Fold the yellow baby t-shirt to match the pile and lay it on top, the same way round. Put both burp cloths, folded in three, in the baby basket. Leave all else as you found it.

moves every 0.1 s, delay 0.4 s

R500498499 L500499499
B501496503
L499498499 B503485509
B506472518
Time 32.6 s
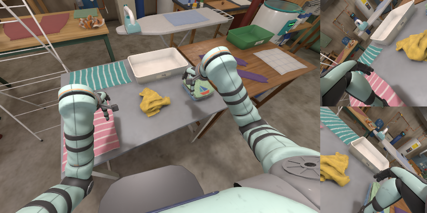C556 R533595343500600500477500597081t513490603i518589604m503590605e587598292 L447605318500600500522500403081t513510603i518411604m503410605e435616249 E487549

R505501501 B510459526
B512450532
B514444536
B514443537
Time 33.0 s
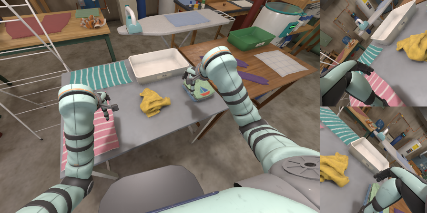C556 R534594344501600500477500597081t513490603i518589604m503590605e589598292 L447606318501600500522500403081t513510603i518411604m503410605e436617250 E487549

B513446535
B511453530
L497499497 B509463524
B506476516
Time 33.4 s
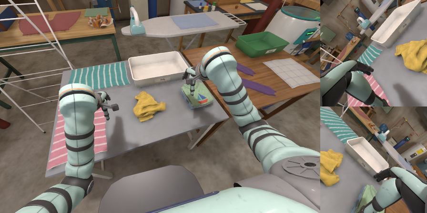C556 R533595344500600500477500597081t513490603i518589604m503590605e585598289 L446605318500600500522500403081t513510603i518411604m503410605e432616249 E487549

B503489507
hold
hold
hold
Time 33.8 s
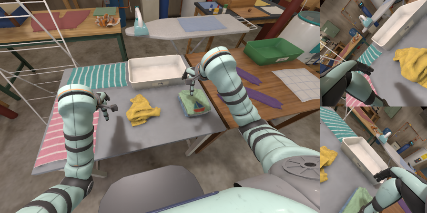C556 R532595343500600500477500597081t513490603i518589604m503590605e585598290 L446605318500600500522500403081t513510603i518411604m503410605e432616248 E487549

hold
hold
hold
hold
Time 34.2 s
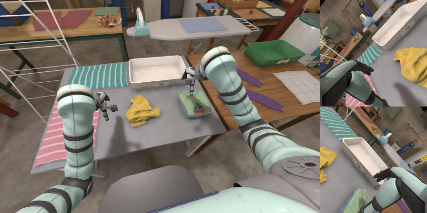C556 R533595343500600500477500597081t513490603i518589604m503590605e588598292 L446606318500600500522500403081t513510603i518411604m503410605e435617249 E487549

hold
E506500
E525502
E546504
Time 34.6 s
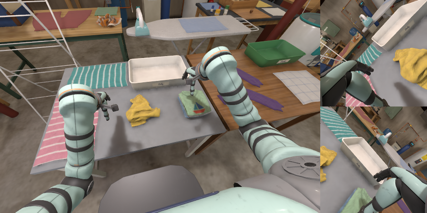C556 R533595343500600500477500597081t513490603i518589604m503590605e587598292 L446605318500600500522500403081t513510603i518411604m503410605e435616249 E487549

E554504
E541503
hold
hold
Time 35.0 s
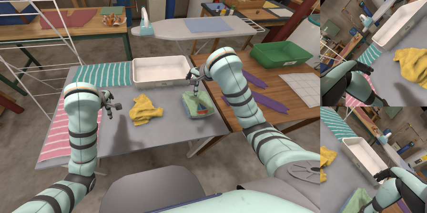C556 R539595341500600500483500599081t513490603i518589604m503590605e591598287 L452605321500600500517500401081t513510603i518411604m503410605e436616253 E490549

hold
hold
hold
hold
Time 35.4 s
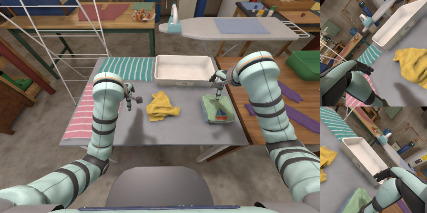C557 R557595333500600500499500600081t513490603i518589604m503590605e599598271 L467605328500600500500500400081t513510603i518411604m503410605e441616263 E500550

L500499500
R498499498500499500500 L500499501500501500500e491498505
R496500498500497500500 L501499502500502500500e487497507
R494500497500497499500t500501500 L501499502500502500500t500499500e487496507
R493500497501496499500i500499500m500499500 L502499504500503500500i500501500m500501500e486495508
R492501496501495499500m500498500 L503499505500504500500t499500500i500501500m500501500e485494510
R491502495501493499500 L503500507500504500500t500499500m500502500e484493511
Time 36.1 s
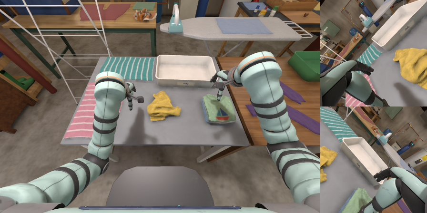C557 R558595333500600500499500600081t513490603i518589604m503590605e599598271 L468605328500600500499500400081t513510603i518411604m503410605e440616264 E500550

R489503495501492499500t500501501i500499501m500498500 L504500508500505499500i500501501m500502500e484492511
R487504495500492498500 L505500509500506499500t500498501m500502500e486492510
R486504494500491498500t500502501i500498501m500498500 L506500510501506499500t500498501i500502501m500502500
R486504494501490499500 L506501510501506500500
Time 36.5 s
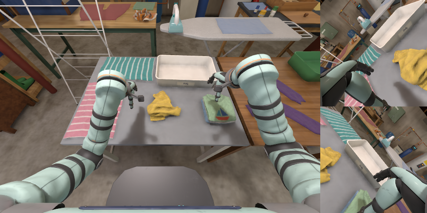C557 R555596332501600500493500600081t513491603i518588605m503589605e598599270 L469606330499600500495500400081t513509603i518412604m503411605e434614268 E500550

R486505494501489499500t500502500i500497500m500497500 L506501510500507500500t500498500i500503500m500502500
R485505494501489498500t500503501i500497501m500499500 L506501510500507500500t500494501i500503501
R485505494501490498500t500512502i500492501m500495500 L506502510500507499500t500498500i500501500m500502500
R486505494501490499500t500503501i500499500m500499500 L506502510500507499500t500496501i500502500m500502500
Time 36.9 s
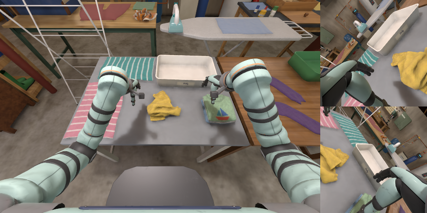C557 R550598330504600501480499598081t513491604i518587605m503587605e596601269 L472606335500600500487500401081t513508604i518413605m503413605e429610272 E500550

R486506494500489499500t500509501i500495500m500497500 L506502510501507500500t500491501i500507501m500504500
R486506495500489498500t500497499i500502499m500499500e491506498 L506501509501507500500t500500499i500500499m500502500
R486505495501490498500t500502500i500498500m500497500e491506498 L506501508500507499500t500501499i500497498m500502500
R486505494501490499500t500495498i500502499m500499500 L506502508500507499500i500494498m500501500
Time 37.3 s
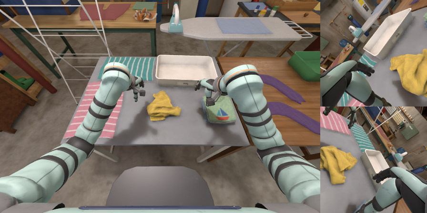C557 R544601328506600504465499594075t513496605i518583606m503584605e593603268 L475608340500600499476499403076t513504605i518415606m503415605e427608276 E500550

R486506494501490499500t500501500i500498500m500498500 L507503509501507500500t500501500i500495498m500502500
R486506495501490498500t500512501i500492501m500495500 L507502508501506500500t500499500i500496498
R486506495501489498500t499500500i500499500m500499500 L506502507500506500500t500498500i500496498m500503500
R486506495501489499500t500504500i500497500m500498500 L506503507500507500500t500490501i500497499m500503500
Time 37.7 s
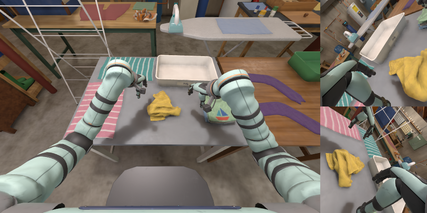C557 R538604326508600506450499587069t513500606i518580606m503582605e590606267 L478609344500600500466500406068t513501605i517422607m504418605e426605278 E500550

R487506496501490499500t500494498i500503499 L507503507500507499500t500498500i501493498
R487506496501490498500t500499500i500500499m500498500 L507502507500506499500i501496498
R487506495501491499500t500508500i500494500m500494500 L506502507501506500500t500502499i500499498m500501500
R486506495501491500500t500501500i500499500m500499500e492506497 L506502506501506500500t500498500i500500499m500501500
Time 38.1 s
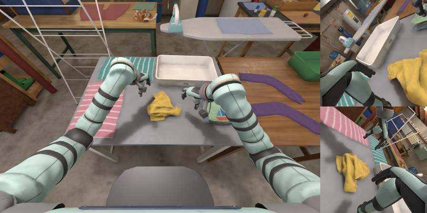C557 R532608324509599508437499577059t513505606i518575606m504578605e589607267 L481611348500600500457500410068t513501604i517421607m504420605e427603281 E500550

R486506495502492499500t500507500i500496501m500498500 L507503505500505500500t500487500i500502500m500505500
R487506495502493499500t500495499i500502500m500501500 L507503505500504500500t500499500i500497499m500501500
R487506495502493500500t500498499 L507502505500504500500t500501500i500502499m500501500
R487505495502493500500 L507502505500504500500i500501499
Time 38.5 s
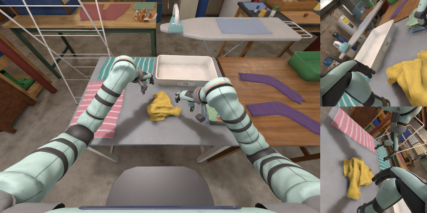C557 R526611323510599511426500567061t513503605i518576605m504576605e587608266 L484613352500600500448500415065t513499605i518419607m504422605e428601283 E500550

R487506495501493500500i500500499m500499500 L507502505501504499500t500502500i500503500m500501500
R487506496501493499500t500504500i500498500m500498500 L507503505501504500500t500499500i500502500
R487506496502493499500t500501500 L507503505500504500500t500493500i500504501m500503500
R487506496502492500500t500501500 L507503505500505500500t500499500i500501500m500502500
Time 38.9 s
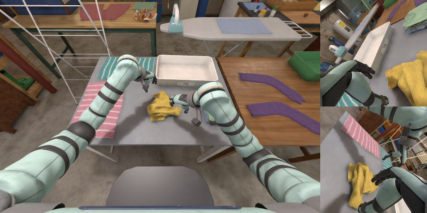C557 R520614321509598515418499558058t513504605i518574606m504575605e584611265 L487615355500600500442499419059t513494605i518420606m504424605e429600285 E500550

R487507495501492500500t500501500 L507504504500505500500t500499500i500503500m500502500
R487507496502491499500i500499500m500499500 L507504504500505500500
R488508496502490499500i500498500m500498500 L507505504500506500500i500503500m500502500
R488508496502489499500t500505500e495503499 L506506504501506499500t500499500i500499500m500501500
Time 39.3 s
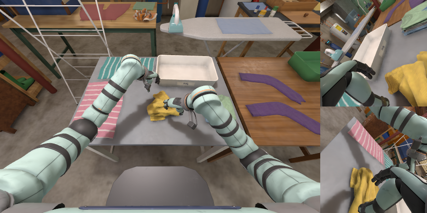C557 R514617320509598518413499549055t513506604i518574605m504574605e581612265 L490617358500600500437500422058t513494605i518423606m504425605e432598287 E500550

R488509497503488499500t500502500i500499500m500498500 L506506504501507499500t500491500i500504500m500503500
R488510497503487499500t500504500i500498500 L506507504500508500500t500499500i500503500m500501500
R489510497503485499500t500509500i500494500m500496500 L506507505500509500500t500493500i500505500m500503500
R490511497503483499500t500501500i500500499m500499500 L506508505500510500500t500502500i500502500m500501500
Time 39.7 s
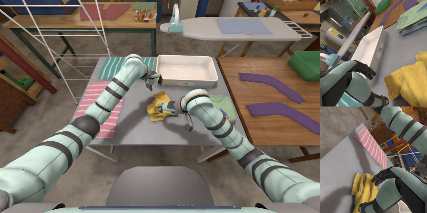C557 R508621318507597522407499536054t513506604i518573606m504573605e580612265 L493619360499600500430499428054t513493605i517426606m504427605e434596289 E500550

R490511498504483499500i500499500m500499500 L505509504500510500500
R491512500503487500500t500496500i500501500 L505512503500506500500e504493505
R492513502502492500500m500499500 L504514503501502500500e501493505
R493513503502494500500t500499500 L502516502
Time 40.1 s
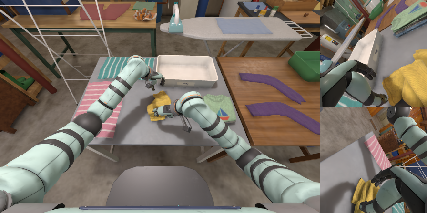C557 R503626318504596527401499516047t513511604i518570606m504571605e578612265 L496623362500600500422500437047t513489605i517429606m504429605e437594291 E500550

R494512503502494500500 L501515501
R496510503501495500500 L501513501
R497507503501497500500 L501511501500500500500i500499500
R498505502501498500500 L501507500t500496500i500502500m500502500
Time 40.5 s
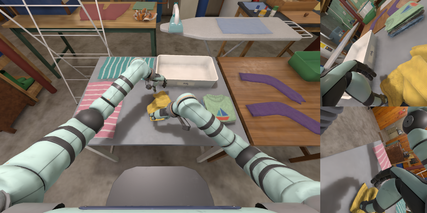C557 R499632318499595532400500496047t513510604i518569605m504570605e578612266 L498629364500600500416500445047t513490605i517430606m504430605e438592293 E500550

R498502500501498500500 L501503500t500500499i500501500m500501500
R499500499 Lt500496500i500503500m500502500
Lt500502500i500500499m500499500
hold
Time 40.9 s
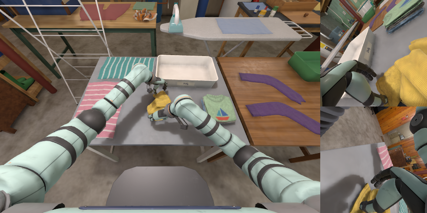C557 R497638320497594533401500489046t513510604i518569605m504569605e576612266 L499636365500600500416500445048t513490605i517430606m504430605e440592292 E500550

Lt500502500i500499500m500499500
hold
hold
R500498499 L500498498
R500497499 L500497497
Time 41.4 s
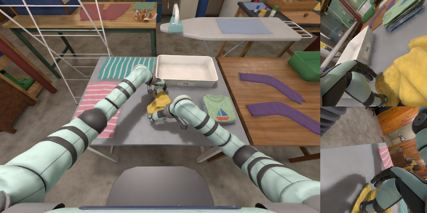C557 R497639320496594534401500487046t513510604i518569605m504569605e576612266 L499637366500600500416500445047t513490605i517431605m504431605e441592292 E500550

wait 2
L499498499
hold
R500500500 L500500499
R500503502 L500504499
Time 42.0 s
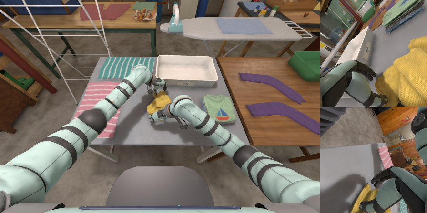C557 R497638320496594534401500487046t513510604i518569605m504569605e576612267 L499637365500600500416500445047t513490605i517431606m504431605e441592292 E500550

R501507504 L500508499
R501509505e496503498 L500510499
R501509505 L500510499
R500508505 L500509499
R500505504 L500507499
hold
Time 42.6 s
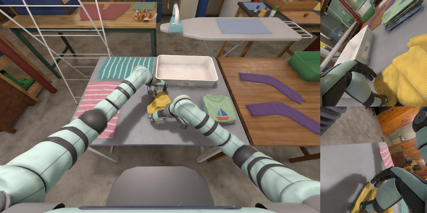C557 R497640322496594534401500487046t513510604i518569605m504569605e576612267 L499639366500600500416500445047t513490605i517431606m504431605e441592292 E500550

R500499499
hold
hold
R500499499 L499499499
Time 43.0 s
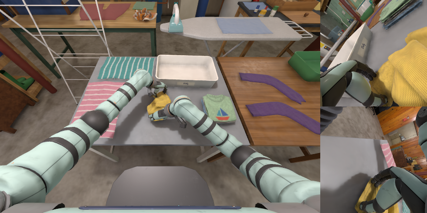C557 R497644324496594534401500487046t513510604i518569605m504569605e574613266 L499644366500600500416500445047t513490605i517431606m504431605e443593291 E500550

L499500499
R500500499 L500501499
R500500499 L500501499
L500501499
R500500499 L500502498
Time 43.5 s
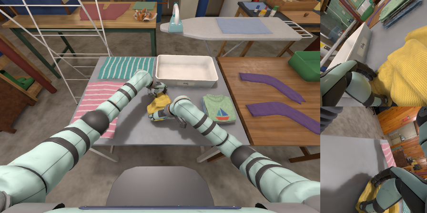C557 R497644324496594534401500487046t513510604i518569605m504569605e574613266 L499644366500600500416500445046t513490605i517431606m504431605e443593292 E500550

L499502498
L499502499
R500500500 Li501499500
hold
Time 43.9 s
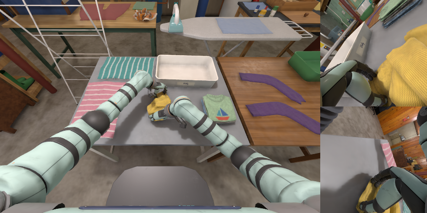C557 R497645324496594534401500487046t513510604i518569605m504569605e574613266 L500645366500600500416500445046t513490605i517431606m504431605e443593292 E500550

R500500500t500503500i500498500m500499500 Lt500497500i500501500m500501500
Rt501512499i500492499m500496499 Lt501490499i500506499m500503499
R500501499t501521496i500486498m500493498 Lt501483498i500511499m500505500
Rt501522495i500485497m500492498 Lt501481497i500512498m500506499
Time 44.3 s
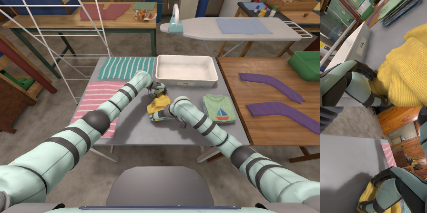C557 R497645324496594534401500487046t513510604i518569605m504569605e574613266 L500646366500600500416500445046t513490604i517432605m504431605e444593292 E500550

R500500500500500500500t501512498i500491499m500493500 Lt501488498i500508499m500505500
R500500500t500502500i500497500 Lt500496500m500505500
Rt499495502i500501501m500497501 L499500498t500502501i500502501
R500500499i500501501m500497500 Lt499503501i500501501
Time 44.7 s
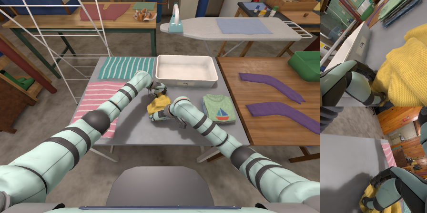C557 R497645324496594534401500487026t513523603i517560604m504564604e574613266 L500646366500600500416500445032t513481604i518438605m504434605e444593292 E500550

Rt499495502i500502501m500498500 L499501498
R500501499 Lt500503501m500501501
Rt500497501
R500501500 L499502499
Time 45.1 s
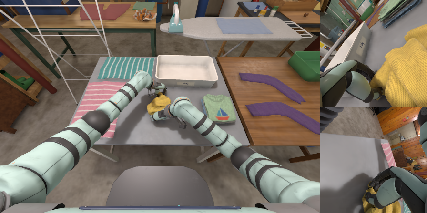C557 R497646324495594534401500487015t513529602i517554603m504558604e574613266 L500646366500600500416500445020t513474603i518443604m504440604e444593292 E500550

Rt500498501i501503502 Lt500502500i500499500
Rt500495501i501506502m500503501 Lt500505501i500496501m500498501
Rt500491501i501509502m500506501 Lt500509501i500493501m500495501
R500501500t500491500i500511501m500507501 L499501499t500509501i500492501m500494501
Rt500491500i501512501 Lt500509500i500492500m500494500
Ri501511501m500503500 Lt500507500i500493500m499495500
Rt501495500i501510501 Lt500506500i500494500m499495500
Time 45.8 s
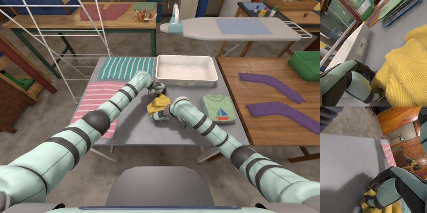C557 R497646325495594534401499487020t512523604i517554604m504557605e574613266 L500646366500600501416501445023t513477604i517443605m504441605e444593292 E500550

R500501499t501499500
Rt500503500i501505501m500499500 Lt500497500i501500500m500499500
Rt500507500i501499500 Lt501487499i500507500m500504500
Rt501514498i500491499m500495499 Lt502476495i500514498m501508499
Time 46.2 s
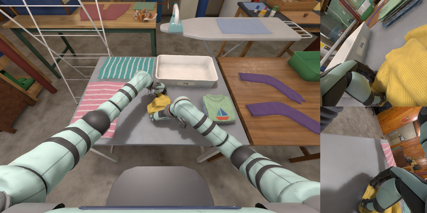C557 R497645325495594534401499487036t512514604i517562605m504564605e574613266 L500646366500600500416500445037t513486604i517436605m504436605e444593292 E500550

Rt502521495i500485497m500493498 L499502499t503469490i499520495m501511497
R500500500t502525492i500481496m500491497 Lt502474491i500518495m500511498
R500500500t501516495i500487497m500493498 Lt501489496i500510497
R500500499t500503500i500496500m500496500 L499500498t499501501i500503500m500502501
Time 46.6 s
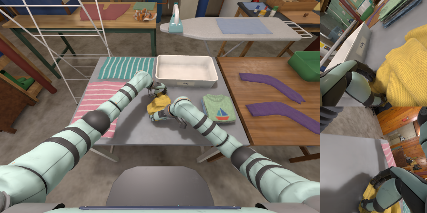C557 R497645324495594534401499487037t513515604i517565605m504564605e574613266 L500646366500600500416500445038t513485604i518435605m503434605e444593292 E500550

R500500499t499495503i500501501 Lt499503503i500502501
R500500499t499494503i500502501m500499501 L499501498t499505503i500501501m500499502
R500501499t499494502i500502501m500499501 Lt499505503i500500501
Rt499495502i500503502
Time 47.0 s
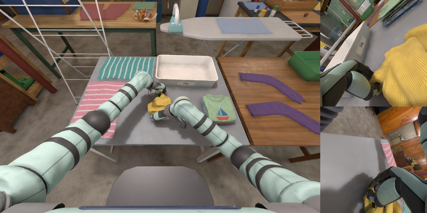C557 R497646324495594534401500487003t514537599i517550602m504555603e574613266 L500646366500600500416500445003t515463599i518448603m503446603e444593292 E500550

Rt500496502m500500501 Lt500503501m500500501
Rt500496502i501504502 Lt500503501i500499501m500499501
Rt500495501i501506502m500502501 Lt500506501i500496501m500497501
Rt500493501i501509502m500504501 L499501498t499510501i501493501m500495501
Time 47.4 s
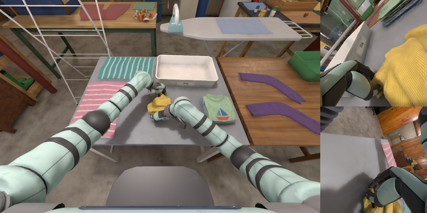C557 R497646324495594534401500487007t513532602i517549603m504554604e574613266 L500646366500600500416500445007t513468602i517449604m504447604e444593292 E500550

Rt500492500i501510501m500505500 Lt499511501i501492501m500494501
R500501500t500493500i501511502 Lt500510501i501492501m500494501
Rt500494500i501511502 Lt500508501i500493501m500495501
Ri501510502 Lt500507501m500495501
R500501499t500499500i501510502 L499501499t500505501i500495501
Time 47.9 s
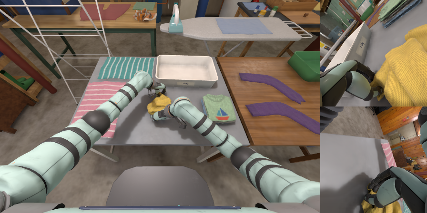C557 R497646324495594534401500487014t513526604i517550604m504555605e574613266 L500646366500600500416500445013t513472603i517447604m504446604e444593292 E500550

Rt500504500i500503501 Lt500498500i500499500m500499500
R499501500t501513498i500495499m500497499 Lt501488498i500506499m500504499
Rt502522494i500488497m500493498 L499501499t502479494i500512497m500507498
R500501500t503525491i500485495m500492497 Lt503473490i499517495m500509497
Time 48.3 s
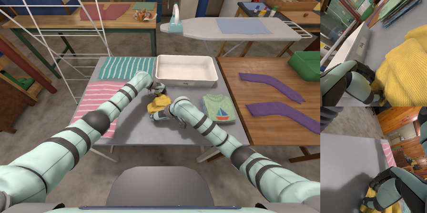C557 R497646325495594534401500487026t512518604i518556604m504559605e574613266 L500646366500600500416500445027t512481604i518441605m504441605e444593292 E500550

Rt503522490i500485495m500491497 Lt503474488i499517494m500510497
Rt501511496i500492498m500495499 Lt502484493
R500500499t501507498i499494499m500497500 L499500499t502489496i500510497m500503500
R500501499t500503500i499496500m500499501 Lt501492498i500508498m500501501
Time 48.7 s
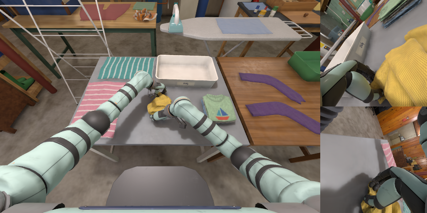C557 R497646324495594534401500487014t513528603i517554604m504556604e574613266 L500646366500600500416500445017t513473603i518445604m504443604e444593292 E500550

Rt500500501i499497500 Lt500497499i500505499m500499501
Rt500498501i500499500m500500501 L500501499t500500501i500504500m500499501
Rt500498501i500500501 L500502499t500502501i500503500m500499501
Rt500497501i501501501 Lt500503501i500501500m500499501
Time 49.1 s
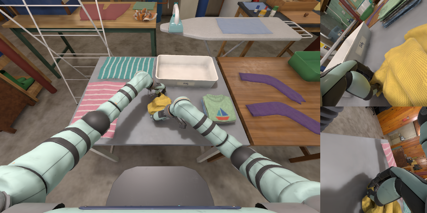C557 R497646324495594534401500487000t514537601i518548603m504550603e574613266 L499646366500600500416500445002t514464601i517449603m504451602e444593292 E500550

Lt500502501
R501501500t500496501i501503501m500501501 Lt500504501i501499501m500498501
Rt499495502 Lt500504501i501497501
Ri500504502 Lt500498500i501500500m500500501
Ri500504502 Lt501491498i500504499m500502500
R500501500i500505502 Lt501487496i500507498m500503499
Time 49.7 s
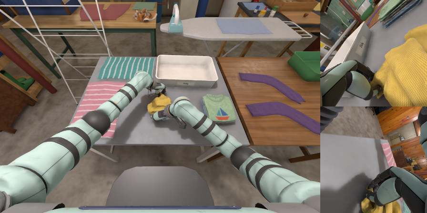C557 R497646324495594534401500487004t513532603i517547604m504550604e574613266 L500646366500600500416501445005t513468603i517450604m503450604e444593292 E500550

R500501500t500503500i500502501m500499500 Lt502481492i499512496m500506498
Rt501508497i500499499m500498499 L499501499t502479489i499514494m500507497
Rt501513496i500495499m500496499 Lt502481491i499513495m500506498
Rt501510497i500496499 L499502499t502483492m500504499
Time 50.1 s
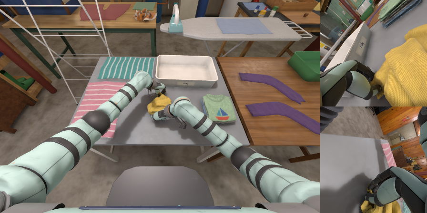C557 R497645324495594534401500487009t512528605i517548604m504551605e574613266 L500646366500600500416500445004t513466603i518450604m504450604e444593292 E500550

Rt501512495i500493497m500496498 Lt503476487i499518493m501506498
Rt503521490i499487494m500493497
Rt505530482i499480489m500490495 Lt504470482i500522490m501509496
Rt506531480i499478488m501489495 Lt505468479i501523488m500509495
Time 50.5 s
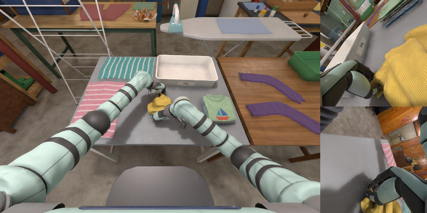C557 R497646324495594534401500487001t513534603i517547604m504549605e574613266 L500646366500600500416500445001t514465603i517450604m503453603e444593292 E500550

Rt506531480 Lt505467479i501523488m500509495
Rt506530480i499478488 Lt505467479i500524488m500509495
Rm500490495 L499501498
R501501499 L499502498
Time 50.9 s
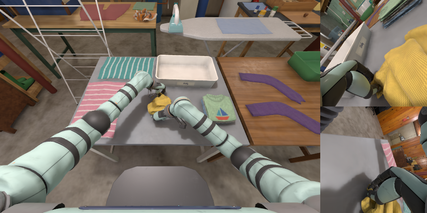C557 R497646324495594534401500487000t512537602i516547604m503546603e574613266 L500646366500600500416500445000t513465603i516451604m504455603e444593292 E500550

Rm499489495 Lt504467479i499525487m501509496
hold
hold
Rt506529481i498480489 Lm500509495
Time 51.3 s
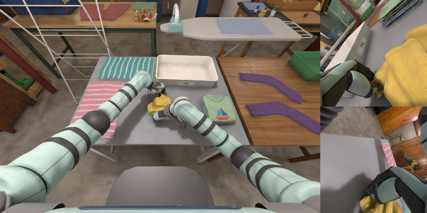C557 R497646324495594534401500487000t512538602i518544603m505546604e574613266 L500646366500600500416500445000t514465603i518451605m503456603e444593292 E500550

R500500500 L499501499
R500496500t507529481 L499497498t504466478
R501490499t507530480i498480488m502489494 L499491498
R501481497 L500482499
R500475496500501500500 L499475498
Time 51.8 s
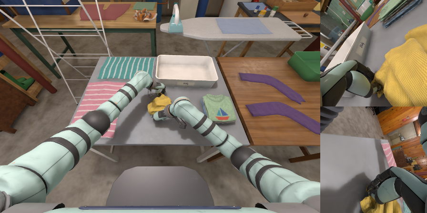C557 R497646324495594534401500487000t512539601i518543603m502546604e574613266 L500646366500600500416501445000t514465603i517451605m505456603e444593292 E500550

R500472496499502501500 L498471497500500499500
R502472496498505503500 L497471497501498498500
R504473497497510505500 L496473497502495497500
R507473498495514506500e502501496 L494474496503493496500
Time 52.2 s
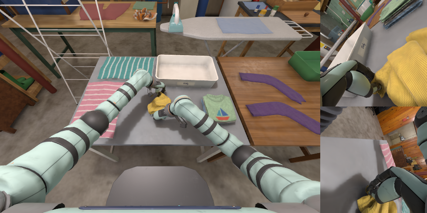C557 R497642323496594534401500487000t511540601i518543603m501546604e575612266 L499642366500600500416500445000t515465603i517451605m506456603e442593291 E500550

R510474497494515506500 L492474495504493495500
R512475497495515506500t507528481 L489475494504494495500
R515476498496514505500 L487475492503494496500
R518476498496512505500 L485476492502495497500
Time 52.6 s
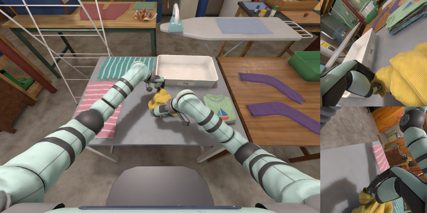C557 R498630322494595532400495496000t511541601i518542603m501546604e578610269 L498630365502600502419503442000t515465603i517451605m506456603e437593291 E500550

R520477498496510504500 L484477492502496497500i499526486
R522478498497508503500 L483478491502496498500
R523479499498506503500e516494499 L482480490501497498500
R521482499499504502500e514494499 L483483491
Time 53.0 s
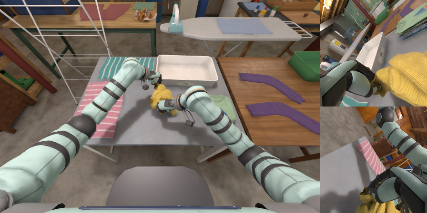C557 R504619322492596526403487519000t511541601i518542603m501546604e581611267 L494620363509599508425512435000t515464603i517451605m506456603e430596288 E500550

R516487499e511494500 L487487494
R510492499 L492492496500500500500
R504496499
L499498499
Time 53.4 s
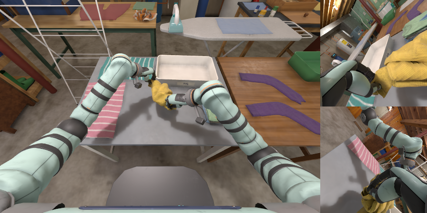C557 R513610321490597522407483532000t511541601i518542603m501546604e588608266 L486610360512599512430517431000t515464603i518451605m506456603e422597286 E500550

hold
hold
hold
hold
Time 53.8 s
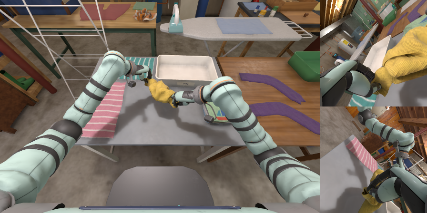C557 R518607321490597522407483533000t511542601i518543603m500546604e592606266 L483607358512599512430517431000t515464603i518451605m506456603e419596285 E500550

hold
hold
hold
hold
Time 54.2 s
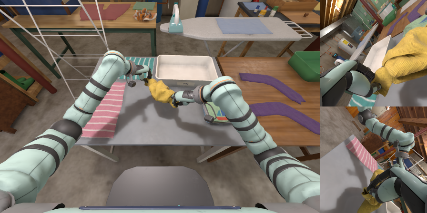C557 R518607321490597522407483533000t511542601i518543603m500546604e592606266 L483607358512599512430517431000t515464603i518451605m506456603e419596285 E500550

hold
hold
hold
hold
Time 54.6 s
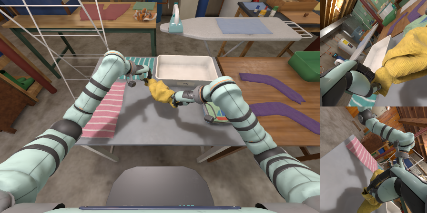C557 R518607321490597522407483533000t511542601i518543603m500546604e592606266 L483607358512599512430517431000t515464603i518451605m506456603e419596285 E500550

hold
hold
hold
hold
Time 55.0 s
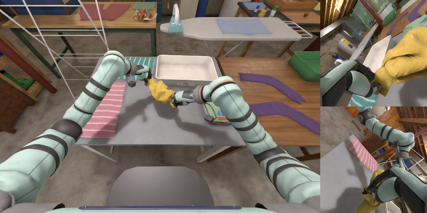C557 R518607321490597522407483533000t511542601i518543603m500546604e592606266 L483607358512599512430517431000t515464603i518451605m506456603e419596285 E500550

hold
hold
hold
hold
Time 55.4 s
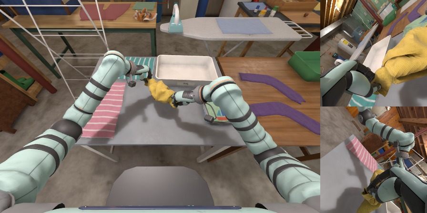C557 R518607321490597522407483533000t511542601i518543603m500546604e592606266 L483607358512599512430517431000t515464603i518451605m506456603e419596285 E500550

hold
hold
hold
hold
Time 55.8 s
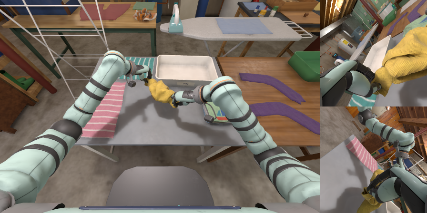C557 R518607321490597522407483533000t511542601i518543603m500546604e592606266 L483607358512599512430517431000t515464603i518451605m506456603e419596285 E500550

hold
hold
hold
Ri498480488
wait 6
R501497499501500500500 L498497498501499500500
R502495500503500500500 L497495496503498500500
R503492501505500499500 L495492494506497499500
R504489502507500498500 L494488493509497498500
R506486503510500498500 L492486491511496498500
R507485504512500498500 L490485490512494498500
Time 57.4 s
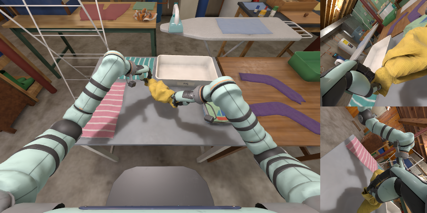C557 R518606321490597523407482533000t511542601i518543603m500546604e592606266 L482607358512599512430517430000t515464603i518451605m506456603e418597285 E500550

R507485504512500498500 L490484490512494498500
R507484504512500498500 L490484490513494498500
R507484504513500498500e500503496 L490485490513494498500
R507484504513500498500e499503495 L491485489513494498500
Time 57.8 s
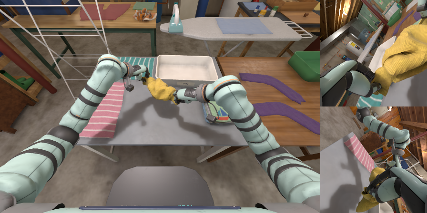C557 R520602323492594533407481531000t511542601i518543603m500546604e593605266 L480602355514596525435528430000t515464603i518451605m506456603e415600280 E500550

R508484504512500498500e501502496 L490484489513494498500m498510495
R508485504512500498500 L490484490513494499500
R508485505512500498500 L490485490513494499500
R508484505513500498500 L490485490513494498500i498528486
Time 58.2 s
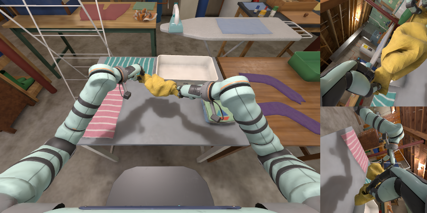C557 R523596326494587550406478527000t511542600i518543603m500547604e594606265 L476596352513589544442543431000t515464603i518451605m506456603e413605272 E500550

R508485505513500498500 L490485491513494498500
R508485504512500498500m504486493 L489485491513494498500t503468478i498528485
R508485504512500498500 L489485491513494498500t503468479i498529485
R509484505513501498500 L489486491513494498500i497530484
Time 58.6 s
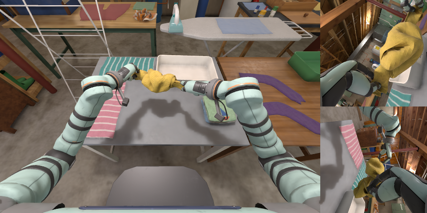C557 R527589329496576565405477522000t510543600i518543604m500548605e595606263 L472589348511578562450558436000t515463603i518450605m502460602e413610264 E500550

R509484505513501498500e500503494 L489486491513494499500m502506497
R509485505512500498500t509524483i498480488e500503494 L489486491513494499500
R507487504511500499500i499487492 L491487492512494498500i497532483
R506489503509501499500t507514490i499493496 L493489493510495498500m501506496
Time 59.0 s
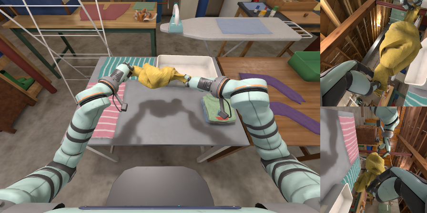C557 R529583332498563577404476516000t510544600i518543603m500549606e596606262 L467582345508564576457571444000t517460602i519448606m502461602e414615256 E500550

R505492502506501499500 L495492495506497499500
R504494502504501499500 L495496498504498500500
L496498499m501504497
Rm505483491 Lm501504498
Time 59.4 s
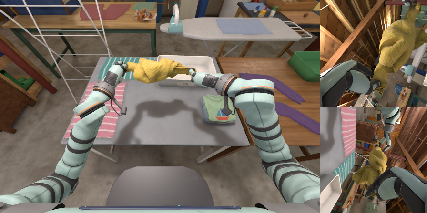C557 R533576334499548588404476512000t510554595i517531598m499550606e597607260 L463576341502549587464582455000t518458602i519447607m504461602e417619248 E500550

hold
hold
hold
hold
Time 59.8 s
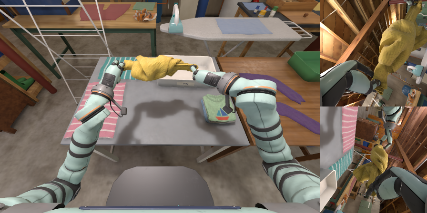C557 R534574336500543590403477511000t510554595i517532599m499550606e597607259 L462574340500542591466585460000t518458602i519447607m503464601e419620245 E500550

R502499499500500501500
hold
hold
hold
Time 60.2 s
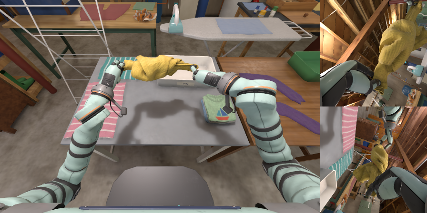C557 R534574336500543590403477510000t511554594i517532599m499550606e597607259 L462574340500542591466585460000t519458602i519447607m504463601e419620245 E500550

hold
hold
hold
hold
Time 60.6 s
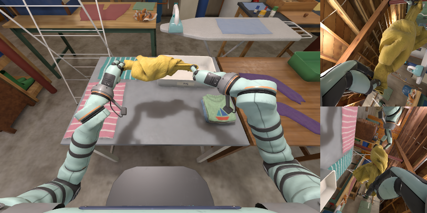C557 R534574335499543591403477510000t511554594i517532599m500550606e597607259 L462574340500542591466585460000t519458602i519447607m504463601e419620245 E500550

hold
hold
hold
R501499500500502501500 L500497500500499502500
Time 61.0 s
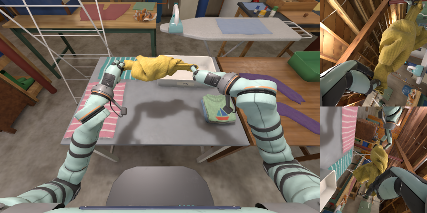C557 R534574335499543591403477510000t511554594i517532599m500550606e597607259 L462574340500542591466585460000t519458602i519447607m504463601e419620245 E500550

R501499499500502502500 L501494499500499504500
R500499498500502503500 L504489499500500508500
R499500498500502504500 L507484498499500511500
R498501498500502504500 L509481497499500513500
R497501498500503504500 L509480497500500514500
R497500498500503505500 L510479497500500514500
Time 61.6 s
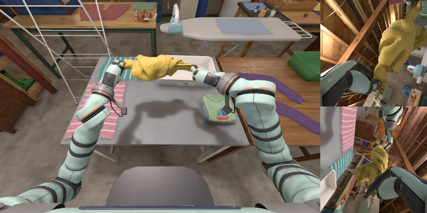C557 R534574335499542591404476511000t511554594i517532599m500550606e596607259 L462572340498542591464584460000t518458602i519447607m504463601e419620246 E500550

R497500497500502505500 L510479497500500514500
R497501497500502505500 L511479496500500514500
R496501497500503505500 L511479496499500514500
R496501497500502505500m504487493 L511479497499500514500
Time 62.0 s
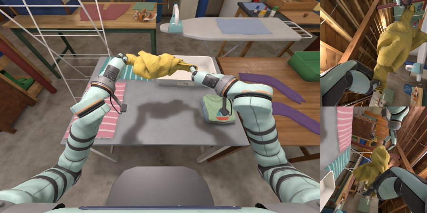C557 R532575335500542591405471513000t511554595i517532599m500548606e593610257 L466565339490541591449576460000t518458602i519447607m504463601e418616257 E500550

R496501498499502504500i499491494 L511479497500500515500
R496500498500502504500m502495497 L511479496500501514500
R496500497500502505500 L511479496500501514500
R497499497500502504500 L508483496500500511500
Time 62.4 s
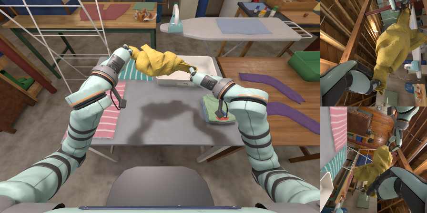C557 R531575334500542591408464516000t511554594i517532599m501545604e589614254 L470556338482538591434564460000t518458602i519447607m504463601e421610270 E500550

Rt504511492m500495497 L504491497
R499499499
R499499499
Rt505507495i499493496m501497499
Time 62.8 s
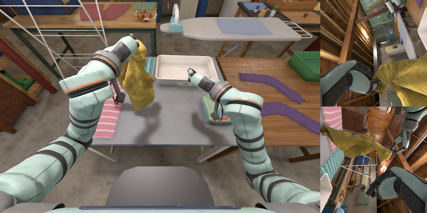C557 R529576334500542591411458519000t513556594i517532599m504539601e584616251 L475548337474533591422548460000t518458602i518447607m504463601e427602282 E500550

Rt503502501i501498499m501500501
Rt502496505i501502501m501502502
R499498499t501493507i502503501m500503502
R497498499t501488508i503505501m500504502
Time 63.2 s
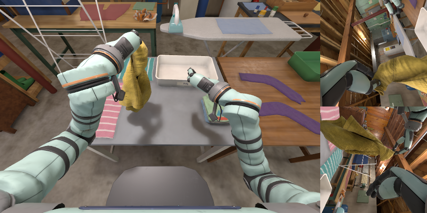C557 R529576334500542591412457520000t511556594i517532598m503538600e583617251 L476546336473532591420545460000t518458602i518447607m504463601e429601284 E500550

R497499499t499480510i504509502m499506502
R497499498t498474509i503514502m499511502
R498499498t497477507i502510502m500507502
R499499498t497479505i502511501m500510502
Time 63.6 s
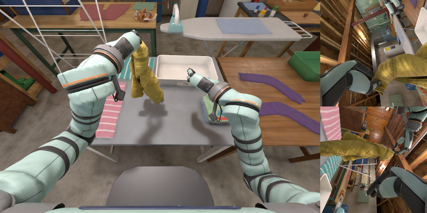C557 R529576334500542591412457520000t512556596i517535600m503540602e583617251 L476546336473532591420545460000t518458602i518447607m504463601e429601284 E500550

Rt498484504i501503501m500504502
R500499497t499487502i501507501m500507500
R502500496t501496501i500502502m500501501
R505501494t501492500i498507502m501506500
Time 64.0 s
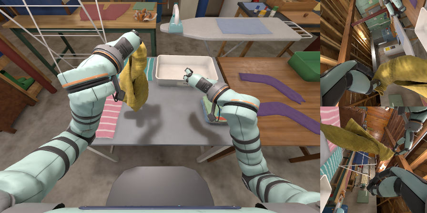C557 R528576333500542591412457520000t512545602i520544601m503546603e582617251 L476546336473532591420545460000t518458602i518447607m504463601e429601284 E500550

R507501493t502500499i498501501m501500500
R509502491t501495499i498505501m500505500
R509502490t501501499i498499501m500499500e495505484
R507501493t501495499i499505501m500505500e454517481
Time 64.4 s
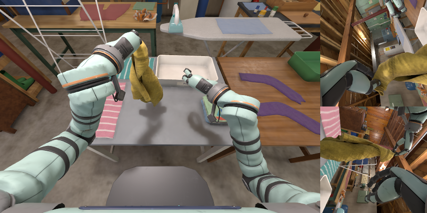C557 R528577332500542591412457520013t510526606i522552603m503553605e582617250 L476546336473532591420545460000t518458602i518447607m504463601e429601284 E500550

R503500496t501490499i499509500m500509500e451516487
Ri499510500m500510500e478506496
Rt501492499
hold
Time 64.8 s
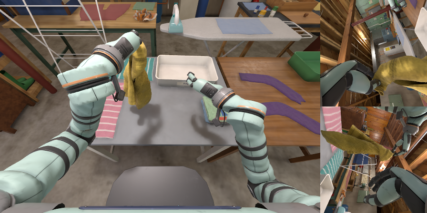C557 R532578329500542591412457520020t511523606i519556605m503556605e584618244 L476546336473532591420545460000t518458602i518447607m504463601e429601284 E500550

hold
hold
hold
hold
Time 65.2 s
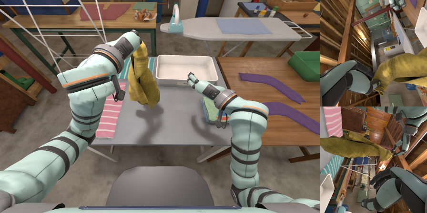C557 R533578328500542591412457520037t512515605i518564605m503565605e572622241 L476546336473533591420545460000t518458602i518447607m504463601e429601284 E500550

hold
hold
hold
hold
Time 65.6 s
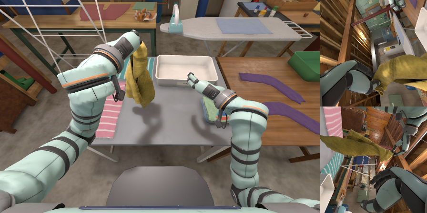C557 R533578328500542591412457520040t513513604i518565605m503566605e571622241 L476546336473532591420545460000t518458602i518447607m504463601e429601284 E500550

hold
hold
hold
hold
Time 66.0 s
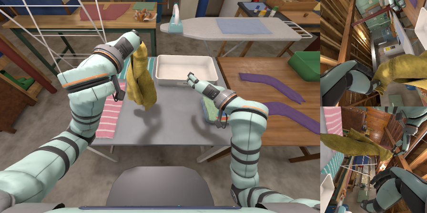C557 R533578328500542591412457520040t513513604i518565605m503566605e571622241 L476546336473532591420545460000t518458602i518447607m504463601e429601284 E500550

hold
hold
hold
hold
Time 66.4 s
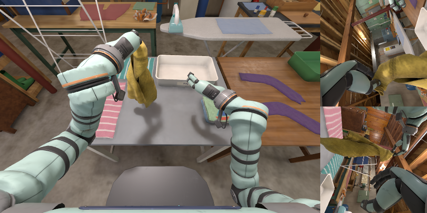C557 R533578328500542591412457520040t513513604i518565605m503566605e571622241 L476546336473532591420545460000t518458602i518447607m504463601e429601284 E500550

hold
hold
hold
hold
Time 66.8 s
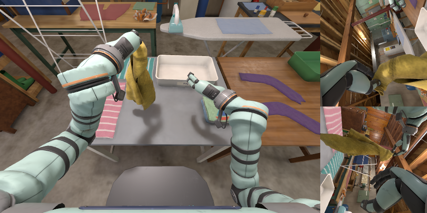C557 R533578328500542591412457520040t513513604i518565605m503566605e571622241 L476546336473532591420545460000t518458602i518447607m504463601e429601284 E500550

hold
hold
hold
hold
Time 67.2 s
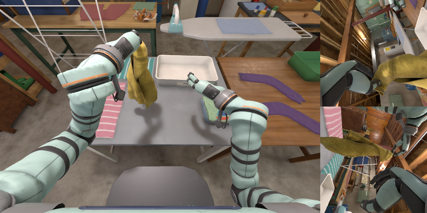C557 R533578328500542591412457520040t513513604i518565605m503566605e571622241 L476546336473532591420545460000t518458602i518447607m504463601e429601284 E500550

hold
hold
hold
hold
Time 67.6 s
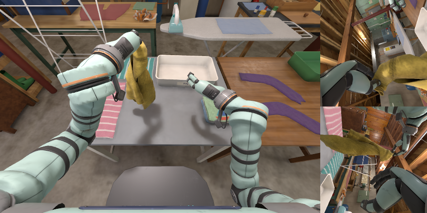C557 R533578328500542591412457520040t513513604i518565605m503566605e571622241 L476546336473532591420545460000t518458602i518447607m504463601e429601284 E500550

hold
hold
hold
hold
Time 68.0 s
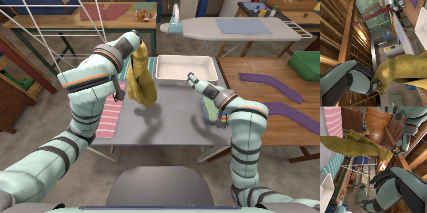C557 R533578328500542591412457520040t513513604i518565605m503566605e571622241 L476546336473532591420545460000t518458602i518447607m504463601e429601284 E500550

hold
hold
hold
hold
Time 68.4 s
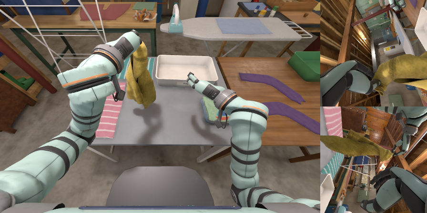C557 R533578328500542591412457520040t513513604i518565605m503566605e571622241 L476546336473532591420545460000t518458602i518447607m504463601e429601284 E500550

hold
hold
hold
hold
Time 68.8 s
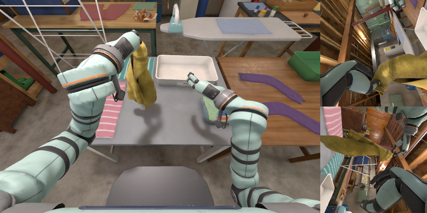C557 R533578328500542591412457520040t513513604i518565605m503566605e571622241 L476546336473532591420545460000t518458602i518447607m504463601e429601284 E500550

hold
R499499499500499500500t500494501i500506501m500506500e506499500
R497501498501497499500t500497501i500503501m500503500e514497500
R495504496501494498500t500492500i500508500m500508500
R493506495502491498500t500499500i500502500m500502500
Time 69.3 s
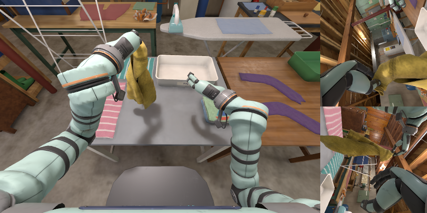C557 R533578328500542591412457520040t513513604i518565605m503566605e571622241 L476546336473532591420545460000t518458602i518447607m504463601e429601284 E500550

R491507494502488497500t500495500i500505500m500505500
R489509493502486496500t500498500i500502500m500502500
R488510493503485496500
R489510493503485497500t500501500i500499500m500499500e523490501
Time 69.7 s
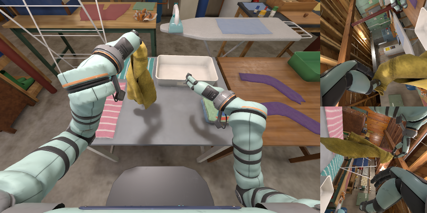C557 R532580328496541591411458516048t512509605i518570606m503570605e576621240 L476546336473532591420545460000t518458602i518447607m504463601e429601284 E500550

R489510493502485497500t500504500i500498500m500498500
R488510493502485496500t500501500i500499500
R488510493503485496500t500504500i500498500m500498500
R488510493503485496500t501511499i500493499m500496499
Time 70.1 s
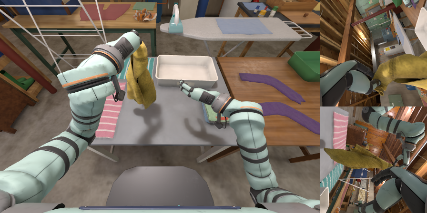C557 R526584325480539590407463496056t512505605i518574606m503574605e587618240 L476546336473532591420545460000t518458602i518447607m504463601e429601284 E500550

R488510493503485496500t500501500i500499500m500499500
R488509493503485496500t500507500i500495500m500496500e507493513
R488509493502485496500t500496500i500501500m500500501e503495513
R487509494502485496500t500498500i500499500m500499500
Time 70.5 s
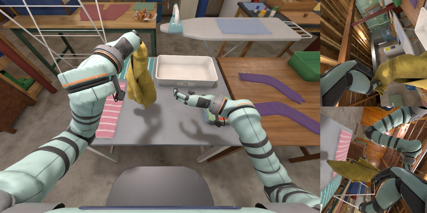C557 R521589323463537585409468474052t512508605i518572606m503572605e596613242 L476546336473532591420545460000t518458602i518447607m504463601e429601284 E500550

R487510494502485496500
R488510493503485496500t500499500i500499500m500498500
R488509493503485496500
R488509494502485496500t500502500i500498500m500498500
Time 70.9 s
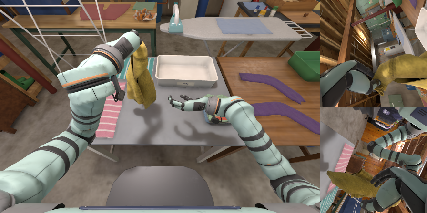C557 R515594320446536576416475452042t513514605i518568605m503569605e600610247 L476546336473532591420545460000t518458602i518447607m504463601e429601284 E500550

R487510494502486496500t500505500i500497500
R487510494503486496500t500502500i500498500m500498500
R489507494502488496500t500505500i500496500m500497500
R492505495501490497500t500501500i500499500m500499500
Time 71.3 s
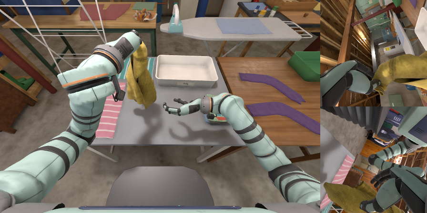C557 R509599317432536564427482434044t513511605i518568605m503568605e599608253 L476546336473532591420545460000t518458602i518447607m504463601e429601284 E500550

R494504496501493498500t500499500i500501500
R496502498501496498500
R498500499501498499500i500501500
hold
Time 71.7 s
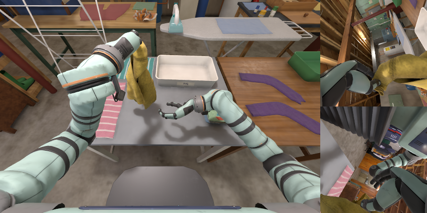C557 R504603314423539550442488420039t513514605i518565605m503566605e597606260 L476546336473532591420545460000t518458602i518447607m504463601e429601284 E500550

hold
R500498499499501500500
R500498499498501501500
R500499499497501502500
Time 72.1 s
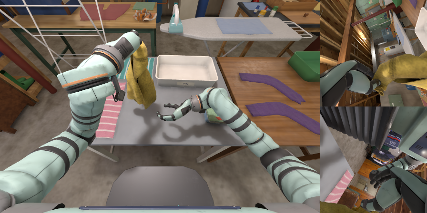C557 R502605313420540545448491415039t513513605i518566605m503566605e596605263 L476546336473532591420545460000t518458602i518447607m504463601e429601284 E500550

R499499498496502503500
R499498498495503504500
R499498499493504504500
R499498499492505505500
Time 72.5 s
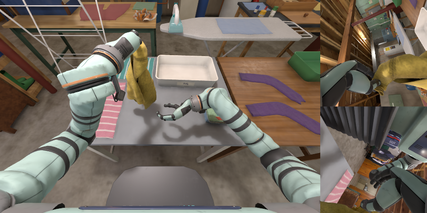C557 R502605313420540545447489416040t513513605i518565605m503566605e596606263 L476546336473532591420545460000t518458602i518447607m504463601e429601284 E500550

R499497498491506507500
R500497498489506508500
R499497499488507508500i500501500m500501500
R498498498487508509500
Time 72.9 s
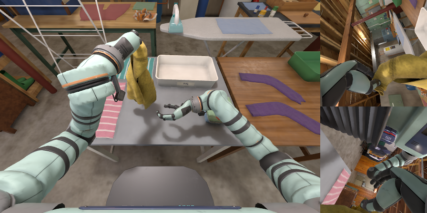C557 R502605313420539545445479419040t513513605i518565605m503566605e595607261 L476546336473532591420545460000t518458602i518447607m504463601e429601284 E500550

R498498498487508509500
R499497499487508509500
R498497499486508510500t500499500
R498497498486508510500
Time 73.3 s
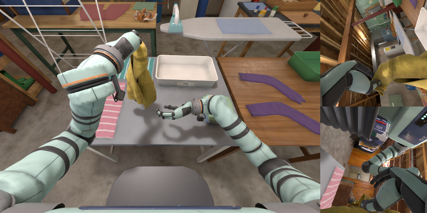C557 R502604313420538546441460430040t513513605i518565605m503566605e593611255 L476546336473532591420545460000t518458602i518447607m504463601e429601284 E500550

R498497498487507509500
R498497498487507509500
R498497499487508509500t500499500i500501500
R498498499487508509500
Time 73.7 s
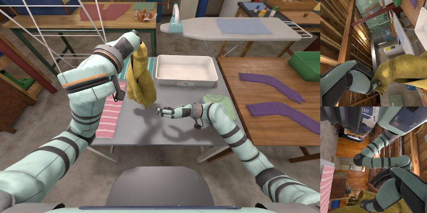C557 R501604313420536548441439448041t513513605i518566605m503566605e590615248 L476546336473532591420545460000t518458602i518447607m504463601e429601284 E500550

R497497499487508509500m500501500
R497497498487508509500
R497497498487507509500
R498497499487507509500
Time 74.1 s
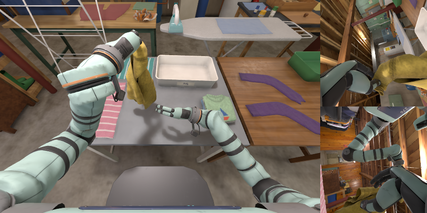C557 R501603313421535550445422469041t513512605i518566605m503566605e587618241 L476546336473532591420545460000t518458602i518447607m504463601e429601284 E500550

R498497499487508509500
R497497499487508509500
R497497499487508510500
R498497499487507510500
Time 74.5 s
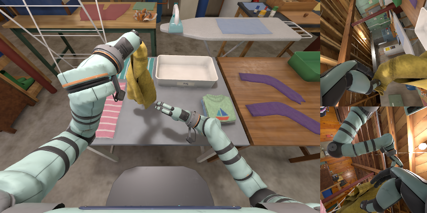C557 R500602313422535552455411492043t513512605i518567605m503567605e583620234 L476546336473532591420545460000t518458602i518447607m504463601e429601284 E500550

R498497498487506510500
R497497499487506511500
R497497499487506511500t500499500i500501500
R497497499487506511500
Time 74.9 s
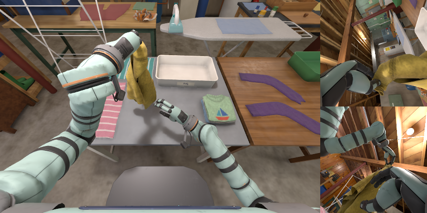C557 R499602313423535554469406516043t513512605i518567605m503567605e579622228 L476546336473532591420545460000t518458602i518447607m504463601e429601284 E500550

R496497499487506511500
R496497499487506511500e512497513
R497497500487506511500e506498510
R497497500487506511500e498500505
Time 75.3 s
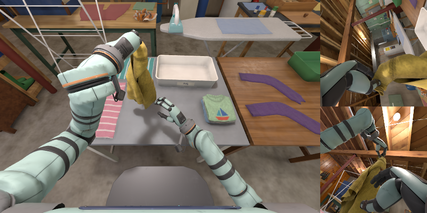C557 R498601313423533554486408537043t513512605i518567605m503567605e578622225 L476546336473532591420545460000t518458602i518447607m504463601e429601284 E500550

R496496499487506511500m500501500e492502501
R495497499487506511500e488504499
R495497500487505511500e486504498
R495497500487505511500e484504497
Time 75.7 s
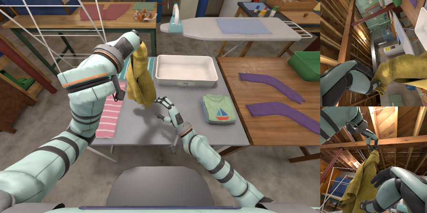C557 R496600313422531555506417556044t512511605i518568605m503567605e582621229 L476546336473532591420545460000t518458602i518447607m504463601e429601284 E500550

R496497500487506511500e482504495
R496497500487506510500e481503496
R495496500487506510500e484502500
R495497500487506511500e486502505
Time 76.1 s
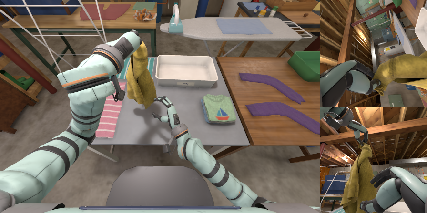C557 R494599313422529555524432570044t512511605i518568605m503568605e578622228 L476546336473532591420545460000t518458602i518447607m504463601e429601284 E500550

R495497500487506511500e488502507
R495497500487505510500e488501509
R496496500488505510500e489501509
R496497500490505509500e491501510
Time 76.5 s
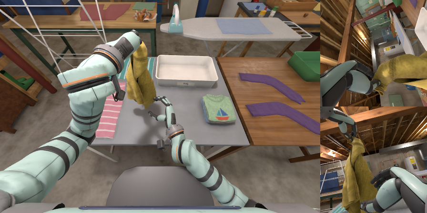C557 R492598314422527557540453578044t512511605i518568605m503568605e570624227 L476546336473532591420545460000t518458602i518447607m504463601e429601284 E500550

R496497500491505508500e492500512
R497497500492504507500e495499513
R497497500493503506500t500499500i500501500e497499514
R498498500494502504500e498499512
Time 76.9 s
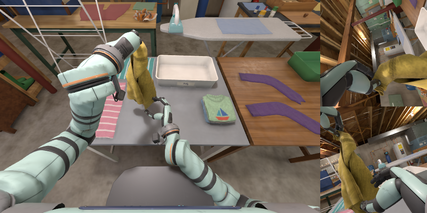C557 R490598314423526558553477582044t512511605i518568605m503568605e565624230 L476546336473533591420545460000t518458602i518447607m504463601e429601284 E500550

R498498499496501503500e498499509
R499498499497501502500e500499508
R500498499498501502500e501499508
Re502499505
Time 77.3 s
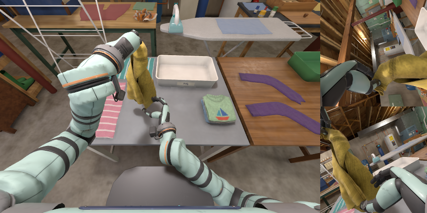C557 R489597315423525559560493580045t512511605i518568605m503568605e562624235 L476546336473532591420545460000t518458602i518447607m504463601e429601284 E500550

hold
hold
R497500501e500499507
R494501504e500498514
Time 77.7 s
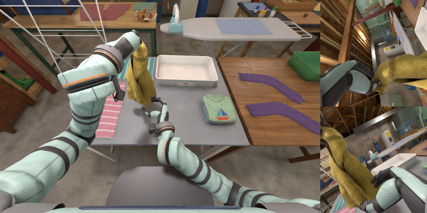C557 R488597315424525559561500579045t512510605i518569605m503568605e562624238 L476546336473532591420545460000t518458602i518447607m504463601e429601284 E500550

R492502506e501497520
R490503508500500499500e501495524
R489503509e501493526
R489502508t500501500i500499500m500499500e500492526
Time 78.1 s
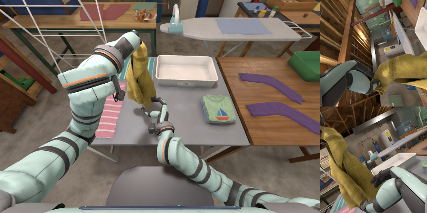C557 R487597315423525560561500579045t512510605i518569605m503568605e563624240 L476546336473532591420545460000t518458602i518447607m504463601e429601284 E500550

R489502508e497494519
R490503508e493497511
R491502506e493498507
R494501504
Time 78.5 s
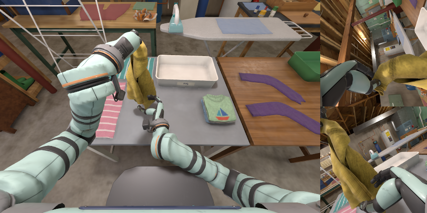C557 R483599319424525560562499579045t512510605i518569605m503568605e563621249 L476546336473533591420545460000t518458602i518447607m504463601e429601284 E500550

R497500502
Rm500501500
hold
hold
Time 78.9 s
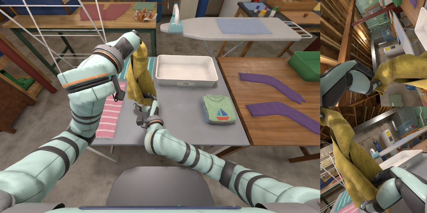C557 R479600323424525560562499579044t512511605i518568605m503567605e561620255 L476546336473533591420545460000t518458602i518447607m504463601e429601284 E500550

Rt500501500i500498500m500498500
Rt500505500i500495500m500495500
Rm500495500
Rt500505500i500495500m500495500
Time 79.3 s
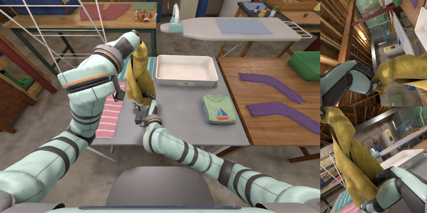C557 R478601323424525560561499579044t512511605i518568605m503568605e560619256 L476546336473532591420545460000t518458602i518447607m504463601e429601284 E500550

Rt500505500i500495500m500495500
Rt500504500i500495500m500495500
Rt500505500i500495500m500495500
Rt500505500i500495500m500495500
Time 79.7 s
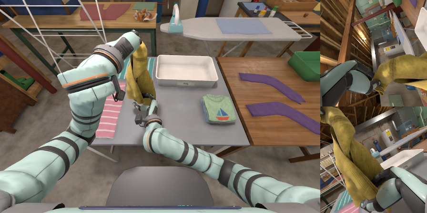C557 R478601323424525560561499579038t513514605i518564605m503564605e560620256 L476546336473532591420545460000t518458602i518447607m504463601e429601284 E500550

Rt500505500i500495500m500495500
Rt500505500i500495500m500495500
Rt500505500i500495500m500495500
Rt500505500i500494500m500495500
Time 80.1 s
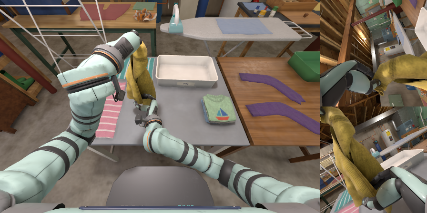C557 R478601323424525560561499579027t513519605i518558605m503559605e560620256 L476546336473532591420545460000t518458602i518447607m504463601e429601284 E500550

Rt500505500i500494500m500494500
Rt500506500i500494500m500494500
Rt500506500i500494500m500494500
Rt500506500i500494500m500494500
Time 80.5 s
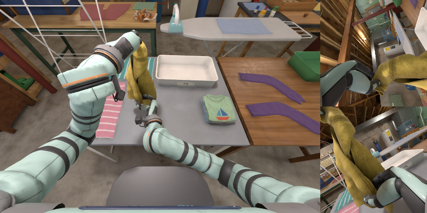C557 R478601323424525560561499579016t513524605i518553605m503553605e560620256 L476546336473532591420545460000t518458602i518447607m504463601e429601284 E500550

Rt500506500i500494499m500494500
Rt500507499i500493498m500494499
Rt500508499m500494499
Rt501518494i498489496m501493497
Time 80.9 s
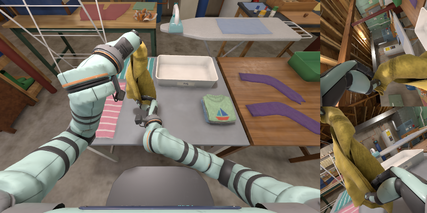C557 R478601323424525560561499579003t513530605i518546606m503546606e560620256 L476546336473532591420545460000t518458602i518447607m504463601e429601284 E500550

Rt503532485i496480490m501489494
Rt506544472i495471482m502485490
hold
hold
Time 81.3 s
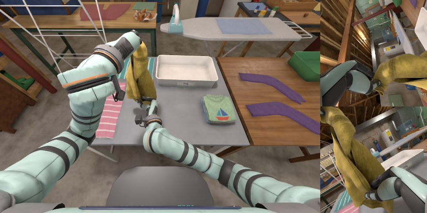C557 R478601323424525560561499579000t513532606i519543606m503541606e560620256 L476546336473532591420545460000t518458602i518447607m504463601e429601284 E500550

hold
hold
hold
hold
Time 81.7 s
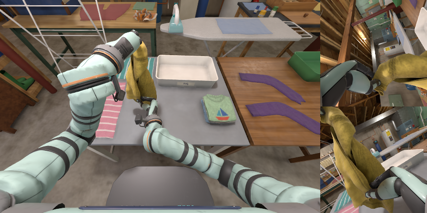C557 R478601323424525560561499579000t513534606i518543606m504539605e560620256 L476546336473532591420545460000t518458602i518447607m504463601e429601284 E500550

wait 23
R502498498501500499500
R504498498501500497500 L500499500500499498500
R508498497500500495500 L500500501499497496500
R512497496500499493500 L501501501498497495500
R516496496501499491500 L501502502498496494500
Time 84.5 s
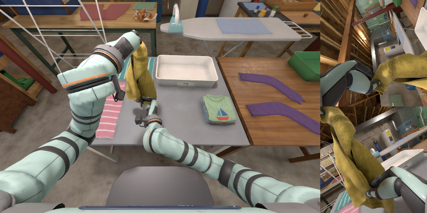C557 R478601323424525560561499579000t513536605i519543606m503537604e560620256 L476546336473532591420545460000t518458602i518447607m504463601e429601284 E500550

R519495496501499489500 L501502503498494492500
R521495497501499487500 L500503504497493490500e507501499
R523494497501498486500 L500503504497494490500e501498502
R523493498501498486500 L500503504497494490500e499497504
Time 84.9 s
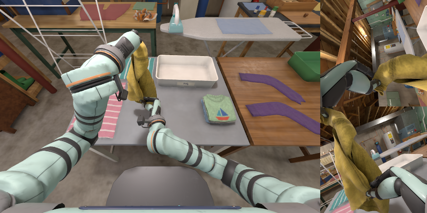C557 R482600322426532559560493579000t513536605i519543606m503537604e563619256 L476547337471536589425549456000t518458602i518447607m504463601e432602284 E500550

R524492499501499486500 L500503504497493490500e500496504
R525489501501499486500 L500503504497493490500e500496504
R525487502501498486500 L500503504497494490500e500496504
R525484503501498487500 L499503504497494490500e500497504
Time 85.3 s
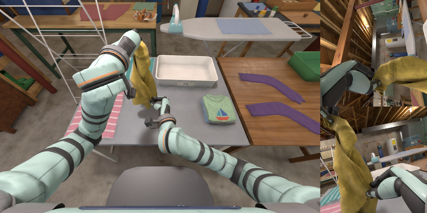C557 R492599321432545558556481581000t513536605i519544606m503537604e570618257 L475549339469544584437557447000t518458602i518447607m504463601e435602283 E500550

R525482504501499487500 L499503504497494491500e501496504
R524482505501499487500 L499503504497494491500e501496504
R522482506501499487500 L499503504497494490500e501496504
R520481507501499487500 L499503503497494490500e501496504
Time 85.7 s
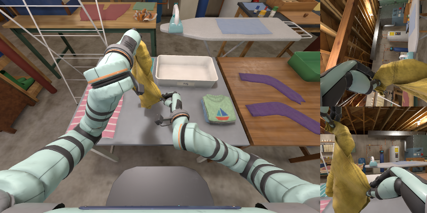C557 R503595322442558557548468582000t513537605i519544606m503537604e579615260 L475551342468553579452563438000t518458602i518447607m504463601e435601285 E500550

R519480509501499487500 L499502503498494491500e501496504
R518479512500499488500 L500502504498494492500e501496504
R517478514500499488500 L500503504497495491500e501496504
R515478515501499488500 L499503503497495491500e501496503
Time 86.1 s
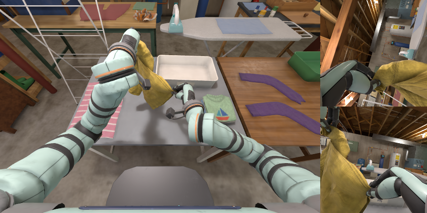C557 R514588325453568557539459582000t513537605i519544606m504537604e587608267 L475554344470561573468565432000t518458602i518447607m504463601e435599287 E500550

R513479516501499487500 L498502503498494491500e502496503
R510479517501498487500 L499502503497494491500e502496504
R507479517501498487500 L499503504497494491500e503497503
R505479517501499487500 L498503504497494490500e507500500
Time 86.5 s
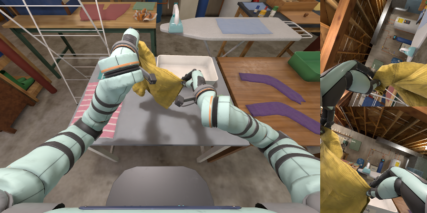C557 R522579331465575556530452582000t513537605i519544606m504537604e593598276 L475556346473568568483566427000t518458602i518447607m504463601e436597288 E500550

R505480518501499486500 L498503504497493490500
R504481518501498486500 L498503504497493490500
R502482517501498488500 L499503503498494491500
R500485515501499490500 L499502502498495493500
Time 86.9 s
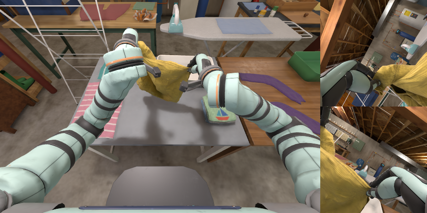C557 R527571339479580557517446582000t513537605i519544606m504537604e596587284 L475558348476574562499564423000t518458602i518447607m504463601e437596290 E500550

R500488512501499492500 L499502502498496494500
R500491507501499494500 L499501501499497495500
R499494504 L499500500
R499497501500500498500
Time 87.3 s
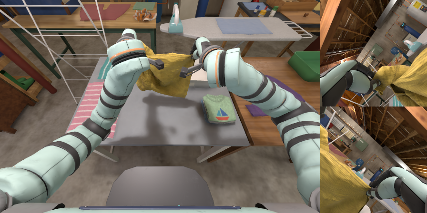C557 R529564347494582557505443582000t514538605i519544606m504537604e596576290 L474560349482580557515560421000t518458602i518447607m504463601e443597288 E500550

R499498499500500499500 L499498499
hold
Rt505538474
L499498499500500499500
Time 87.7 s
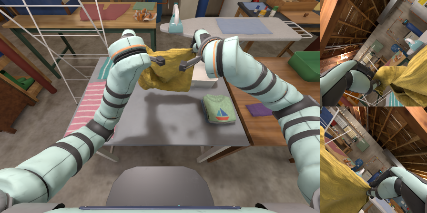C557 R529561351499582558500442582000t514538605i519544606m504537604e595572293 L474561350484582555521557421000t518458602i518447607m504463601e446598287 E500550

hold
hold
R498498498
hold
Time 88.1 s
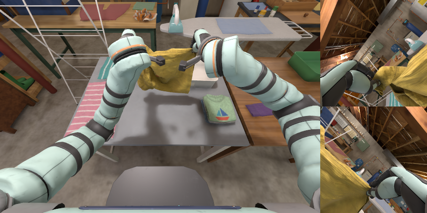C557 R529561351500582558500442582000t514538605i519544606m504537604e595571293 L474561350484582555521557421000t518458602i518447607m504463601e446598287 E500550

hold
hold
hold
hold
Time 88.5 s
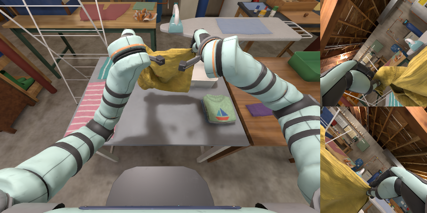C557 R529561350500582558500442582000t514538605i519544606m503537604e595571293 L474561350485582555521557421000t518458602i518447607m504463601e446598287 E500550

hold
hold
hold
hold
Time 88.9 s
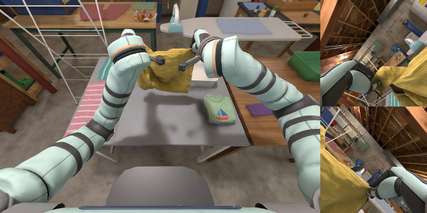C557 R529561350500582558500442582000t514538604i519544606m503537604e595571293 L474561350485582555521557421000t518458602i518447607m504463601e446598287 E500550

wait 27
R498497503501500498500 L499502503499500500500
R495495508502499496500 L498505508498501500500
R492492514503499494500 L497509513497502499500e485495506
R490491518504499492500 L496512518496502498500e481494507
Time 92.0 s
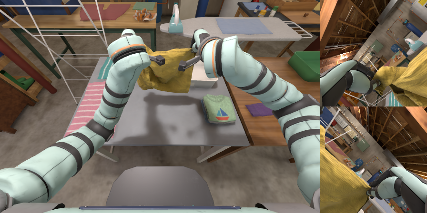C557 R529561350500582558500442582000t514538604i519544606m504537604e595571293 L474561350485582555521557421000t518458602i518447607m504463601e446598287 E500550

R489490520505499491500 L496513520496502499500
R490489520505499491500 L496513519496502499500
R490490519505499491500 L497512519496502498500
R490490519505499491500 L497512519496503498500
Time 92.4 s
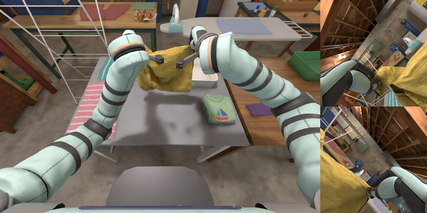C557 R527559354504580560496441580000t514538604i519544606m504537604e593570295 L474564354486584553520555419000t518458602i518447607m504463601e443597289 E500550

R490490520505499491500 L497513519496503499500
R490490519505499491500 L496513519496502499500
R492492514504499493500 L497510515497502499500
R495493509503500495500 L498505509498502499500e492493504
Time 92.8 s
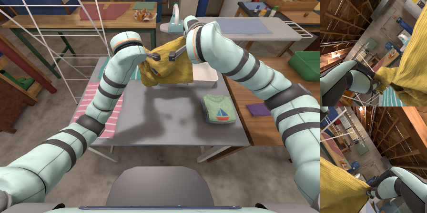C557 R524556364514575565486436576000t514538604i519544606m504536604e587566299 L473570363489587548519549415000t518458602i518447607m504463601e438594290 E500550

R498495504 L499501504
L500499500
hold
hold
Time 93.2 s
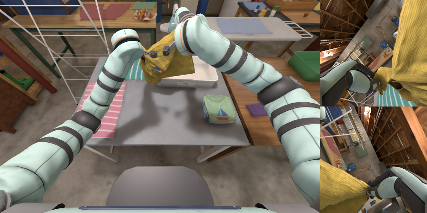C557 R520552372522568570477434572000t514538604i519544606m504536604e582563302 L472577371492590542517543411000t518458602i518447607m504463601e435592292 E500550

hold
hold
hold
hold
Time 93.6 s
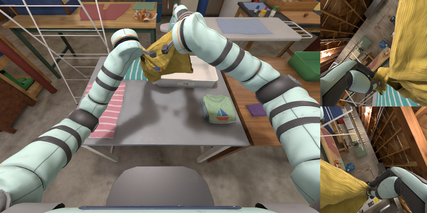C557 R519551374524567571476434571000t514538604i519544606m504536604e581563302 L471577373492591542516542411000t518458602i518447607m504463601e434591293 E500550

hold
hold
hold
hold
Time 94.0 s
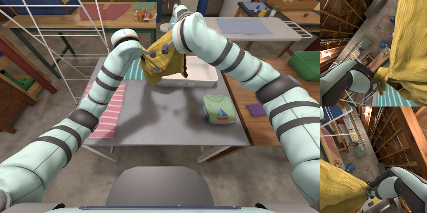C557 R519551374524567571476434571000t514538604i519544606m504536604e581563302 L471578373492591542516542411000t518458602i518447607m504463601e434591292 E500550

hold
hold
hold
hold
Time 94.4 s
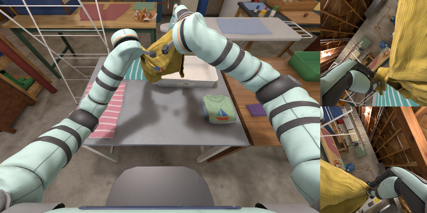C557 R519551374524567571476434571000t514538604i519544606m504536604e581563302 L471577373492591542516542411000t518458602i518447607m504463601e434591292 E500550

hold
hold
hold
hold
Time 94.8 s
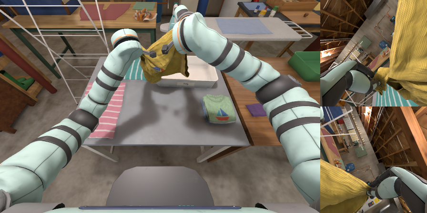C557 R519551374524567571476434571000t514538604i519544606m504536604e581563302 L471577373492591542516542411000t518458602i518447607m504463601e434591292 E500550

hold
hold
hold
hold
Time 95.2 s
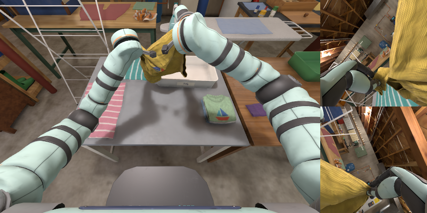C557 R519551374524567571476434571000t514538604i519544606m504536604e581563302 L471577373492591542516542411000t518458602i518447607m504463601e434591292 E500550

hold
hold
hold
hold
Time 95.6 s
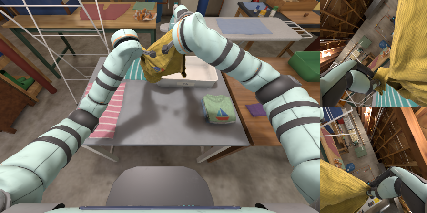C557 R519551374524567571476434571000t514538604i519544606m504536604e581563302 L471577373492591542516542411000t518458602i518447607m504463601e434591292 E500550

R499500499 L499499498
R498503498500500501500 L498500498499500500500
R498506498499500502500 L497501498
R497510498499500503500 L496502498499499500500
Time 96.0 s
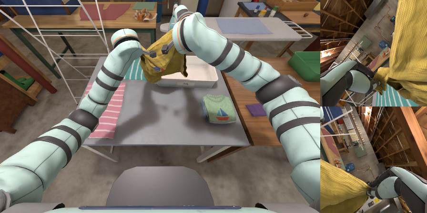C557 R519551374524567571476434571000t514538604i519544606m504536604e581563302 L471577373492591542516542411000t518458602i518447607m504463601e434591292 E500550

R496514497499500504500 L494503497498499499500
R496517496498500505500 L492505496498499499500
R495521495498501507500 L491507494498499500500
R494524494498501507500 L491509493497499500500
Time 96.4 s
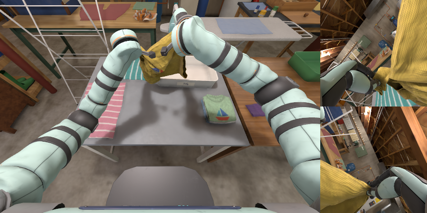C557 R519554374522568570477434571000t514538604i519544606m504536604e580564302 L470578372492591541516541410000t518458602i518447607m504463601e433592292 E500550

R495526493498501507500 L492510492497499499500
R496527492498500508500 L493512491497498499500
R498527492498500507500 L495512490
R500527492497500506500 L497513489498498500500
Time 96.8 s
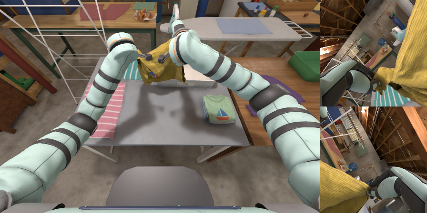C557 R516563372517571568484434573000t514538604i519544606m504536604e579570301 L467582371493592538518538409000t518458602i518447607m504463601e432594290 E500550

R500527490497500505500 L499514488497497499500
R501526488498499503500 L500515487496496499500
R502525487498498502500 L500516485497496499500e502510491
R503525485498498502500 L501517484497497499500
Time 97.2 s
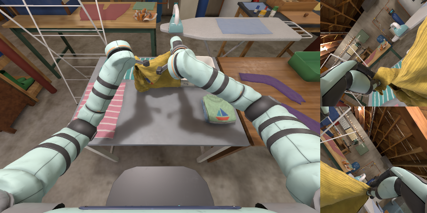C557 R515576370509575565491435576000t514538604i519544606m504536604e579579297 L464588367493594534520535408000t518458602i518447607m504463601e431598287 E500550

R503525484498498502500 L501518482497497499500
R504525483498498502500 L501518480497496499500
R504524481498499502500 L501519479497496500500e494509487
R504524481498499502500 L501519479497497500500e490507488
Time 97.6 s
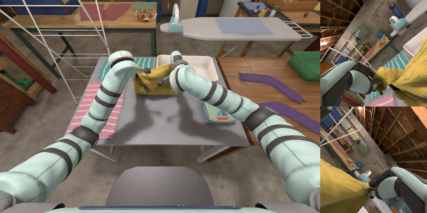C557 R515588365504578563493438578000t514538604i519544606m504536604e581587292 L464595361492595529525530408000t518458602i518447607m504463601e432602282 E500550

R504524481498498502500 L501520478497497499500e496510484
R504524481498498502500i495470482 L501520477497496499500
R504523481498498502500 L502519478497496499500e501511483
R505522481498499502500 L502519478497496499500e495508487
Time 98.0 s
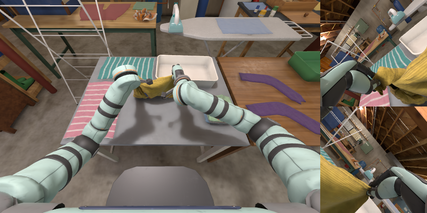C557 R517600357500580560493440579000t514538604i519544606m504536604e585594285 L464604353492596525530526408000t518458602i518447607m504463601e432608276 E500550

R505522481498499502500 L501518478497496499500e497508486
R504522481 L502518478497495499500e503510483
R504521480499500500500 L503518477496495498500
R505520479 L503517476496494498500
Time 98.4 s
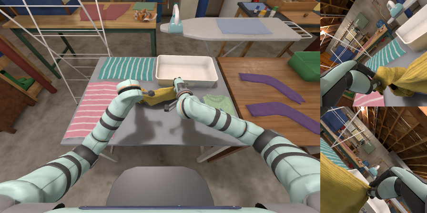C557 R518611349496581558492442581000t514538604i519544606m504536604e590599277 L465614343492598521536522409000t518458602i518447607m504463601e431613268 E500550

R505520479498500500500 L504517476497494498500
R505520479 L504518476497494499500
R505520479499500499500 L505517475496494498500
R505519479498500499500 L505517475496493498500e509506479
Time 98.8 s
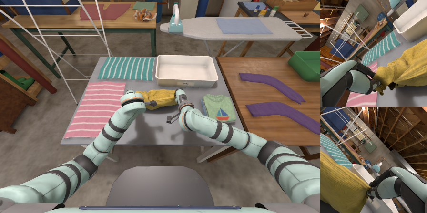C557 R521621341495582556492443582000t514538604i519544606m504536604e593604268 L466622333493599515543517411000t518458602i518447607m504463601e431617261 E500550

R505518480 L505517475496493498500
R505517480498500500500 L505516475496493498500
R504516480 L505515475496493498500
R503515480498500500500 L505513477497494498500
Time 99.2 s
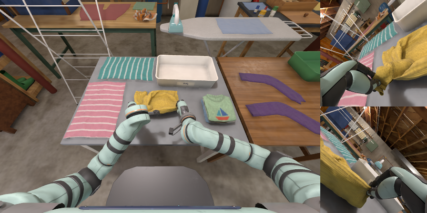C557 R523630332495584555492445583000t514538604i519544606m504536604e596607260 L469630322495599510551511415000t518458602i518447607m504463601e436621250 E500550

R503513482 L505511479497494498500
R502509486499500499500 L504509482497495498500
R502507489499500499500 L503507486498496499500e503501490
R501506491499500500500 L503506489499497499500
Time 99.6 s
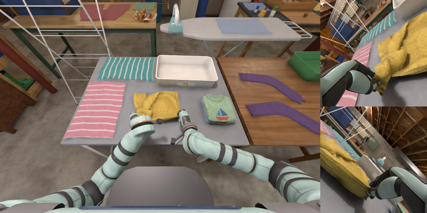C557 R525638323495585552492447585000t514538604i519544606m504536604e598609253 L471638312497600504560505420000t518458602i518447607m504463601e440624240 E500550

R500504493499500500500 L502504492499497499500
R500501495 L501501495499498499500
L500500497
hold
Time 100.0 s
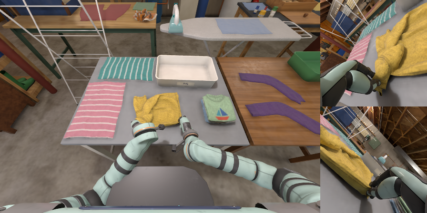C557 R526643318496586551492449586000t514538604i519544606m504536604e599610248 L473642305499600501566501425000t518458602i518447607m504463601e443624233 E500550

hold
hold
hold
hold
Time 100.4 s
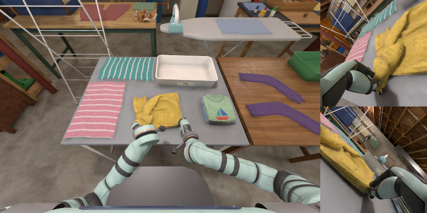C557 R526644316496586550492450586000t514538604i519544606m504536604e599610246 L473644303500600500567500426000t518458602i518447607m504463601e444624231 E500550

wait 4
Lt500474483i497530486m500503498
Lt497487493i498522492m500498501
Lt495504501i499510497m499491503
Lt494511503i499505499m499489504
Lt493512503i499506498m499488504
Lt493510502i499506498m499491503
Lt495508500i500502498m500495501
Lt499503500i500499500m500499500
Li500496500m500499499
Lt502500500i500496501
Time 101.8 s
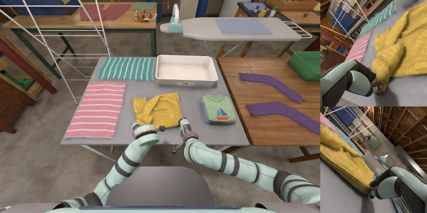C557 R526644316496586550492450586000t514538604i519544606m504536604e599610246 L473644303500600500567500426002t515467604i518451606m503454605e444624231 E500550

Lt502502500i500495501m500497500
L499498499i500496500
Li500497500
hold
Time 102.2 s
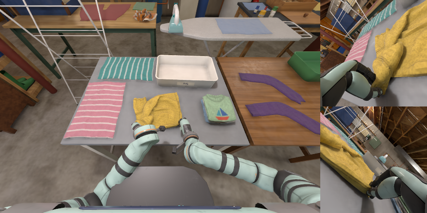C557 R526644316496586550492450586000t514538604i519544606m504536604e599610246 L473644303500600500567500426010t511473605i518452605m503449606e444624231 E500550

Lt500503500i500497500m500497500
L499498499
hold
hold
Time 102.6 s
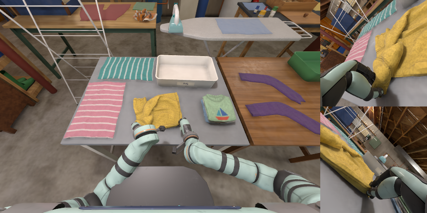C557 R526644316496586550492450586000t514538604i519544606m504536604e599610246 L473643303500600500567500426015t513475605i518447605m503447605e444624231 E500550

L499497499500503500500t500502500i500498500m500498500
L498494500500508500500i500498500
L497490500500513500500t500504500i500496500m500496500
L495485500501516500500
L493482500501516500500t500504500i500496500m500496500
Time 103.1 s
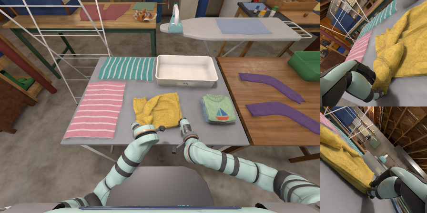C557 R526644316496586550492450586000t514538604i519544606m504536604e599610246 L473643303500600500567500426021t513478605i518444605m503444605e444624231 E500550

L493480500500516500500e480498509
L493480501500516500500t500504500i500496500m500497500
L493482502500514499500
L494487502500514499500m500498500
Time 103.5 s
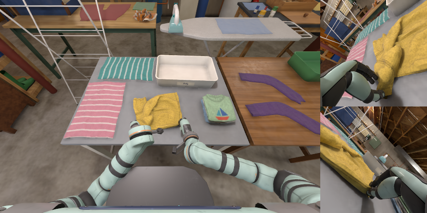C557 R526644316496586550492450586000t514538604i519544606m504536604e599610246 L472639303500600500553500415027t513480605i518441605m503441605e437624233 E500550

L495492502500516500500
L495494503500518500500e470492513
L495495504500518500500e467489515
L495495506500517500500
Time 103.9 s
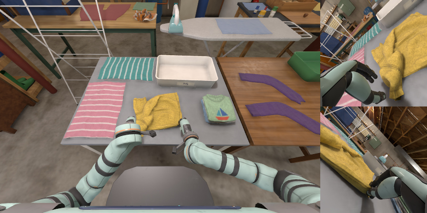C557 R526644316496586550492450586000t514538604i519544606m504536604e599610246 L469631304500600500532500405035t512484605i518437605m503437606e429623236 E500550

L495496507500517500500
L495496507500516500500
L495496508500515499500
L495496510500514499500
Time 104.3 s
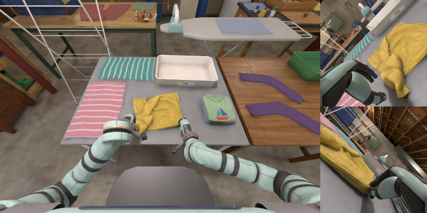C557 R526644316496586550492450586000t514538604i519544606m504536604e600610246 L467629306500600500506500400036t512485605i518436605m503436606e417620241 E500550

L495497510500513500500
L496497511500513500500
L496497511500513500500
L496497511500513500500
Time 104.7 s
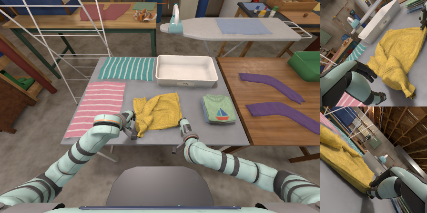C557 R526644316496586550492450586000t514538604i519544606m504536604e600610246 L465628309500600500481500402036t512485605i518436605m503436606e405614247 E500550

L497497511500513500500
L497497511500513500500
L498497511500513499500
L498498511500513499500
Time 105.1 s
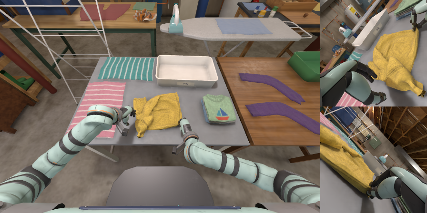C557 R526644316496586550492450586000t514538604i519544606m504536604e600610246 L463627314500600500462500408036t512485605i518436605m503436606e398608252 E500550

L499498511500514500500
L499498510500515500500
L500499509501515500500
L500499508501514500500
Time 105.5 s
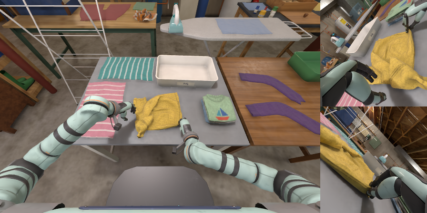C557 R526644316496586550492450586000t514538604i519544606m504536604e600610246 L462626320500600500444500417036t512485605i518436605m503436606e394603256 E500550

L500500508500514500500
L501501508500515500500
L501502509500515500500
L501502509500514500500
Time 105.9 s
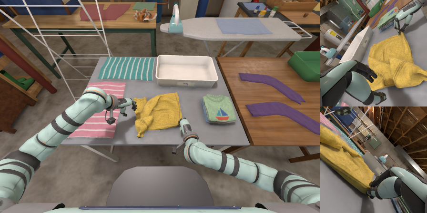C557 R526644316496586550492450586000t514538604i519544606m504536604e600610246 L462626324500600500427500432036t512485605i518436605m503436606e392599261 E500550

L501503508500514500500
L501504508500515500500
L502504509500515500500
L502504509500515500500
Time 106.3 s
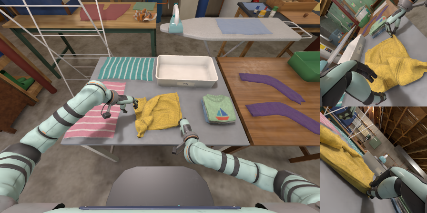C557 R526644316496586550492450586000t514538604i519544606m504536604e600610246 L462627329500600500414500450036t512485605i518436605m503436606e393596266 E500550

L502505508500515500500
L502505508501514500500
L503505507501513500500
L502504506500512500500
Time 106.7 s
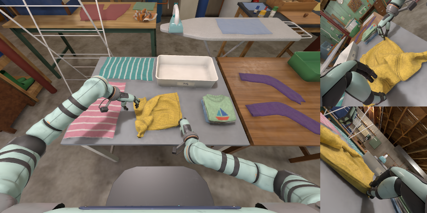C557 R526644316496586550492450586000t514538604i519544606m504536604e600610246 L462630333500600499404500470036t512485605i518436605m503436606e396594271 E500550

L502503505500511500500
L502503504500509500500
L502503504500508500500
L502502503500506500500
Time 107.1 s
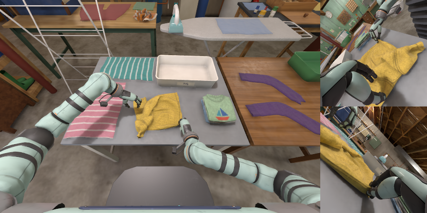C557 R526644316496586550492450586000t514538604i519544606m504536604e600610246 L463633337500600500400500492036t512485605i518436605m503436606e400594277 E500550

L501501502501505501500
L501501501501504501500
L501500501500502500500
L501499500500501500500
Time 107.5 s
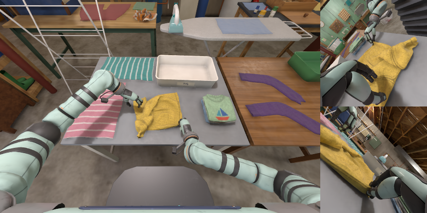C557 R526644316496586550492450586000t514538604i519544606m504536604e600610246 L464635339501600499400501507036t512485605i518436605m503436606e405593281 E500550

hold
hold
L500504499
L500509498
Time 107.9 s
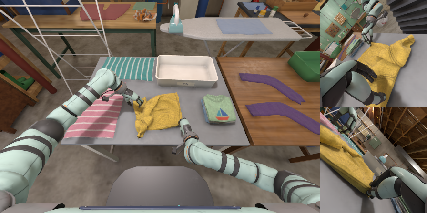C557 R526644316496586550492450586000t514538604i519544606m504536604e600610246 L465636340500600500401500513036t512485605i518436605m503436606e407592283 E500550

L501512498
L501514498
L501513498
L500510498
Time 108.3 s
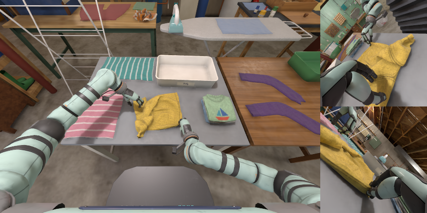C557 R526644316496586550492450586000t514538604i519544606m504536604e600610246 L465637340500600500401500513036t512485605i518436605m503436606e407593283 E500550

L500505498
hold
hold
hold
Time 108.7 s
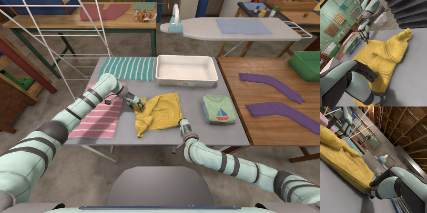C557 R526644316496586550492450586000t514538604i519544606m504536604e600610246 L465643340500600500401500513036t512485605i518436605m503436606e409595282 E500550

hold
hold
L500498500
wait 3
L500499499
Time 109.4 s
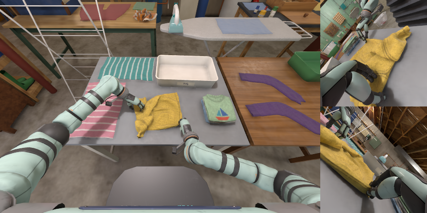C557 R526644316496586550492450586000t514538604i519544606m504536604e600610246 L465645339500600500401500513036t512485605i518436605m503436606e409596281 E500550

L500500499
L500501499
L500501499
L500501499
L500501499
L500502499
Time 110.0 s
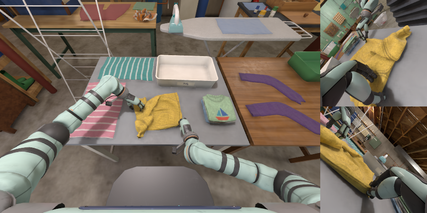C557 R526644316496586550492450586000t514538604i519544606m504536604e600610246 L465645340500600500401500513036t512485605i518436605m503436606e410596281 E500550

L500502499
Lt500496500i500504500m500504500
Lt501489498i500505499m500503499
Lt500497500i500501500m500502500
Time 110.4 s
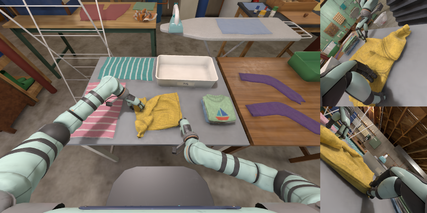C557 R526644316496586550492450586000t514538604i519544606m504536604e600610246 L465646340500600500401500513036t512485605i518436605m503436605e410596281 E500550

Lt500494499i500503500m500501500
Lt501486496i500510498m500505499
Lt502476492i499516496m501508498
Lt504469485i499522492m501512496
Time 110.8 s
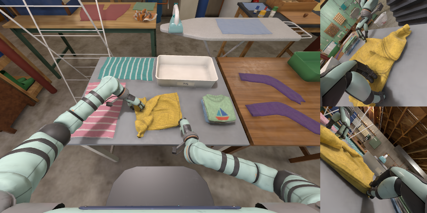C557 R526644316496586550492450586000t514538604i519544606m504536604e600610246 L465646340501600500401501513031t513482605i518438605m503439605e410596282 E500550

Ri495470482 Lt504474486i499519493m501511497
Lt503482490i500515494m500508498
L500500499t502485493i500513496m500505500
L500501499t502489496i501510497m500503500
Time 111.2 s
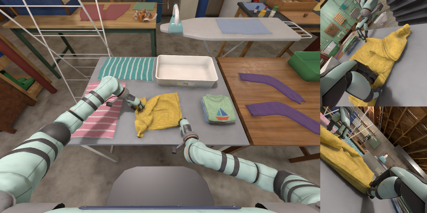C557 R526644316496586550492450586000t514538604i519544606m504536604e600610246 L465646340500600500401500513010t514468601i517447603m503443603e410596281 E500550

Lt500495499i500507499m500501501
Lt500498500i501504499
Lt500501501i500503500m500500501
Lt500494499i500506499m500502500
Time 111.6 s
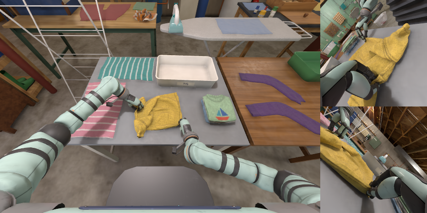C557 R526644316496586550492450586000t514538604i519544606m504536604e600610246 L465646340500600500401500513000t514462600i517450603m504450603e410596281 E500550

L499501499t501489496i500508497m500503499
L499501499t502479489i500515493m500507497
Lt504472482i499521489m500510495
Lm500511495
L499500498t503472482
Lt504472482
Lt504471482i498523489
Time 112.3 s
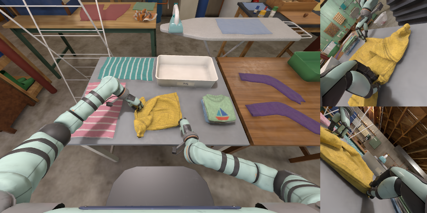C557 R526644316496586550492450586000t514538604i519544606m504536604e600610246 L465646340500600500401500513000t515463602i520452604m504452603e410596282 E500550

Lm501508497
Lt504471481
Lt505470480i498524488
L499499500m501509496
L498495502i498524487
L496488504t504469480i498525487
L495481506
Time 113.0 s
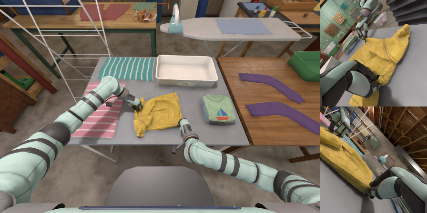C557 R526644316496586550492450586000t514538604i519544606m504536604e600610246 L465646340500600500401500513000t514463602i518451604m503456603e410596282 E500550

L494483508500499500500
L492489510500496500500t505468479m500509495
L492494513500494500500i498526486
L492498514500492500500t505468479
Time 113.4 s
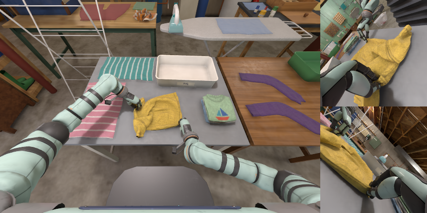C557 R526644316496586550492450586000t514538604i519544606m504536604e600610246 L464643341500600500401500513000t514463602i518452605m504456603e409595282 E500550

L492499516500491500500
L491498518501491500500
L490498520501493500500
L490499521500494501500
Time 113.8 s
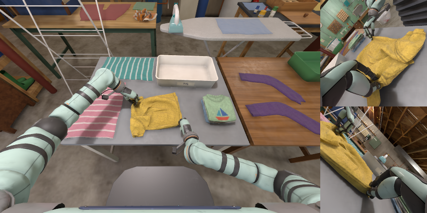C557 R526644316496586550492450586000t514538604i519544606m504536604e600610246 L461639346500600499400500507000t514462602i518451605m502458603e409592284 E500550

L492498520500496501500
L494498515501498500500
L496498508
hold
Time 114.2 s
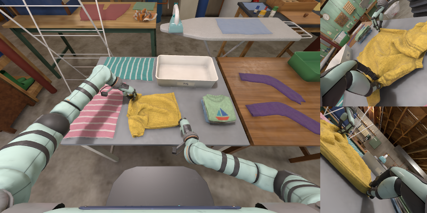C557 R526644316496586550492450586000t514538604i519544606m504536604e600610246 L457639355500600499400500495000t514462602i518451605m502458603e411590287 E500550

hold
hold
hold
hold
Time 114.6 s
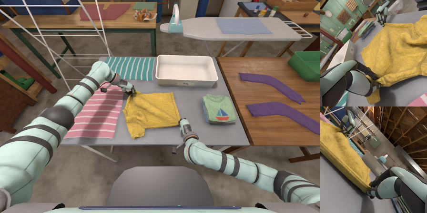C557 R526644316496586550492450586000t514538604i519544606m504536604e600610246 L454639361500600500400500492000t514462602i518451605m502458603e415586291 E500550

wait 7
Rt505537475m501490493
Rt503530482i496476487m501494495
Rt501511494i498491496m500503499
Rt499495500i499501499m499510502
Rt499492500i499502499m500511502
Rt498490501i498500498m500512503
Rt498492500m501508501
Rt499497500m500503500
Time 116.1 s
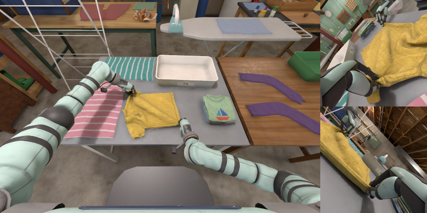C557 R526644316496586550492450586000t514539604i519546607m503538603e600610246 L454639361500600500400500492000t514462602i518451605m502458603e415586292 E500550

Rt500498500i500503500m500501500
R501499499i500502500
Rt500498501i500504501m500502500
R501498499t500497501i500503501
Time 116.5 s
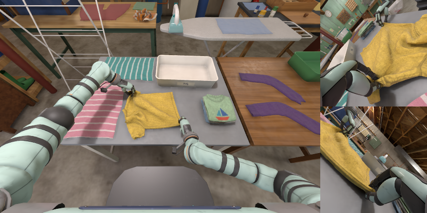C557 R526644316496586550492450586007t513530604i517547605m504550606e600610246 L454639361500600500400500492000t514462602i518451605m502458603e415586292 E500550

R501498498t500498500
R502498498t500496500i500504500m500504500
R503497497t500499500i500501500m500501500
R506495495t500494500i500506500m500506500
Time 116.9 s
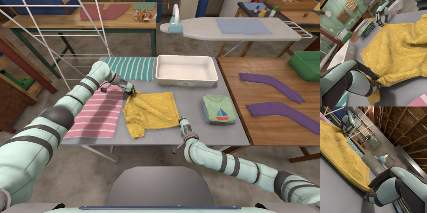C557 R527644316496586550492450586010t512528605i517550605m503551605e600610246 L454639361500600500400500492000t514462602i518451605m502458603e415586292 E500550

R509493493t500499500i500501500m500501500
R511491491t500494500i500506500m500506500
R510488491t500499500i500501500m500501500
R505486492497499500500t501494500i500506500m500506500
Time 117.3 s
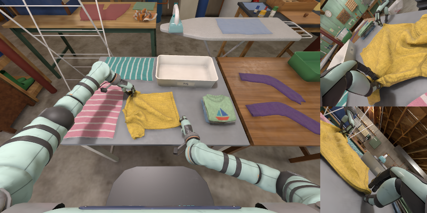C557 R528643315496586550492450586016t512525605i517553606m503554605e601610245 L454639361500600500400500492000t514462602i518451605m502458603e415586292 E500550

R499484493493497499500t501499500i500500499m500500499
R490479493489496498500t500495500i500505500m500504500
R481474494486495498500t500499500i500501500m500501500
R475475495485495498500t500497499i500504500m500504500
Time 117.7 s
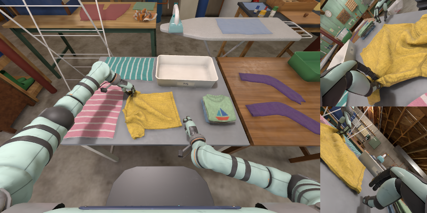C557 R532639311496587549491450586024t512521605i517558606m503558605e605607243 L454639361500600500400500492000t514462602i518451605m502458603e415586292 E500550

R470479495486495498500t500498500m500502500
R467486497488494498500
R466493499491492498500
R463496500493492498500e467503526
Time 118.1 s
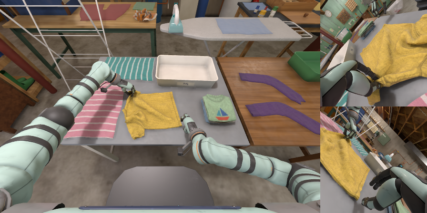C557 R526631308495594533485467593031t513518605i517561606m503561605e605604251 L454639361500600500400500492000t514462602i518451605m502458603e415586292 E500550

R458497500494493498500
R454498500495494499500
R452499500495493499500
R452498501495493499500
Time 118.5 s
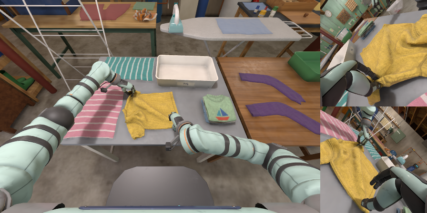C557 R512626307496599517474483595035t512516605i517563605m503563605e594605266 L454639361500600500400500492000t514462602i518451605m502458603e415586291 E500550

R452498501494492498500
R455499500495492499500
R459501501496494499500
R464508501497496500500
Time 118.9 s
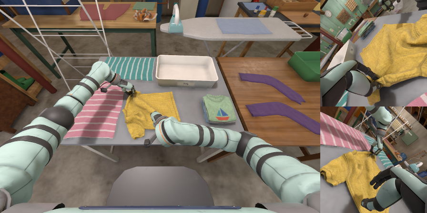C557 R492626307498600508464492593035t512516605i517563605m503563605e575605277 L454639361500600500400500492000t514462602i518451605m502458603e415586291 E500550

R470515501 L501498499
R477516501
R483514501
R489511501
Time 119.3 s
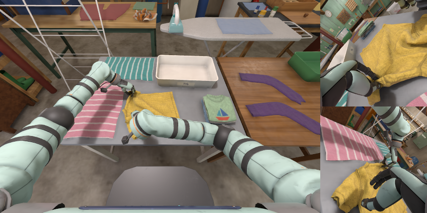C557 R472627308501600500455500589035t512516605i517563605m503563605e557603282 L454639361500600500400500492000t514462602i518451605m502458603e415586291 E500550

R494506500
R498502499
hold
hold
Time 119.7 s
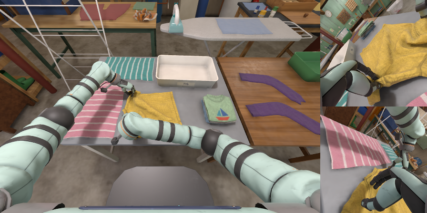C557 R462634308500600499454501589035t512516605i517563605m503563605e546605279 L455639361500600500400500492000t514462602i518451605m502458603e416586291 E500550

hold
hold
R501498500
R502498500
hold
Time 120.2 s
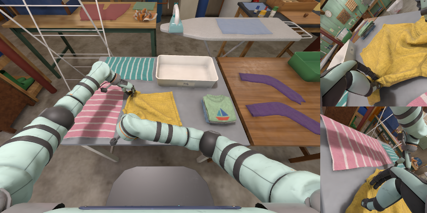C557 R461636308500600500454500589035t512516605i517563605m503563605e545605278 L454639361500600500400500492000t514462602i518451605m502458603e416586291 E500550

R502499499
hold
hold
R500504499
R500509499
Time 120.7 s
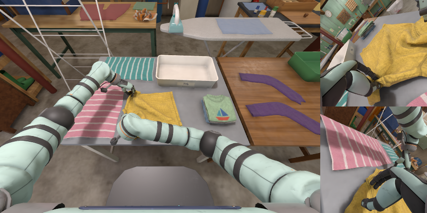C557 R461636309500600500454500589035t512516605i517563605m503563605e545605278 L454639361500600500400500492000t514462602i518451605m502458603e416586291 E500550

R499512499
R499513499
R500513499
R500511499
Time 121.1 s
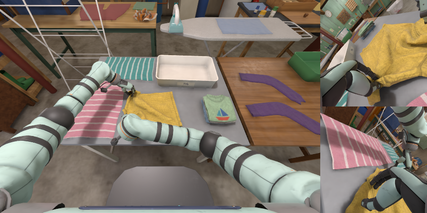C557 R461638309500600499454500589035t512516605i517563605m503563605e545606277 L454639361500600500400500492000t514462602i518451605m502458603e416586291 E500550

R500505499
R501501499
hold
hold
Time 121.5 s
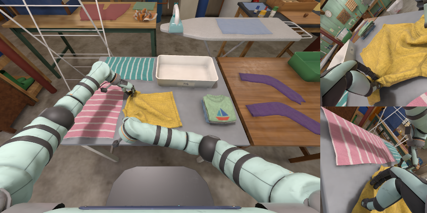C557 R461644309500600499454500589035t512516605i517563605m503563605e545608274 L454639361500600500400500492000t514462602i518451605m502458603e416586291 E500550

hold
R501499499
R501500499
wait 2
R501499499
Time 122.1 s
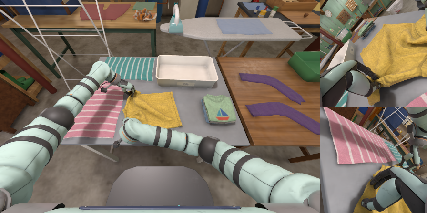C557 R460645309500600500454500589035t512516605i517563605m503563605e545608274 L454639361500600500400500492000t514462602i518451605m502458603e416586291 E500550

R501500499
hold
Rt500504500i500498500m500497500
R501500499t501508499i500496500m500498500
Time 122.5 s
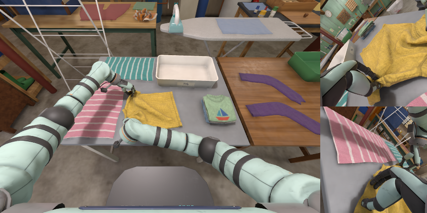C557 R460645309500600500454500589035t512516605i517563605m503563605e545609273 L454639361500600500400500492000t514462602i518451605m502458603e416586291 E500550

Rt502521494i500487497m500494498
Rt503533488i500480494m500489497
Rt504532485i499478492m500488496
R500499499t503524487i499483493m501489497
R500499499t503518490i499485494m501492498
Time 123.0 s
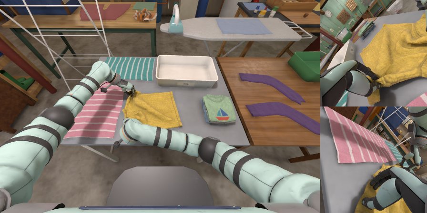C557 R460646309500600500454500589028t513520604i517561605m503561605e545609273 L454639361500600500400500492000t514462602i518451605m502458603e416586292 E500550

R501500499t502515493i501486495m500494499
Rt502511496i501488497m500496500
Rt501506498i501491498m500497500
R501500499t500503500i500494499m500498500
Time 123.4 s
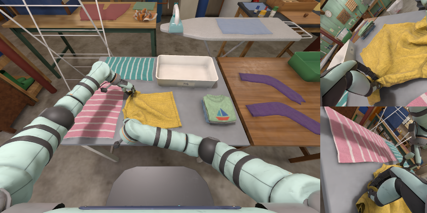C557 R460646309500600500454500589000t513538599i516551603m504551602e545609273 L455639361500600500400500492000t514462602i518451605m502458603e416586291 E500550

Rt500500501i500496499
Rt500502500i500495499
Rt501508497i500491497m500496499
Rt501513495i500489496m500495499
R501501499t503524486i499481491m501491496
Rt504528482i499478489m501489495
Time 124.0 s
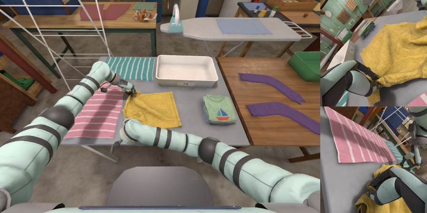C557 R460646309500600500454500589000t514537602i518550604m503550604e545609273 L454639361500600500400500492000t514462602i518451605m502458603e416586292 E500550

Rt504528482
R501500499i498477489m500489495
Rt504528482i499476488m500488495
hold
Rt504529481m500488494
Rm500488494
Rt504530481
R501499498501500500500i498476487
R501497498502499501500 L501496499
R501494497503498502500i498475487m500487494 L502494498
R502491496504497502500t504530480 L502493498
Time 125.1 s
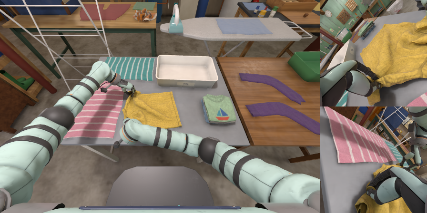C557 R460646309500600500454500589000t514537602i518549605m503549604e545609273 L454639361500600500400500492000t514462602i518451605m502458603e416586292 E500550

R503488496505496503500 L502492498
R503485496507495504500 L503490497
R505482496508494505500 L503488497
R506480496508493505500e518498507 L502486498500499500500
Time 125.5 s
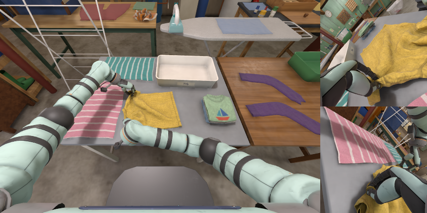C557 R460645308498600503453497588000t514538602i518550605m503549605e546609273 L455638361500600500400500492000t514462602i518451605m502458603e415586291 E500550

R508480497509491506500i498474486e524493513 L501485498500495498500
R510480499509490508500e530491514 L501484498501491497500
R514479501508489509500e535489513 L500483498502490496500
R519479503507488509500 L500482497501490495500
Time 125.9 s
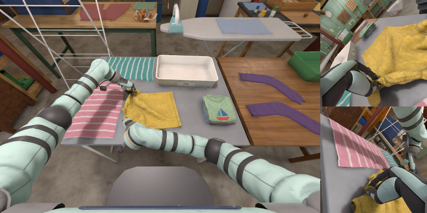C557 R461639307492599512447485583000t514538602i518550605m501546604e551610273 L455635360500600500400500492000t514462602i518451605m502458603e414586291 E500550

R523480504507489508500e540489505 L499481497501490496500
R525480506507490508500e541483508 L500481498501490496500
R526480508506490507500t504530480e542467519 L500481498501491496500
R528481508505491506500e542454525 L499481499501491496500m503508496
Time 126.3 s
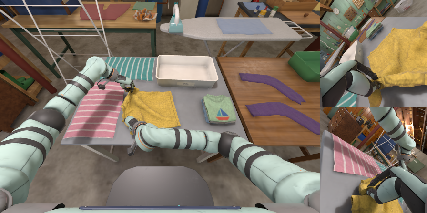C557 R465630307478595523438469572000t514538602i518549605m501546604e563607278 L456628360504600502402504481000t514462602i518451605m502458603e408586288 E500550

R528481509505491506500e539454518 L500481498501492496500
R526480509505491506500e535462508 L500480498501492497500
R524479509505493506500t504530480e530469501 L500479498502491497500m498510494
R523480510505494506500e526472499 L500480498503490496500
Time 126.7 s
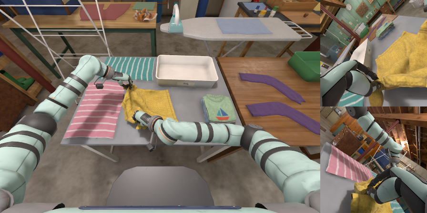C557 R475622310464589528432454557000t514538602i518549605m501546604e581598283 L455621359510599504406511467000t514462602i519451605m502458603e402586285 E500550

R521479510504496505500e522471500 L500479498503489495500
R520479511502499503500e518471500 L500479498504488495500
R520479513502500502500e516471499 L501478499505488496500
R520478514502500503500e515472498 L502478499504488496500
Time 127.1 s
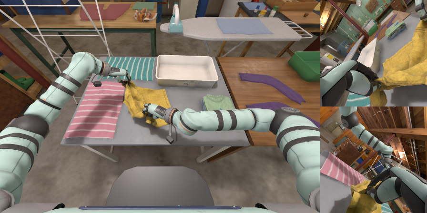C557 R486613314452583529430444544000t514538602i518549605m501546604e597581287 L455612359514599508412516455000t516462603i519451605m507457604e398585282 E500550

R520478515501500503500e514474497 L503478499504488496500
R519478516501500503500e511476496 L504478499505489496500
R519478517502500503500t504530480e511479494 L504478499505489496500
R518478518502500502500e510484493 L503478499504488496500
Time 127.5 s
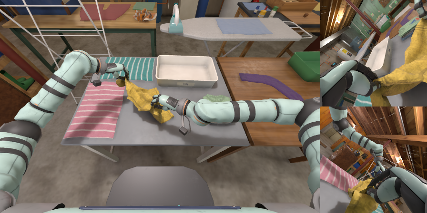C557 R495604320447579531432438539000t514538602i518549605m501546604e606568287 L455604359518597517423525441000t515462602i519451605m505457603e394585278 E500550

R517478518502500502500e508488493 L503478499504488496500
R516478519502500503500e507492493 L504477499505487496500
R515478520502500503500e506498494 L504478499505486495500
R514479520501501503500 L504479499505486495500
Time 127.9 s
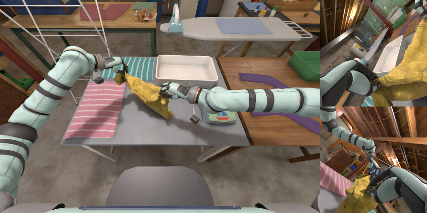C557 R504595327443576533435435538000t514538602i518550605m501546604e612556285 L457594360520594526436533430000t515462602i519451605m504458603e392585277 E500550

R511479521501501503500 L503479500505488496500
R510478523 L503478501505490497500
R509479524 L503479502504491499500
R509479526 L503480503504491499500
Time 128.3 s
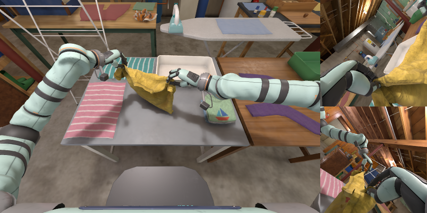C557 R511586336440573534437431536000t515539602i518550605m501546604e615552282 L458585360520591537454542422000t515462602i519451605m504458603e393586277 E500550

R508480527e492506508 L504481504504491499500
R506482526 L503482504504492499500
R505484523 L503484504504493499500
R504486520501500500500 L502486503503493499500
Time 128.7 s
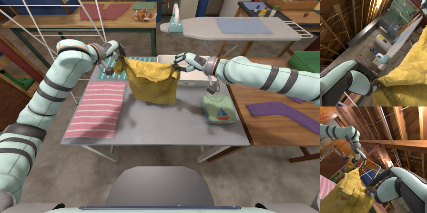C557 R515577347439571535439430536000t514539602i518550605m501546604e615552281 L459576361518587546469549418000t515462602i519451605m504458603e397587280 E500550

R503488516 L502488502503495499500
R502491512 L501491501502496500500
R501493507 L500494501502497500500
R500495504 L500495500501498500500
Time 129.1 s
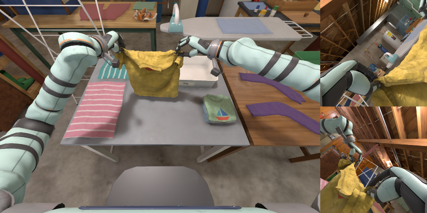C557 R518569359439571535439430536000t514539602i518550605m501546604e612553285 L460569364513584552480554418000t515462603i519451605m504458603e402587284 E500550

L500497499
hold
R500498499
hold
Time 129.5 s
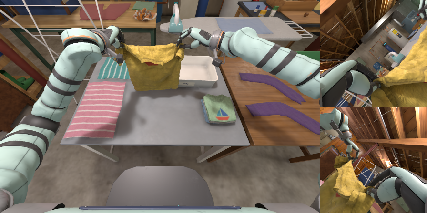C557 R520566365439571535439429535000t515539602i518550605m501546604e609554287 L461565365510582556486557419000t515462603i519451605m504458603e405586286 E500550

hold
hold
R499498498
R498498498
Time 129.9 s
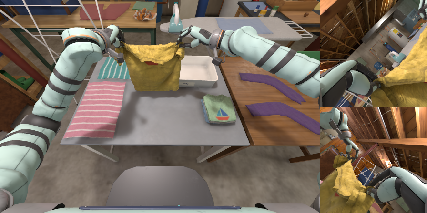C557 R520565365439571535439429535000t515539602i518550605m501546604e609554288 L461565365509582556487557419000t515462603i519451605m504458603e405586286 E500550

hold
hold
hold
hold
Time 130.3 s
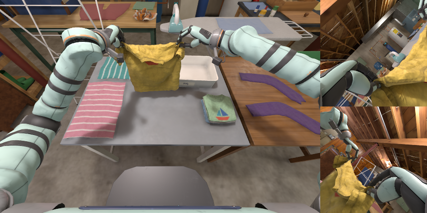C557 R520565365439571535439429535000t515539602i518550605m501546604e609554288 L461565365509582556487557419000t515462603i519451605m504458603e405586286 E500550

hold
hold
hold
hold
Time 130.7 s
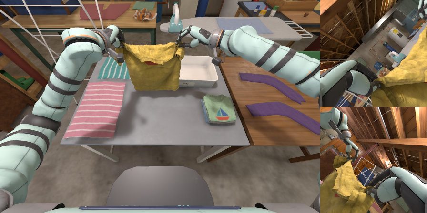C557 R519565365439571535439429535000t515539602i518550605m501546604e608554288 L461565365509582556487557419000t515462603i519451605m504458603e405586286 E500550

hold
hold
hold
hold
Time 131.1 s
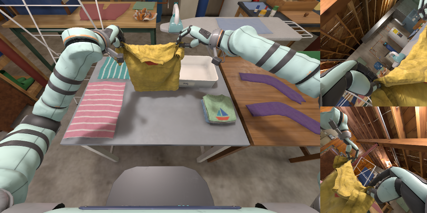C557 R519565365439571535439429535000t515539602i518550605m501546604e608554288 L461565365509582556486557419000t515462603i519451605m504458603e405586286 E500550

R500501500 L500500501
R500503503500499500500 L500503503
R500506506499498499500 L500507506499500500500
R500510509499498499500 L499511509498500500500
R500515511500497498500e485521507 L499515511497500500500
R500518511500496498500e482524507 L499519511497500501500
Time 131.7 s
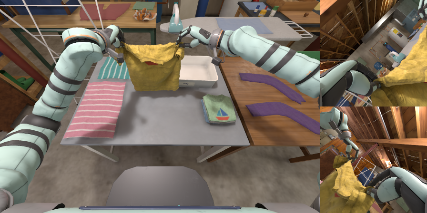C557 R519566366439571535439429535000t515539602i518550605m501546604e608554288 L461565365509582556487557419000t515462603i519451605m504458603e405586286 E500550

R501521509499496498500e483521506 L500522508497500501500
R501523505499496497500e484520505 L500524505496500501500
R500523499499495496500e486518504 L500524499495499501500
R500522494498493495500 L500523493494498500500
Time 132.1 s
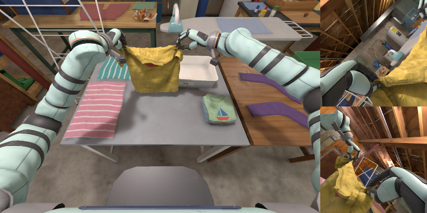C557 R519571370439572532436431534000t515539602i518550605m501546604e604561290 L461570370509584553486554417000t515462602i519451605m504458603e406587286 E500550

R500523487498492494500 L500522487494497500500
R500522482498492493500 L500522482494497501500
R500521478498492494500 L500522478494497501500
R500522476498492495500 L500522477494497501500
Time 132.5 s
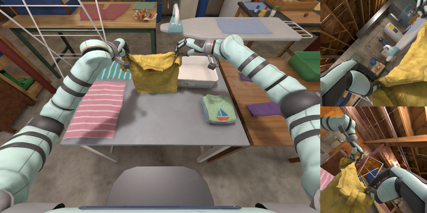C557 R520582372440575526431434530000t515539602i518550605m501546604e598569292 L461582372508587548486549414000t515462602i519451605m504458603e407590285 E500550

R500521477498493494500 L500521477494497501500
R499520478499492494500 L500520478494497501500
R499519478499492493500 L500519478493497500500
R499519477499491493500m503490495 L500519478492497500500
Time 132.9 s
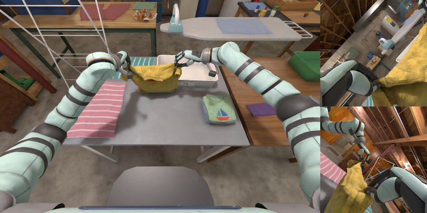C557 R520593365444581517422442523000t515539602i518550605m501546604e598572291 L461592365505591540489541409000t515462602i519451605m504458603e408595280 E500550

R500518477499491493500e502499499 L500519478492497501500
R500517477499492493500e503498499 L501518477492498501500
R499517476500492493500m501489494e502499499 L500517477492498500500
R499517476500491493500 L500517476492497500500i497527485
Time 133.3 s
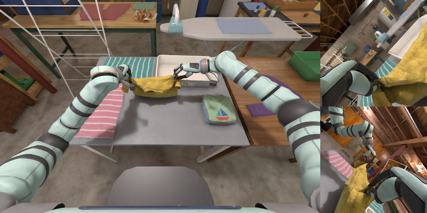C557 R520603355451586509415450515000t515539602i518550605m501545604e600574289 L461602355503595532493532405000t515461602i519451605m504458603e408601274 E500550

R500516476499491492500 L500517476492497501500
R499516475499491492500 L500516476492498501500
R499515475499490493500 L500516476492497500500
R499515475499490493500 L500516476492497500500e504509488
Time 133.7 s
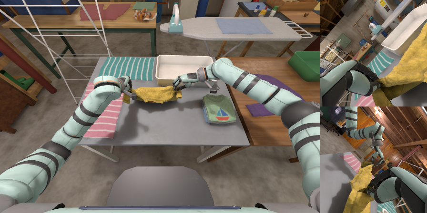C557 R520612345459591503409459504000t515538602i519549605m504546604e602574287 L461611345501598520497520402000t516461602i519451605m504458603e409606269 E500550

R499515475498490493500 L500515476491497500500e504508488
R499514475498489492500 L500514476491497499500e506509487
R499512476498489493500 L500514477491497499500e507508487
R499511478498490494500 L499512479492497500500
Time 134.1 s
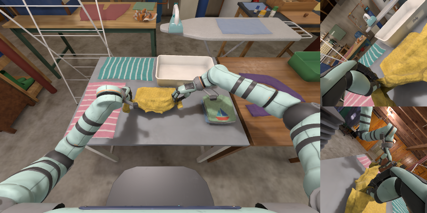C557 R520620335470595497405470491000t516538602i519549605m505546604e602574287 L461619334500600509501509400000t516461602i519451605m504458603e412611262 E500550

R499509482499492494500 L500509482494497500500
R500507486499494495500 L500507486495498500500
R500503490499496497500 L500504491496499500500
R499502494499497498500 L500502494497499500500
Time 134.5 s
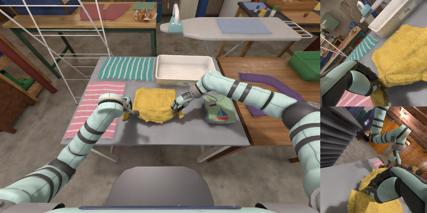C557 R520626324481598490405479476000t516538602i519549605m505546604e602574287 L461626324501600495505495400000t516461602i519451605m504458603e414615256 E500550

R499500497
hold
hold
hold
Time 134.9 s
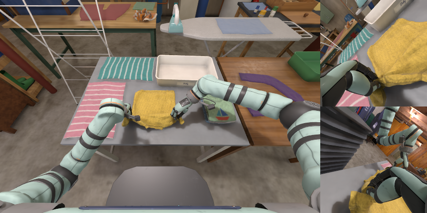C557 R521630318489599487407486467000t516538602i519549605m505546604e600575288 L461630318501599488508488401000t516461602i519451606m504458603e416617252 E500550

R500499498 L499499498
R501500496501499500500 L499500496501499500500
R501502493502499499500 L498502493
R502505489502499498500 L496505489502498500500
R503507486503498498500 L496507486502498501500
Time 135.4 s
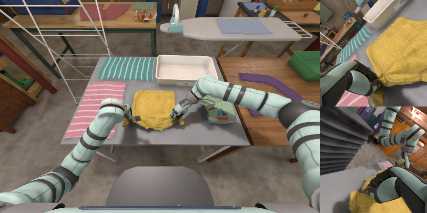C557 R520631317490599487407486466000t516538602i519549605m505546604e600575289 L461630317501599486509486401000t516461602i519451606m504458603e417617252 E500550

R503509486503498498500 L496509485502498501500
R502510487503498497500 L497510487503497500500
R501511488504499497500 L498512488504498500500
R500512489504500497500 L499513489504499501500
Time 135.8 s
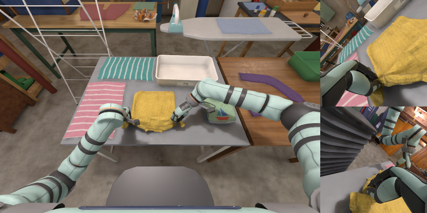C557 R521633314492599489407489464000t516538602i519549605m505546604e601575287 L460633314501599489511489401000t516461602i519451606m504458603e415618248 E500550

R500513489504500498500 L499513490504500501500
R500513491504500498500 L499513491504500500500e486495491
R500510493503500498500 L500511493504500500500e488495494
R500507495502500498500 L500508495503500500500
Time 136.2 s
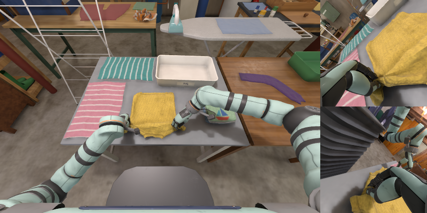C557 R522638309496600495408494462000t516538602i519549605m505546604e603577285 L459638309501600493514493401000t516461602i519451606m504458603e411618241 E500550

R499503497
L500500499
R500499499 L500499499
hold
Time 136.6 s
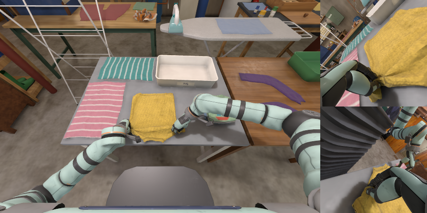C557 R522644306499600499408499462000t516538602i519549605m505546604e604579283 L459644306500600500514500401000t516461602i519451606m504458603e406616237 E500550

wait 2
R501501500t502528483i497476488m499490495 L500501499t502471482i497525487m500507496
R501503500t499514493i498485494m499496498 L500503499t500485492i498516493m499502498
R502501499t497497501i498497499m499502500 L501502498t498503500i499504498m499494501
R502500499t497490502i499500500m498504501 L501500497t497509502i499500500m499493502
R503500499t496486502i499504500m498508501 L501499496t497514502i499496500m500488502
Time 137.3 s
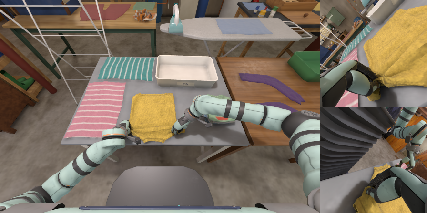C557 R522644305500600500408500462000t516538602i519549605m505546604e603580283 L459644305500600500514500401000t516461602i519451605m504458603e405616236 E500550

R503499500t497488502i499502500m499505501 L500499495t497512502i499497500m500492502
R502499500t498486501i499508500m499509500 L500499494t498511501i499493500m500489501
R502499499t499491500i500503500m500506500 L501499494t500503500i500496500m500493501
R503499499t500489500i500506500m500510500 L501499495t500504500i500491500m500490500
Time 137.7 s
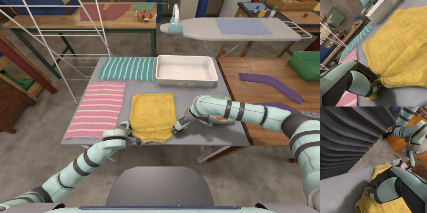C557 R523645306500600500408500462001t514535603i518550605m504548605e604580283 L459645305500600500514500401000t515464603i518451605m504454604e405616236 E500550

R503499500t500493499i501502500m500506500 L500499495t501501500i500494500
R503499500t501491499i500506500m500509500 L500500495t500505500i500491499m500491500
R502499500m500503500 L500500496i500494499
R502499500t501493499i500506500m500502500 L500499497t500506500i500493499m499492500
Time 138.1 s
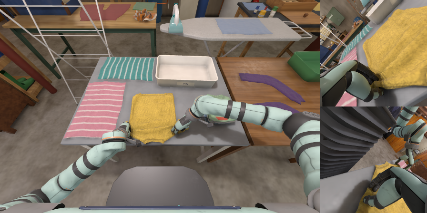C557 R524646306500600500408500462022t511521605i517555605m503556605e604580282 L459645303500600500514500401020t512477605i517445605m504444605e405616234 E500550

R502497500t501500500 L499498498t500505500i500496500
R501492501t500503501 L499492498i500500501
R500485501t501507501i500495500m501498500 L498485499t500503500
R501477501t501516499i500489498m501495499 L498478499i500503501m501503501e504502503
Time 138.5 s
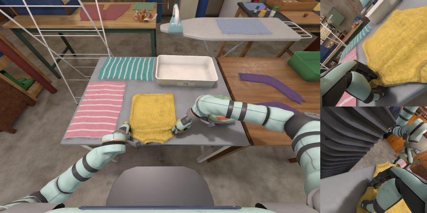C557 R525646306500600500408500462038t512512604i518560605m503564605e605580282 L460646301500600500514500401031t512480604i517437605m504436605e405616233 E500550

R501472501501501500500t502523495i499483496m500492498 L497473499m501505500e505503505
R502474502500505500500t500499500i500505500m500501500 L496474500500503501500m501505500
R503477503500510500500 L495477502500505501500
R504479503500512500500e510483497 L493478504500505500500m500502500
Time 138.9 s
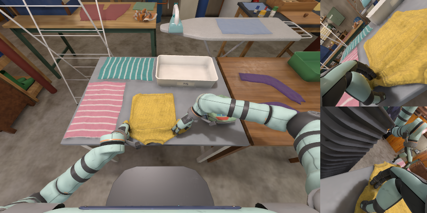C557 R526643306500600500408500462038t513513604i518563605m503564605e606578282 L459642300500600500514500401040t512484604i517434605m503430605e405617232 E500550

R506479503500512500500t499493501 L492479506500505500500
R508479504500511500500 L491479509500505500500
R509480504500509500500 L490480510500504500500
R510481505500507500500 L489481512501503500500
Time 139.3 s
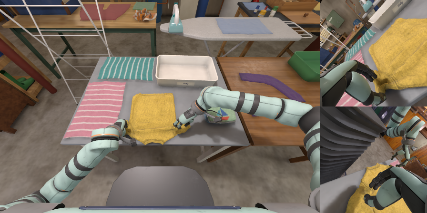C557 R527632308500600501405500469026t513521603i517559605m504562605e609571282 L457632301500600500510500401037t512485604i517436606m504435605e407617234 E500550

R510483505500506500500 L489483512501503500500
R506489502 L492489507
hold
hold
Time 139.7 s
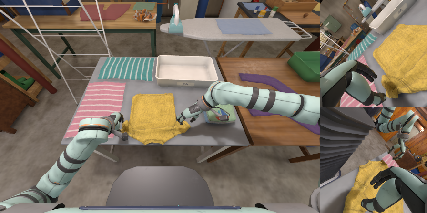C557 R530623310500600501401500486036t513515604i518564605m504563605e614564280 L454623305500600500503500400037t512486604i517436606m504436605e405616239 E500550

hold
hold
hold
hold
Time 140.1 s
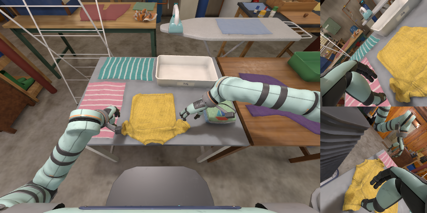C557 R533619311500600501400500491036t513515604i518564605m504563605e617560278 L450619308500600500500500400037t512486604i517436606m504436605e404614242 E500550

L500499499
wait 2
R500498501 L501499499500501500500
R500498502 L502499499
R499498504 L503498499500503500500
R499498506501501500500 L504498499500504500500
R499497508 L506497498500505500500
R499497510502501500500t500501500 L509497498500507500500t500499500i500501500
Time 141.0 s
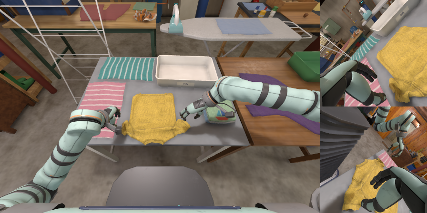C557 R533619312500600501400500491036t513515604i518564605m504563605e616560279 L451619308500600500500500400037t512486604i517436606m504436605e404614242 E500550

R499497512502501500500 L511497498500509500500
R499497514502501500500 L513498498500510500500t501500500
R498497516502502500500i500499500 L514498498500510500500t500499500m500501500
R498498517503502500500i500501500 L515497498500511500500m500499500
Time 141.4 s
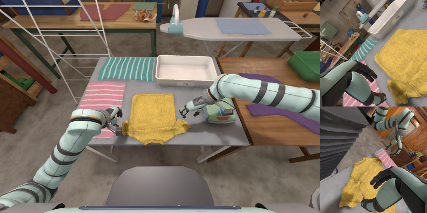C557 R533618315500600502400500492036t513515604i518564605m504563605e615561280 L453619308500600500493500400037t512486604i517436606m504436605e404614243 E500550

R498498517503501500500t500504500i500498500m500499500 L516497498500512500500t500499500m500501500
R497497516503501500500t500501500i500499500 L516498499500512500500i500501500m500499500
R497498516502502500500t500504500i500497500 L517498499500511499500m500501500
R498498516502502500500t500499500i500501500m500501500 L517498499500511499500t500499500m500502500
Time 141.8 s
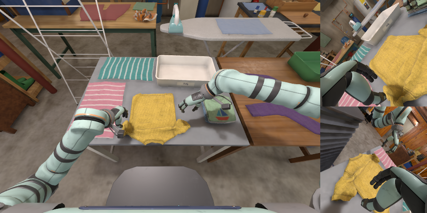C557 R532618322500600504400500494035t513515604i518564605m504563605e613561282 L459618308499600500478500402036t513485604i517437606m504436605e404613246 E500550

R497498515503501501500i500500501m500499500 L518498498500511500500t500496500i500503500m500501500
R497498514503501500500 L518498498500511500500t500499500i500501500m500501500
R497498513503502500500i500499500 L518498499499512499500
R497498513t500501500 L517498499500511500500m500501500
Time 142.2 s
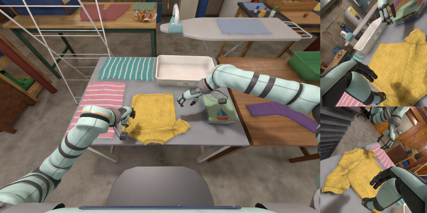C557 R531618330500600507400500496032t513518604i518562605m504563605e610562285 L467618307500600500461500408035t513484604i517438606m504436605e405612251 E500550

R497499513502501500500t500501500 L518499499500511500500
R496499512503501500500 L519499499500511499500
R496498511503502500500 L518499499500511499500
R496499511502501500500m500501500 L519498499500511500500
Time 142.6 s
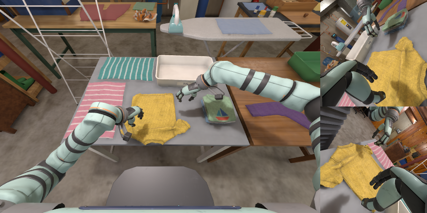C557 R530617337500599511400500498033t513517604i518562606m504562605e608563287 L475618307499600500446499416032t513483604i517439606m504438605e407612256 E500550

R495500510502500500500i500499500m500499500 L520499500500510500500
R495500510 L520500500500509500500
R494500510502501500500 L520500500500509500500
R494501510m500501500 L521501500500509499500
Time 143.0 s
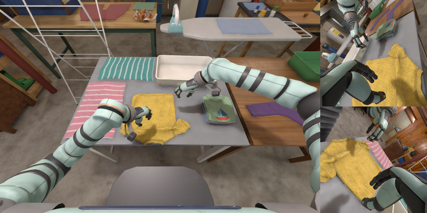C557 R529617343500599514400500500032t513517604i518562605m504562605e605564289 L483618307499600500432500426032t513483604i517439606m504438605e410611261 E500550

R493502509m500500501 L521501501500508499500
R493502509502500500500 L521502501500508500500t500499500
R493503509 L521503501500508500500e517501507
R493504509502501500500m500499500 L522503501500508499500
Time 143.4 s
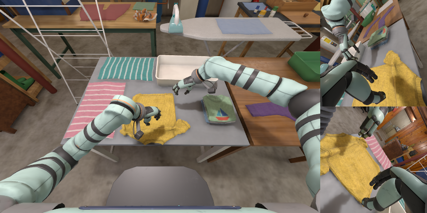C557 R526618348500599517400500501031t513517604i518561605m504561605e601565292 L492618307499600500422499437032t513483604i517439606m504438605e415610266 E500550

R493504508502501500500 L522503501501509499500
R493504508502501500500 L521503501501510500500
R493505507502501500500 L522504501500511500500
R493506507503500500500 L522505502500513499500
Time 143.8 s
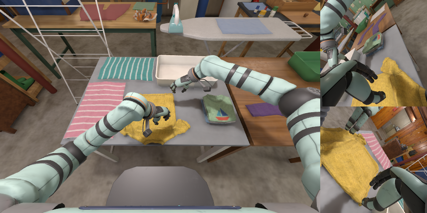C557 R523620352500598518400500501031t513517604i518561605m504561606e597567294 L502620308499600500415499447031t513483604i517439606m504438605e422610270 E500550

R494506507503500500500t500501500 L521505501500514499500
R494506506503501500500 L520505501500515500500
R495507506 L521506501500517500500
R495508505503501500500 L521507501500517499500e511487517
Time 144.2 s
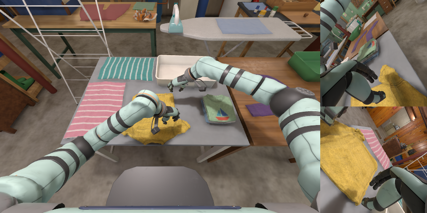C557 R520623356500598521400500502031t513517604i518561605m504561606e592569296 L512622309499600500408499462031t513482604i517439606m504438605e429609274 E500550

R495510505 L519509500500512499500e507485518
R497512504 L516512501501506500500e506488513
R497513503 L514514501501504500500e506491510
R498513502 L511514500500504499500e506492508
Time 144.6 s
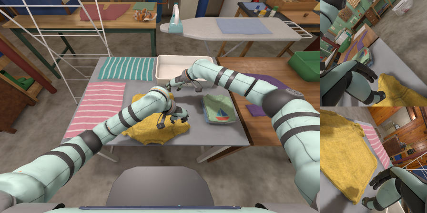C557 R518627360500597524400500503030t513518604i518561605m504561606e589571297 L521626310499600500401499485031t513482604i517439606m504438605e435606279 E500550

R498511501 L509512500500503499500e506496504
R498509501 L507509499500502500500e507499500
R498506500 L505505499500502500500
R500502500 L503502499
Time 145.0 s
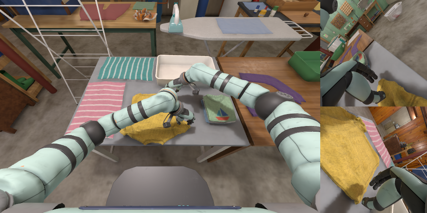C557 R517633362500597526400499503030t513518604i518561605m504561606e585575297 L529632311499600500400499496031t513482604i517439606m504438605e439600285 E500550

R500500499
L499499499
hold
hold
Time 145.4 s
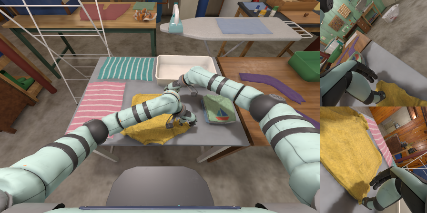C557 R516637363500597526400499503030t513518604i518561605m504561606e582577296 L532636311499600500400499500031t513482604i517439606m504438605e441599286 E500550

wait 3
L499498499
hold
hold
R499502499 L499503499
R500507499 L499509499
R500510500 L498512499
R500510500 L498513498
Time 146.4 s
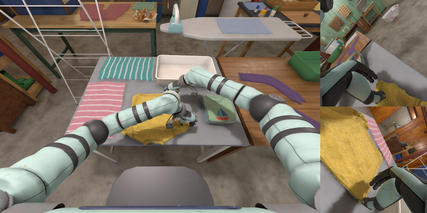C557 R516637363500597526400499503030t513518604i518561605m504561606e582578296 L532636311500600500400500500031t513482604i517439606m504438605e441599286 E500550

R501510499 L498512498
R501508499 L498510499
R500504499
L500500499
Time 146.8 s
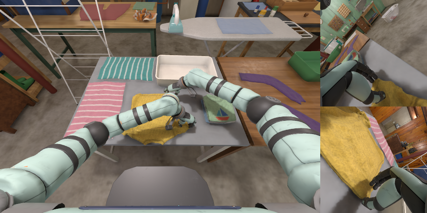C557 R517641363500597526400499503030t513518604i518561605m504561606e581579296 L531641311499600500400499500031t513482604i517439606m504438605e441601285 E500550

hold
hold
hold
L499500499
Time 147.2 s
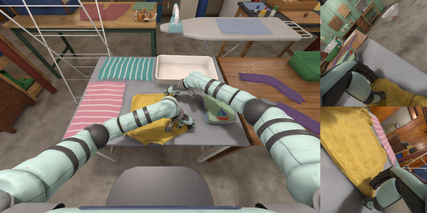C557 R517645363500597526400499503030t513518604i518561605m504561606e579582295 L531644311500600500400500500031t513482604i517439606m504438605e441602283 E500550

R500499499 L499501499
R500500499 L499501499
R499500499 L500501499
L500501499
L499502499
R499500499
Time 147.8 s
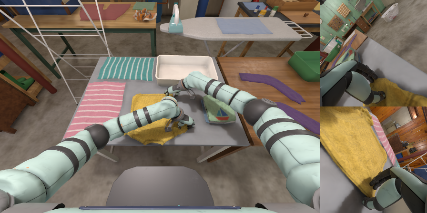C557 R517645363500597526400499503030t513518604i518561605m504561606e579582295 L531645311500600500400500500031t513482604i517439606m504438605e442602283 E500550

Rt500502500i500497500m500497500 L499501499t500497500i500504500m500501501
Rt500504499m500498499 Lt500496500m500504501
Rt501517496i500490498m500494498
Rt500501500i500499500m500499500 Lt501485496i500510497m500504499
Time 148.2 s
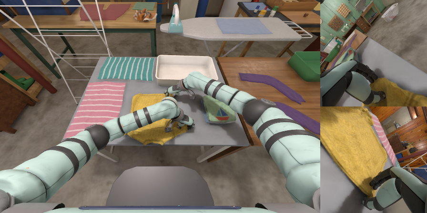C557 R517645363500597526400499503030t513518604i518561605m504561606e579582296 L531646311500600500400500500031t513482604i517439606m504439604e442603283 E500550

Rt501511497i500492498m500496499 Lt503473491i500518494m500508498
R500499499t502516494i500488496m500492498 Lt503473490i500518494m500507498
R500500499m500492498 Lt501487496i500508498m500504500
Rt501509497i500494498m500495499 Lt500497500i500504500
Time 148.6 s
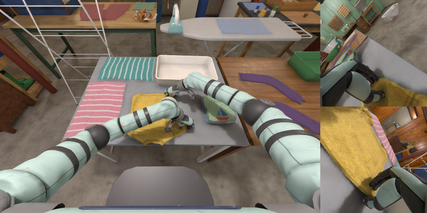C557 R517645364500597526400499503022t513523604i517557605m504558605e578582296 L531646311500600500400500500025t513480605i517442606m504442605e442603283 E500550

Rt500501501i500499501 L499500499t500500501i499503500
Rt499498502i500500501m500500501 L499501499t500502501i499502500m500499501
R500500499t499496502i500501501m500501501 Lt500502501i500501500
Rt499496502i500501501m500500501 Lt500503501
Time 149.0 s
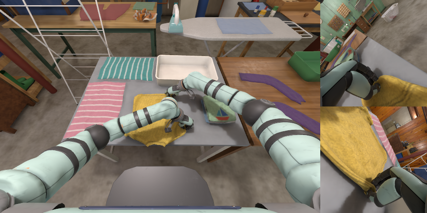C557 R517646363500597526400499503001t514536600i518548602m504551603e578582295 L531646311500600500400500500001t514464601i518452603m504449603e442603283 E500550

Rt499496501i500502501 Lt500504502i500499501m500498502
Rt500497501 Lt499504502
Rt500497501 Lt499504501i500498501
Ri500503502m500501501 Lt500504501i500497501
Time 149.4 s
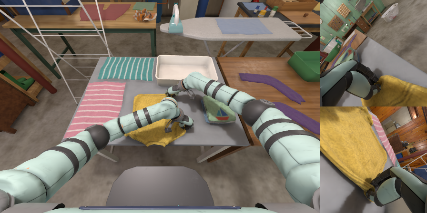C557 R517646364500597526400499503003t513533602i518548603m504550604e578582296 L531646311500600500400500500003t513466602i517452604m504449603e442603283 E500550

Rt500497501i500504502m500502501 Lt500506501i500496501
R500501499t500496501i500505502m500503501 Lt500506501i500495500
R500501499t500500501i500502501m500499500 Lt500501501i500499501m500500502
Rt501508498i500499500m500497499 Lt500498500i500502500m500499501
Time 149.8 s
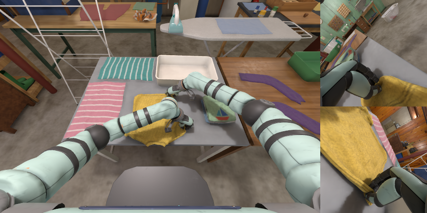C557 R517646364500597526400499503007t513529604i517547604m504550604e578582296 L531646311500600500400500500006t513469603i517452605m504449604e442603283 E500550

Rt502517494i500493498m500494498 Lt501487496i500510497m500502500
R500500499t502522491i500489496m500492497 Lt503476489i499517492m500506497
Rt502520491i500488495m500493497 L499501499t504472486i499519491m500508497
Rt504530482i499480489m500490495 Lt505470481i499521488m500508496
R500501499t504531480i498479488m501490495 Lt506469480i501522488m500507497
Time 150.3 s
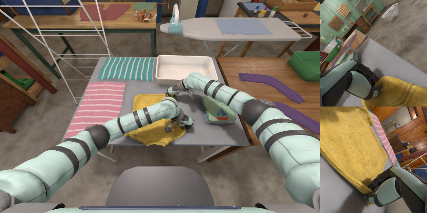C557 R517646364500597526400499503007t513529604i517547604m504551605e578583296 L531646311500600500400500500008t513471604i517450605m504450604e442603283 E500550

R500501499t504532480i498478488m501490495 L500501499t505469480i499524487
Ri498477488 Lt505469480m501506498
Rt504531480m500491496 Lt505468480
Rt505532479i498476487 Li498525487
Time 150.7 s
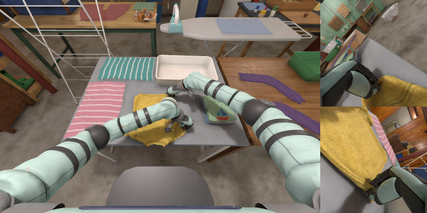C557 R517646364500597526400499503000t514535603i518546604m503546603e579582296 L531646311500600500400500500000t513465603i517453604m503455602e442603283 E500550

Rm500490495 Lt505467479m500506497
hold
Li498526486m500507497
R500500499 L499501499t505466478
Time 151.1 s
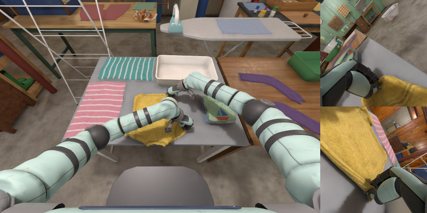C557 R517646364500597526400499503000t514536603i518546604m504544603e578582296 L531646311500600500400500500000t514465603i518453604m504456602e442603283 E500550

R500499499 L499499500
R500498499 L499495500i498526485m501507497
R499496499 L499491499t505465478
R498493499 L498486499i498527485
R498490498t504533479 L496482499
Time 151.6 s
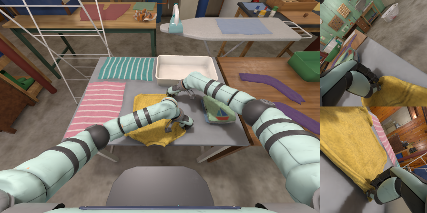C557 R517645364500597526400499503000t514536603i518546605m504543603e578582296 L531646311500600500400500500000t514465603i518454605m503457602e442603283 E500550

R497489498500500499500 L495480499500500499500t505465477
R496490499500500498500i498476486 L493480499500500498500
R495490499500500497500m500490494 L490480499500500496500m499508495
R494490499500500497500t505533478i498475486 L487481499500500495500
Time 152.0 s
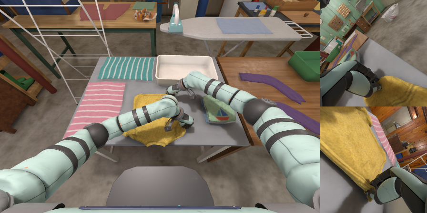C557 R516644363500597526400499503000t514536603i518546605m504543603e579582295 L530642311500600500400500500000t514465603i518454605m505457603e441602284 E500550

R492491499500500497500 L485482499500500495500
R492492498500500496500m501490495 L483483499500500495500t505464477m501507496
R492493499500500496500t505533478 L481487499499501494500i497528484
R492495499500500496500 L481491499499500494500
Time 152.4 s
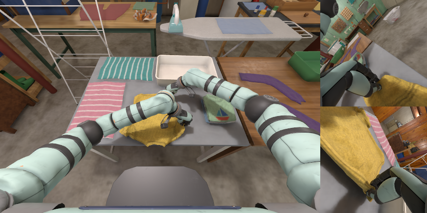C557 R515640363504597526400503503000t514536603i518546605m503543603e579579297 L527633311504600501400504500000t514465604i518454606m504458603e436600285 E500550

R491497499500500496500 L480495499500500494500
R490498499500500496500 L479499499500500493500t505464476
R489499498500500495500 L478501499500500491500m501507496e479510480
R489499498501500494500 L477501499500500491500e480510479
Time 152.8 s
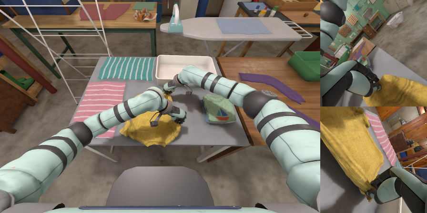C557 R512637363509596526400508503000t514536603i518546605m505543603e577576299 L520627311512599500401512500000t514465604i518453606m503459602e427600284 E500550

R490499499501500495500 L478501499500500491500
R491500499500500495500 L479502499500500492500
R492500499500500496500 L481504499500500493500
R494501498500500497500 L483506499500500494500
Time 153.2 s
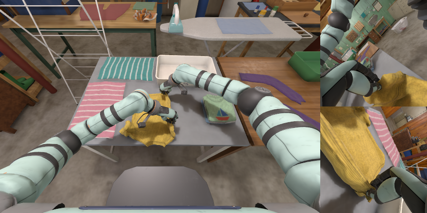C557 R508637363516595526401515503000t514536603i518546605m506543604e572574301 L511627311524597500403524500000t515465604i519453606m505458602e418603278 E500550

R495502498500500498500 L484509499500500495500
R496503499500500498500 L484511499500500495500
R496503499 L485514499500500495500
R496504499500500499500 L487515499500500496500
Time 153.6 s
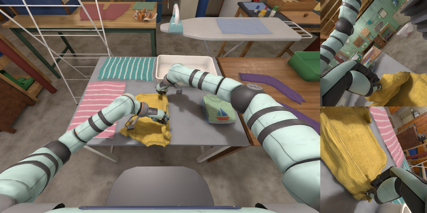C557 R504638363522594526403522503000t514536603i518546605m506543604e567573302 L502629311536593500407536500000t515465604i519454606m506458603e410606269 E500550

R497504498500500498500 L490515499500500497500
R499503498 L492513499500500497500
R499502499 L495509499500500498500
L497505499500500499500
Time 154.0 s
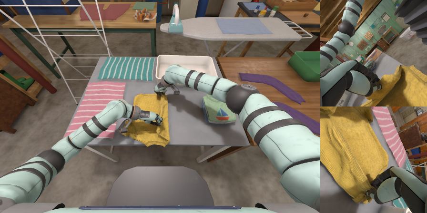C557 R502640363525593526403525503000t514536603i518546605m506543604e563573303 L496634311543590500410543500000t515465604i519454606m506458603e406608262 E500550

L498503499
R501499499
L501499499
hold
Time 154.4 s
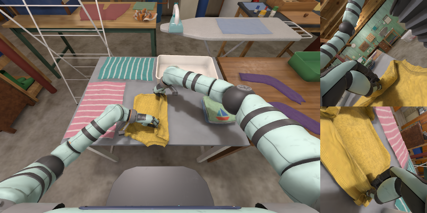C557 R501642363526593526404526503000t514536603i518546605m506543604e560574303 L493640311547589500411547500000t515465604i519454606m506458603e405610258 E500550

hold
hold
hold
R501498498 L501498499
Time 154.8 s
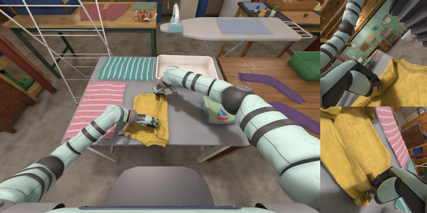C557 R501642363526593526404526503000t514536603i518546605m506543604e560574302 L492641311547588500412547500000t515465604i519454606m506458603e406610257 E500550

R502498498
L501499499
hold
R500498499
hold
R500500499500500501500 L501500499500500501500
R501503498500500505500 L503503499500500504500
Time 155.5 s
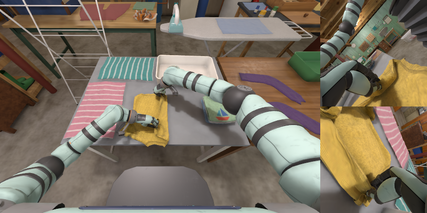C557 R502642363526593526404526503000t514536603i518546605m506543604e560574302 L492641311547588500412547500000t515465604i519454606m506458603e406610257 E500550

R501503498501500507500t504531481i498477487 L504504499501500507500t503466479i496527485m498507496
R501500499501500506500t502520491i499486494m499496498 L503501499501500507500t501479490i497517492m498503499
R500499499500500505500t499500500i500500499m498504501 L501499500500500505500t498498498i498503497m498496501
R499498499500500504500t498492501i499505500m498508501 L499498499500500504500t498508500i498495499m499490502
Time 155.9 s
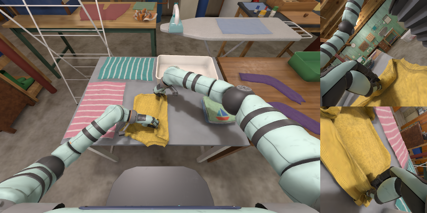C557 R502643363525593526403525503000t514536603i518546605m506543604e560574302 L493641311545589500411545500000t515465604i519454606m506458603e406610257 E500550

R499498499500500503500t497491501i498506500m498509501 L498497499500500503500t497507501i498496500m498491503
R499498498500500502500t498487501i498508500m499511501 L498497499500500503500t498512501i499491500m498488502
R499497498500500502500t500493501i499505501m500505501 L498497499500500503500t499507501i500495500m499495501
R499497499500500503500t500494500i500505500m500505500 L498498499500500503500t500507500i500494500m500494500
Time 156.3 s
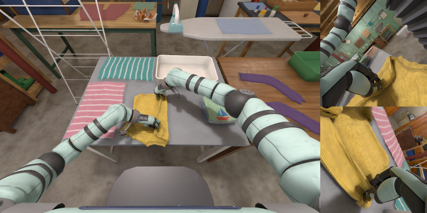C557 R501644363516595526401516503000t514535603i520546605m504544604e563577301 L493643311537593500407537500000t515465604i519453605m505457603e406609260 E500550

R496498499500500504500i500504500 L496498499500500504500t500502500i500497500m501498500
R492498499500500504500 L491498499500500506500t500503500i500497500m500497500
R489498498500500505500t500498500i500503500m500502500 L486497500500500507500t500502500i500497500m500498500
R486498498501500505500 L481497500500500507500i500498500
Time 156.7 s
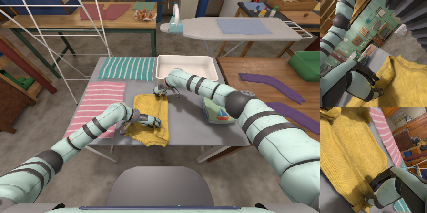C557 R500643363513596526401513503018t512524604i517554605m503555605e564578301 L492642311533594500406533500017t512476604i518446605m503445605e405608261 E500550

R487497499500500505500t500498500i500502500m500502500 L480497500500500507500t500502500i500498500m500498500
R491497499500500504500 L482497500500500507500
R495496497500500503500t500498500m500502500 L485495500500500507500t500502500i500499500
R498492496 L488492500500500506500e494492504
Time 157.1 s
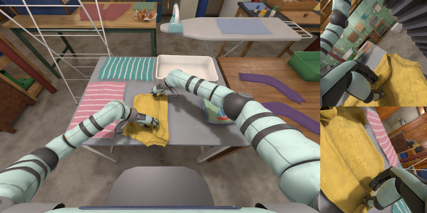C557 R496643363506596526400506503023t512522604i517558605m503557605e562579300 L487642311524597500403524500024t512479604i518442605m503442605e402605263 E500550

R500488495t500498500i500501500 L489489500500500506500i500499500m500499500e495492505
R500484493 L490486500500500506500
R500481492i500502500m500501500e512489505 L491483500500500506500t501502500i500499500m500499500
R500478491i500501500 L491481500500500505500i500499500
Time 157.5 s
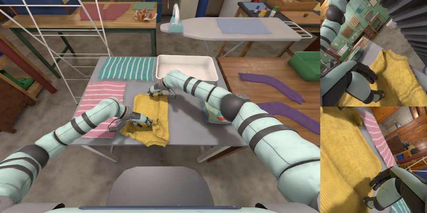C557 R492642363501597526400501503027t512520604i518559605m503559605e561580300 L479640311514599501401514500027t512480604i518441605m503441605e397600264 E500550

R500475491t501498500i500501500m500502500 L492479499499500504500i500499500m500499500
R500473490 L494476500500500504500t500501500i500499500
R501477491 L496480500500500503500
R501488495 L498489499
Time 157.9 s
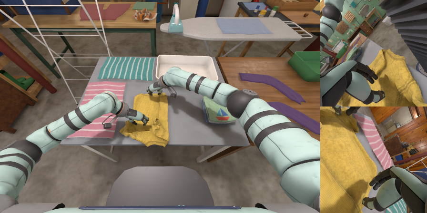C557 R492635360501597526400500503029t512519604i518560605m503560605e565577301 L474634312505600501400505499029t512481604i518440605m503440606e393595267 E500550

hold
L501499499
hold
hold
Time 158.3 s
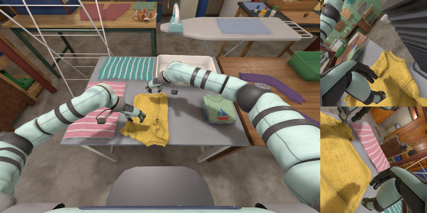C557 R492626357501597526400501503032t513517604i518561605m503562605e571571302 L471626312501600501400501499031t513483604i518439605m503439606e390589270 E500550

R501498498 L502498499i500499500m500499500
L504498499t500502500i500498500m500498500
L506499500
L509500500t500503500i500498500m500498500
L512500501500500501500t500503500i500498500m500497500
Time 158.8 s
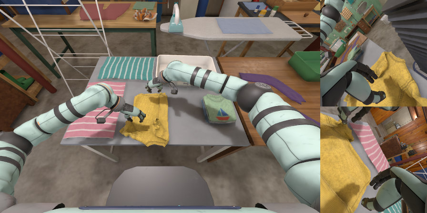C557 R492626357501597526400501503032t513517604i518561605m503562605e571571302 L471626312501600500400501499031t513483604i518439605m503439606e390588270 E500550

L514500501i500498500
L516501501t500504500i500496500m500496500
L517502501t500502500i500498500m500498500
L517503501t500505500i500494500m500495500
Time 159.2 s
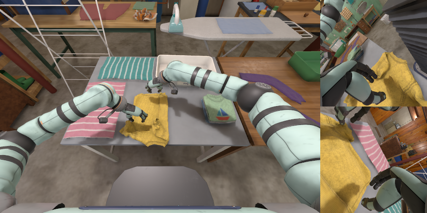C557 R492626357501597526400501503032t513517604i518561605m503562605e571571302 L473626312501600500400501500035t513484604i518437605m503437606e391589272 E500550

L517504500t500502500i500498500m500498500
L516504500t500507500i500494500m500494500
L515505500500501500500t500502500i500499500m500498500
L514507500t500506500i500495500m500495500
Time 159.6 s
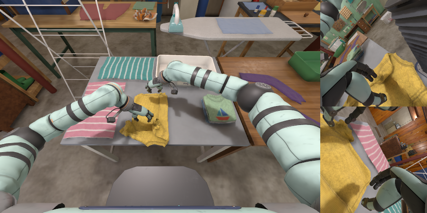C557 R492626357501597526400501503032t513517604i518561605m503562605e571571302 L480627313500600500400500499042t513488604i518434605m503433606e396591275 E500550

L514508499t500502500i500498500m500498500
L513511499t500504500i500496500m500496500
L512515499m500498500e514512497
L507517499e511512494
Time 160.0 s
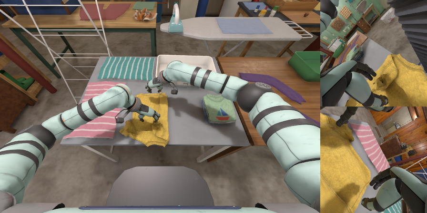C557 R492626357501597526400501503032t513517604i518561605m503562605e571571302 L487630313500600500400500500051t512492604i518429605m503429606e402593278 E500550

L503517499
L499513499
L494508499t500499500
L488504499i500501500m500501500
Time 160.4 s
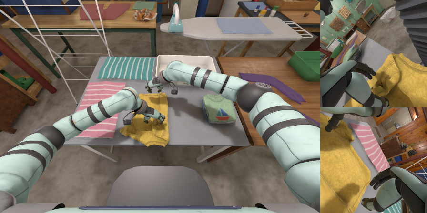C557 R492626357501597526400500503032t513517604i518561605m503562605e571571302 L492636314500600500400500500058t512496604i518426605m503425606e407597278 E500550

L483501499t500498500i500502500m500502500
L480499499t501494500i500504500
L479498499t500498500i500502500
L479499499t500495500i500503500m500502499
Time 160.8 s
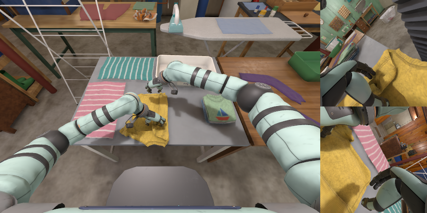C557 R492626357501597526400500503032t513517604i518561605m503562605e571571302 L492642314500600500400500500059t512496604i518425605m503425606e408600276 E500550

L481499499t501484499i500511500m501507499
L482499499500500501500t500496500i500505500m500505500
L483499499t500497500i500504500m500505500
L485499499t500499500i500502500m500501500
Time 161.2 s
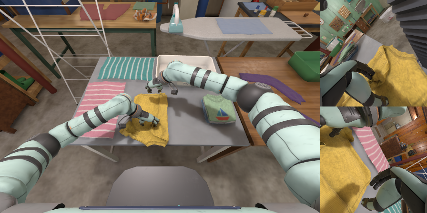C557 R492626357501597526400500503032t513517604i518561605m503562605e571571302 L483643314500600500400500500053t513493604i518428605m503427606e402599273 E500550

L487497499t500501500i500501500m500502500
L489493500t500498500i500502500m500501500
L490490501t500494499i500505499m500503500
L492486503t499500500i500501500m500500501
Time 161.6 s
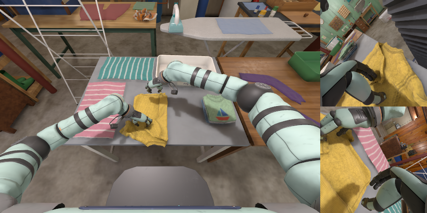C557 R492626357501597526400500503032t513517604i518561605m503562605e571571302 L475643314499600500400499500040t513485604i518434605m503432605e397596270 E500550

L493482504t500501500m500502500
L494481503e496493503
L496483503m500502500
L498485502
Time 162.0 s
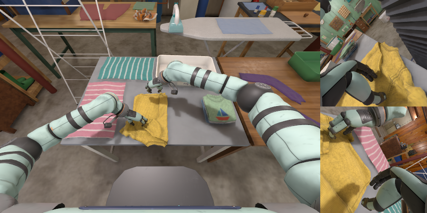C557 R492626357501597526400500503032t513517604i518561605m503562605e571571302 L470641314499600500400499500036t513484604i518437605m503434605e393594268 E500550

L498487502m500501500
L499491501
L500494500
hold
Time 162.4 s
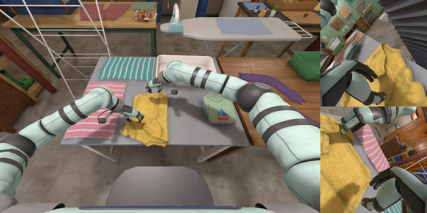C557 R492626357501597526400500503032t513517604i518561605m503562605e571571302 L467634316499600500400499500036t513484604i518437605m503436605e390590269 E500550

hold
hold
R505497496 L498497502501500500500
R510496491499500500500t500501500 L494494506i500501500
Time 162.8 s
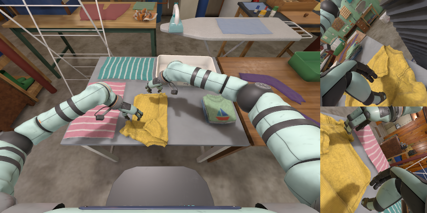C557 R492626357501597526400501503032t513517604i518561605m503562605e571571302 L466630317499600500400499500035t513485604i518437605m503437605e389588271 E500550

R515494484498500500500t500505500i500498500m500499500 L489491512502500500500t500499500m500501500
R520491478496500501500t500501500i500499500 L484489518503500500500m500502500
R522490472495500501500t500504500i500498500m500498500 L481488523504500500500t500496500i500503500
R521490467494500500500t500499500i500500501 L481489527504499500500t500498500i500502500
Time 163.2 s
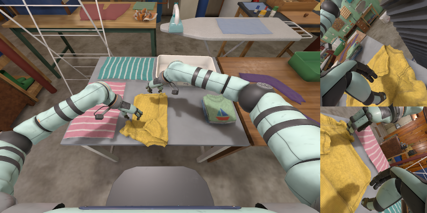C557 R493625356501597526400501503032t513517604i518561605m503562605e572571302 L465629318499600501400499500035t513485604i518437605m503437605e389588271 E500550

R515493464494500500500 L486491529504499500500t500496500i500503500m500501500
R508496463494500500500t500499500i501500500 L492494530505500500500t499500500i500500499
R498497460493500500500i500500499 L499499533505499500500i500499500
R489499458493499500500t500499500i500499499 L504502535506498500500t500501500i500499500
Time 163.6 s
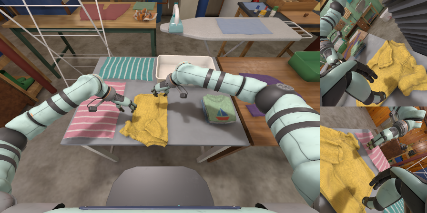C557 R501622346501598520400500504027t513520604i518560605m503561605e583569300 L458625327500600505400500500032t513483604i518439605m503438605e388584272 E500550

R481500458493499500500t500500501 L508504535506498500500
R475501459494500501500t500499500i500501500 L510506532506498501500
R471501466494500501500t500505500i500498500m500498500 L509508526506499501500i500501500m500501500
R469501474494500500500t500501500i500499500m500499500 L508508518505499500500
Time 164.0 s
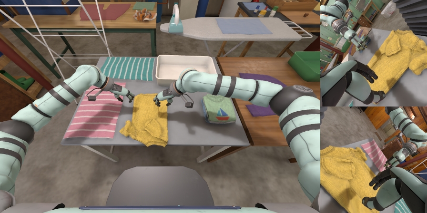C557 R503621329501599512400500504028t513519604i518559605m503560605e592568296 L455624342500599511400500499030t512482604i518439605m503439605e391583277 E500550

R466501483t500505499i500498500 L506509510504499500500
R463501488t500499500i500500501 L504511505
R459501491i500501500 L503513503
R456502493i500501500 L503513501
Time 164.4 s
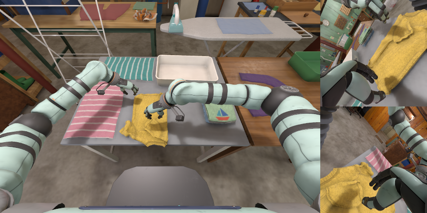C557 R491622313500600502400500503026t513520604i518559605m503559605e587570298 L459628355500598519400500497030t513482604i518440605m503439605e401585284 E500550

R455503495 L502512500
R456504496 L502510500
R461508497 L502505500
R467512498 L501501499
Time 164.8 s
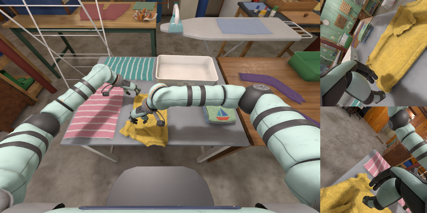C557 R474623308500600500400500503025t513521604i518559605m503559605e572572302 L460634358500598521400500496029t513482604i518440605m503440605e405587285 E500550

R475517499 L501499499
R482519500
R489515500
R494510499
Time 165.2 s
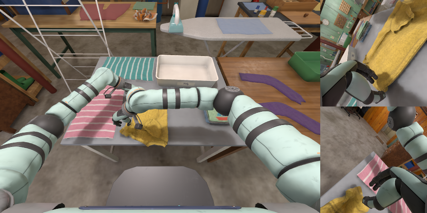C557 R456627307501600500400501503026t513520604i518559605m503559605e553575302 L461638358500598521400500496029t513482604i518440605m503440605e407589285 E500550

hold
R500500499
hold
hold
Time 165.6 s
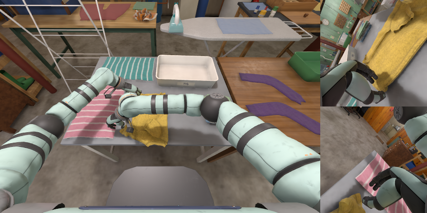C557 R448635307500600500400500503026t513520604i518559605m503559605e543579299 L461638358499598521400500496029t513482604i518440605m503440605e408589285 E500550

R502503499 L502502497
R502509499 L503506496
R502512498 L503509495
R503513498 L503510494
R503512498 L503509495
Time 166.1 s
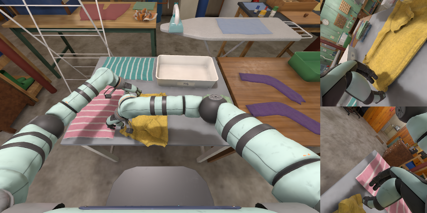C557 R447636307500600500400500504026t513520604i518559605m503559605e542580298 L461638358499598521400500496029t513482604i518440605m503440605e408589285 E500550

R502510498 L502507496
R501506498 L501503497
R501501499 L501500498
hold
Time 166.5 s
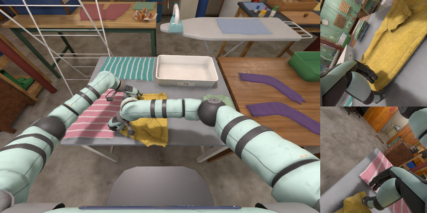C557 R448641307500600501400500503026t513520604i518559605m503559605e542583296 L462642357500598521400500496029t513482604i518440605m503440605e408591284 E500550

hold
hold
R501499499 L501499499
L501501499
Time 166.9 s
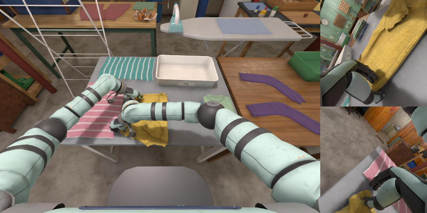C557 R448645307500600500400500503026t513520604i518559605m503559605e542585295 L462645356500598521400500496029t513482604i518440605m503440605e409593283 E500550

R501500499 L501501498
L501501498
L500502499
R501499499 L500502499
R501500499
Rt500502500i500498500m500498500 Lt500498500i500502500m500503500
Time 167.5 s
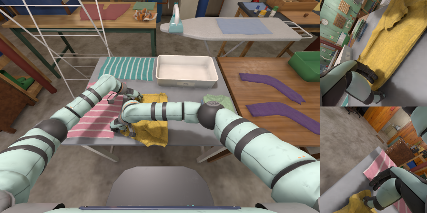C557 R448645307500600501400500504026t513520604i518559605m503559605e542585295 L462645356500598521400500496029t513482604i518440605m503440605e409593283 E500550

Rt500504500m500499500 L502501499t500496500m500501500
R502499499t501514497i500492498m500496499 L503501499t501485497i500508499m500505499
R503499499t500504500i500497500m500496500 L503501499t500496500i500503500m500504500
R504499499t500503500i500497500m500496500 L503501499t500497500i501505500m500504500
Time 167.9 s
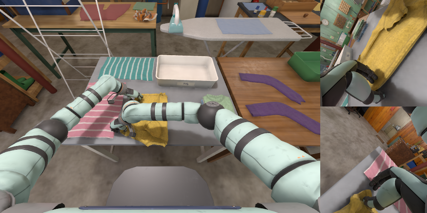C557 R448645307500600501400500504026t513520604i518559605m503559605e542585295 L462646356500598521400501496029t513482604i517440605m503440605e409593283 E500550

Rt499499501i500499501m500496500 L503501499t499501501i501502501m500504501
R503499499t499501501i500497501m500496501 L503501499t500499501i501502501m500504500
R503500500t500502500i500496500m500496500 L503501499t500497500i500502501m500505500
R503500500t500503500i500495500m500496500 L503501499t500496500i500503501m500505500
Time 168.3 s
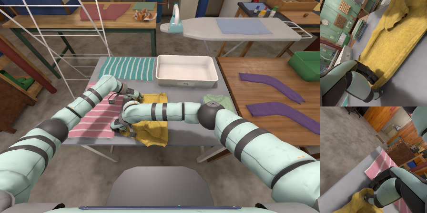C557 R449646307500600501400500504013t513529603i518553604m503556605e542585295 L463646356500598521400501496016t513473603i517445604m503444605e409593283 E500550

Rt500504500i500494500m500495500 Lt500495500i500503501m500505500
R502500499m500495500 L501502499i500503500m500505500
Rt500503500i500494500m500495500 Lt500496500i500504500m500505500
Rt500504500i500494499m500495500 Lt500495500i500504500m500505500
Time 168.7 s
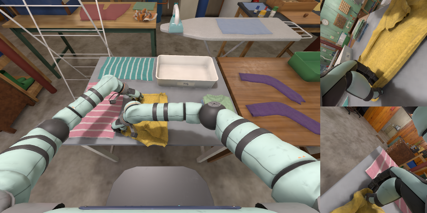C557 R450646307500600501400500504010t513529604i518552606m503551605e543585295 L465646356500598521400501496012t513474605i518450605m503449605e410593284 E500550

Rt500504500i500493499m500495500 Lt500495500m500505500
Rt500505500i500493498m500494500 Lt500494500i501499500m500506500
Rt500500499m500494499 Lt500492499m500506499
Rt501515495i498489496m501494497 Lt500491498i500504499m500503498
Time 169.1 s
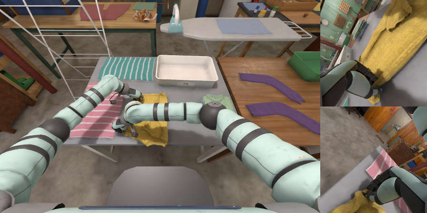C557 R450646307500600501400500504002t513532604i518546606m503546605e543586295 L465646356500598521400501496003t513469605i517454605m503455605e410593284 E500550

Rt503530485i497480490m502490493 Lt502477491i499515495m501508495
Rt506542474i496472483m502486490 Lt504464480i498524489m502513492
Lt506458472i497528484m502516490
Rm502489493
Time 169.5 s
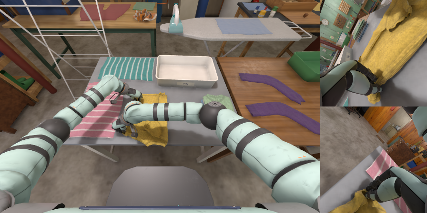C557 R450646307500600501400500504000t513532605i519544606m503541606e543585296 L465646356500598521400501496000t513468606i518454605m503458607e410593284 E500550

Lt506458472i497528483
hold
hold
hold
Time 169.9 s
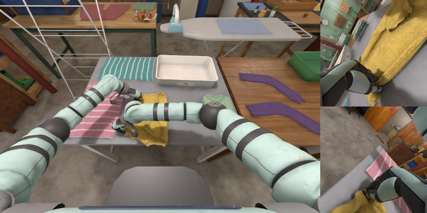C557 R450646307500600501400500504000t513534605i518543606m503538604e543586296 L465645356500598521400501496000t513467606i518456606m503459606e410593284 E500550

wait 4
R501497500 L500501500
R502493500 L500500500
R502489501 L500498499m502515491
R503486501 L500496499
R504484500 L501495499
R504484500 L501494499
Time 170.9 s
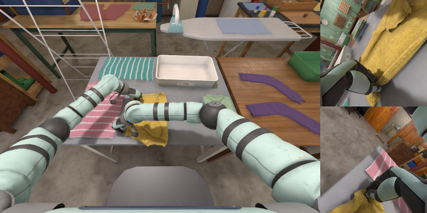C557 R450645307500600501400500503000t514534605i518543606m504538604e544585296 L465645356500598521400501496000t513467606i518457606m503460606e410593284 E500550

R503484500 L501493499t506458473
R503485500 L501493500
R503488500 L501494499
R503490499 L501495499
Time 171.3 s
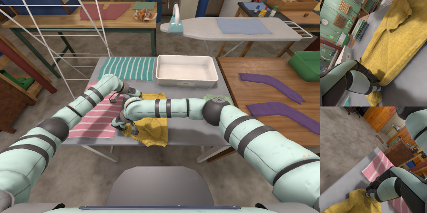C557 R452639307500600501400500504000t514534605i518543606m504538604e546583297 L465644356500598521400500496000t513467605i518457606m503461605e410593284 E500550

R502494499
hold
hold
hold
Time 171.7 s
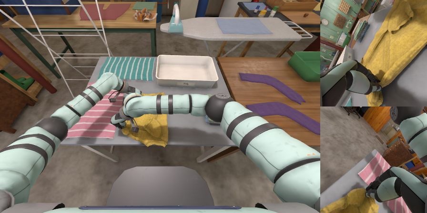C557 R453634308500600501400500504000t514534605i518543606m504538604e547580299 L465642356499598521400500496000t513467605i518457606m503462605e409592284 E500550

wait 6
R502497499 L501498499
R503495499500500501500
R505492499 L502496499500500501500
R507490499500500502500 L502495499
R509487499500500503500 L502495499500500502500
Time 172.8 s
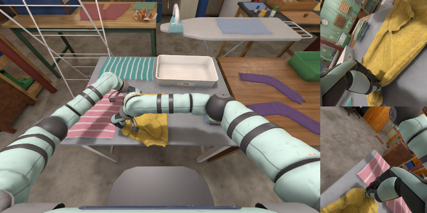C557 R453633308500600500400500504000t514534605i518543606m504538604e548579299 L465642356499598521400500496000t513466605i518457606m503462605e409592284 E500550

R512485500500500503500 L503494498
R514485500499499503500 L504493498500500502500
R515487500499499504500 L505494499500500503500
R516489500500500504500 L505495499500500503500
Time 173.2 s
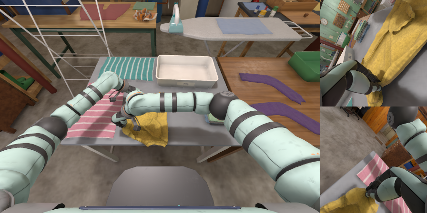C557 R455630308498600500400498503000t514534605i518543606m504538604e551578300 L466641356498598521400499496000t513466605i518457606m503462605e409591284 E500550

R518490500500500504500 L505494499500500503500
R519491500500500505500 L506494499500500503500
R520493500500500505500 L508494499500500503500
R521494500500500505500 L509495499500500503500
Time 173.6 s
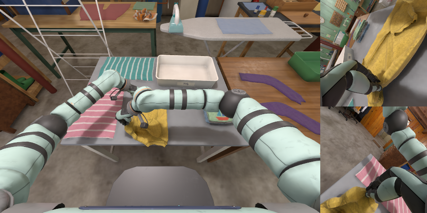C557 R460625308492600500400492503000t514534605i518543606m504538604e558577301 L467639356495598521400495496000t513466605i518457606m503462605e409590286 E500550

R521495500500500505500 L509495499500500503500
R521497501500500505500 L509496499500500503500
R520499501500500506500 L508498499500500503500
R520502500499500506500 L508499499500500503500
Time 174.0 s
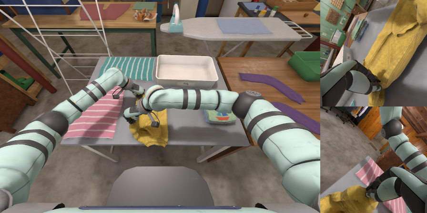C557 R468621308485599500401485503000t514534605i518543606m504538604e569578300 L470637356490597521400491496000t513466605i518457606m503462605e411589287 E500550

R520504499499500505500 L508499499500500503500
R519506500500500505500 L508499499500500503500
R519508500500500505500 L508500499500500504500
R518509500500500505500 L507500499500500504500
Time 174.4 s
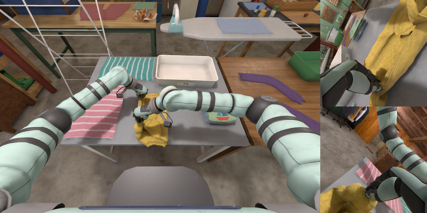C557 R477621309476597500403476503000t514534605i518543606m504538604e580580296 L473637356486597521401486496000t513466605i518457606m503462605e413587290 E500550

R517510500500500505500 L507500499500500503500
R516511500500500504500 L506501498500500502500
R515511500500500503500 L505502499501500502500
R514512499500500503500 L505502499501500502500
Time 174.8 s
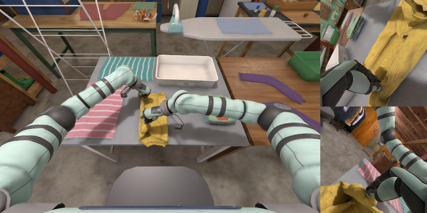C557 R485624309469595500405469503000t514534605i518543606m504538604e589582291 L476637356481596520402481496000t513466605i518457606m503462605e416587292 E500550

R513513500500500503500 L505503499500500502500
R511513500500500503500 L505503499
R510513499500500503500 L504503499500500501500
R508511499 L502503499500500502500
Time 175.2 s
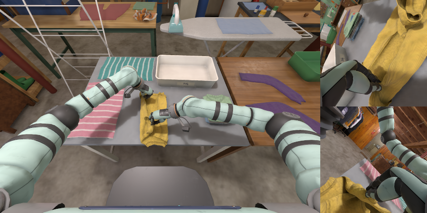C557 R492629310463593500407463503000t514534605i518543606m504538604e596585285 L478639356477595521403477496000t513466605i518456606m503462605e419586293 E500550

R506509499500500501500 L502502499
R504506500500500501500 L501501499
R502502499 L500500499
hold
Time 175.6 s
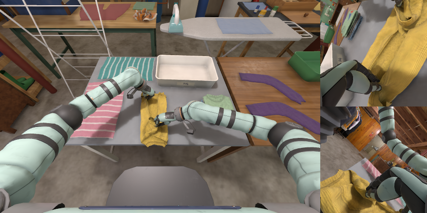C557 R497636310459591499409459503000t514534605i518543606m504537604e598590279 L480641356475595520403475496000t513465605i518457606m503462605e421587293 E500550

R500499499 L500499498
hold
hold
hold
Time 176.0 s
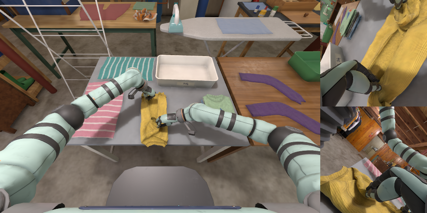C557 R498638310458591499409458503000t514534605i518543606m504538604e599593276 L481642356474594520403474496000t513465605i518457606m503462605e423587294 E500550

hold
R499499499 L499498499
R498499499
L499498499
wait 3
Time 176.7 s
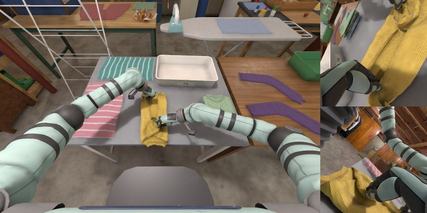C557 R498639310458591499409458503000t514534605i518543606m504538604e599593276 L481642356474594520403474496000t513465605i518457606m503462605e423587293 E500550

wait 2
R501502500501500498500 L507502500500500498500
R502504501501501496500 L513505501501500496500t506460474i497527484
R503502500500501495500t503531483i497479489m500494496 L511503500501500495500t504469482i498520489m501508494
R502499500500500495500t501515494i499491496m500501499 L506499499500500495500t502485494i499509496m500501498
R501498499500500495500t499497499i499506500m499511501 L502498499500500495500t500504499i500495500m500490500
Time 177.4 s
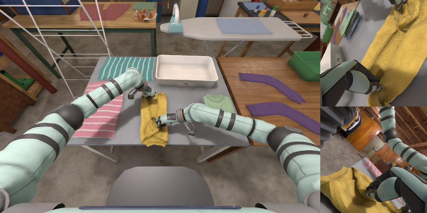C557 R498639310458591499409458503000t514534605i518543606m504538604e599593276 L481642356474594520403474496000t513465605i518457606m503462605e422587293 E500550

R500498499500500495500t498500499i499501499m499507501 L501498499500500496500t500500499i500499500m500495501
R500498499500500496500t498494500i498506499m498513502 L500498499500500497500t500506499i500494499m501491500
R501498499500500496500t499496500i499503498m499507501 L501498499501500497500t500503500i500497499m500496500
R502498499500500495500t500490500i499509498m499512500 L502498499501500496500t500509500i499491499m500493500
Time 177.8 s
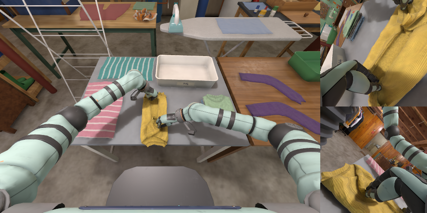C557 R499640311464593500407464503000t514534605i519544606m505538604e599590279 L485643356480596521402481496000t513465605i518457606m503461605e425589293 E500550

R503498499500500494500t500497500i500503500m500502500 L502498499500500495500t500504500i500497500m500498500
R505497499500500492500t500493500i500507501m500505500 L505497501500500493500t500507500i500493500m500493500
R507497500500500490500 L509496502500500492500t500502500i500498501m500497500
R505495501500500491500t500495500i501505500m501504500 L507496501500500494500t500505500i500495500m500494500
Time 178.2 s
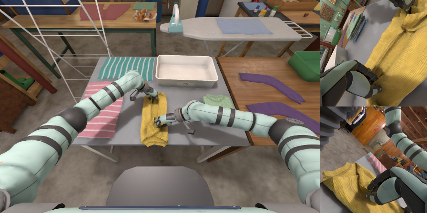C557 R500640311470596500405470503006t512530604i517549605m503550605e598587281 L486643357486597521401486496004t513469604i518452605m504452605e424590292 E500550

R502494501500499492500i501502500 L503495500500500496500t500503500m500497500
R499491501500499493500t501496500i500503500m500503500 L500491500t500503500i500497500m500497500
R496488501500500493500 L498487500t500502500i500498500m500498500
R493484502500500494500t500496500i500504500m500504500 L496484500
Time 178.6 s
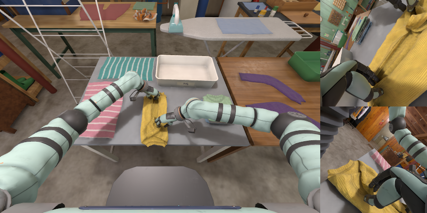C557 R503640311482598500402482504019t512524604i517556605m503555605e598583285 L489643357495598521400496496017t513475604i518446605m503446605e425591291 E500550

R491481502501500495500 L494481499t500502500i500499500m500499500
R489479502500500496500t500496500i500503500m500504500 L491478499i500499500m500499500
R488478502500500497500 L490477499
R492485501 L493485499
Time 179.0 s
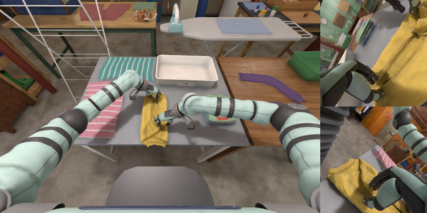C557 R503637312493600500400493503026t513520604i518559605m503559605e596578289 L489640358499598521400500496023t513478604i518443605m503443605e424591291 E500550

R497494500 L497494499
hold
hold
hold
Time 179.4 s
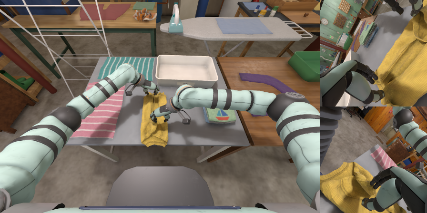C557 R499628313500600500400500503034t513516604i518562605m503563605e591572295 L486631358499598521400499496026t512480604i518442605m503441605e419587292 E500550

hold
R498499499i500501500
R496500501t500499500i500502500m500501500
R494501503
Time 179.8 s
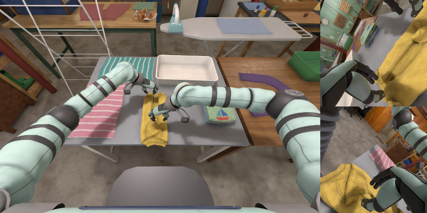C557 R498627314500600500400500503035t513515604i518563605m503564605e590571295 L485630358499598521400499496026t512480604i518441605m503441605e419587292 E500550

R491503504t500497500i500503500m500503500
R489505505
R488506506t500497500i500503500
R490509505t500497500i500503500m500503500
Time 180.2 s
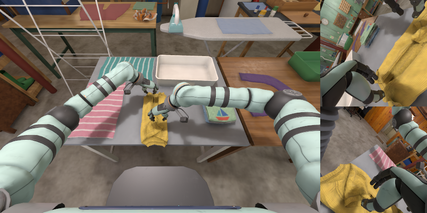C557 R497628314500600500400500503036t513515604i518564605m503564605e590572296 L485630358499598521400499496026t512480604i518441605m503441605e419587292 E500550

R493512504
R497517502
R500521501
R503517500
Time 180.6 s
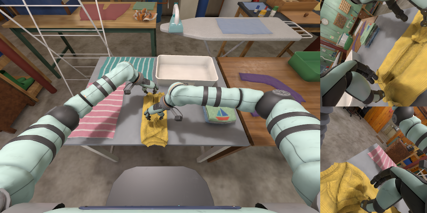C557 R492631317500600500400500503042t512512604i518567605m503567605e585574297 L485630358499598521400499496026t512480604i518441605m503441605e419587292 E500550

R505511499m500499500
R511504499
R517500498i500499500
R522499497
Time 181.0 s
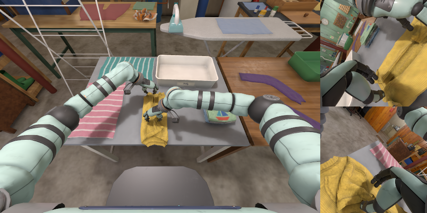C557 R491639318500600500400500503045t512511604i518568605m503569605e582578296 L485630358499598521400499496026t512480604i518441605m503441605e419587292 E500550

R524498497
R524498497t500501500
R522498497t500499500i500502500m500502500
R513496495
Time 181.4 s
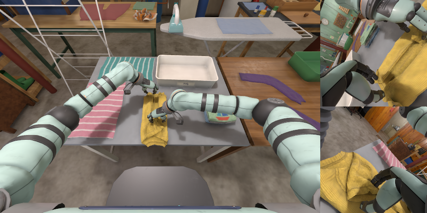C557 R497641318500600500400500503045t512510604i518568605m503568605e585580294 L485630358499598521400500496026t512480604i518441605m503441605e419587292 E500550

R503493493t500498500i500503500m500502500
R496488491t500496500i500504500m500504500
R491483488t500497500i500502500m500502500
R488482486t500494500i500505500m500505500
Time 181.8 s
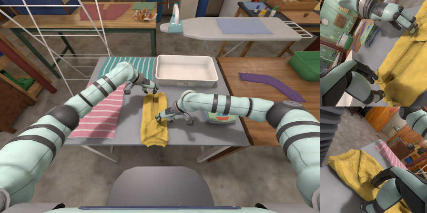C557 R507641317499600500400499503045t512510604i518568605m503569605e594578291 L485630358499598521400499496026t512480604i518441605m503441605e419587292 E500550

R486484485t500498500i500501500m500502500
R485490486t500494500i500506500m500506500
R484496487t500499500i500501500m500501500
R482500487t501493500i500507500m500506500
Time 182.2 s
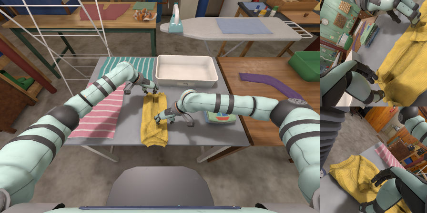C557 R504636313500600501400500503052t512507604i518572605m503572605e595576291 L485630358499598521400499496026t512480604i518441605m503441605e419587292 E500550

R481503488t501498500i500501500m500501500
R483506489t500493500i500506500m500507500
R488508491t500495500i500504500
R494509493
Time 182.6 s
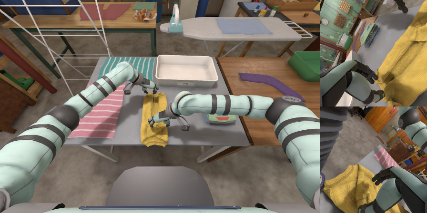C557 R498633307500600500400500503060t512503604i518576605m503576605e592576293 L485630358499598521400499496026t512480604i518441605m503441605e419587292 E500550

R498510495i500502500
R500511497
R500510497
R500507498
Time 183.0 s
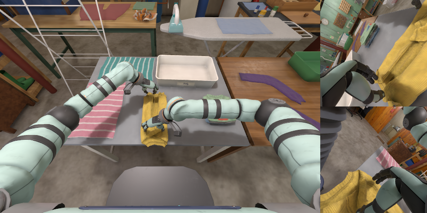C557 R491636303500600500400500503073t513496604i518582605m503582605e586580294 L485630358499598521400499496026t512480604i518441605m503441605e419587292 E500550

R500504499
hold
hold
hold
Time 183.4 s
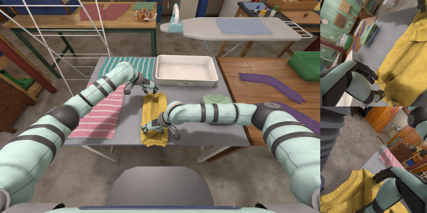C557 R491641302500600500400500503075t513495604i518583605m503583605e585583292 L485630358499598521400499496026t512480604i518441605m503441605e419587292 E500550

hold
hold
R500499499
hold
hold
R500499499
hold
hold
R500499499
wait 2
R500499496
R500499493
R501499492
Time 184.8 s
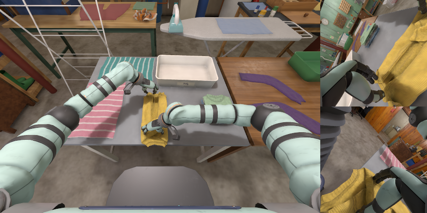C557 R491642303500600500400500503075t513495604i518583605m503583605e585584292 L485630358499598521400499496026t512480604i518441605m503441605e419587292 E500550

R501499492
R500499492
R500500492
R500500491
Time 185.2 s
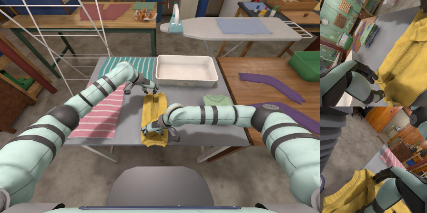C557 R491643301500600500400500503075t513495604i518583605m503583605e585585291 L485630358499598521400499496026t512480604i518441605m503441605e419587292 E500550

R500500491
R500500492
R500499492
R500499495
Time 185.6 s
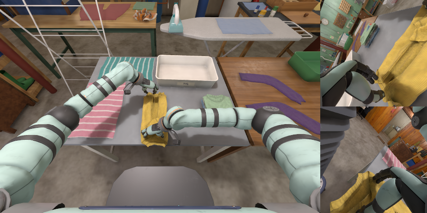C557 R491643298500600500400500503075t513495604i518583605m503583605e586586290 L485630358499598521400499496026t512480604i518441605m503441605e419587292 E500550

R500499498
hold
hold
R500492499
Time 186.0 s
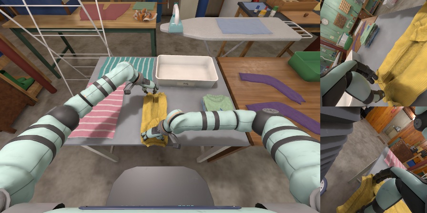C557 R491643295500600500400500503075t513495604i518583605m503583605e586587289 L485630358499598521400499496026t512480604i518441605m503441605e419587292 E500550

R500485499
R500479499500501500500
R500475499500503500500t500503500i500497500m500497500
R502476502500509500500t500507501i500496501m500498500
R505480506500515500500t500503500i500498500
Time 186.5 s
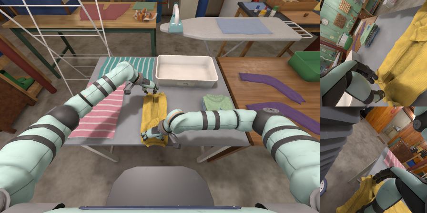C557 R491641295500600500400500503075t513495604i518583605m503583605e586587290 L485630358499598521400499496026t512480604i518441605m503441605e419587292 E500550

R509483511500517500500t500505501i500497501m500499500
R513484516500516500500t500514501i500490501m500495500
R517486522500513500500t500503500i500497500
R519488526500511500500t500501499m500495500
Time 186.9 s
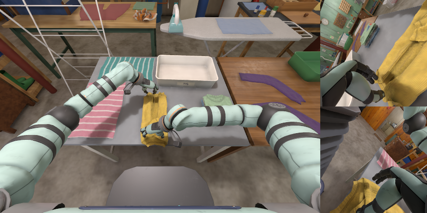C557 R492632296500600500401500513069t513499605i518580606m503581605e588583292 L485630358499598521400500496026t512480604i518441605m503441605e419587292 E500550

R522491530500508500500t500498499i500501499m500495500
R524493532500506500500t500501499i500498499
R520495527m500497500
R513497518t500504500i500499500
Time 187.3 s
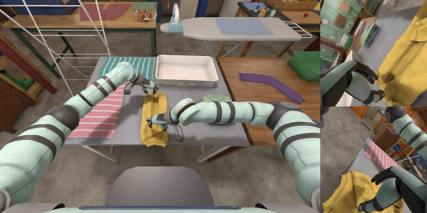C557 R498626304500600500406500535056t513507605i518574606m503577605e592580291 L485630358499598521400500496026t512480604i518441605m503441605e419587292 E500550

R506498509t500501500i500498500
Rt500499500
Rt500499500
Rt500499500
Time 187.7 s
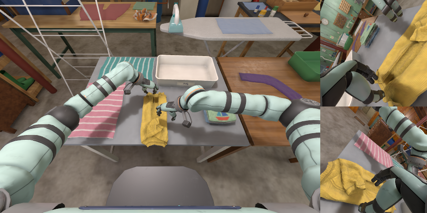C557 R507624317499600500409500542054t513507604i518573605m503573605e599574289 L485630358499598521400499496026t512480604i518441605m503441605e419587292 E500550

R500499499
R500498502500501500500 L499497499500499500500
R500498506500502500500t500501500i500499500 L497496499500498499500t500501500i500499500m500499500
R500498512500503500500m500499500 L494495499499496499500
R499497517500504500500m500498500 L492494499498493499500t500502500i500498500m500498500
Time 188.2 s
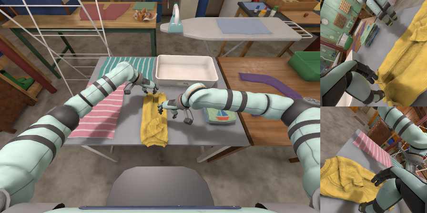C557 R508624318500600500409500542052t513507604i518572605m503572605e600573289 L485630358499598521400499496026t512480604i518441605m503441605e419587292 E500550

R499497522499506500500t500505500i500497500 L491494500497491499500m500499500
R499497526499507501500t500502500i500498500m500498500 L491494501497489499500t500502500i500498500m500498500
R499497527499508501500t500504500i500497500 L491494501497487498500m500499500
R500497525500508501500t500501500i500499500m500498500 L492494501496486498500t500502500m500498500
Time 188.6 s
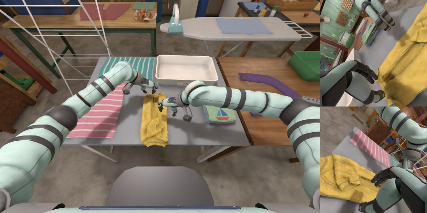C557 R508623323499600499411500545052t513507604i518571605m503572605e599572290 L483629358499598519400500491028t512481604i518441605m503440605e417587292 E500550

R499497524500509501500t500504500i500497500 L493495502495486498500i500499500m500499500
R499498524499509500500t500501500i500499500m500498500 L494497502496486498500t501502500i500498500m500498500
R499498523499510500500t500503500i500497500 L495498502496485499500m500499500
R499498521500510501500t499500500i500499500m500498500 L496498502495484498500t500502500i500498500m500498500
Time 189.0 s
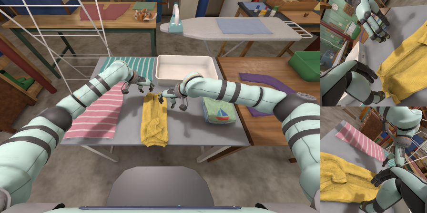C557 R508623334498600497416500554046t513511604i518569605m503570605e595571293 L479627359498599514404502473031t512482604i518439605m503439605e414586291 E500550

R499498520499510501500t500504500i500497500 L498497502495483498500
R499499520499510501500t500499500i500499500m500498500 L499498502495483498500
R498501519500510501500i501500500 L500500502496485497500
R497503518500509502500t500499500i500501500 L501502503497487497500
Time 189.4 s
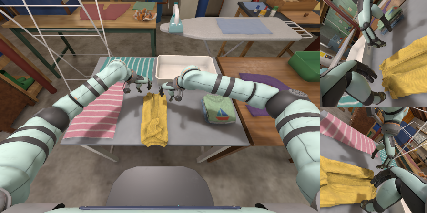C557 R507622345497600496425500566042t513513604i518566605m503568605e591571295 L477626360498600506412501452035t513484604i518437605m503437605e412586290 E500550

R496507516499509502500m500499500 L501504503498487497500
R495511515499509502500i500499500 L502507504498486497500
R494515515499509502500t500501500i500499500m500499500 L503510504497486496500
R493517514500510502500 L504512505497486496500
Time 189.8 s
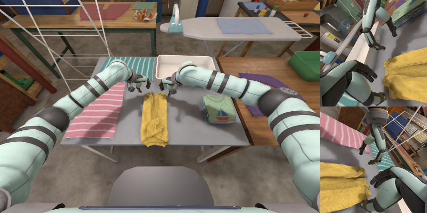C557 R506623354494600495435500576040t513513604i518565605m503566605e586572298 L477626361502600499426501432037t512485604i518436605m503436605e412586290 E500550

R494516512500509501500m500499500 L505511505498487497500
R495514509499508501500 L505509503498489497500
R496509505500506501500 L503507502499492498500
R498505502500503501500 L502504500500495499500
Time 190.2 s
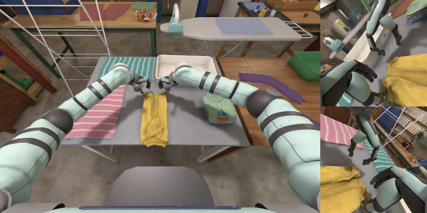C557 R504629361491599493447500585039t513513604i518565605m503565605e579575299 L478631363508600495442501418037t512485604i518436605m503436605e414588289 E500550

hold
R499499499 L501498499
L501498500500500500500
hold
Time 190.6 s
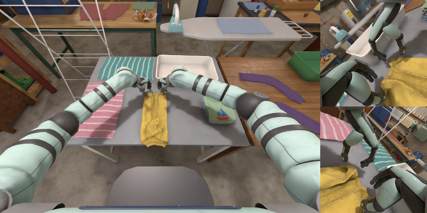C557 R502635365488599494456501590039t513514604i518565605m503565605e573578299 L480635365512599494455500411037t512485604i518436605m503436605e418591289 E500550

hold
R501502499 L500502499
R501505500 L500505499
R501508501 L500508500
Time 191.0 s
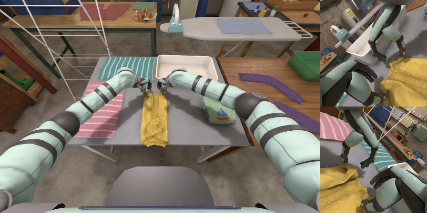C557 R501636365488599493456501590039t513514604i518565605m503565605e572579299 L480635365513599494456500410037t512485604i518436605m503436605e418591289 E500550

R501510501 L500510500
R500511501 L500511500
R500510500 L500510500
R501508500 L500508500
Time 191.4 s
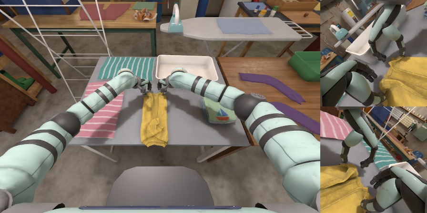C557 R501638366488599493456501590039t513514604i518565605m503565605e571579299 L480637365512599494456500410037t512485604i518436605m503436605e419592289 E500550

R501506500 L500506500
R500503500 L501503500
R500500499 L501500499
hold
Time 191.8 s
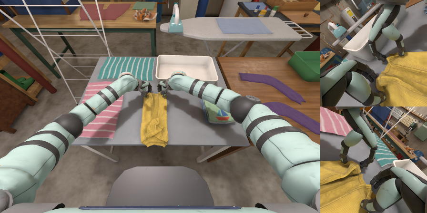C557 R502643367488599493456501590039t513514604i518565605m503565605e569581298 L480643366513599494456500410037t512485604i518436605m503436605e420593288 E500550

hold
hold
hold
Rt500501500
R501498499
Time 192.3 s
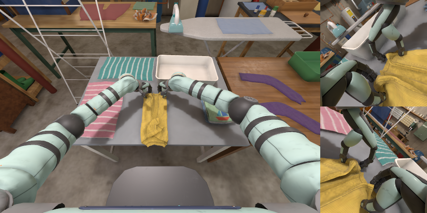C557 R502645367488599493456501590038t513514604i518565605m503565605e568582298 L480645366512599494456500410037t512485604i518436605m503436605e421594288 E500550

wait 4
R500499498 L500499499
R500500498 L500500499
R500501498 L500501499
L500501499
R500500499 L500501498t500501501
Rt500499500
R500500499
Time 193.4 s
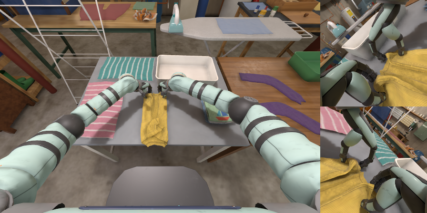C557 R502645367488599493456501590038t513514604i518565605m503565605e568582298 L480645366512599494456500410037t512485604i518436605m503436605e422594288 E500550

R501501499t500501500i500498500m500498500 Lt501499500i500501500m500502500
Rt500504500i500497500 Lt501496500i500502500
R501500498t500501500i500499500 L500501498t500499500i500501500
R501500497t500503500i500498500m500499500 L500501497t500497500i500502500m500501500
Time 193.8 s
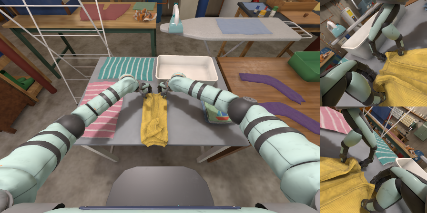C557 R502645367488599493456501590038t513514604i518565605m503565605e567583298 L480645366512599494456500410036t512485605i518436605m503436605e422594288 E500550

Rt501519496i499488498m500493498 Lt501486497i500509499m500505499
R501501498t503532489i499478494m500488496 L499501497t501497500i500503500m500504500
R502501497t504538483i499474491m500485495 Lt501496500i500502500m500502500
Rt504528485i500480491m501487496 L499501498t502484495i499510497m500507498
R501499497t503521489i500484493m501490498 L499501497t503470487i499521493m501511496
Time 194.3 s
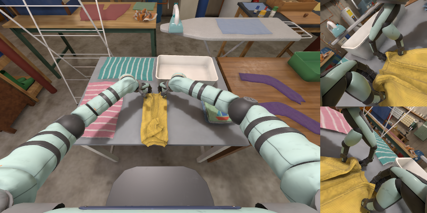C557 R502645367488599493456501590034t513516604i518563605m503563605e568583298 L480645366512599494456500410033t512483605i518437605m503438605e422594288 E500550

Rt503522488i500482492m501490497 L499501496t504466482i499524490m501514495
R501499497i499481492m500490497 L499500497t503475486i500518492m500511496
R501500497t502524486i497480491m500489496 L499500497
R501500497i499479490m500488496 Li501520491m500507497
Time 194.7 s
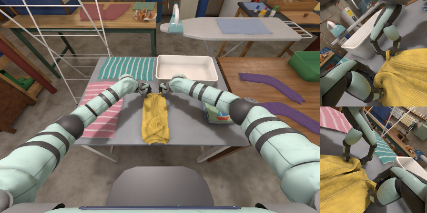C557 R502646366488599493456501590002t514536599i517549603m503552602e569583297 L480645365512599494456500410020t513475603i518443605m503442605e421594288 E500550

R501501497t503526485i499478489m500488495 L499500498t505478487i503521491m501508498
R501501497t503526484i498477489m500487495 L499501497t505477486i503522490
R502501497t503527484 L499501497i500523489m501509497
R502502497i499476488m501487494 L499501498t503476485i498524488m500509496
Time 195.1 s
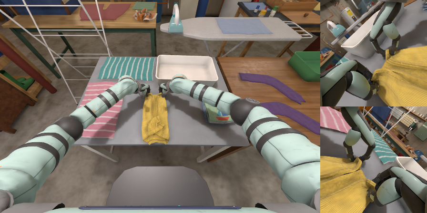C557 R503646365488599494456500590001t515537600i518549604m504550604e570583297 L479646364513599494456500410000t512461599i513449603m503451602e420595287 E500550

R502502497t503528483i499476488 L499501498
hold
Ri498475487 Li498525488
R501501499m499487494 Lt503476485
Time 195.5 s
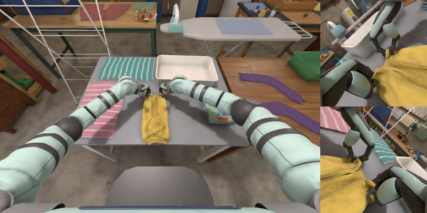C557 R503646365488599494456500590000t515536601i517549604m503549604e570584297 L479646364513599495456501410000t515461599i518449604m504453603e420595286 E500550

hold
Rt503529482 Li498525488m501508497
Rm499486493 Lt503475484
R501502499 Li498526487m501508496
Lt503474484m501508496
Ri498474486
Lt503474483i498527487
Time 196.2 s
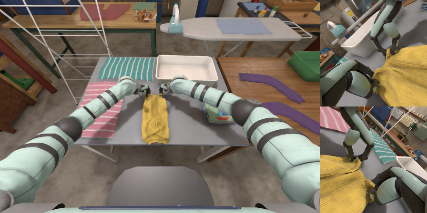C557 R503646365488599494456500590000t515536601i518549605m505549605e571584297 L479646364513599495456501410000t515460600i518449605m503455603e419596286 E500550

Lt503473483m502509496
Lm502509495
R501500498t504530481 L499501499
R501498498 L500498498t503472482i498528486
R501493498 L500493497m499510494
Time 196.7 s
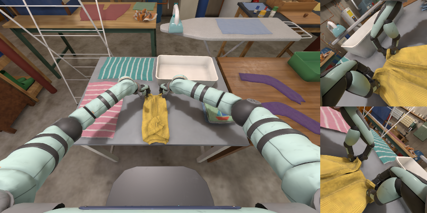C557 R503646365488599494456500590000t515536602i517549605m502548605e571584297 L479646364513599495456501410000t515461601i518449605m502456603e419595286 E500550

R501487496m502486493 L500487496
R501481493501501500500 L500481494t503472481i498529485
R501477491i499473486 L500476491500499501500t503471481
R501474489501500500500 L500473488m502507496
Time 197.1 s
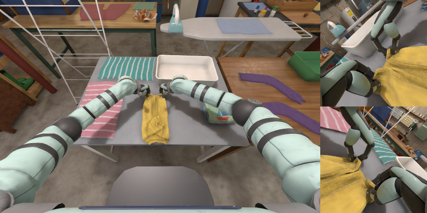C557 R503645364488599493456501590000t515537602i517549605m502548605e571584297 L479645363513599494456500410000t516461601i518449606m505455604e419595286 E500550

R501473487502500500500 L500472487501500500500
R500473485502500500500t504531480i499473485m504487493 L500473485502500500500t503471480i498530484m501508496
R500473483502500500500 L500474483502500500500
R500475481502500500500 L500476481502500500500
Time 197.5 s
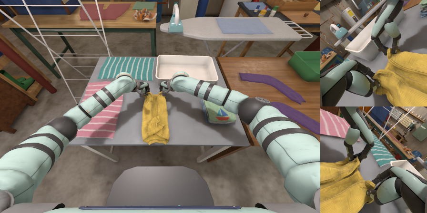C557 R503637361488599495457499590000t514536602i517549605m500547605e576582297 L479637360512599495457500410000t515461602i518449606m503459602e416594285 E500550

R500478479502500500500 L501478480502500500500
R500481477502499500500 L501481478502501500500
R500483475503499500500 L500483476503501500500
R501485473503500500500 L501484473503500500500
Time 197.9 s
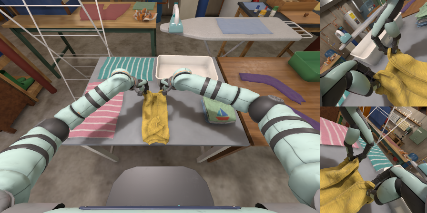C557 R504626355488599498457496590000t514536602i517549606m500547605e582578296 L479626354512599498457503410000t516461602i519449606m506458603e410593284 E500550

R501486472503500500500 L501486471503500500500
R500489471504500500500 L501489471504500500500
R500494471504500500500e508503494 L501494471504500500500
R501499471504500500500 L501499471504500500500
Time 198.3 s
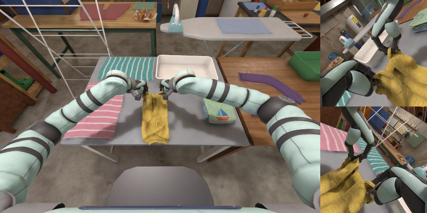C557 R504618345488599503456492590000t514536602i517549606m500547605e588577294 L479618344512599502457507410000t516461602i519449606m506458603e405592281 E500550

R501503470504500500500 L501503471504500500500
R500506471504500500500 L501506471504500500500
R500510471504500500500 L501509471504500500500
R501512471504500500500 L500512471504500500500
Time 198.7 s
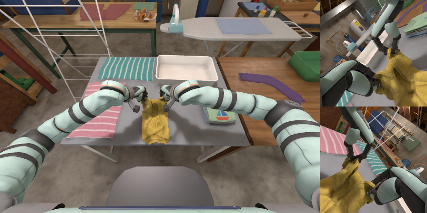C557 R504615333488599509456486589000t514536602i517549606m500547605e592578292 L479615332512599509457513411000t516461602i519449606m506458603e400595276 E500550

R501512473504500500500 L500513473504500500500
R500514475504500500500e501516487 L501514475504500500500
R500516476503500499500e501515487 L501515476503500500500
R501517478503500499500e501515486 L501516478503501501500
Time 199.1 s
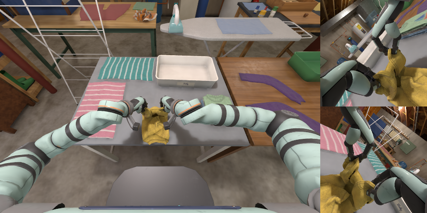C557 R504618321487598516457480588000t514537602i517549606m500547605e594585287 L479618320512598515457519412000t516461602i519449606m506458603e398600267 E500550

R501517480503500500500 L501517480503501501500
R500515484502500500500 L500516484502500500500
R500513488502500500500 L500513488502500500500
R500509492 L500509491
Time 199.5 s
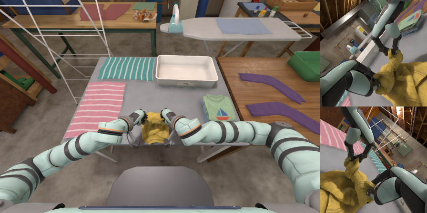C557 R504625310488597521456476587000t515537602i517549606m500547605e595593280 L479625309512597520457524413000t516461602i519449606m506458603e396606255 E500550

R501505494 L500505495
R501502497 L500502497
hold
L501499499
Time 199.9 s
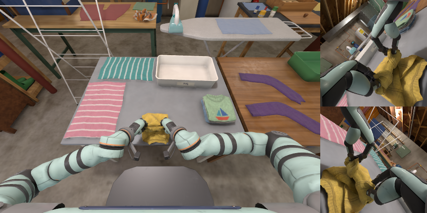C557 R504632304488596525456473586000t515537602i517549606m500547605e595598275 L480632303512596524456527414000t516461602i519449606m506458603e395608247 E500550

hold
hold
hold
hold
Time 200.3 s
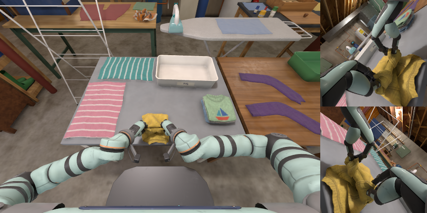C557 R504633303488596525456473586000t515537602i517549606m500547605e595599273 L480633302512596524456527414000t516461602i519449606m506458603e395608245 E500550

L500499500
hold
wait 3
R500499499501500500500 L500499499501500500500
R500500496501499500500 L501500497502500499500
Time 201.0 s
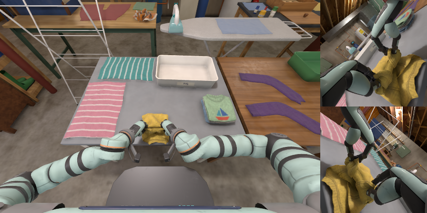C557 R504633303488596525456473586000t515537602i517549606m500547605e595599273 L480633303512596524456527414000t516461602i519449606m506458603e396608245 E500550

R501502493502498501500 L501501494502501499500
R502504491503498501500 L501503491503502499500
R502505490503498501500 L501505490503502499500
R501506489503497501500 L501506490504502499500
R502507490504497501500 L501507490504503498500
R502507490504497501500i499472485e506499496 L501507490504503498500
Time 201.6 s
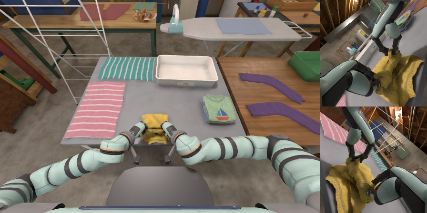C557 R505634302487596527455470584000t515537602i517549606m500547605e596599272 L480634301513596526456529415000t516461602i519449606m506458603e395608244 E500550

R502507491503497501500 L500507490503503499500
R501506492503497501500 L500506492503503500500
R501505494502498501500 L500505494502502500500
L500502496501501499500
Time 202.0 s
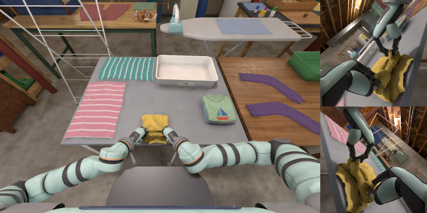C557 R505638298484594531452465581000t515537602i517550606m500547605e598600269 L480637297516594531453535419000t516460602i519449606m506458603e393608239 E500550

Le498498503
R500499499
hold
hold
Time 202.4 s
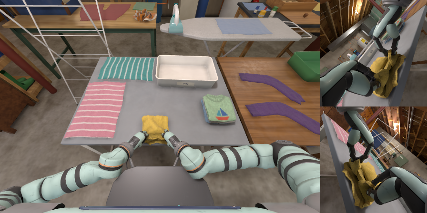C557 R506640295482592534450462578000t515537602i517550606m500547605e600600268 L481640295518592534451538422000t516460602i519449606m506458603e391607236 E500550

hold
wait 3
R500495501 L500496501500500501500
R500491504499501500500 L500492504499499501500
R500486508497502499500 L500486509497498501500
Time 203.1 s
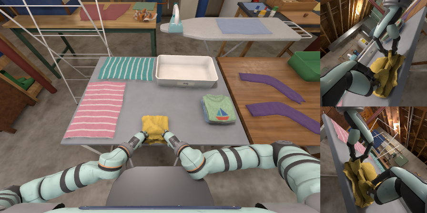C557 R506640295482592534450462578000t515537602i517550606m500547605e600600267 L481640294519592534451539422000t516460602i519449606m506458603e391607236 E500550

R500480512495503499500e497492513 L500480513495497501500
R500476516494503499500e496489517 L500476516494497501500
R499475519494503499500e495488518 L500475519494497502500
R499476521494502499500e495486520 L500476521494498502500
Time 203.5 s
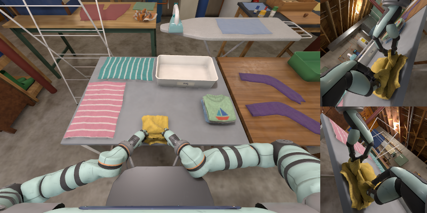C557 R506638296482593532450463579000t515537602i517550606m500547605e600600268 L480638296517593533451537421000t516460602i519449606m506458603e391607237 E500550

R500477523494502499500e497482521 L500478523494499501500
R500478525494501499500 L500478525494499500500
R499479526494500500500 L499478527494499500500
R499481528494500500500 L499480528494500500500
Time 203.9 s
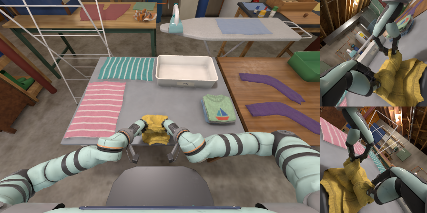C557 R505628304485596525453471584000t515537602i517550606m500547605e598596274 L480629303514596525454528416000t516460602i519449606m506458603e394607247 E500550

R499483529494500500500 L500483528494500500500
R499487529494500500500m504487493 L499488529494500500500
R500492528494500500500 L499492529494500500500
R500498528495500500500e495485511 L499497528495500500500
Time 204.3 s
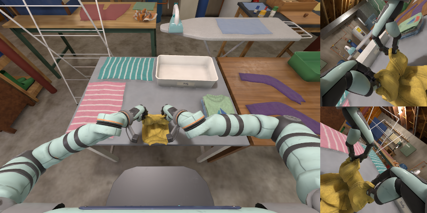C557 R505620315486598515454480587000t515537602i517550606m501547605e597587283 L480620315513598515455520413000t516461602i519449606m506458603e396603261 E500550

R500502529496500500500m504487493 L499501528496500500500
R500505529496500500500 L499505529497500499500
R499507528496501501500 L499508529497500500500
R499510526497501501500 L499510526497499500500
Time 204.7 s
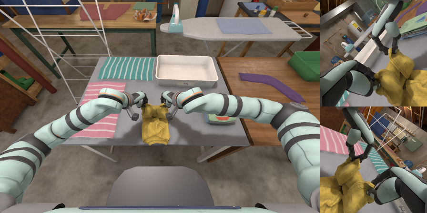C557 R505616328486599506454488588000t515537602i517550606m500546605e595578290 L480616327513599506455511412000t516461602i519449606m506458603e398596272 E500550

R500511523498500500500 L500511522497499500500
R500508516 L499509516498500500500
R500505509499500500500 L500505509
L500501503500500500500
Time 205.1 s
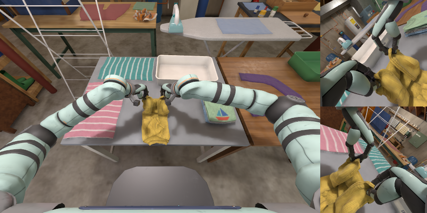C557 R504619341486599499454494589000t515537602i517550606m500546605e592575293 L479619340513599500454506411000t516461602i519449606m506458603e402593278 E500550

R500499499
hold
L500499499
hold
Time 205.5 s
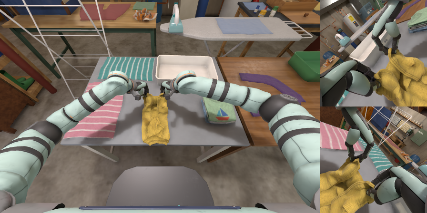C557 R504623347486599496454497589000t515537602i517550606m500546605e588575295 L479623346514599497455503411000t516461602i519449606m506458603e405592281 E500550

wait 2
R500496497 L500496496
R501494494501500500500 L500493493501500500500
R501490488502500500500 L500490489502500500500
R501487483502500500500 L500488484502501500500
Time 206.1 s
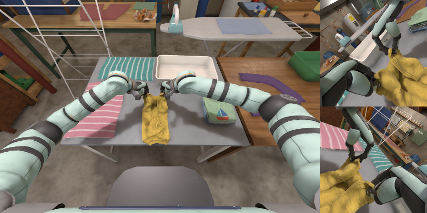C557 R504623347486599497454496589000t515537602i517550606m500546605e588576295 L479623347514599497455503411000t516461602i519449606m506458603e405592281 E500550

R501486479503499500500 L500486479503501499500
R501487476504499501500 L501486476504500499500
R502490475504499501500 L501490474504501500500
R501493474504499500500 L501493474504501500500
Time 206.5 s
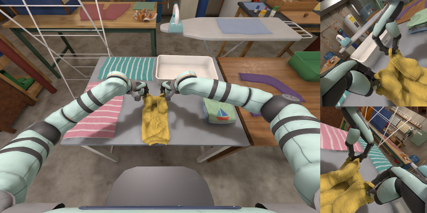C557 R504621345486599498454495589000t515537602i517550606m500546605e590575294 L479621344514599498455505411000t516461602i519449606m506458603e404592280 E500550

R501498474504500500500 L500497474504500500500
R501501473505500500500 L501501473505500500500
R501504472505500500500e505511491 L501504472505501500500
R501507472506500500500 L501507472506501500500
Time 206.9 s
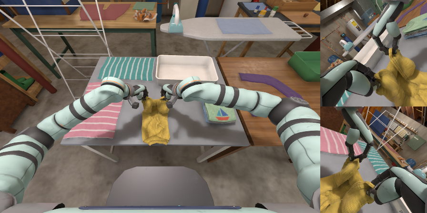C557 R505616335485599504453489588000t515537602i517550606m500546605e594576292 L479616335515599504454510412000t516461602i519449606m506458603e400593276 E500550

R501509473506500500500i499471484 L501509473506500500500
R501510475506500500500t503531480 L501510475506500500500
R501513477506500500500 L501513477506500500500
R501516479506500500500 L501515479506500500500
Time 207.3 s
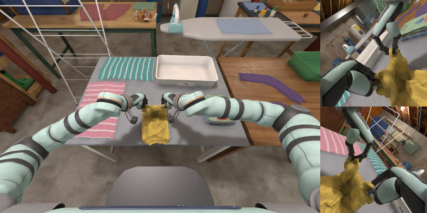C557 R505617324485598511453483587000t515537602i517550606m500546605e597580288 L480617323515598511453517413000t516461602i519449606m506458603e397597269 E500550

R500518481506500500500 L501518481505500500500
R500520482506500500500m504487493e500515484 L501521482505500500500
R500522483505500500500t503530480 L501522484506500500500
R501522485505500499500t503530480i498470484 L500521485506500500500e498505477
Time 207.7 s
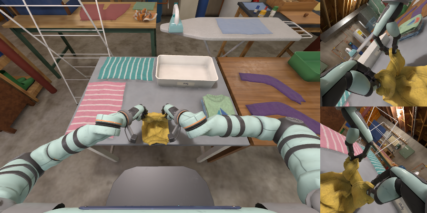C557 R506622314485597521453475585000t515538602i517550606m500546605e598589281 L480622313515597521453525415000t516461602i519449606m506458603e395604257 E500550

R501519488505500500500 L500519487505500500500e498503481
R500516491505500500500 L500517490505500500500e500503484
R500511493 L500511493e500502489
R500506496502500500500t502530480 L500507496502500500500
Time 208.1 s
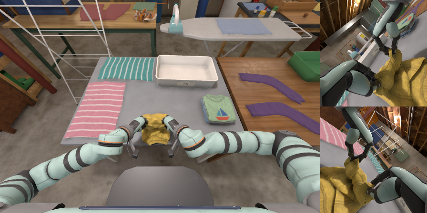C557 R506631306485594529453467582000t516539602i517550606m502541604e599596273 L480631306515595529454532418000t516460602i519449606m506458603e395608245 E500550

R500503498
hold
Ri497469483
hold
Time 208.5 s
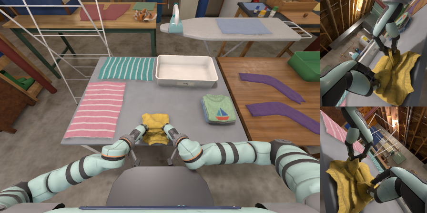C557 R506638303485592535453462580000t516539602i518550606m502540603e598601268 L480639302515592535454538420000t516460602i519449606m506458603e394609238 E500550

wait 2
Rt502528482i497471485m502492495 L500499499t502473483i497528486m499508496
Rt499515493i498480492m502498499 Lt499485493i498519492m499504498
R501498498t497497501i499494498m501506501 L500499498t497504501i499506498m498496501
Rt495490502i498499498m499508501 L499498498t496510503i499502499m498493502
R501498498t494488502i497500498m499510501 L499498498t496514503i499500499m498489503
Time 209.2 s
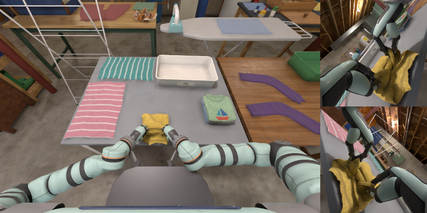C557 R506639302485592536453461579000t516539602i518550606m502540603e598601268 L480639302515592536454539420000t516460602i519449606m506458603e395609237 E500550

R501498498t495486502i498502499m500510501 L500498498t496513502i499498499m498489502
R500499497t498491501i500504500 L500498497i499496499m499494500
R500499497t500495500i500505500 Lt500504500i500496500m500496500
R501498498t501497500i501505500m500503500 L499498498t501502499i500496500
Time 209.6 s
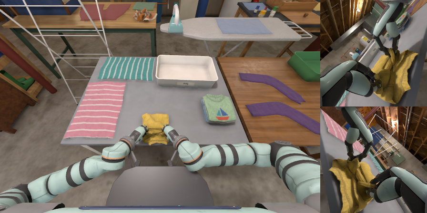C557 R506639302485592536453461579000t516536603i519550606m504545604e598601267 L480639301515592536454539420000t515464603i518450606m504455604e394609237 E500550

R501498498t501497500i500505500m500503500 L499498497t501503500i500495501m500496500
Rt500496500i500505501m500504500 Lt500504500i500495501m500496500
R500498497t500496500i500505500m500504500 L500498498t500505500i500495500m500495500
R501498497t500496500i500504500m500504500 L500498498t500504500i500496500m500496500
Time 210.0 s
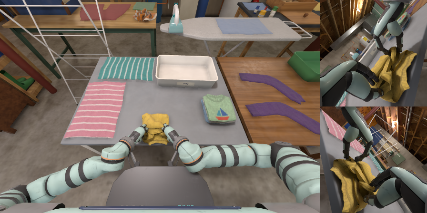C557 R506639301485592536453461579017t512524605i517553605m503555605e599602267 L480639301515592536454539420017t512476605i517447605m503446605e394609236 E500550

L500499498t500503500
hold
R500499499
Rt500499500
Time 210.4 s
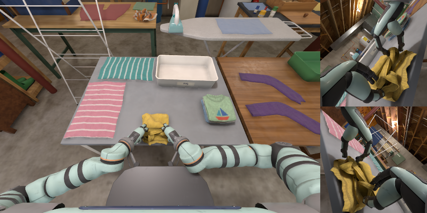C557 R507639301485592536453461579026t512520605i517559605m503559605e599602266 L480639300515592536454539420026t513480605i517442606m503441606e394609236 E500550

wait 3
R499498500499500500500i500501500m500501500 L500497500499500500500t500501500i500499500m500499500
R498496500497500500500t500498500i500502500m500502500 L501496501497500501500t500502500i500498500m500498500
R497494502495500499500 L502495503495500501500
R496493503493500499500t500497500i500502500m500502500 L503493503493500501500
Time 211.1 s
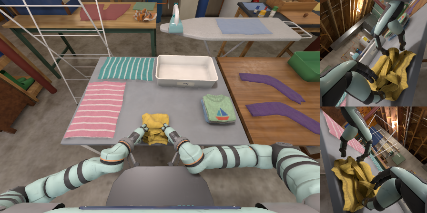C557 R507639300485592536453461579031t512517605i518561605m503561605e599602266 L480639300515592536454539420031t512482605i517439606m503439605e394609235 E500550

R496493503492500499500i500502500m500502500 L503492503491500501500t500503500i500497500m500498500
R496494503491500498500t500498500i500502500m500502500 L502494504491500502500t500502500i500498500
R498496504490500499500t500497500i500503500m500503500e496492514 L501496505491500501500t500504500i500496500m500497500
R500498504490500500500 L500497505490499501500t500502500i500499500m500498500
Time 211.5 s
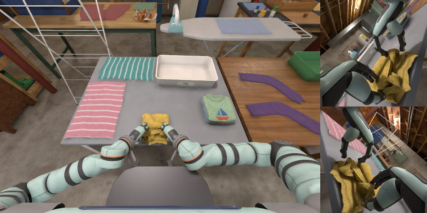C557 R506638301486594530453466582034t512516605i518563605m503563605e598601268 L480638301514594531453534418034t512484605i517437606m503437606e394609238 E500550

R501498504491500500500t501496500i500504500m500504500 L499498504490499500500t501504500i500496500m500496500
R501499504491500500500t501498500i500502500m500502500 L499499503491500500500t501502500i500499500m500498500
R501500503491500500500t500497500i500503500m500503500 L499500503492500500500t500504500i500496500m500496500
R501502502492500499500 L500502502492500500500
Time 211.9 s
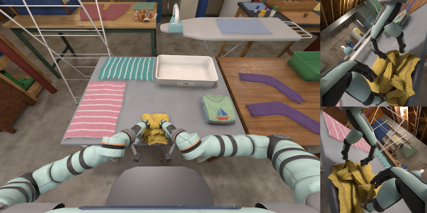C557 R504636302487598517452479585039t512513605i518565605m503565605e596599272 L481636302513598517453521414039t512487605i518435606m503435606e396609245 E500550

R501506500495500500500t500498500 L500506500495500500500t500502500
R500509498 L500509498
R500507495 L500508495
R500504493 L500504493
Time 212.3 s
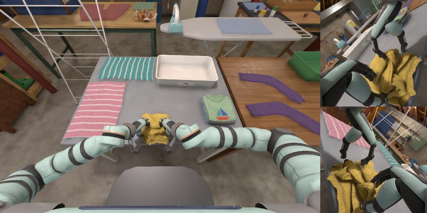C557 R505637304487599503452491588045t513510605i518568605m503568605e596596276 L480637303512599503453509412046t513490605i518432606m503431606e397608251 E500550

R500502492 L500502492
R500501491 L500501491
R500500492 L500500492
R500499494 L500499494
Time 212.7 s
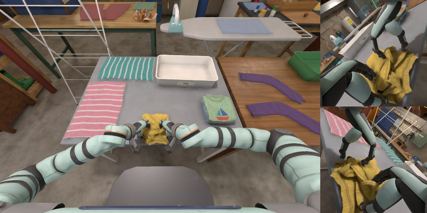C557 R505640302487599500452494588048t513509605i518569605m503569605e596596276 L480640302512599500453506412048t513491605i518430606m503430606e397608250 E500550

hold
hold
hold
hold
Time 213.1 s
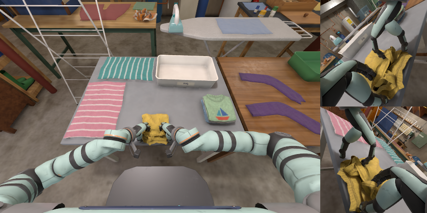C557 R505641299487599500452494588048t513509605i518569605m503570605e596598274 L480641299512599500453506412049t513491605i518430606m503430606e397609248 E500550

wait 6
R500499496 L500499496
R501499494 L500499494
R501499491e500500499 L500499491
R500499489500500499500 L501499489
R500499489 L501499489e498499497
R500499489 L500499489e497499496
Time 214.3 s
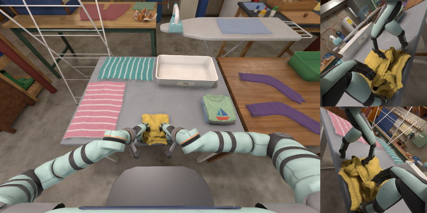C557 R505641299487599500452494588048t513509605i518569605m503570605e596598273 L480641298512599500453506412049t513491605i518430606m503430606e397609247 E500550

R500499489 L500499489
R500499489 L500499490
R500499491 L500499491
R500499493 L501499493
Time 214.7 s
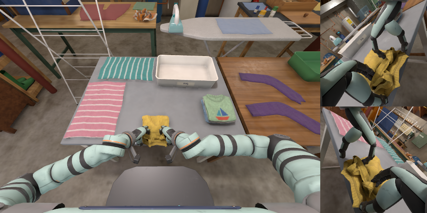C557 R505641295488599500452494588048t513509605i518569605m503570605e596599272 L480641295512599501453506412049t513491605i518430606m503430606e396609245 E500550

L501499496
hold
hold
hold
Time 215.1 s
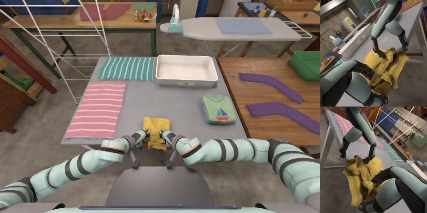C557 R505641291488599500452494588048t513509605i518569605m503570605e596601270 L480641291512599501453506412049t513491605i518430606m503430606e396610241 E500550

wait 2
R501497499 L500496499
R501494499501501500500 L500493499
R501493498 L500493499
R502493497 L500493498
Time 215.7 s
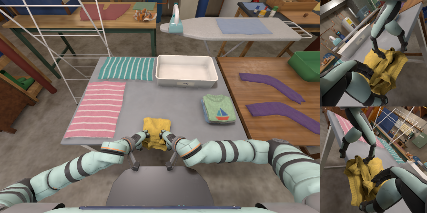C557 R505641290488599500452494588048t513509605i518569605m503570605e596601269 L480641290512599500453506412049t513491605i518430606m503430606e396610241 E500550

R501495495 L500495495
R500497493 L500497492
R500499490 L500498490
R500499489 L500499489
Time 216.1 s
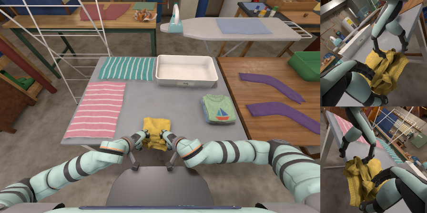C557 R505639290488599501453493588048t513509605i518569605m503570605e596602269 L480639290512599500453506412049t513491605i518430606m503430606e396610241 E500550

R500499489 L500500489
R500500490 L500500490
R500501493e500500499 L500501492
R501501495 L500501495
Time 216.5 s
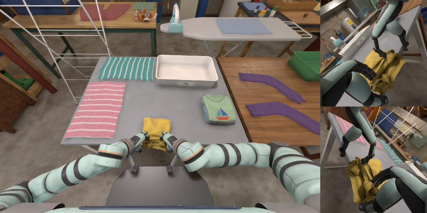C557 R506639286488599501453494588048t513509605i518569605m503570605e597603267 L480638286512599500453506412049t513491605i518430606m503430606e396610239 E500550

R501500497
R500499498
hold
hold
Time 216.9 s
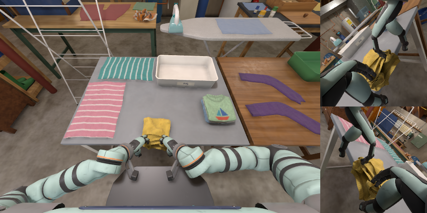C557 R505639283488599501453493588048t513509605i518569605m503570605e596604265 L480639283512599501453506412049t513491605i518430606m503430606e395610236 E500550

hold
R500499500
R500499501 L500498501 B498500500
R500499503 L500499503 B496500500
R500498505 L501499504 B494500500
R500498506 L501498506 B493500500
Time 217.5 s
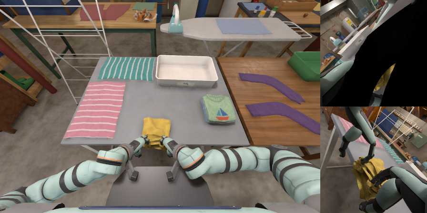C557 R506640283488599501453494588048t513509605i518569605m503570605e596604265 L480640283512599500453506412049t513491605i518430606m503430606e395610235 E500550

R501499508 L500498509 B491500500
R501499510 L500499510 B489500500
R500498511 L500499511 B488500500
R500498512 L500498512 B487500500
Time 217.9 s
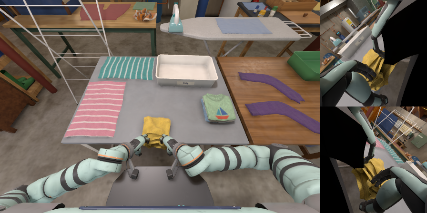C557 R505640285488599501453494588048t513509605i518569605m503570605e596604266 L480640284512599500453506412049t513491605i518430606m503430606e396610237 E500550

R500499514 L500498513 B486500500
R500499514e500492511 L500499515 B485500500
R500498515 L500499515e499496516 B484500500
R500498515 L500498515e499495515 B484500500
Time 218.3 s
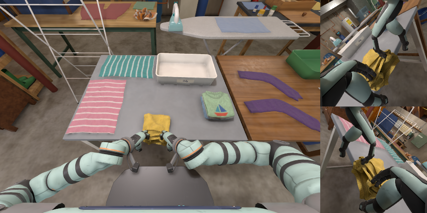C557 R506640290488599501453494588048t513509605i518569605m503570605e597602269 L480640290512599500453506412049t513491605i518430606m503430606e396610241 E500550

R500499515 L500498514 B484500500
R500499514 L500499514 B485500500
R500498514 L500499514 B485500500
R500498514 L500498514 B486500500
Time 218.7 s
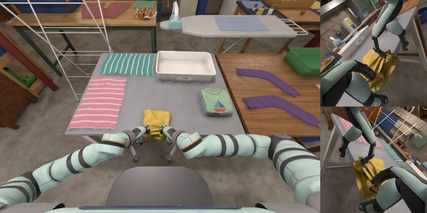C557 R506640296488599501453494588048t513509605i518569605m503570605e597599273 L480639296512599500453506412049t513491605i518430606m503430606e396609246 E500550

R501499512 L500498513 B487500500
R501499511 L500499511 B488500501
R500499510 L500499509 B489500501
R500498508 L500499508 B491500500
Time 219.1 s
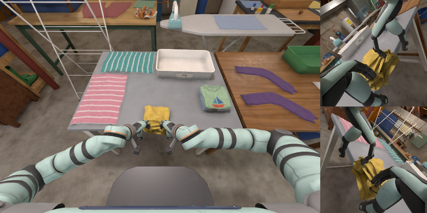C557 R505640303488599501453494588048t513509605i518569605m503570605e596596276 L480640303512599500453506412049t513491605i518430606m503430606e397608251 E500550

R500498506 L500498506 B493500499
R500499505 L500498505 B495500500
L500499503 B497500500
R500499500
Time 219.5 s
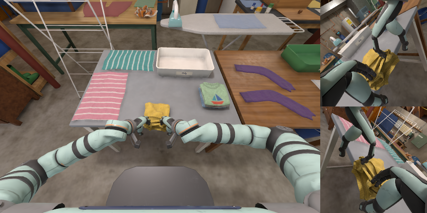C557 R506640308488599501453494588048t513509605i518569605m503570605e596594278 L480640308512599500453506412049t513491605i518430606m503430606e398607255 E500550

hold
hold
R500498499
R500497499 L501497499
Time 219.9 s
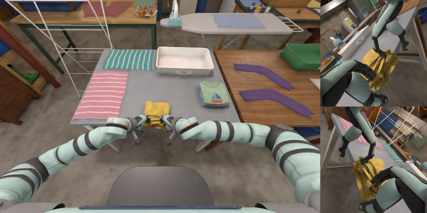C557 R506640310488599501453493588048t513509605i518569605m503570605e596594279 L480640310512599500453506412049t513491605i518430606m503430606e398606256 E500550

R500496500500500501500 L502496500500500499500
R500494502499500502500 L503494502
R500492503499499502500 L504493503499500498500
R500493505499499502500 L503493505
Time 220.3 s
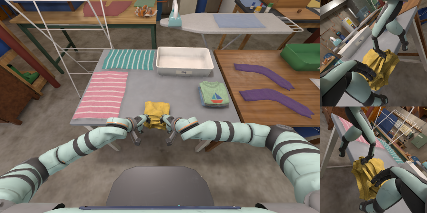C557 R506640310488599501453494588048t513509605i518569605m503570605e596594278 L480640310512599500453506412049t513491605i518430606m503430606e398606256 E500550

R499494507 L502495507499500499500
R500496510 L501496510
R500498512 L501497512
R500499512 L500499512
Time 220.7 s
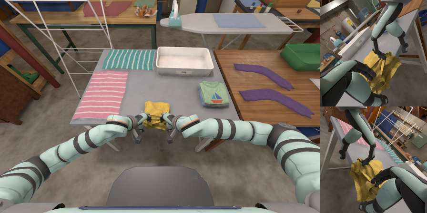C557 R505638311486599500453493588048t513509605i518569605m503570605e597592279 L482637311514599499454506412049t513491605i518430606m503430606e399606257 E500550

R500500511 L500501511
R500504508 L500504508
R500509505 L500508505
R500509500 L500509501
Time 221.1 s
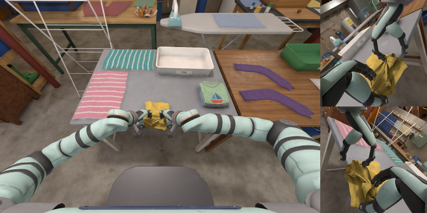C557 R505637316485599499453494588048t513509605i518569605m503570605e596590281 L482637316515599499453506412049t513491605i518430606m503430606e400605261 E500550

R500508496 L500508496
R500504491 L500504491
R501500487 L500501487
R501499485 L500499485
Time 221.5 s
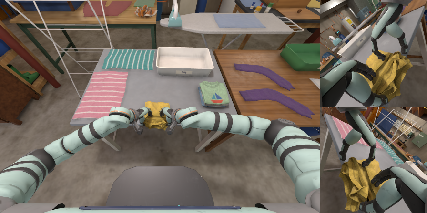C557 R505640320485599499453494588048t513509605i518569605m503570605e595590282 L482640319515599499453506412049t513491605i518430606m503430606e401605262 E500550

R500499486 L500498485
R500495490e502499500 L500495489
R500491494 L500492494
R500492495 L500493495
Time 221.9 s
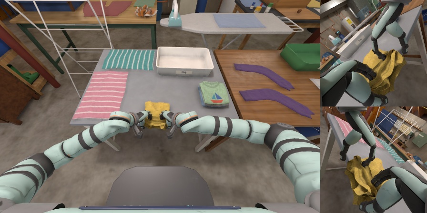C557 R505642316485599499453493588048t513509605i518569605m503570605e596593279 L482642316515599499454506412049t513491605i518430606m503430606e400606259 E500550

R500495493 L501494493
R500497491 L501496491
R500498490 L500498490
R500498492 L500499492
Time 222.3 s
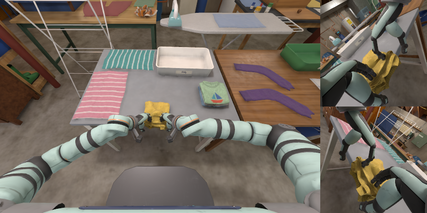C557 R505640312485599499453493588048t513509605i518569605m503570605e597593279 L482640312515599499454506412049t513491605i518430606m503430606e399607257 E500550

R500499495 L500499495
R500499497
hold
hold
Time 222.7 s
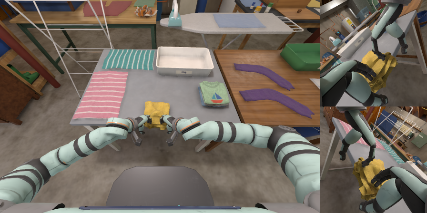C557 R505639308485599499453493588048t513509605i518569605m503570605e597594277 L482639308515599499454506412049t513491605i518430606m503430606e399607255 E500550

R500499499
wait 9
R500497502499501501500 L500497501500500499500i500501500m500501500
R501495505498502501500t500501500i500499500 L499495504499499498500t500499500i500502500m500502500
R501491509498503502500m500499500 L498492509498497498500t500495500
R501489514498504503500t500502500i500498500m500497500 L498489514498496497500t500498500m500502500
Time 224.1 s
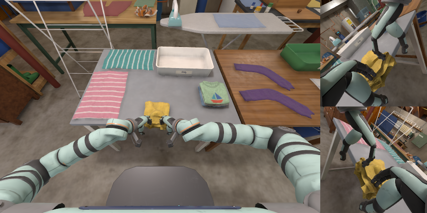C557 R505639308485599499453494588048t513509605i518569605m503570605e597594277 L482639308515599499454506412049t513491605i518430606m503430606e399608254 E500550

R501490517497505503500t500506500i500497500m500498500 L498489517497495497500t500496500i500503500m500502500
R501492518496505504500t500502500i500498500m500498500 L498491518497495497500t501490499i500508499m500505499
R501495519497505504500t500505500i500496500m500498500 L499494519498495496500t500498500i500502500m500502500
R500496520498505503500t501511498i500492499m500495499e497494507 L500497519498495496500t500492499i500505499m500504499
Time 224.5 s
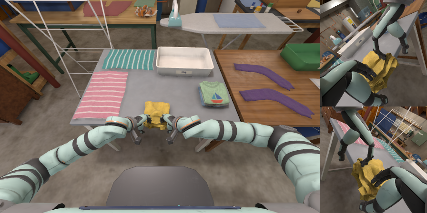C557 R506637310483598497455495589047t513510605i518569605m503570605e597593278 L482637310517598497455505411046t513490605i518431606m503431606e399607256 E500550

R499498520498505503500t500502500i500499500m500499500e495494508 L501498521498495497500t499504500i500498500m501500500
R499499521498505503500t500506499i500496499m500497499 L501499522498495498500t500502500i500499500m500501500
R499499520498506503500t499495501i500502501m500500501 L501499520498494497500t500504500
R499500518498506503500 L501500517497494497500
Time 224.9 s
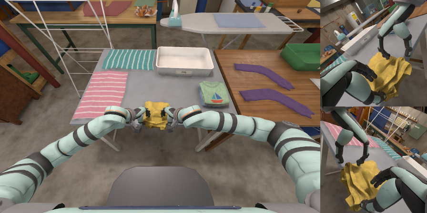C557 R506634318477597494462497593041t513513605i518566605m503567605e597591280 L481634318523597495462504407035t513483604i517437605m503435605e400605260 E500550

R499506514498504502500 L500506514498496498500
R500512510499502501500t500498500i500501500 L500512510500498499500
R500515504 L500515505
R500515500 L500516501
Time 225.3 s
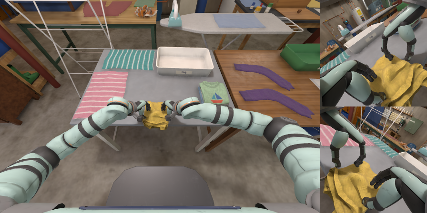C557 R505634328472596492470499595032t513519604i518562605m503564605e595589283 L482634327528596493470501405037t513485604i518436605m503436605e403605265 E500550

R500511499m500500499 L500512499
R500507499 L500506498
L500502499
hold
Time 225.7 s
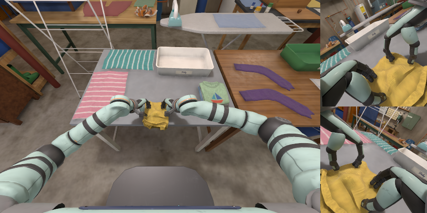C557 R505640332470595491474501597037t512515605i518564605m503565606e592591283 L482639332530595492474500403038t513486604i518435605m503436605e406606266 E500550

L500500499
hold
hold
R500499497m500500501 L500499497
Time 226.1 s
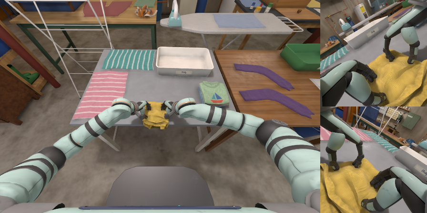C557 R505643333470595491474501596037t513515604i518564605m503564605e591593282 L482643333530595493474501403038t513486604i518435605m503436605e406607265 E500550

R500499494 L500499494
R500499491t500499500 L500500491499499500500
R501500490m500499500 L500500490m500500501
R501500490 L500500489
R500499490 L500500489
R500499491501500500500m500499500 L500500491
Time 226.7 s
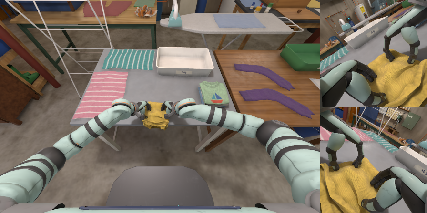C557 R505643332470595491474501597037t513515604i518564605m503565605e592593282 L482643332530595493474501403038t513486604i518435605m503436605e406607264 E500550

R500500493 L500500493
R500500496m500499500 L500500495
Lm500502500
hold
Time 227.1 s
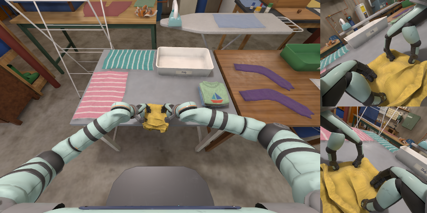C557 R505643328470595492474500597037t513514604i518564605m503565605e593594280 L482643328530595493475501403038t513486604i518435605m503435606e405608261 E500550

hold
Rm500499500
hold
hold
Lm500502499
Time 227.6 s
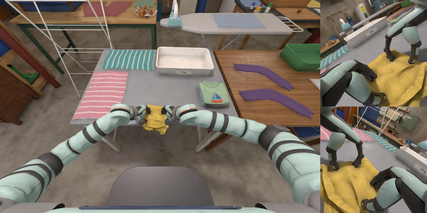C557 R505644326470595492474499597037t513514604i518564605m504564605e593595279 L482643326530595493475500403038t513486604i518435605m504436605e405609260 E500550

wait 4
Lm499501501
R500499500 L500500500 B499500500
R500499503 L500500502 B497500500
R500499505 L500500505 B494500500
R500499507m500499500 L500499507m500500501 B492500500
R500499509 L499499509 B490500500
R499499511 L500500511 B488500500
R499499513 L500500513m500499500 B486500500
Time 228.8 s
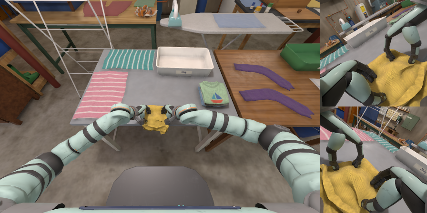C557 R505643327470595492474500597037t513514604i518564605m504564605e593595279 L482643327530595492475500403037t513486604i518435605m503437605e405609260 E500550

R500499514m499500500 L500500513 B485500500
R500499514 L500500514 B485500500
R500499514e495493509 L500500514 B486500501
R500500513 L500500513m499499501 B486500501
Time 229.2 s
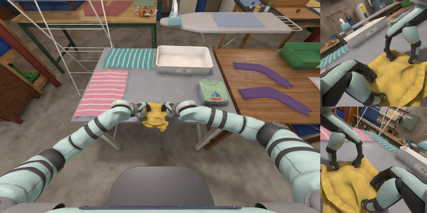C557 R505643331470595492474500597037t513514604i518564605m504563605e592594281 L482643331530595492475500403037t513486604i518435605m504437605e406608263 E500550

R500499512m500501500 L499500512 B487500500
R500499510t500501500 L499500510 B489500500
R500499508 L500500508 B492500500
R500499506 L500500506 B494500500
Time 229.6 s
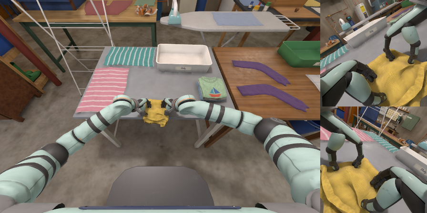C557 R505643338470595492474500596037t513514604i518564605m503563605e590591285 L482643338530595492475500403037t513486604i518435605m504436605e408606268 E500550

R500500504m501500500 L500500504 B496500500
R500500501
hold
hold
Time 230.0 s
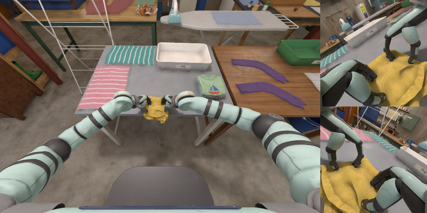C557 R505643343470595492474500597037t513514604i518564605m503564605e588590287 L482643343530595493475500403038t513486604i518435605m503435605e409605272 E500550

hold
L499500499
Lm500499500
Rm499501501
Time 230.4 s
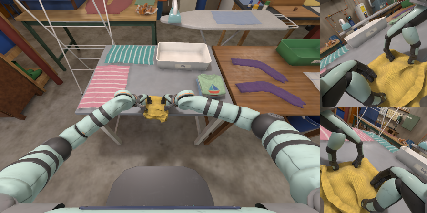C557 R505644344470595492474500597037t513515604i518564605m504564605e588590287 L482643344530595492475500403038t513486604i518435605m503436605e410604272 E500550

hold
hold
L500499499500500500500
R500499499
Rt500499500
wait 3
Rm500501500 Lm500499501
hold
hold
Lm499499501
L500499499
R499497499m501501501 L500497499
R499494499501500500500t500498501i500502500m501502501 L500495499500500500500t500502500i500499500m499497500
R498489498t500498500m501503500 L500490498501500500500m500497500
R497485496502500500500i500502500m500503500 L501485496502500500500i500498500m500496500
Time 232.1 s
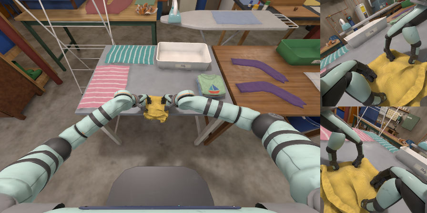C557 R505643343470595492474500597038t513514604i518564605m503564605e588590287 L482643343530595493475501403038t513486604i518435605m504436605e410604272 E500550

R498485494503500500500t500497500i500503500 L501485494503500500500t500503500i500497500m500496500
R498487492504500500500t500498500i500502500m499501500 L501487493505500500500m500499499
R499491490506500500500t500495500i500505500m499504500 L500491491507501500500t500505500i500495500m500497499
R500494489508500500500t500498500i500502500m500501500 L500494488508500500500t500502500i500498500m501500500
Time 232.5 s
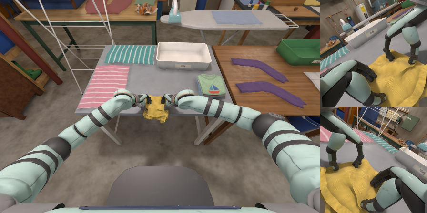C557 R505641343470595493474499597040t513513605i518565605m504566606e588589287 L482641343530595493475501403040t513487604i518435605m503434606e409604271 E500550

R501496487508500500500t500494500i500506500m500506500 L500496487508500500500t500506500i500494500m501495500
R501497486507500500500t500498500i500502500m500502500 L499497486507500500500t500502500i500499500m500499500
R501497485507500500500t500493500i500507500m500507500 L499497485506500500500t500507500i500494500m500493500
R501497484506500500500t500498500i500502500m500502500 L499498484505500500500t500501500i500499500m500499500
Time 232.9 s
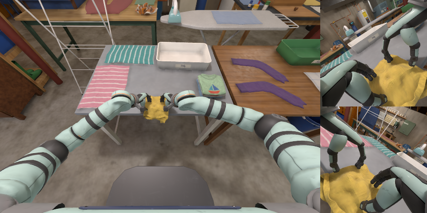C557 R504636340470595500474492596045t512510605i518568605m503568606e590590285 L482636340530595500474508404046t513490604i518432605m503431605e407605269 E500550

R501498484506500500500t500493500i500507500m500507500 L499498484505500500500t500506500i500494500m500493500
R500499484506500500500t500497500i500503500m500503500 L500498484506500500500t500501500i500499500m500499500
R501499484507500500500t500493500i500507500m500507500e504508487 L500499484508500500500t500507500i500493500m500493500
R501500484509500500500t500497500i500503500m500503500e504509485 L499500484509500500500t500502500i500499500m500499500
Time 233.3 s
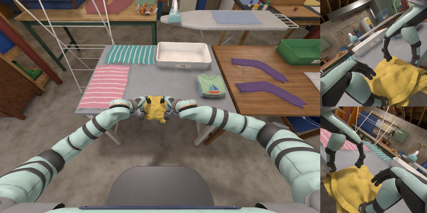C557 R504635335470595511474481595054t512506605i518573605m503573606e592595280 L482635335530595511474519405054t513494604i518428605m503428605e405608261 E500550

R501503482510500500500t500494500i500506500m500506500e503513481 L499503483510500500500t500507500i500493500m500494500
R501505481511500501500i500503500 L500506481512500500500t500502500i500498500m500498500
R501507482512500500500t501494499i500505499m500506499 L500507481512500500500t500507500i500493500m500493500
R501509483513500500500t501497499 L499508483513500500500t500502500i500498500m500498500
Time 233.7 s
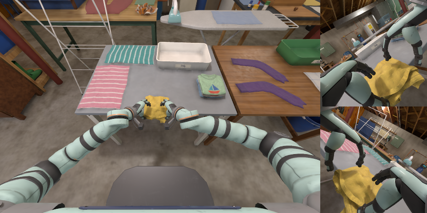C557 R505635329470593520474472593066t512500605i518579606m503579606e594599274 L481635329530593520475528407062t512498604i518423605m504423605e404611253 E500550

R500509487513500500500t500495499i500504499m500505500 L499509487513500500500t500506499i500494499m500493500
R500509491513500500500t500497499i500503499 L500509491513500500500t500504499m500494500
R500509494513500500500m500502500 L500509495513500500500m500495500
R501508497513500500500e497506489 L500508497512500500500i500497499
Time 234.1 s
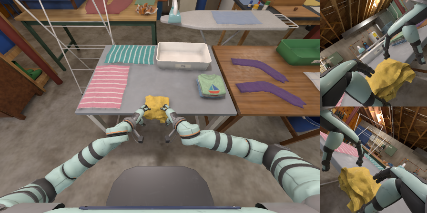C557 R505637322470589535474457587078t512494605i518585605m503585606e596605264 L481637322530589535475543413074t512504604i518417606m503418605e404615240 E500550

R501508499512500500500 L500507499512500500500
R500508499511500500500 L500507500512500500500
R500506500510500500500 L500506500511500500500
R500504500509500500500 L500505499508500501500
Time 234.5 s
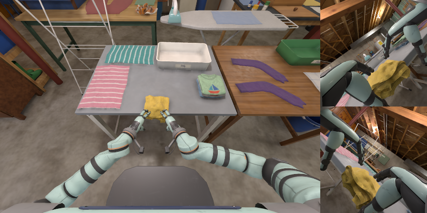C557 R505641318470580552474441577081t513490603i518588605m503589606e595610255 L481641319530580552475559424081t512510603i518413605m503411606e409618226 E500550

R500503500506500500500 L500504499505500501500
R500502500503500500500 L500502500504500500500
L500500500
R499498499501500500500
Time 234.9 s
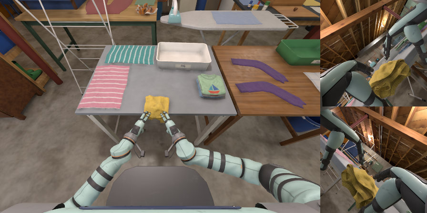C557 R505645319470570564474429566081t513490603i518586605m503589605e593613252 L481644319531570565475572435081t512510603i518411604m503411605e422621215 E500550

R499498499
hold
hold
hold
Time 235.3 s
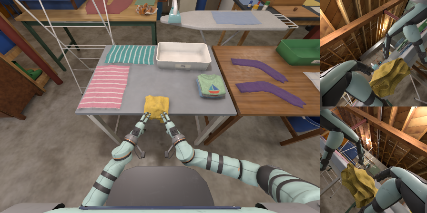C557 R505646319470566569474425561081t513490603i518586605m503589605e592614251 L481646319530566569474575439081t512510603i518411604m503411605e431622210 E500550

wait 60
R500496499498500500500i500503499 L500495500498500500500
R500492500496500500500t500502501i500501500m500498500 L500491500497500500500t500499501i500502501m500502500e470499515
R500486501494500500500 L499486501494499500500t501495501i500504501e455495527
R500481502491500499500t500504501i500498500m500497500 L499481502491499500500t500499501i500502501e450491537
R500478503488501499500t500504501i500497501 L499479502488500501500t500494502i500504501m500501500
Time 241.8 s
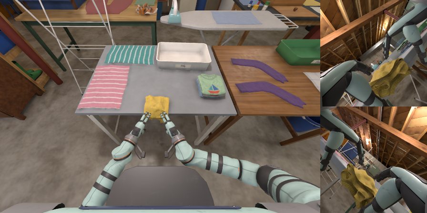C557 R505646319470566569474425561081t513490603i518586605m503589605e591614251 L481646319530566569474575439081t512510603i518411604m503411605e431622210 E500550

R500477503487501499500t500513503i500491502m500495501 L500478503486500501500t500485503i500509502m500505500
R500480504487500499500t500503500i500498500m500496500 L501481504486499501500t500497501i500503500
R500485506487500499500t500508502i500494501m500496500e501490520 L501485506486499501500t500498500i500503500
R500488510486501499500t500496499i500503499m500499500e499489523 L501488509486500501500i500500499m500505500
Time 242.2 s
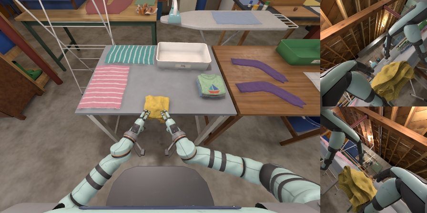C557 R505641320471573562474431568081t513491604i518586605m503587605e594612253 L481641320529572563475569432081t513508604i518414605m503412605e414620221 E500550

R500490514486501498500t500500499i500499499m500495500e496489525 L501491514486499502500t500501499i500502499
R500492519486501498500t500499499e495487527 L501493519486499502500i500503499m500505500
R500493523486501498500t500503499i500498499 L502493523487499502500t500498499i500503500m500505500
R500494525487501498500t500502499i500496500m500495500 L502493526487499502500t500498499i500504500m500505500
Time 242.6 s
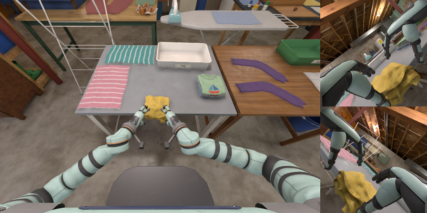C557 R505634321472584547473447580070t513499606i518580606m503583605e595608259 L481633322527584547475553419071t512501606i518419606m503417605e405616236 E500550

R501495526487501498500t500505500i500495500m500495500 L502495526487499502500t500495500i500506500m500505500
R501496526487501498500i500495500m500495500 L501496526487499502500m500505500e508485539
R500498526487501498500t500504500i500496500m500495500 L501497526486500502500t500496500i500505500m500505500
R500500526487501498500t500503500i500495500m500495500 L500500527486500502500t500496500i500504500m500505500
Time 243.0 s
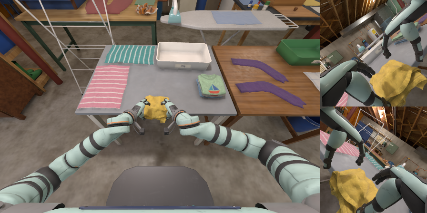C557 R505631329475593528474466590067t513499605i518579605m503578605e593603270 L481631329524593529474535410066t513501605i518423605m503422605e406613252 E500550

R499502526486500497500t500505500i500495500m500495500e485478526 L500502527487499503500t500494500i500505500m500505500
R499504527486500497500t500503500i500495500m500495500 L500504527487499503500t500496500m500504500
R500505527487501497500t500503500i500495500m500495500 L500505528487499502500t500496500i500504500m500504500
R500506524489501498500t500503500i500495500 L500506526489499502500t500497500
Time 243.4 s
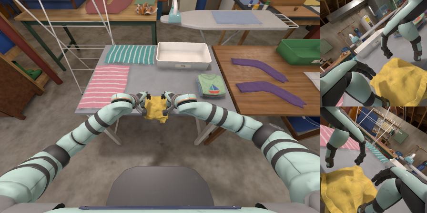C557 R506630340479597509474485595057t513504605i518574605m503573605e589595282 L482630340521597509474514404056t513497605i518428605m504428605e410606268 E500550

R500506520490501498500t500503500m500497500 L501506521491500502500t500496500i500503500m500503500
R500504513493500499500t500504500 L500504514493500502500t500496500
R500502507497500499500t500504500 L500501508496499501500t500498500
Ri500497500m500498500 Lt501490499i500507499m500504499
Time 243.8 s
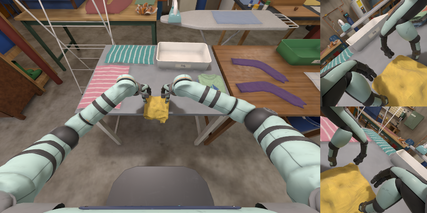C557 R505633352483598489475507596047t513508605i518568605m503567605e581587292 L482633352517598489475493403046t513492605i518433605m504433605e417599282 E500550

R500498500500500500500t501511498i500492499m500496499 Lt500498500i501500500m500500499
Rt500502500i501500500m500501500 L500499499i500499500m500499500
Ri500502500m500502500
hold
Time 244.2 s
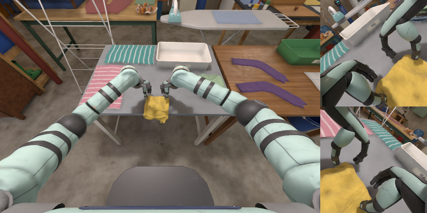C557 R505635358485596477475518595040t513512605i518565605m504564605e574584296 L482635359515596477476481405039t513488605i518436605m504436605e423594288 E500550

R501499499m500501500
R501501498 L500500499
R500504499 L500503499
R500507499501500499500 L501506499
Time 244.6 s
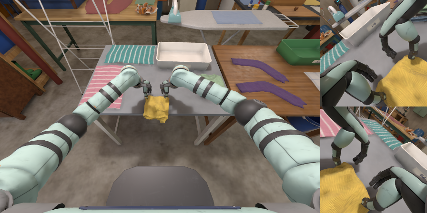C557 R505635359485596477475518595034t513516604i518562605m504563605e573583296 L482635359515596477476481405036t513485605i518437605m504436605e423594288 E500550

R500508499 L500508499501500501500
R500509499 L500509499
R500509499501500499500 L501509499501501501500
R500509498 L500509499
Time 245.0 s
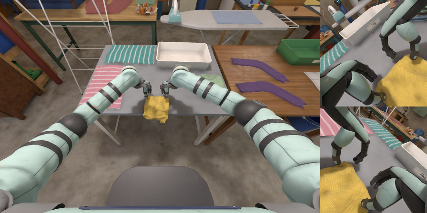C557 R506636359485596477475518595036t513515605i518564605m503564605e573584296 L482636359515596478476482405037t513485605i518436605m504436605e424594288 E500550

R500509498 L501509499501500500500
R500507499 L501507499
R500505499501500500500 L500504500
L500501499
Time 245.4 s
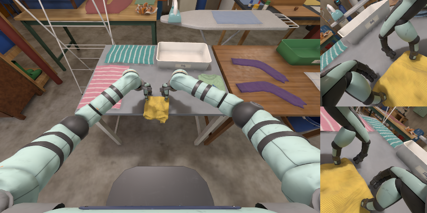C557 R506641359486597479475518595036t513515605i518564605m503564605e572586295 L482641360514597478476482405037t513485605i518436605m504436605e425595288 E500550

hold
L500499499
hold
Rt500499499
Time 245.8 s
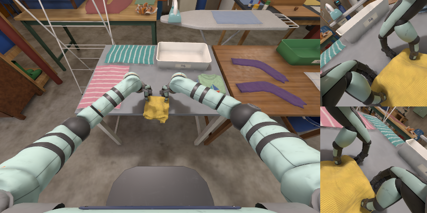C557 R506645359486597479476517595036t513515605i518564605m504564605e571587294 L482645360514597479476483405037t513485605i518436605m504436605e426596287 E500550

hold
Lt500500499
Rm500500501
Rt500501500i500498500m500499501 Lt500498499i500501500m500501500
R500500498t500502500 L500499498t500495500i500503500
R500500497t501511499i500493499m500497499 Lt501486498i500508499m500504499
R500500496t502523495i500486497m500493498 L500499497t502476494i500515497m500508498
R501500496t503531490i499480494m500489497 L500499497t503470489i499520494m500512497
R501499497t503529488i499481493m500488497 L499499497t502478491
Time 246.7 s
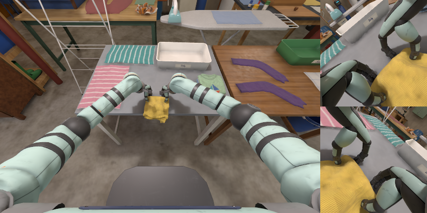C557 R506645359486597480476517596037t513514604i518563605m504564605e571587294 L482645360514597479476483404037t513485604i518436605m504436605e426596287 E500550

R501499497t502521490i499485494m500489497 L499499497t501487495m500508499
R501499497t502517492m500492498 L500499497t501489496i500510497
R501499497t502519491i500483494m500493498 L500499496t501488495i500512496m500505499
R501499497t503522488i501480492m501492497 L499499496t502486494i500514495m500506498
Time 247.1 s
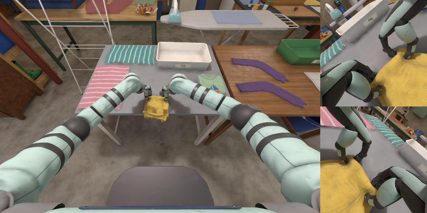C557 R506645358486597480475517595010t514532601i517551603m504557604e571588294 L482645359514597479476483404007t514466600i517449603m504443603e425597287 E500550

R501499496t503523487i501479491m501491497 L499499497t502483492i500516494m500507498
Rt503524486i501478490m501490497 L499499497t503477487i500520491m500510496
R501499497t502523487 L500500497t503478488m500509497
Rt501522489i499480491m500491497 L500499497t502480489i499519492
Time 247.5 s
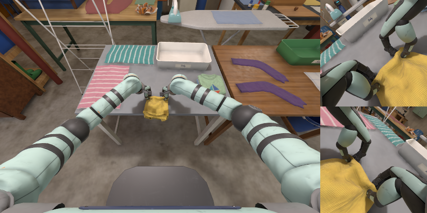C557 R506645357486597480476517596003t514535600i516551603m503551603e572588294 L482645358514597479476483404002t514463600i517449603m504449603e425597286 E500550

R500499498t500520491i498482493 Lt502482491i501517493m501507497
Rt500517493i498484494m500493497 Lt502485494i501515495m501507498
Rm500492497 Lt501485494
Rt500519491i498482492 L500499499t502480490i499519492m501509497
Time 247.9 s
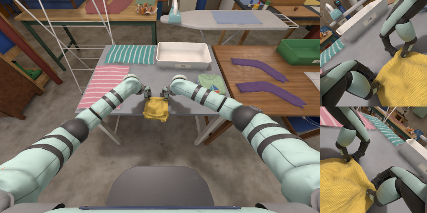C557 R506645356486597480476517596002t516535601i519550604m504550604e573588293 L482645357514597479476483404000t514463601i516450604m503450603e424598285 E500550

R500500498t500521490i496481492m500490496 Lt502477488i499521491m501510496
Rt501529482i495476488m500487494 Lt503472482i498525487m501513494
Rt502531481m500486493 Lt503470481m500513493
Rt502532480i493477487 Li496525486m500513493
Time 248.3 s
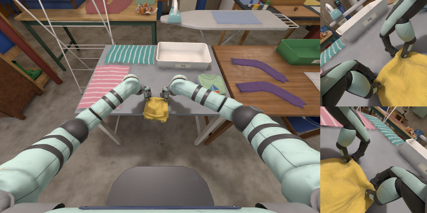C557 R506645356486597480476517596002t517535602i521549605m504550605e573588293 L482645357514597479476483404000t515463602i517450605m503451605e424598285 E500550

Ri496475486
Ri498474486 Lt504469480i498526486
Rm500487493
hold
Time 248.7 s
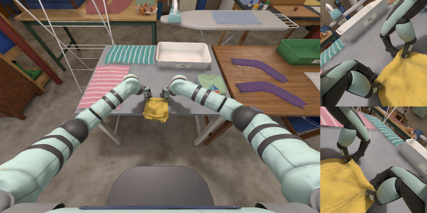C557 R506645356486597480476517596002t515534602i519549605m504549605e573588293 L482645357514597479476483404000t515463602i518451605m504452605e424598285 E500550

Rt504532480 Lm498513493
hold
Ri498473486m504487494
Li498527485m503512494
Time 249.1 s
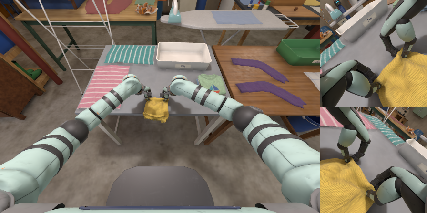C557 R506645356486597479475517595001t514534602i518549605m502548605e573588293 L482645357514597479476483404000t515463602i518451605m506452605e424598285 E500550

Rt504533480
Ri498473485m501486493
Rt504534479
hold
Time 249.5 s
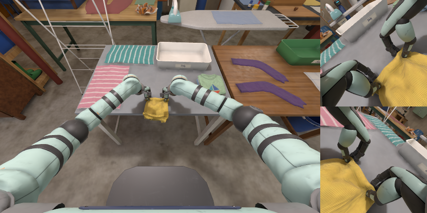C557 R506645356486597479475517595001t514534603i518548605m502548605e573588293 L482645357514597479476483404000t514463602i518451605m501455604e424598285 E500550

Ri498472485
hold
R501499499
R501497498500501499500i498472484 L500497498500500501500
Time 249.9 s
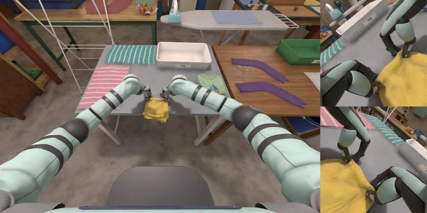C557 R506645356486597479475517595001t514534603i518548606m500547605e573588293 L482645357514597479476483404000t516463602i519451605m507454605e424598285 E500550

R501494498499501499500t504535478 L500493498
R500488497498500500500m504487493 L500487497499500500500
R500482496498500500500 L500483496498500500500
R500480494498500500500 L500481494498500500500
R501480493 L500481492
R500481491m503486493 L500481490
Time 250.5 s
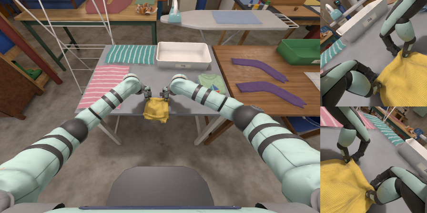C557 R506643355487597478476518595001t514534603i518548606m500547605e573588293 L482643356513597479476482405000t516463602i519451605m507454605e423598285 E500550

R500481490 L500481489
R500482489 L500482488
R500483488t504535478 L500483487
R501484487501500500500 L500484486
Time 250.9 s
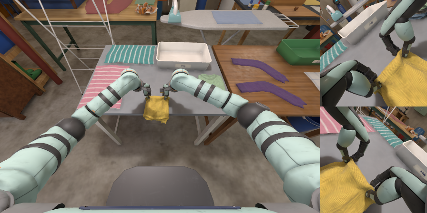C557 R506636353487596476476520595001t514534603i518548606m501547605e576585294 L482636354513596477476481405000t516463602i519451605m507454605e421596286 E500550

R500485486m497486492e508493501 L500485485501500500500
R500486485501500500500 L500486484502500501500
R500488485 L500488485
R500491488501500500500 L500491488501500500500
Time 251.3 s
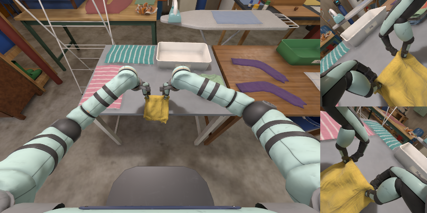C557 R506628348487596477476520595001t516534603i518548606m507547606e579583294 L482628349513596477476481405000t516463602i519451605m507454605e418596285 E500550

R500494492 L500494492
L500497496
L500498498
hold
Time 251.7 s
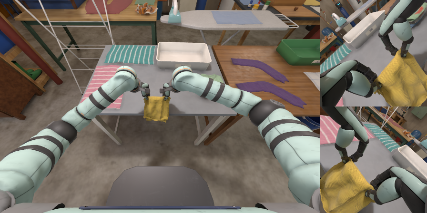C557 R506623343487597479476518596001t515534603i518548606m505547606e583581294 L482623343513597479476483404000t516463602i519451605m507454605e415596284 E500550

hold
hold
hold
hold
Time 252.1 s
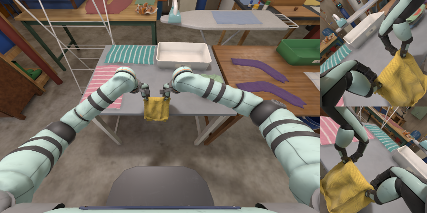C557 R506623341487597479476517596001t515534603i518548606m505547606e584581294 L482622341513597480476483404000t516463602i519451605m507454605e414596283 E500550

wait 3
R500495498501500500500 L500495498
R500490496502499500500 L500491497501500500500
R500484495503499500500 L500485495502500500500
R500479495503500500500 L500479494503500500500
R500474496504500500500 L500475496504500499500
R500472498504500500500 L500473499504500499500
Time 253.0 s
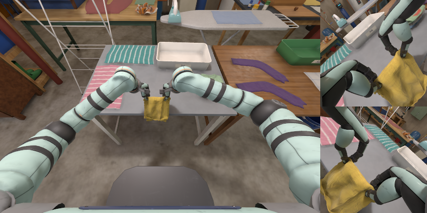C557 R506622341487597480476516596001t515534603i518548606m505547606e584581294 L482621341513597480476483404000t516463602i519451605m507454605e414596283 E500550

R500470503504500500500 L500471503504500500500
R500470508505500500500 L500470507504500500500
R500472511505500500500 L500472511505500500500
R500474513504500500500 L500474513505500500500
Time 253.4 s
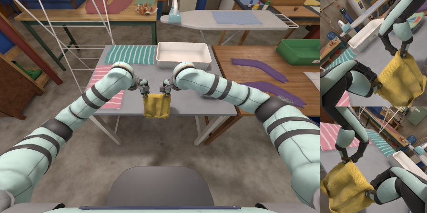C557 R506612340487598485476511596001t515534603i518548606m505547606e586577295 L482613340514598485476489404000t516463602i519451605m507454605e412594284 E500550

R500476515504500500500 L500476516505500500500
R501479518505500500500 L500478518505500500500
R501481521506500500500 L500481521505500500500
R500483523506500500500 L500483523505500500500
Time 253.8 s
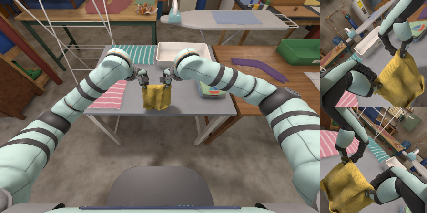C557 R506600344487599492476505597001t515534603i518548606m505547606e586571298 L482601344514599492476495403000t516463602i519451605m507454605e412588289 E500550

R500486524505500500500 L500486524505500500500
R500489525505500500500 L500489525505500500500
R500491526505500500500 L499491526505500500500
R500492526505500500500 L500492525505500500500
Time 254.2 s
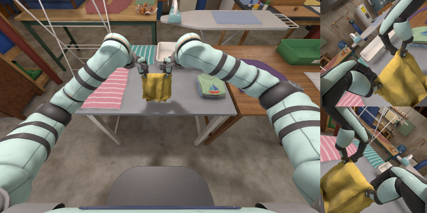C557 R506592353487599499476497597001t515534603i518548606m505547606e584566300 L482592354514599499476502403000t516463602i519451605m507454605e414583293 E500550

R500495523505500500500 L500495523505500500500
R500496520504500500500 L500496520504500500500
R500497514 L500497514503500500500
R501498508502500500500 L500498508
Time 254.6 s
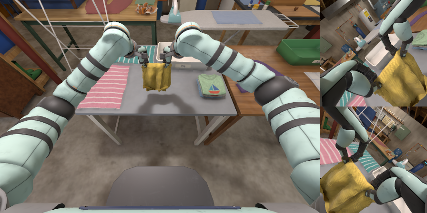C557 R506588365487599506475491596001t515534603i518548606m505547606e580564302 L481588365514599505476508403000t516463602i519451605m507454605e418579297 E500550

L500499503
R500498499
hold
hold
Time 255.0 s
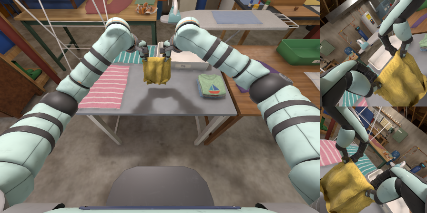C557 R506587374487599510475488596001t515534603i518548606m505547606e576563303 L482587374514599510475513404000t516463602i519451605m507454605e421576299 E500550

R500499499
hold
hold
hold
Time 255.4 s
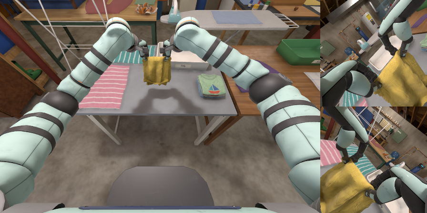C557 R506587374487599510475487596001t515534603i518548606m505547606e576563304 L482587375514599510476513404000t516463602i519451605m507454605e422576299 E500550

hold
hold
hold
hold
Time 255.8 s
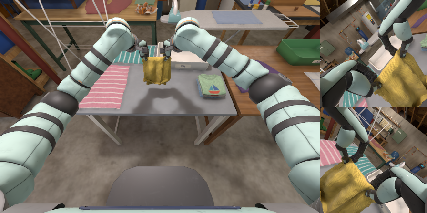C557 R506587374487599510475487596001t515534603i518548606m505547606e576563303 L482587375514599510476513404000t516463602i519451605m507454605e422576299 E500550

hold
hold
hold
hold
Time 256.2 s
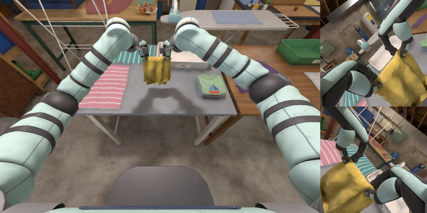C557 R506587374487599510475487596001t515534603i518548606m505547606e576563303 L482587375514599510476513404000t516463602i519451605m507454605e422576299 E500550

hold
hold
hold
hold
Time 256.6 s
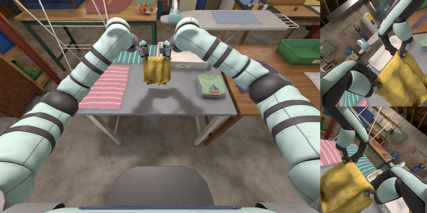C557 R506587374487599510475487596001t515534603i518548606m505547606e576563303 L482587375514599510476513404000t516463602i519451605m507454605e422576299 E500550

hold
hold
hold
hold
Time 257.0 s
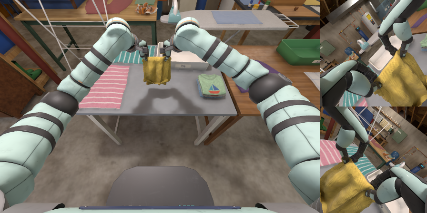C557 R506587374487599510475487596001t515534603i518548606m505547606e576563303 L482587374514599510476513404000t516463602i519451605m507454605e422576299 E500550

B500498500
B502492500
B506483500
B509473500
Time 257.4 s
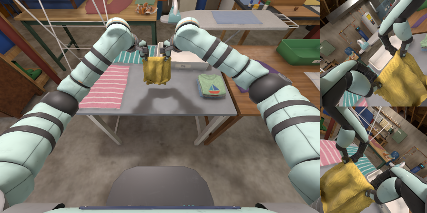C557 R506587374487599510475487596001t515534603i518548606m505547606e576563303 L482587375514599510476513404000t516463602i519451605m507454605e422576299 E500550

B511463500
B514455499
B516448499
B518443499
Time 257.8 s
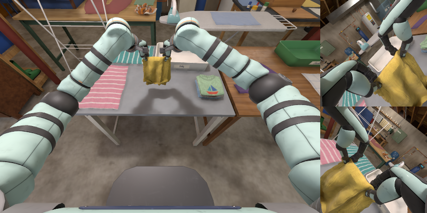C557 R507587375488599511475486596001t515534603i518548606m505547606e577563304 L482587375514598510476513404000t516463602i519451605m507454605e422576299 E500550

B519439500
B519437500
B519437499
B519439499
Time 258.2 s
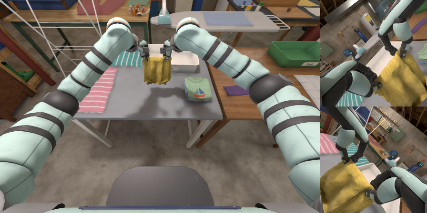C557 R506587375487599510475487596001t515534603i518548606m505547606e573563303 L482587375514599510476513404000t516463602i519451605m507454605e419576298 E500550

B518442499
L498498498 B517446500
B515453500
B512461500
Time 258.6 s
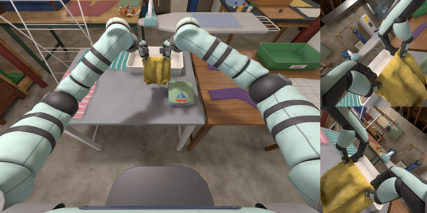C557 R506587374487599510475487596001t515534603i518548606m505547606e572563302 L482587374514599510476513404000t516463602i519451605m507454605e418576298 E500550

B509470499
B507479499
B503489500
hold
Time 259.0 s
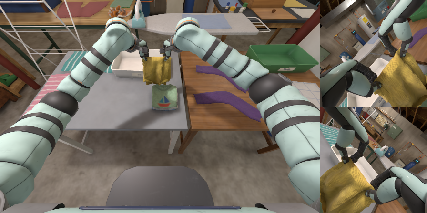C557 R506587374487599510475487596001t515534603i518548606m505547606e572563302 L481587374513599510476513404000t516463602i519451605m507454605e418576298 E500550

hold
hold
hold
hold
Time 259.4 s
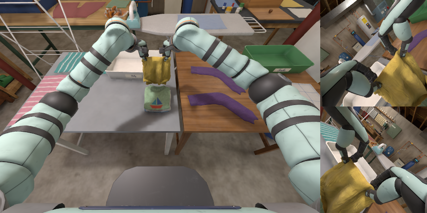C557 R505587374487599510475487596001t515534603i518548606m505547606e574563303 L481587374513599510476513404000t516463602i519451605m507454605e420576298 E500550

hold
hold
hold
hold
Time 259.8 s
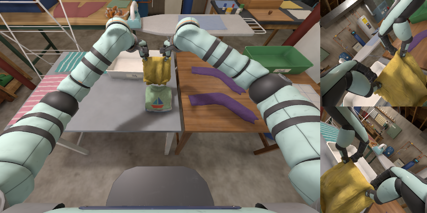C557 R506587375487599511475487596001t515534603i518548606m505547606e576563304 L482587374514599510476513404000t516463602i519451605m507454605e422576299 E500550

hold
hold
hold
hold
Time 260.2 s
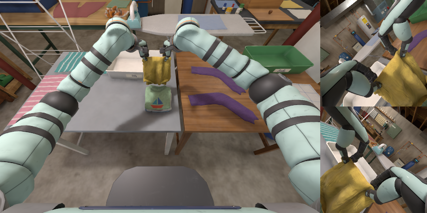C557 R506587374487599510475487596001t515534603i518548606m505547606e576563303 L482587374514599510476513404000t516463602i519451605m507454605e422576299 E500550

hold
R500499498502500500500 L500499498502500500500
R500500498504500500500 L500500498504500500500
R500501498506500500500 L500501498506500500500
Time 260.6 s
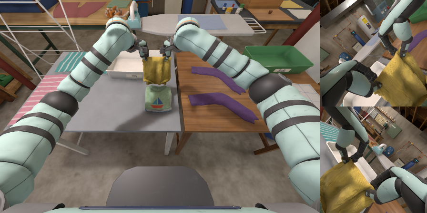C557 R506587374487599510475487596001t515534603i518548606m505547606e576563303 L482587374514599510476513404000t516463602i519451605m507454605e421576299 E500550

R501502498509500500500 L501502498509500500500
R501503498510500500500 L500503498510500500500
R501503498510500500500 L500503497510500500500
R500504498511500501500 L500504497511500500500
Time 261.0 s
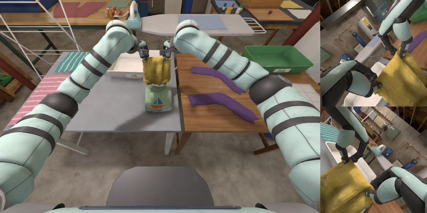C557 R506588374487598514475483595001t515534603i518548606m505547606e577564303 L482588374514598514476517404000t516463602i519451605m507454605e421577298 E500550

R500504498511500501500 L500504498511500500500
R500504497510500500500 L500504498510500500500
R500504498510500500500 L500504498510500500500
R500504498511500500500 L500504498511499500500
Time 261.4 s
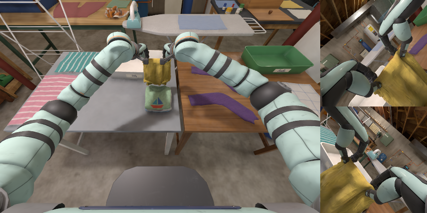C557 R506589375487595529475469592001t515535603i518548606m505547606e579568301 L482590374514595528476531408000t516463602i519451605m507454605e418582295 E500550

R501504498511500500500 L500503498511499500500
R500504498510500500500 L501503498510500500500
R500504498510500501500i498471483m500485491 L501504498510500500500
R500502498508500501500 L500503498508500500500
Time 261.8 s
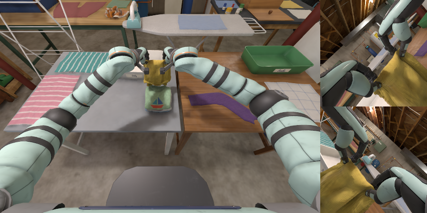C557 R506592375487589543475455586001t515535603i518549606m505547606e581574298 L482592375514589543476545414000t516462602i519451606m507454605e416588291 E500550

R501501498505500500500 L500501498505500500500
Ri498470483
Rm503487493
Rt503534478
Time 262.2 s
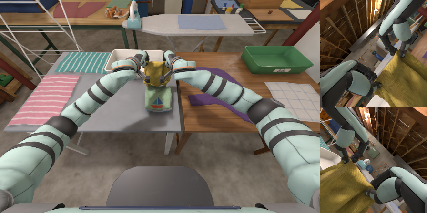C557 R506594375486582556475442578001t515535603i518549606m503547606e582580295 L482594375513582556476558422000t516462602i519451606m507454605e416593287 E500550

R500498499
Rm501486492
R500498499
hold
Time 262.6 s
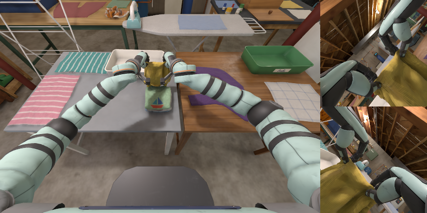C557 R506594375486580558475440576000t516535603i518549606m503546605e582582294 L482594375513580558476560423000t516462602i519451606m507454605e416595285 E500550

hold
hold
Rt503535478
hold
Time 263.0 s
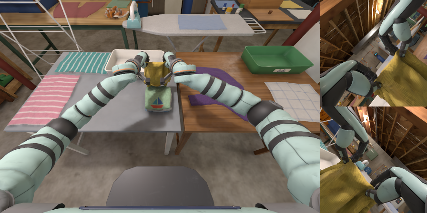C557 R506594375486580558475440576000t515535603i518549606m501546605e582582294 L482594375513580558476560423000t516462602i519451606m507454605e416594285 E500550

R500499500 L500499500
R500499502 L500499502
R501500504501500500500i498469483 L500500504501500500500
R501501506502500500500 L500502506502500500500
R500504507502500500500 L500504507502500500500
R500506504503500500500 L500506505502500500500
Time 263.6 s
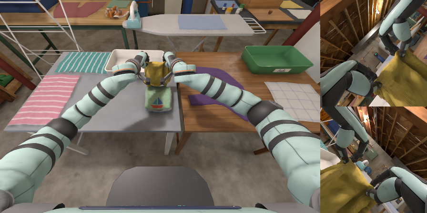C557 R506594375486580558475440576000t515535603i518549606m501545605e582582294 L482594375513580558476560423000t516462602i519451606m507454605e416594285 E500550

R500508501 L500508501503500500500
R500510498502500500500e499505498 L500510498503500500500
R501509495502500500500e500506496 L501509495
R501506492502501501500e501507495 L501506491501500500500
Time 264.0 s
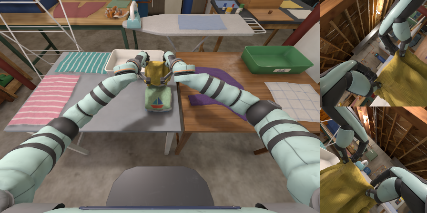C557 R506596378486579560475439575000t515535603i518550607m501545605e581582294 L482596378513579560476561424000t516462602i519451606m507454605e417594286 E500550

R501503489e502507495 L500503488502500500500
R500503486501500500500 L500503486
R500502485 L500503485
R500503486501500500500 L500503486501500500500
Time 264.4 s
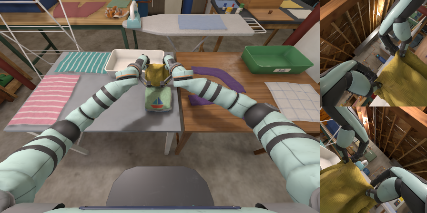C557 R506600378486577562475437573000t515535603i518550607m501545605e581585293 L482600378513577562476564427000t516462602i519451606m507454605e417597284 E500550

R501503487 L500503487e496504493
R501504487501500500500 L500504487
R500504487 L500504487
R500504487501500500500 L500503487501500500500
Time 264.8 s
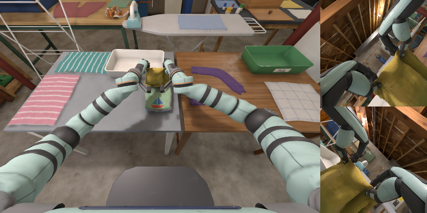C557 R506602373486576563476435572000t515535603i518550607m501545605e583588290 L482602373513576564476565428000t516462602i519451606m507454605e416601279 E500550

R500503488 L500503488
R500503489 L500503489
R500502491 L500502492
R500502494 L500502494
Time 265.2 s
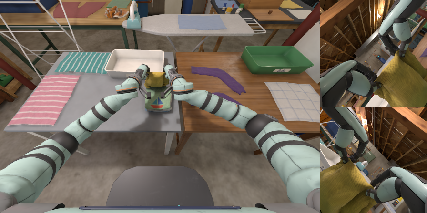C557 R507605367486575564475434571000t515535603i518550607m501545605e584592287 L482605367513575564476565428000t516462602i519451606m507454605e415603276 E500550

R500500497
L500499498
hold
hold
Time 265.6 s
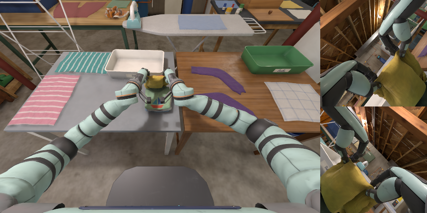C557 R506607363486575565475434571000t515536603i518550607m501545605e585595284 L482607363513575565476566429000t516462602i519451606m507454605e414606272 E500550

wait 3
R500499496501500500500 L500498497
R500499493 L500498494501500500500
R501499490501500500500e503501497 L500499490
R501499487501500500500e504502496 L500499487502500500500
R500500486502500500500e503505494 L500500486
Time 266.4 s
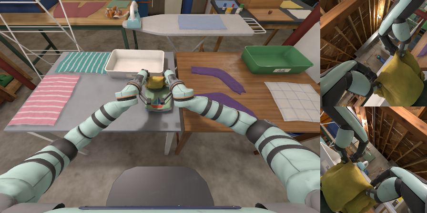C557 R506607363486575565475434571000t515535603i518550607m501545605e585595284 L482607362513575565476566429000t516462602i519451606m507454605e414606271 E500550

R500501486 L500501486502500500500
R500501486502500500500 L500501486
R500501486 L500501486501500500500
R500503487501500500500 L501502487502500500500
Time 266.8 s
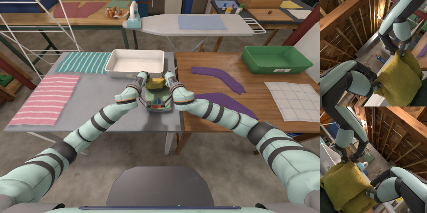C557 R507607359486574566475433570000t515536603i518550607m501545605e586596282 L482607359513574566476567430000t516462602i519451606m507454605e414608269 E500550

R500504487502500500500 L501504487
R500505487 L500505488501500500500e497503491
R500506488 L500507488501500500500e496503491
R500508489501500500500 L500508489502500500500
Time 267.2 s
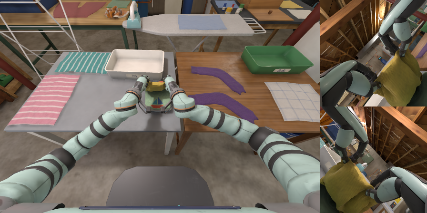C557 R507608353486572568475431568000t515536603i518550607m501545605e587599278 L482608353513572568476569431000t516462602i519451606m507454605e413611264 E500550

R501509490502500500500 L500508490
R501506492 L500506492
R500503495 L500504494
R500501497 L500501497501500500500
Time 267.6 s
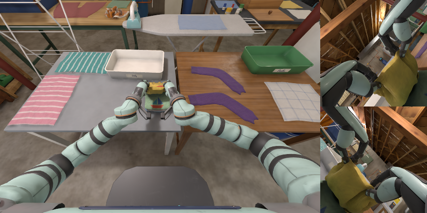C557 R507611348486571569475430567000t515536603i518550607m501545605e588602275 L482611348513571569476570433000t516462602i519451606m507454605e412613259 E500550

hold
hold
hold
hold
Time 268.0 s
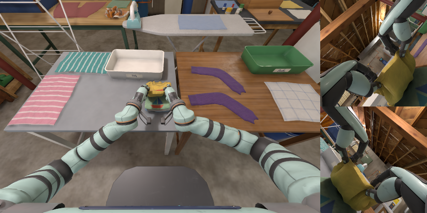C557 R507614345486570570475429566000t515536603i518550607m501545605e588604272 L482614345513570570476571433000t516462602i519451606m507454605e412614255 E500550

R500499498501500500500 L500500498
R500501497e500499500 L499501496501500500500
R499504494502501500500e500501498 L499504494
R499506492503501500500e499504494 L499506492502500500500
R500508492503500500500 L499507492503500500500
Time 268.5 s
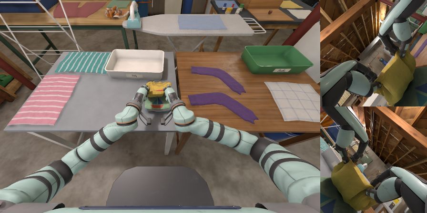C557 R507615345486570570475429566000t515536603i518550607m501545605e588605271 L482614345513570571476571434000t516462602i519451606m507454605e412615255 E500550

R500508493 L500508492503500500500
R500508493502500500500 L500509493503500500500
R500508494503500501500 L500509494503500500500
R500509495503500501500 L500508494502500500500
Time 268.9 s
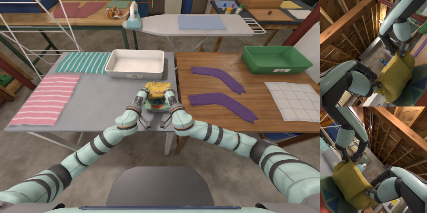C557 R506617343487568573476427564000t515536603i518550607m501545605e588606270 L482617343513568572476573436000t516462602i519451606m507454605e412616252 E500550

R500509495503500500500 L500509495502500500500
R500509495 L500509496502500500500
R500510496502500500500 L500510496502500500500
R500510497502500500500 L500510497502500500500
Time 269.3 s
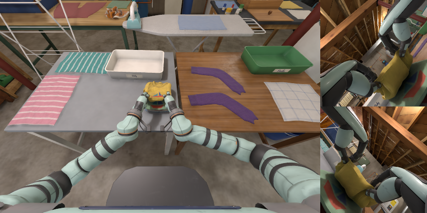C557 R506622341486565575476424561000t515536603i518550607m501545605e588608267 L482622340513565575476575439000t516462602i519451606m507454605e413617247 E500550

R500509497502500500500 L500509497502500500500
R500506498 L500507498
R500504499501500500500 L500504499501500500500
hold
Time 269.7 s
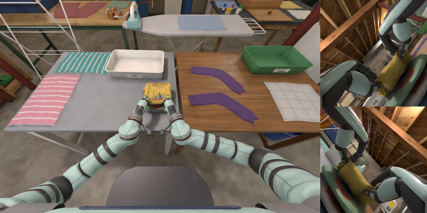C557 R506627339486562577476423558000t516536603i518550607m501545605e587610264 L482626339513563577476577441000t516462602i519451606m507454605e414619243 E500550

hold
hold
R500498500t503531480i498471484m504488493 L500498500t502472483i497525487
R500498501t500519491i499481491m503493496 L500498501t499486493i498516493m497507496
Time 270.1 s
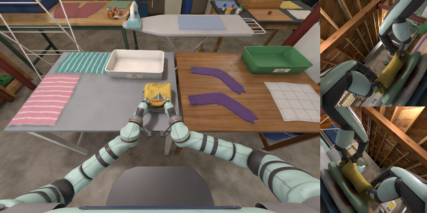C557 R506629339486561578476421557000t516536603i518550607m501545605e587611263 L482630339513561578476578442000t516462602i519451606m507454605e416620241 E500550

R500498502t498499499i500496497m503503499 L500497501t497504501i499503499m497499499
R500497501t497495501i500498499m502502500 Lt497509502i499499499m497496500
R499497500t497488501i501504499m502508500e500499504 L501497500t497515503i499495500m498490501
R499496500t497492501i501502499m502505500e500499504 L501496500t497511502i499497500m498494501
Rt497488500i501507499m502509500e499499502 L501496500t499510501i500493501m499493501
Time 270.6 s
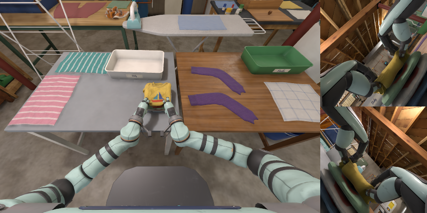C557 R506629339486561578476421557000t515536603i517550607m501546605e587611263 L482629339513561578476578442000t516463602i519450606m506454605e416620241 E500550

R500496499t499497500i500502500m500502500 L500496500t500502500i500498500m500499500
R499496498t500494500i500507500m499506500 L500496498t500505500i500493500m501494500
R499496497t501499500i500503500m499503500 L501496496t500500499i500499500m500499500e497499502
R500496493t501494500i500508500m500507500 L501496493t500506500i500494500m500494500
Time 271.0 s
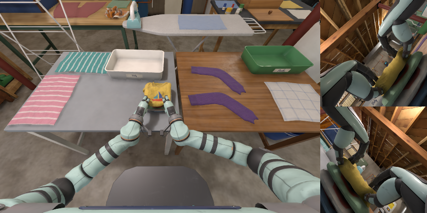C557 R506628340486561578476421557014t513526604i518552605m504552605e586610264 L482628339513561578476578442016t513475605i517448605m503447605e416620242 E500550

R500495489t500498500i500502500m500502500 L500495490t500501500i500499500m500499500
R500495487t500494500i500506500m500506500 L500495487t500507500i500493500m500493500
R500495487t500498500i500502500m500502500 L500495487t500501500i500499500m500498500
R500495488t500496500i500504500m500504500 L500495488t500505500i500495500m500495500
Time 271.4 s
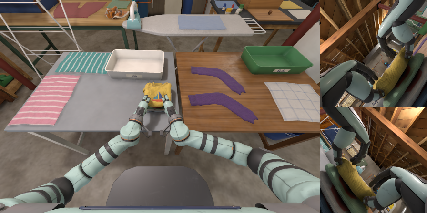C557 R506627339486561578476421557025t512521604i518558605m503558605e586610264 L483627339513561578476578442023t512479604i518443605m503443605e415619242 E500550

R500495489 L501495489t500501500i500499500m500499500
R500496489t500497500i500502500m500502500e502501497 L501496489t500504500i500496500m500497500
R500496489e502501497 L500496489i500498500
R500496493m500501500e501501498 L500497493
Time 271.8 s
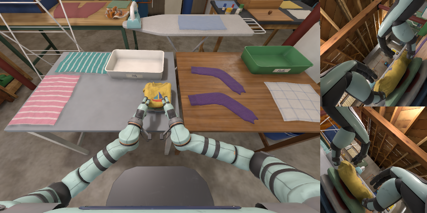C557 R506626334486561578476421557034t512516604i518563605m503563605e588611261 L482626334513561578476578442032t512483605i518438606m503438605e414620239 E500550

hold
hold
hold
hold
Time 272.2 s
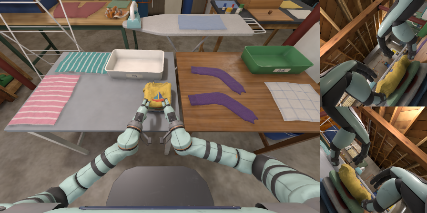C557 R506624329486561578476422557039t512513604i518565605m503565605e589612259 L483624329513561578476578442039t512486605i518435606m503435605e414620235 E500550

Lt501500500i500499500
Lt513495500i501492500m500496501
R500499499 Lt535476494i502472495m500486502
Lt545458481i504456485m500458496
Lt533444467i504458480m500444483
Lt507445461m501457484
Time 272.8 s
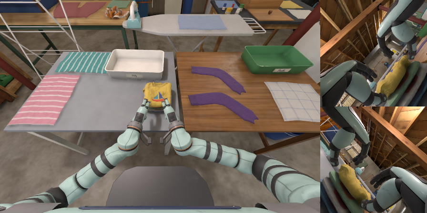C557 R506624329486561578476421557039t512513604i518565605m503565605e589612259 L483624329513561578476578442040t513487605i518434606m503435605e414620235 E500550

Lt489461472i501489491m501475483
Lt488479484i500493494m500491491
Lt492492495m500495494
Rt501500500i500501500 Lt495497499i500496496
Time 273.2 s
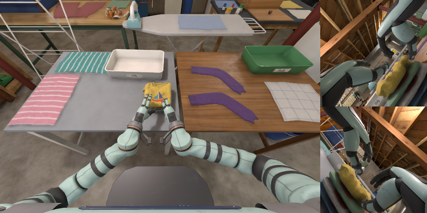C557 R506624329486561578476421557039t512513604i518565605m503565605e589612259 L483624329513561578476578442041t561443584i522390591m503388600e414620235 E500550

Rt513505501i500510500m500504501
Rt535523494i501528496m500517502 Lt498500501m500499499
Rt544542481i503545485m500537498
Rt533556467i504542480m500550487
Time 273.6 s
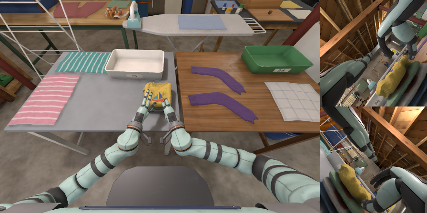C557 R506624329486561578476421557039t512513604i518565605m503565605e589612259 L483624329513561578476578442025t550414562i522381583m504372587e414620235 E500550

Rt501558461i503529480m500542483
Rt489540471i502514488m500525485 Lt500499499
Rt487521485i501507493m500511491
Rt496507492m500506494
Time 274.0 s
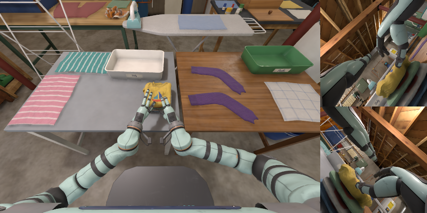C557 R506624329486561578476421557043t552538596i520599599m503590607e589612259 L483624329513561578476578442025t547413563i522380581m504371585e414620235 E500550

Rt496504497m500504496 Lt502501501
R503497502498499502500t495503498m500503497 L497500502498501499500
R506497505495498503500t494503500 L494500506495503498500t502502502
R509498511491497504500t492504499m500502499 L491501511492504497500t500502503
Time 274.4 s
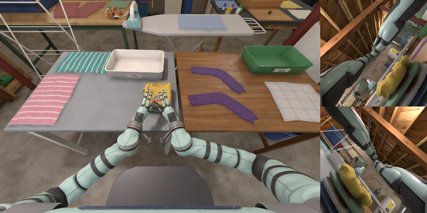C557 R506624329486561578475422557025t551585564i522620582m503624590e589612259 L483624329513561578477578442023t545411561i522380581m504371585e414620235 E500550

R510500515488496505500t497501500 L491500515489504496500t501501501
R507500519488497503500t499500500e509484518 L494500519488502498500t501500500
R503500522489500499500t501499500e500486522 L497501522489500501500t500500499
R501501524490502497500m500501498e494489522 L499502524490499502500t499499499
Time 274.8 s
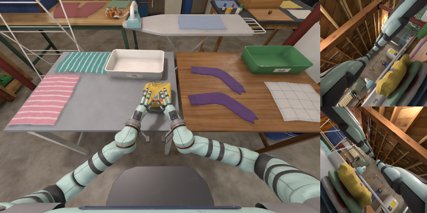C557 R507624331483565574476424560025t547587562i522621581m503628586e590611260 L481624331517565574477576439025t547413562i522380581m504371585e411619237 E500550

R500503525490502497500e492490522 L499503525490498503500
R500505524490502497500e491490522 L500504524490497503500t495498500
R500507522490502497500m500501498e490490521 L500506522490498503500t498499500
R500510519491502497500m500501498e490491517 L500510519491499503500t501500500
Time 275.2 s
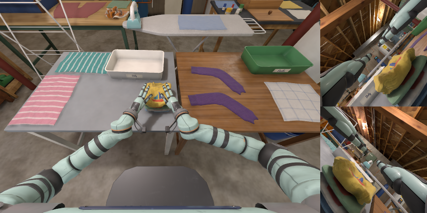C557 R510626340480576562476435572025t546587562i522621581m503629586e594605267 L479626340520576562477565427025t548413563i522380581m504371585e407614248 E500550

R500512515493501498500t499501500 L500513515493499502500t501501500
R500511510495500499500 L500511510495500501500t501501500
R500508505497500499500t500500501 L500508505497500501500
R500504501 L500503502t501500500
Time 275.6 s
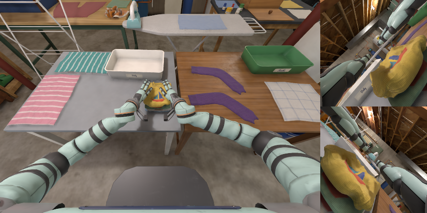C557 R510629350485585550476448582025t547587562i522621581m503628587e590600276 L479630350514586550476552418024t545412562i522380581m504371586e409610261 E500550

hold
hold
R500498499
Rt500500499 L500499499
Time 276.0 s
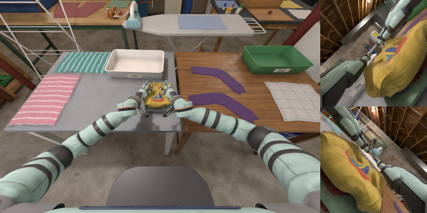C557 R510635354488589544475454585024t546587562i522621581m503627588e587599279 L479635354512589544476546414025t546413562i522380581m504371586e411609266 E500550

R500500500 L500501499
R500502499 L500502499
R500503499 L500503499
R500504499 L500503499
R500504499 L500504499
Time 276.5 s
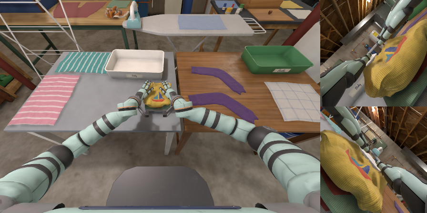C557 R510635354487589544475454585024t547587563i522621581m503627588e587599279 L479635354512589544476546414025t547413562i522380581m504371585e411609266 E500550

R500504499 L500504499
R500504499 L500504499
R501504499500499500500 L500504499
R501504499 L500504499
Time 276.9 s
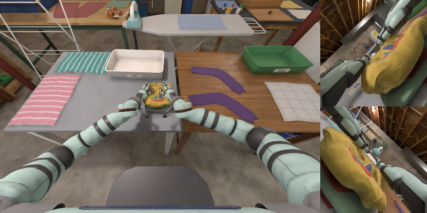C557 R510637354487589544475454585024t547587562i522621581m503627588e586599279 L479637354512589544476546414025t547413562i522380581m504371585e412609266 E500550

R500504500 L500504499e500498503
R500504500 L500504499e500498503
R500504499 L500503499
R500504499 L500503499
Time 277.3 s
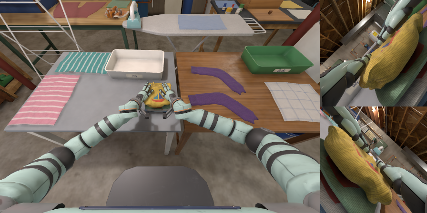C557 R510639354487589544475454585024t547587562i522621581m503627588e586600278 L479640354512589544476546414025t547413562i522380581m504371585e412610265 E500550

R500503499 L500504499
R500503499 L500504499
R500502499 L500502499t501500500
R500501499t500500501
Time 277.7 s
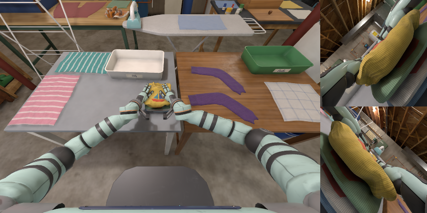C557 R510642355487589544475454585024t547587562i522621581m503627588e585601278 L479642354512589544476546414025t547413562i522380581m504371585e412610265 E500550

Rm501503496 L501499500t501501500
hold
Rm501503495 Lt499500501
Rt499500500m500503495 L500499499
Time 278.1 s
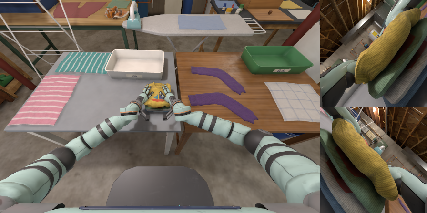C557 R510644355487589544475454585024t547587562i522621581m503627588e584602278 L479644354512589544476546414025t547413562i522380581m504371585e413610265 E500550

Rm500503495
Rm500503495
Rm500502498
hold
Lt500501500
hold
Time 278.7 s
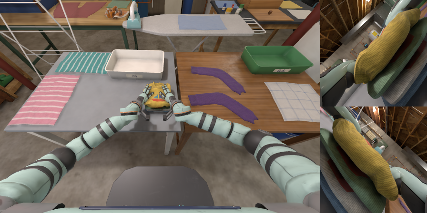C557 R510644355487589544475454585025t546587563i523621581m504629586e584602278 L479644354512589544476546414025t547413563i522380581m504371585e413610265 E500550

Rt501500500 Lt500500499
hold
Lt499500500
Lt499500500
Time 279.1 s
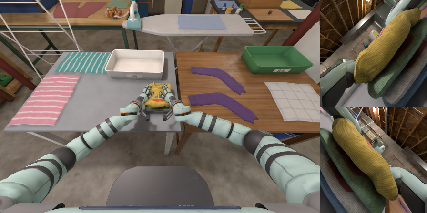C557 R510644355487589544475454585026t546587563i523621581m504630584e584602277 L479644354512589544476546414025t546413563i522380581m504371585e413610265 E500550

hold
Lt499499500
R500500500 L500500499
R500502500 L500502499
R500503499t499500500 L500503500t501500500
R500504499499500500500 L500503500
R501504499 L500503499t502501500
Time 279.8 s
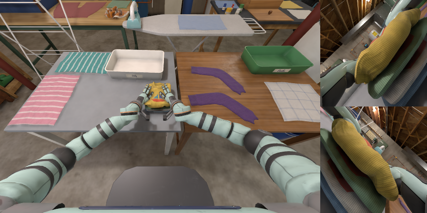C557 R510644355487589544475454585026t547587562i523621581m504630584e584602277 L479644354512589544476546414025t545413562i522380581m504371585e413610265 E500550

R501502499i500499501 L500503499
R500501499 Lt501501501
R500500500 L500500499499500501500
hold
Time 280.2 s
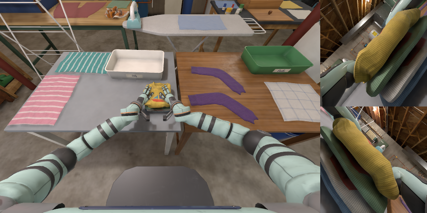C557 R510646355487589543475455586026t546587562i523621581m504630584e584602277 L479646354512589544476546414024t546412562i522379581m504371585e414611264 E500550

Rt501500500 L500499500500500500500
R500499499
hold
hold
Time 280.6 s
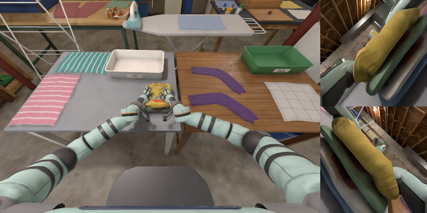C557 R510647355487589543475455586025t546587562i523620581m504631584e584602277 L479647354512589543476545414025t547413563i522379581m504371585e414611264 E500550

R500496499e501497504 L500495499
R500492499e502496504 L500492499
R500487499e503496503 L500487499
R500483499e503495503 L500482499t500499499
R500483498501501500500e503495503 L500482498t500499500
R499484497 L500484497
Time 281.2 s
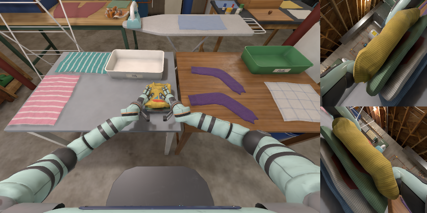C557 R510646355487589543475455586025t547587562i523620581m504630584e584602278 L479646354512589543476545414025t547413563i522379581m504371585e414611264 E500550

R499487493 L500487493
R500490489 L501490489
R499492483 L502493484
R498494479 L502495479
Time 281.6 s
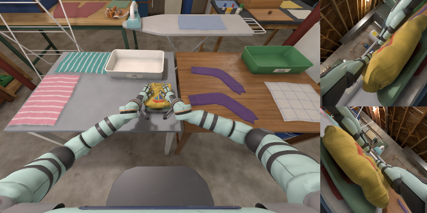C557 R510641354487589544475455586025t547587562i523620582m504630584e585600278 L479640354512589543476545414025t547413562i522379581m504371585e412609265 E500550

R498498478 L502497478
R499500479 L502500479
R499503480e503505491 L502503480e497504488
R499505482 L502504482
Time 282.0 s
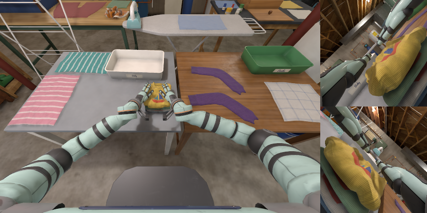C557 R509636350487589544475454586025t547587562i523620582m504630584e587601277 L479636350512589543476545414025t547413563i522379581m504371585e411610263 E500550

R499507488 L501507488
R500509493 L500509493
R500512497 L500513496
R500514498 L500514498
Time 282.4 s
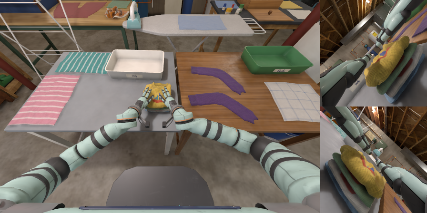C557 R509637341487589544475454586025t547587562i523620582m504630584e589604272 L480637341512589544476545414025t547413563i522379581m504371585e409613257 E500550

R500512499 L500511499
R500507499 L500507499
L500503499
hold
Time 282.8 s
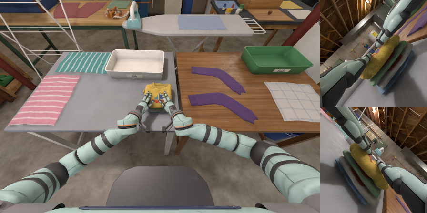C557 R509641338487589544475454586025t547587562i523620582m504630584e589606269 L480641337512589543476545414025t547413563i522379581m504371585e410614253 E500550

hold
hold
R500494500 L500494500
R500489500 L500488500
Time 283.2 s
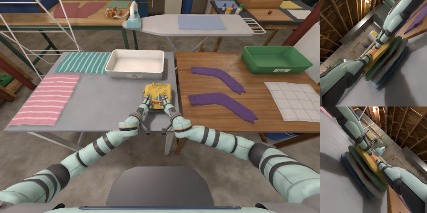C557 R509645337487589544475454586025t547587562i523620582m504630584e588607268 L480645337512589543476545414025t547413563i522379581m504371585e410615252 E500550

R501483499500499500500e505494507 L500482499
R501478499e506492508 L500478499
R501476499499500499500e504493507 L499476499
R502476499498500499500 L498476499499500500500
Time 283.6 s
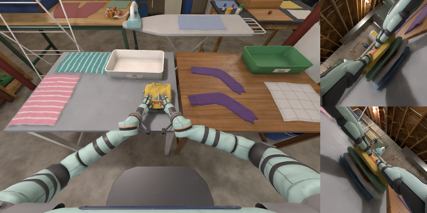C557 R509644337487589544475454586025t547587562i523620582m504630584e588607268 L480644337512589543476545414025t547413563i522379581m504371585e410615252 E500550

R504477498497500499500 L497476498497500501500e495493511
R505477497496500499500 L496476497496500501500
R506477495496500499500 L494477495496500501500
R507478494497500499500 L493478494497500501500
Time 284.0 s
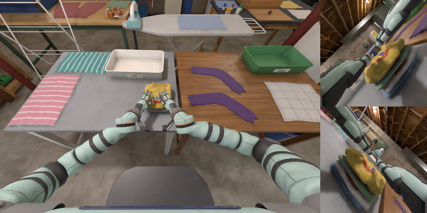C557 R509635337488590543474456586025t547587562i523620582m504630584e590604271 L479635337512589543476545414025t547413563i522379581m504371585e409614254 E500550

R507482495498500499500 L494482494498500501500
R505488496 L495488495
R502493497 L497493498499500500500
Re501497503
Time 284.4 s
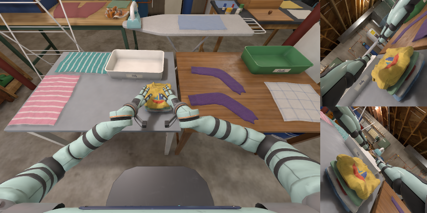C557 R512626336489592538474461588025t547587562i523620582m504630584e592601273 L477625335511592538475539412025t547413563i522379581m504371585e407611257 E500550

hold
hold
hold
Lt509506503i500504504m500502502
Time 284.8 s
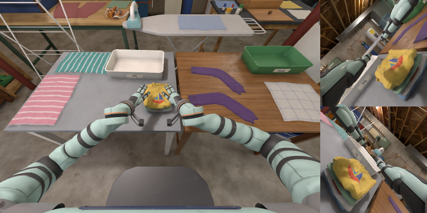C557 R513621334489593536473462589025t547587562i523620582m504630584e594600273 L475621334510593536475538411025t547413563i522379581m504371585e405610258 E500550

Lt519527517i498513513m500511510
Lt512553532i496524519m500523516
Lt484574539i496525518m500532516
Lt452576527m500527511
Lt456553513i499511506m500518505
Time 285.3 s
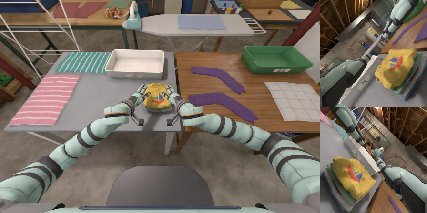C557 R513621334489593536474462589025t547587562i523620582m504630584e594599274 L476621334510593536475537411026t550415564i522381583m504372587e405610258 E500550

Lt468530500
Lt486512497
Rm500498501
Rt508493504i499497505m500496504 Lm500501500
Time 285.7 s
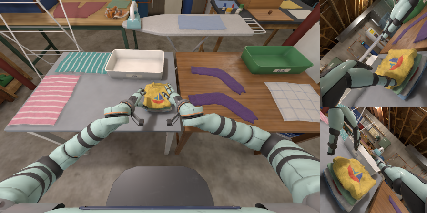C557 R513621334489593536474462589025t547587562i523620582m504630584e594599274 L476621334510593536475537411073t536491606i518406602m504404604e405610258 E500550

Rt519472518i497487513m500490510
Rt512447532i496476519m500477516
Rt485427538i496475517m500467516
Rt451424527i498480511m500472511
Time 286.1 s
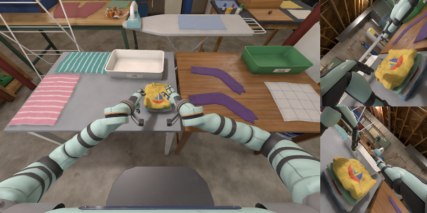C557 R513621334489593536474462589025t547587562i523620582m504629585e594599274 L476621334510593536475537411081t514510603i518412605m504410605e405610258 E500550

Rt456447513i499489505m500483505
Rt466471500m500492501
Rt486488497
hold
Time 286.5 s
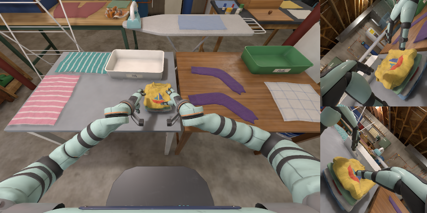C557 R513621334489593536474462589056t556531598i518597601m504602603e594599274 L476621334510593536475537411081t513510603i518412605m504410605e405610258 E500550

B500501500
Rt499499500 B501506500
B502512500
R498499500 B503518500
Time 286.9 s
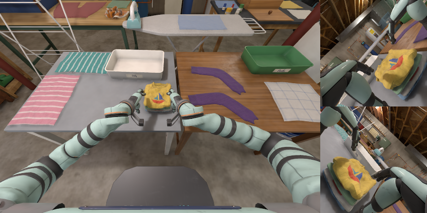C557 R513621334489593536474462589081t514491604i518589604m504590605e594599274 L476621334510593536475537411081t513510603i518412605m504410605e405610258 E500550

B503525500
B504531500
B505536499
B506542499
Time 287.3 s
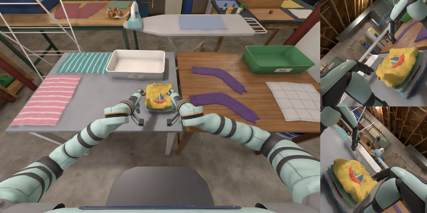C557 R513621335489593536474462589081t513489603i518589604m504590605e594599274 L475621334510593536475537411081t513510603i518412605m504410605e405610258 E500550

B506547500
B507551500
B508556500
B509560500
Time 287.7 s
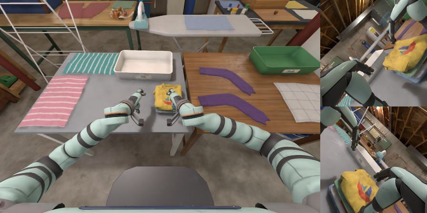C557 R513621335489593536474462589081t513490603i518589604m504590605e596599274 L475621334510593536475537411081t513510603i518412605m504410605e407610258 E500550

B509562499
B509565499
B509568500
B510570500
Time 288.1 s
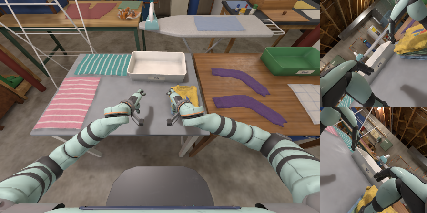C557 R513621335489593536474462589081t513490603i518589604m504590605e597599273 L475621334510593536475537411081t513510603i518412605m504410605e408610258 E500550

B510571499
B510571499
B510571500
B510570500
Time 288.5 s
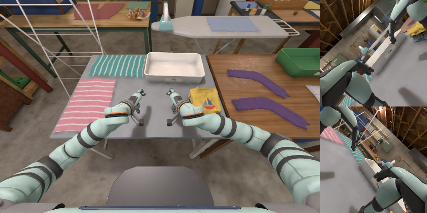C557 R513621335489593536474462589081t513490603i518589604m504590605e598599273 L475621334510593536475537411081t513510603i518412605m504410605e409610257 E500550

B509569499
B509568499
B509566500
B509563500
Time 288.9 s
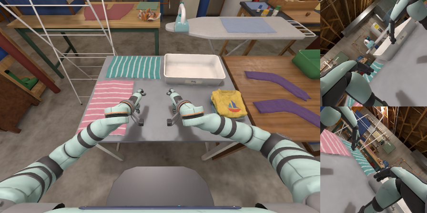C557 R513621335489593536473462589081t513490603i518589604m504590605e598599273 L476621334510593536475537411081t513510603i518412605m504410605e409610257 E500550

B509559500
B508555500
B507551499
B506547499
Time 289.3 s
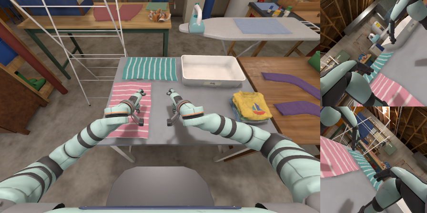C557 R513621335490593536473462589081t513490603i518589604m504590605e598599273 L476621334510593536475538411081t513510603i518412605m504410605e409610258 E500550

B506542500
B505536500
B504530500
B503524500
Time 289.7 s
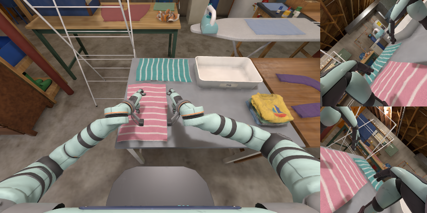C557 R513621334490593536473462589081t513490603i518589604m504590605e597599273 L476621334510593536475537411081t513510603i518412605m504410605e409610257 E500550

B503518500
B502512500
B501506500
hold
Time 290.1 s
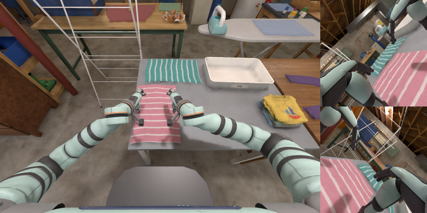C557 R514621334490593536473462589081t513490603i518589604m504590605e597599273 L476621334511593536475537411081t513510603i518412605m504410605e408610258 E500550

hold
hold
hold
hold
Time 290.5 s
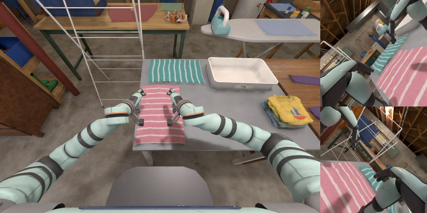C557 R514621334490593536473462589081t513490603i518589604m504590605e595599273 L476621334510593536475537411081t513510603i518412605m504410605e406610258 E500550

hold
hold
hold
hold
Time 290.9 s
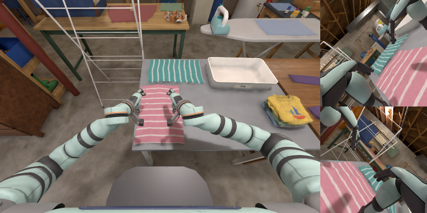C557 R513621335489593536474462589081t513490603i518589604m504590605e594599274 L475621334510593536475537411081t513510603i518412605m504410605e405610258 E500550

hold
hold
hold
hold
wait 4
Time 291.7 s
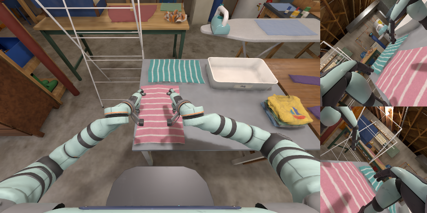C557 R513621335489593536474462589081t513490603i518589604m504590605e594599274 L476621334510593536475537411081t513510603i518412605m504410605e405610258 E500550

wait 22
R501499497 L500498497i500499500m500501500
R501499496t500502501i500498501m499498501 L500498495t499498501i500501500m500503500
R502498493499501500500 L500499492499499500500
R503499489498501499500i500495501m500496500 L500499490498499501500t500495502i500503501
R504500486498501499500t500504501i500496501m500499500 L499500487498499501500t500494502i500503501m499500500
R505500484497502499500t500513503i500491502m500496500 L499501484497498501500t500488502i500507502m500502500
R504501483497502499500t500504500i500497500m500496500 L500501482497498501500t500496500i500504500m500505500
R504502483497502499500t500507501i500496501m500497500 L500501482497498501500t500498499i500503499
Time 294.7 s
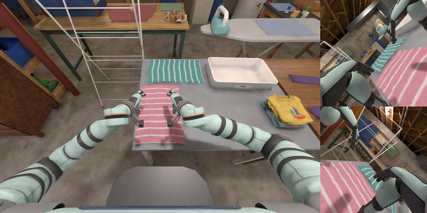C557 R514621333490593536474463589081t513491604i518588605m503588605e595600273 L476621332510593535475537410081t512510603i518413605m504412605e406611257 E500550

R504502483496502498500t500517501i499489501m500494500e500504494 L500502483496497501500t500500499i500501499m500505500
R504502483495502498500t500500499i500499499m500496500e499504495 L500503483495497502500t500498499i500503499m500505500
R504503483495503498500t500498499m500495500e498506493 L500504483495497502500t500496500i500505500m500505500
R504504483495503498500t500494498i500503498m500495500 L500504483495497502500t500495500i500505500m500505500
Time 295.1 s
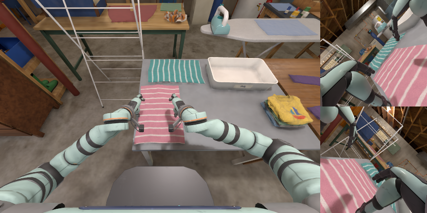C557 R516622327492594532476467591071t513499606i518580606m503584605e595602269 L475622326508594532477533408071t513500606i518419606m503415605e407613253 E500550

R503504483495502498500t500499499i500498499m500495500 L500504482495497502500t500495500i500505500m500505500
R503504483495503499500t500502499i500495500m500495500 L499504482495497502500t500495500i500506500m500505500e506505490
R502504483495503498500t500504500i500494500m500495500 L500504483495497501500t500495500i500505500m500505500
R502505483495503498500t500505500i500494500m500495500 L500505483495497501500t500495500i500506500m500505500
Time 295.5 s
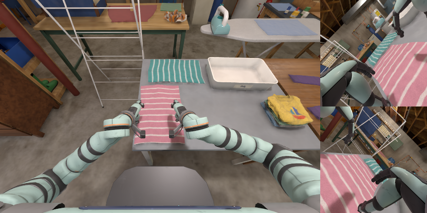C557 R518624319495596526478473594062t513504606i518577606m503579605e595605266 L475624319505597526480526405065t513499604i518422605m504421605e410616248 E500550

R502506482495503499500t500505500i500495500m500495500 L500506482495497501500t500496500m500505500
R503507482495503499500t500505500i500495500m500495500 L500507482495497501500t500496500i500505500m500505500
R503509482495503500500t500504500i500495500m500495500 L500509482495497500500t500496500i500504500m500505500
R502510482495503500500t500505500i500495500m500495500e500505488 L500510483495497500500t500496500i500505500m500505500
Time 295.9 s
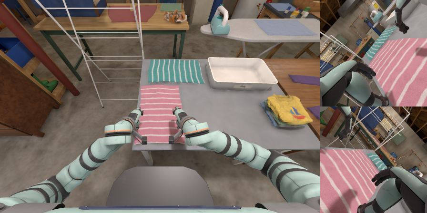C557 R519627312499598519481481596057t513504604i518574605m503573605e593608261 L475627311501598519484519403053t513493604i518429605m504427605e413619243 E500550

R501511482495503500500t500505500i500495500m500495500 L500511483495497500500t500496500i500505500m500505500
R501512483494503500500i500495500m500495500 L500512483494497500500t500496500i500505500m500505500
R502511485495502500500t500504500i500495500m500495500 L500511485495498500500t500496500m500505500e501501489
R501509488496502500500t500504500i500496500m500496500 L500509488496498499500t500496500i500503500m500504500e499500492
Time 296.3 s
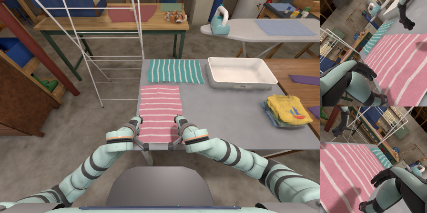C557 R520630304500599511486489598046t513509604i517567605m504568605e591612255 L475630303500599511489511401043t513489605i518434605m504432605e417621236 E500550

R500506491497502500500t500504500 L500506491497498499500t500496500e500500494
R500503494498501500500t500504500 L500503494498499500500t501492498i500506499m500503499
Rt500505499i500497499m500498499 Lt500499500i501500500m500501500
Rt501513497i500491498m500495498 Lt500494499i500504499m500503499
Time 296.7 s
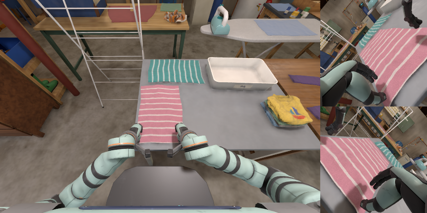C557 R521636297500600503490497599035t513514604i517561605m504562605e591614249 L475636296500600503493503400033t513484605i517440605m504438605e418622230 E500550

Rt500502500i500499500m500499500 Lt499502501i500497501m500499501
Rt500507499i500497500m500498500 Lm500499500
R500499499t499495501i500505501m500503501 L500499499
R500502499t499496501 L500502499i500499500
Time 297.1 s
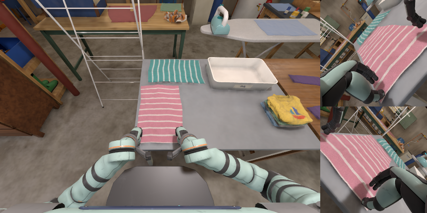C557 R521638294500600500492500600028t513518604i517559605m504559605e591615247 L475638294500600500495500400023t513478604i518444605m504442605e418622228 E500550

R500505499 L500505499
R500506499 L500507499
R500508499 L500508499
R500509499 L500509499
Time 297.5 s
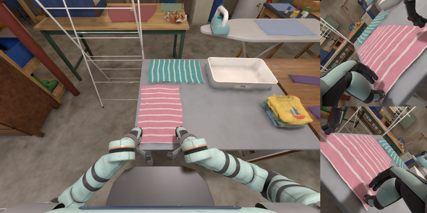C557 R521638294500600500492500600018t513525603i517555605m504557605e591615247 L475638294500600500495500400026t513480605i518441606m504441605e418622228 E500550

R500509499 L500509499
R500507499 L500507499
R500505499 L500505499
R500503499 L500502499
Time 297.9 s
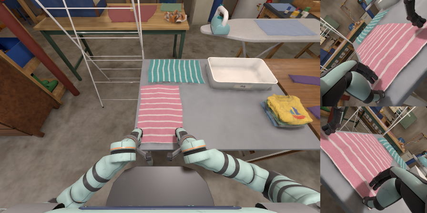C557 R521641294500600500492500600026t513520604i517558605m504559605e592615247 L475642294500600500495500400026t512480605i518441605m504441605e416621228 E500550

hold
L500499500
hold
L500499499
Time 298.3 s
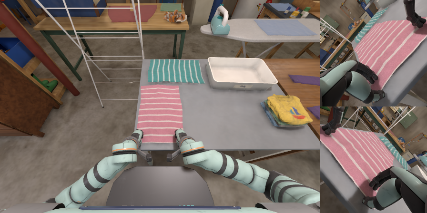C557 R521645294500600500492500600026t513520605i517558605m504559605e593614247 L475645294500600500495500400027t512480605i518441605m504441605e415621228 E500550

L500500499
R500500499 L500501499
R500501499 L500501499
R500501499 L500502499
hold
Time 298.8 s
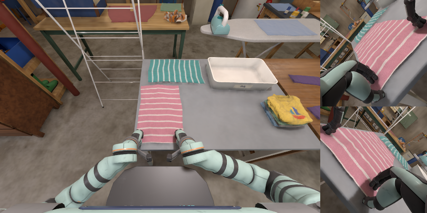C557 R521646294500600500492500600026t513520605i517558605m504559605e593614246 L475646294500600500495500400027t512480605i518441605m504441605e415621228 E500550

R500501500t500502500i500499500m500498500 L500502499t500498500i500502500m500502500
Rt500505499m500499500 Lt501495499m500501500
Rt501513497i500494499m500497499 L500502500t501487497i500507498m500503499
R500501501t502523493i500488497m500494498 L500501501t502477492i500514496m500506498
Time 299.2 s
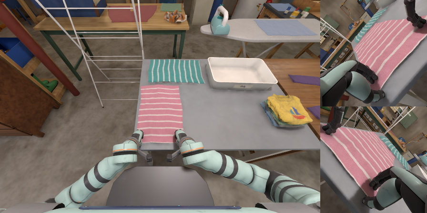C557 R521646294500600500492500600026t513520605i517558605m504559605e593614247 L475646294500600500495500400026t512480605i518441605m504441605e414620228 E500550

Rt504530486i499480493m500490496 Lt503471487i499520493m500510497
Rt503523489m500491497 Lt502480491i499515495m500507498
Rt499484506i501508503m500503503 Lt501493498i500506499m500504500
Rt499481507i501509504m500506504 L499500499t499519507i501491503m500494503
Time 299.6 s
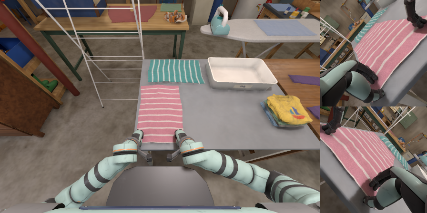C557 R521646294500600500492500600021t513524604i517557605m504558605e593614247 L475646294500600501495501400021t513476604i518443605m504443605e414620228 E500550

R500500499t499484506i501506503m500504503 Lt500517507i501493503m500496503
R500501500i501505502 Li501492503m500496502
R500502501t500498501i501501501m500499501 L500501501t500505502i500496502m500499502
Rt500502500i500499500 Lt500499501i500498501m500499501
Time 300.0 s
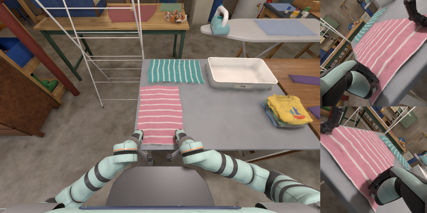C557 R521647294500600500492500600000t513542598i516548603m504549602e593614247 L475647294500600500494500400000t513458598i517453603m504451602e415620228 E500550

R500501501t501510497i500495498m500498499 L500502501t501493498i500502499m500501500
Rt502517494i499491496m500496498 L500502501t501489496i500505498m500502499
Rt502517493i500490496m500495498 L500501501t501489496i500506498m500503499
R500500501t502520490i499487495m500494498 Lt502486494i499509497m500504499
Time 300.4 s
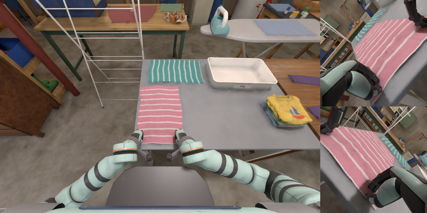C557 R521646295500600501492499600011t513528604i518551605m504552605e593614247 L475646295500600500494500400007t513469603i518450604m504449604e414621229 E500550

Rm500495498 L500500500t502486494i499509497m500504499
R500500500 Lt502488494
R500499499t501490504i501505502m500505503 L500498499t502489495
Rt502500501i501498500m500501502 Lm500503499
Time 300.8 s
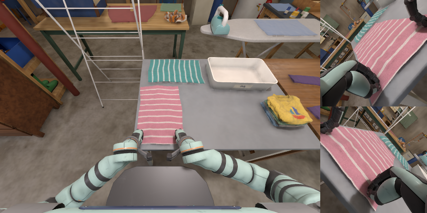C557 R521647295500600500492500600000t514539601i517546603m504548603e593614247 L475647295500600500495500400000t513462601i518453603m504451603e415620229 E500550

Rt503511496i501491497m500497500 Li500510496
Rt504520490i500487494m500493497 Lt503489495
Ri500487494
Rt501489504i501505502m500504502 Lt500512504i500497502m500496502
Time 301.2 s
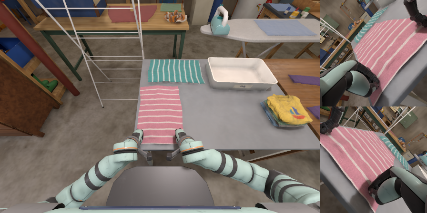C557 R521647295500600500492500600000t512540600i516546603m504546603e593614247 L475646295500600500494500400000t512459600i517453604m504453603e415621229 E500550

R500497499501500500500t501491504i500504502m500503502 L500497499501500500500t500510504i500498502
R499493500502500500500t501496502i498502501m500501501 L500493500503500500500t501504502i500499501m500498502
R499492501503500500500t501500500 L500492501503500500500
R499494501t500499500i500500499m500501500 L500495501502500500500t501500500i500500499
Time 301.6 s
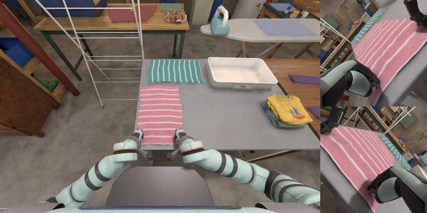C557 R521647295500600500492500600000t512542600i518545604m503545603e593614247 L475646295500600500495500400000t512458601i518454604m504454603e415621229 E500550

R500497500502500500500t500492501i500504500m500505500 L500497500502500500500t500507501i500496500m500497500
R500498501t500491501i501505501m500505501 L500498500502500500500t500509501
R500498501501500500500t500491501i500506501m500506501 L500498501t500509501i500495501m500495500
R500498501501500500500t500494500i500505500m500505500 L500499501501500500500t500506500i500495500m500496500
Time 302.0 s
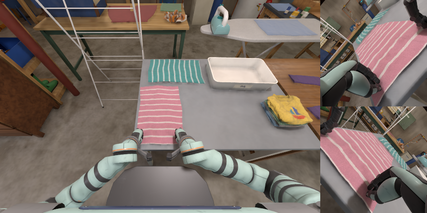C557 R521645295500600503492497600000t513536603i517547605m503547605e593614247 L475645295500600503495503400001t513465604i518452605m504451605e415621228 E500550

Rt500495500i500505500m500505500 L500499500t500505500m500496500
R500499500501500500500t500495500i500504500m500504500 L500499500t500505500i500495500m500495500
R500499500t500495500i500504500m500504500 L500498501501500500500
R500499501t500495500i500504500m500504500 Lt500505500i500495500m500495500
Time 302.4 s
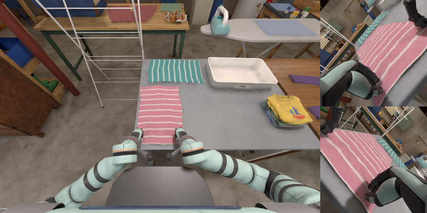C557 R521644296500600505492495600011t513528604i518552605m503552605e593614247 L475644296500600505495505400011t513472604i518449605m504448605e414620229 E500550

R500498501501500500500t500495500i500504500m500504500 L500499500t500504500i500496500m500496500
Rt500495500i500505500m500505500 L500499500501500500500t500506500i500495500m500495500
R500499500501500500500t500496500i500504500m500504500 Lt500504500
R500499500501500500500t500495500i500505500m500505500 L500499499501500500500t500506500i500495500m500495500
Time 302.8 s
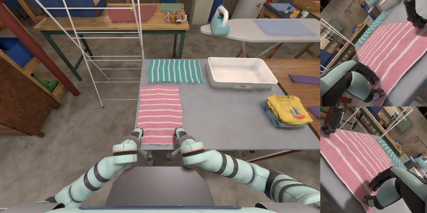C557 R521644297500600506492494599022t513522604i518557605m503557605e593614247 L475644296500600506495506400022t513478604i518443605m504443605e414620229 E500550

R500499499501500500500t500496500i500504500m500504500 L500499499501500500500
R500500499501500500500t500496500i500504500 L500500499501500500500t500504500i500496500m500496500
R500503499501500500500i500502500m500502500 L500503500m500498500
R500507499 L500507500
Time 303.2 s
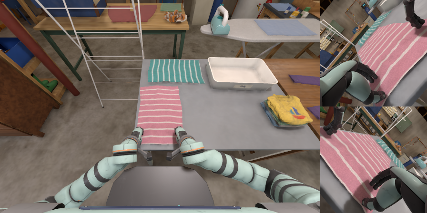C557 R521644297500600507492493599033t512517604i518562605m503562605e593614247 L475644297500600507495507400033t513483604i518438605m504438605e414620229 E500550

R500507499 L500506499
hold
L499503500
Rt501498501
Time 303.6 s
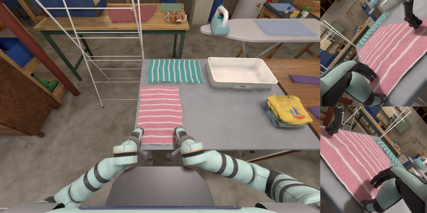C557 R521645297500600509492491599041t512513604i518566605m503566605e594614247 L475645297500600509495508401041t513487604i518434605m504434605e413620229 E500550

Lt501503501
hold
R500502500t501497501 L500502500
R500501500
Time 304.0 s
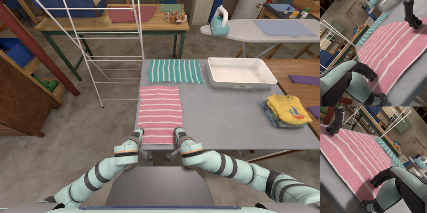C557 R521646298500600508492492599041t512513604i518566605m503567605e594614248 L475646297500600508495508400040t512486604i518433605m504433605e413620230 E500550

L499502500t501504500
hold
Rt501497500 L499501499
L500501499
Lt501504501
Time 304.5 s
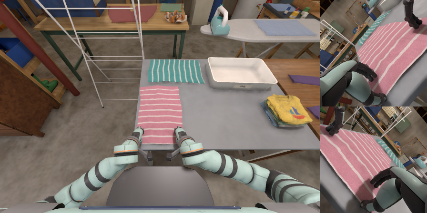C557 R521646298500600508492492599041t512513605i518566605m503567605e594614248 L475646297500600508495508400041t512487605i518433605m504433605e413620230 E500550

R500501499t502497500
hold
Lt501505500
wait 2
R500502499499500500500 L500502499500500500500
R500503499497500501500t502497501 L499504499498500500500
R500503500496500501500 L499504500496500499500
R499503500496500500500 L500503500496500500500t501506501
R499502500497500499500t502496501 L500502500497500500500
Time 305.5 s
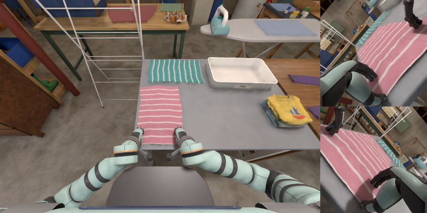C557 R521646298500600508492492599042t513512604i518566605m503567605e594614247 L475646297500600508495508400042t512488604i518433605m504433605e413620229 E500550

R500501499
Rt502496500
L500501498
Rt500502500i500498500m500499500 Lt500501500i500501500
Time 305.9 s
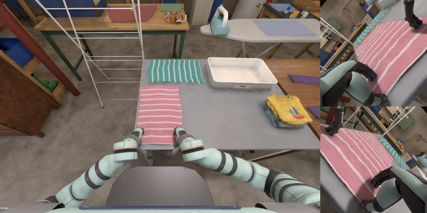C557 R521646298499600502492498600041t512513605i518566605m503567605e593614248 L475646297500600503495503400042t512488604i518433605m504433605e415621230 E500550

Rt500512498i500493499m500496499 Lt501488498i500508499m500504499
R499501499501500500500t501524494i499485497m500492498 L499501498501500500500t502474494i499516497m500509498
R500501499502500500500t503536487i499477494m501487497 Lt504461486i499525493m500514496
Rt504533486i499478493m501486497 L500501500502500500500t504464485i499523492m500515496
R500500499t502517493i500487496 Lt502482493i500514496m500511498
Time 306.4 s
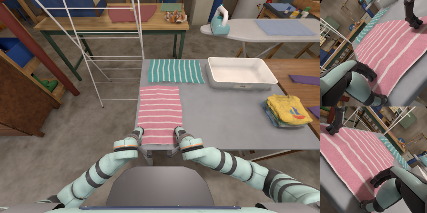C557 R521646298500600501491499600042t513512605i518566605m503567605e593614248 L475646297500600501495501400044t513490605i518433605m504433605e415621230 E500550

R500500499501500500500t500504500i500494499m500496500 L500500499501500500500t498521508i501488504m500495503
R500498499500500500500t500499502i501496500m500499501 L500498499m500491504
Rt500501501i500495499m500499501
Ri500493499m500498501 L500500500t499512503i500492502m500495502
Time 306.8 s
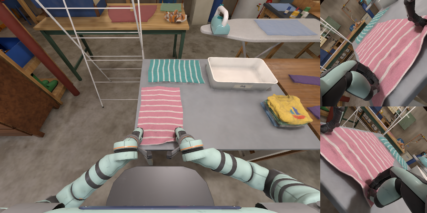C557 R521647297500600502491498600001t514538598i517550602m504555603e593614248 L475647297500600503494503400000t515459597i517453601m504446602e415620229 E500550

Rt500504499m500497500 Lt500510502i500498501m500497501
Ri500493498 Lt500511501
R500500499t500505499m500497500 Lt500511502i500501500
Rt500502500i500495499m500499500 Lt500512501
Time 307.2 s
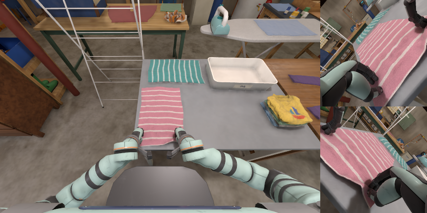C557 R521647298500600503491497600001t514537600i517550603m504551603e593614248 L475646297500600504494504400018t513473603i518443605m504443605e414620230 E500550

Rt500499501i500497499
Rt499497502i500498500m500501501 Lt500511501
Rt499496502i500499500 Lm500501500
Rt499496502i500501501
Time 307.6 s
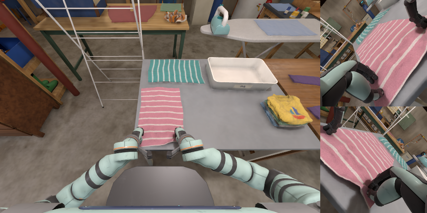C557 R521647298500600503491497600000t514537601i517549604m504549604e593614248 L475646297500600504495504400023t513477604i518441606m504441605e415620230 E500550

hold
hold
Rt499497501
Lt500506502
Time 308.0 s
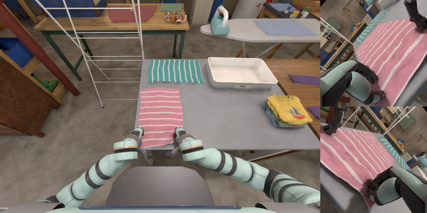C557 R521647298500600503491497600001t513534602i518548604m504549604e593614248 L475646297500600503495503400028t513481604i518441606m504441605e415621230 E500550

Rt500496501
R500501501 L500502500t500505501 B498500500
R500501503 L500503502 B497500500
R500501503 L499503503 B495500500
R500501505 L500503505 B493500501
R500501507 L500502507t500504501 B492500501
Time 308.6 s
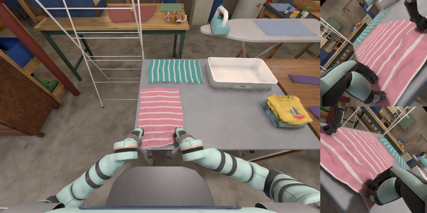C557 R521647298500600503491497600002t513534603i518548605m504549604e593614248 L475646297500600503495503400028t513482605i518441606m504441605e415621230 E500550

R500501508 L500502508 B490500501
R500501510 L500502510 B489500501
R500501511 L500502511t499504500 B488500501
R500501512 L500503512500501500500t499504500 B487500501
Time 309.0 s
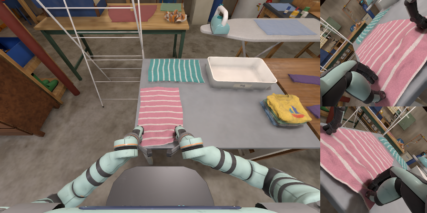C557 R521646300500600503491497600003t513533603i518548605m504549604e593614249 L475646299500600503495503400028t513482605i518441606m504441605e415621231 E500550

R500501513500501500500 L500503514 B485499501
R500501514e499496511 L500502514e498498514 B485499501
R501501514e500495512 L500502514 B485500501
R501501514e500496511 L500502515 B484500501
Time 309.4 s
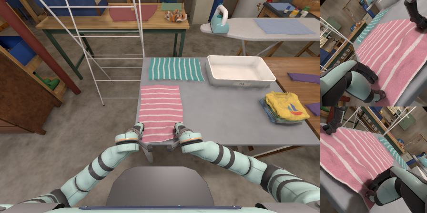C557 R521646304500600503491497600003t513533603i518548605m504549605e592613252 L475646304500600503495503400027t513481605i518441606m504441605e416621235 E500550

R500501514 L500502515 B484500501
R500501514 L500502515 B484500501
R501501515t499497501 L500502515 B484500502
R501501514 L500502514501501500500 B484499502
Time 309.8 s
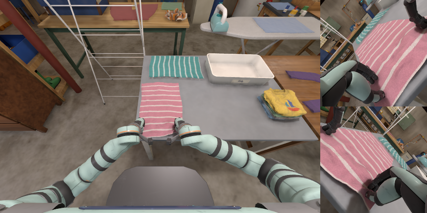C557 R521646311500600503492497600004t514533603i518548605m504549605e591611257 L475646311500600503494503400027t512481605i518441606m504441605e417620241 E500550

R500501513 L500502513 B485499501
R500501512 L500502513 B486500501
R501501512500501500500 L501502512 B487500501
R501501510 L500502511 B489500501
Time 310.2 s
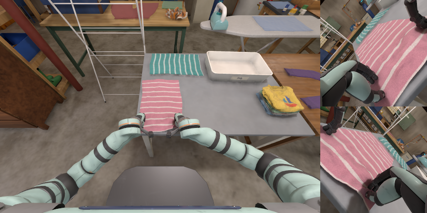C557 R522646317500600503492497600004t513532603i518549605m504550605e591610261 L476646318500600503494503400027t513480604i518441606m504441605e418620246 E500550

R500501509 L500502509 B490500501
R500501508 L500502508 B491500500
R500501506e501496506 L500502506 B492500500
R501501505 L500502505t500505501 B494500501
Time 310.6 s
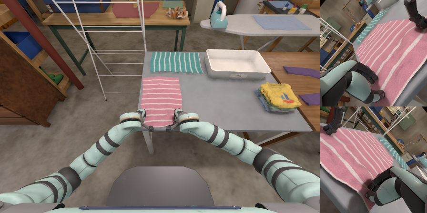C557 R522646323500600503493497600004t513532603i518549605m504550605e590609264 L476646324500600503493503400026t512480604i518441606m504441605e419619251 E500550

R501501503 L500502503 B496500501
R500501502 L500502501t500506501 B498500500
hold
hold
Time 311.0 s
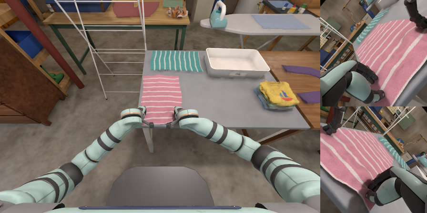C557 R522646327500600503493497600005t513532603i518549605m504550605e589607267 L476646328500600503493503400026t512480604i518441606m504441605e420618254 E500550

R500499499501500500500 L500499500t500504501i500501500m500501500
Rt500497501i500501500m499501500 Lt500503501
R500499497501500500500t500494501i500504500m499503500 L500500499500500500500
R500499496502500500500 Lt501500500
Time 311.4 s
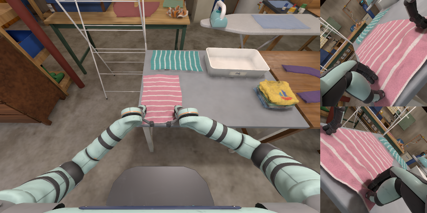C557 R522646328500600503493497600005t513532603i518549605m504550605e589607268 L476646329500600503493503400026t512480604i518441606m504441605e420618255 E500550

R500499496502500500500t500489501i500508501m500508501
R500500495502500500500t500493501i500503501m500503501 L500500499499500500500t501500500
R500500495502500500500t500488500i500507500m500507500
R500500495502500500500t501492501i500501500m500501500 L500500499t501500500
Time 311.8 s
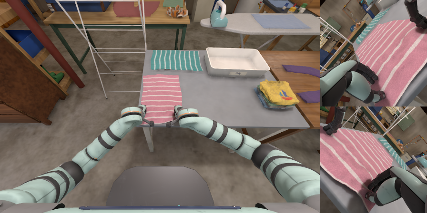C557 R522646328500600504493496600007t512531604i518550605m503551605e590607267 L476646329500600503493503400027t512482605i518442606m504442605e420617255 E500550

R500500494500500500500t501488500i500505500m500505500 L500500497499500500500t501499500
R500500493497500500500t501489500 L500500495498500500500
R499500492494500500500 L500499492498500500500t500499500
R499500491493500500500t500492500 L500499489497500500500
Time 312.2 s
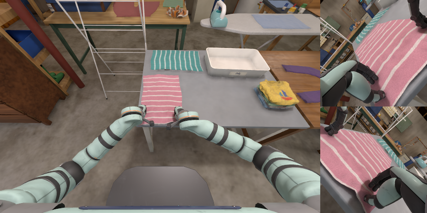C557 R522646326500600507493493600019t512524604i518556606m503556606e590608265 L476646329500600502493502400026t513481605i518442606m504442605e421618255 E500550

R500499490494500500500t500496501 L500499489
R500499490496500500500t500501501 L500499489498500500500
R500499491497500500500t500506500i500496499m500498499 L500499489498500500500
R500499490t500513498i500492498m500496499 L500500490
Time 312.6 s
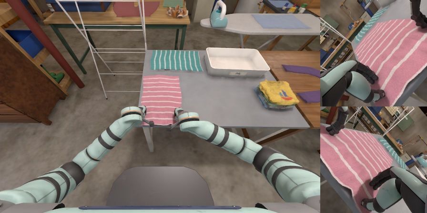C557 R522646324500600503493497600034t513514604i518561606m503561606e590608264 L476646327500600500493500400025t513479605i518442606m504442605e421618254 E500550

R500499490499500500500t500505500i500501500m500501500 L500500490499500500500
R500499491499500500500m500502500 L500500490
R500499494i500505501 L500500494499500500500i500501499
hold
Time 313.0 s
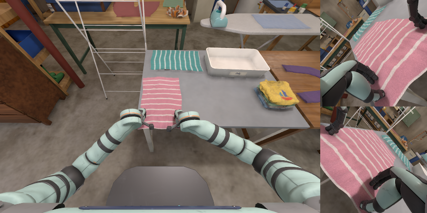C557 R522646320500600496493504600036t513512605i518561606m503561605e590609263 L476646322500600496493496400025t513479605i518442606m504442605e422619251 E500550

Ri500501500
hold
Lm500499500
Ri500502500 Lt500501500i500499501m500498500
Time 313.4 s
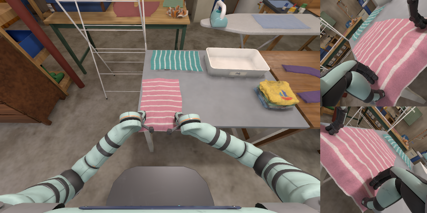C557 R522646316500600495493505600031t513517605i518561605m503562605e590610261 L476646319500600495493495400025t513479605i518442605m504442605e421620249 E500550

R499498499500500501500 L500498498
R499497499501500501500t500499500i500503500m500501500 L500497498501501499500t500502500i500498501m500497501
R498494499503500502500i500501500 L501494497503501498500t500502500i500497500m500497501
R497491498505499503500t500498500i500501500e506497500 L501491494505501497500t500501500i500499500m500499500
R498490497506499504500m500501500 L500491492507501496500t500504500i500496500m500497500
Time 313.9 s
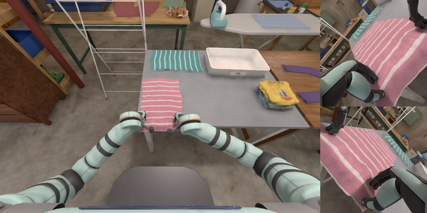C557 R522646316500600495493505600032t513517605i518561605m503562605e590610261 L476646319500600495493495400024t513479605i518443605m504442605e422620248 E500550

R498492496507499505500 L501492492508502496500t500501500i500499500m500500499
R499495495511498505500t500497500i500502500m500503500 L500495490510502496500t500505500i500495500m500495500
R500498493514497504500t500499500i500501500m500501500 L499498489513503495500t500501500i500499500m500500499e476494484
R501500490514497504500t500496500i500504500m500504500 L499500488514503495500t500506500i500494500m500495501e476493484
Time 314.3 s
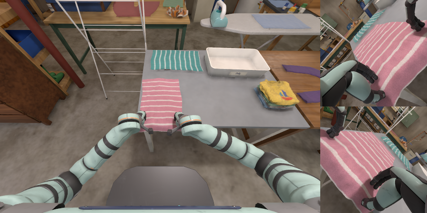C557 R521644316497600499492501600034t513516605i518563605m503563605e591609260 L477644317503600499492499400029t513481605i518440606m504439606e420620246 E500550

R501500488512497504500t500499500i500501500m500501500 L498500488512503496500t500501500i500500499m500500501
R501500488511497503500t500495500i500505500m500505500 L498500489511503497500t500506500i500494500m500494501
R501501488511498503500t500499500i500501500m500501500 L498501490511502497500t500500499i500500499m500500499
R501501489511498503500t500495500i500505500m500505500 L499501491511502497500t500506499i500494500m500494499
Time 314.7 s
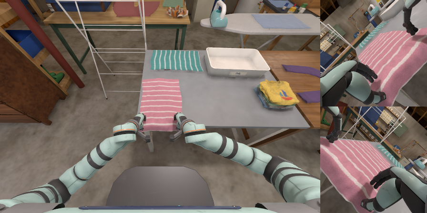C557 R521642315490598515490484598038t513514605i518564605m503565605e596609256 L477642314510598515489516402035t513484605i518437606m503436605e412619240 E500550

R502501491511498503500t500499500i500501500m500501500 L499501492511502497500t500501500i500499500m500499500
R502501493512497503500t500496500i500504500m500504500e508496490 L498502493511503497500t500505500i500495500m500495500
R501502494512497503500t500498500i500501500m501501500 L498502495512503497500t500501500i500499500m500499500
R501503496512496502500t500497500i500503500m501503500 L499503497512504498500t500503500i500497500m500497500
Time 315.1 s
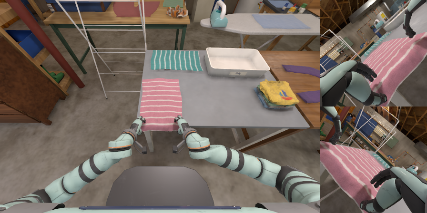C557 R521642311484594531487467593044t513511605i518568605m503568605e601609248 L476642310516594531486533407043t512488605i518433605m503433606e405616233 E500550

R501505497512496501500 L499504497512504499500t500501500i500499500m500499500
R502506497512496501500 L498505497513504498500t500503500i500498500m500498500e500499486
R502506497513496501500 L498506497513504498500
R501506497512496501500 L499506497512504499500
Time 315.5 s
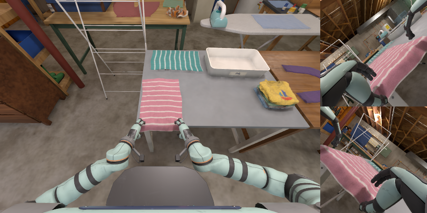C557 R522643308479586546486450586050t512508605i518571605m503571605e604608243 L476643308521586546485550415049t512491604i518430605m503430605e402615226 E500550

R501505498510496501500t500499500 L499505498510503499500i500499500m500499500
R501503498507497501500 L499504498507503500500
R500502499504498501500 L500502499505502500500
hold
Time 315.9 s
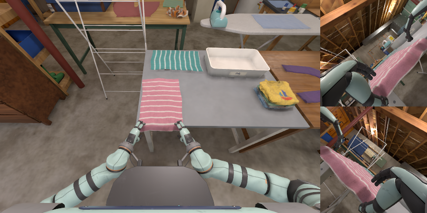C557 R522646307474576560481435574053t512507605i518573605m504573605e605608239 L476646308527575560481565426053t512493604i518428605m503428605e402614220 E500550

R500499500501500500500
R500498499
hold
Ri500499500m500499500 Lt500499500i500501500m500501500
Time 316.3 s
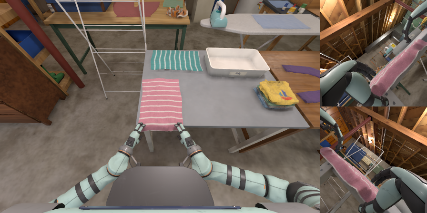C557 R522648307470568567479427565054t512506605i518573605m504573605e605608239 L476648307530568567479573435054t512494604i518427605m503427605e403615217 E500550

R500500500502500500500t500502500i500498500 L499500500502500500500
R499503501504500500500t500499500i500499500 L500503501504500500500
R499504502505501500500t500501500i500499500 L500504502504500500500t501497500i500502500
R499503503505501500500t501508500i500494500m500497500 L500504502505500500500t501491500i500506500m500503500
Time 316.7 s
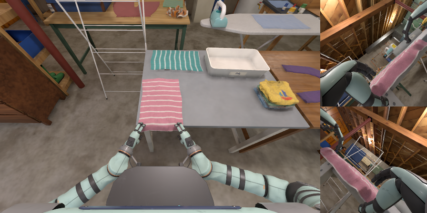C557 R522648307470568567479427565054t512506605i518573605m504573605e605608239 L476648307530568567479573436055t512494604i518427605m503427605e403615217 E500550

R499503502505500500500t500501500i500499500m500499500 L500503502505500500500t500496500i500503500m500501500
R499503502504500500500t500502500i500497500m500498500 L501502503505500499500t500499500i500501500m500501500
R500501504504500500500i500501500 L500501504504500499500m500501500
R500499505503500500500i500499500 L500499504503500500500t500501500i500501500
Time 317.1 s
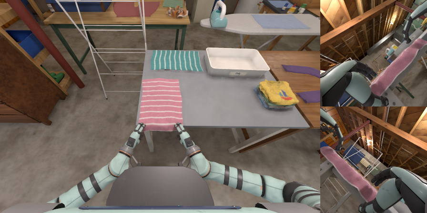C557 R522649308470564570479424561053t512506605i518571605m504572605e603609238 L476649308530565570479576439053t512493604i518428605m503428605e403615219 E500550

R500499504502500500500t500502500i500498500 L500499504502500500500i500501500m500502500
R500499504502500500500t500499500i500499500 L500499504502500500500
R500499505502500500500t500503500i500498500m500499500 L500499505502500500500
R500498505502500500500t500501500i500501500 L500499505502500500500t500499500m500501500
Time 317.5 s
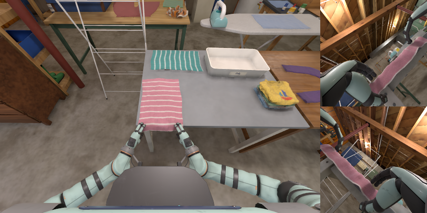C557 R522651310470559575480420556047t513509605i518568605m504570605e601611239 L476651310531559575479581445046t513489604i518431605m503430605e404616222 E500550

R501498504t500503500i500498500 L499499504m500501500
R501499504501500500500t500500499i500501500m500498500 L499498504501500500500
hold
Rt500499500i500501500
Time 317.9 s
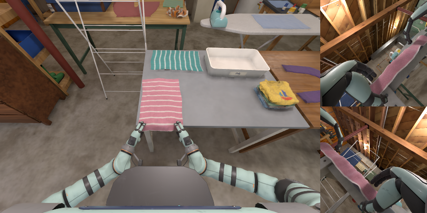C557 R522651312470557577480418553046t513510605i518567605m504570605e600611241 L476651312531557576479582447046t513490604i518432605m503431605e404616225 E500550

hold
hold
Rt500498500i500503500m500503500 Lt500503500i500498500m500498500
R499500499502500500500 L501501499502500501500
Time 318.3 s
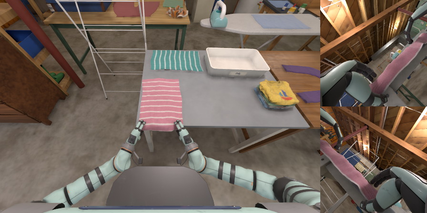C557 R522651314470556577480417552044t513511604i518568605m504568605e600611242 L476651314531556577479583448044t513489604i518432605m503432605e404616226 E500550

R499501499503500500500t500497500i500503500m500503500 L502502499t500503500i500497500m500497500
R499501500503499500500t500497500i500503500m500503500 L501501500502500500500t500503500i500497500m500497500
R499500500i500502500 L500500501502500500500
R500500502501500500500t500498500 L500500502502500500500
R500499504t500499500 L500499503
R500498504501500500500 L500498504501500500500
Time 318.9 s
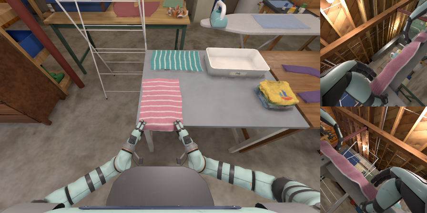C557 R522651314470554579480416550048t513509605i518570605m504570605e599612242 L476652314530555578479584450049t513491604i518430605m503430605e405616227 E500550

R500498503t500502500i500498500m500498500 L500498504t500498500i500503500m500502500
R500498500501500499500t500506500i500496500 L500497501t500494500i500504500
R501496497t500501500i500499500e502498502 L500496497t500498500i500502500
R501495496t500501500i500499500 L499496495t500496500i500503500
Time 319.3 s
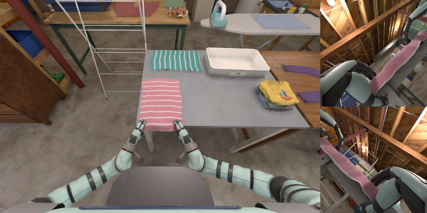C557 R522652315470552580480415548052t512507605i518572605m504572605e598612243 L476652315530552580479585452053t513493604i518428605m503428605e405617229 E500550

R500495495t501511499i500492500m500495500 L499496495t501486498i500510499m500506499
R500496495t500501500i500499500m500499500 L499495495t500496500i500504500m500504500
R501496496499500500500t500504500i500495500m500495500 L499495496499500500500t500496500i500505500m500505500
R501496496t500502500i500496500m500495500 L499497496m500504501
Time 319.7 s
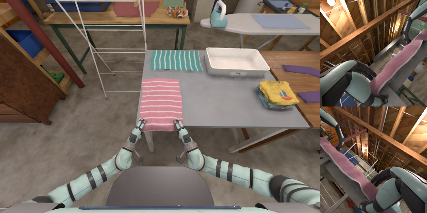C557 R522651316470552580479414547047t513510605i518569605m504570605e599612243 L476651316530552580479585452047t513490604i518431605m503430605e405617229 E500550

R501497495 L500497495t500495500i500504500m500502500
Rt500502500i500498500m500499500 Lt501485497i500510498m500504499
Rt500512498i500492498m500496499 Lt500499500i500501500m500502500
Rt500502500i500497500m500499500 Lt500504500i500497500
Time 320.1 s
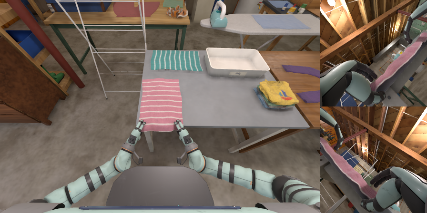C557 R522650314470552580479415548041t513514605i518566606m504568605e600611243 L476650314530553579479585452035t513483604i518437605m503434605e404616227 E500550

Rt500499500i500501500m499498500
hold
Lt500502501
R500498499t500499500i500499500 Lm500501500
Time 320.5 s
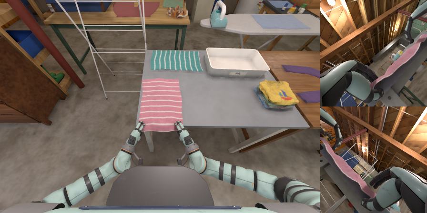C557 R522649313470553580479415548032t513518604i518561605m504563605e600611242 L476650313530553579479585451021t513475603i518444604m503438605e404616226 E500550

R500497499499500500500t500502500 L500498499t500499500
R500497498t501511498i500493499m501497499 L500496498499500500500t500491499i500505500m500504499
R500496497499500500500t500504500i500497500m500496500 L500496497t500497500i500501501m500503500
R500496496498500501500t501511497i500492498m500496499 L499496496499500499500t500497500i500504500m500504500
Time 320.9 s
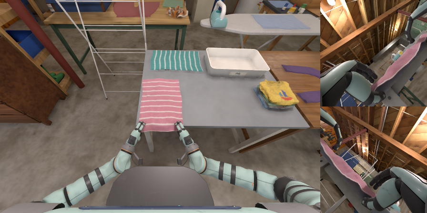C557 R522649313470552580479415548031t513518604i518562605m503561605e600611242 L476650313530553579479585452032t513483604i518438605m503438606e404616226 E500550

R500496497t499498501i500499501m500499501 L499496496498500500500t500498500i500504500m500504500
R500496497499501500500t499498500i500500501 L500496497t500494499i500505499m500502499
R500496497t500507499i500495499m500497500 L501496497499500500500t501484495i500510497m500505498
R499496497499500500500t500500501i500498500m500498500 L500496497499500499500t500497500i500503500m500503500
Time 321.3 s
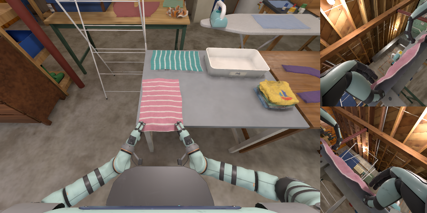C557 R522649313470554579479416549022t513524604i518557605m504559604e601610241 L476649313530554579479584451025t513478604i518441605m504441605e404616225 E500550

R500497497t500502501i500498500m500495500 L500496497t500494498i500504499m500503499
R500498498499500500500t501509497i500492498m500495499 Lt502484494i499511497m500507498
R500498499t500500501i500500501m500498500 Lt500503501i500498500m500499500
Rt500507498i500495499m500498499 Lt501493498i500505499m500503500
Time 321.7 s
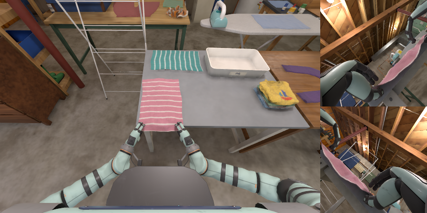C557 R522648312470555578480417551019t513524603i518555605m503558605e602610240 L476648312530556577479583449015t513473603i518446604m504445604e403615224 E500550

Rt499495502i500504501m500500501 Lt501493498i500506499m500503500
Rt499499501i500498500m500498501 Lt501488495i500509497m500505499
Rt500500502i500497501m500496501 Lt499509503i500495502m500499502
Rt500503500i500496500m500495500 Lm500501502
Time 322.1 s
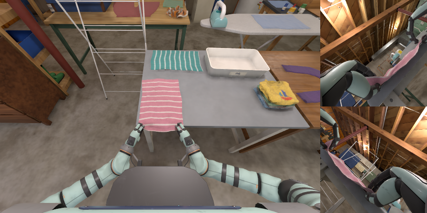C557 R522647311470556577480417553006t514531603i518548604m503553605e602610240 L476647311531556577479583448001t514464601i517452603m504450603e403615223 E500550

Rt500505500i500495500m500494500 Lm500502502
Rt500506500i500494500m500494500 Lm500504500
Rm500494500 Li500499500m500505500
Rt500505500i500494499m500494500 Lm500506500
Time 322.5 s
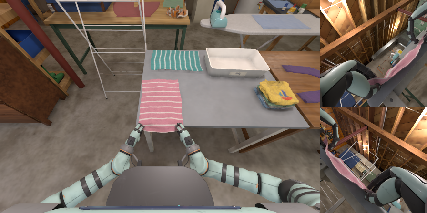C557 R522647311470556577480417553009t513529605i518549605m503551606e602610240 L476647311531556577479583448000t514464602i518452604m503452604e403615223 E500550

Rt500508499i500493498m500493499 Lm500505500
Rt501513496i499491497m500495498 Lm500506500
Rt503529487i497481491m501490494 Lt501485495i500509497m500504497
Rt506543475i495473484m502485490 Lt503471487i499519492m501508494
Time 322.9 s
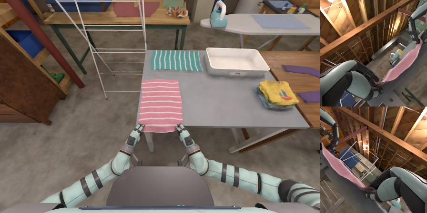C557 R522647311470556577480417553000t513533605i518545606m503545606e602610240 L476647311531556577479583448009t513473604i518447605m503455605e403615223 E500550

Rt507545472i495471482m502484490 Lt505463478i499525487m501511491
Rt508543473 Lt504470481i499520490m502510493
hold
Lt504470481m501509494
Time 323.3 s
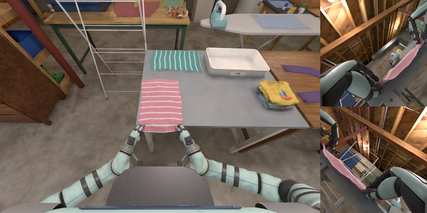C557 R522647311470556577480417553000t512533606i519543606m503542606e602610240 L476647311531556577479583448004t513471604i518448605m503461605e403615223 E500550

Li499522489m501510494
Lt504469480
Lm501511494
Lt504469480
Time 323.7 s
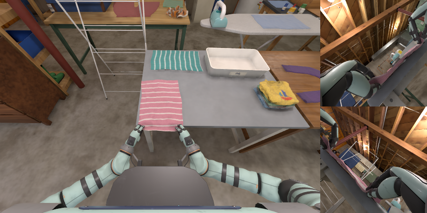C557 R522647311470556577480417553000t510536605i518541605m503543606e602610240 L476647311531556577479583448000t514464602i517453604m503463603e403615223 E500550

Li498523488
Lt504468480m501511493
hold
Lt504467479
R500497500499500500500 L500497500499500500500i498524487m501511493
R500494501498500500500 L500495501497500500500
R500491502496500500500 L499492502495499500500e504501491
R500487503495500500500 L500487503494499500500m501511493e506502488
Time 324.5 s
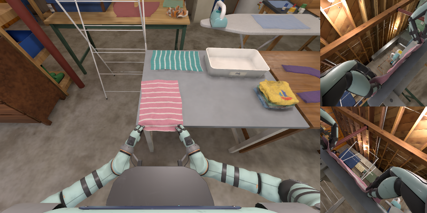C557 R522647311470556577480417553000t510536605i518540605m503543606e602610240 L476647311531556577479583448000t514464603i518453604m504464604e403615223 E500550

R500483504493500500500 L500483505493500500500
R500481506491500500500 L500481506491500500500t504467478
R500481508489500500500 L500479508490500500500
R500481509488500500500i496475484e508489515 L500480510488500500500
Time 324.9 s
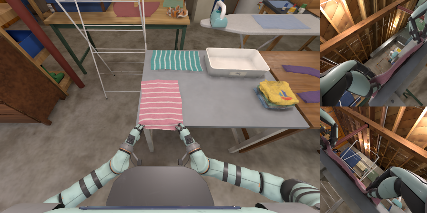C557 R522645312470560574480420556000t510536605i518540605m503543606e603609240 L476645312530560574480580444000t514464603i518453605m504465604e404615221 E500550

R500482510488500500500e508488520 L500483511486500500500
R500484511487500500500 L500485511486500500500
R500486511486500500500 L500486510487500500500
R500486511487500500500 L500487511487500500500
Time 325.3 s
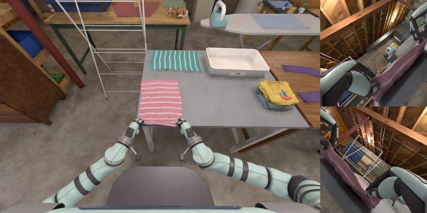C557 R522638315470570564480429568000t510537605i518540605m503544607e606606243 L476637315530570565480571433000t514464603i518453604m504465604e404616220 E500550

R500488512488500500500 L500489511487500500500
R500490513488500500500 L500490512487500500500
R500492513487500500500 L500491513487500500500
R500493513487500500500 L500493513487500500500
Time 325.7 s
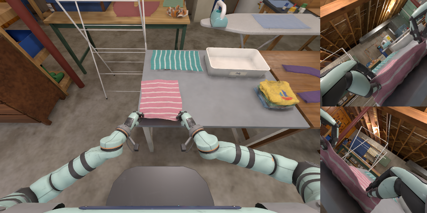C557 R522632319470582549480444580000t509537605i518540605m503544607e609601251 L476632319530582549480556420000t514464603i518453604m504465604e397611235 E500550

R500493513487500500500 L500494512487500500500
R500494513487500500500e499479525 L500494513488500500500e498484530
R500495514487500500500 L500494513488500500500e499483530
R500495514487500500500 L499495514487500500500e501485528
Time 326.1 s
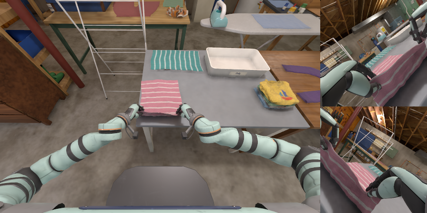C557 R522628325470589533480460589000t509538604i518540605m503544607e610595261 L476628325530590533479539410000t514465603i518453604m504465604e395607249 E500550

R501496515487500500500 L500496515486500500500e503485527
R501497516487500500500 L500497515486500500500e505484527
R500499517487500500500 L500499516487500500500e506486524
R500501518487500500500 L500501517488500500500
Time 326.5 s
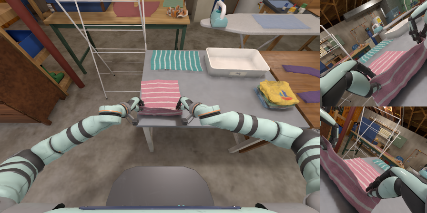C557 R522627331470594515479478595000t509538604i518540605m503544607e609587272 L476627330530594515479522405000t514465603i518453604m504466604e395601261 E500550

R500504519487500500500 L500503519488500500500
R500506520488500500500 L500506520487500500500
R500507520488500500500 L499508519487500500500
R500508519488500500500 L500509518488500500500
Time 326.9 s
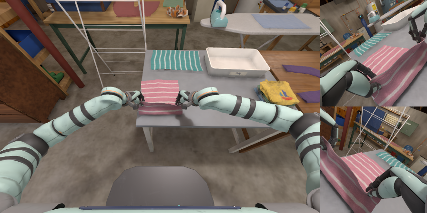C557 R522627337470595496479498598000t509539604i518540605m503544607e607578281 L476627337530595495479502402000t514465603i518454604m504466604e396595272 E500550

R500509517490500500500 L500509516491500500500
R500510514493500500500 L500510513494500500500
R500509510496501500500 L500509509496500500500
R500507507497501500500 L500507506497500500500
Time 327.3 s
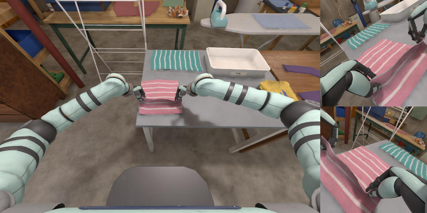C557 R522630346470593478479516596000t509539604i518540605m503545608e601574288 L476630345530593477479482404000t514465603i518454604m504466603e402590281 E500550

R500505505498500500500 L500505504498500500500
R500503503499500500500 L500503503498500500500
hold
hold
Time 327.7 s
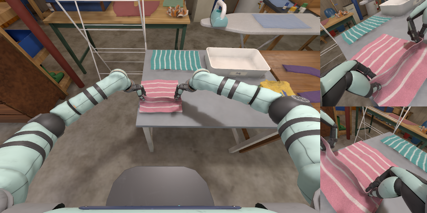C557 R522635351469590468480526594000t509539604i518540605m503545608e594574292 L476635350530590468479473406000t514465603i518454604m504466603e408589286 E500550

hold
hold
R500498499499500500500
hold
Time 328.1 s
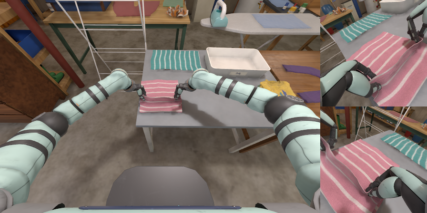C557 R522637353469589467479528594000t509539604i518540605m503545608e592575293 L476637352530589465479471407000t514465603i518454604m504466603e410589287 E500550

hold
L499498498
hold
hold
R501501501 L500501501
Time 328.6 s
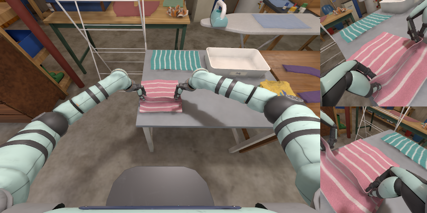C557 R522637353469589466479529594000t509539604i518540605m503545608e591575294 L476637352530589465479471407000t514465603i518454604m504466603e410589287 E500550

R501503504 L500503504
R500505506 L500505505
R500506506501500499500 L500506505
R501507506i496475484 L500507505501499500500
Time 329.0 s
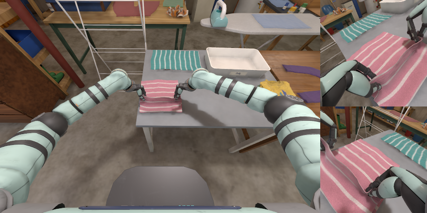C557 R522637353469589466479529594000t509539604i518540605m503545608e591575294 L476637352530589466479471407000t514465603i518454604m504466603e410589287 E500550

R500507505502500500500 L500507504503499500500
R500506504503500500500 L500506502503500500500
R500504502 L500504501502500500500
R500502501 L500502500
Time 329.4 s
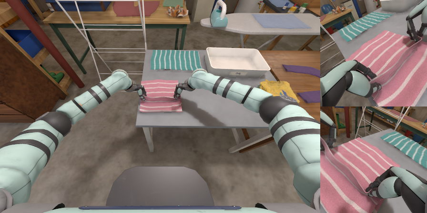C557 R522640356470589467480528594000t509539604i518540605m503545608e589576294 L476640354530589466479471407000t514465603i518454604m504466603e412589288 E500550

R500500500501500500500
R500498499
hold
Rt509538475 L499498499501500500500t504466479m501509493
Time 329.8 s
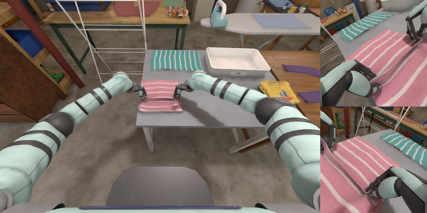C557 R522643358470590469479526594000t509539604i518540605m503545608e587578294 L476643356530590469479474406000t514465603i518454604m504466603e414591287 E500550

R500498498501501500500t508529484i497482490m501487492 Lt503474486i499518492m500504496
R500498498502501499500t505512495i499493497m501493495 L500498499502500501500t500490497i499508498m500494501
R500498498502500499500t504493500i500508500m500503497 L500498499503500502500t499506501i500496501m499482504
R500498499502500499500t504496501i499504501m499498498 L500498498503500502500t498504501i501500501m499487502
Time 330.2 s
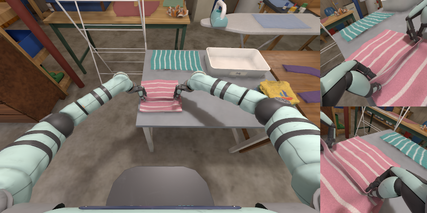C557 R522643358470590470479525595000t509539604i518540605m503545608e587579294 L476643356530590469479474406000t514465603i518454604m504466603e414591287 E500550

R499498499503501498500t505490500i499510500m499502497 L500498498503499502500t497511501i501494500m499482501
R499498498504501498500t504494500i498506500m500500498 L500499498503499501500t499505501i500499500m500495499
R500498498504500498500t502489499i499511499m500507500 L501499498504500501500t500508501i500494500m500494500
R500498498504500498500t500497500i500503500m500503501 L501498499504500502500t500502500i500498500m500499500
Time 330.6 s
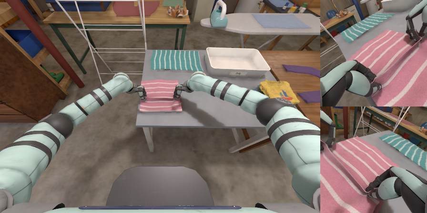C557 R522643358471591472480523595000t510537604i519542605m504547606e587579294 L476643356528592472480477405000t514466604i517452605m504457605e413591287 E500550

R500498498504501498500t499494500i501505500m500507501 L501498499504500503500t500507500i500493500m500494500
R500499498504501498500t499497500 L500498498505499503500t500501500i500499500m500499500
R500499499506501497500t499492500i500508500m500509500 L500498498506499503500t500506500i500494500m500495500
R499499499508501496500t499498500i500502500m500503500 L500499499508499503500t500502500i500498500m500499500
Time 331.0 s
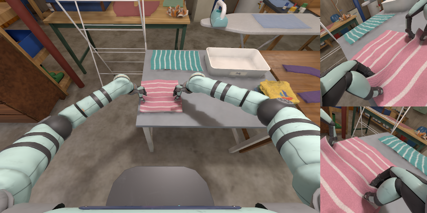C557 R522643358474594477482518597011t514527604i517552605m503549605e588579293 L476643356527594477481482404014t513474605i518448605m503447605e412592286 E500550

R499499500510501496500t500494500i500506500m500506500 L501499501510499504500t500507500i500493500m500494500
R499499501511501496500t500498500i500502500m500502500 L501499502511499504500t500501500i500499500m500499500
R499500502512502495500t500492500i500507500m500507500e498507497 L501500503512499504500t500506500i500494500m500494500
R499500504512502495500t500498500i500502500m500502500 L501500505512498505500t500501500i500499500m500499500
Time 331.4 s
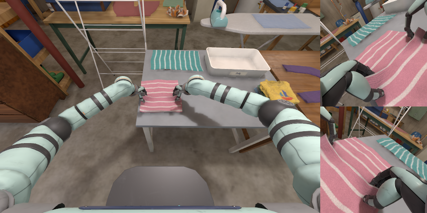C557 R522643358477596485484511598022t513522604i518557605m503557605e589579293 L476643356522596485483489402022t512478605i518443605m503443605e411593285 E500550

R499499506509501496500t500495500i500505500m500505500 L501499507510498504500t500505500i500495500m500495500
R500499508507501498500t500497500 L500500509507499503500
R500499511505500498500 L500500512505500502500
R500499513504500498500 L500499514504500501500
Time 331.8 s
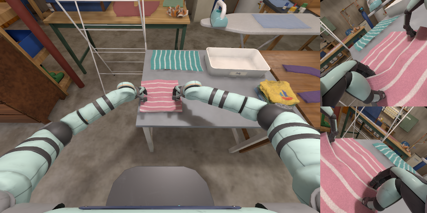C557 R522644360484599502486495599032t513517604i518562605m503562605e589582291 L476644358516599502485505401031t512482605i518439605m503438605e411596282 E500550

R500499514503500498500 L500498515503500502500
R499499514503500499500 L500498515503500502500
R500496513503501499500 L500496513503500501500
R500492511 L500492511
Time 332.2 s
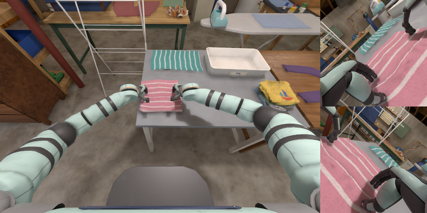C557 R522644365488599512486486598039t513514604i518565605m503565605e587584291 L476644364512599512486514402038t512486605i518435606m503435605e414597282 E500550

R500488509 L500488509
R500486508 L500486508
R500490505 L500490505
hold
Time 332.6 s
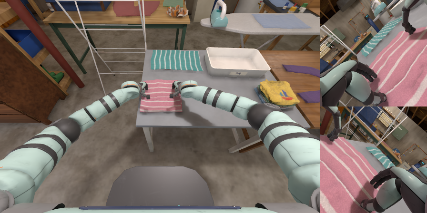C557 R522643371490598516487483598039t513514604i518565605m503565605e583584292 L476643370510598516485517403039t512486605i518435606m503435605e418596285 E500550

hold
hold
R501498498 L500498498
R501498497 L500498497 B501500500
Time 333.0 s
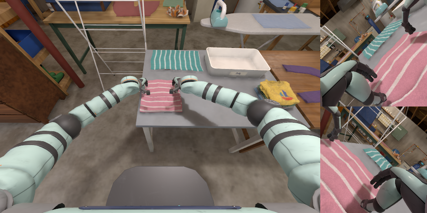C557 R522639375490598516487483598039t513514604i518565605m503565605e582581294 L476640373510598516485517403039t512486605i518435606m503435605e419593288 E500550

R500498495 L500498495 B504500500
R499499493 L500499494 B506500500
R499500493 L499500493 B507500500
R500499491 L499499491 B509500500
R500497488 L500498488 B510500500
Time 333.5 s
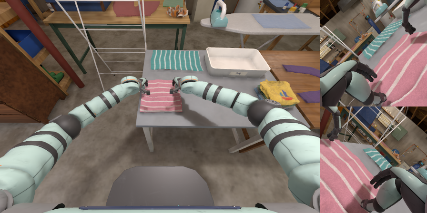C557 R522639374490598516487483598039t513514604i518565605m503565605e582582294 L476639373510598516485518403039t512486605i518435606m503435605e419593288 E500550

R500498488e506499497 L501498487e495501496 B511500500
R500499487 L500499486 B513500500
R500498485 L500499486 B514500500
R500499485 L500499485 B515500499
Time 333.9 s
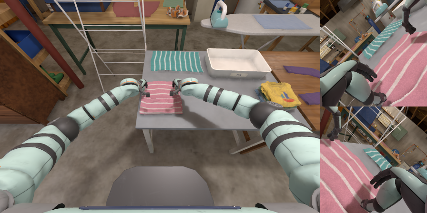C557 R522639371490598516487483598039t513514604i518565605m503565605e584583293 L476639370510598516485518403039t512486605i518435606m503435605e417595285 E500550

R500499484 L500498484 B515500499
R500499483 L500499484 B516500500
R500498483 L500499483 B516500500
R500499484 L500498483 B516500500
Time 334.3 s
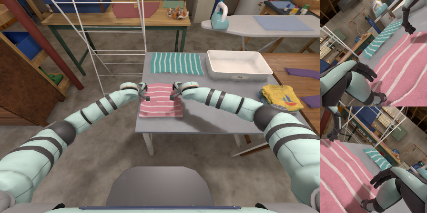C557 R522639365490598516487483598039t513514604i518565605m503565605e587583290 L476640364510598516485518403039t512486605i518435606m503435605e414596282 E500550

R500499484 L500498484 B516500500
R500498484 L499499484 B515500500
R500498485 L499499485 B514500500
R500499485e505500497 L500499485 B514500500
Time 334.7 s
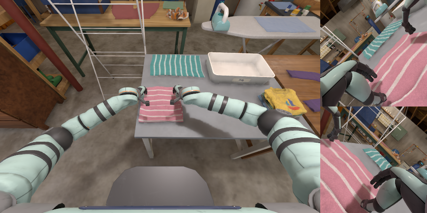C557 R522639358490598516487483598039t513514604i518565605m503565605e591585287 L476640357510598516485518403039t512486605i518435606m503435605e411599278 E500550

R499498486 L501498486 B513500499
R500499488 L501499488 B512500499
R500499489 L500499490e497500498 B510500500
R500498491 L500498491 B509500500
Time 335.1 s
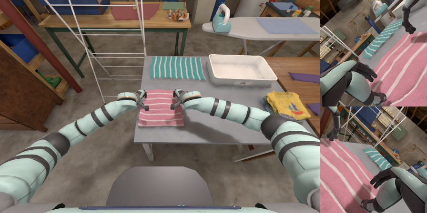C557 R522640351490598516487483598039t513514604i518565605m503565605e594587284 L476640350510598516485518403039t512486605i518435606m503435605e409601274 E500550

R500498492 L500498492 B507500500
R500498494 L499498494 B505500500
R500498496 L499498496 B503500500
R500498497 L500498497
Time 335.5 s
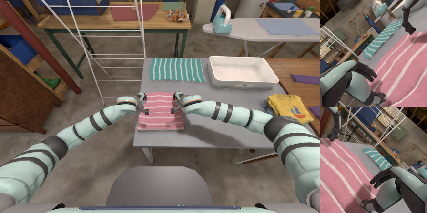C557 R522640347490598516487483598039t513514604i518565605m503565605e595588283 L476640346510598516485518403039t512486605i518435606m503435605e407603271 E500550

hold
hold
hold
R500498495 L500498496
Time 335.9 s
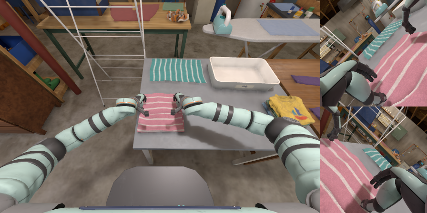C557 R522639345490598516487483598039t513514604i518565605m503565605e596588282 L476639344510598516485518403039t512486605i518435606m503435605e406603271 E500550

R499497490499501499500 L501497492499499500500
R499495484498501499500 L501495485498498501500
R499494478498501499500 L501494479498498502500
R499494474498501499500 L501494476498498501500
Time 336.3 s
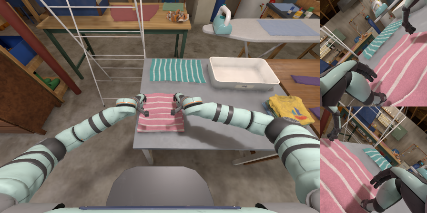C557 R522639345490598516487483598039t513514604i518565605m503565605e596588282 L476639344510598516485518403039t512486605i518435606m503435605e406603271 E500550

R499495473498502499500t500499500m500501500 L501495475497498501500t501501500i500499500
R499497474497501499500e502504495 L501497475497498501500
R499499474497500499500e503503495 L501498474498499501500
R500499474e503505492 L501498473498500500500e497505488
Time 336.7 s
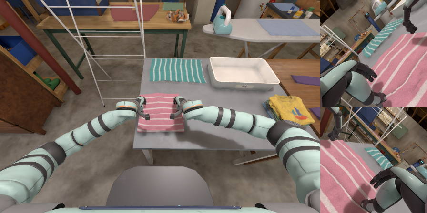C557 R522638337491599514488485598039t513514604i518565605m503565605e597590280 L476638336508599514488515402039t512486605i518435606m503435605e406605268 E500550

R500498473498500500500e503506491 L500499472498500500500e496504487
R500499474e502506491 L500499472498500500500e497505485
R500499475498500500500e502506491 L500499473498500500500e499505485
R500501477497500500500e501506492 L500501476497500500500e499505486
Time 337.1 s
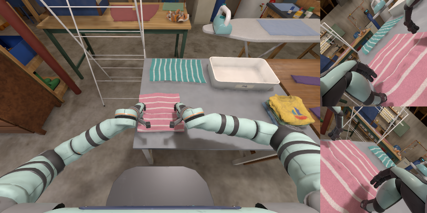C557 R522637325493599510489489599040t512513604i518565605m503566605e599592277 L476637325507599511489511401040t513487605i518434605m503435605e406608262 E500550

R500504480497500499500e500506493 L500504479497500500500e500504488
R500506486 L500506485498500500500e499503492
R500506491498500500500 L500506491e499501495
R499503495 L500503496499500500500
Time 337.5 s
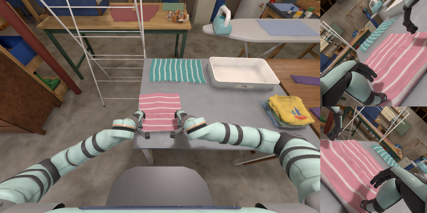C557 R522637315492599508489492599040t512513604i518565605m503566605e601595273 L476637314507599508490508401040t513487605i518434605m503435605e405611256 E500550

L500500498
L500499499
hold
hold
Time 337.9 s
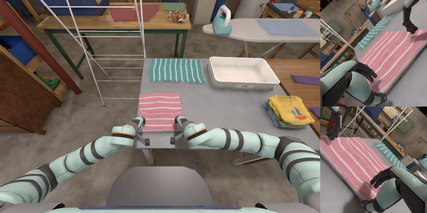C557 R522640309493600504489495599040t512513604i518565605m503566605e601597270 L476640308507600505490506401040t513487605i518434605m503435605e404612251 E500550

hold
hold
R500499500 L500499500
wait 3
R500502499 L500502499
R500505498501500500500 L500505499
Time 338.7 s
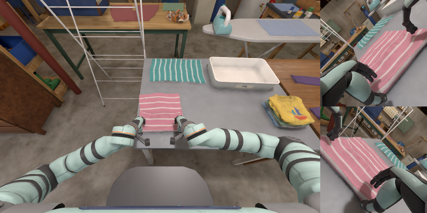C557 R521640309493600504489495599040t512513604i518565605m503566605e601597270 L477640308507600505490505401040t513487605i518434605m503435605e404612251 E500550

R500507498 L500507499501500501500
R500508498 L499508500
R500508498 L500508500
R500506498501500500500 L500506499
R500503499 L500503499
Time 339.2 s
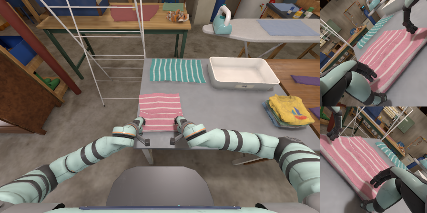C557 R521642309493600505489495599040t512513604i518565605m503566605e601598269 L477642308507600505490505401040t513487605i518434605m503435605e404612251 E500550

hold
hold
hold
R500499499
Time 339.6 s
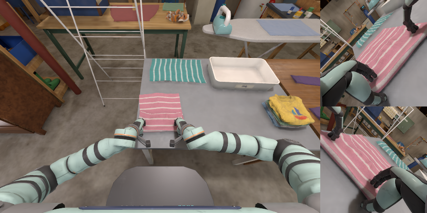C557 R521645309493600505489494599040t512513604i518565605m503566605e601599268 L476645308506600505490506401040t513487605i518434605m503435605e404612250 E500550

R500500499 L500500499t499500499
R500501499 L500501499
hold
Rt500501500i500499500m500498500 Lt500499500i500501500
R500501500t501510499i500494499m500496499 Lt501489499i500507499m500504499
Rt502524494i499485497m500492498 Lt502476495i499516497m500509498
Rt504538486i499477493m500488496 Lt504463487i499524493m500513496
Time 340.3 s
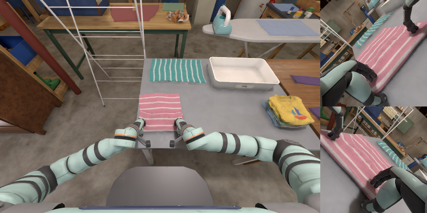C557 R521646309493600506489494599040t513513604i518565605m503566605e600599268 L476646309507600505490506401040t513487604i518434605m503435605e404612251 E500550

Rt503532487i499480494m500488497 L500500500t503470488i499520494m500513497
Rt498483505i501510503m500503502 L500500499t498517504i501490502m500496502
R500499498t498474507i501515504m500508504 L499500499t497527506i501485504m500491504
R500500499t498470506i502516504m500510504 Lt497531506i501483503m500489504
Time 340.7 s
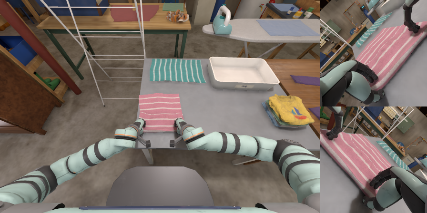C557 R522646309493600505489494599020t514526602i517556603m503561604e600599268 L476646309506600505490506401019t514474602i517444604m503439604e404612251 E500550

Rt499485502i501506501m501508503 L500501499t499513502i501491501m500490503
Rt499489501i500499500 Lt499508501i500499500
R500502499 L500502499i500503500m501495501
Rt499492500m500503500
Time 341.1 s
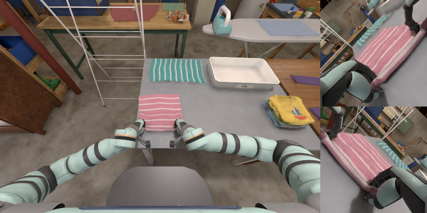C557 R521646309493600506489493599024t513524604i518560605m503560605e600599268 L476646309506600506490506401024t513478604i518440605m503441604e404612250 E500550

R500501499t499500500i500497500m499498499 L500501499t500497500i500505500m500505500
Rt500511498i500493498m499495498 Lt500496500i500505500
Rt502525493i499485496m500490497 Lm500506500
Rt504537485i499478492m500486495 Lt500494499i500504499m500502499
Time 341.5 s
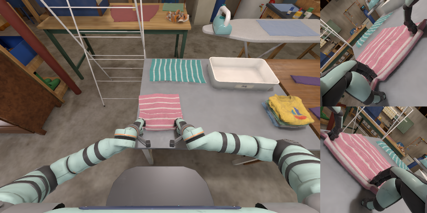C557 R521646309493600506489494599034t513516605i518562606m504564606e600599268 L476646309506600505490506401035t513484605i518437606m504436606e404612251 E500550

Rt504532485i499480493m501487496 L500500500t501484496i499509497m500505498
R500499499t499484505i501510503m500503502 Lt502476493i499514496m500507498
R500500499t499484505i501509503m500503503 Lt503475491i499515495m500509497
Rt500499502i500499501m500501502 L500500499t504471485i500520492m500512496
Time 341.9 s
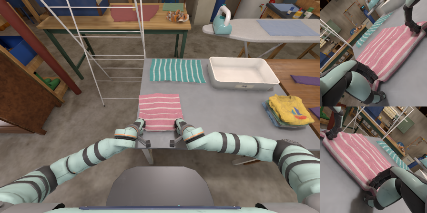C557 R522646309493600506489494599012t513530602i517552603m503557604e600599268 L476646309506600505490506401029t512483605i518442606m504440606e404612251 E500550

Rt502519493i500487496m500495499 Lt503478487m500510496
R500501499t502525490i499483494m500493498 Lt503481490i501516493m500507498
Rt499491503i500504502m500502502 L500501499t504485493i503514495m500503500
Rt498487504i500506502m500504503 L499502499t503490497i503511497m500502501
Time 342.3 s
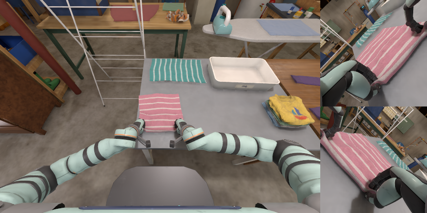C557 R522646309493600506489493599013t514528603i518554604m504553603e600599268 L476646308506600505490506401002t514464600i517452603m504447603e404612250 E500550

R500501499t498484504i501507502m500505503 L499502499t502495499i503508498m500501501
Rt499490502i501507502m499505503 Lt501498500i502506499m500500501
Rt499498501i500501500m500502501 L500502500t501492497i501510497m500503500
R500501499t500507499i500494499m500499500 Lt501490496i500511496
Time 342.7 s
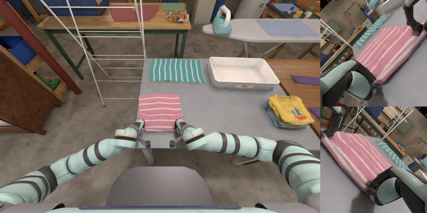C557 R521646309493600506489493599003t514534602i517549604m504550603e600599268 L476646309506600506490506401000t513463600i515451604m503451603e404613250 E500550

Rt502517494i499487495m500496498 Lt501489496
Rt503526488i499481493m500492497 L500501499
Lt501490496
Rt501513494i500491497m500496499 Lt501490497i499510497
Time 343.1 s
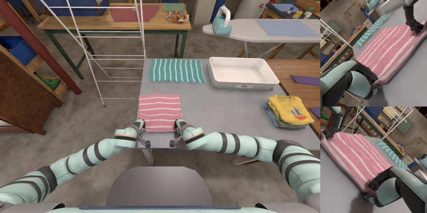C557 R521646309493600506489493599012t513529604i518555606m504552605e600599268 L476646309506600506490507401000t514465602i518452604m503451603e404612251 E500550

Rt503522488i499485493m500493498 Lt502481491i499516493m500506498
Rt504529481i499479489m501490495 Lt504472483i498523488m501510496
R500501499t505530480m501489495 Lt504470481i497524487m501511495
Ri500478488
Rt505530480
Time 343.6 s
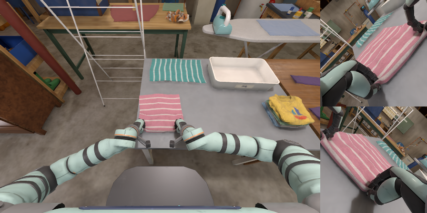C557 R521646309493600506489493599000t513536602i518548604m503549603e600599268 L476646309506600506490506401000t514465602i518452605m503451604e404612250 E500550

hold
Rt504531480 Lt504470481i497525486m499512495
Rm499489495
Ri498477488
hold
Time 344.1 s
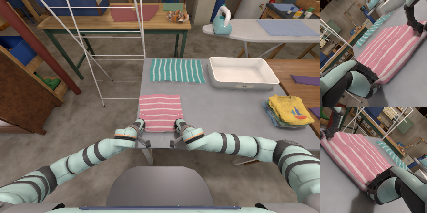C557 R521646309493600506489493599000t514536602i518548604m505549603e600599268 L476646309506600506490506401000t514464602i519453605m505452604e404612250 E500550

Li498526486
hold
L499501500
R501499500 L499499500500500500500t505469481
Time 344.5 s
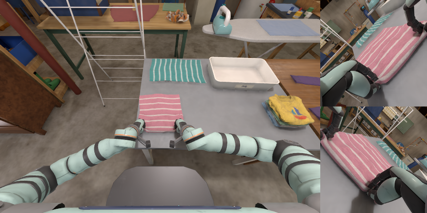C557 R521646309493600506489493599000t513536602i518548604m502548603e600599268 L476646309507600506490506401000t513464602i518452605m502453604e404613250 E500550

R500495501501501500500 L499496501501500500500t505469480
R500491502502501500500m502489495 L500491502502500500500m503512494
R500486503503500500500 L500487503503500500500
R500482505504500500500 L500483505504500500500
R499481508504500500500t505532479i499476487 L501481508504500500500t505469480i498526485
R499481510 L501481511
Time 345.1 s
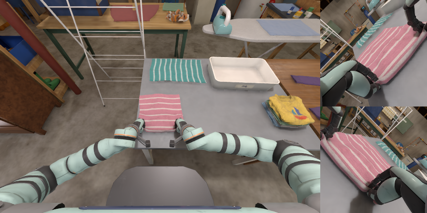C557 R521645309493600507490492599000t513536602i518548604m502548603e600599268 L476645309507600507489507401000t513464602i518452605m501453604e404612250 E500550

R500482513500500500500e500490512 L500482513
R500483515499500500500e500488515 L500483515499500500500
R500484517498500500500 L500485517e504494518
R500487518497500500500 L500487518498500500500e504493519
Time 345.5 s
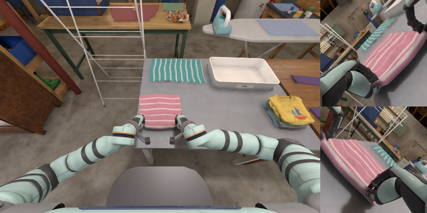C557 R521638312493599512490487599000t513536602i517548604m503547604e600599269 L477638312507599512489512401000t514464602i518453605m507453604e405612252 E500550

R500489519496500500500 L499489518496500500500e505493519
R500491520495500500500 L499491520494500500500
R499493522494500500500 L500493521493500500500
R499494522493500500500 L500494521493500499500
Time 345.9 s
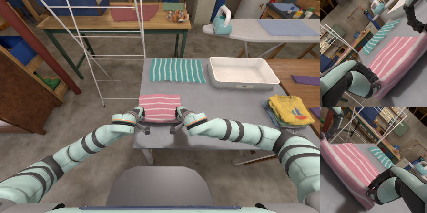C557 R521631320493599509490490599000t513536602i517548604m503547604e600594274 L477632320507599510489511401000t514464602i518453605m507453604e407611258 E500550

R500495522493500500500 L499495521493500499500
R499497522492500500500 L499497521493500500500
R499499522492500500500 L499499521493500500500
R500500522493500500500 L499501521492499500500
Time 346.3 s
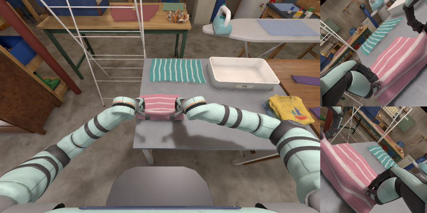C557 R521628329493600501490499599000t513536602i517548604m503547604e598589281 L476629328507600500489501401000t514464602i518453605m507453604e410608267 E500550

R500501522493500500500 L500501521492500500500
R499503522493500500500 L500502520493500500500
R499504521493500500500 L499503520494500500500
R500506519494500500500 L499506519495500500500
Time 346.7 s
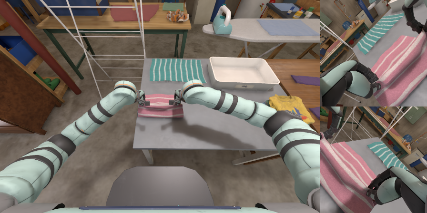C557 R521628338493599488490511599000t513536602i517548604m503547604e594585287 L476628338507599489489490401000t514464602i518453605m507453604e413604275 E500550

R500507517496500500500 L499507516496500500500
R500506514497501500500 L499507513497500500500
R499505510498501500500 L500506510497500500500
R500504506499500500500 L500504506
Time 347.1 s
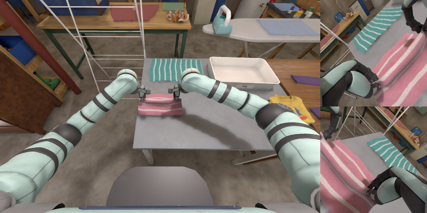C557 R521630348493597477490522597000t513536602i517548604m503547604e588582291 L476630347507597477489478403000t514464602i518453605m507453604e418599282 E500550

R500502503499500500500 L500501502
L500499500500500500500
hold
hold
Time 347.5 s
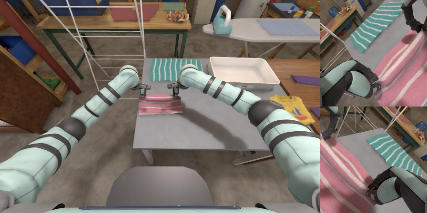C557 R520634354493596472490527596000t513536602i517548604m503547604e583582294 L476634352507596472489473404000t514464602i518453605m507453604e422596286 E500550

R500500502 L500501501
R500502505499499500500 L500503504499499500500
R500504507 L500504507498499500500
R500506509499500500500 L499505509498500500500
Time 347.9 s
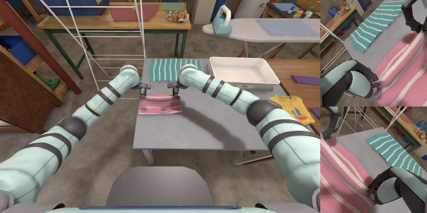C557 R521634354493596471490528596000t513536602i517548604m503547604e582582294 L476634353507596472489472404000t514464602i518453605m507453604e422596286 E500550

R500507509499500500500 L499506509
R500507508 L500507508
R500507508 L500507508
R500507507501500500500 L500508507
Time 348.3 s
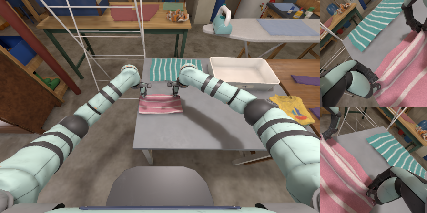C557 R521636357493595470490529595000t513536602i517548604m503547604e580582295 L476636356507595470490470405000t514464602i518453605m507453604e424595288 E500550

R500506506 L500507505501500500500
R500505504501500500500 L500504504
L500501502
hold
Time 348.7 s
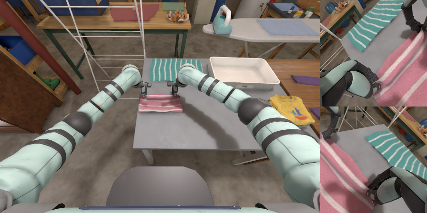C557 R521640361493595469489530595000t513536602i517548604m503547604e575582296 L476640360507595469490470405000t514464602i518453605m507453604e427594290 E500550

hold
hold
hold
R500499499501500500500t505530482i499478489m501490496 L500498498501500500500t504471483i498524487m498511494
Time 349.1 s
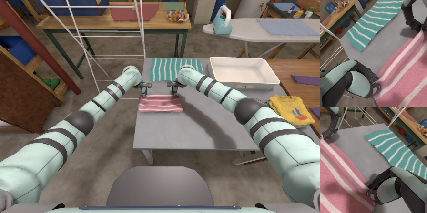C557 R521642363493595470489529595000t513536602i517548604m503547604e573583296 L476643362507595470490470405000t514464602i518453605m507453604e429593290 E500550

R500499498502500500500t502516492i500488495m501496498 L500498498502500500500t501485493i498514494m498506497
R500498497503500500500t500499501i500499500m501502501 L500498498503500500500t499502501i499501499m498500500
R500498498503500500500t499493502i500503501m501504501 L500498498503500500500t499508502i500497500m498498501
R500498498503500501500t499488502i500507501m501507501 L500498498503500500500t500513503i502493500m498493501
R500498498503500500500t499490502i500505501m500503501 L500499498504500500500t500510502i501495500m498496500
R500498498504500500500t500491500i500507500m500506500 L500498498504500500500t500509501i501493500m499493500
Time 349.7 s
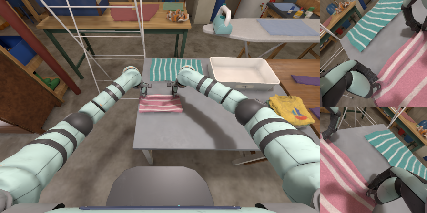C557 R521643363493596471489528595000t513536603i518547605m502547604e574583296 L476642361507595471490472405000t514464602i517452605m506452605e428594290 E500550

R500498498504500500500t500498500i500501500m500501500 L500498498504500500500t500501500i500499500m500499500
R500498498504500500500t500495500i500506500m500506500 L500498498505500500500t500505500i500494500m500494500
R500499498505500500500t500499500i500501500m500501500 L499499498505500500500t500501500i500499500m500498500
R500499499507500500500t500494500i500506500m500506500 L499499499507500500500t500506500i500494500m500494500
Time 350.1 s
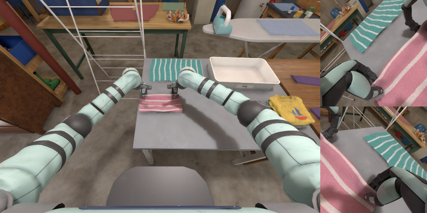C557 R521642363493597476489523597013t512527605i518552606m504553605e575584295 L476642361507597476490477403014t513474605i518447605m504447605e427595288 E500550

R500499499509500500500t500499500i500501500m500501500 L500499499509500500500t500501500i500499500m500499500
R500499500510500500500t500494500i500506500m500506500 L501498500510500500500t500506500i500495500m500495500
R500499502511500500500t500499500i500501500m500501500 L500499502511500500500t500501500i500499500m500499500
R500499503513500500500t500494500i500506500m500506500 L500500504513500500500t500506500i500495500m500494500
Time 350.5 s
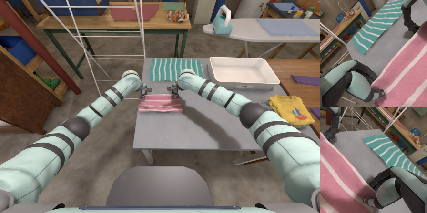C557 R521642363493598483489517598022t512522605i518557606m503557605e578585294 L476642361507598483490484402023t513478605i518443605m503443605e425597286 E500550

R500500504513500500500 L500500505513500500500m500496500
R500500508511500501500 L500499508511500500500
R500500512509500501500e496501501 L500499512509500500500
R500499512508500500500 L500500512508500500500
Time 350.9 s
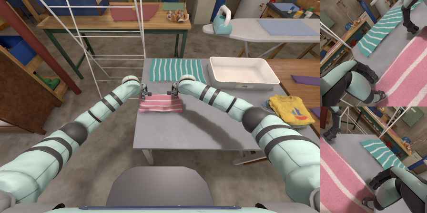C557 R521643364493600497489502599030t512518605i518561606m503561605e580588291 L476643362507600498490498401031t513482605i518439605m503439605e422600283 E500550

R500498510506500499500 L500498510506500500500i500499500m500499500
R500494506503500500500t501499500 L500493506504500500500
R500488503i500501500m500501500 L499489503t500501500
R500483501501500500500 L499484501
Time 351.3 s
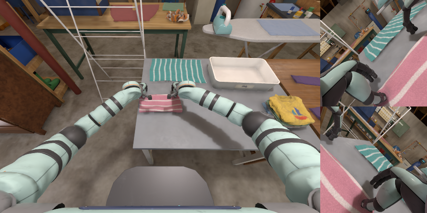C557 R521643369492599514489485598038t512514605i518565606m503565605e581590289 L476643367507599514490515402038t512486605i518436605m503435605e422602281 E500550

R500481500 L500481500e497493506
R500487500 L500486499
hold
R500498499
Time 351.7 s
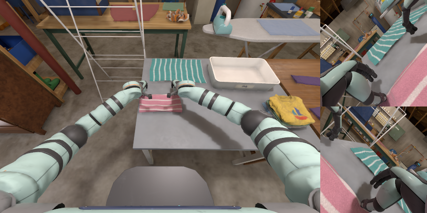C557 R521641372493598519489480597039t513514605i518565606m503565605e580590290 L476641371507598521490521403039t512487605i518435605m503434605e422601282 E500550

hold
R500498498
R500498493 L501498494499500500500
R500497488499500500500t500501500i500499500m500499500 L501497488t500499500i500501500m500501500
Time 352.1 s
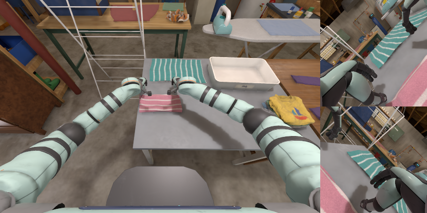C557 R521636373493598520489479597040t513513605i518566606m503566605e581588291 L476636371507598521490521403040t512487605i518435605m503434605e421599283 E500550

R500495480498500500500 L501496481498500500500
R500495473497500500500i500498500m500498500 L501496475497500500500
R500496470497500500500t500505499i500497499e512504492 L501496472497500500500t500499500m500501500
R500497470497501500500t500502500i500498500m500498500e511503492 L501497471497500500500
R500498470496500500500t500505500i500497500 L501498471496500500500t501494499i500503500m500502500
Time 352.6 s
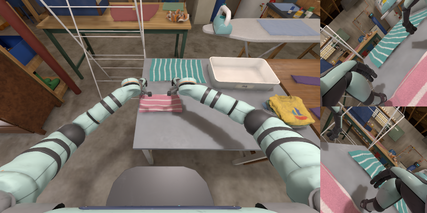C557 R521636370493598520489480597040t513513605i518566606m503566605e582589290 L476636369507598520490520403040t512487605i518435605m503434605e420600281 E500550

R500499470496500500500t500501500i500499500m500498500 L501499470496500500500t500497500i500502500m500502500
R500500470496500500500t500505499i500497499 L500500469496500500500t500494499i500504499m500502499e493507486
R500501469496500500500t499500500i500499500m500498500 L500501469496500500500t500489498i499507499m500505499
R500503471496500500500 L500503472496500500500t500498500i500501500m500501500
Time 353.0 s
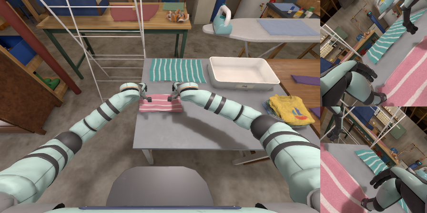C557 R521635358493598516490484598034t513516604i518563605m503564605e588591286 L476635357507599516490516402038t512486605i518436605m503436605e417604276 E500550

R500505475496500500500 L500506475496500500500t500503501
R499508483t500499500 L500508482t500506501m500499501
R499509490 L500509490
R500505495 L500505496499500500500
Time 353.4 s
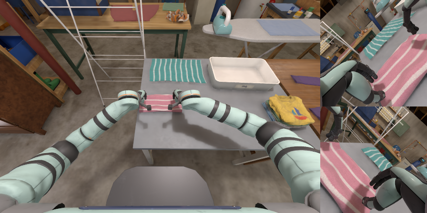C557 R521635345493599510490489599029t513520604i518561605m503562605e592594281 L476635344507599510490511401028t513480604i518440605m503438605e415608269 E500550

hold
R500499499 L500498499
hold
L500499499
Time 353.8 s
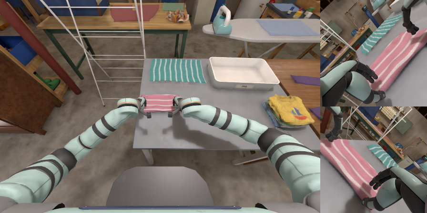C557 R520639337493600507490493599031t512518604i518561605m503561605e593597277 L477639336507600507490507401030t513482605i518439605m503439606e414611264 E500550

R500501499 L500501500
R500504500 L500503500501500500500
R500506500 L500505500
R500506499501500499500 L500507500501501500500
R500507499 L500507500
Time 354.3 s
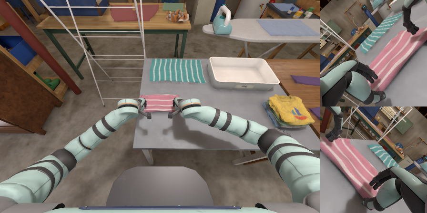C557 R521640337493600507490493599031t512518604i518561605m503561605e593597277 L477640336507600506490506401031t513482605i518439605m503439606e414611264 E500550

R499507500e499500501 L499507500501500500500
R499505500 L499506500
R500504500 L500504500501500500500
R500502499
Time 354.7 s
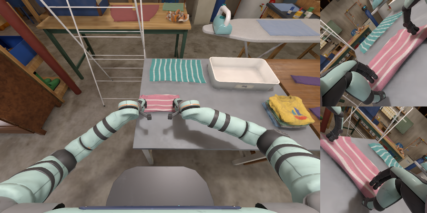C557 R521643337493600507490492599031t512518604i518561605m503561605e593598276 L477643336507600507489507401031t513482605i518439605m503439606e414611263 E500550

hold
hold
hold
R500500499 L500500500
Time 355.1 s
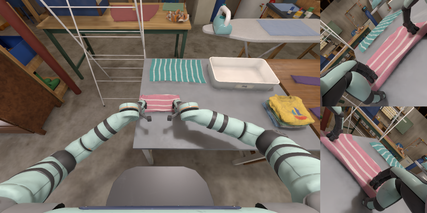C557 R520646337493600507490492599031t512518604i518561605m503561605e592599276 L476646337507599508489509401031t513482605i518439605m503439605e413612262 E500550

Rt500502500i500497500m500497500 Lt500496500i500502500m500503500
Rt501504500m500499500 L500500499t500495500m500502500
Rt502517496i500489497m500494498 Lt501484496i499509498m500505498
Rt503530489i499481493m500490496 Lt502473491i499517495m500509497
Rt503531487i499480492m500488496 L500501500t503473490i499517495m500510497
Rt501516493i500489496m500493498 L500500499t502486495i500510497m500506499
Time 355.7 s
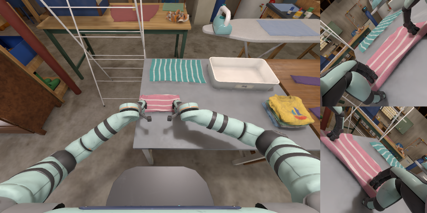C557 R520646337493600507489492599030t512518604i518561605m503561605e592599276 L476646337507599508489509401030t513482605i518439605m503440605e413612263 E500550

Rt500505499i500495500m500499501 Lt498518505i501491503m500495503
R500500500t499498501i500499501m500502502 L499500499t498522505i501490503m500492503
R500500500t499492503i500502502m500503503 Lt498524505i501489503m500492503
Rm500502502 L500501500t499509502i500495501m500492503
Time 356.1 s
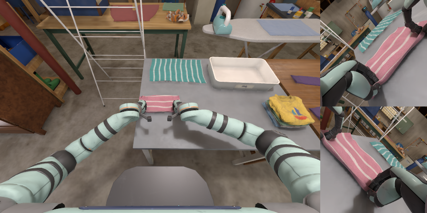C557 R520646337493600507489492599001t514536600i517549602m504552602e592599276 L477646337507599508489509401002t514463600i517451603m503447603e414612262 E500550

Lt500500501i500504500m500500502
R500500500t499496502 Lt500494499i499506499m500501500
Rt499497501i500502500 L499502499t501485496i499510497m500505498
Rt499496501i500502501m500502501 L499501499t502476492i499514495m500508497
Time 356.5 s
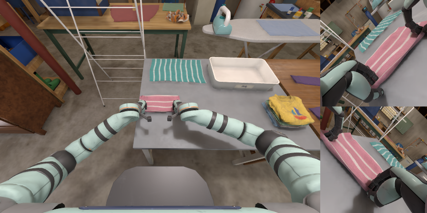C557 R520646337493600507490492599003t514535601i517549604m503551604e592599276 L476646337507599508489509401022t513477604i518442606m503444605e413612263 E500550

Rt500500501i500500501m500500501 Lt502478491i500513495m500508497
Rt500502500i500499500m500501501 Lt503477488i500515494m500509497
Rt501515495i500491497m500497499 Lt504474484i499519491m500509497
Rt503527487i499483492m500492496 L500500499
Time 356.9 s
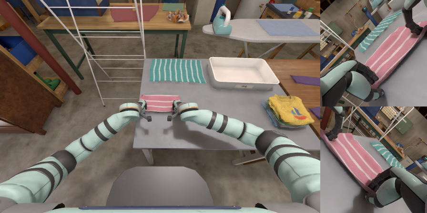C557 R520646337493600507489492599010t513529604i518551605m504551604e592599276 L477646337507599508489509401016t513474604i517446605m504444605e414612263 E500550

R500500499t503528486i499482492m500491496
Rt502519491i499488495m500494499 L500501499t503478487i497518492m501507498
Ri500488495 Lt502481490i498516493m501506498
Rt502517492i500488495 Lt502484493i497514495m501504499
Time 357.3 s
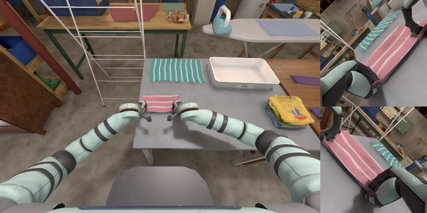C557 R520646337493600507489492599007t513531603i518550605m504551604e592599276 L476646337507599508489509401000t514461600i519452603m503452602e413612263 E500550

Rt503520490i501485494m501494498 L500502500t502482491i495514494m500506499
Rt505529482i500479489m501490495 Lt503474484i493519491m500509497
R500501499t505531480i499478488m501489495 Lt505473482i496522488m500510496
R500500500i497478488 L499501499
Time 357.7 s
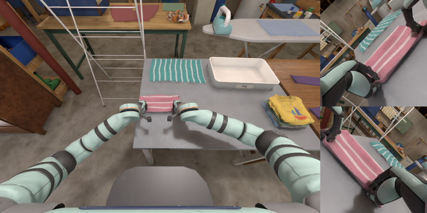C557 R520646337493600507489492599000t513536602i516548604m503548604e592599276 L477646337507599508489509401000t514461601i522453604m504453603e414612263 E500550

Lt505472482i497523488
R500500500t504530480m499490495
Ri499476487
Lt506472481m501510495
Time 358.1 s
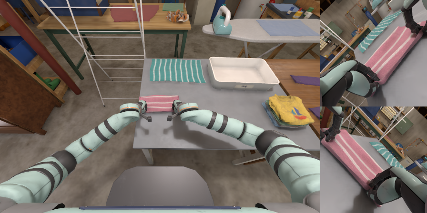C557 R520646337493599508489492599000t514537602i519548604m505547603e592599276 L477646337507599508489509401000t513460601i519452604m503453603e413612263 E500550

Rt503530480 Li497524487
Ri499476487
R500497499502500500500 L499499500501500500500t506471481
R500493500503500500500 L499495500502500500500m503510496
R500486501505500500500t503530480 L499487500505499500500
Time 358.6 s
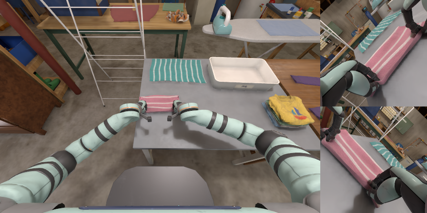C557 R520646337493599507489492599000t515537602i517548604m505545603e592599276 L477646337507599508489509401000t512460601i519452605m502453603e414612263 E500550

R500480501507500500500 L500480501507499500500m502511495
R499475503508500500500 L501476503508500501500i497524487
R499473506509500500500i499475487 L501473506508500501500t505471480
R500473510508500500500e502493506 L500473511508500500500
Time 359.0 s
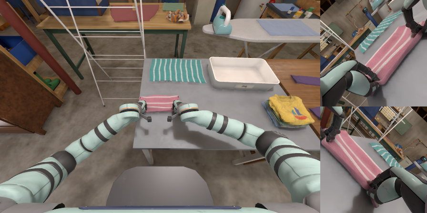C557 R520645337493599510489490599000t515538602i517548604m505544603e592599275 L477645337507599510489510401000t512460602i519452605m502454603e413612262 E500550

R500474513507500500500e501491509 L500474515507500500500i497525487
R500476516506500500500m499491496e499491511 L499476518506500500500
R500477518504500500500t503531480e498491512 L499478519504500500500i497525486
R500479521502500500500e496489513 L500479521t506470480
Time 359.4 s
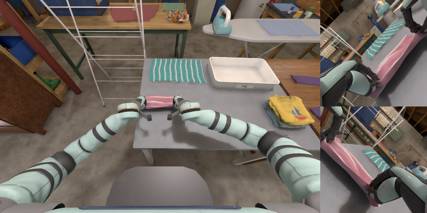C557 R520635340493597521489478597000t515538602i517548604m505544603e593598275 L477636339506598521490521403000t512460602i519453605m501454604e413612262 E500550

R500480523i499474486m502493496e495487515 L500479522m503511495
R500479521t503531480e495486515 L500479522t506470479
R500478519e495486514 L500478520
R500476517499500500500t503531479m500493496e495484514 L500475517499500500500
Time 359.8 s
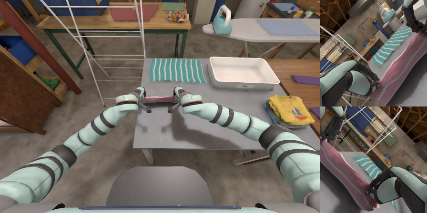C557 R520625347493595529489470595000t515538602i517548605m502542602e593594280 L477625347507595529490530405000t512460602i519453605m501455603e414609268 E500550

R500473515498500500500 L500473515498500500500
R500472513498500500500 L500472513
R500472512 L500472511e504484518
R500471511 L500471510500500500500
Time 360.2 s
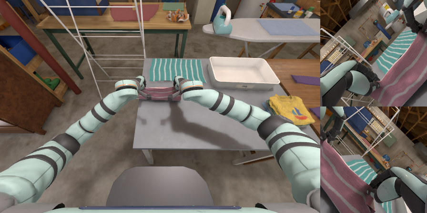C557 R520616357493595530489470595000t516539602i518549605m505542603e591588286 L477617357507595529490530405000t513460602i519453605m504455604e416604276 E500550

R500471509 L500472509
R500474507 L500474507
R500478505 L500478505
R500484503 L500484503
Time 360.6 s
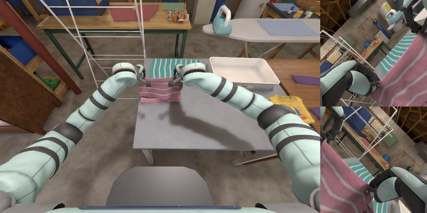C557 R520605363493596527489472596000t516539602i518549605m506542603e589581291 L477605363507596527490528404000t513460602i519453605m504455604e419597284 E500550

R500490501 L499489501
R500494499
L500497499
hold
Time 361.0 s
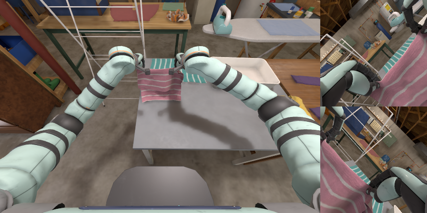C557 R520594367493596527489472595000t516539602i518549605m506542603e588576295 L477595367507596527489527404000t513460602i519453605m504455604e421592289 E500550

hold
hold
hold
hold
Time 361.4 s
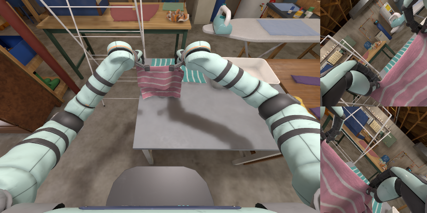C557 R520592367493596527489472595000t516539602i518549605m506542603e588575295 L477592368507596527490527404000t513460602i519453605m504455604e421591290 E500550

hold
hold
R500492499 L500492499
R500484499 L500484498
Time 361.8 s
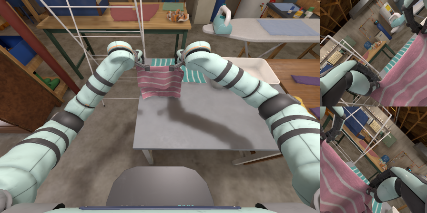C557 R520592367493596527489472595000t516539602i518549605m506542603e588575295 L477592368507596527490527404000t513460602i519453605m504455604e421591290 E500550

R501475499501500500500 L501474498502500500500
R502468498502500500500e501483506 L502468498
R502466498502500501500 L503466498502500500500
R503466499502500501500 L504466498502500500500
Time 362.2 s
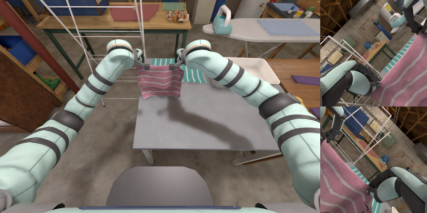C557 R520590367493596527489472595000t516539602i518549605m506542603e588574296 L477590368507596527490527404000t513460602i519453605m504455604e421590291 E500550

R506466499502500500500 L507466498502500500500
R509467498 L510467498502500500500
R512468498502500500500 L513467499502500500500e512480512
R514469499 L514469499502500500500
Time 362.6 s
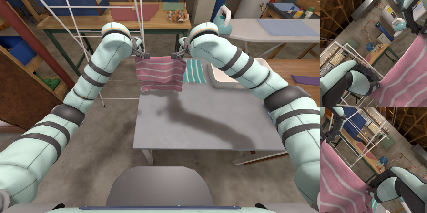C557 R521577367493595530489470595000t516539602i518549605m506542603e588568298 L478577367507595530490530405000t513460602i519454605m504455604e424586294 E500550

R512475499 L512475498
R509483498501500500500 L509482498501500499500
R504490499 L504490499
R501496499 L501497499501500500500
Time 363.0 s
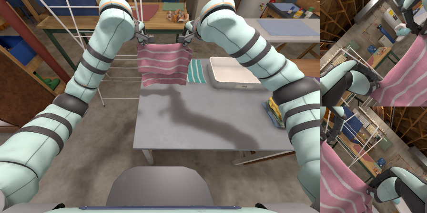C557 R525564367493594532489467594000t516538602i518549605m506542603e591561299 L483563367507595532489533406000t513460602i519454605m504455604e429578299 E500550

hold
L499498498
L499498498
hold
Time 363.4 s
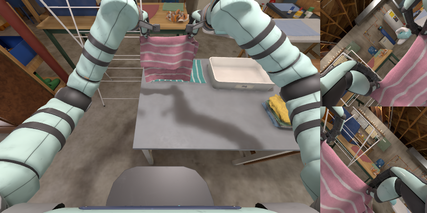C557 R529558368493594533489466594000t516538602i518549605m506542603e593557298 L486558368507594533490534406000t513460602i519454605m504455604e432573302 E500550

hold
R499498498 L499498498
hold
L499499498
hold
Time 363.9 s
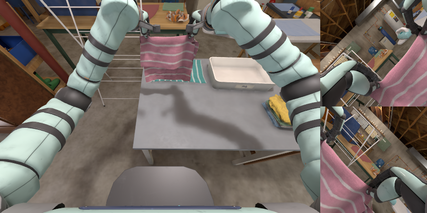C557 R529558367493594533489466594000t516538602i518549605m506542603e593557298 L486558367507594533490534407000t513460602i519454605m504455604e433574302 E500550

hold
L500498498
R500497498 L500497498
Re499501503 Le502501504
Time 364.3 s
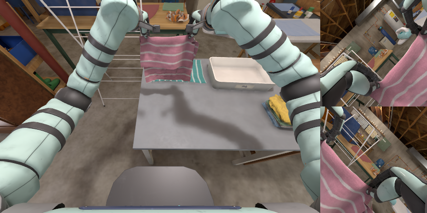C557 R529558367493594533489466594000t516538602i518549605m506542603e593557298 L486558367507594533490534407000t513460602i519454605m504455604e432574302 E500550

Re499504505 Le503504506
Re498506507 L499497499e504506508
R499496499e498506508 Le505506509
Re498507509 Le506508511
Re498508510 Le507509512
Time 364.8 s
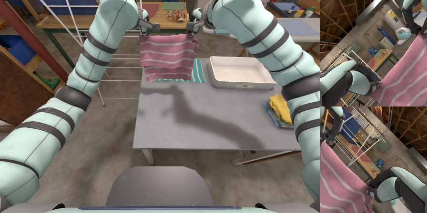C557 R529556366493594533490466594000t516538602i518549605m506542603e593556298 L486556366507594533490534406000t513460602i519454605m504455604e433572302 E500550

Re497509511 Le508509513
Re497509511 Le509509513
Re497509511 Le509509513
Re497509510 Le508508512
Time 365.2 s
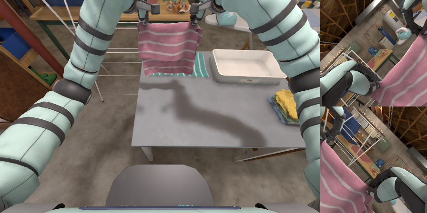C559 R529548362493594533490466594000t516538602i518549605m506542603e593550297 L486548362507594533490534406000t513460602i519454605m504455604e435568302 E500550

Re497508509 L499498498e508508511
R500498498e497507509 Le507507510
Re497507508 L500499498e506506508
R499499499e497506506 Le504504506
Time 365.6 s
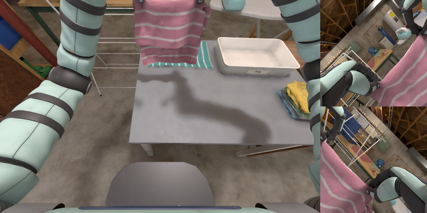C562 R529536356493594533489466594000t516538602i518549605m506542603e592543295 L486536356507594533490534406000t513460602i519454605m504455604e439561301 E500550

R499499499e498505504 L499499498
Re498504503
hold
hold
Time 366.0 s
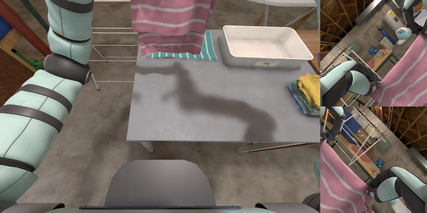C565 R529527351493594533490466594000t516538602i518549605m506542603e591537294 L486527352507594533490534407000t513460602i519454605m504455604e442555301 E500550

hold
L500500498
B500499500
B501493500
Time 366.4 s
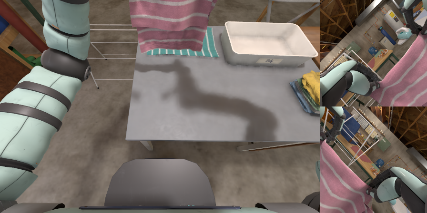C565 R529525350493594533490466594000t516538602i518549605m506542603e591535294 L486525350507594533490534407000t513460602i519454605m504455604e443554301 E500550

B501485500
B502476500
B502467500
B503459500
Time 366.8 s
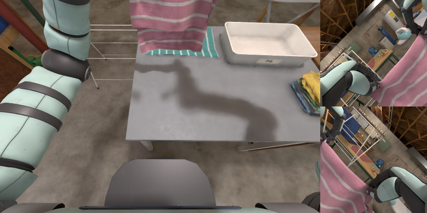C565 R529525351493594533489466594000t516538602i518549605m506542603e591535294 L486525350507594533490534407000t513460602i519454605m504455604e443554301 E500550

B503453500
B504446500
B504441500
B504437501
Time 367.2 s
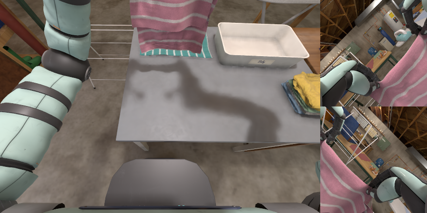C565 R529525351493594533489466594000t516538602i518549605m506542603e590535293 L486526350507594533490534407000t513460602i519454605m504455604e442554301 E500550

B505434500
B505432500
B505432500
B505432500
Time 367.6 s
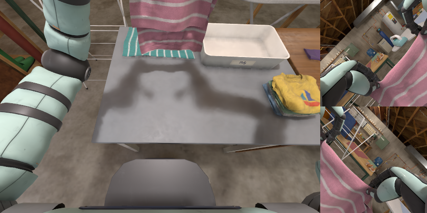C565 R529525351493594533489466594000t516538602i518549605m506542603e588535293 L486526351507594533490534407000t513460602i519454605m504455604e440554301 E500550

B504434500
B504437500
B504441500
B504446500
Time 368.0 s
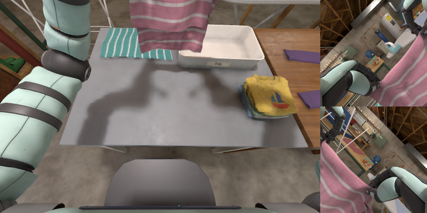C565 R529525351493594533490466594000t516538602i518549605m506542603e587535293 L486525350507594533490534407000t513460602i519454605m504455604e439554300 E500550

B503452500
B503459500
B503467501
B502475501
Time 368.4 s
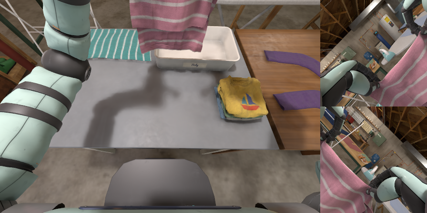C565 R529525351492594533490466594000t516538602i518549605m506542603e587535294 L486525350507594533489534407000t513460602i519454605m504455604e439554301 E500550

B501484500
B500493500
hold
hold
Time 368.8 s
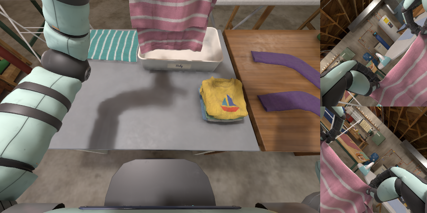C565 R528525350492594533490466594000t516538602i518549605m506542603e588535294 L485525350507594533489534407000t513460602i519454605m504455604e440554301 E500550

hold
hold
hold
hold
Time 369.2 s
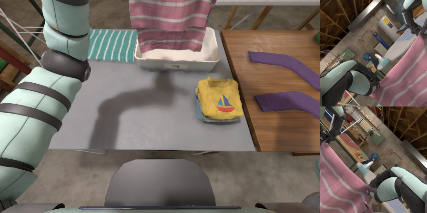C565 R528525350493594533489466594000t516538602i518549605m506542603e591535294 L485525350507594533490534407000t513460602i519454605m504455604e442554301 E500550

hold
hold
hold
hold
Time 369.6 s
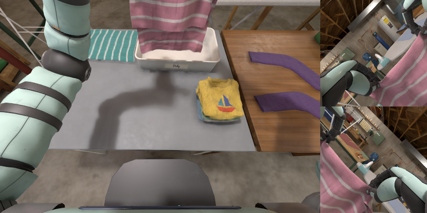C565 R529526351493594533490466594000t516538602i518549605m506542603e591535294 L486526350507594533489534407000t513460602i519454605m504455604e443554301 E500550

hold
hold
hold
hold
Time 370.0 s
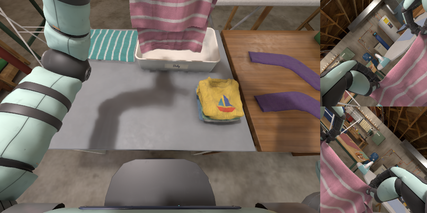C565 R529525351493594533490466594000t516538602i518549605m506542603e591535294 L486526350507594533490534407000t513460602i519454605m504455604e443554301 E500550

hold
hold
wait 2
R500498500 L500498500
R500498502 L500498502
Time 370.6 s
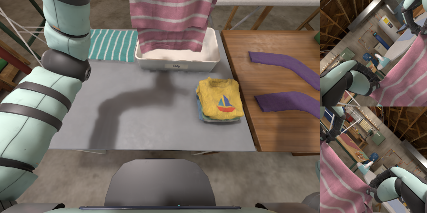C565 R529525351493594533490466594000t516538602i518549605m506542603e591535294 L486526350507594533490534407000t513460602i519454605m504455604e443554301 E500550

R500499505 L500498504
R500499507501500500500 L500498507501500500500
R501498510 L500499511
R501498513501500500500 L500499514501500500500
R501499517502500500500 L501498518502500500500
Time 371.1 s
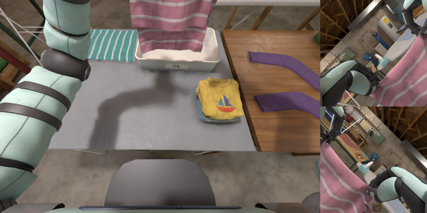C565 R529525352493594533489466594000t516538602i518549605m506542603e591536294 L486525352507594533490534407000t513460602i519454605m504455604e443554301 E500550

R502499520 L501498521
R502499521502500500500 L502499523502500500500
R502498522503500500500 L503499524503500499500
R502498524503501500500 L502499524503500499500
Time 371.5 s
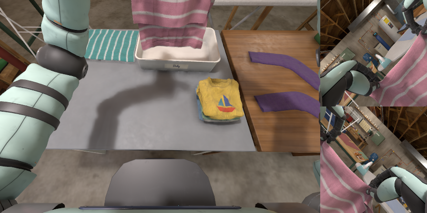C565 R529526357493594534489465593000t516538602i518549605m506542603e589537295 L487526358507594534489535407000t513460602i519454605m504455604e442552301 E500550

R502499524503501499500 L501499525503500500500
R502500523503500499500 L501499525503500500500
R502500524503500500500 L502500524
R502500525503500500500 L502500525503500500500
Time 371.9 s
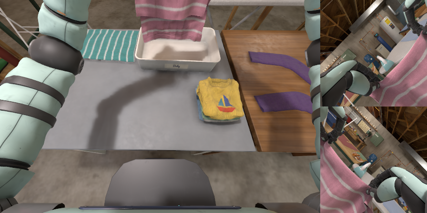C565 R531526368493593536490463592000t516538602i518549605m506542603e586538296 L488526369507593537490537408000t513460602i519453605m504455604e441548302 E500550

R502502526503500500500 L502502527504500500500
R502504527503500500500 L502505528
R502507528503500500500 L502507528503500499500
R502509526504500500500 L502509526504500499500
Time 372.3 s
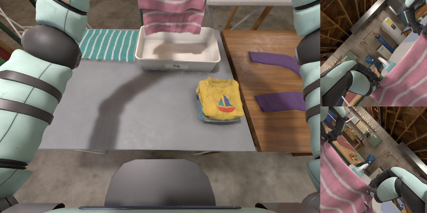C565 R532526379493592539490460591000t516538602i518549605m506542603e581538298 L489526381507592539489540409000t513460602i519453605m504455604e443543302 E500550

R502510523504500500500 L502511522
R501512517503500500500 L501513516503500500500
R500514511503501500500 L501515510503500500500
R499519507 L500519506
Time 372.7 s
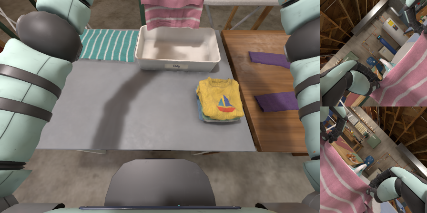C565 R533529392493590542489457590000t516538602i518549605m506542603e575537299 L490529394507590543490543410000t513460602i519453605m504455604e447538301 E500550

R499523504 L499523504
R500527502 L499527502
R500527501 L500528500
R500526497 L500526496
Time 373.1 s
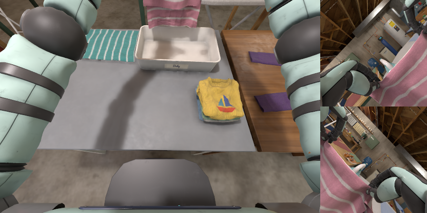C565 R533536400494589546490454588000t516538602i518549605m506542603e572539300 L491536402507589546489546412000t513460602i519453605m504455604e451536301 E500550

R500523492 L499523492
R500520485499499501500 L499521485499500500500
R499519480498499501500 L499519479
R499518478497500500500 L499518477498500500500e485524497
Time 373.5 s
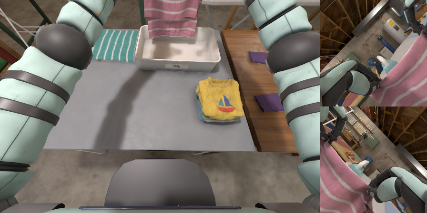C565 R534548402494588546490453588000t516538602i518549605m506542603e572546300 L491548403507589546490547412000t513460602i519453605m504455604e450542301 E500550

R500517478497500500500 L499517478497501500500
R499517479497500500500e512512493 L499517479497501500500
R499517479497500500500 L500517478497500499500
R500516478497500500500 L500516478497500499500
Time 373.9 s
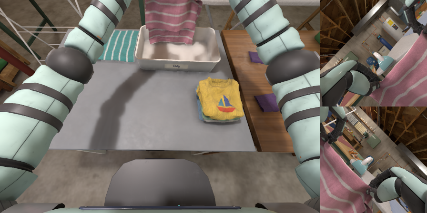C565 R533558395493589545490455589000t516538602i518549605m506542603e578554298 L491558397507589545490546412000t513460602i519453605m504455604e444555300 E500550

R500516478497500500500 L500516479497500500500
R500516479497500500500 L499517479497500501500
R499516480497500500500 L499517479497500500500
R499515481497500500500 L500515480497500500500
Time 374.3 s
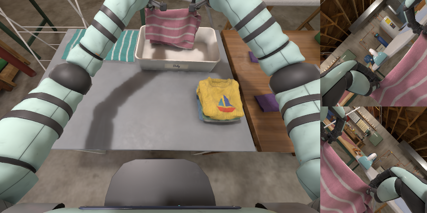C565 R533566386493591541490458590000t516538602i518549605m506542603e584560294 L491566388508591541490542410000t513460602i519453605m504455604e439565298 E500550

R500514482497500500500 L500514482497500500500
R500512484 L499512484497500500500
R499510486498500500500 L499510486
R499507489 L500508489499500500500
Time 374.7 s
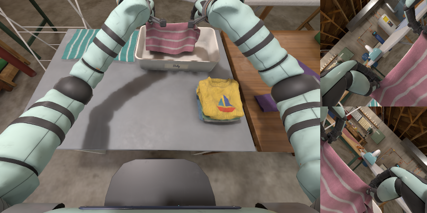C565 R533574377493592538490462592000t516538602i518549605m506542603e589566291 L490574379507592538489538408000t513460602i519453605m504455604e436574295 E500550

R500505491 L500505491499500500500
R500503494499500500500 L499503494
R499502496 L499501496499500500500
R499500497 L500500497
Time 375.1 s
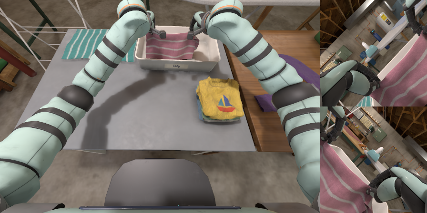C565 R533580371493593535490465593000t516538602i518549605m506542603e592571287 L490580373507593535489535407000t513460602i519453605m504455604e434580292 E500550

L500499498
hold
hold
hold
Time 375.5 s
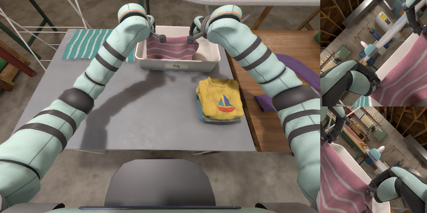C565 R533582369493594534490466593000t516539602i518549605m506542603e593572286 L491582371507594534489534407000t513460602i519453605m504455604e434582290 E500550

R500497497 L499496498
R500495495500499499500 L500494496
R500493492 L500493492
R500492489 L500493488500500501500
R500496486 L500496486
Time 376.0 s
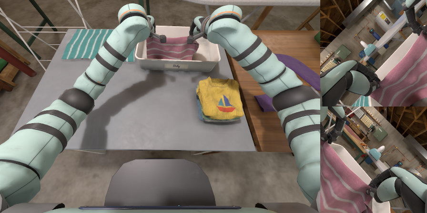C565 R533582369493594534490466593000t516539602i518549605m506542603e593572286 L491582370507594533489534407000t513460602i519453605m504455604e434582290 E500550

R500501487499500500500 L500501487e496504497
R500509496 L499509496
R499515505499500500500 L499515505499500500500
R499516511498500500500 L499516512498500500500
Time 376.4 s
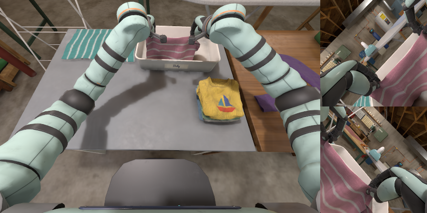C565 R534580365494594534489466593000t516538602i518549605m506542603e594572285 L491580367507594533489534407000t513460602i519453605m504455604e434583290 E500550

R500514514498500500500 L500514514498500500500
R500512515498500500500 L500513514498500500500
R499512514 L499512514
R499512514499500500500 L499511515499500500500
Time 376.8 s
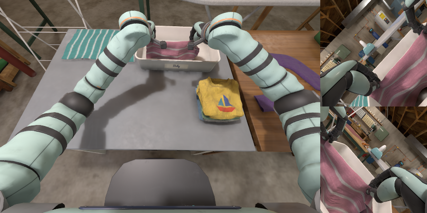C565 R534585365493594532489467594000t516539602i518549605m506542603e595574284 L491585367507594532489533406000t513460602i519453605m504455604e433584289 E500550

R500512515499500500500 L499512515
R500512515499500500500 L500513514499500499500
R500512514499500500500 L500512514498500499500
R499512514499500500500 L500512514
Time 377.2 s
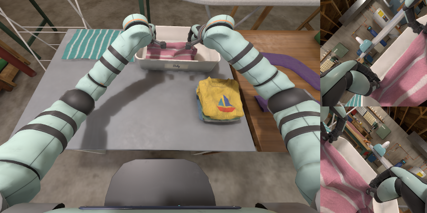C565 R534592372493595529489470595000t516539602i518549605m506542603e591575286 L491592374506595530489530405000t513460602i519453605m504455604e434583290 E500550

R500512514499500500500 L499512514499500500500
R499512514499500500500 L499512514499500500500
R500512515499500500500 L499512514499500500500
R500512515498500500500 L500511515498500500500
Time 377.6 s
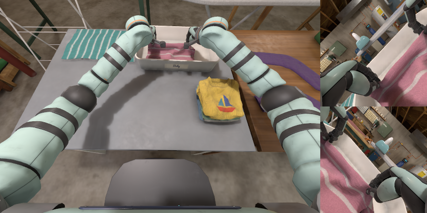C565 R534598379493596527489473596000t516539602i518549605m506542603e587575288 L491598381507596527489528404000t513460602i519453605m504455604e437580291 E500550

R500511514498500500500 L500511514498500500500
R499509512498500500500 L500509512499500500500
R499506509 L499506509499500500500
R500503506 L499503506
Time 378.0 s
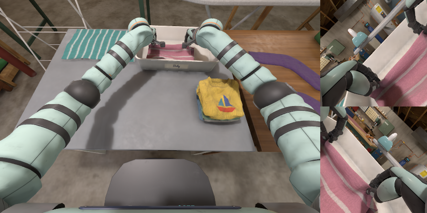C565 R534604386493597525489475596000t516539602i518549605m506542603e581574290 L491604388507597525489525404000t513460602i519453605m504455604e441576293 E500550

R500501503500500500500 L499501502
L499500499
hold
L499498497499500500500
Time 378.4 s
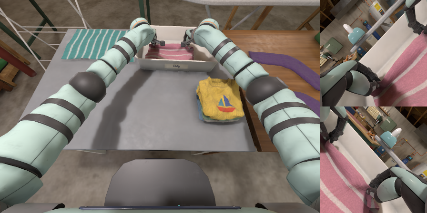C565 R534609392493597522489478597000t516539602i518549605m506542603e575572293 L491609393507597522489523403000t513460602i519453605m504455604e448570296 E500550

hold
hold
R500500500t502530479 L500499499t505470480
R500500501t501523487i498479490m498495497 L500500500t504478487i497519491m500508496
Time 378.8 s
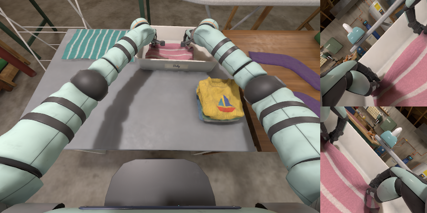C565 R534609392493597522489478597000t516539602i518549605m506542603e573572294 L491609394507597522489523403000t513460602i519453605m504455604e450569296 E500550

R499499501t498505498i499492497m498502500 L499501499t501496498i498506497m500500499
R499499501t497492502i499499500m498506502 L499500499501499500500t500508502i499499500m500497501
Rt496486502i499504500m498513502 L499498499t500515502i498493500m500492501
R500497500t495488503i499500500m499510503 L499497499t501512503i499497500m500496501
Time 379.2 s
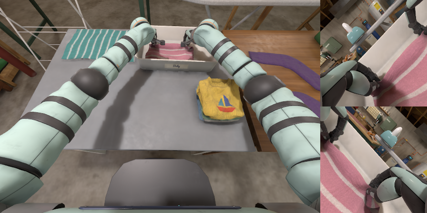C565 R534610393493597522489478597000t516539602i518549605m506542603e573572294 L491610395507597521489522403000t513460602i519453605m504455604e451568296 E500550

R500497500t497487501i500506500m499510501 L499496499t500513501i499492500m500493500
R500496500t499497500i500502500m500502500 L499495499t500504500i500498500m500498500
R499495500t501495500i500506500m500505500 L499495499t500506500i500494500m500494500
R499494500t501500500i500502500m501500500 L500493498t500501500i500498500m500498500
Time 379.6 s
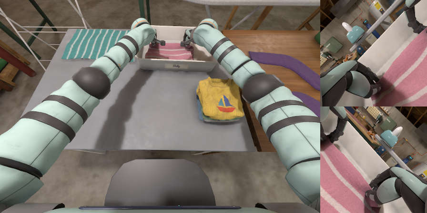C565 R534610394493597522489478597007t514531604i518550605m504550605e572571294 L491610396506597522490523403006t513469604i518450605m503450605e452566296 E500550

R500491500t501496500i500504500m500504500 L500491498t500503500i500496500m500496500
R500488500t500499500i500502500m500501500 L498488498
R500485499t500497500i500503500m500503500 L499485497t500503500
R499484499 L499484497t500502500m500499500
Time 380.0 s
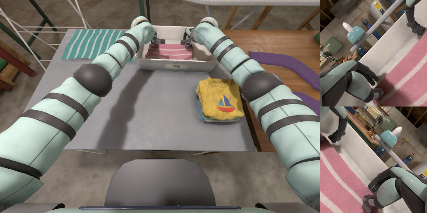C565 R534609395493597522489478597019t512523605i517555606m503556605e571570295 L491609397507597522490523403020t513477604i517445605m503445605e454564297 E500550

R499489498 L499488497m500499500
hold
hold
hold
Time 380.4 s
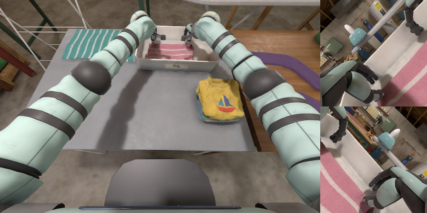C565 R534604396493597522489478597024t513521605i518558606m504558605e571568296 L491605397506597522490523403025t513479604i517442605m503442605e454562297 E500550

hold
hold
R500497498
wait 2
R499492496499501500500e500494502 L498492494499501500500
R499485493498501500500e503492502 L498485491498501500500
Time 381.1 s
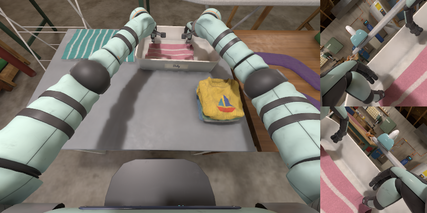C565 R534603396493597522489478597026t513520605i518559606m504559605e571567296 L491603398506597522490523403026t513480604i517442605m503441605e454562298 E500550

R500478490497500500500 L498478488497500499500
R500473486497500501500 L498473485496500499500
R500472484496500500500 L499472482496500500500
R499474482495500500500 L500473480495500500500e491496502
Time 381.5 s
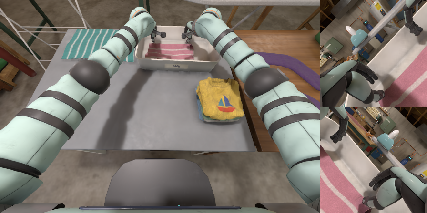C565 R534602395493598521490478597026t513520605i518559606m504559605e572566296 L491602397506597522489522403026t513480604i517442605m503441605e452562298 E500550

R499476480494500500500 L499475479494500500500
R500476478494500500500 L499477478494501500500
R500478476494500500500 L500479475494501500500
R499480475495500500500 L500480474495500500500
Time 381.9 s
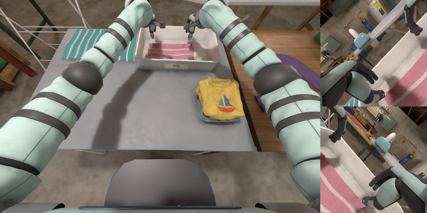C565 R534592390493598517490483598026t513520605i518559606m504559605e576563296 L491592392507598517489517402026t513480604i517442605m503441605e447564298 E500550

R499484478496500500500 L499484478496500500500
R500488483 L499489484497500500500
R499494491 L500494491
R500498497499500500500
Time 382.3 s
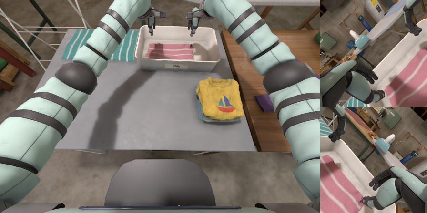C565 R534582381493599508490491599026t513520605i518559606m504559605e581561295 L491582382507599508489509401026t513480604i517442605m503441605e443564298 E500550

hold
hold
hold
hold
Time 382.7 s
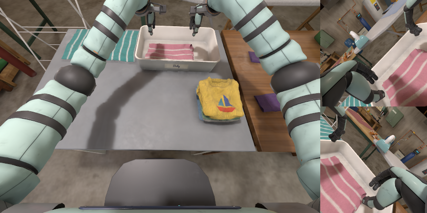C565 R534578374493600505490494599026t513520605i518559606m504559605e585560295 L491578375507600505489506401026t513480604i517442605m503441605e441566298 E500550

B500503500
B500511500
B499522500
B498533500
B498543500
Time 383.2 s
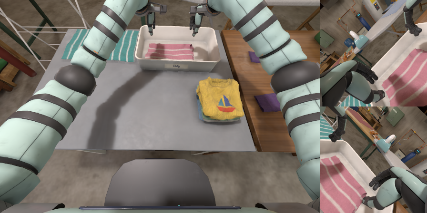C565 R534578374493600504490495599026t513520605i518559606m504559605e584559295 L491578375507600504489505401026t513480604i517442605m503441605e441566298 E500550

B498552500
B497558501
R499498499 B497562501
B497564500
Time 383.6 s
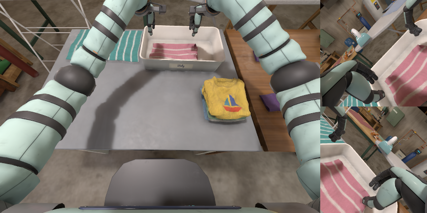C565 R533578374493600504490495599026t513520605i518559606m504559605e582559294 L490578375507600504489505401026t513480604i517442605m503441605e439566297 E500550

B498564500
B498561501
B497556501
B497549500
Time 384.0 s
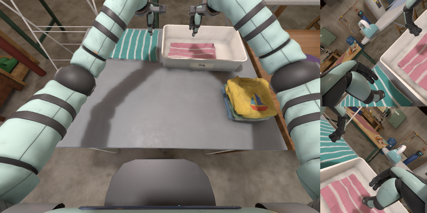C565 R533578374493600504490495599026t513520605i518559606m504559605e584559295 L490578375507600504489505401026t513480604i517442605m503441605e441566298 E500550

B498541500
B499532500
B499520500
B500509500
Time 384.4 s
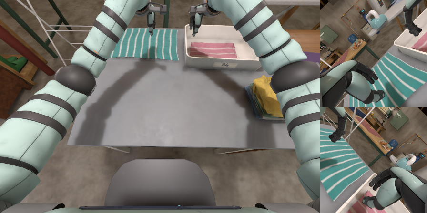C565 R534578374493600504490495599026t513520605i518559606m504559605e585559294 L491578375508600504489505401026t513480604i517442605m503441605e442566298 E500550

hold
hold
hold
hold
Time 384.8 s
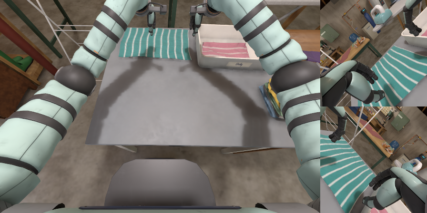C565 R534578374494600504490495599026t513520605i518559606m504559605e586559295 L491578375508600504489505401026t513480604i517442605m503441605e443566298 E500550

hold
hold
hold
hold
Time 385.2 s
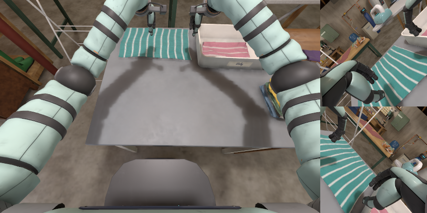C565 R534578374493600504490495599026t513520605i518559606m504559605e584559294 L491578375507600504489505401026t513480604i517442605m503441605e441566298 E500550

Le496494502
Le487485504
Le482477506
Le481473506
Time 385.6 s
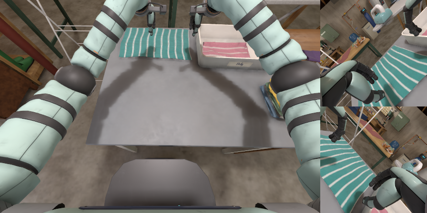C565 R534578374493600504490495599026t513520605i518559606m504559605e584559295 L491578375507600504489505401026t513480604i517442605m503441605e441566298 E500550

Le484471505
Le487469504
Le491468502
Le495469501
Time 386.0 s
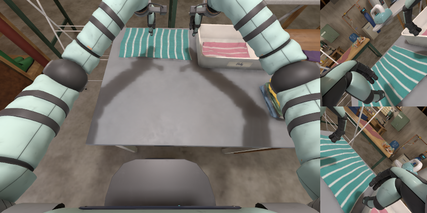C565 R534578374493600504490495599026t513520605i518559606m504559605e584559295 L491578375507600505489505401026t513480604i517442605m503441605e436561299 E500550

Le498470501
hold
hold
Le503498500
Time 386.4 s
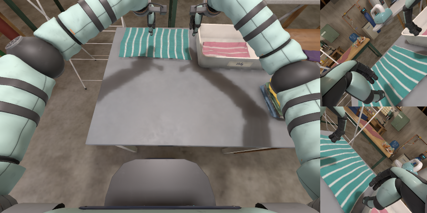C565 R534578374493600504490495599026t513520605i518559606m504559605e584559294 L491578375507600505489505401026t513480604i517442605m503441605e429547301 E500550

hold
hold
R499499500 L494499500
R497499502 L487499502
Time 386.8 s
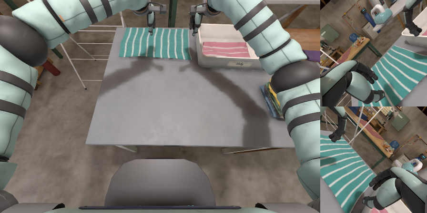C565 R534578374493600504490495599026t513520605i518559606m504559605e584559295 L491578375507600504489505401026t513480604i517442605m503441605e428539301 E500550

R495499504 L476500505
R493500506 L467501508501500500500
R492502508501501499500 L461502510
R492505508502501499500 L459504510502500500500
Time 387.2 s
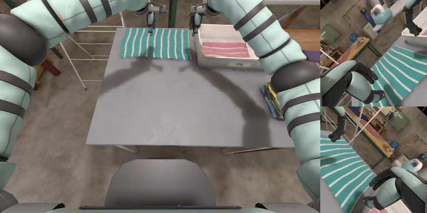C565 R534578374493600504490495599026t513520605i518559606m504559605e584559295 L490578376507600504489505401026t513480604i517442605m503441605e427538301 E500550

R492507507503501500500 L461507509503500501500
R493508507503502499500 L464509508503500501500
R494510506503502499500 L468510508504501501500
R495512506503502499500 L471512507504501501500
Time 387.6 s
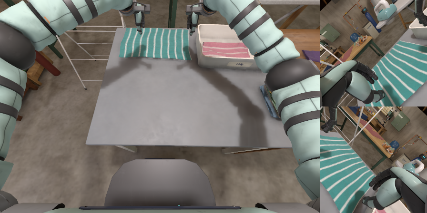C565 R531579378494600505491495599026t513520605i518559606m504559605e580559296 L477579380507600505489506401026t513480604i517442605m503441605e420540299 E500550

R496514504504503499500 L475513505505500501500
R496515503504503498500 L479514503505500501500
R497515502504503498500 L484515502506501501500
R497516501504503499500 L489516501506501501500e495510497
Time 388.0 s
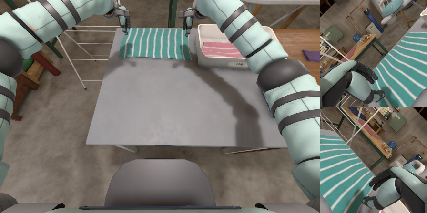C565 R528583381495600509493491599026t513520605i518559606m504559605e576560297 L461583384506599510488511401026t513480604i517442605m503441605e411543296 E500550

R499518499504503499500 L493518500506500501500
R500519499504503499500 L496520499505500501500
R500524499 L499524499
R500529498 L501528499
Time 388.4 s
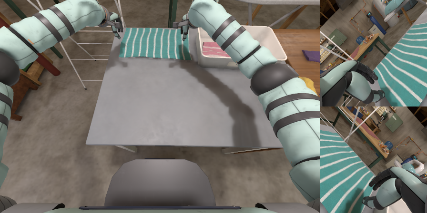C565 R526591384498599514497486599026t513520605i518559606m504559605e574564297 L451590387505598517487518403026t513480604i517442605m503441605e406548293 E500550

R501528498 L501528498
R501524499 L501524498
R500516499 L500516498
R500509498 L500508498
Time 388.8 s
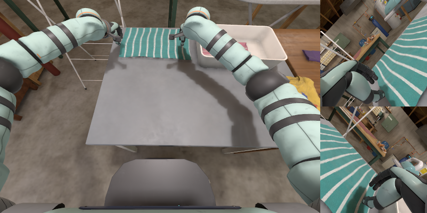C565 R526600384500598519501481598026t513520605i518559606m504559605e573569295 L449600387504597524486524404026t513480604i517442605m503441605e404553292 E500550

L500503498
hold
hold
hold
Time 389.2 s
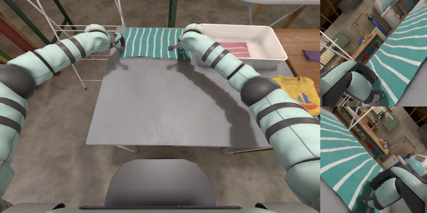C565 R526611384500598519501481598026t513520605i518559606m504559605e572574293 L449611387504597524486524404026t513480604i517442605m503441605e406559291 E500550

hold
hold
R501498499 L501497499
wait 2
L501498498
hold
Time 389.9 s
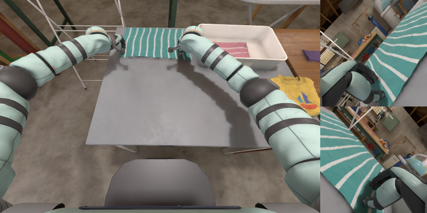C565 R526612384500598519501481598026t513520605i518559606m504559605e572574293 L449612387504597524486524404026t513480604i517442605m503441605e407560291 E500550

R501499499
R501499499500500499500 L501500499
R501500499 L501501499501500501500
hold
L500501498
hold
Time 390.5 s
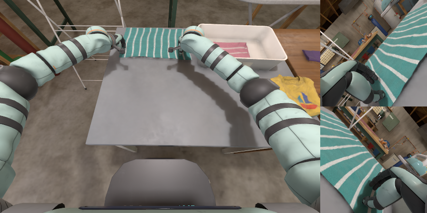C565 R526613384500598519501481598026t513520605i518559606m504559605e572574293 L449612388504597524486524404026t513480604i517442605m503441605e407560291 E500550

L501501498
R500500499 L501501495500501500500
R500500498 L501500490
R501499498 L500500485500502500500t501504501
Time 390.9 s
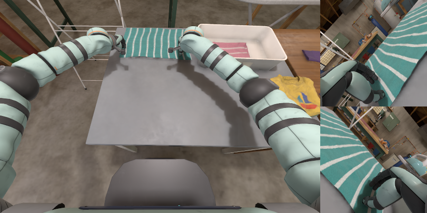C565 R526613385501598519500481598026t513520605i518559606m504559605e571574294 L449613388503597525486525404025t513479604i517442605m503441605e407561292 E500550

R501499498t500498500 L500500481500503500500
R501499497 L502500476500503500500t500505501
R502499497 L503500473500503500500t500506501
R502499497 L504500471500504500500t500506501
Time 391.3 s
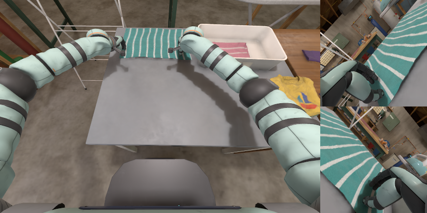C565 R526613384501598519500481598025t513521604i518559606m504559605e571574293 L449613385503597524485525404023t512477604i517442605m503441605e405561291 E500550

R501499497t500497500 L505501469499504500500t500507501
R501499497 L506501469499504500500
R501499497 L507501469500505500500t500507501
R502499497 L508501469500505500500t500508501
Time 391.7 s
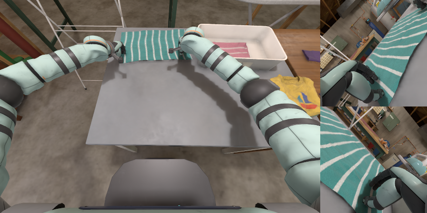C565 R527613384501598519500481598025t513521604i518559606m504559605e572575293 L450613375504597525480525405024t513478604i517442605m503441605e398561286 E500550

Rt499498501 L509501469499504499500
R502499498 L511501470499504500500
R502499497 L513501471500504500500t501508502
R502500497 L513501471500504500500
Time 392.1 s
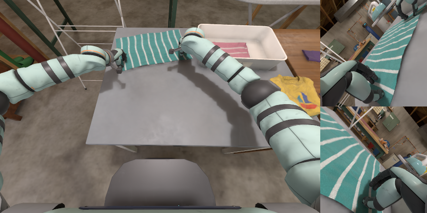C565 R527613383501598519500481598027t513520604i518559606m504559605e573575293 L453613362506597524474525407024t512478604i517442605m503441605e391562280 E500550

R502500497 L514501471499505500500
L515502472499505500500
R502500498t498498500 L517502472500504500500t502508501
R502499497 L518501472500504499500
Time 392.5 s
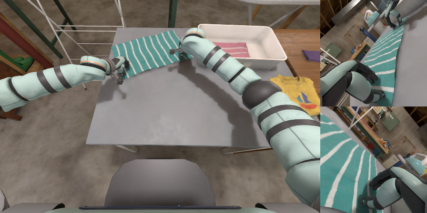C565 R528613382500598519500481598026t513520605i518559606m504559605e574576292 L458613350507597524468525409026t512480605i517442605m503441605e387563276 E500550

R502499497 L517501475499504499500t502508500
R502499498501500500500 L511501484t502508500
R501499499 L504501493500501500500
L501501498
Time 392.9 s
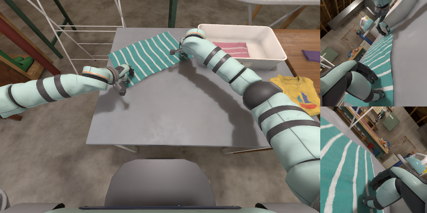C565 R528613382501598519501481598026t513520605i518559606m504559605e575576292 L464612338509597523462525411026t512480605i517442605m503441605e386565274 E500550

hold
L501501498
L504501495t501506500
L507501490499501500500
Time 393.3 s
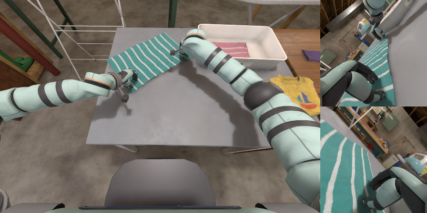C565 R528613381501598519501481598027t513519605i518559606m504559605e576576292 L468612333510597523460525412027t513481605i517442605m503441605e386567273 E500550

R501499498500500501500 L512501484499503500500t501505501
R502499498t499500500 L517500480500504500500t500505501
R502499498 L520500478500504500500
R502499497 L522501477500504500500t500504501
R502499497 L524501477500504500500
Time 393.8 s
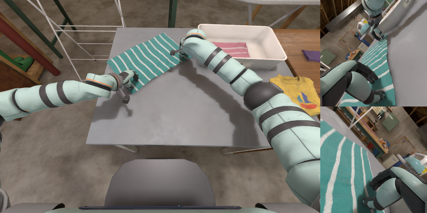C565 R528613381501598519501481598027t513519605i518559606m504559605e576576292 L469613331510597522459524412028t513482604i517442605m503441605e386567273 E500550

R502500497 L524501478500504500500t501504501
L524501480500504500500
R501499498 L525501481500504499500
L525501482500504499500
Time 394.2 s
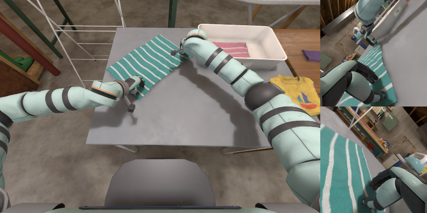C565 R529613380500598519501481598027t513519605i518559606m504559605e577577291 L477613322511597521454524415027t512481604i517442605m503441605e389571275 E500550

Rt499500500 L525501483500505500500t502504500
L526501485500505500500
L527501486499504500500t503504500
L527500486500504500500
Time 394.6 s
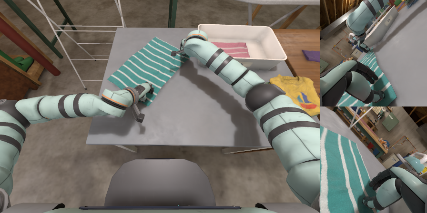C565 R529613380500598519501481598026t513520604i518559606m504559605e577577291 L488613314513597521449524417027t512481605i517442605m503441605e396577277 E500550

L527500487500504500500t503503501
L528500489500504499500
L528500490500504499500
L528501490500504500500t503502501
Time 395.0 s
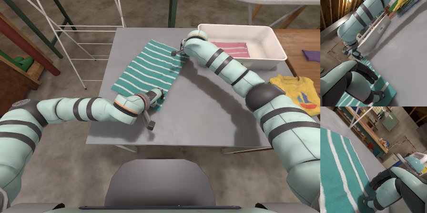C565 R529613380500598519501481598026t512520604i518559606m504559605e577577291 L499613308513597519444524421027t512481604i517442605m503441605e405582281 E500550

Rt500499500 L528501491500505500500
L528500493500504499500
L526501495500504499500
L524501496500504500500
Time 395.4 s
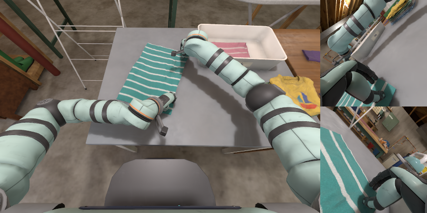C565 R529613380500598519501481598026t512520604i518559606m504559605e577577291 L510612303515597519439524424027t512481605i517442605m503441605e416586283 E500550

Rt501500500 L523501496500503500500t502502500
L519500497500502499500
L514500498500502499500t502501500
R500500499 L509501499
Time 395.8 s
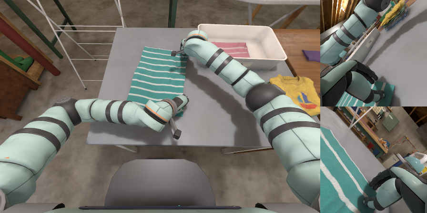C565 R529613380500598519501481598027t512519604i518559606m504559605e577577291 L522612301516597518434524428027t513481605i517442605m503441605e427588285 E500550

R500499499 L505500499500501500500
hold
hold
hold
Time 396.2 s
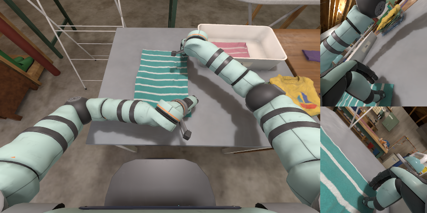C565 R529613380500598519501481598027t512520604i518559606m504559605e577577291 L530612300517597517432524431027t513481605i517442605m503441605e434588286 E500550

R500496499 L499497499500499500500
R499493498499500500500 L498494500500498500500
R499488496 L495488501499497500500t500499500
R498484493499500499500t500499500i500501500m500501500 L491484502499495501500t499500500i500499500m500499500
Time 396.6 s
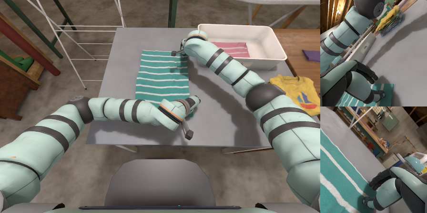C565 R529613380500598519501481598027t513520604i518559606m504559605e577577291 L531613300517597516431523432027t513481605i517442605m503441605e435588287 E500550

R498486490498499499500 L486486505498490502500t498500500
R497490487497499500500i500502500m500502500 L481490507496485503500i500498500m500498500
R497492484497499500500t500499500m500501500 L475492510496485503500t499501500e494500499
R497492483497499500500t500498500i500502500m500502500 L471493512497487502500t500502500i500498500m500498500e486498500
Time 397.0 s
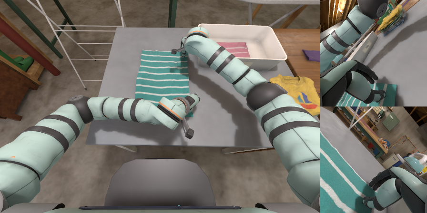C565 R529610379500598518501482598027t513520604i518559606m504559605e577576291 L530609300516597516433522429027t514481605i517442605m503441605e435588287 E500550

R497493481498499500500m500501500 L469494514497489502500e481498499
R497494478498499500500t500498500i500502500m500502500 L467495515498490502500t500502500i500498500e478497498
R497494477 L466495514498492501500m500499500e475495498
R497495476498499500500t500498500i500502500m500502500 L466496514498493501500t500502500i500498500m500498500
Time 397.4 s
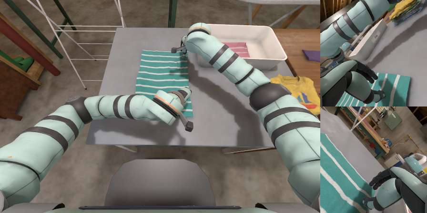C565 R528606373500599514499486599029t513519604i518561606m504561605e579576290 L520605304509599513448516416029t513481605i517440605m503439605e434588286 E500550

R498497475 L468497514498493502500
R497497475498500500500t500498500m500502500 L470497514498492502500t500502500i500498500m500498500
R497497474498500500500i500501500m500501500 L474497513498491502500
R497498473498499500500t500498500i500502500m500502500 L477498511498491502500t500502500i500498500m500498500
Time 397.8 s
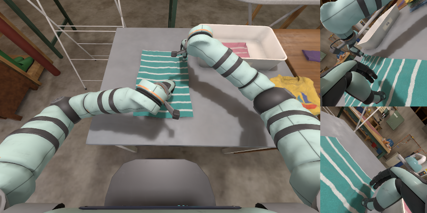C565 R527604364500599512498488599033t512517604i518562606m504562605e583578288 L506604311506599510460512409033t513483605i517438605m503438605e424587286 E500550

R497499469497499500500m500501500e507503494 L480499510498493501500
R497500465497499500500t500498500i500502500m500502500 L481500510499494500500t500502500i500498500
R497501461497499499500 L481501509499495501500
R496502459t501498500i500502500m500502500 L482502508499495501500t500502500i500498500m500498500
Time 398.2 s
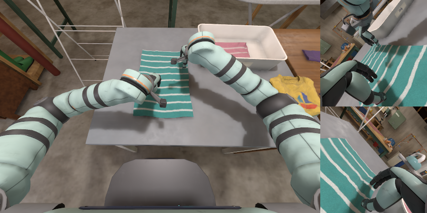C565 R526603352500600510497490599036t512515604i518564606m504564606e586580285 L493603317503600507471508404037t513485605i517436605m503436605e415585284 E500550

R496503461497499500500 L485503508498494500500
R497504466496499500500t500498500 L488504507498494500500t500502500
R498506477496499500500 L492505504498493501500i500499500
R499508486496499500500t500499500 L495507502498493501500
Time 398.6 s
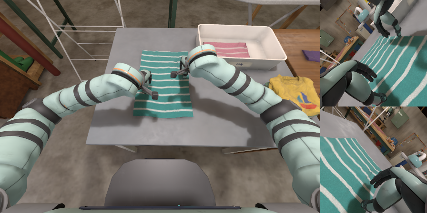C565 R524604337500600506496494600040t512513604i518566606m504566606e590583281 L484604322501600505480505402040t513487605i518434605m503434605e410583282 E500550

R500512493497499499500 L498512500498496501500
R500516498 L500516499499498500500
R499514499 L500513499
R499508499 L500508499
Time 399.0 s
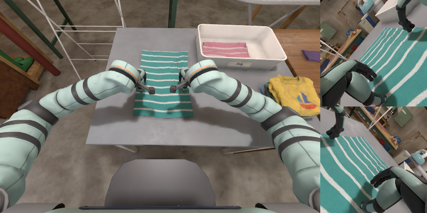C565 R523607325500600502494498600043t513512604i518567606m504567606e592587278 L480607325500600502490502401043t512489605i518433605m503433605e407583281 E500550

R500503499 L500503499
L500500499
hold
hold
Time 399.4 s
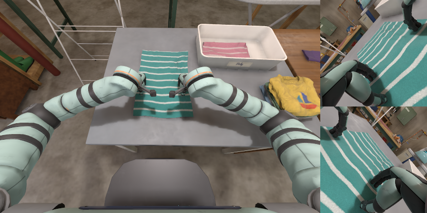C565 R523613323501600500494500600043t513511604i518567606m504567606e592590275 L479613325500600500493500400044t512489605i518433605m503433605e408586279 E500550

hold
hold
R499499500 L500499500
hold
hold
R500498499 Lm501499500
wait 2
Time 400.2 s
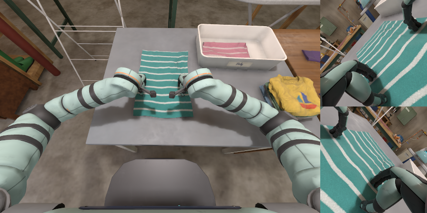C565 R523614324501600500494500600043t513511604i518567606m504567606e592590275 L479614325500600500493500400044t512489605i518433605m503433605e408587279 E500550

R500499499 L500500499
R500500499 L500501499
R500501499 L500502499
Lt501500499
hold
Rt500502500i500498500m500498500 Lt500497500i500502500m500502500
R500501499t500508499i500495499m500497499 L500502499t501490500i500506500m500503500
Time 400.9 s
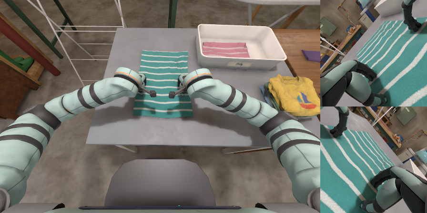C565 R523614324501600500494500600043t513511604i518567606m504567605e592590275 L479614325500600500493500400044t512489605i518433605m504433605e408587279 E500550

Rt501515498i500490499m500495499 Lt501480497i500512498m500506499
Rt501520497i500487498m500493499 Lt502472493i500517496m500509498
Rt501518496i500487498m500492499 Lt502474493i500516496m500509498
Ri500490498m500493499 Lt501488497i500509498m500507499
R500500499t500503500i500495500 Lt500501502i500502501m500504501
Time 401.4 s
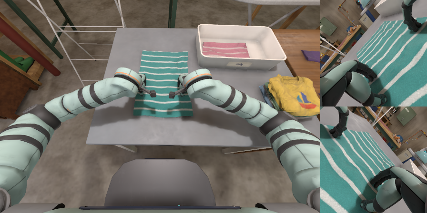C565 R523614324500600500494500600038t513515604i518565605m504566605e592590275 L479614325500600501493501400040t513487604i518435605m504434605e408587279 E500550

Rt500497502i500499501m500498501 L500500498t499507504i500499502
Rt499494503i500501501 L500501498t499507503i500498502
R500501499m500499501 Lt499506502m500501501
R500501499
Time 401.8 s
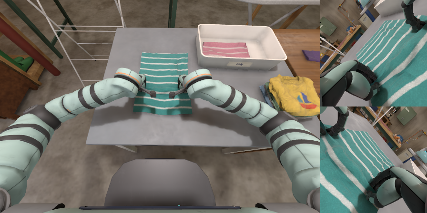C565 R523614324500600500494500600008t514534600i518552603m504557603e592590275 L479615325500600501493501400003t514463599i518450602m504444602e408587279 E500550

Rt500497501i500501501 Lt500504501i500497501m500501501
Lt500504501m499500501
Rt500495501i500503501m500501501 Lt500506502i500495502m499498502
Rt500492501i500506501m500503501 Lt500509502i500493502m500495502
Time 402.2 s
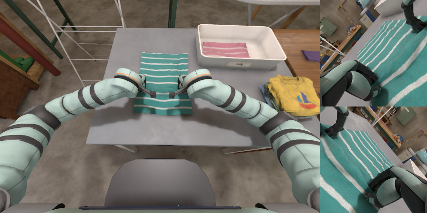C565 R523614324500600500494500600012t513529603i518552604m504555604e592591275 L479615325500600501493501400009t513469602i518450604m504446604e408587279 E500550

Rt500491501i500508501m500505501 L499502499t500511502i500491501m500494501
Rt500491501i500508501 Lt500510501i500491501m500493501
Rt500492501i500507501m500505501 Lt499510501i501491501m500494501
R500501500t500493500i500506500m500504500 L500502500t499510501i501493501m500495501
Rt499494500i500506500m500504500 Lt499509501i501494501
Rt500499500i500502500m500502500 L500502499t500502501i500499501m500501501
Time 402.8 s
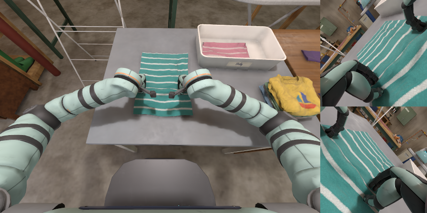C565 R523614324500600500494500600021t513523604i518556605m504557605e592591275 L479614326500600501493501400019t513475604i517445605m504443605e408587280 E500550

Rt500509499i500495500m500497500 Lt501493499i500504499m500502499
R500500499t502522495i500486497m500492499 Lt502481496i500511498m500506499
Rt503534487i499477493m500488497 L500501499t503472491i499517495m500509497
R500501499t504534483i499477490m500487495 Lt503472489i499517494m500509497
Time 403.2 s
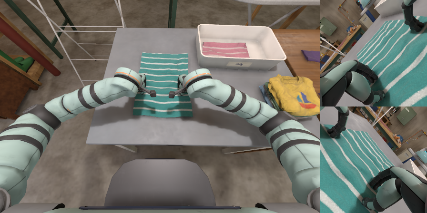C565 R523614324500600500494500600031t513517604i518561605m504561605e592590275 L479614326500600501493501400030t512482604i518440605m504439605e408587279 E500550

Rt502520490i499486494m500491497 Lt502479490i499515494m500509497
Rt502513495i500490497m500496500 L499500498t501488495i500510497m500505500
R500500499t502507498i502493499m500499501 Lt501494498i500507498m500501501
R500501499t501503500i502495500 Lt500498500i501505499m500499502
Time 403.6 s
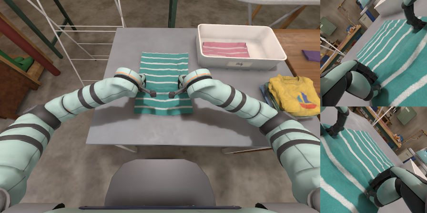C565 R523615324501600500494500600001t514537600i517548602m504553603e592590275 L479614325500600500493500400002t514463600i517451603m504446603e408587279 E500550

Rt500500501i501496500m500499501 L500501499t500500501i500504500
R500502499t499498501i500498500m500500501 Lt499503502i500502500
Rt499497501i500499500 L500502499t499504502i500501501m500499501
R500502499t499498501
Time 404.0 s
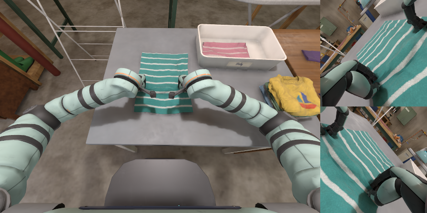C565 R523615324501600500494500600000t514537601i517549603m503550603e592591275 L479615325500600501493501400000t514462600i517450604m504451603e408587279 E500550

Rt500497502i500501501m500501501 L500502499t500504501i500499501
R500501499t499494502i501503501 L500501499t499506502i500498501m500500501
Rt500498501i500502501 Lt499507502i500497501
Rt500504499i500498500m500498500 L500502499t500503502i500499501
Rt501513495i500492497m500496498 L500502499t500498500i500501500
Rt503521490i500487494m500493497 Lt502486495i500509497m500504499
Rt502519491 L500501499t503476488i499516493m500509496
Rt503521489i499486494m500493497 Lt503475487i499517492m500509496
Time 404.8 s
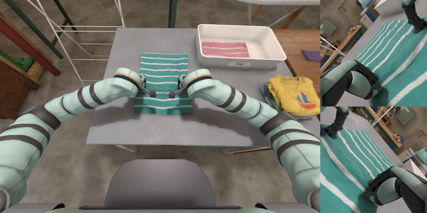C565 R523614324500600500494500600003t513533603i517548604m504549604e592591275 L479614325500600501493501400005t513468603i517452605m504450605e408587279 E500550

Rt504529482i498481490m501490496 L500501499t505470480i499521488m500509495
Rt504530480i497480489m501490495 Lt506469480i501522488m500509496
Rt504531480i497479489m501490495 Lt505469480i499523488m501508496
L500501499i498522488
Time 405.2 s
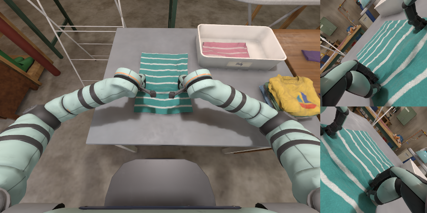C565 R523615324501600500494500600000t514536602i519547604m503547604e592591275 L479614325500600501493501400000t513465603i517453604m504453604e408587279 E500550

Lt505469480i499523488m501508496
R500502500i498478488m500490495
L500502499i498523487
Ri498478488 Lt505469479m500509496
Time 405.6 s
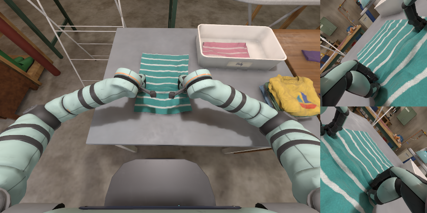C565 R523615324500600500493500600000t514537602i518547604m504546603e592591275 L480614325500600501493501400000t513463602i517454604m503456603e408587279 E500550

Rt504531480m501491496 Li498524487
R500501499i498477488
Lt505468479m502508496
Rt504532479
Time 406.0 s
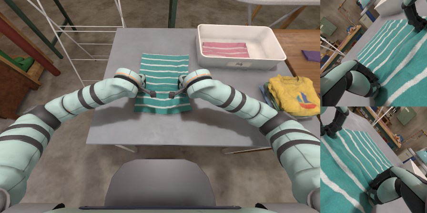C565 R523615324500600500494500600000t514537602i518546604m503544603e592591275 L479614325500600501493501400000t514462602i517454604m503456603e408587279 E500550

Ri498476487
Rm502493496 Lm500509495
L500502499i497524486
R501498500 L500499499
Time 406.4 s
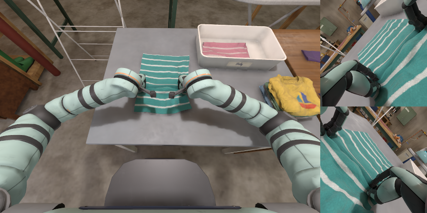C565 R523614324500600500494500600000t514537602i518546604m502541602e592591275 L479614325500600501493501400000t514463602i518455605m502458603e408587279 E500550

R501494500t505533478 L500495499
R501487500 L500488500t504467478
R500481499501500501500 L500481500
R500479499502500501500 L500480499501501501500
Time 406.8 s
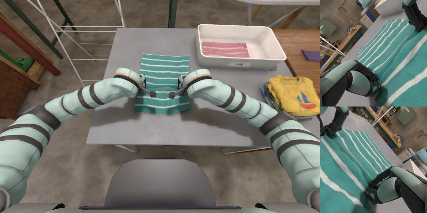C565 R523614324500600500494500600000t514537603i518546604m502541602e592591275 L479614325500600501493501400000t514462603i518455605m504457603e408587279 E500550

R500479500503500500500 L500480499503501501500
R500480501503500500500 L500480501503500500500i497525486
R500481502503500500500 L500481502503499500500
R500481503503500500500 L500481503503500500500
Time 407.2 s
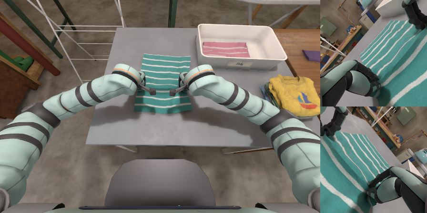C565 R523610324500600500493500600000t514537603i518546605m502541602e592589276 L479610325500600501493501400000t514462603i518454605m504457603e408585280 E500550

R500481503 L500481503
R499484502 L500484502501500500500
R499489501 L500489502
R500494500 L500494500
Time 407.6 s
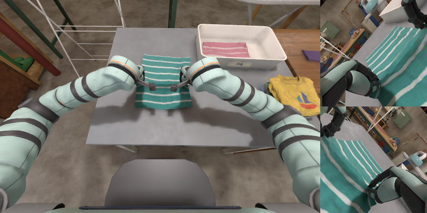C565 R523601325500600505493495600000t514537603i518546605m502541602e592586279 L479602326500600505492505400000t514462603i518455605m504457603e409582283 E500550

hold
R500499499501500500500
hold
hold
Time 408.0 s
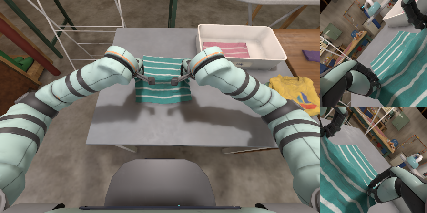C565 R523595326500600506493494600000t514537603i518546605m502541602e591582282 L479596328500600507492507401000t514462603i518455605m504458603e409579285 E500550

R500495500 L500495501
R500490502501500500500 L500491503501500500500
R500484505502500500500 L500484505502500500500
R500478508503501500500 L500477508503500500500
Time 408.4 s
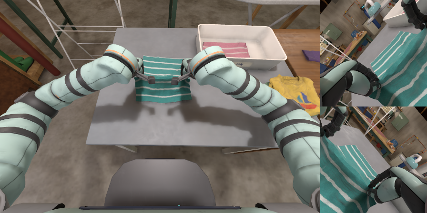C565 R523595327500600507493493600000t514537603i518546605m502541602e591582282 L479595328500600507492507401000t514462603i518455605m504458603e409578285 E500550

R499472510504501499500 L500471510504500500500
R499467511504500499500 L500468511505500500500
R500464511504500500500 L500465512505499499500
R500464511505500500500 L500464511505499499500
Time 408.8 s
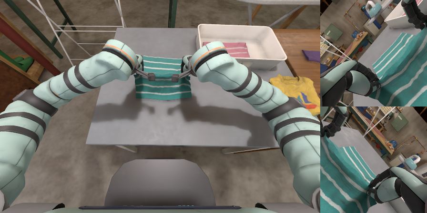C565 R523591328500600508493492599000t514537603i518546605m502541602e591580283 L479592329500600508492508401000t514462603i518455605m504458603e409576287 E500550

R500465510505500500500 L500464510505500500500
R500464509504500500500 L501464509504500500500
R501464509504500500500e494483509 L501464509504500500500
R502464508504500500500e494484508 L501464508504500500500
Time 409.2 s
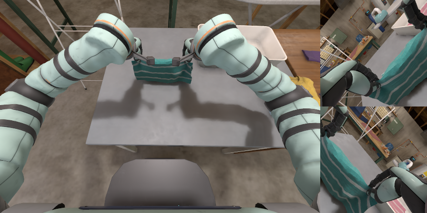C565 R523578333500599514494486599000t514537603i518546605m502541602e589572288 L479578335500599514493514401000t514462603i518455605m504458603e411569291 E500550

R501464507504500500500e494482507 L502464508504500500500
R502463507505500500500e494481506 L502463507505500500500
R502463506505500500500i498475486e495481506 L502463506505500500500
R503463505504500500500e495481506 L503464505504500500500m501509495
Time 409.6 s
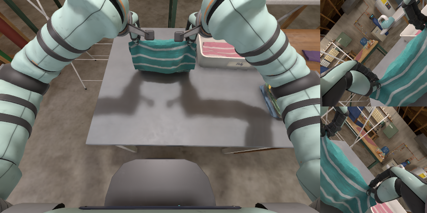C565 R523563339501598520494480598000t514537603i518546605m502541603e587563293 L480563340500598520493520402000t514463603i518455605m504458603e413559295 E500550

R504463505503500500500e495481504 L504463505503500500500
R504463505503500500500m502492496e495481503 L504463504503500500500
R505463504504500500500e495482503 L505463503504500500500t504466477
R507464503504500500500e495484503 L507465503504500500500i497525485
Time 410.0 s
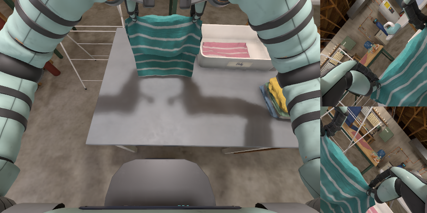C565 R524547342501597526493474596000t514537603i518546605m502541603e585553296 L480547344500596526493526404000t514463603i518455605m504458603e416550298 E500550

R507468502t505533478 L507468503503500500500
R506474501502500501500 L506473501503500500500
R503481500502500500500 L504481500
R502488499m502492495 L502488499
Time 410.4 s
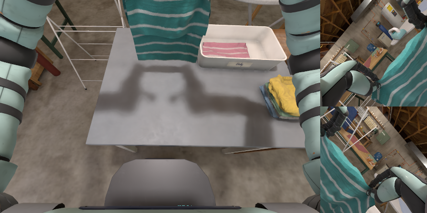C565 R526532345501595530493470595000t514537603i518546605m502541603e583544297 L482532347500595531493530405000t514463603i518455605m502459603e421540299 E500550

R500493499501501500500 L500493499501500499500
R500497499
L500499498
hold
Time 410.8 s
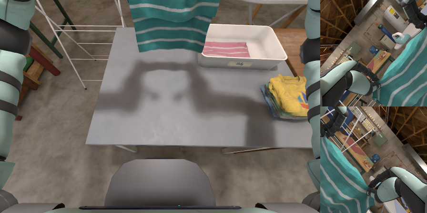C565 R529520347500594533493467594000t514537603i518546605m502541603e582537297 L485520348500594534493534406000t514462603i518455605m502459603e425532300 E500550

hold
hold
R499498497
L499498498
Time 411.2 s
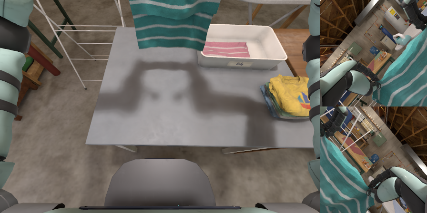C565 R529519347501594534494466594000t514537603i518546605m503541603e583536297 L485519348501594534493534406000t514462603i518455605m502459603e426531300 E500550

hold
hold
L500499498
hold
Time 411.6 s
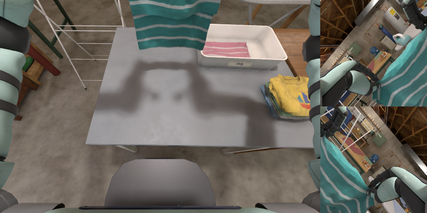C565 R529519347501594534494466594000t514537603i518546605m503541603e583536297 L485519348500594534493534406000t514462603i518455605m502459603e426531300 E500550

hold
hold
hold
hold
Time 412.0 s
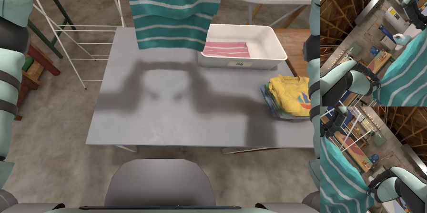C565 R529519347501594534494466594000t514537603i518546605m503541603e583536297 L485519348501594534493534406000t514462603i518455605m502459603e426531300 E500550

hold
hold
hold
B500497500
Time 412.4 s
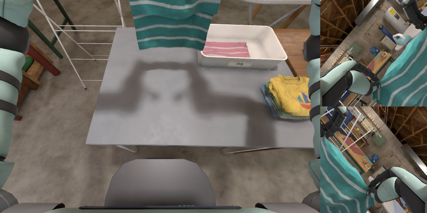C565 R529519347501594534494466594000t514537603i518546605m503541603e583536297 L485519348500594534493534406000t514462603i518455605m502459603e426531300 E500550

B500489500
B501477500
B502466501
B502456501
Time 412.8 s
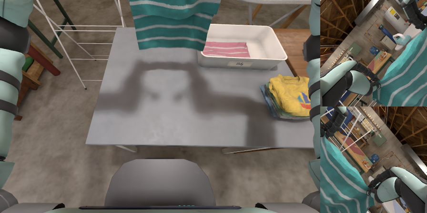C565 R529519347501594534494466594000t514537603i518546605m503541603e583536297 L485519348501594534493534406000t514462603i518455605m502459603e426531300 E500550

B501448500
B502442500
B502438500
B502435500
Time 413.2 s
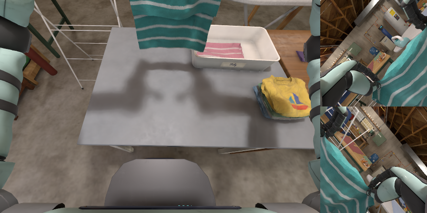C565 R530519347501594534494466594000t514537603i518546605m503541603e582536297 L486519348501594534493534406000t514462603i518455605m502459603e425531300 E500550

B502435501
B503437501
B502441500
B502447500
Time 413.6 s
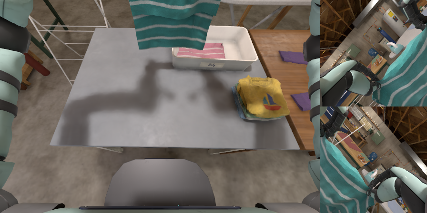C565 R529519347501594534494466594000t514537603i518546605m503541603e579536297 L485519348501594534493534406000t514462603i518455605m502459603e422531300 E500550

L497498498500500500500 B502454500
L495498498 B501463500
B501474500
B501485500
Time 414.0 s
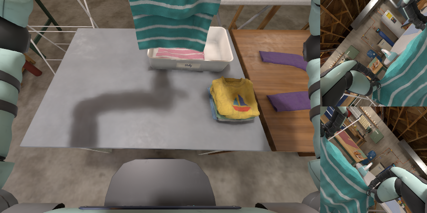C565 R529519347500594534494466594000t514537603i518546605m503541603e579536297 L485519348500594534493534406000t514462603i518455605m502459603e422531300 E500550

hold
hold
hold
hold
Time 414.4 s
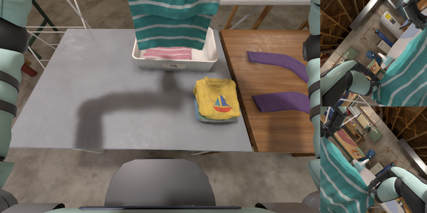C565 R528519347500594534494466594000t514537603i518546605m503541603e580536297 L484519348500594534493534406000t514462603i518455605m502459603e423531300 E500550

hold
hold
hold
hold
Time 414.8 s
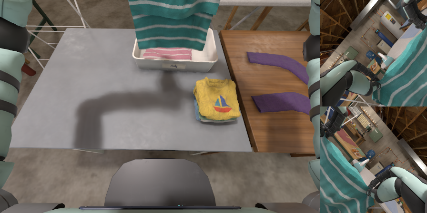C565 R529519347501594534494466594000t514537603i518546605m503541603e583536297 L485519348500594534493534406000t514462603i518455605m502459603e426531300 E500550

hold
hold
hold
hold
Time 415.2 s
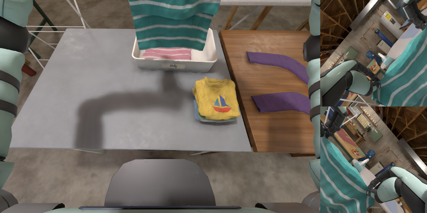C565 R529519347501594534494466594000t514537603i518546605m503541603e583536297 L485519348500594534493534406000t514462603i518455605m502459603e425531300 E500550

hold
R500498499 L500498499
R500498501 L500498501
R500499502 L500499502
R499499504 L499499504
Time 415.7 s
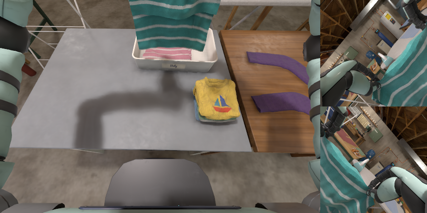C565 R529519347501594534494466594000t514537603i518546605m503541603e583536297 L485519348500594534493534406000t514462603i518455605m502459603e425531300 E500550

R499498506501500500500 L499498506501500500500
R500498507 L499498508
R500499509501500500500 L500499509501500500500
R500498511 L500499511
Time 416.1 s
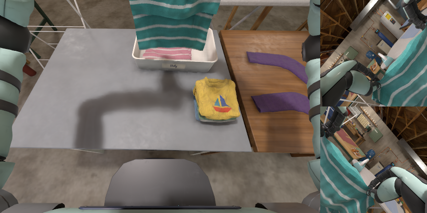C565 R529519348501594534494466594000t514537603i518546605m503541603e582536298 L485519349500594534493534406000t514462603i518455605m502459603e426531300 E500550

R500498513501500500500 L500499513501500500500
R499498515502500500500 L500499515502500500500
R499499517 L499499517
R500499518502500500500 L499498519502500500500
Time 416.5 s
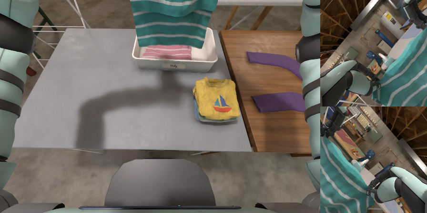C565 R529519352501594534494466594000t514537603i518546605m503541603e580537298 L485519353500594535493535407000t514462603i518455605m502459603e427532300 E500550

R500499519503500500500 L500498520503500500500
R500499521503500500500 L500499521
R499499522 L499499522502500500500
R499499521502500500500 L499499522503500500500
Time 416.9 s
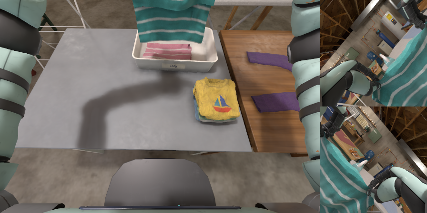C565 R529519359501594535494465593000t514537603i518546605m503541603e577538299 L485519360500593536493536407000t514462603i518455605m502459603e429533301 E500550

R500499521503500500500 L499499522
R500499522503500500500 L499499522503500499500
R499501523503500500500 L499501522
R499503524503500500500 L499503524503500500500
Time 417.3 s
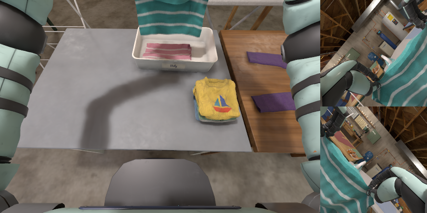C565 R529519369501593538494462592000t514537603i518546605m503541603e574538300 L485519371500592538492538408000t514463603i518455605m502459603e433532301 E500550

R499505525503500500500 L499505525503500500500
R499507525503500500500 L499507525503500500500
R499509522503500500500 L499509522503500500500
R499511519503500500500 L499510519504500500500
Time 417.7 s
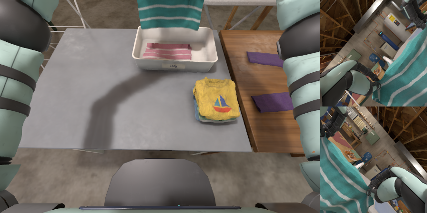C565 R529520380501591541494459591000t514537603i518546605m503541603e571536301 L485520381500591541493541409000t514463603i518455605m502459603e436531301 E500550

R499512514503500501500 L499511514
R500513510503500501500 L499513509503500499500
R500517506 L500517505
R500521504 L500521504
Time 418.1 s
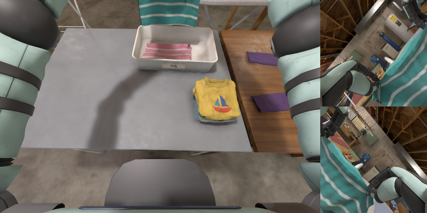C565 R528524391501590544494456590000t514537603i518546605m503541603e566535301 L485524393500590544492544410000t514463603i518455605m502459603e442529301 E500550

R499523502 L500524502
R500525501 L500525500
R500523497 L499523497
R500520493 L499520493499500500500
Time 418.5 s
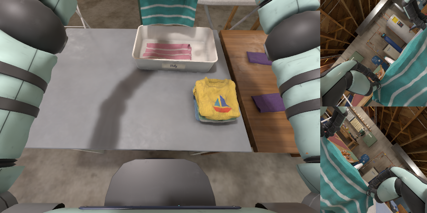C565 R528531397501589547494454588000t514537603i518546605m503541603e565538301 L484530399501588547493547412000t514463603i518455605m502459603e443532301 E500550

R499517486499500500500 L499518486
R500516481498500500500 L500517480498500500500
R500516480498500500500 L499516480e486514498
R500516481497500500500 L500515481497501500500e488512498
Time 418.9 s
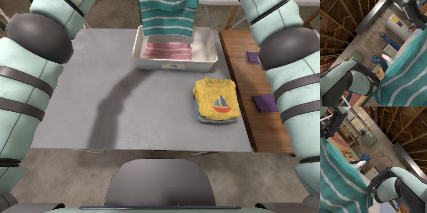C565 R528542398500588547494453588000t514537603i518546605m503541603e567545301 L485542400501588547493547412000t514463603i518455605m502459603e441539302 E500550

R500516481 L499515481497501500500
R500516481498500500500 L500516481497500500500
R500515482497500500500 L500515482
R500515481497500500500 L499515481498500500500
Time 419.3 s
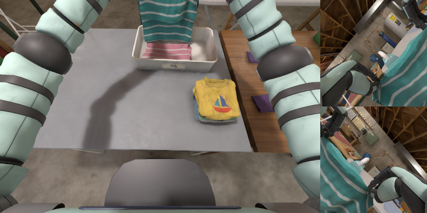C565 R528550392500589545494455589000t514537603i518546605m503541603e572554299 L484550393500589546493545411000t514463603i518455605m502459603e434547301 E500550

R499515481498500500500e509511494 L499516481498500500500
R499515482 L500516481498500500500
R500515482498500500500 L500515482498500500500
R500516481 L499515482498500500500
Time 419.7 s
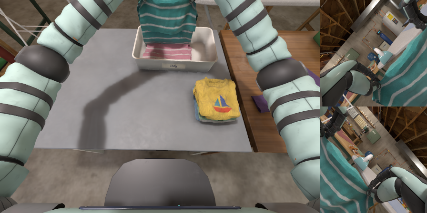C565 R528558384500591542494458591000t514537603i518546605m503541603e576561297 L484557385501591542492542410000t514462603i518455605m502459603e429554300 E500550

R500516481498500500500 L499516482
R500516482 L500516481498500500500
R499515481498500500500 L500515480
R499515479 L500515479498500500500e493511495
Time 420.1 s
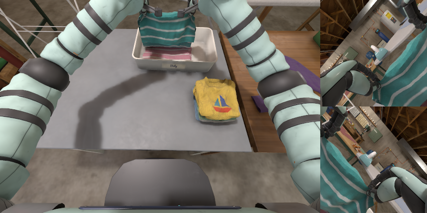C565 R528565376500592540494460592000t514537603i518546605m503541603e581567294 L484565378501592540492540409000t514462603i518455605m502459603e425561298 E500550

R499515480498500500500 L500516480498500500500e494510495
R500516483497500500500 L500516483497500500500
R500518490 L499517490
R500519498498500500500 L500520499498500500500
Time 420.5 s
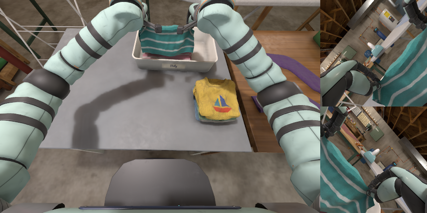C565 R528573368500593538494463593000t514537603i518546605m503541603e583573290 L484573370501593538492538408000t514462603i518455605m502459603e422568295 E500550

R500518509498500500500 L500518509498500500500
R500515517498500500500 L500515517498500500500
R500514519498500500500 L500514519498500500500
R500513519498500500500 L500514518498500500500
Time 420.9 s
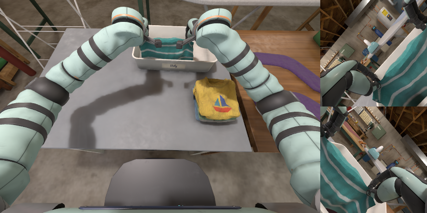C565 R528581361500594535494465594000t514537603i518546605m503541603e586579286 L484581363501594535492535407000t514462603i518455605m502459603e419572292 E500550

R500513518498500500500 L499512518498500500500
R500513518 L500512518
R500512518499500500500 L500513518499500500500
R500512518498500500500 L500513518499500500500
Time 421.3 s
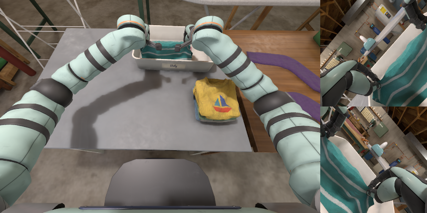C565 R528589368501595531494469595000t514537603i518546605m503541603e584580287 L484589369501595531492531405000t514462603i518455605m502459603e422573293 E500550

R500512516 L500512516499500500500
R500511515499500500500 L499511515499500500500
R500509514 L500509514499500500500
R500508513499500500500 L500507513499500500500
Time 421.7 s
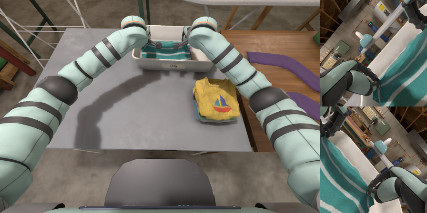C565 R528596376501596529494472596000t514537603i518546605m503541603e580578289 L484596378500596529492529404000t514462603i518455605m502459603e426572294 E500550

R500507511499500500500 L500507511498500500500i497526485
R500505510499500500500 L500505510
R500504508499500500500t505533478 L500504508499500500500
R500503506499500500500 L499503506
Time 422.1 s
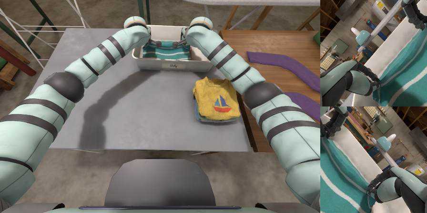C565 R528601384501597526494474596000t514537603i518546605m503541603e575576291 L484601385500596526492526404000t514462603i518455605m502459603e432570296 E500550

R500502505 L500502504
R500501504 L500501503500500500500
R500500502500500500500 L499500502
R500499501 L500499500
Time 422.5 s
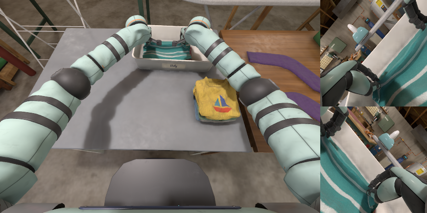C565 R528605389501597524494476597000t514537603i518546605m503541603e571574293 L484605391500597524492524403000t514462603i518455605m502459603e438568297 E500550

L500499499
hold
hold
L499498498499500500500
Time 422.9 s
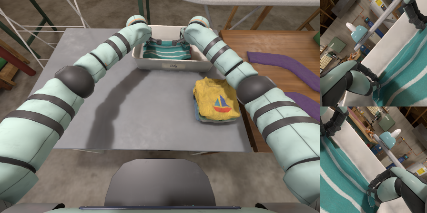C565 R528606391501597523494477597000t514538603i518546605m503541603e568573294 L484606393500597523492523403000t514462603i518455605m502459603e441566297 E500550

hold
hold
hold
R500498500499500500500 L500498500
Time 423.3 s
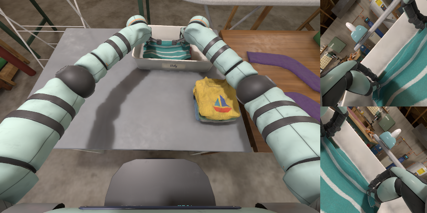C565 R528606392501597523494477597000t514538603i518546605m503541603e568572294 L484607393500597523492523403000t514462603i518455605m502459603e441566298 E500550

R500498502 L500497502
R500498503 L500497503501499500500
R501498504 L501497503
R501498504 L501498503
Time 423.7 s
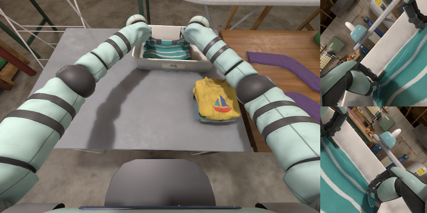C565 R528606391501597523494477597000t514538603i518546605m503541603e568572294 L484607393500597522492522403000t514462603i518455605m502459603e441566298 E500550

R500498503 L500498502
R500498501
hold
hold
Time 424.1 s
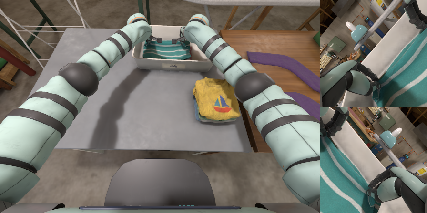C565 R528607394501598522494478597000t514538603i518546605m503541603e566570296 L485606395500597523493523403000t514462603i518455605m502459603e445564298 E500550

hold
hold
hold
hold
hold
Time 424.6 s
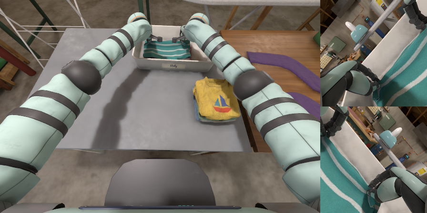C565 R529607395501598522494478597000t514538603i518546605m503541603e564569296 L485606397500597523493523403000t514462603i518455605m502459603e447563298 E500550

Rt504530481i498477488m502493496 Lt504469480i498524487m502507496
R500498499t502517492i499486494m501498499 L499498497499500500500t501482491i498514493m502502499
Rt499497500i500500499m500506501 L499498498t499503500i500500499m501493502
R499497499501499501500t498493501i499502500m499506501 L499497498t499506502i501499500m501494503
R500497499t498486501i498507500m499513502 L499497498t499514502i504495500m501487503
R500497499500500500500t498490502i498503501m500508502 L499497498t498510502i502498500m501493502
R500496499t499490501i499508501m500509501 L499496498t499510500i501493500m501492500
R500496499t500497500i500503500m500502500 L499495498t500501500i500499500m500500499
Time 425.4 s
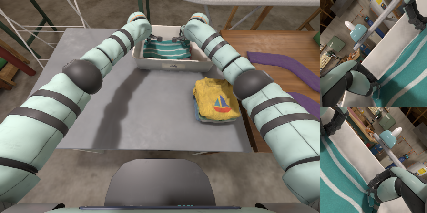C565 R528607395500598522494478597000t515537603i520548605m504544604e564569296 L485607397500598522493522403000t514463603i515452606m503457603e448562298 E500550

R500495498t500496500i500505500m500504500 L499494497t500504499i500494500m500495499
R500494498t500499500i500501500m500500499 L499493496t500501500i499498500m500499500
R500491498t500497500i500503500m500502500 L499491497t500504500i500495500m500496500
R500487498 L499488497t500502500i500498500
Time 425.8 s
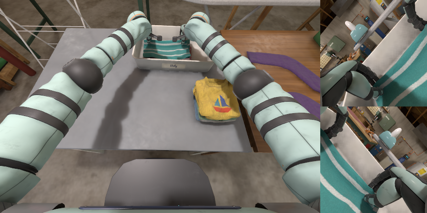C565 R528606396500597522494478597017t512524605i517554606m503555606e564569296 L485606397500598522493522403015t512475605i518448605m504447606e449562298 E500550

R500484498m500502500 L499485497t500502500i500497500m500497500
R500484498 L500484497
R500489498 L500489496i500499500
L499495496500501499500
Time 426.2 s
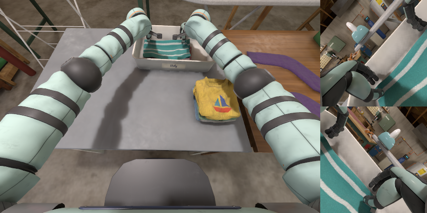C565 R528603396500597522494478597022t512522605i517557606m503556605e564568297 L485603398500598522493522403021t512477605i518444605m504444605e448561299 E500550

L499498497
L499498498500500500500
hold
hold
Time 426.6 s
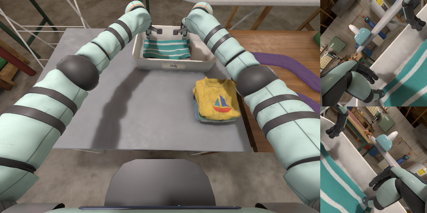C565 R528599396500597522494478597024t512521604i518558605m503558605e565566297 L485599397500598522492522403024t512479605i518442605m504442605e447559299 E500550

hold
hold
R500492496499500500500e501494502 L499493495
R500486493e503493502 L499486492499500500500e495494501
R499480488498500500500e504494501 L499479488497500500500e492492502
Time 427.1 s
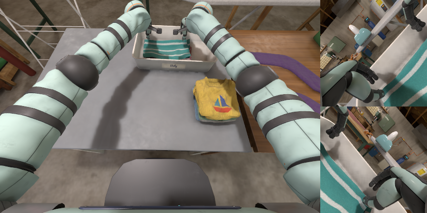C565 R528599396500597522494478597024t512521604i518558605m503558605e565566297 L485599397501598522492522403024t512479605i518442605m504442605e446559299 E500550

R500475485496500500500 L500474485497500500500
R500474483495500500500 L500475482496500500500
R500475482495501500500 L499476482495500500500
R500477481495500500500 L499477481494500500500
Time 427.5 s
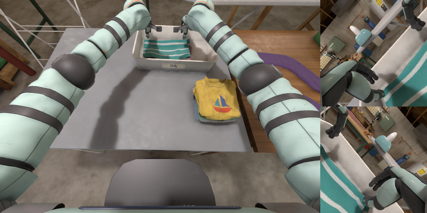C565 R528595394500598521494479598024t512521604i518558605m503558605e566565297 L485595396500598521492521403024t512479605i518442605m504442605e444559299 E500550

R499477479494500500500 L500477479494500500500
R500478477494500500500 L500479477494500500500
R500480477495500500500 L499481476495500500500
R499485480496500500500 L500485480496500500500
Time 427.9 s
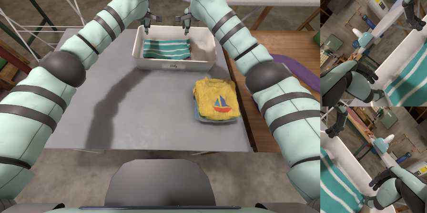C565 R528585387500599514494486599024t512521604i518558605m503558605e570563297 L484585389500599515492515401024t512479605i518442605m504442605e438557300 E500550

R499490486 L500489485
R500494492 L500494492
R500497497499500500500 L500497497
hold
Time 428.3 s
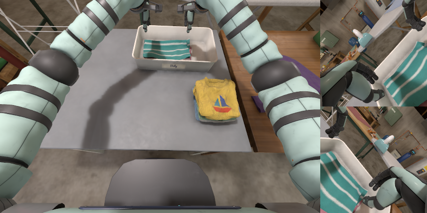C565 R528577378500600507494493600024t512521604i518558605m503558605e573562297 L484577379500600507492507401024t512479605i518442605m504442605e434556300 E500550

hold
hold
hold
hold
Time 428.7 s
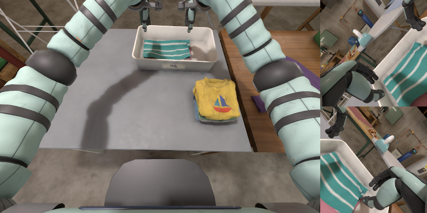C565 R528575375500600505494495600024t512521604i518558605m503558605e574561297 L484575377500600506492506400024t512479605i518442605m504442605e433556300 E500550

L500499499
hold
L500498499
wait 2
R500497496t500499500i500501500m500501500 L498497496t501501500
R501496493501500500500t500497500i500502500m500502500 L497496494t501503500i500498500m500498500
R502494490 L495494490501500500500
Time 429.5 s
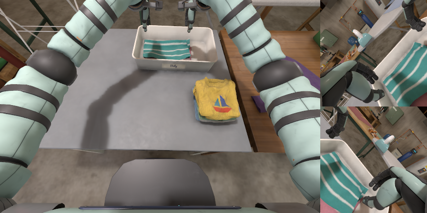C565 R528575375500600505494495600024t512521604i518558605m503558605e574561297 L485575377500600506492506400024t512479605i518442605m504442605e433556300 E500550

R503492486501500500500i500502500m500502500 L493492486t500502500
R505489482502500500500t500496500i500504500m500504500 L490490481502500500500t500504500i500496500m500496500e482501497
R505488479503499500500t500498500i500502500m500502500 L489488478502501500500t500502500i500498500m500498500
R505488478502499500500t500494500i500506500m500506500 L488487477502501501500t500506500i500494500m500494500
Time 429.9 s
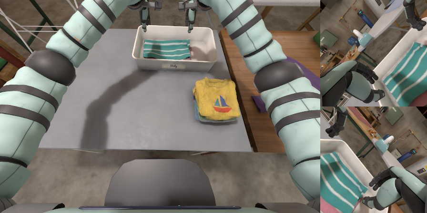C565 R529574374500600506494494600027t512520604i518559605m503559605e575562297 L484574375500600506492506400026t513480605i518441605m504441605e432556300 E500550

R505487478502500500500t501498500i500502500m500502500 L488487477502500501500t500502500i500498500m500499500
R506487477502500500500t501493500i500507500m500507500 L489488478502500500500t500507500i500494500m500494500
R505487477502499500500t500498500i500501500m500501500 L489488478502501500500t500502500i500499500m500499500
R505488478502499500500t500493500i500506500m500506500 L488487477502501500500t500507500i500494500m500493500
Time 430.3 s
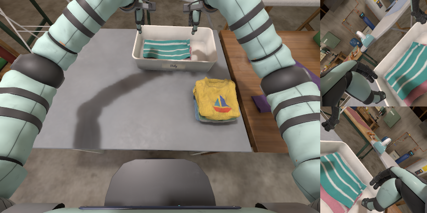C565 R531570366500600510493490599033t512516604i518562606m503562605e581564295 L480570368500600509491509401033t513483605i518438605m504438605e424557298 E500550

R506488478502500500500t500498500i500501500m500501500 L488487477502500500500t500501500i500499500m500499500
R505487478502500500500t500493500i500507500m500507500 L488488477502500500500t500507500i500493500m500493500
R505487478502500499500t500498500i500502500m500502500 L488487477502500500500t500502500i500498500m500498500
R506488478502500499500t500493500i500507500m500507500 L488487477502500500500t500507500i500493500m500493500
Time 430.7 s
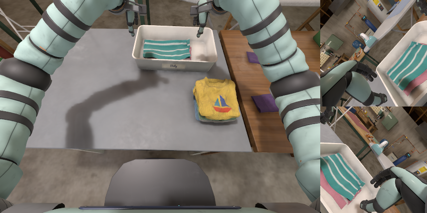C565 R533565357500599514492486599043t513512604i518567606m503567605e587564292 L475565358500599514490513401042t513488605i518434605m504433605e415558296 E500550

R506488478502499500500t500498500i500502500m500502500 L489487478502501501500t500502500i500498500m500498500
R506487478502499500500t500493500i500507500m500507500 L489488478t500508500i500493500m500493500
R505487478502500500500t500497500i500503500m500503500 L489488477501500500500t500503500i500497500m500497500
R505488478502500500500t500492500i500508500m500508500 L488487477502500500500t500508500i500492500m500492500
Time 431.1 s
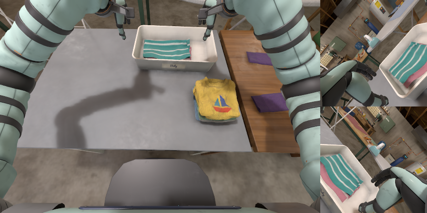C565 R536561348500598518492482598053t513507605i518572606m503572605e593562290 L469561349500598518490518402052t513493605i518429606m504428605e407556293 E500550

R505488477502499500500t500497500i500503500m500503500 L488487478502500500500t500504500i500496500m500496500
R505487478502499500500t500493500i500507500m500508500 L489488478502501500500t500508499i500492499m500492500e487494491
R505487479502500500500t500497500i500503500m500504500 L490488478502501500500t500504500i500497500m500496500e487494491
R505489481t500493499i500507499m500507500 L491489481502500500500t500507499i500493499m500493500e489493492
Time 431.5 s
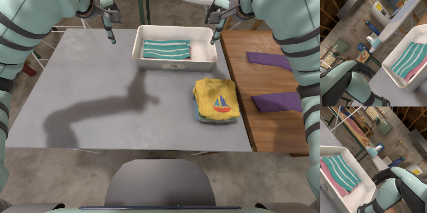C565 R538556339500598521492479597064t513501605i518578606m503578605e599559287 L464556340500598521490521403063t512499605i518423606m504423605e400553289 E500550

R504491485501500500500t500497499i500502499m500503500 L492490485t500502500i500498500m500498500
R503493490t500496499i500503499m500504500 L495493489t500504499i500496499m500495500
R502495493i500503499 L497495493500500500500
hold
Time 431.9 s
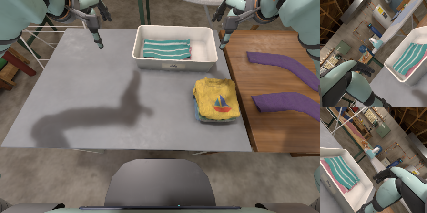C565 R540551330500597525491475596078t512494605i518585606m503585605e605553284 L460551331500597524489524404078t512506604i518415605m503416606e392549284 E500550

hold
Rt500499500
hold
hold
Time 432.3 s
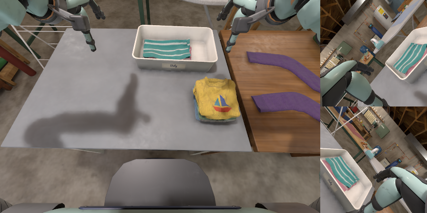C565 R542549326500597526491474596081t512490604i518588605m503589605e608549283 L457549327500597525489525404081t512510603i518411604m503411606e389545282 E500550

hold
hold
hold
hold
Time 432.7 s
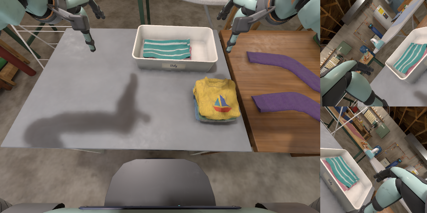C565 R542549326500597525491475596081t512489603i518589604m503589605e608549282 L457549327500597525489525404081t512511603i518411604m503410606e389545282 E500550

hold
hold
hold
hold
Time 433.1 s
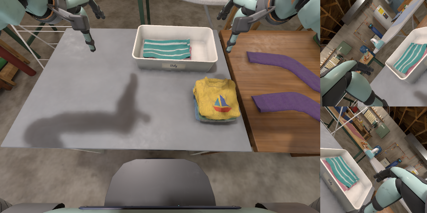C565 R542549326500597526491475596081t512489603i518589604m503589605e608549282 L457549327500597525489525404081t512511603i518411604m503410606e389545282 E500550

done
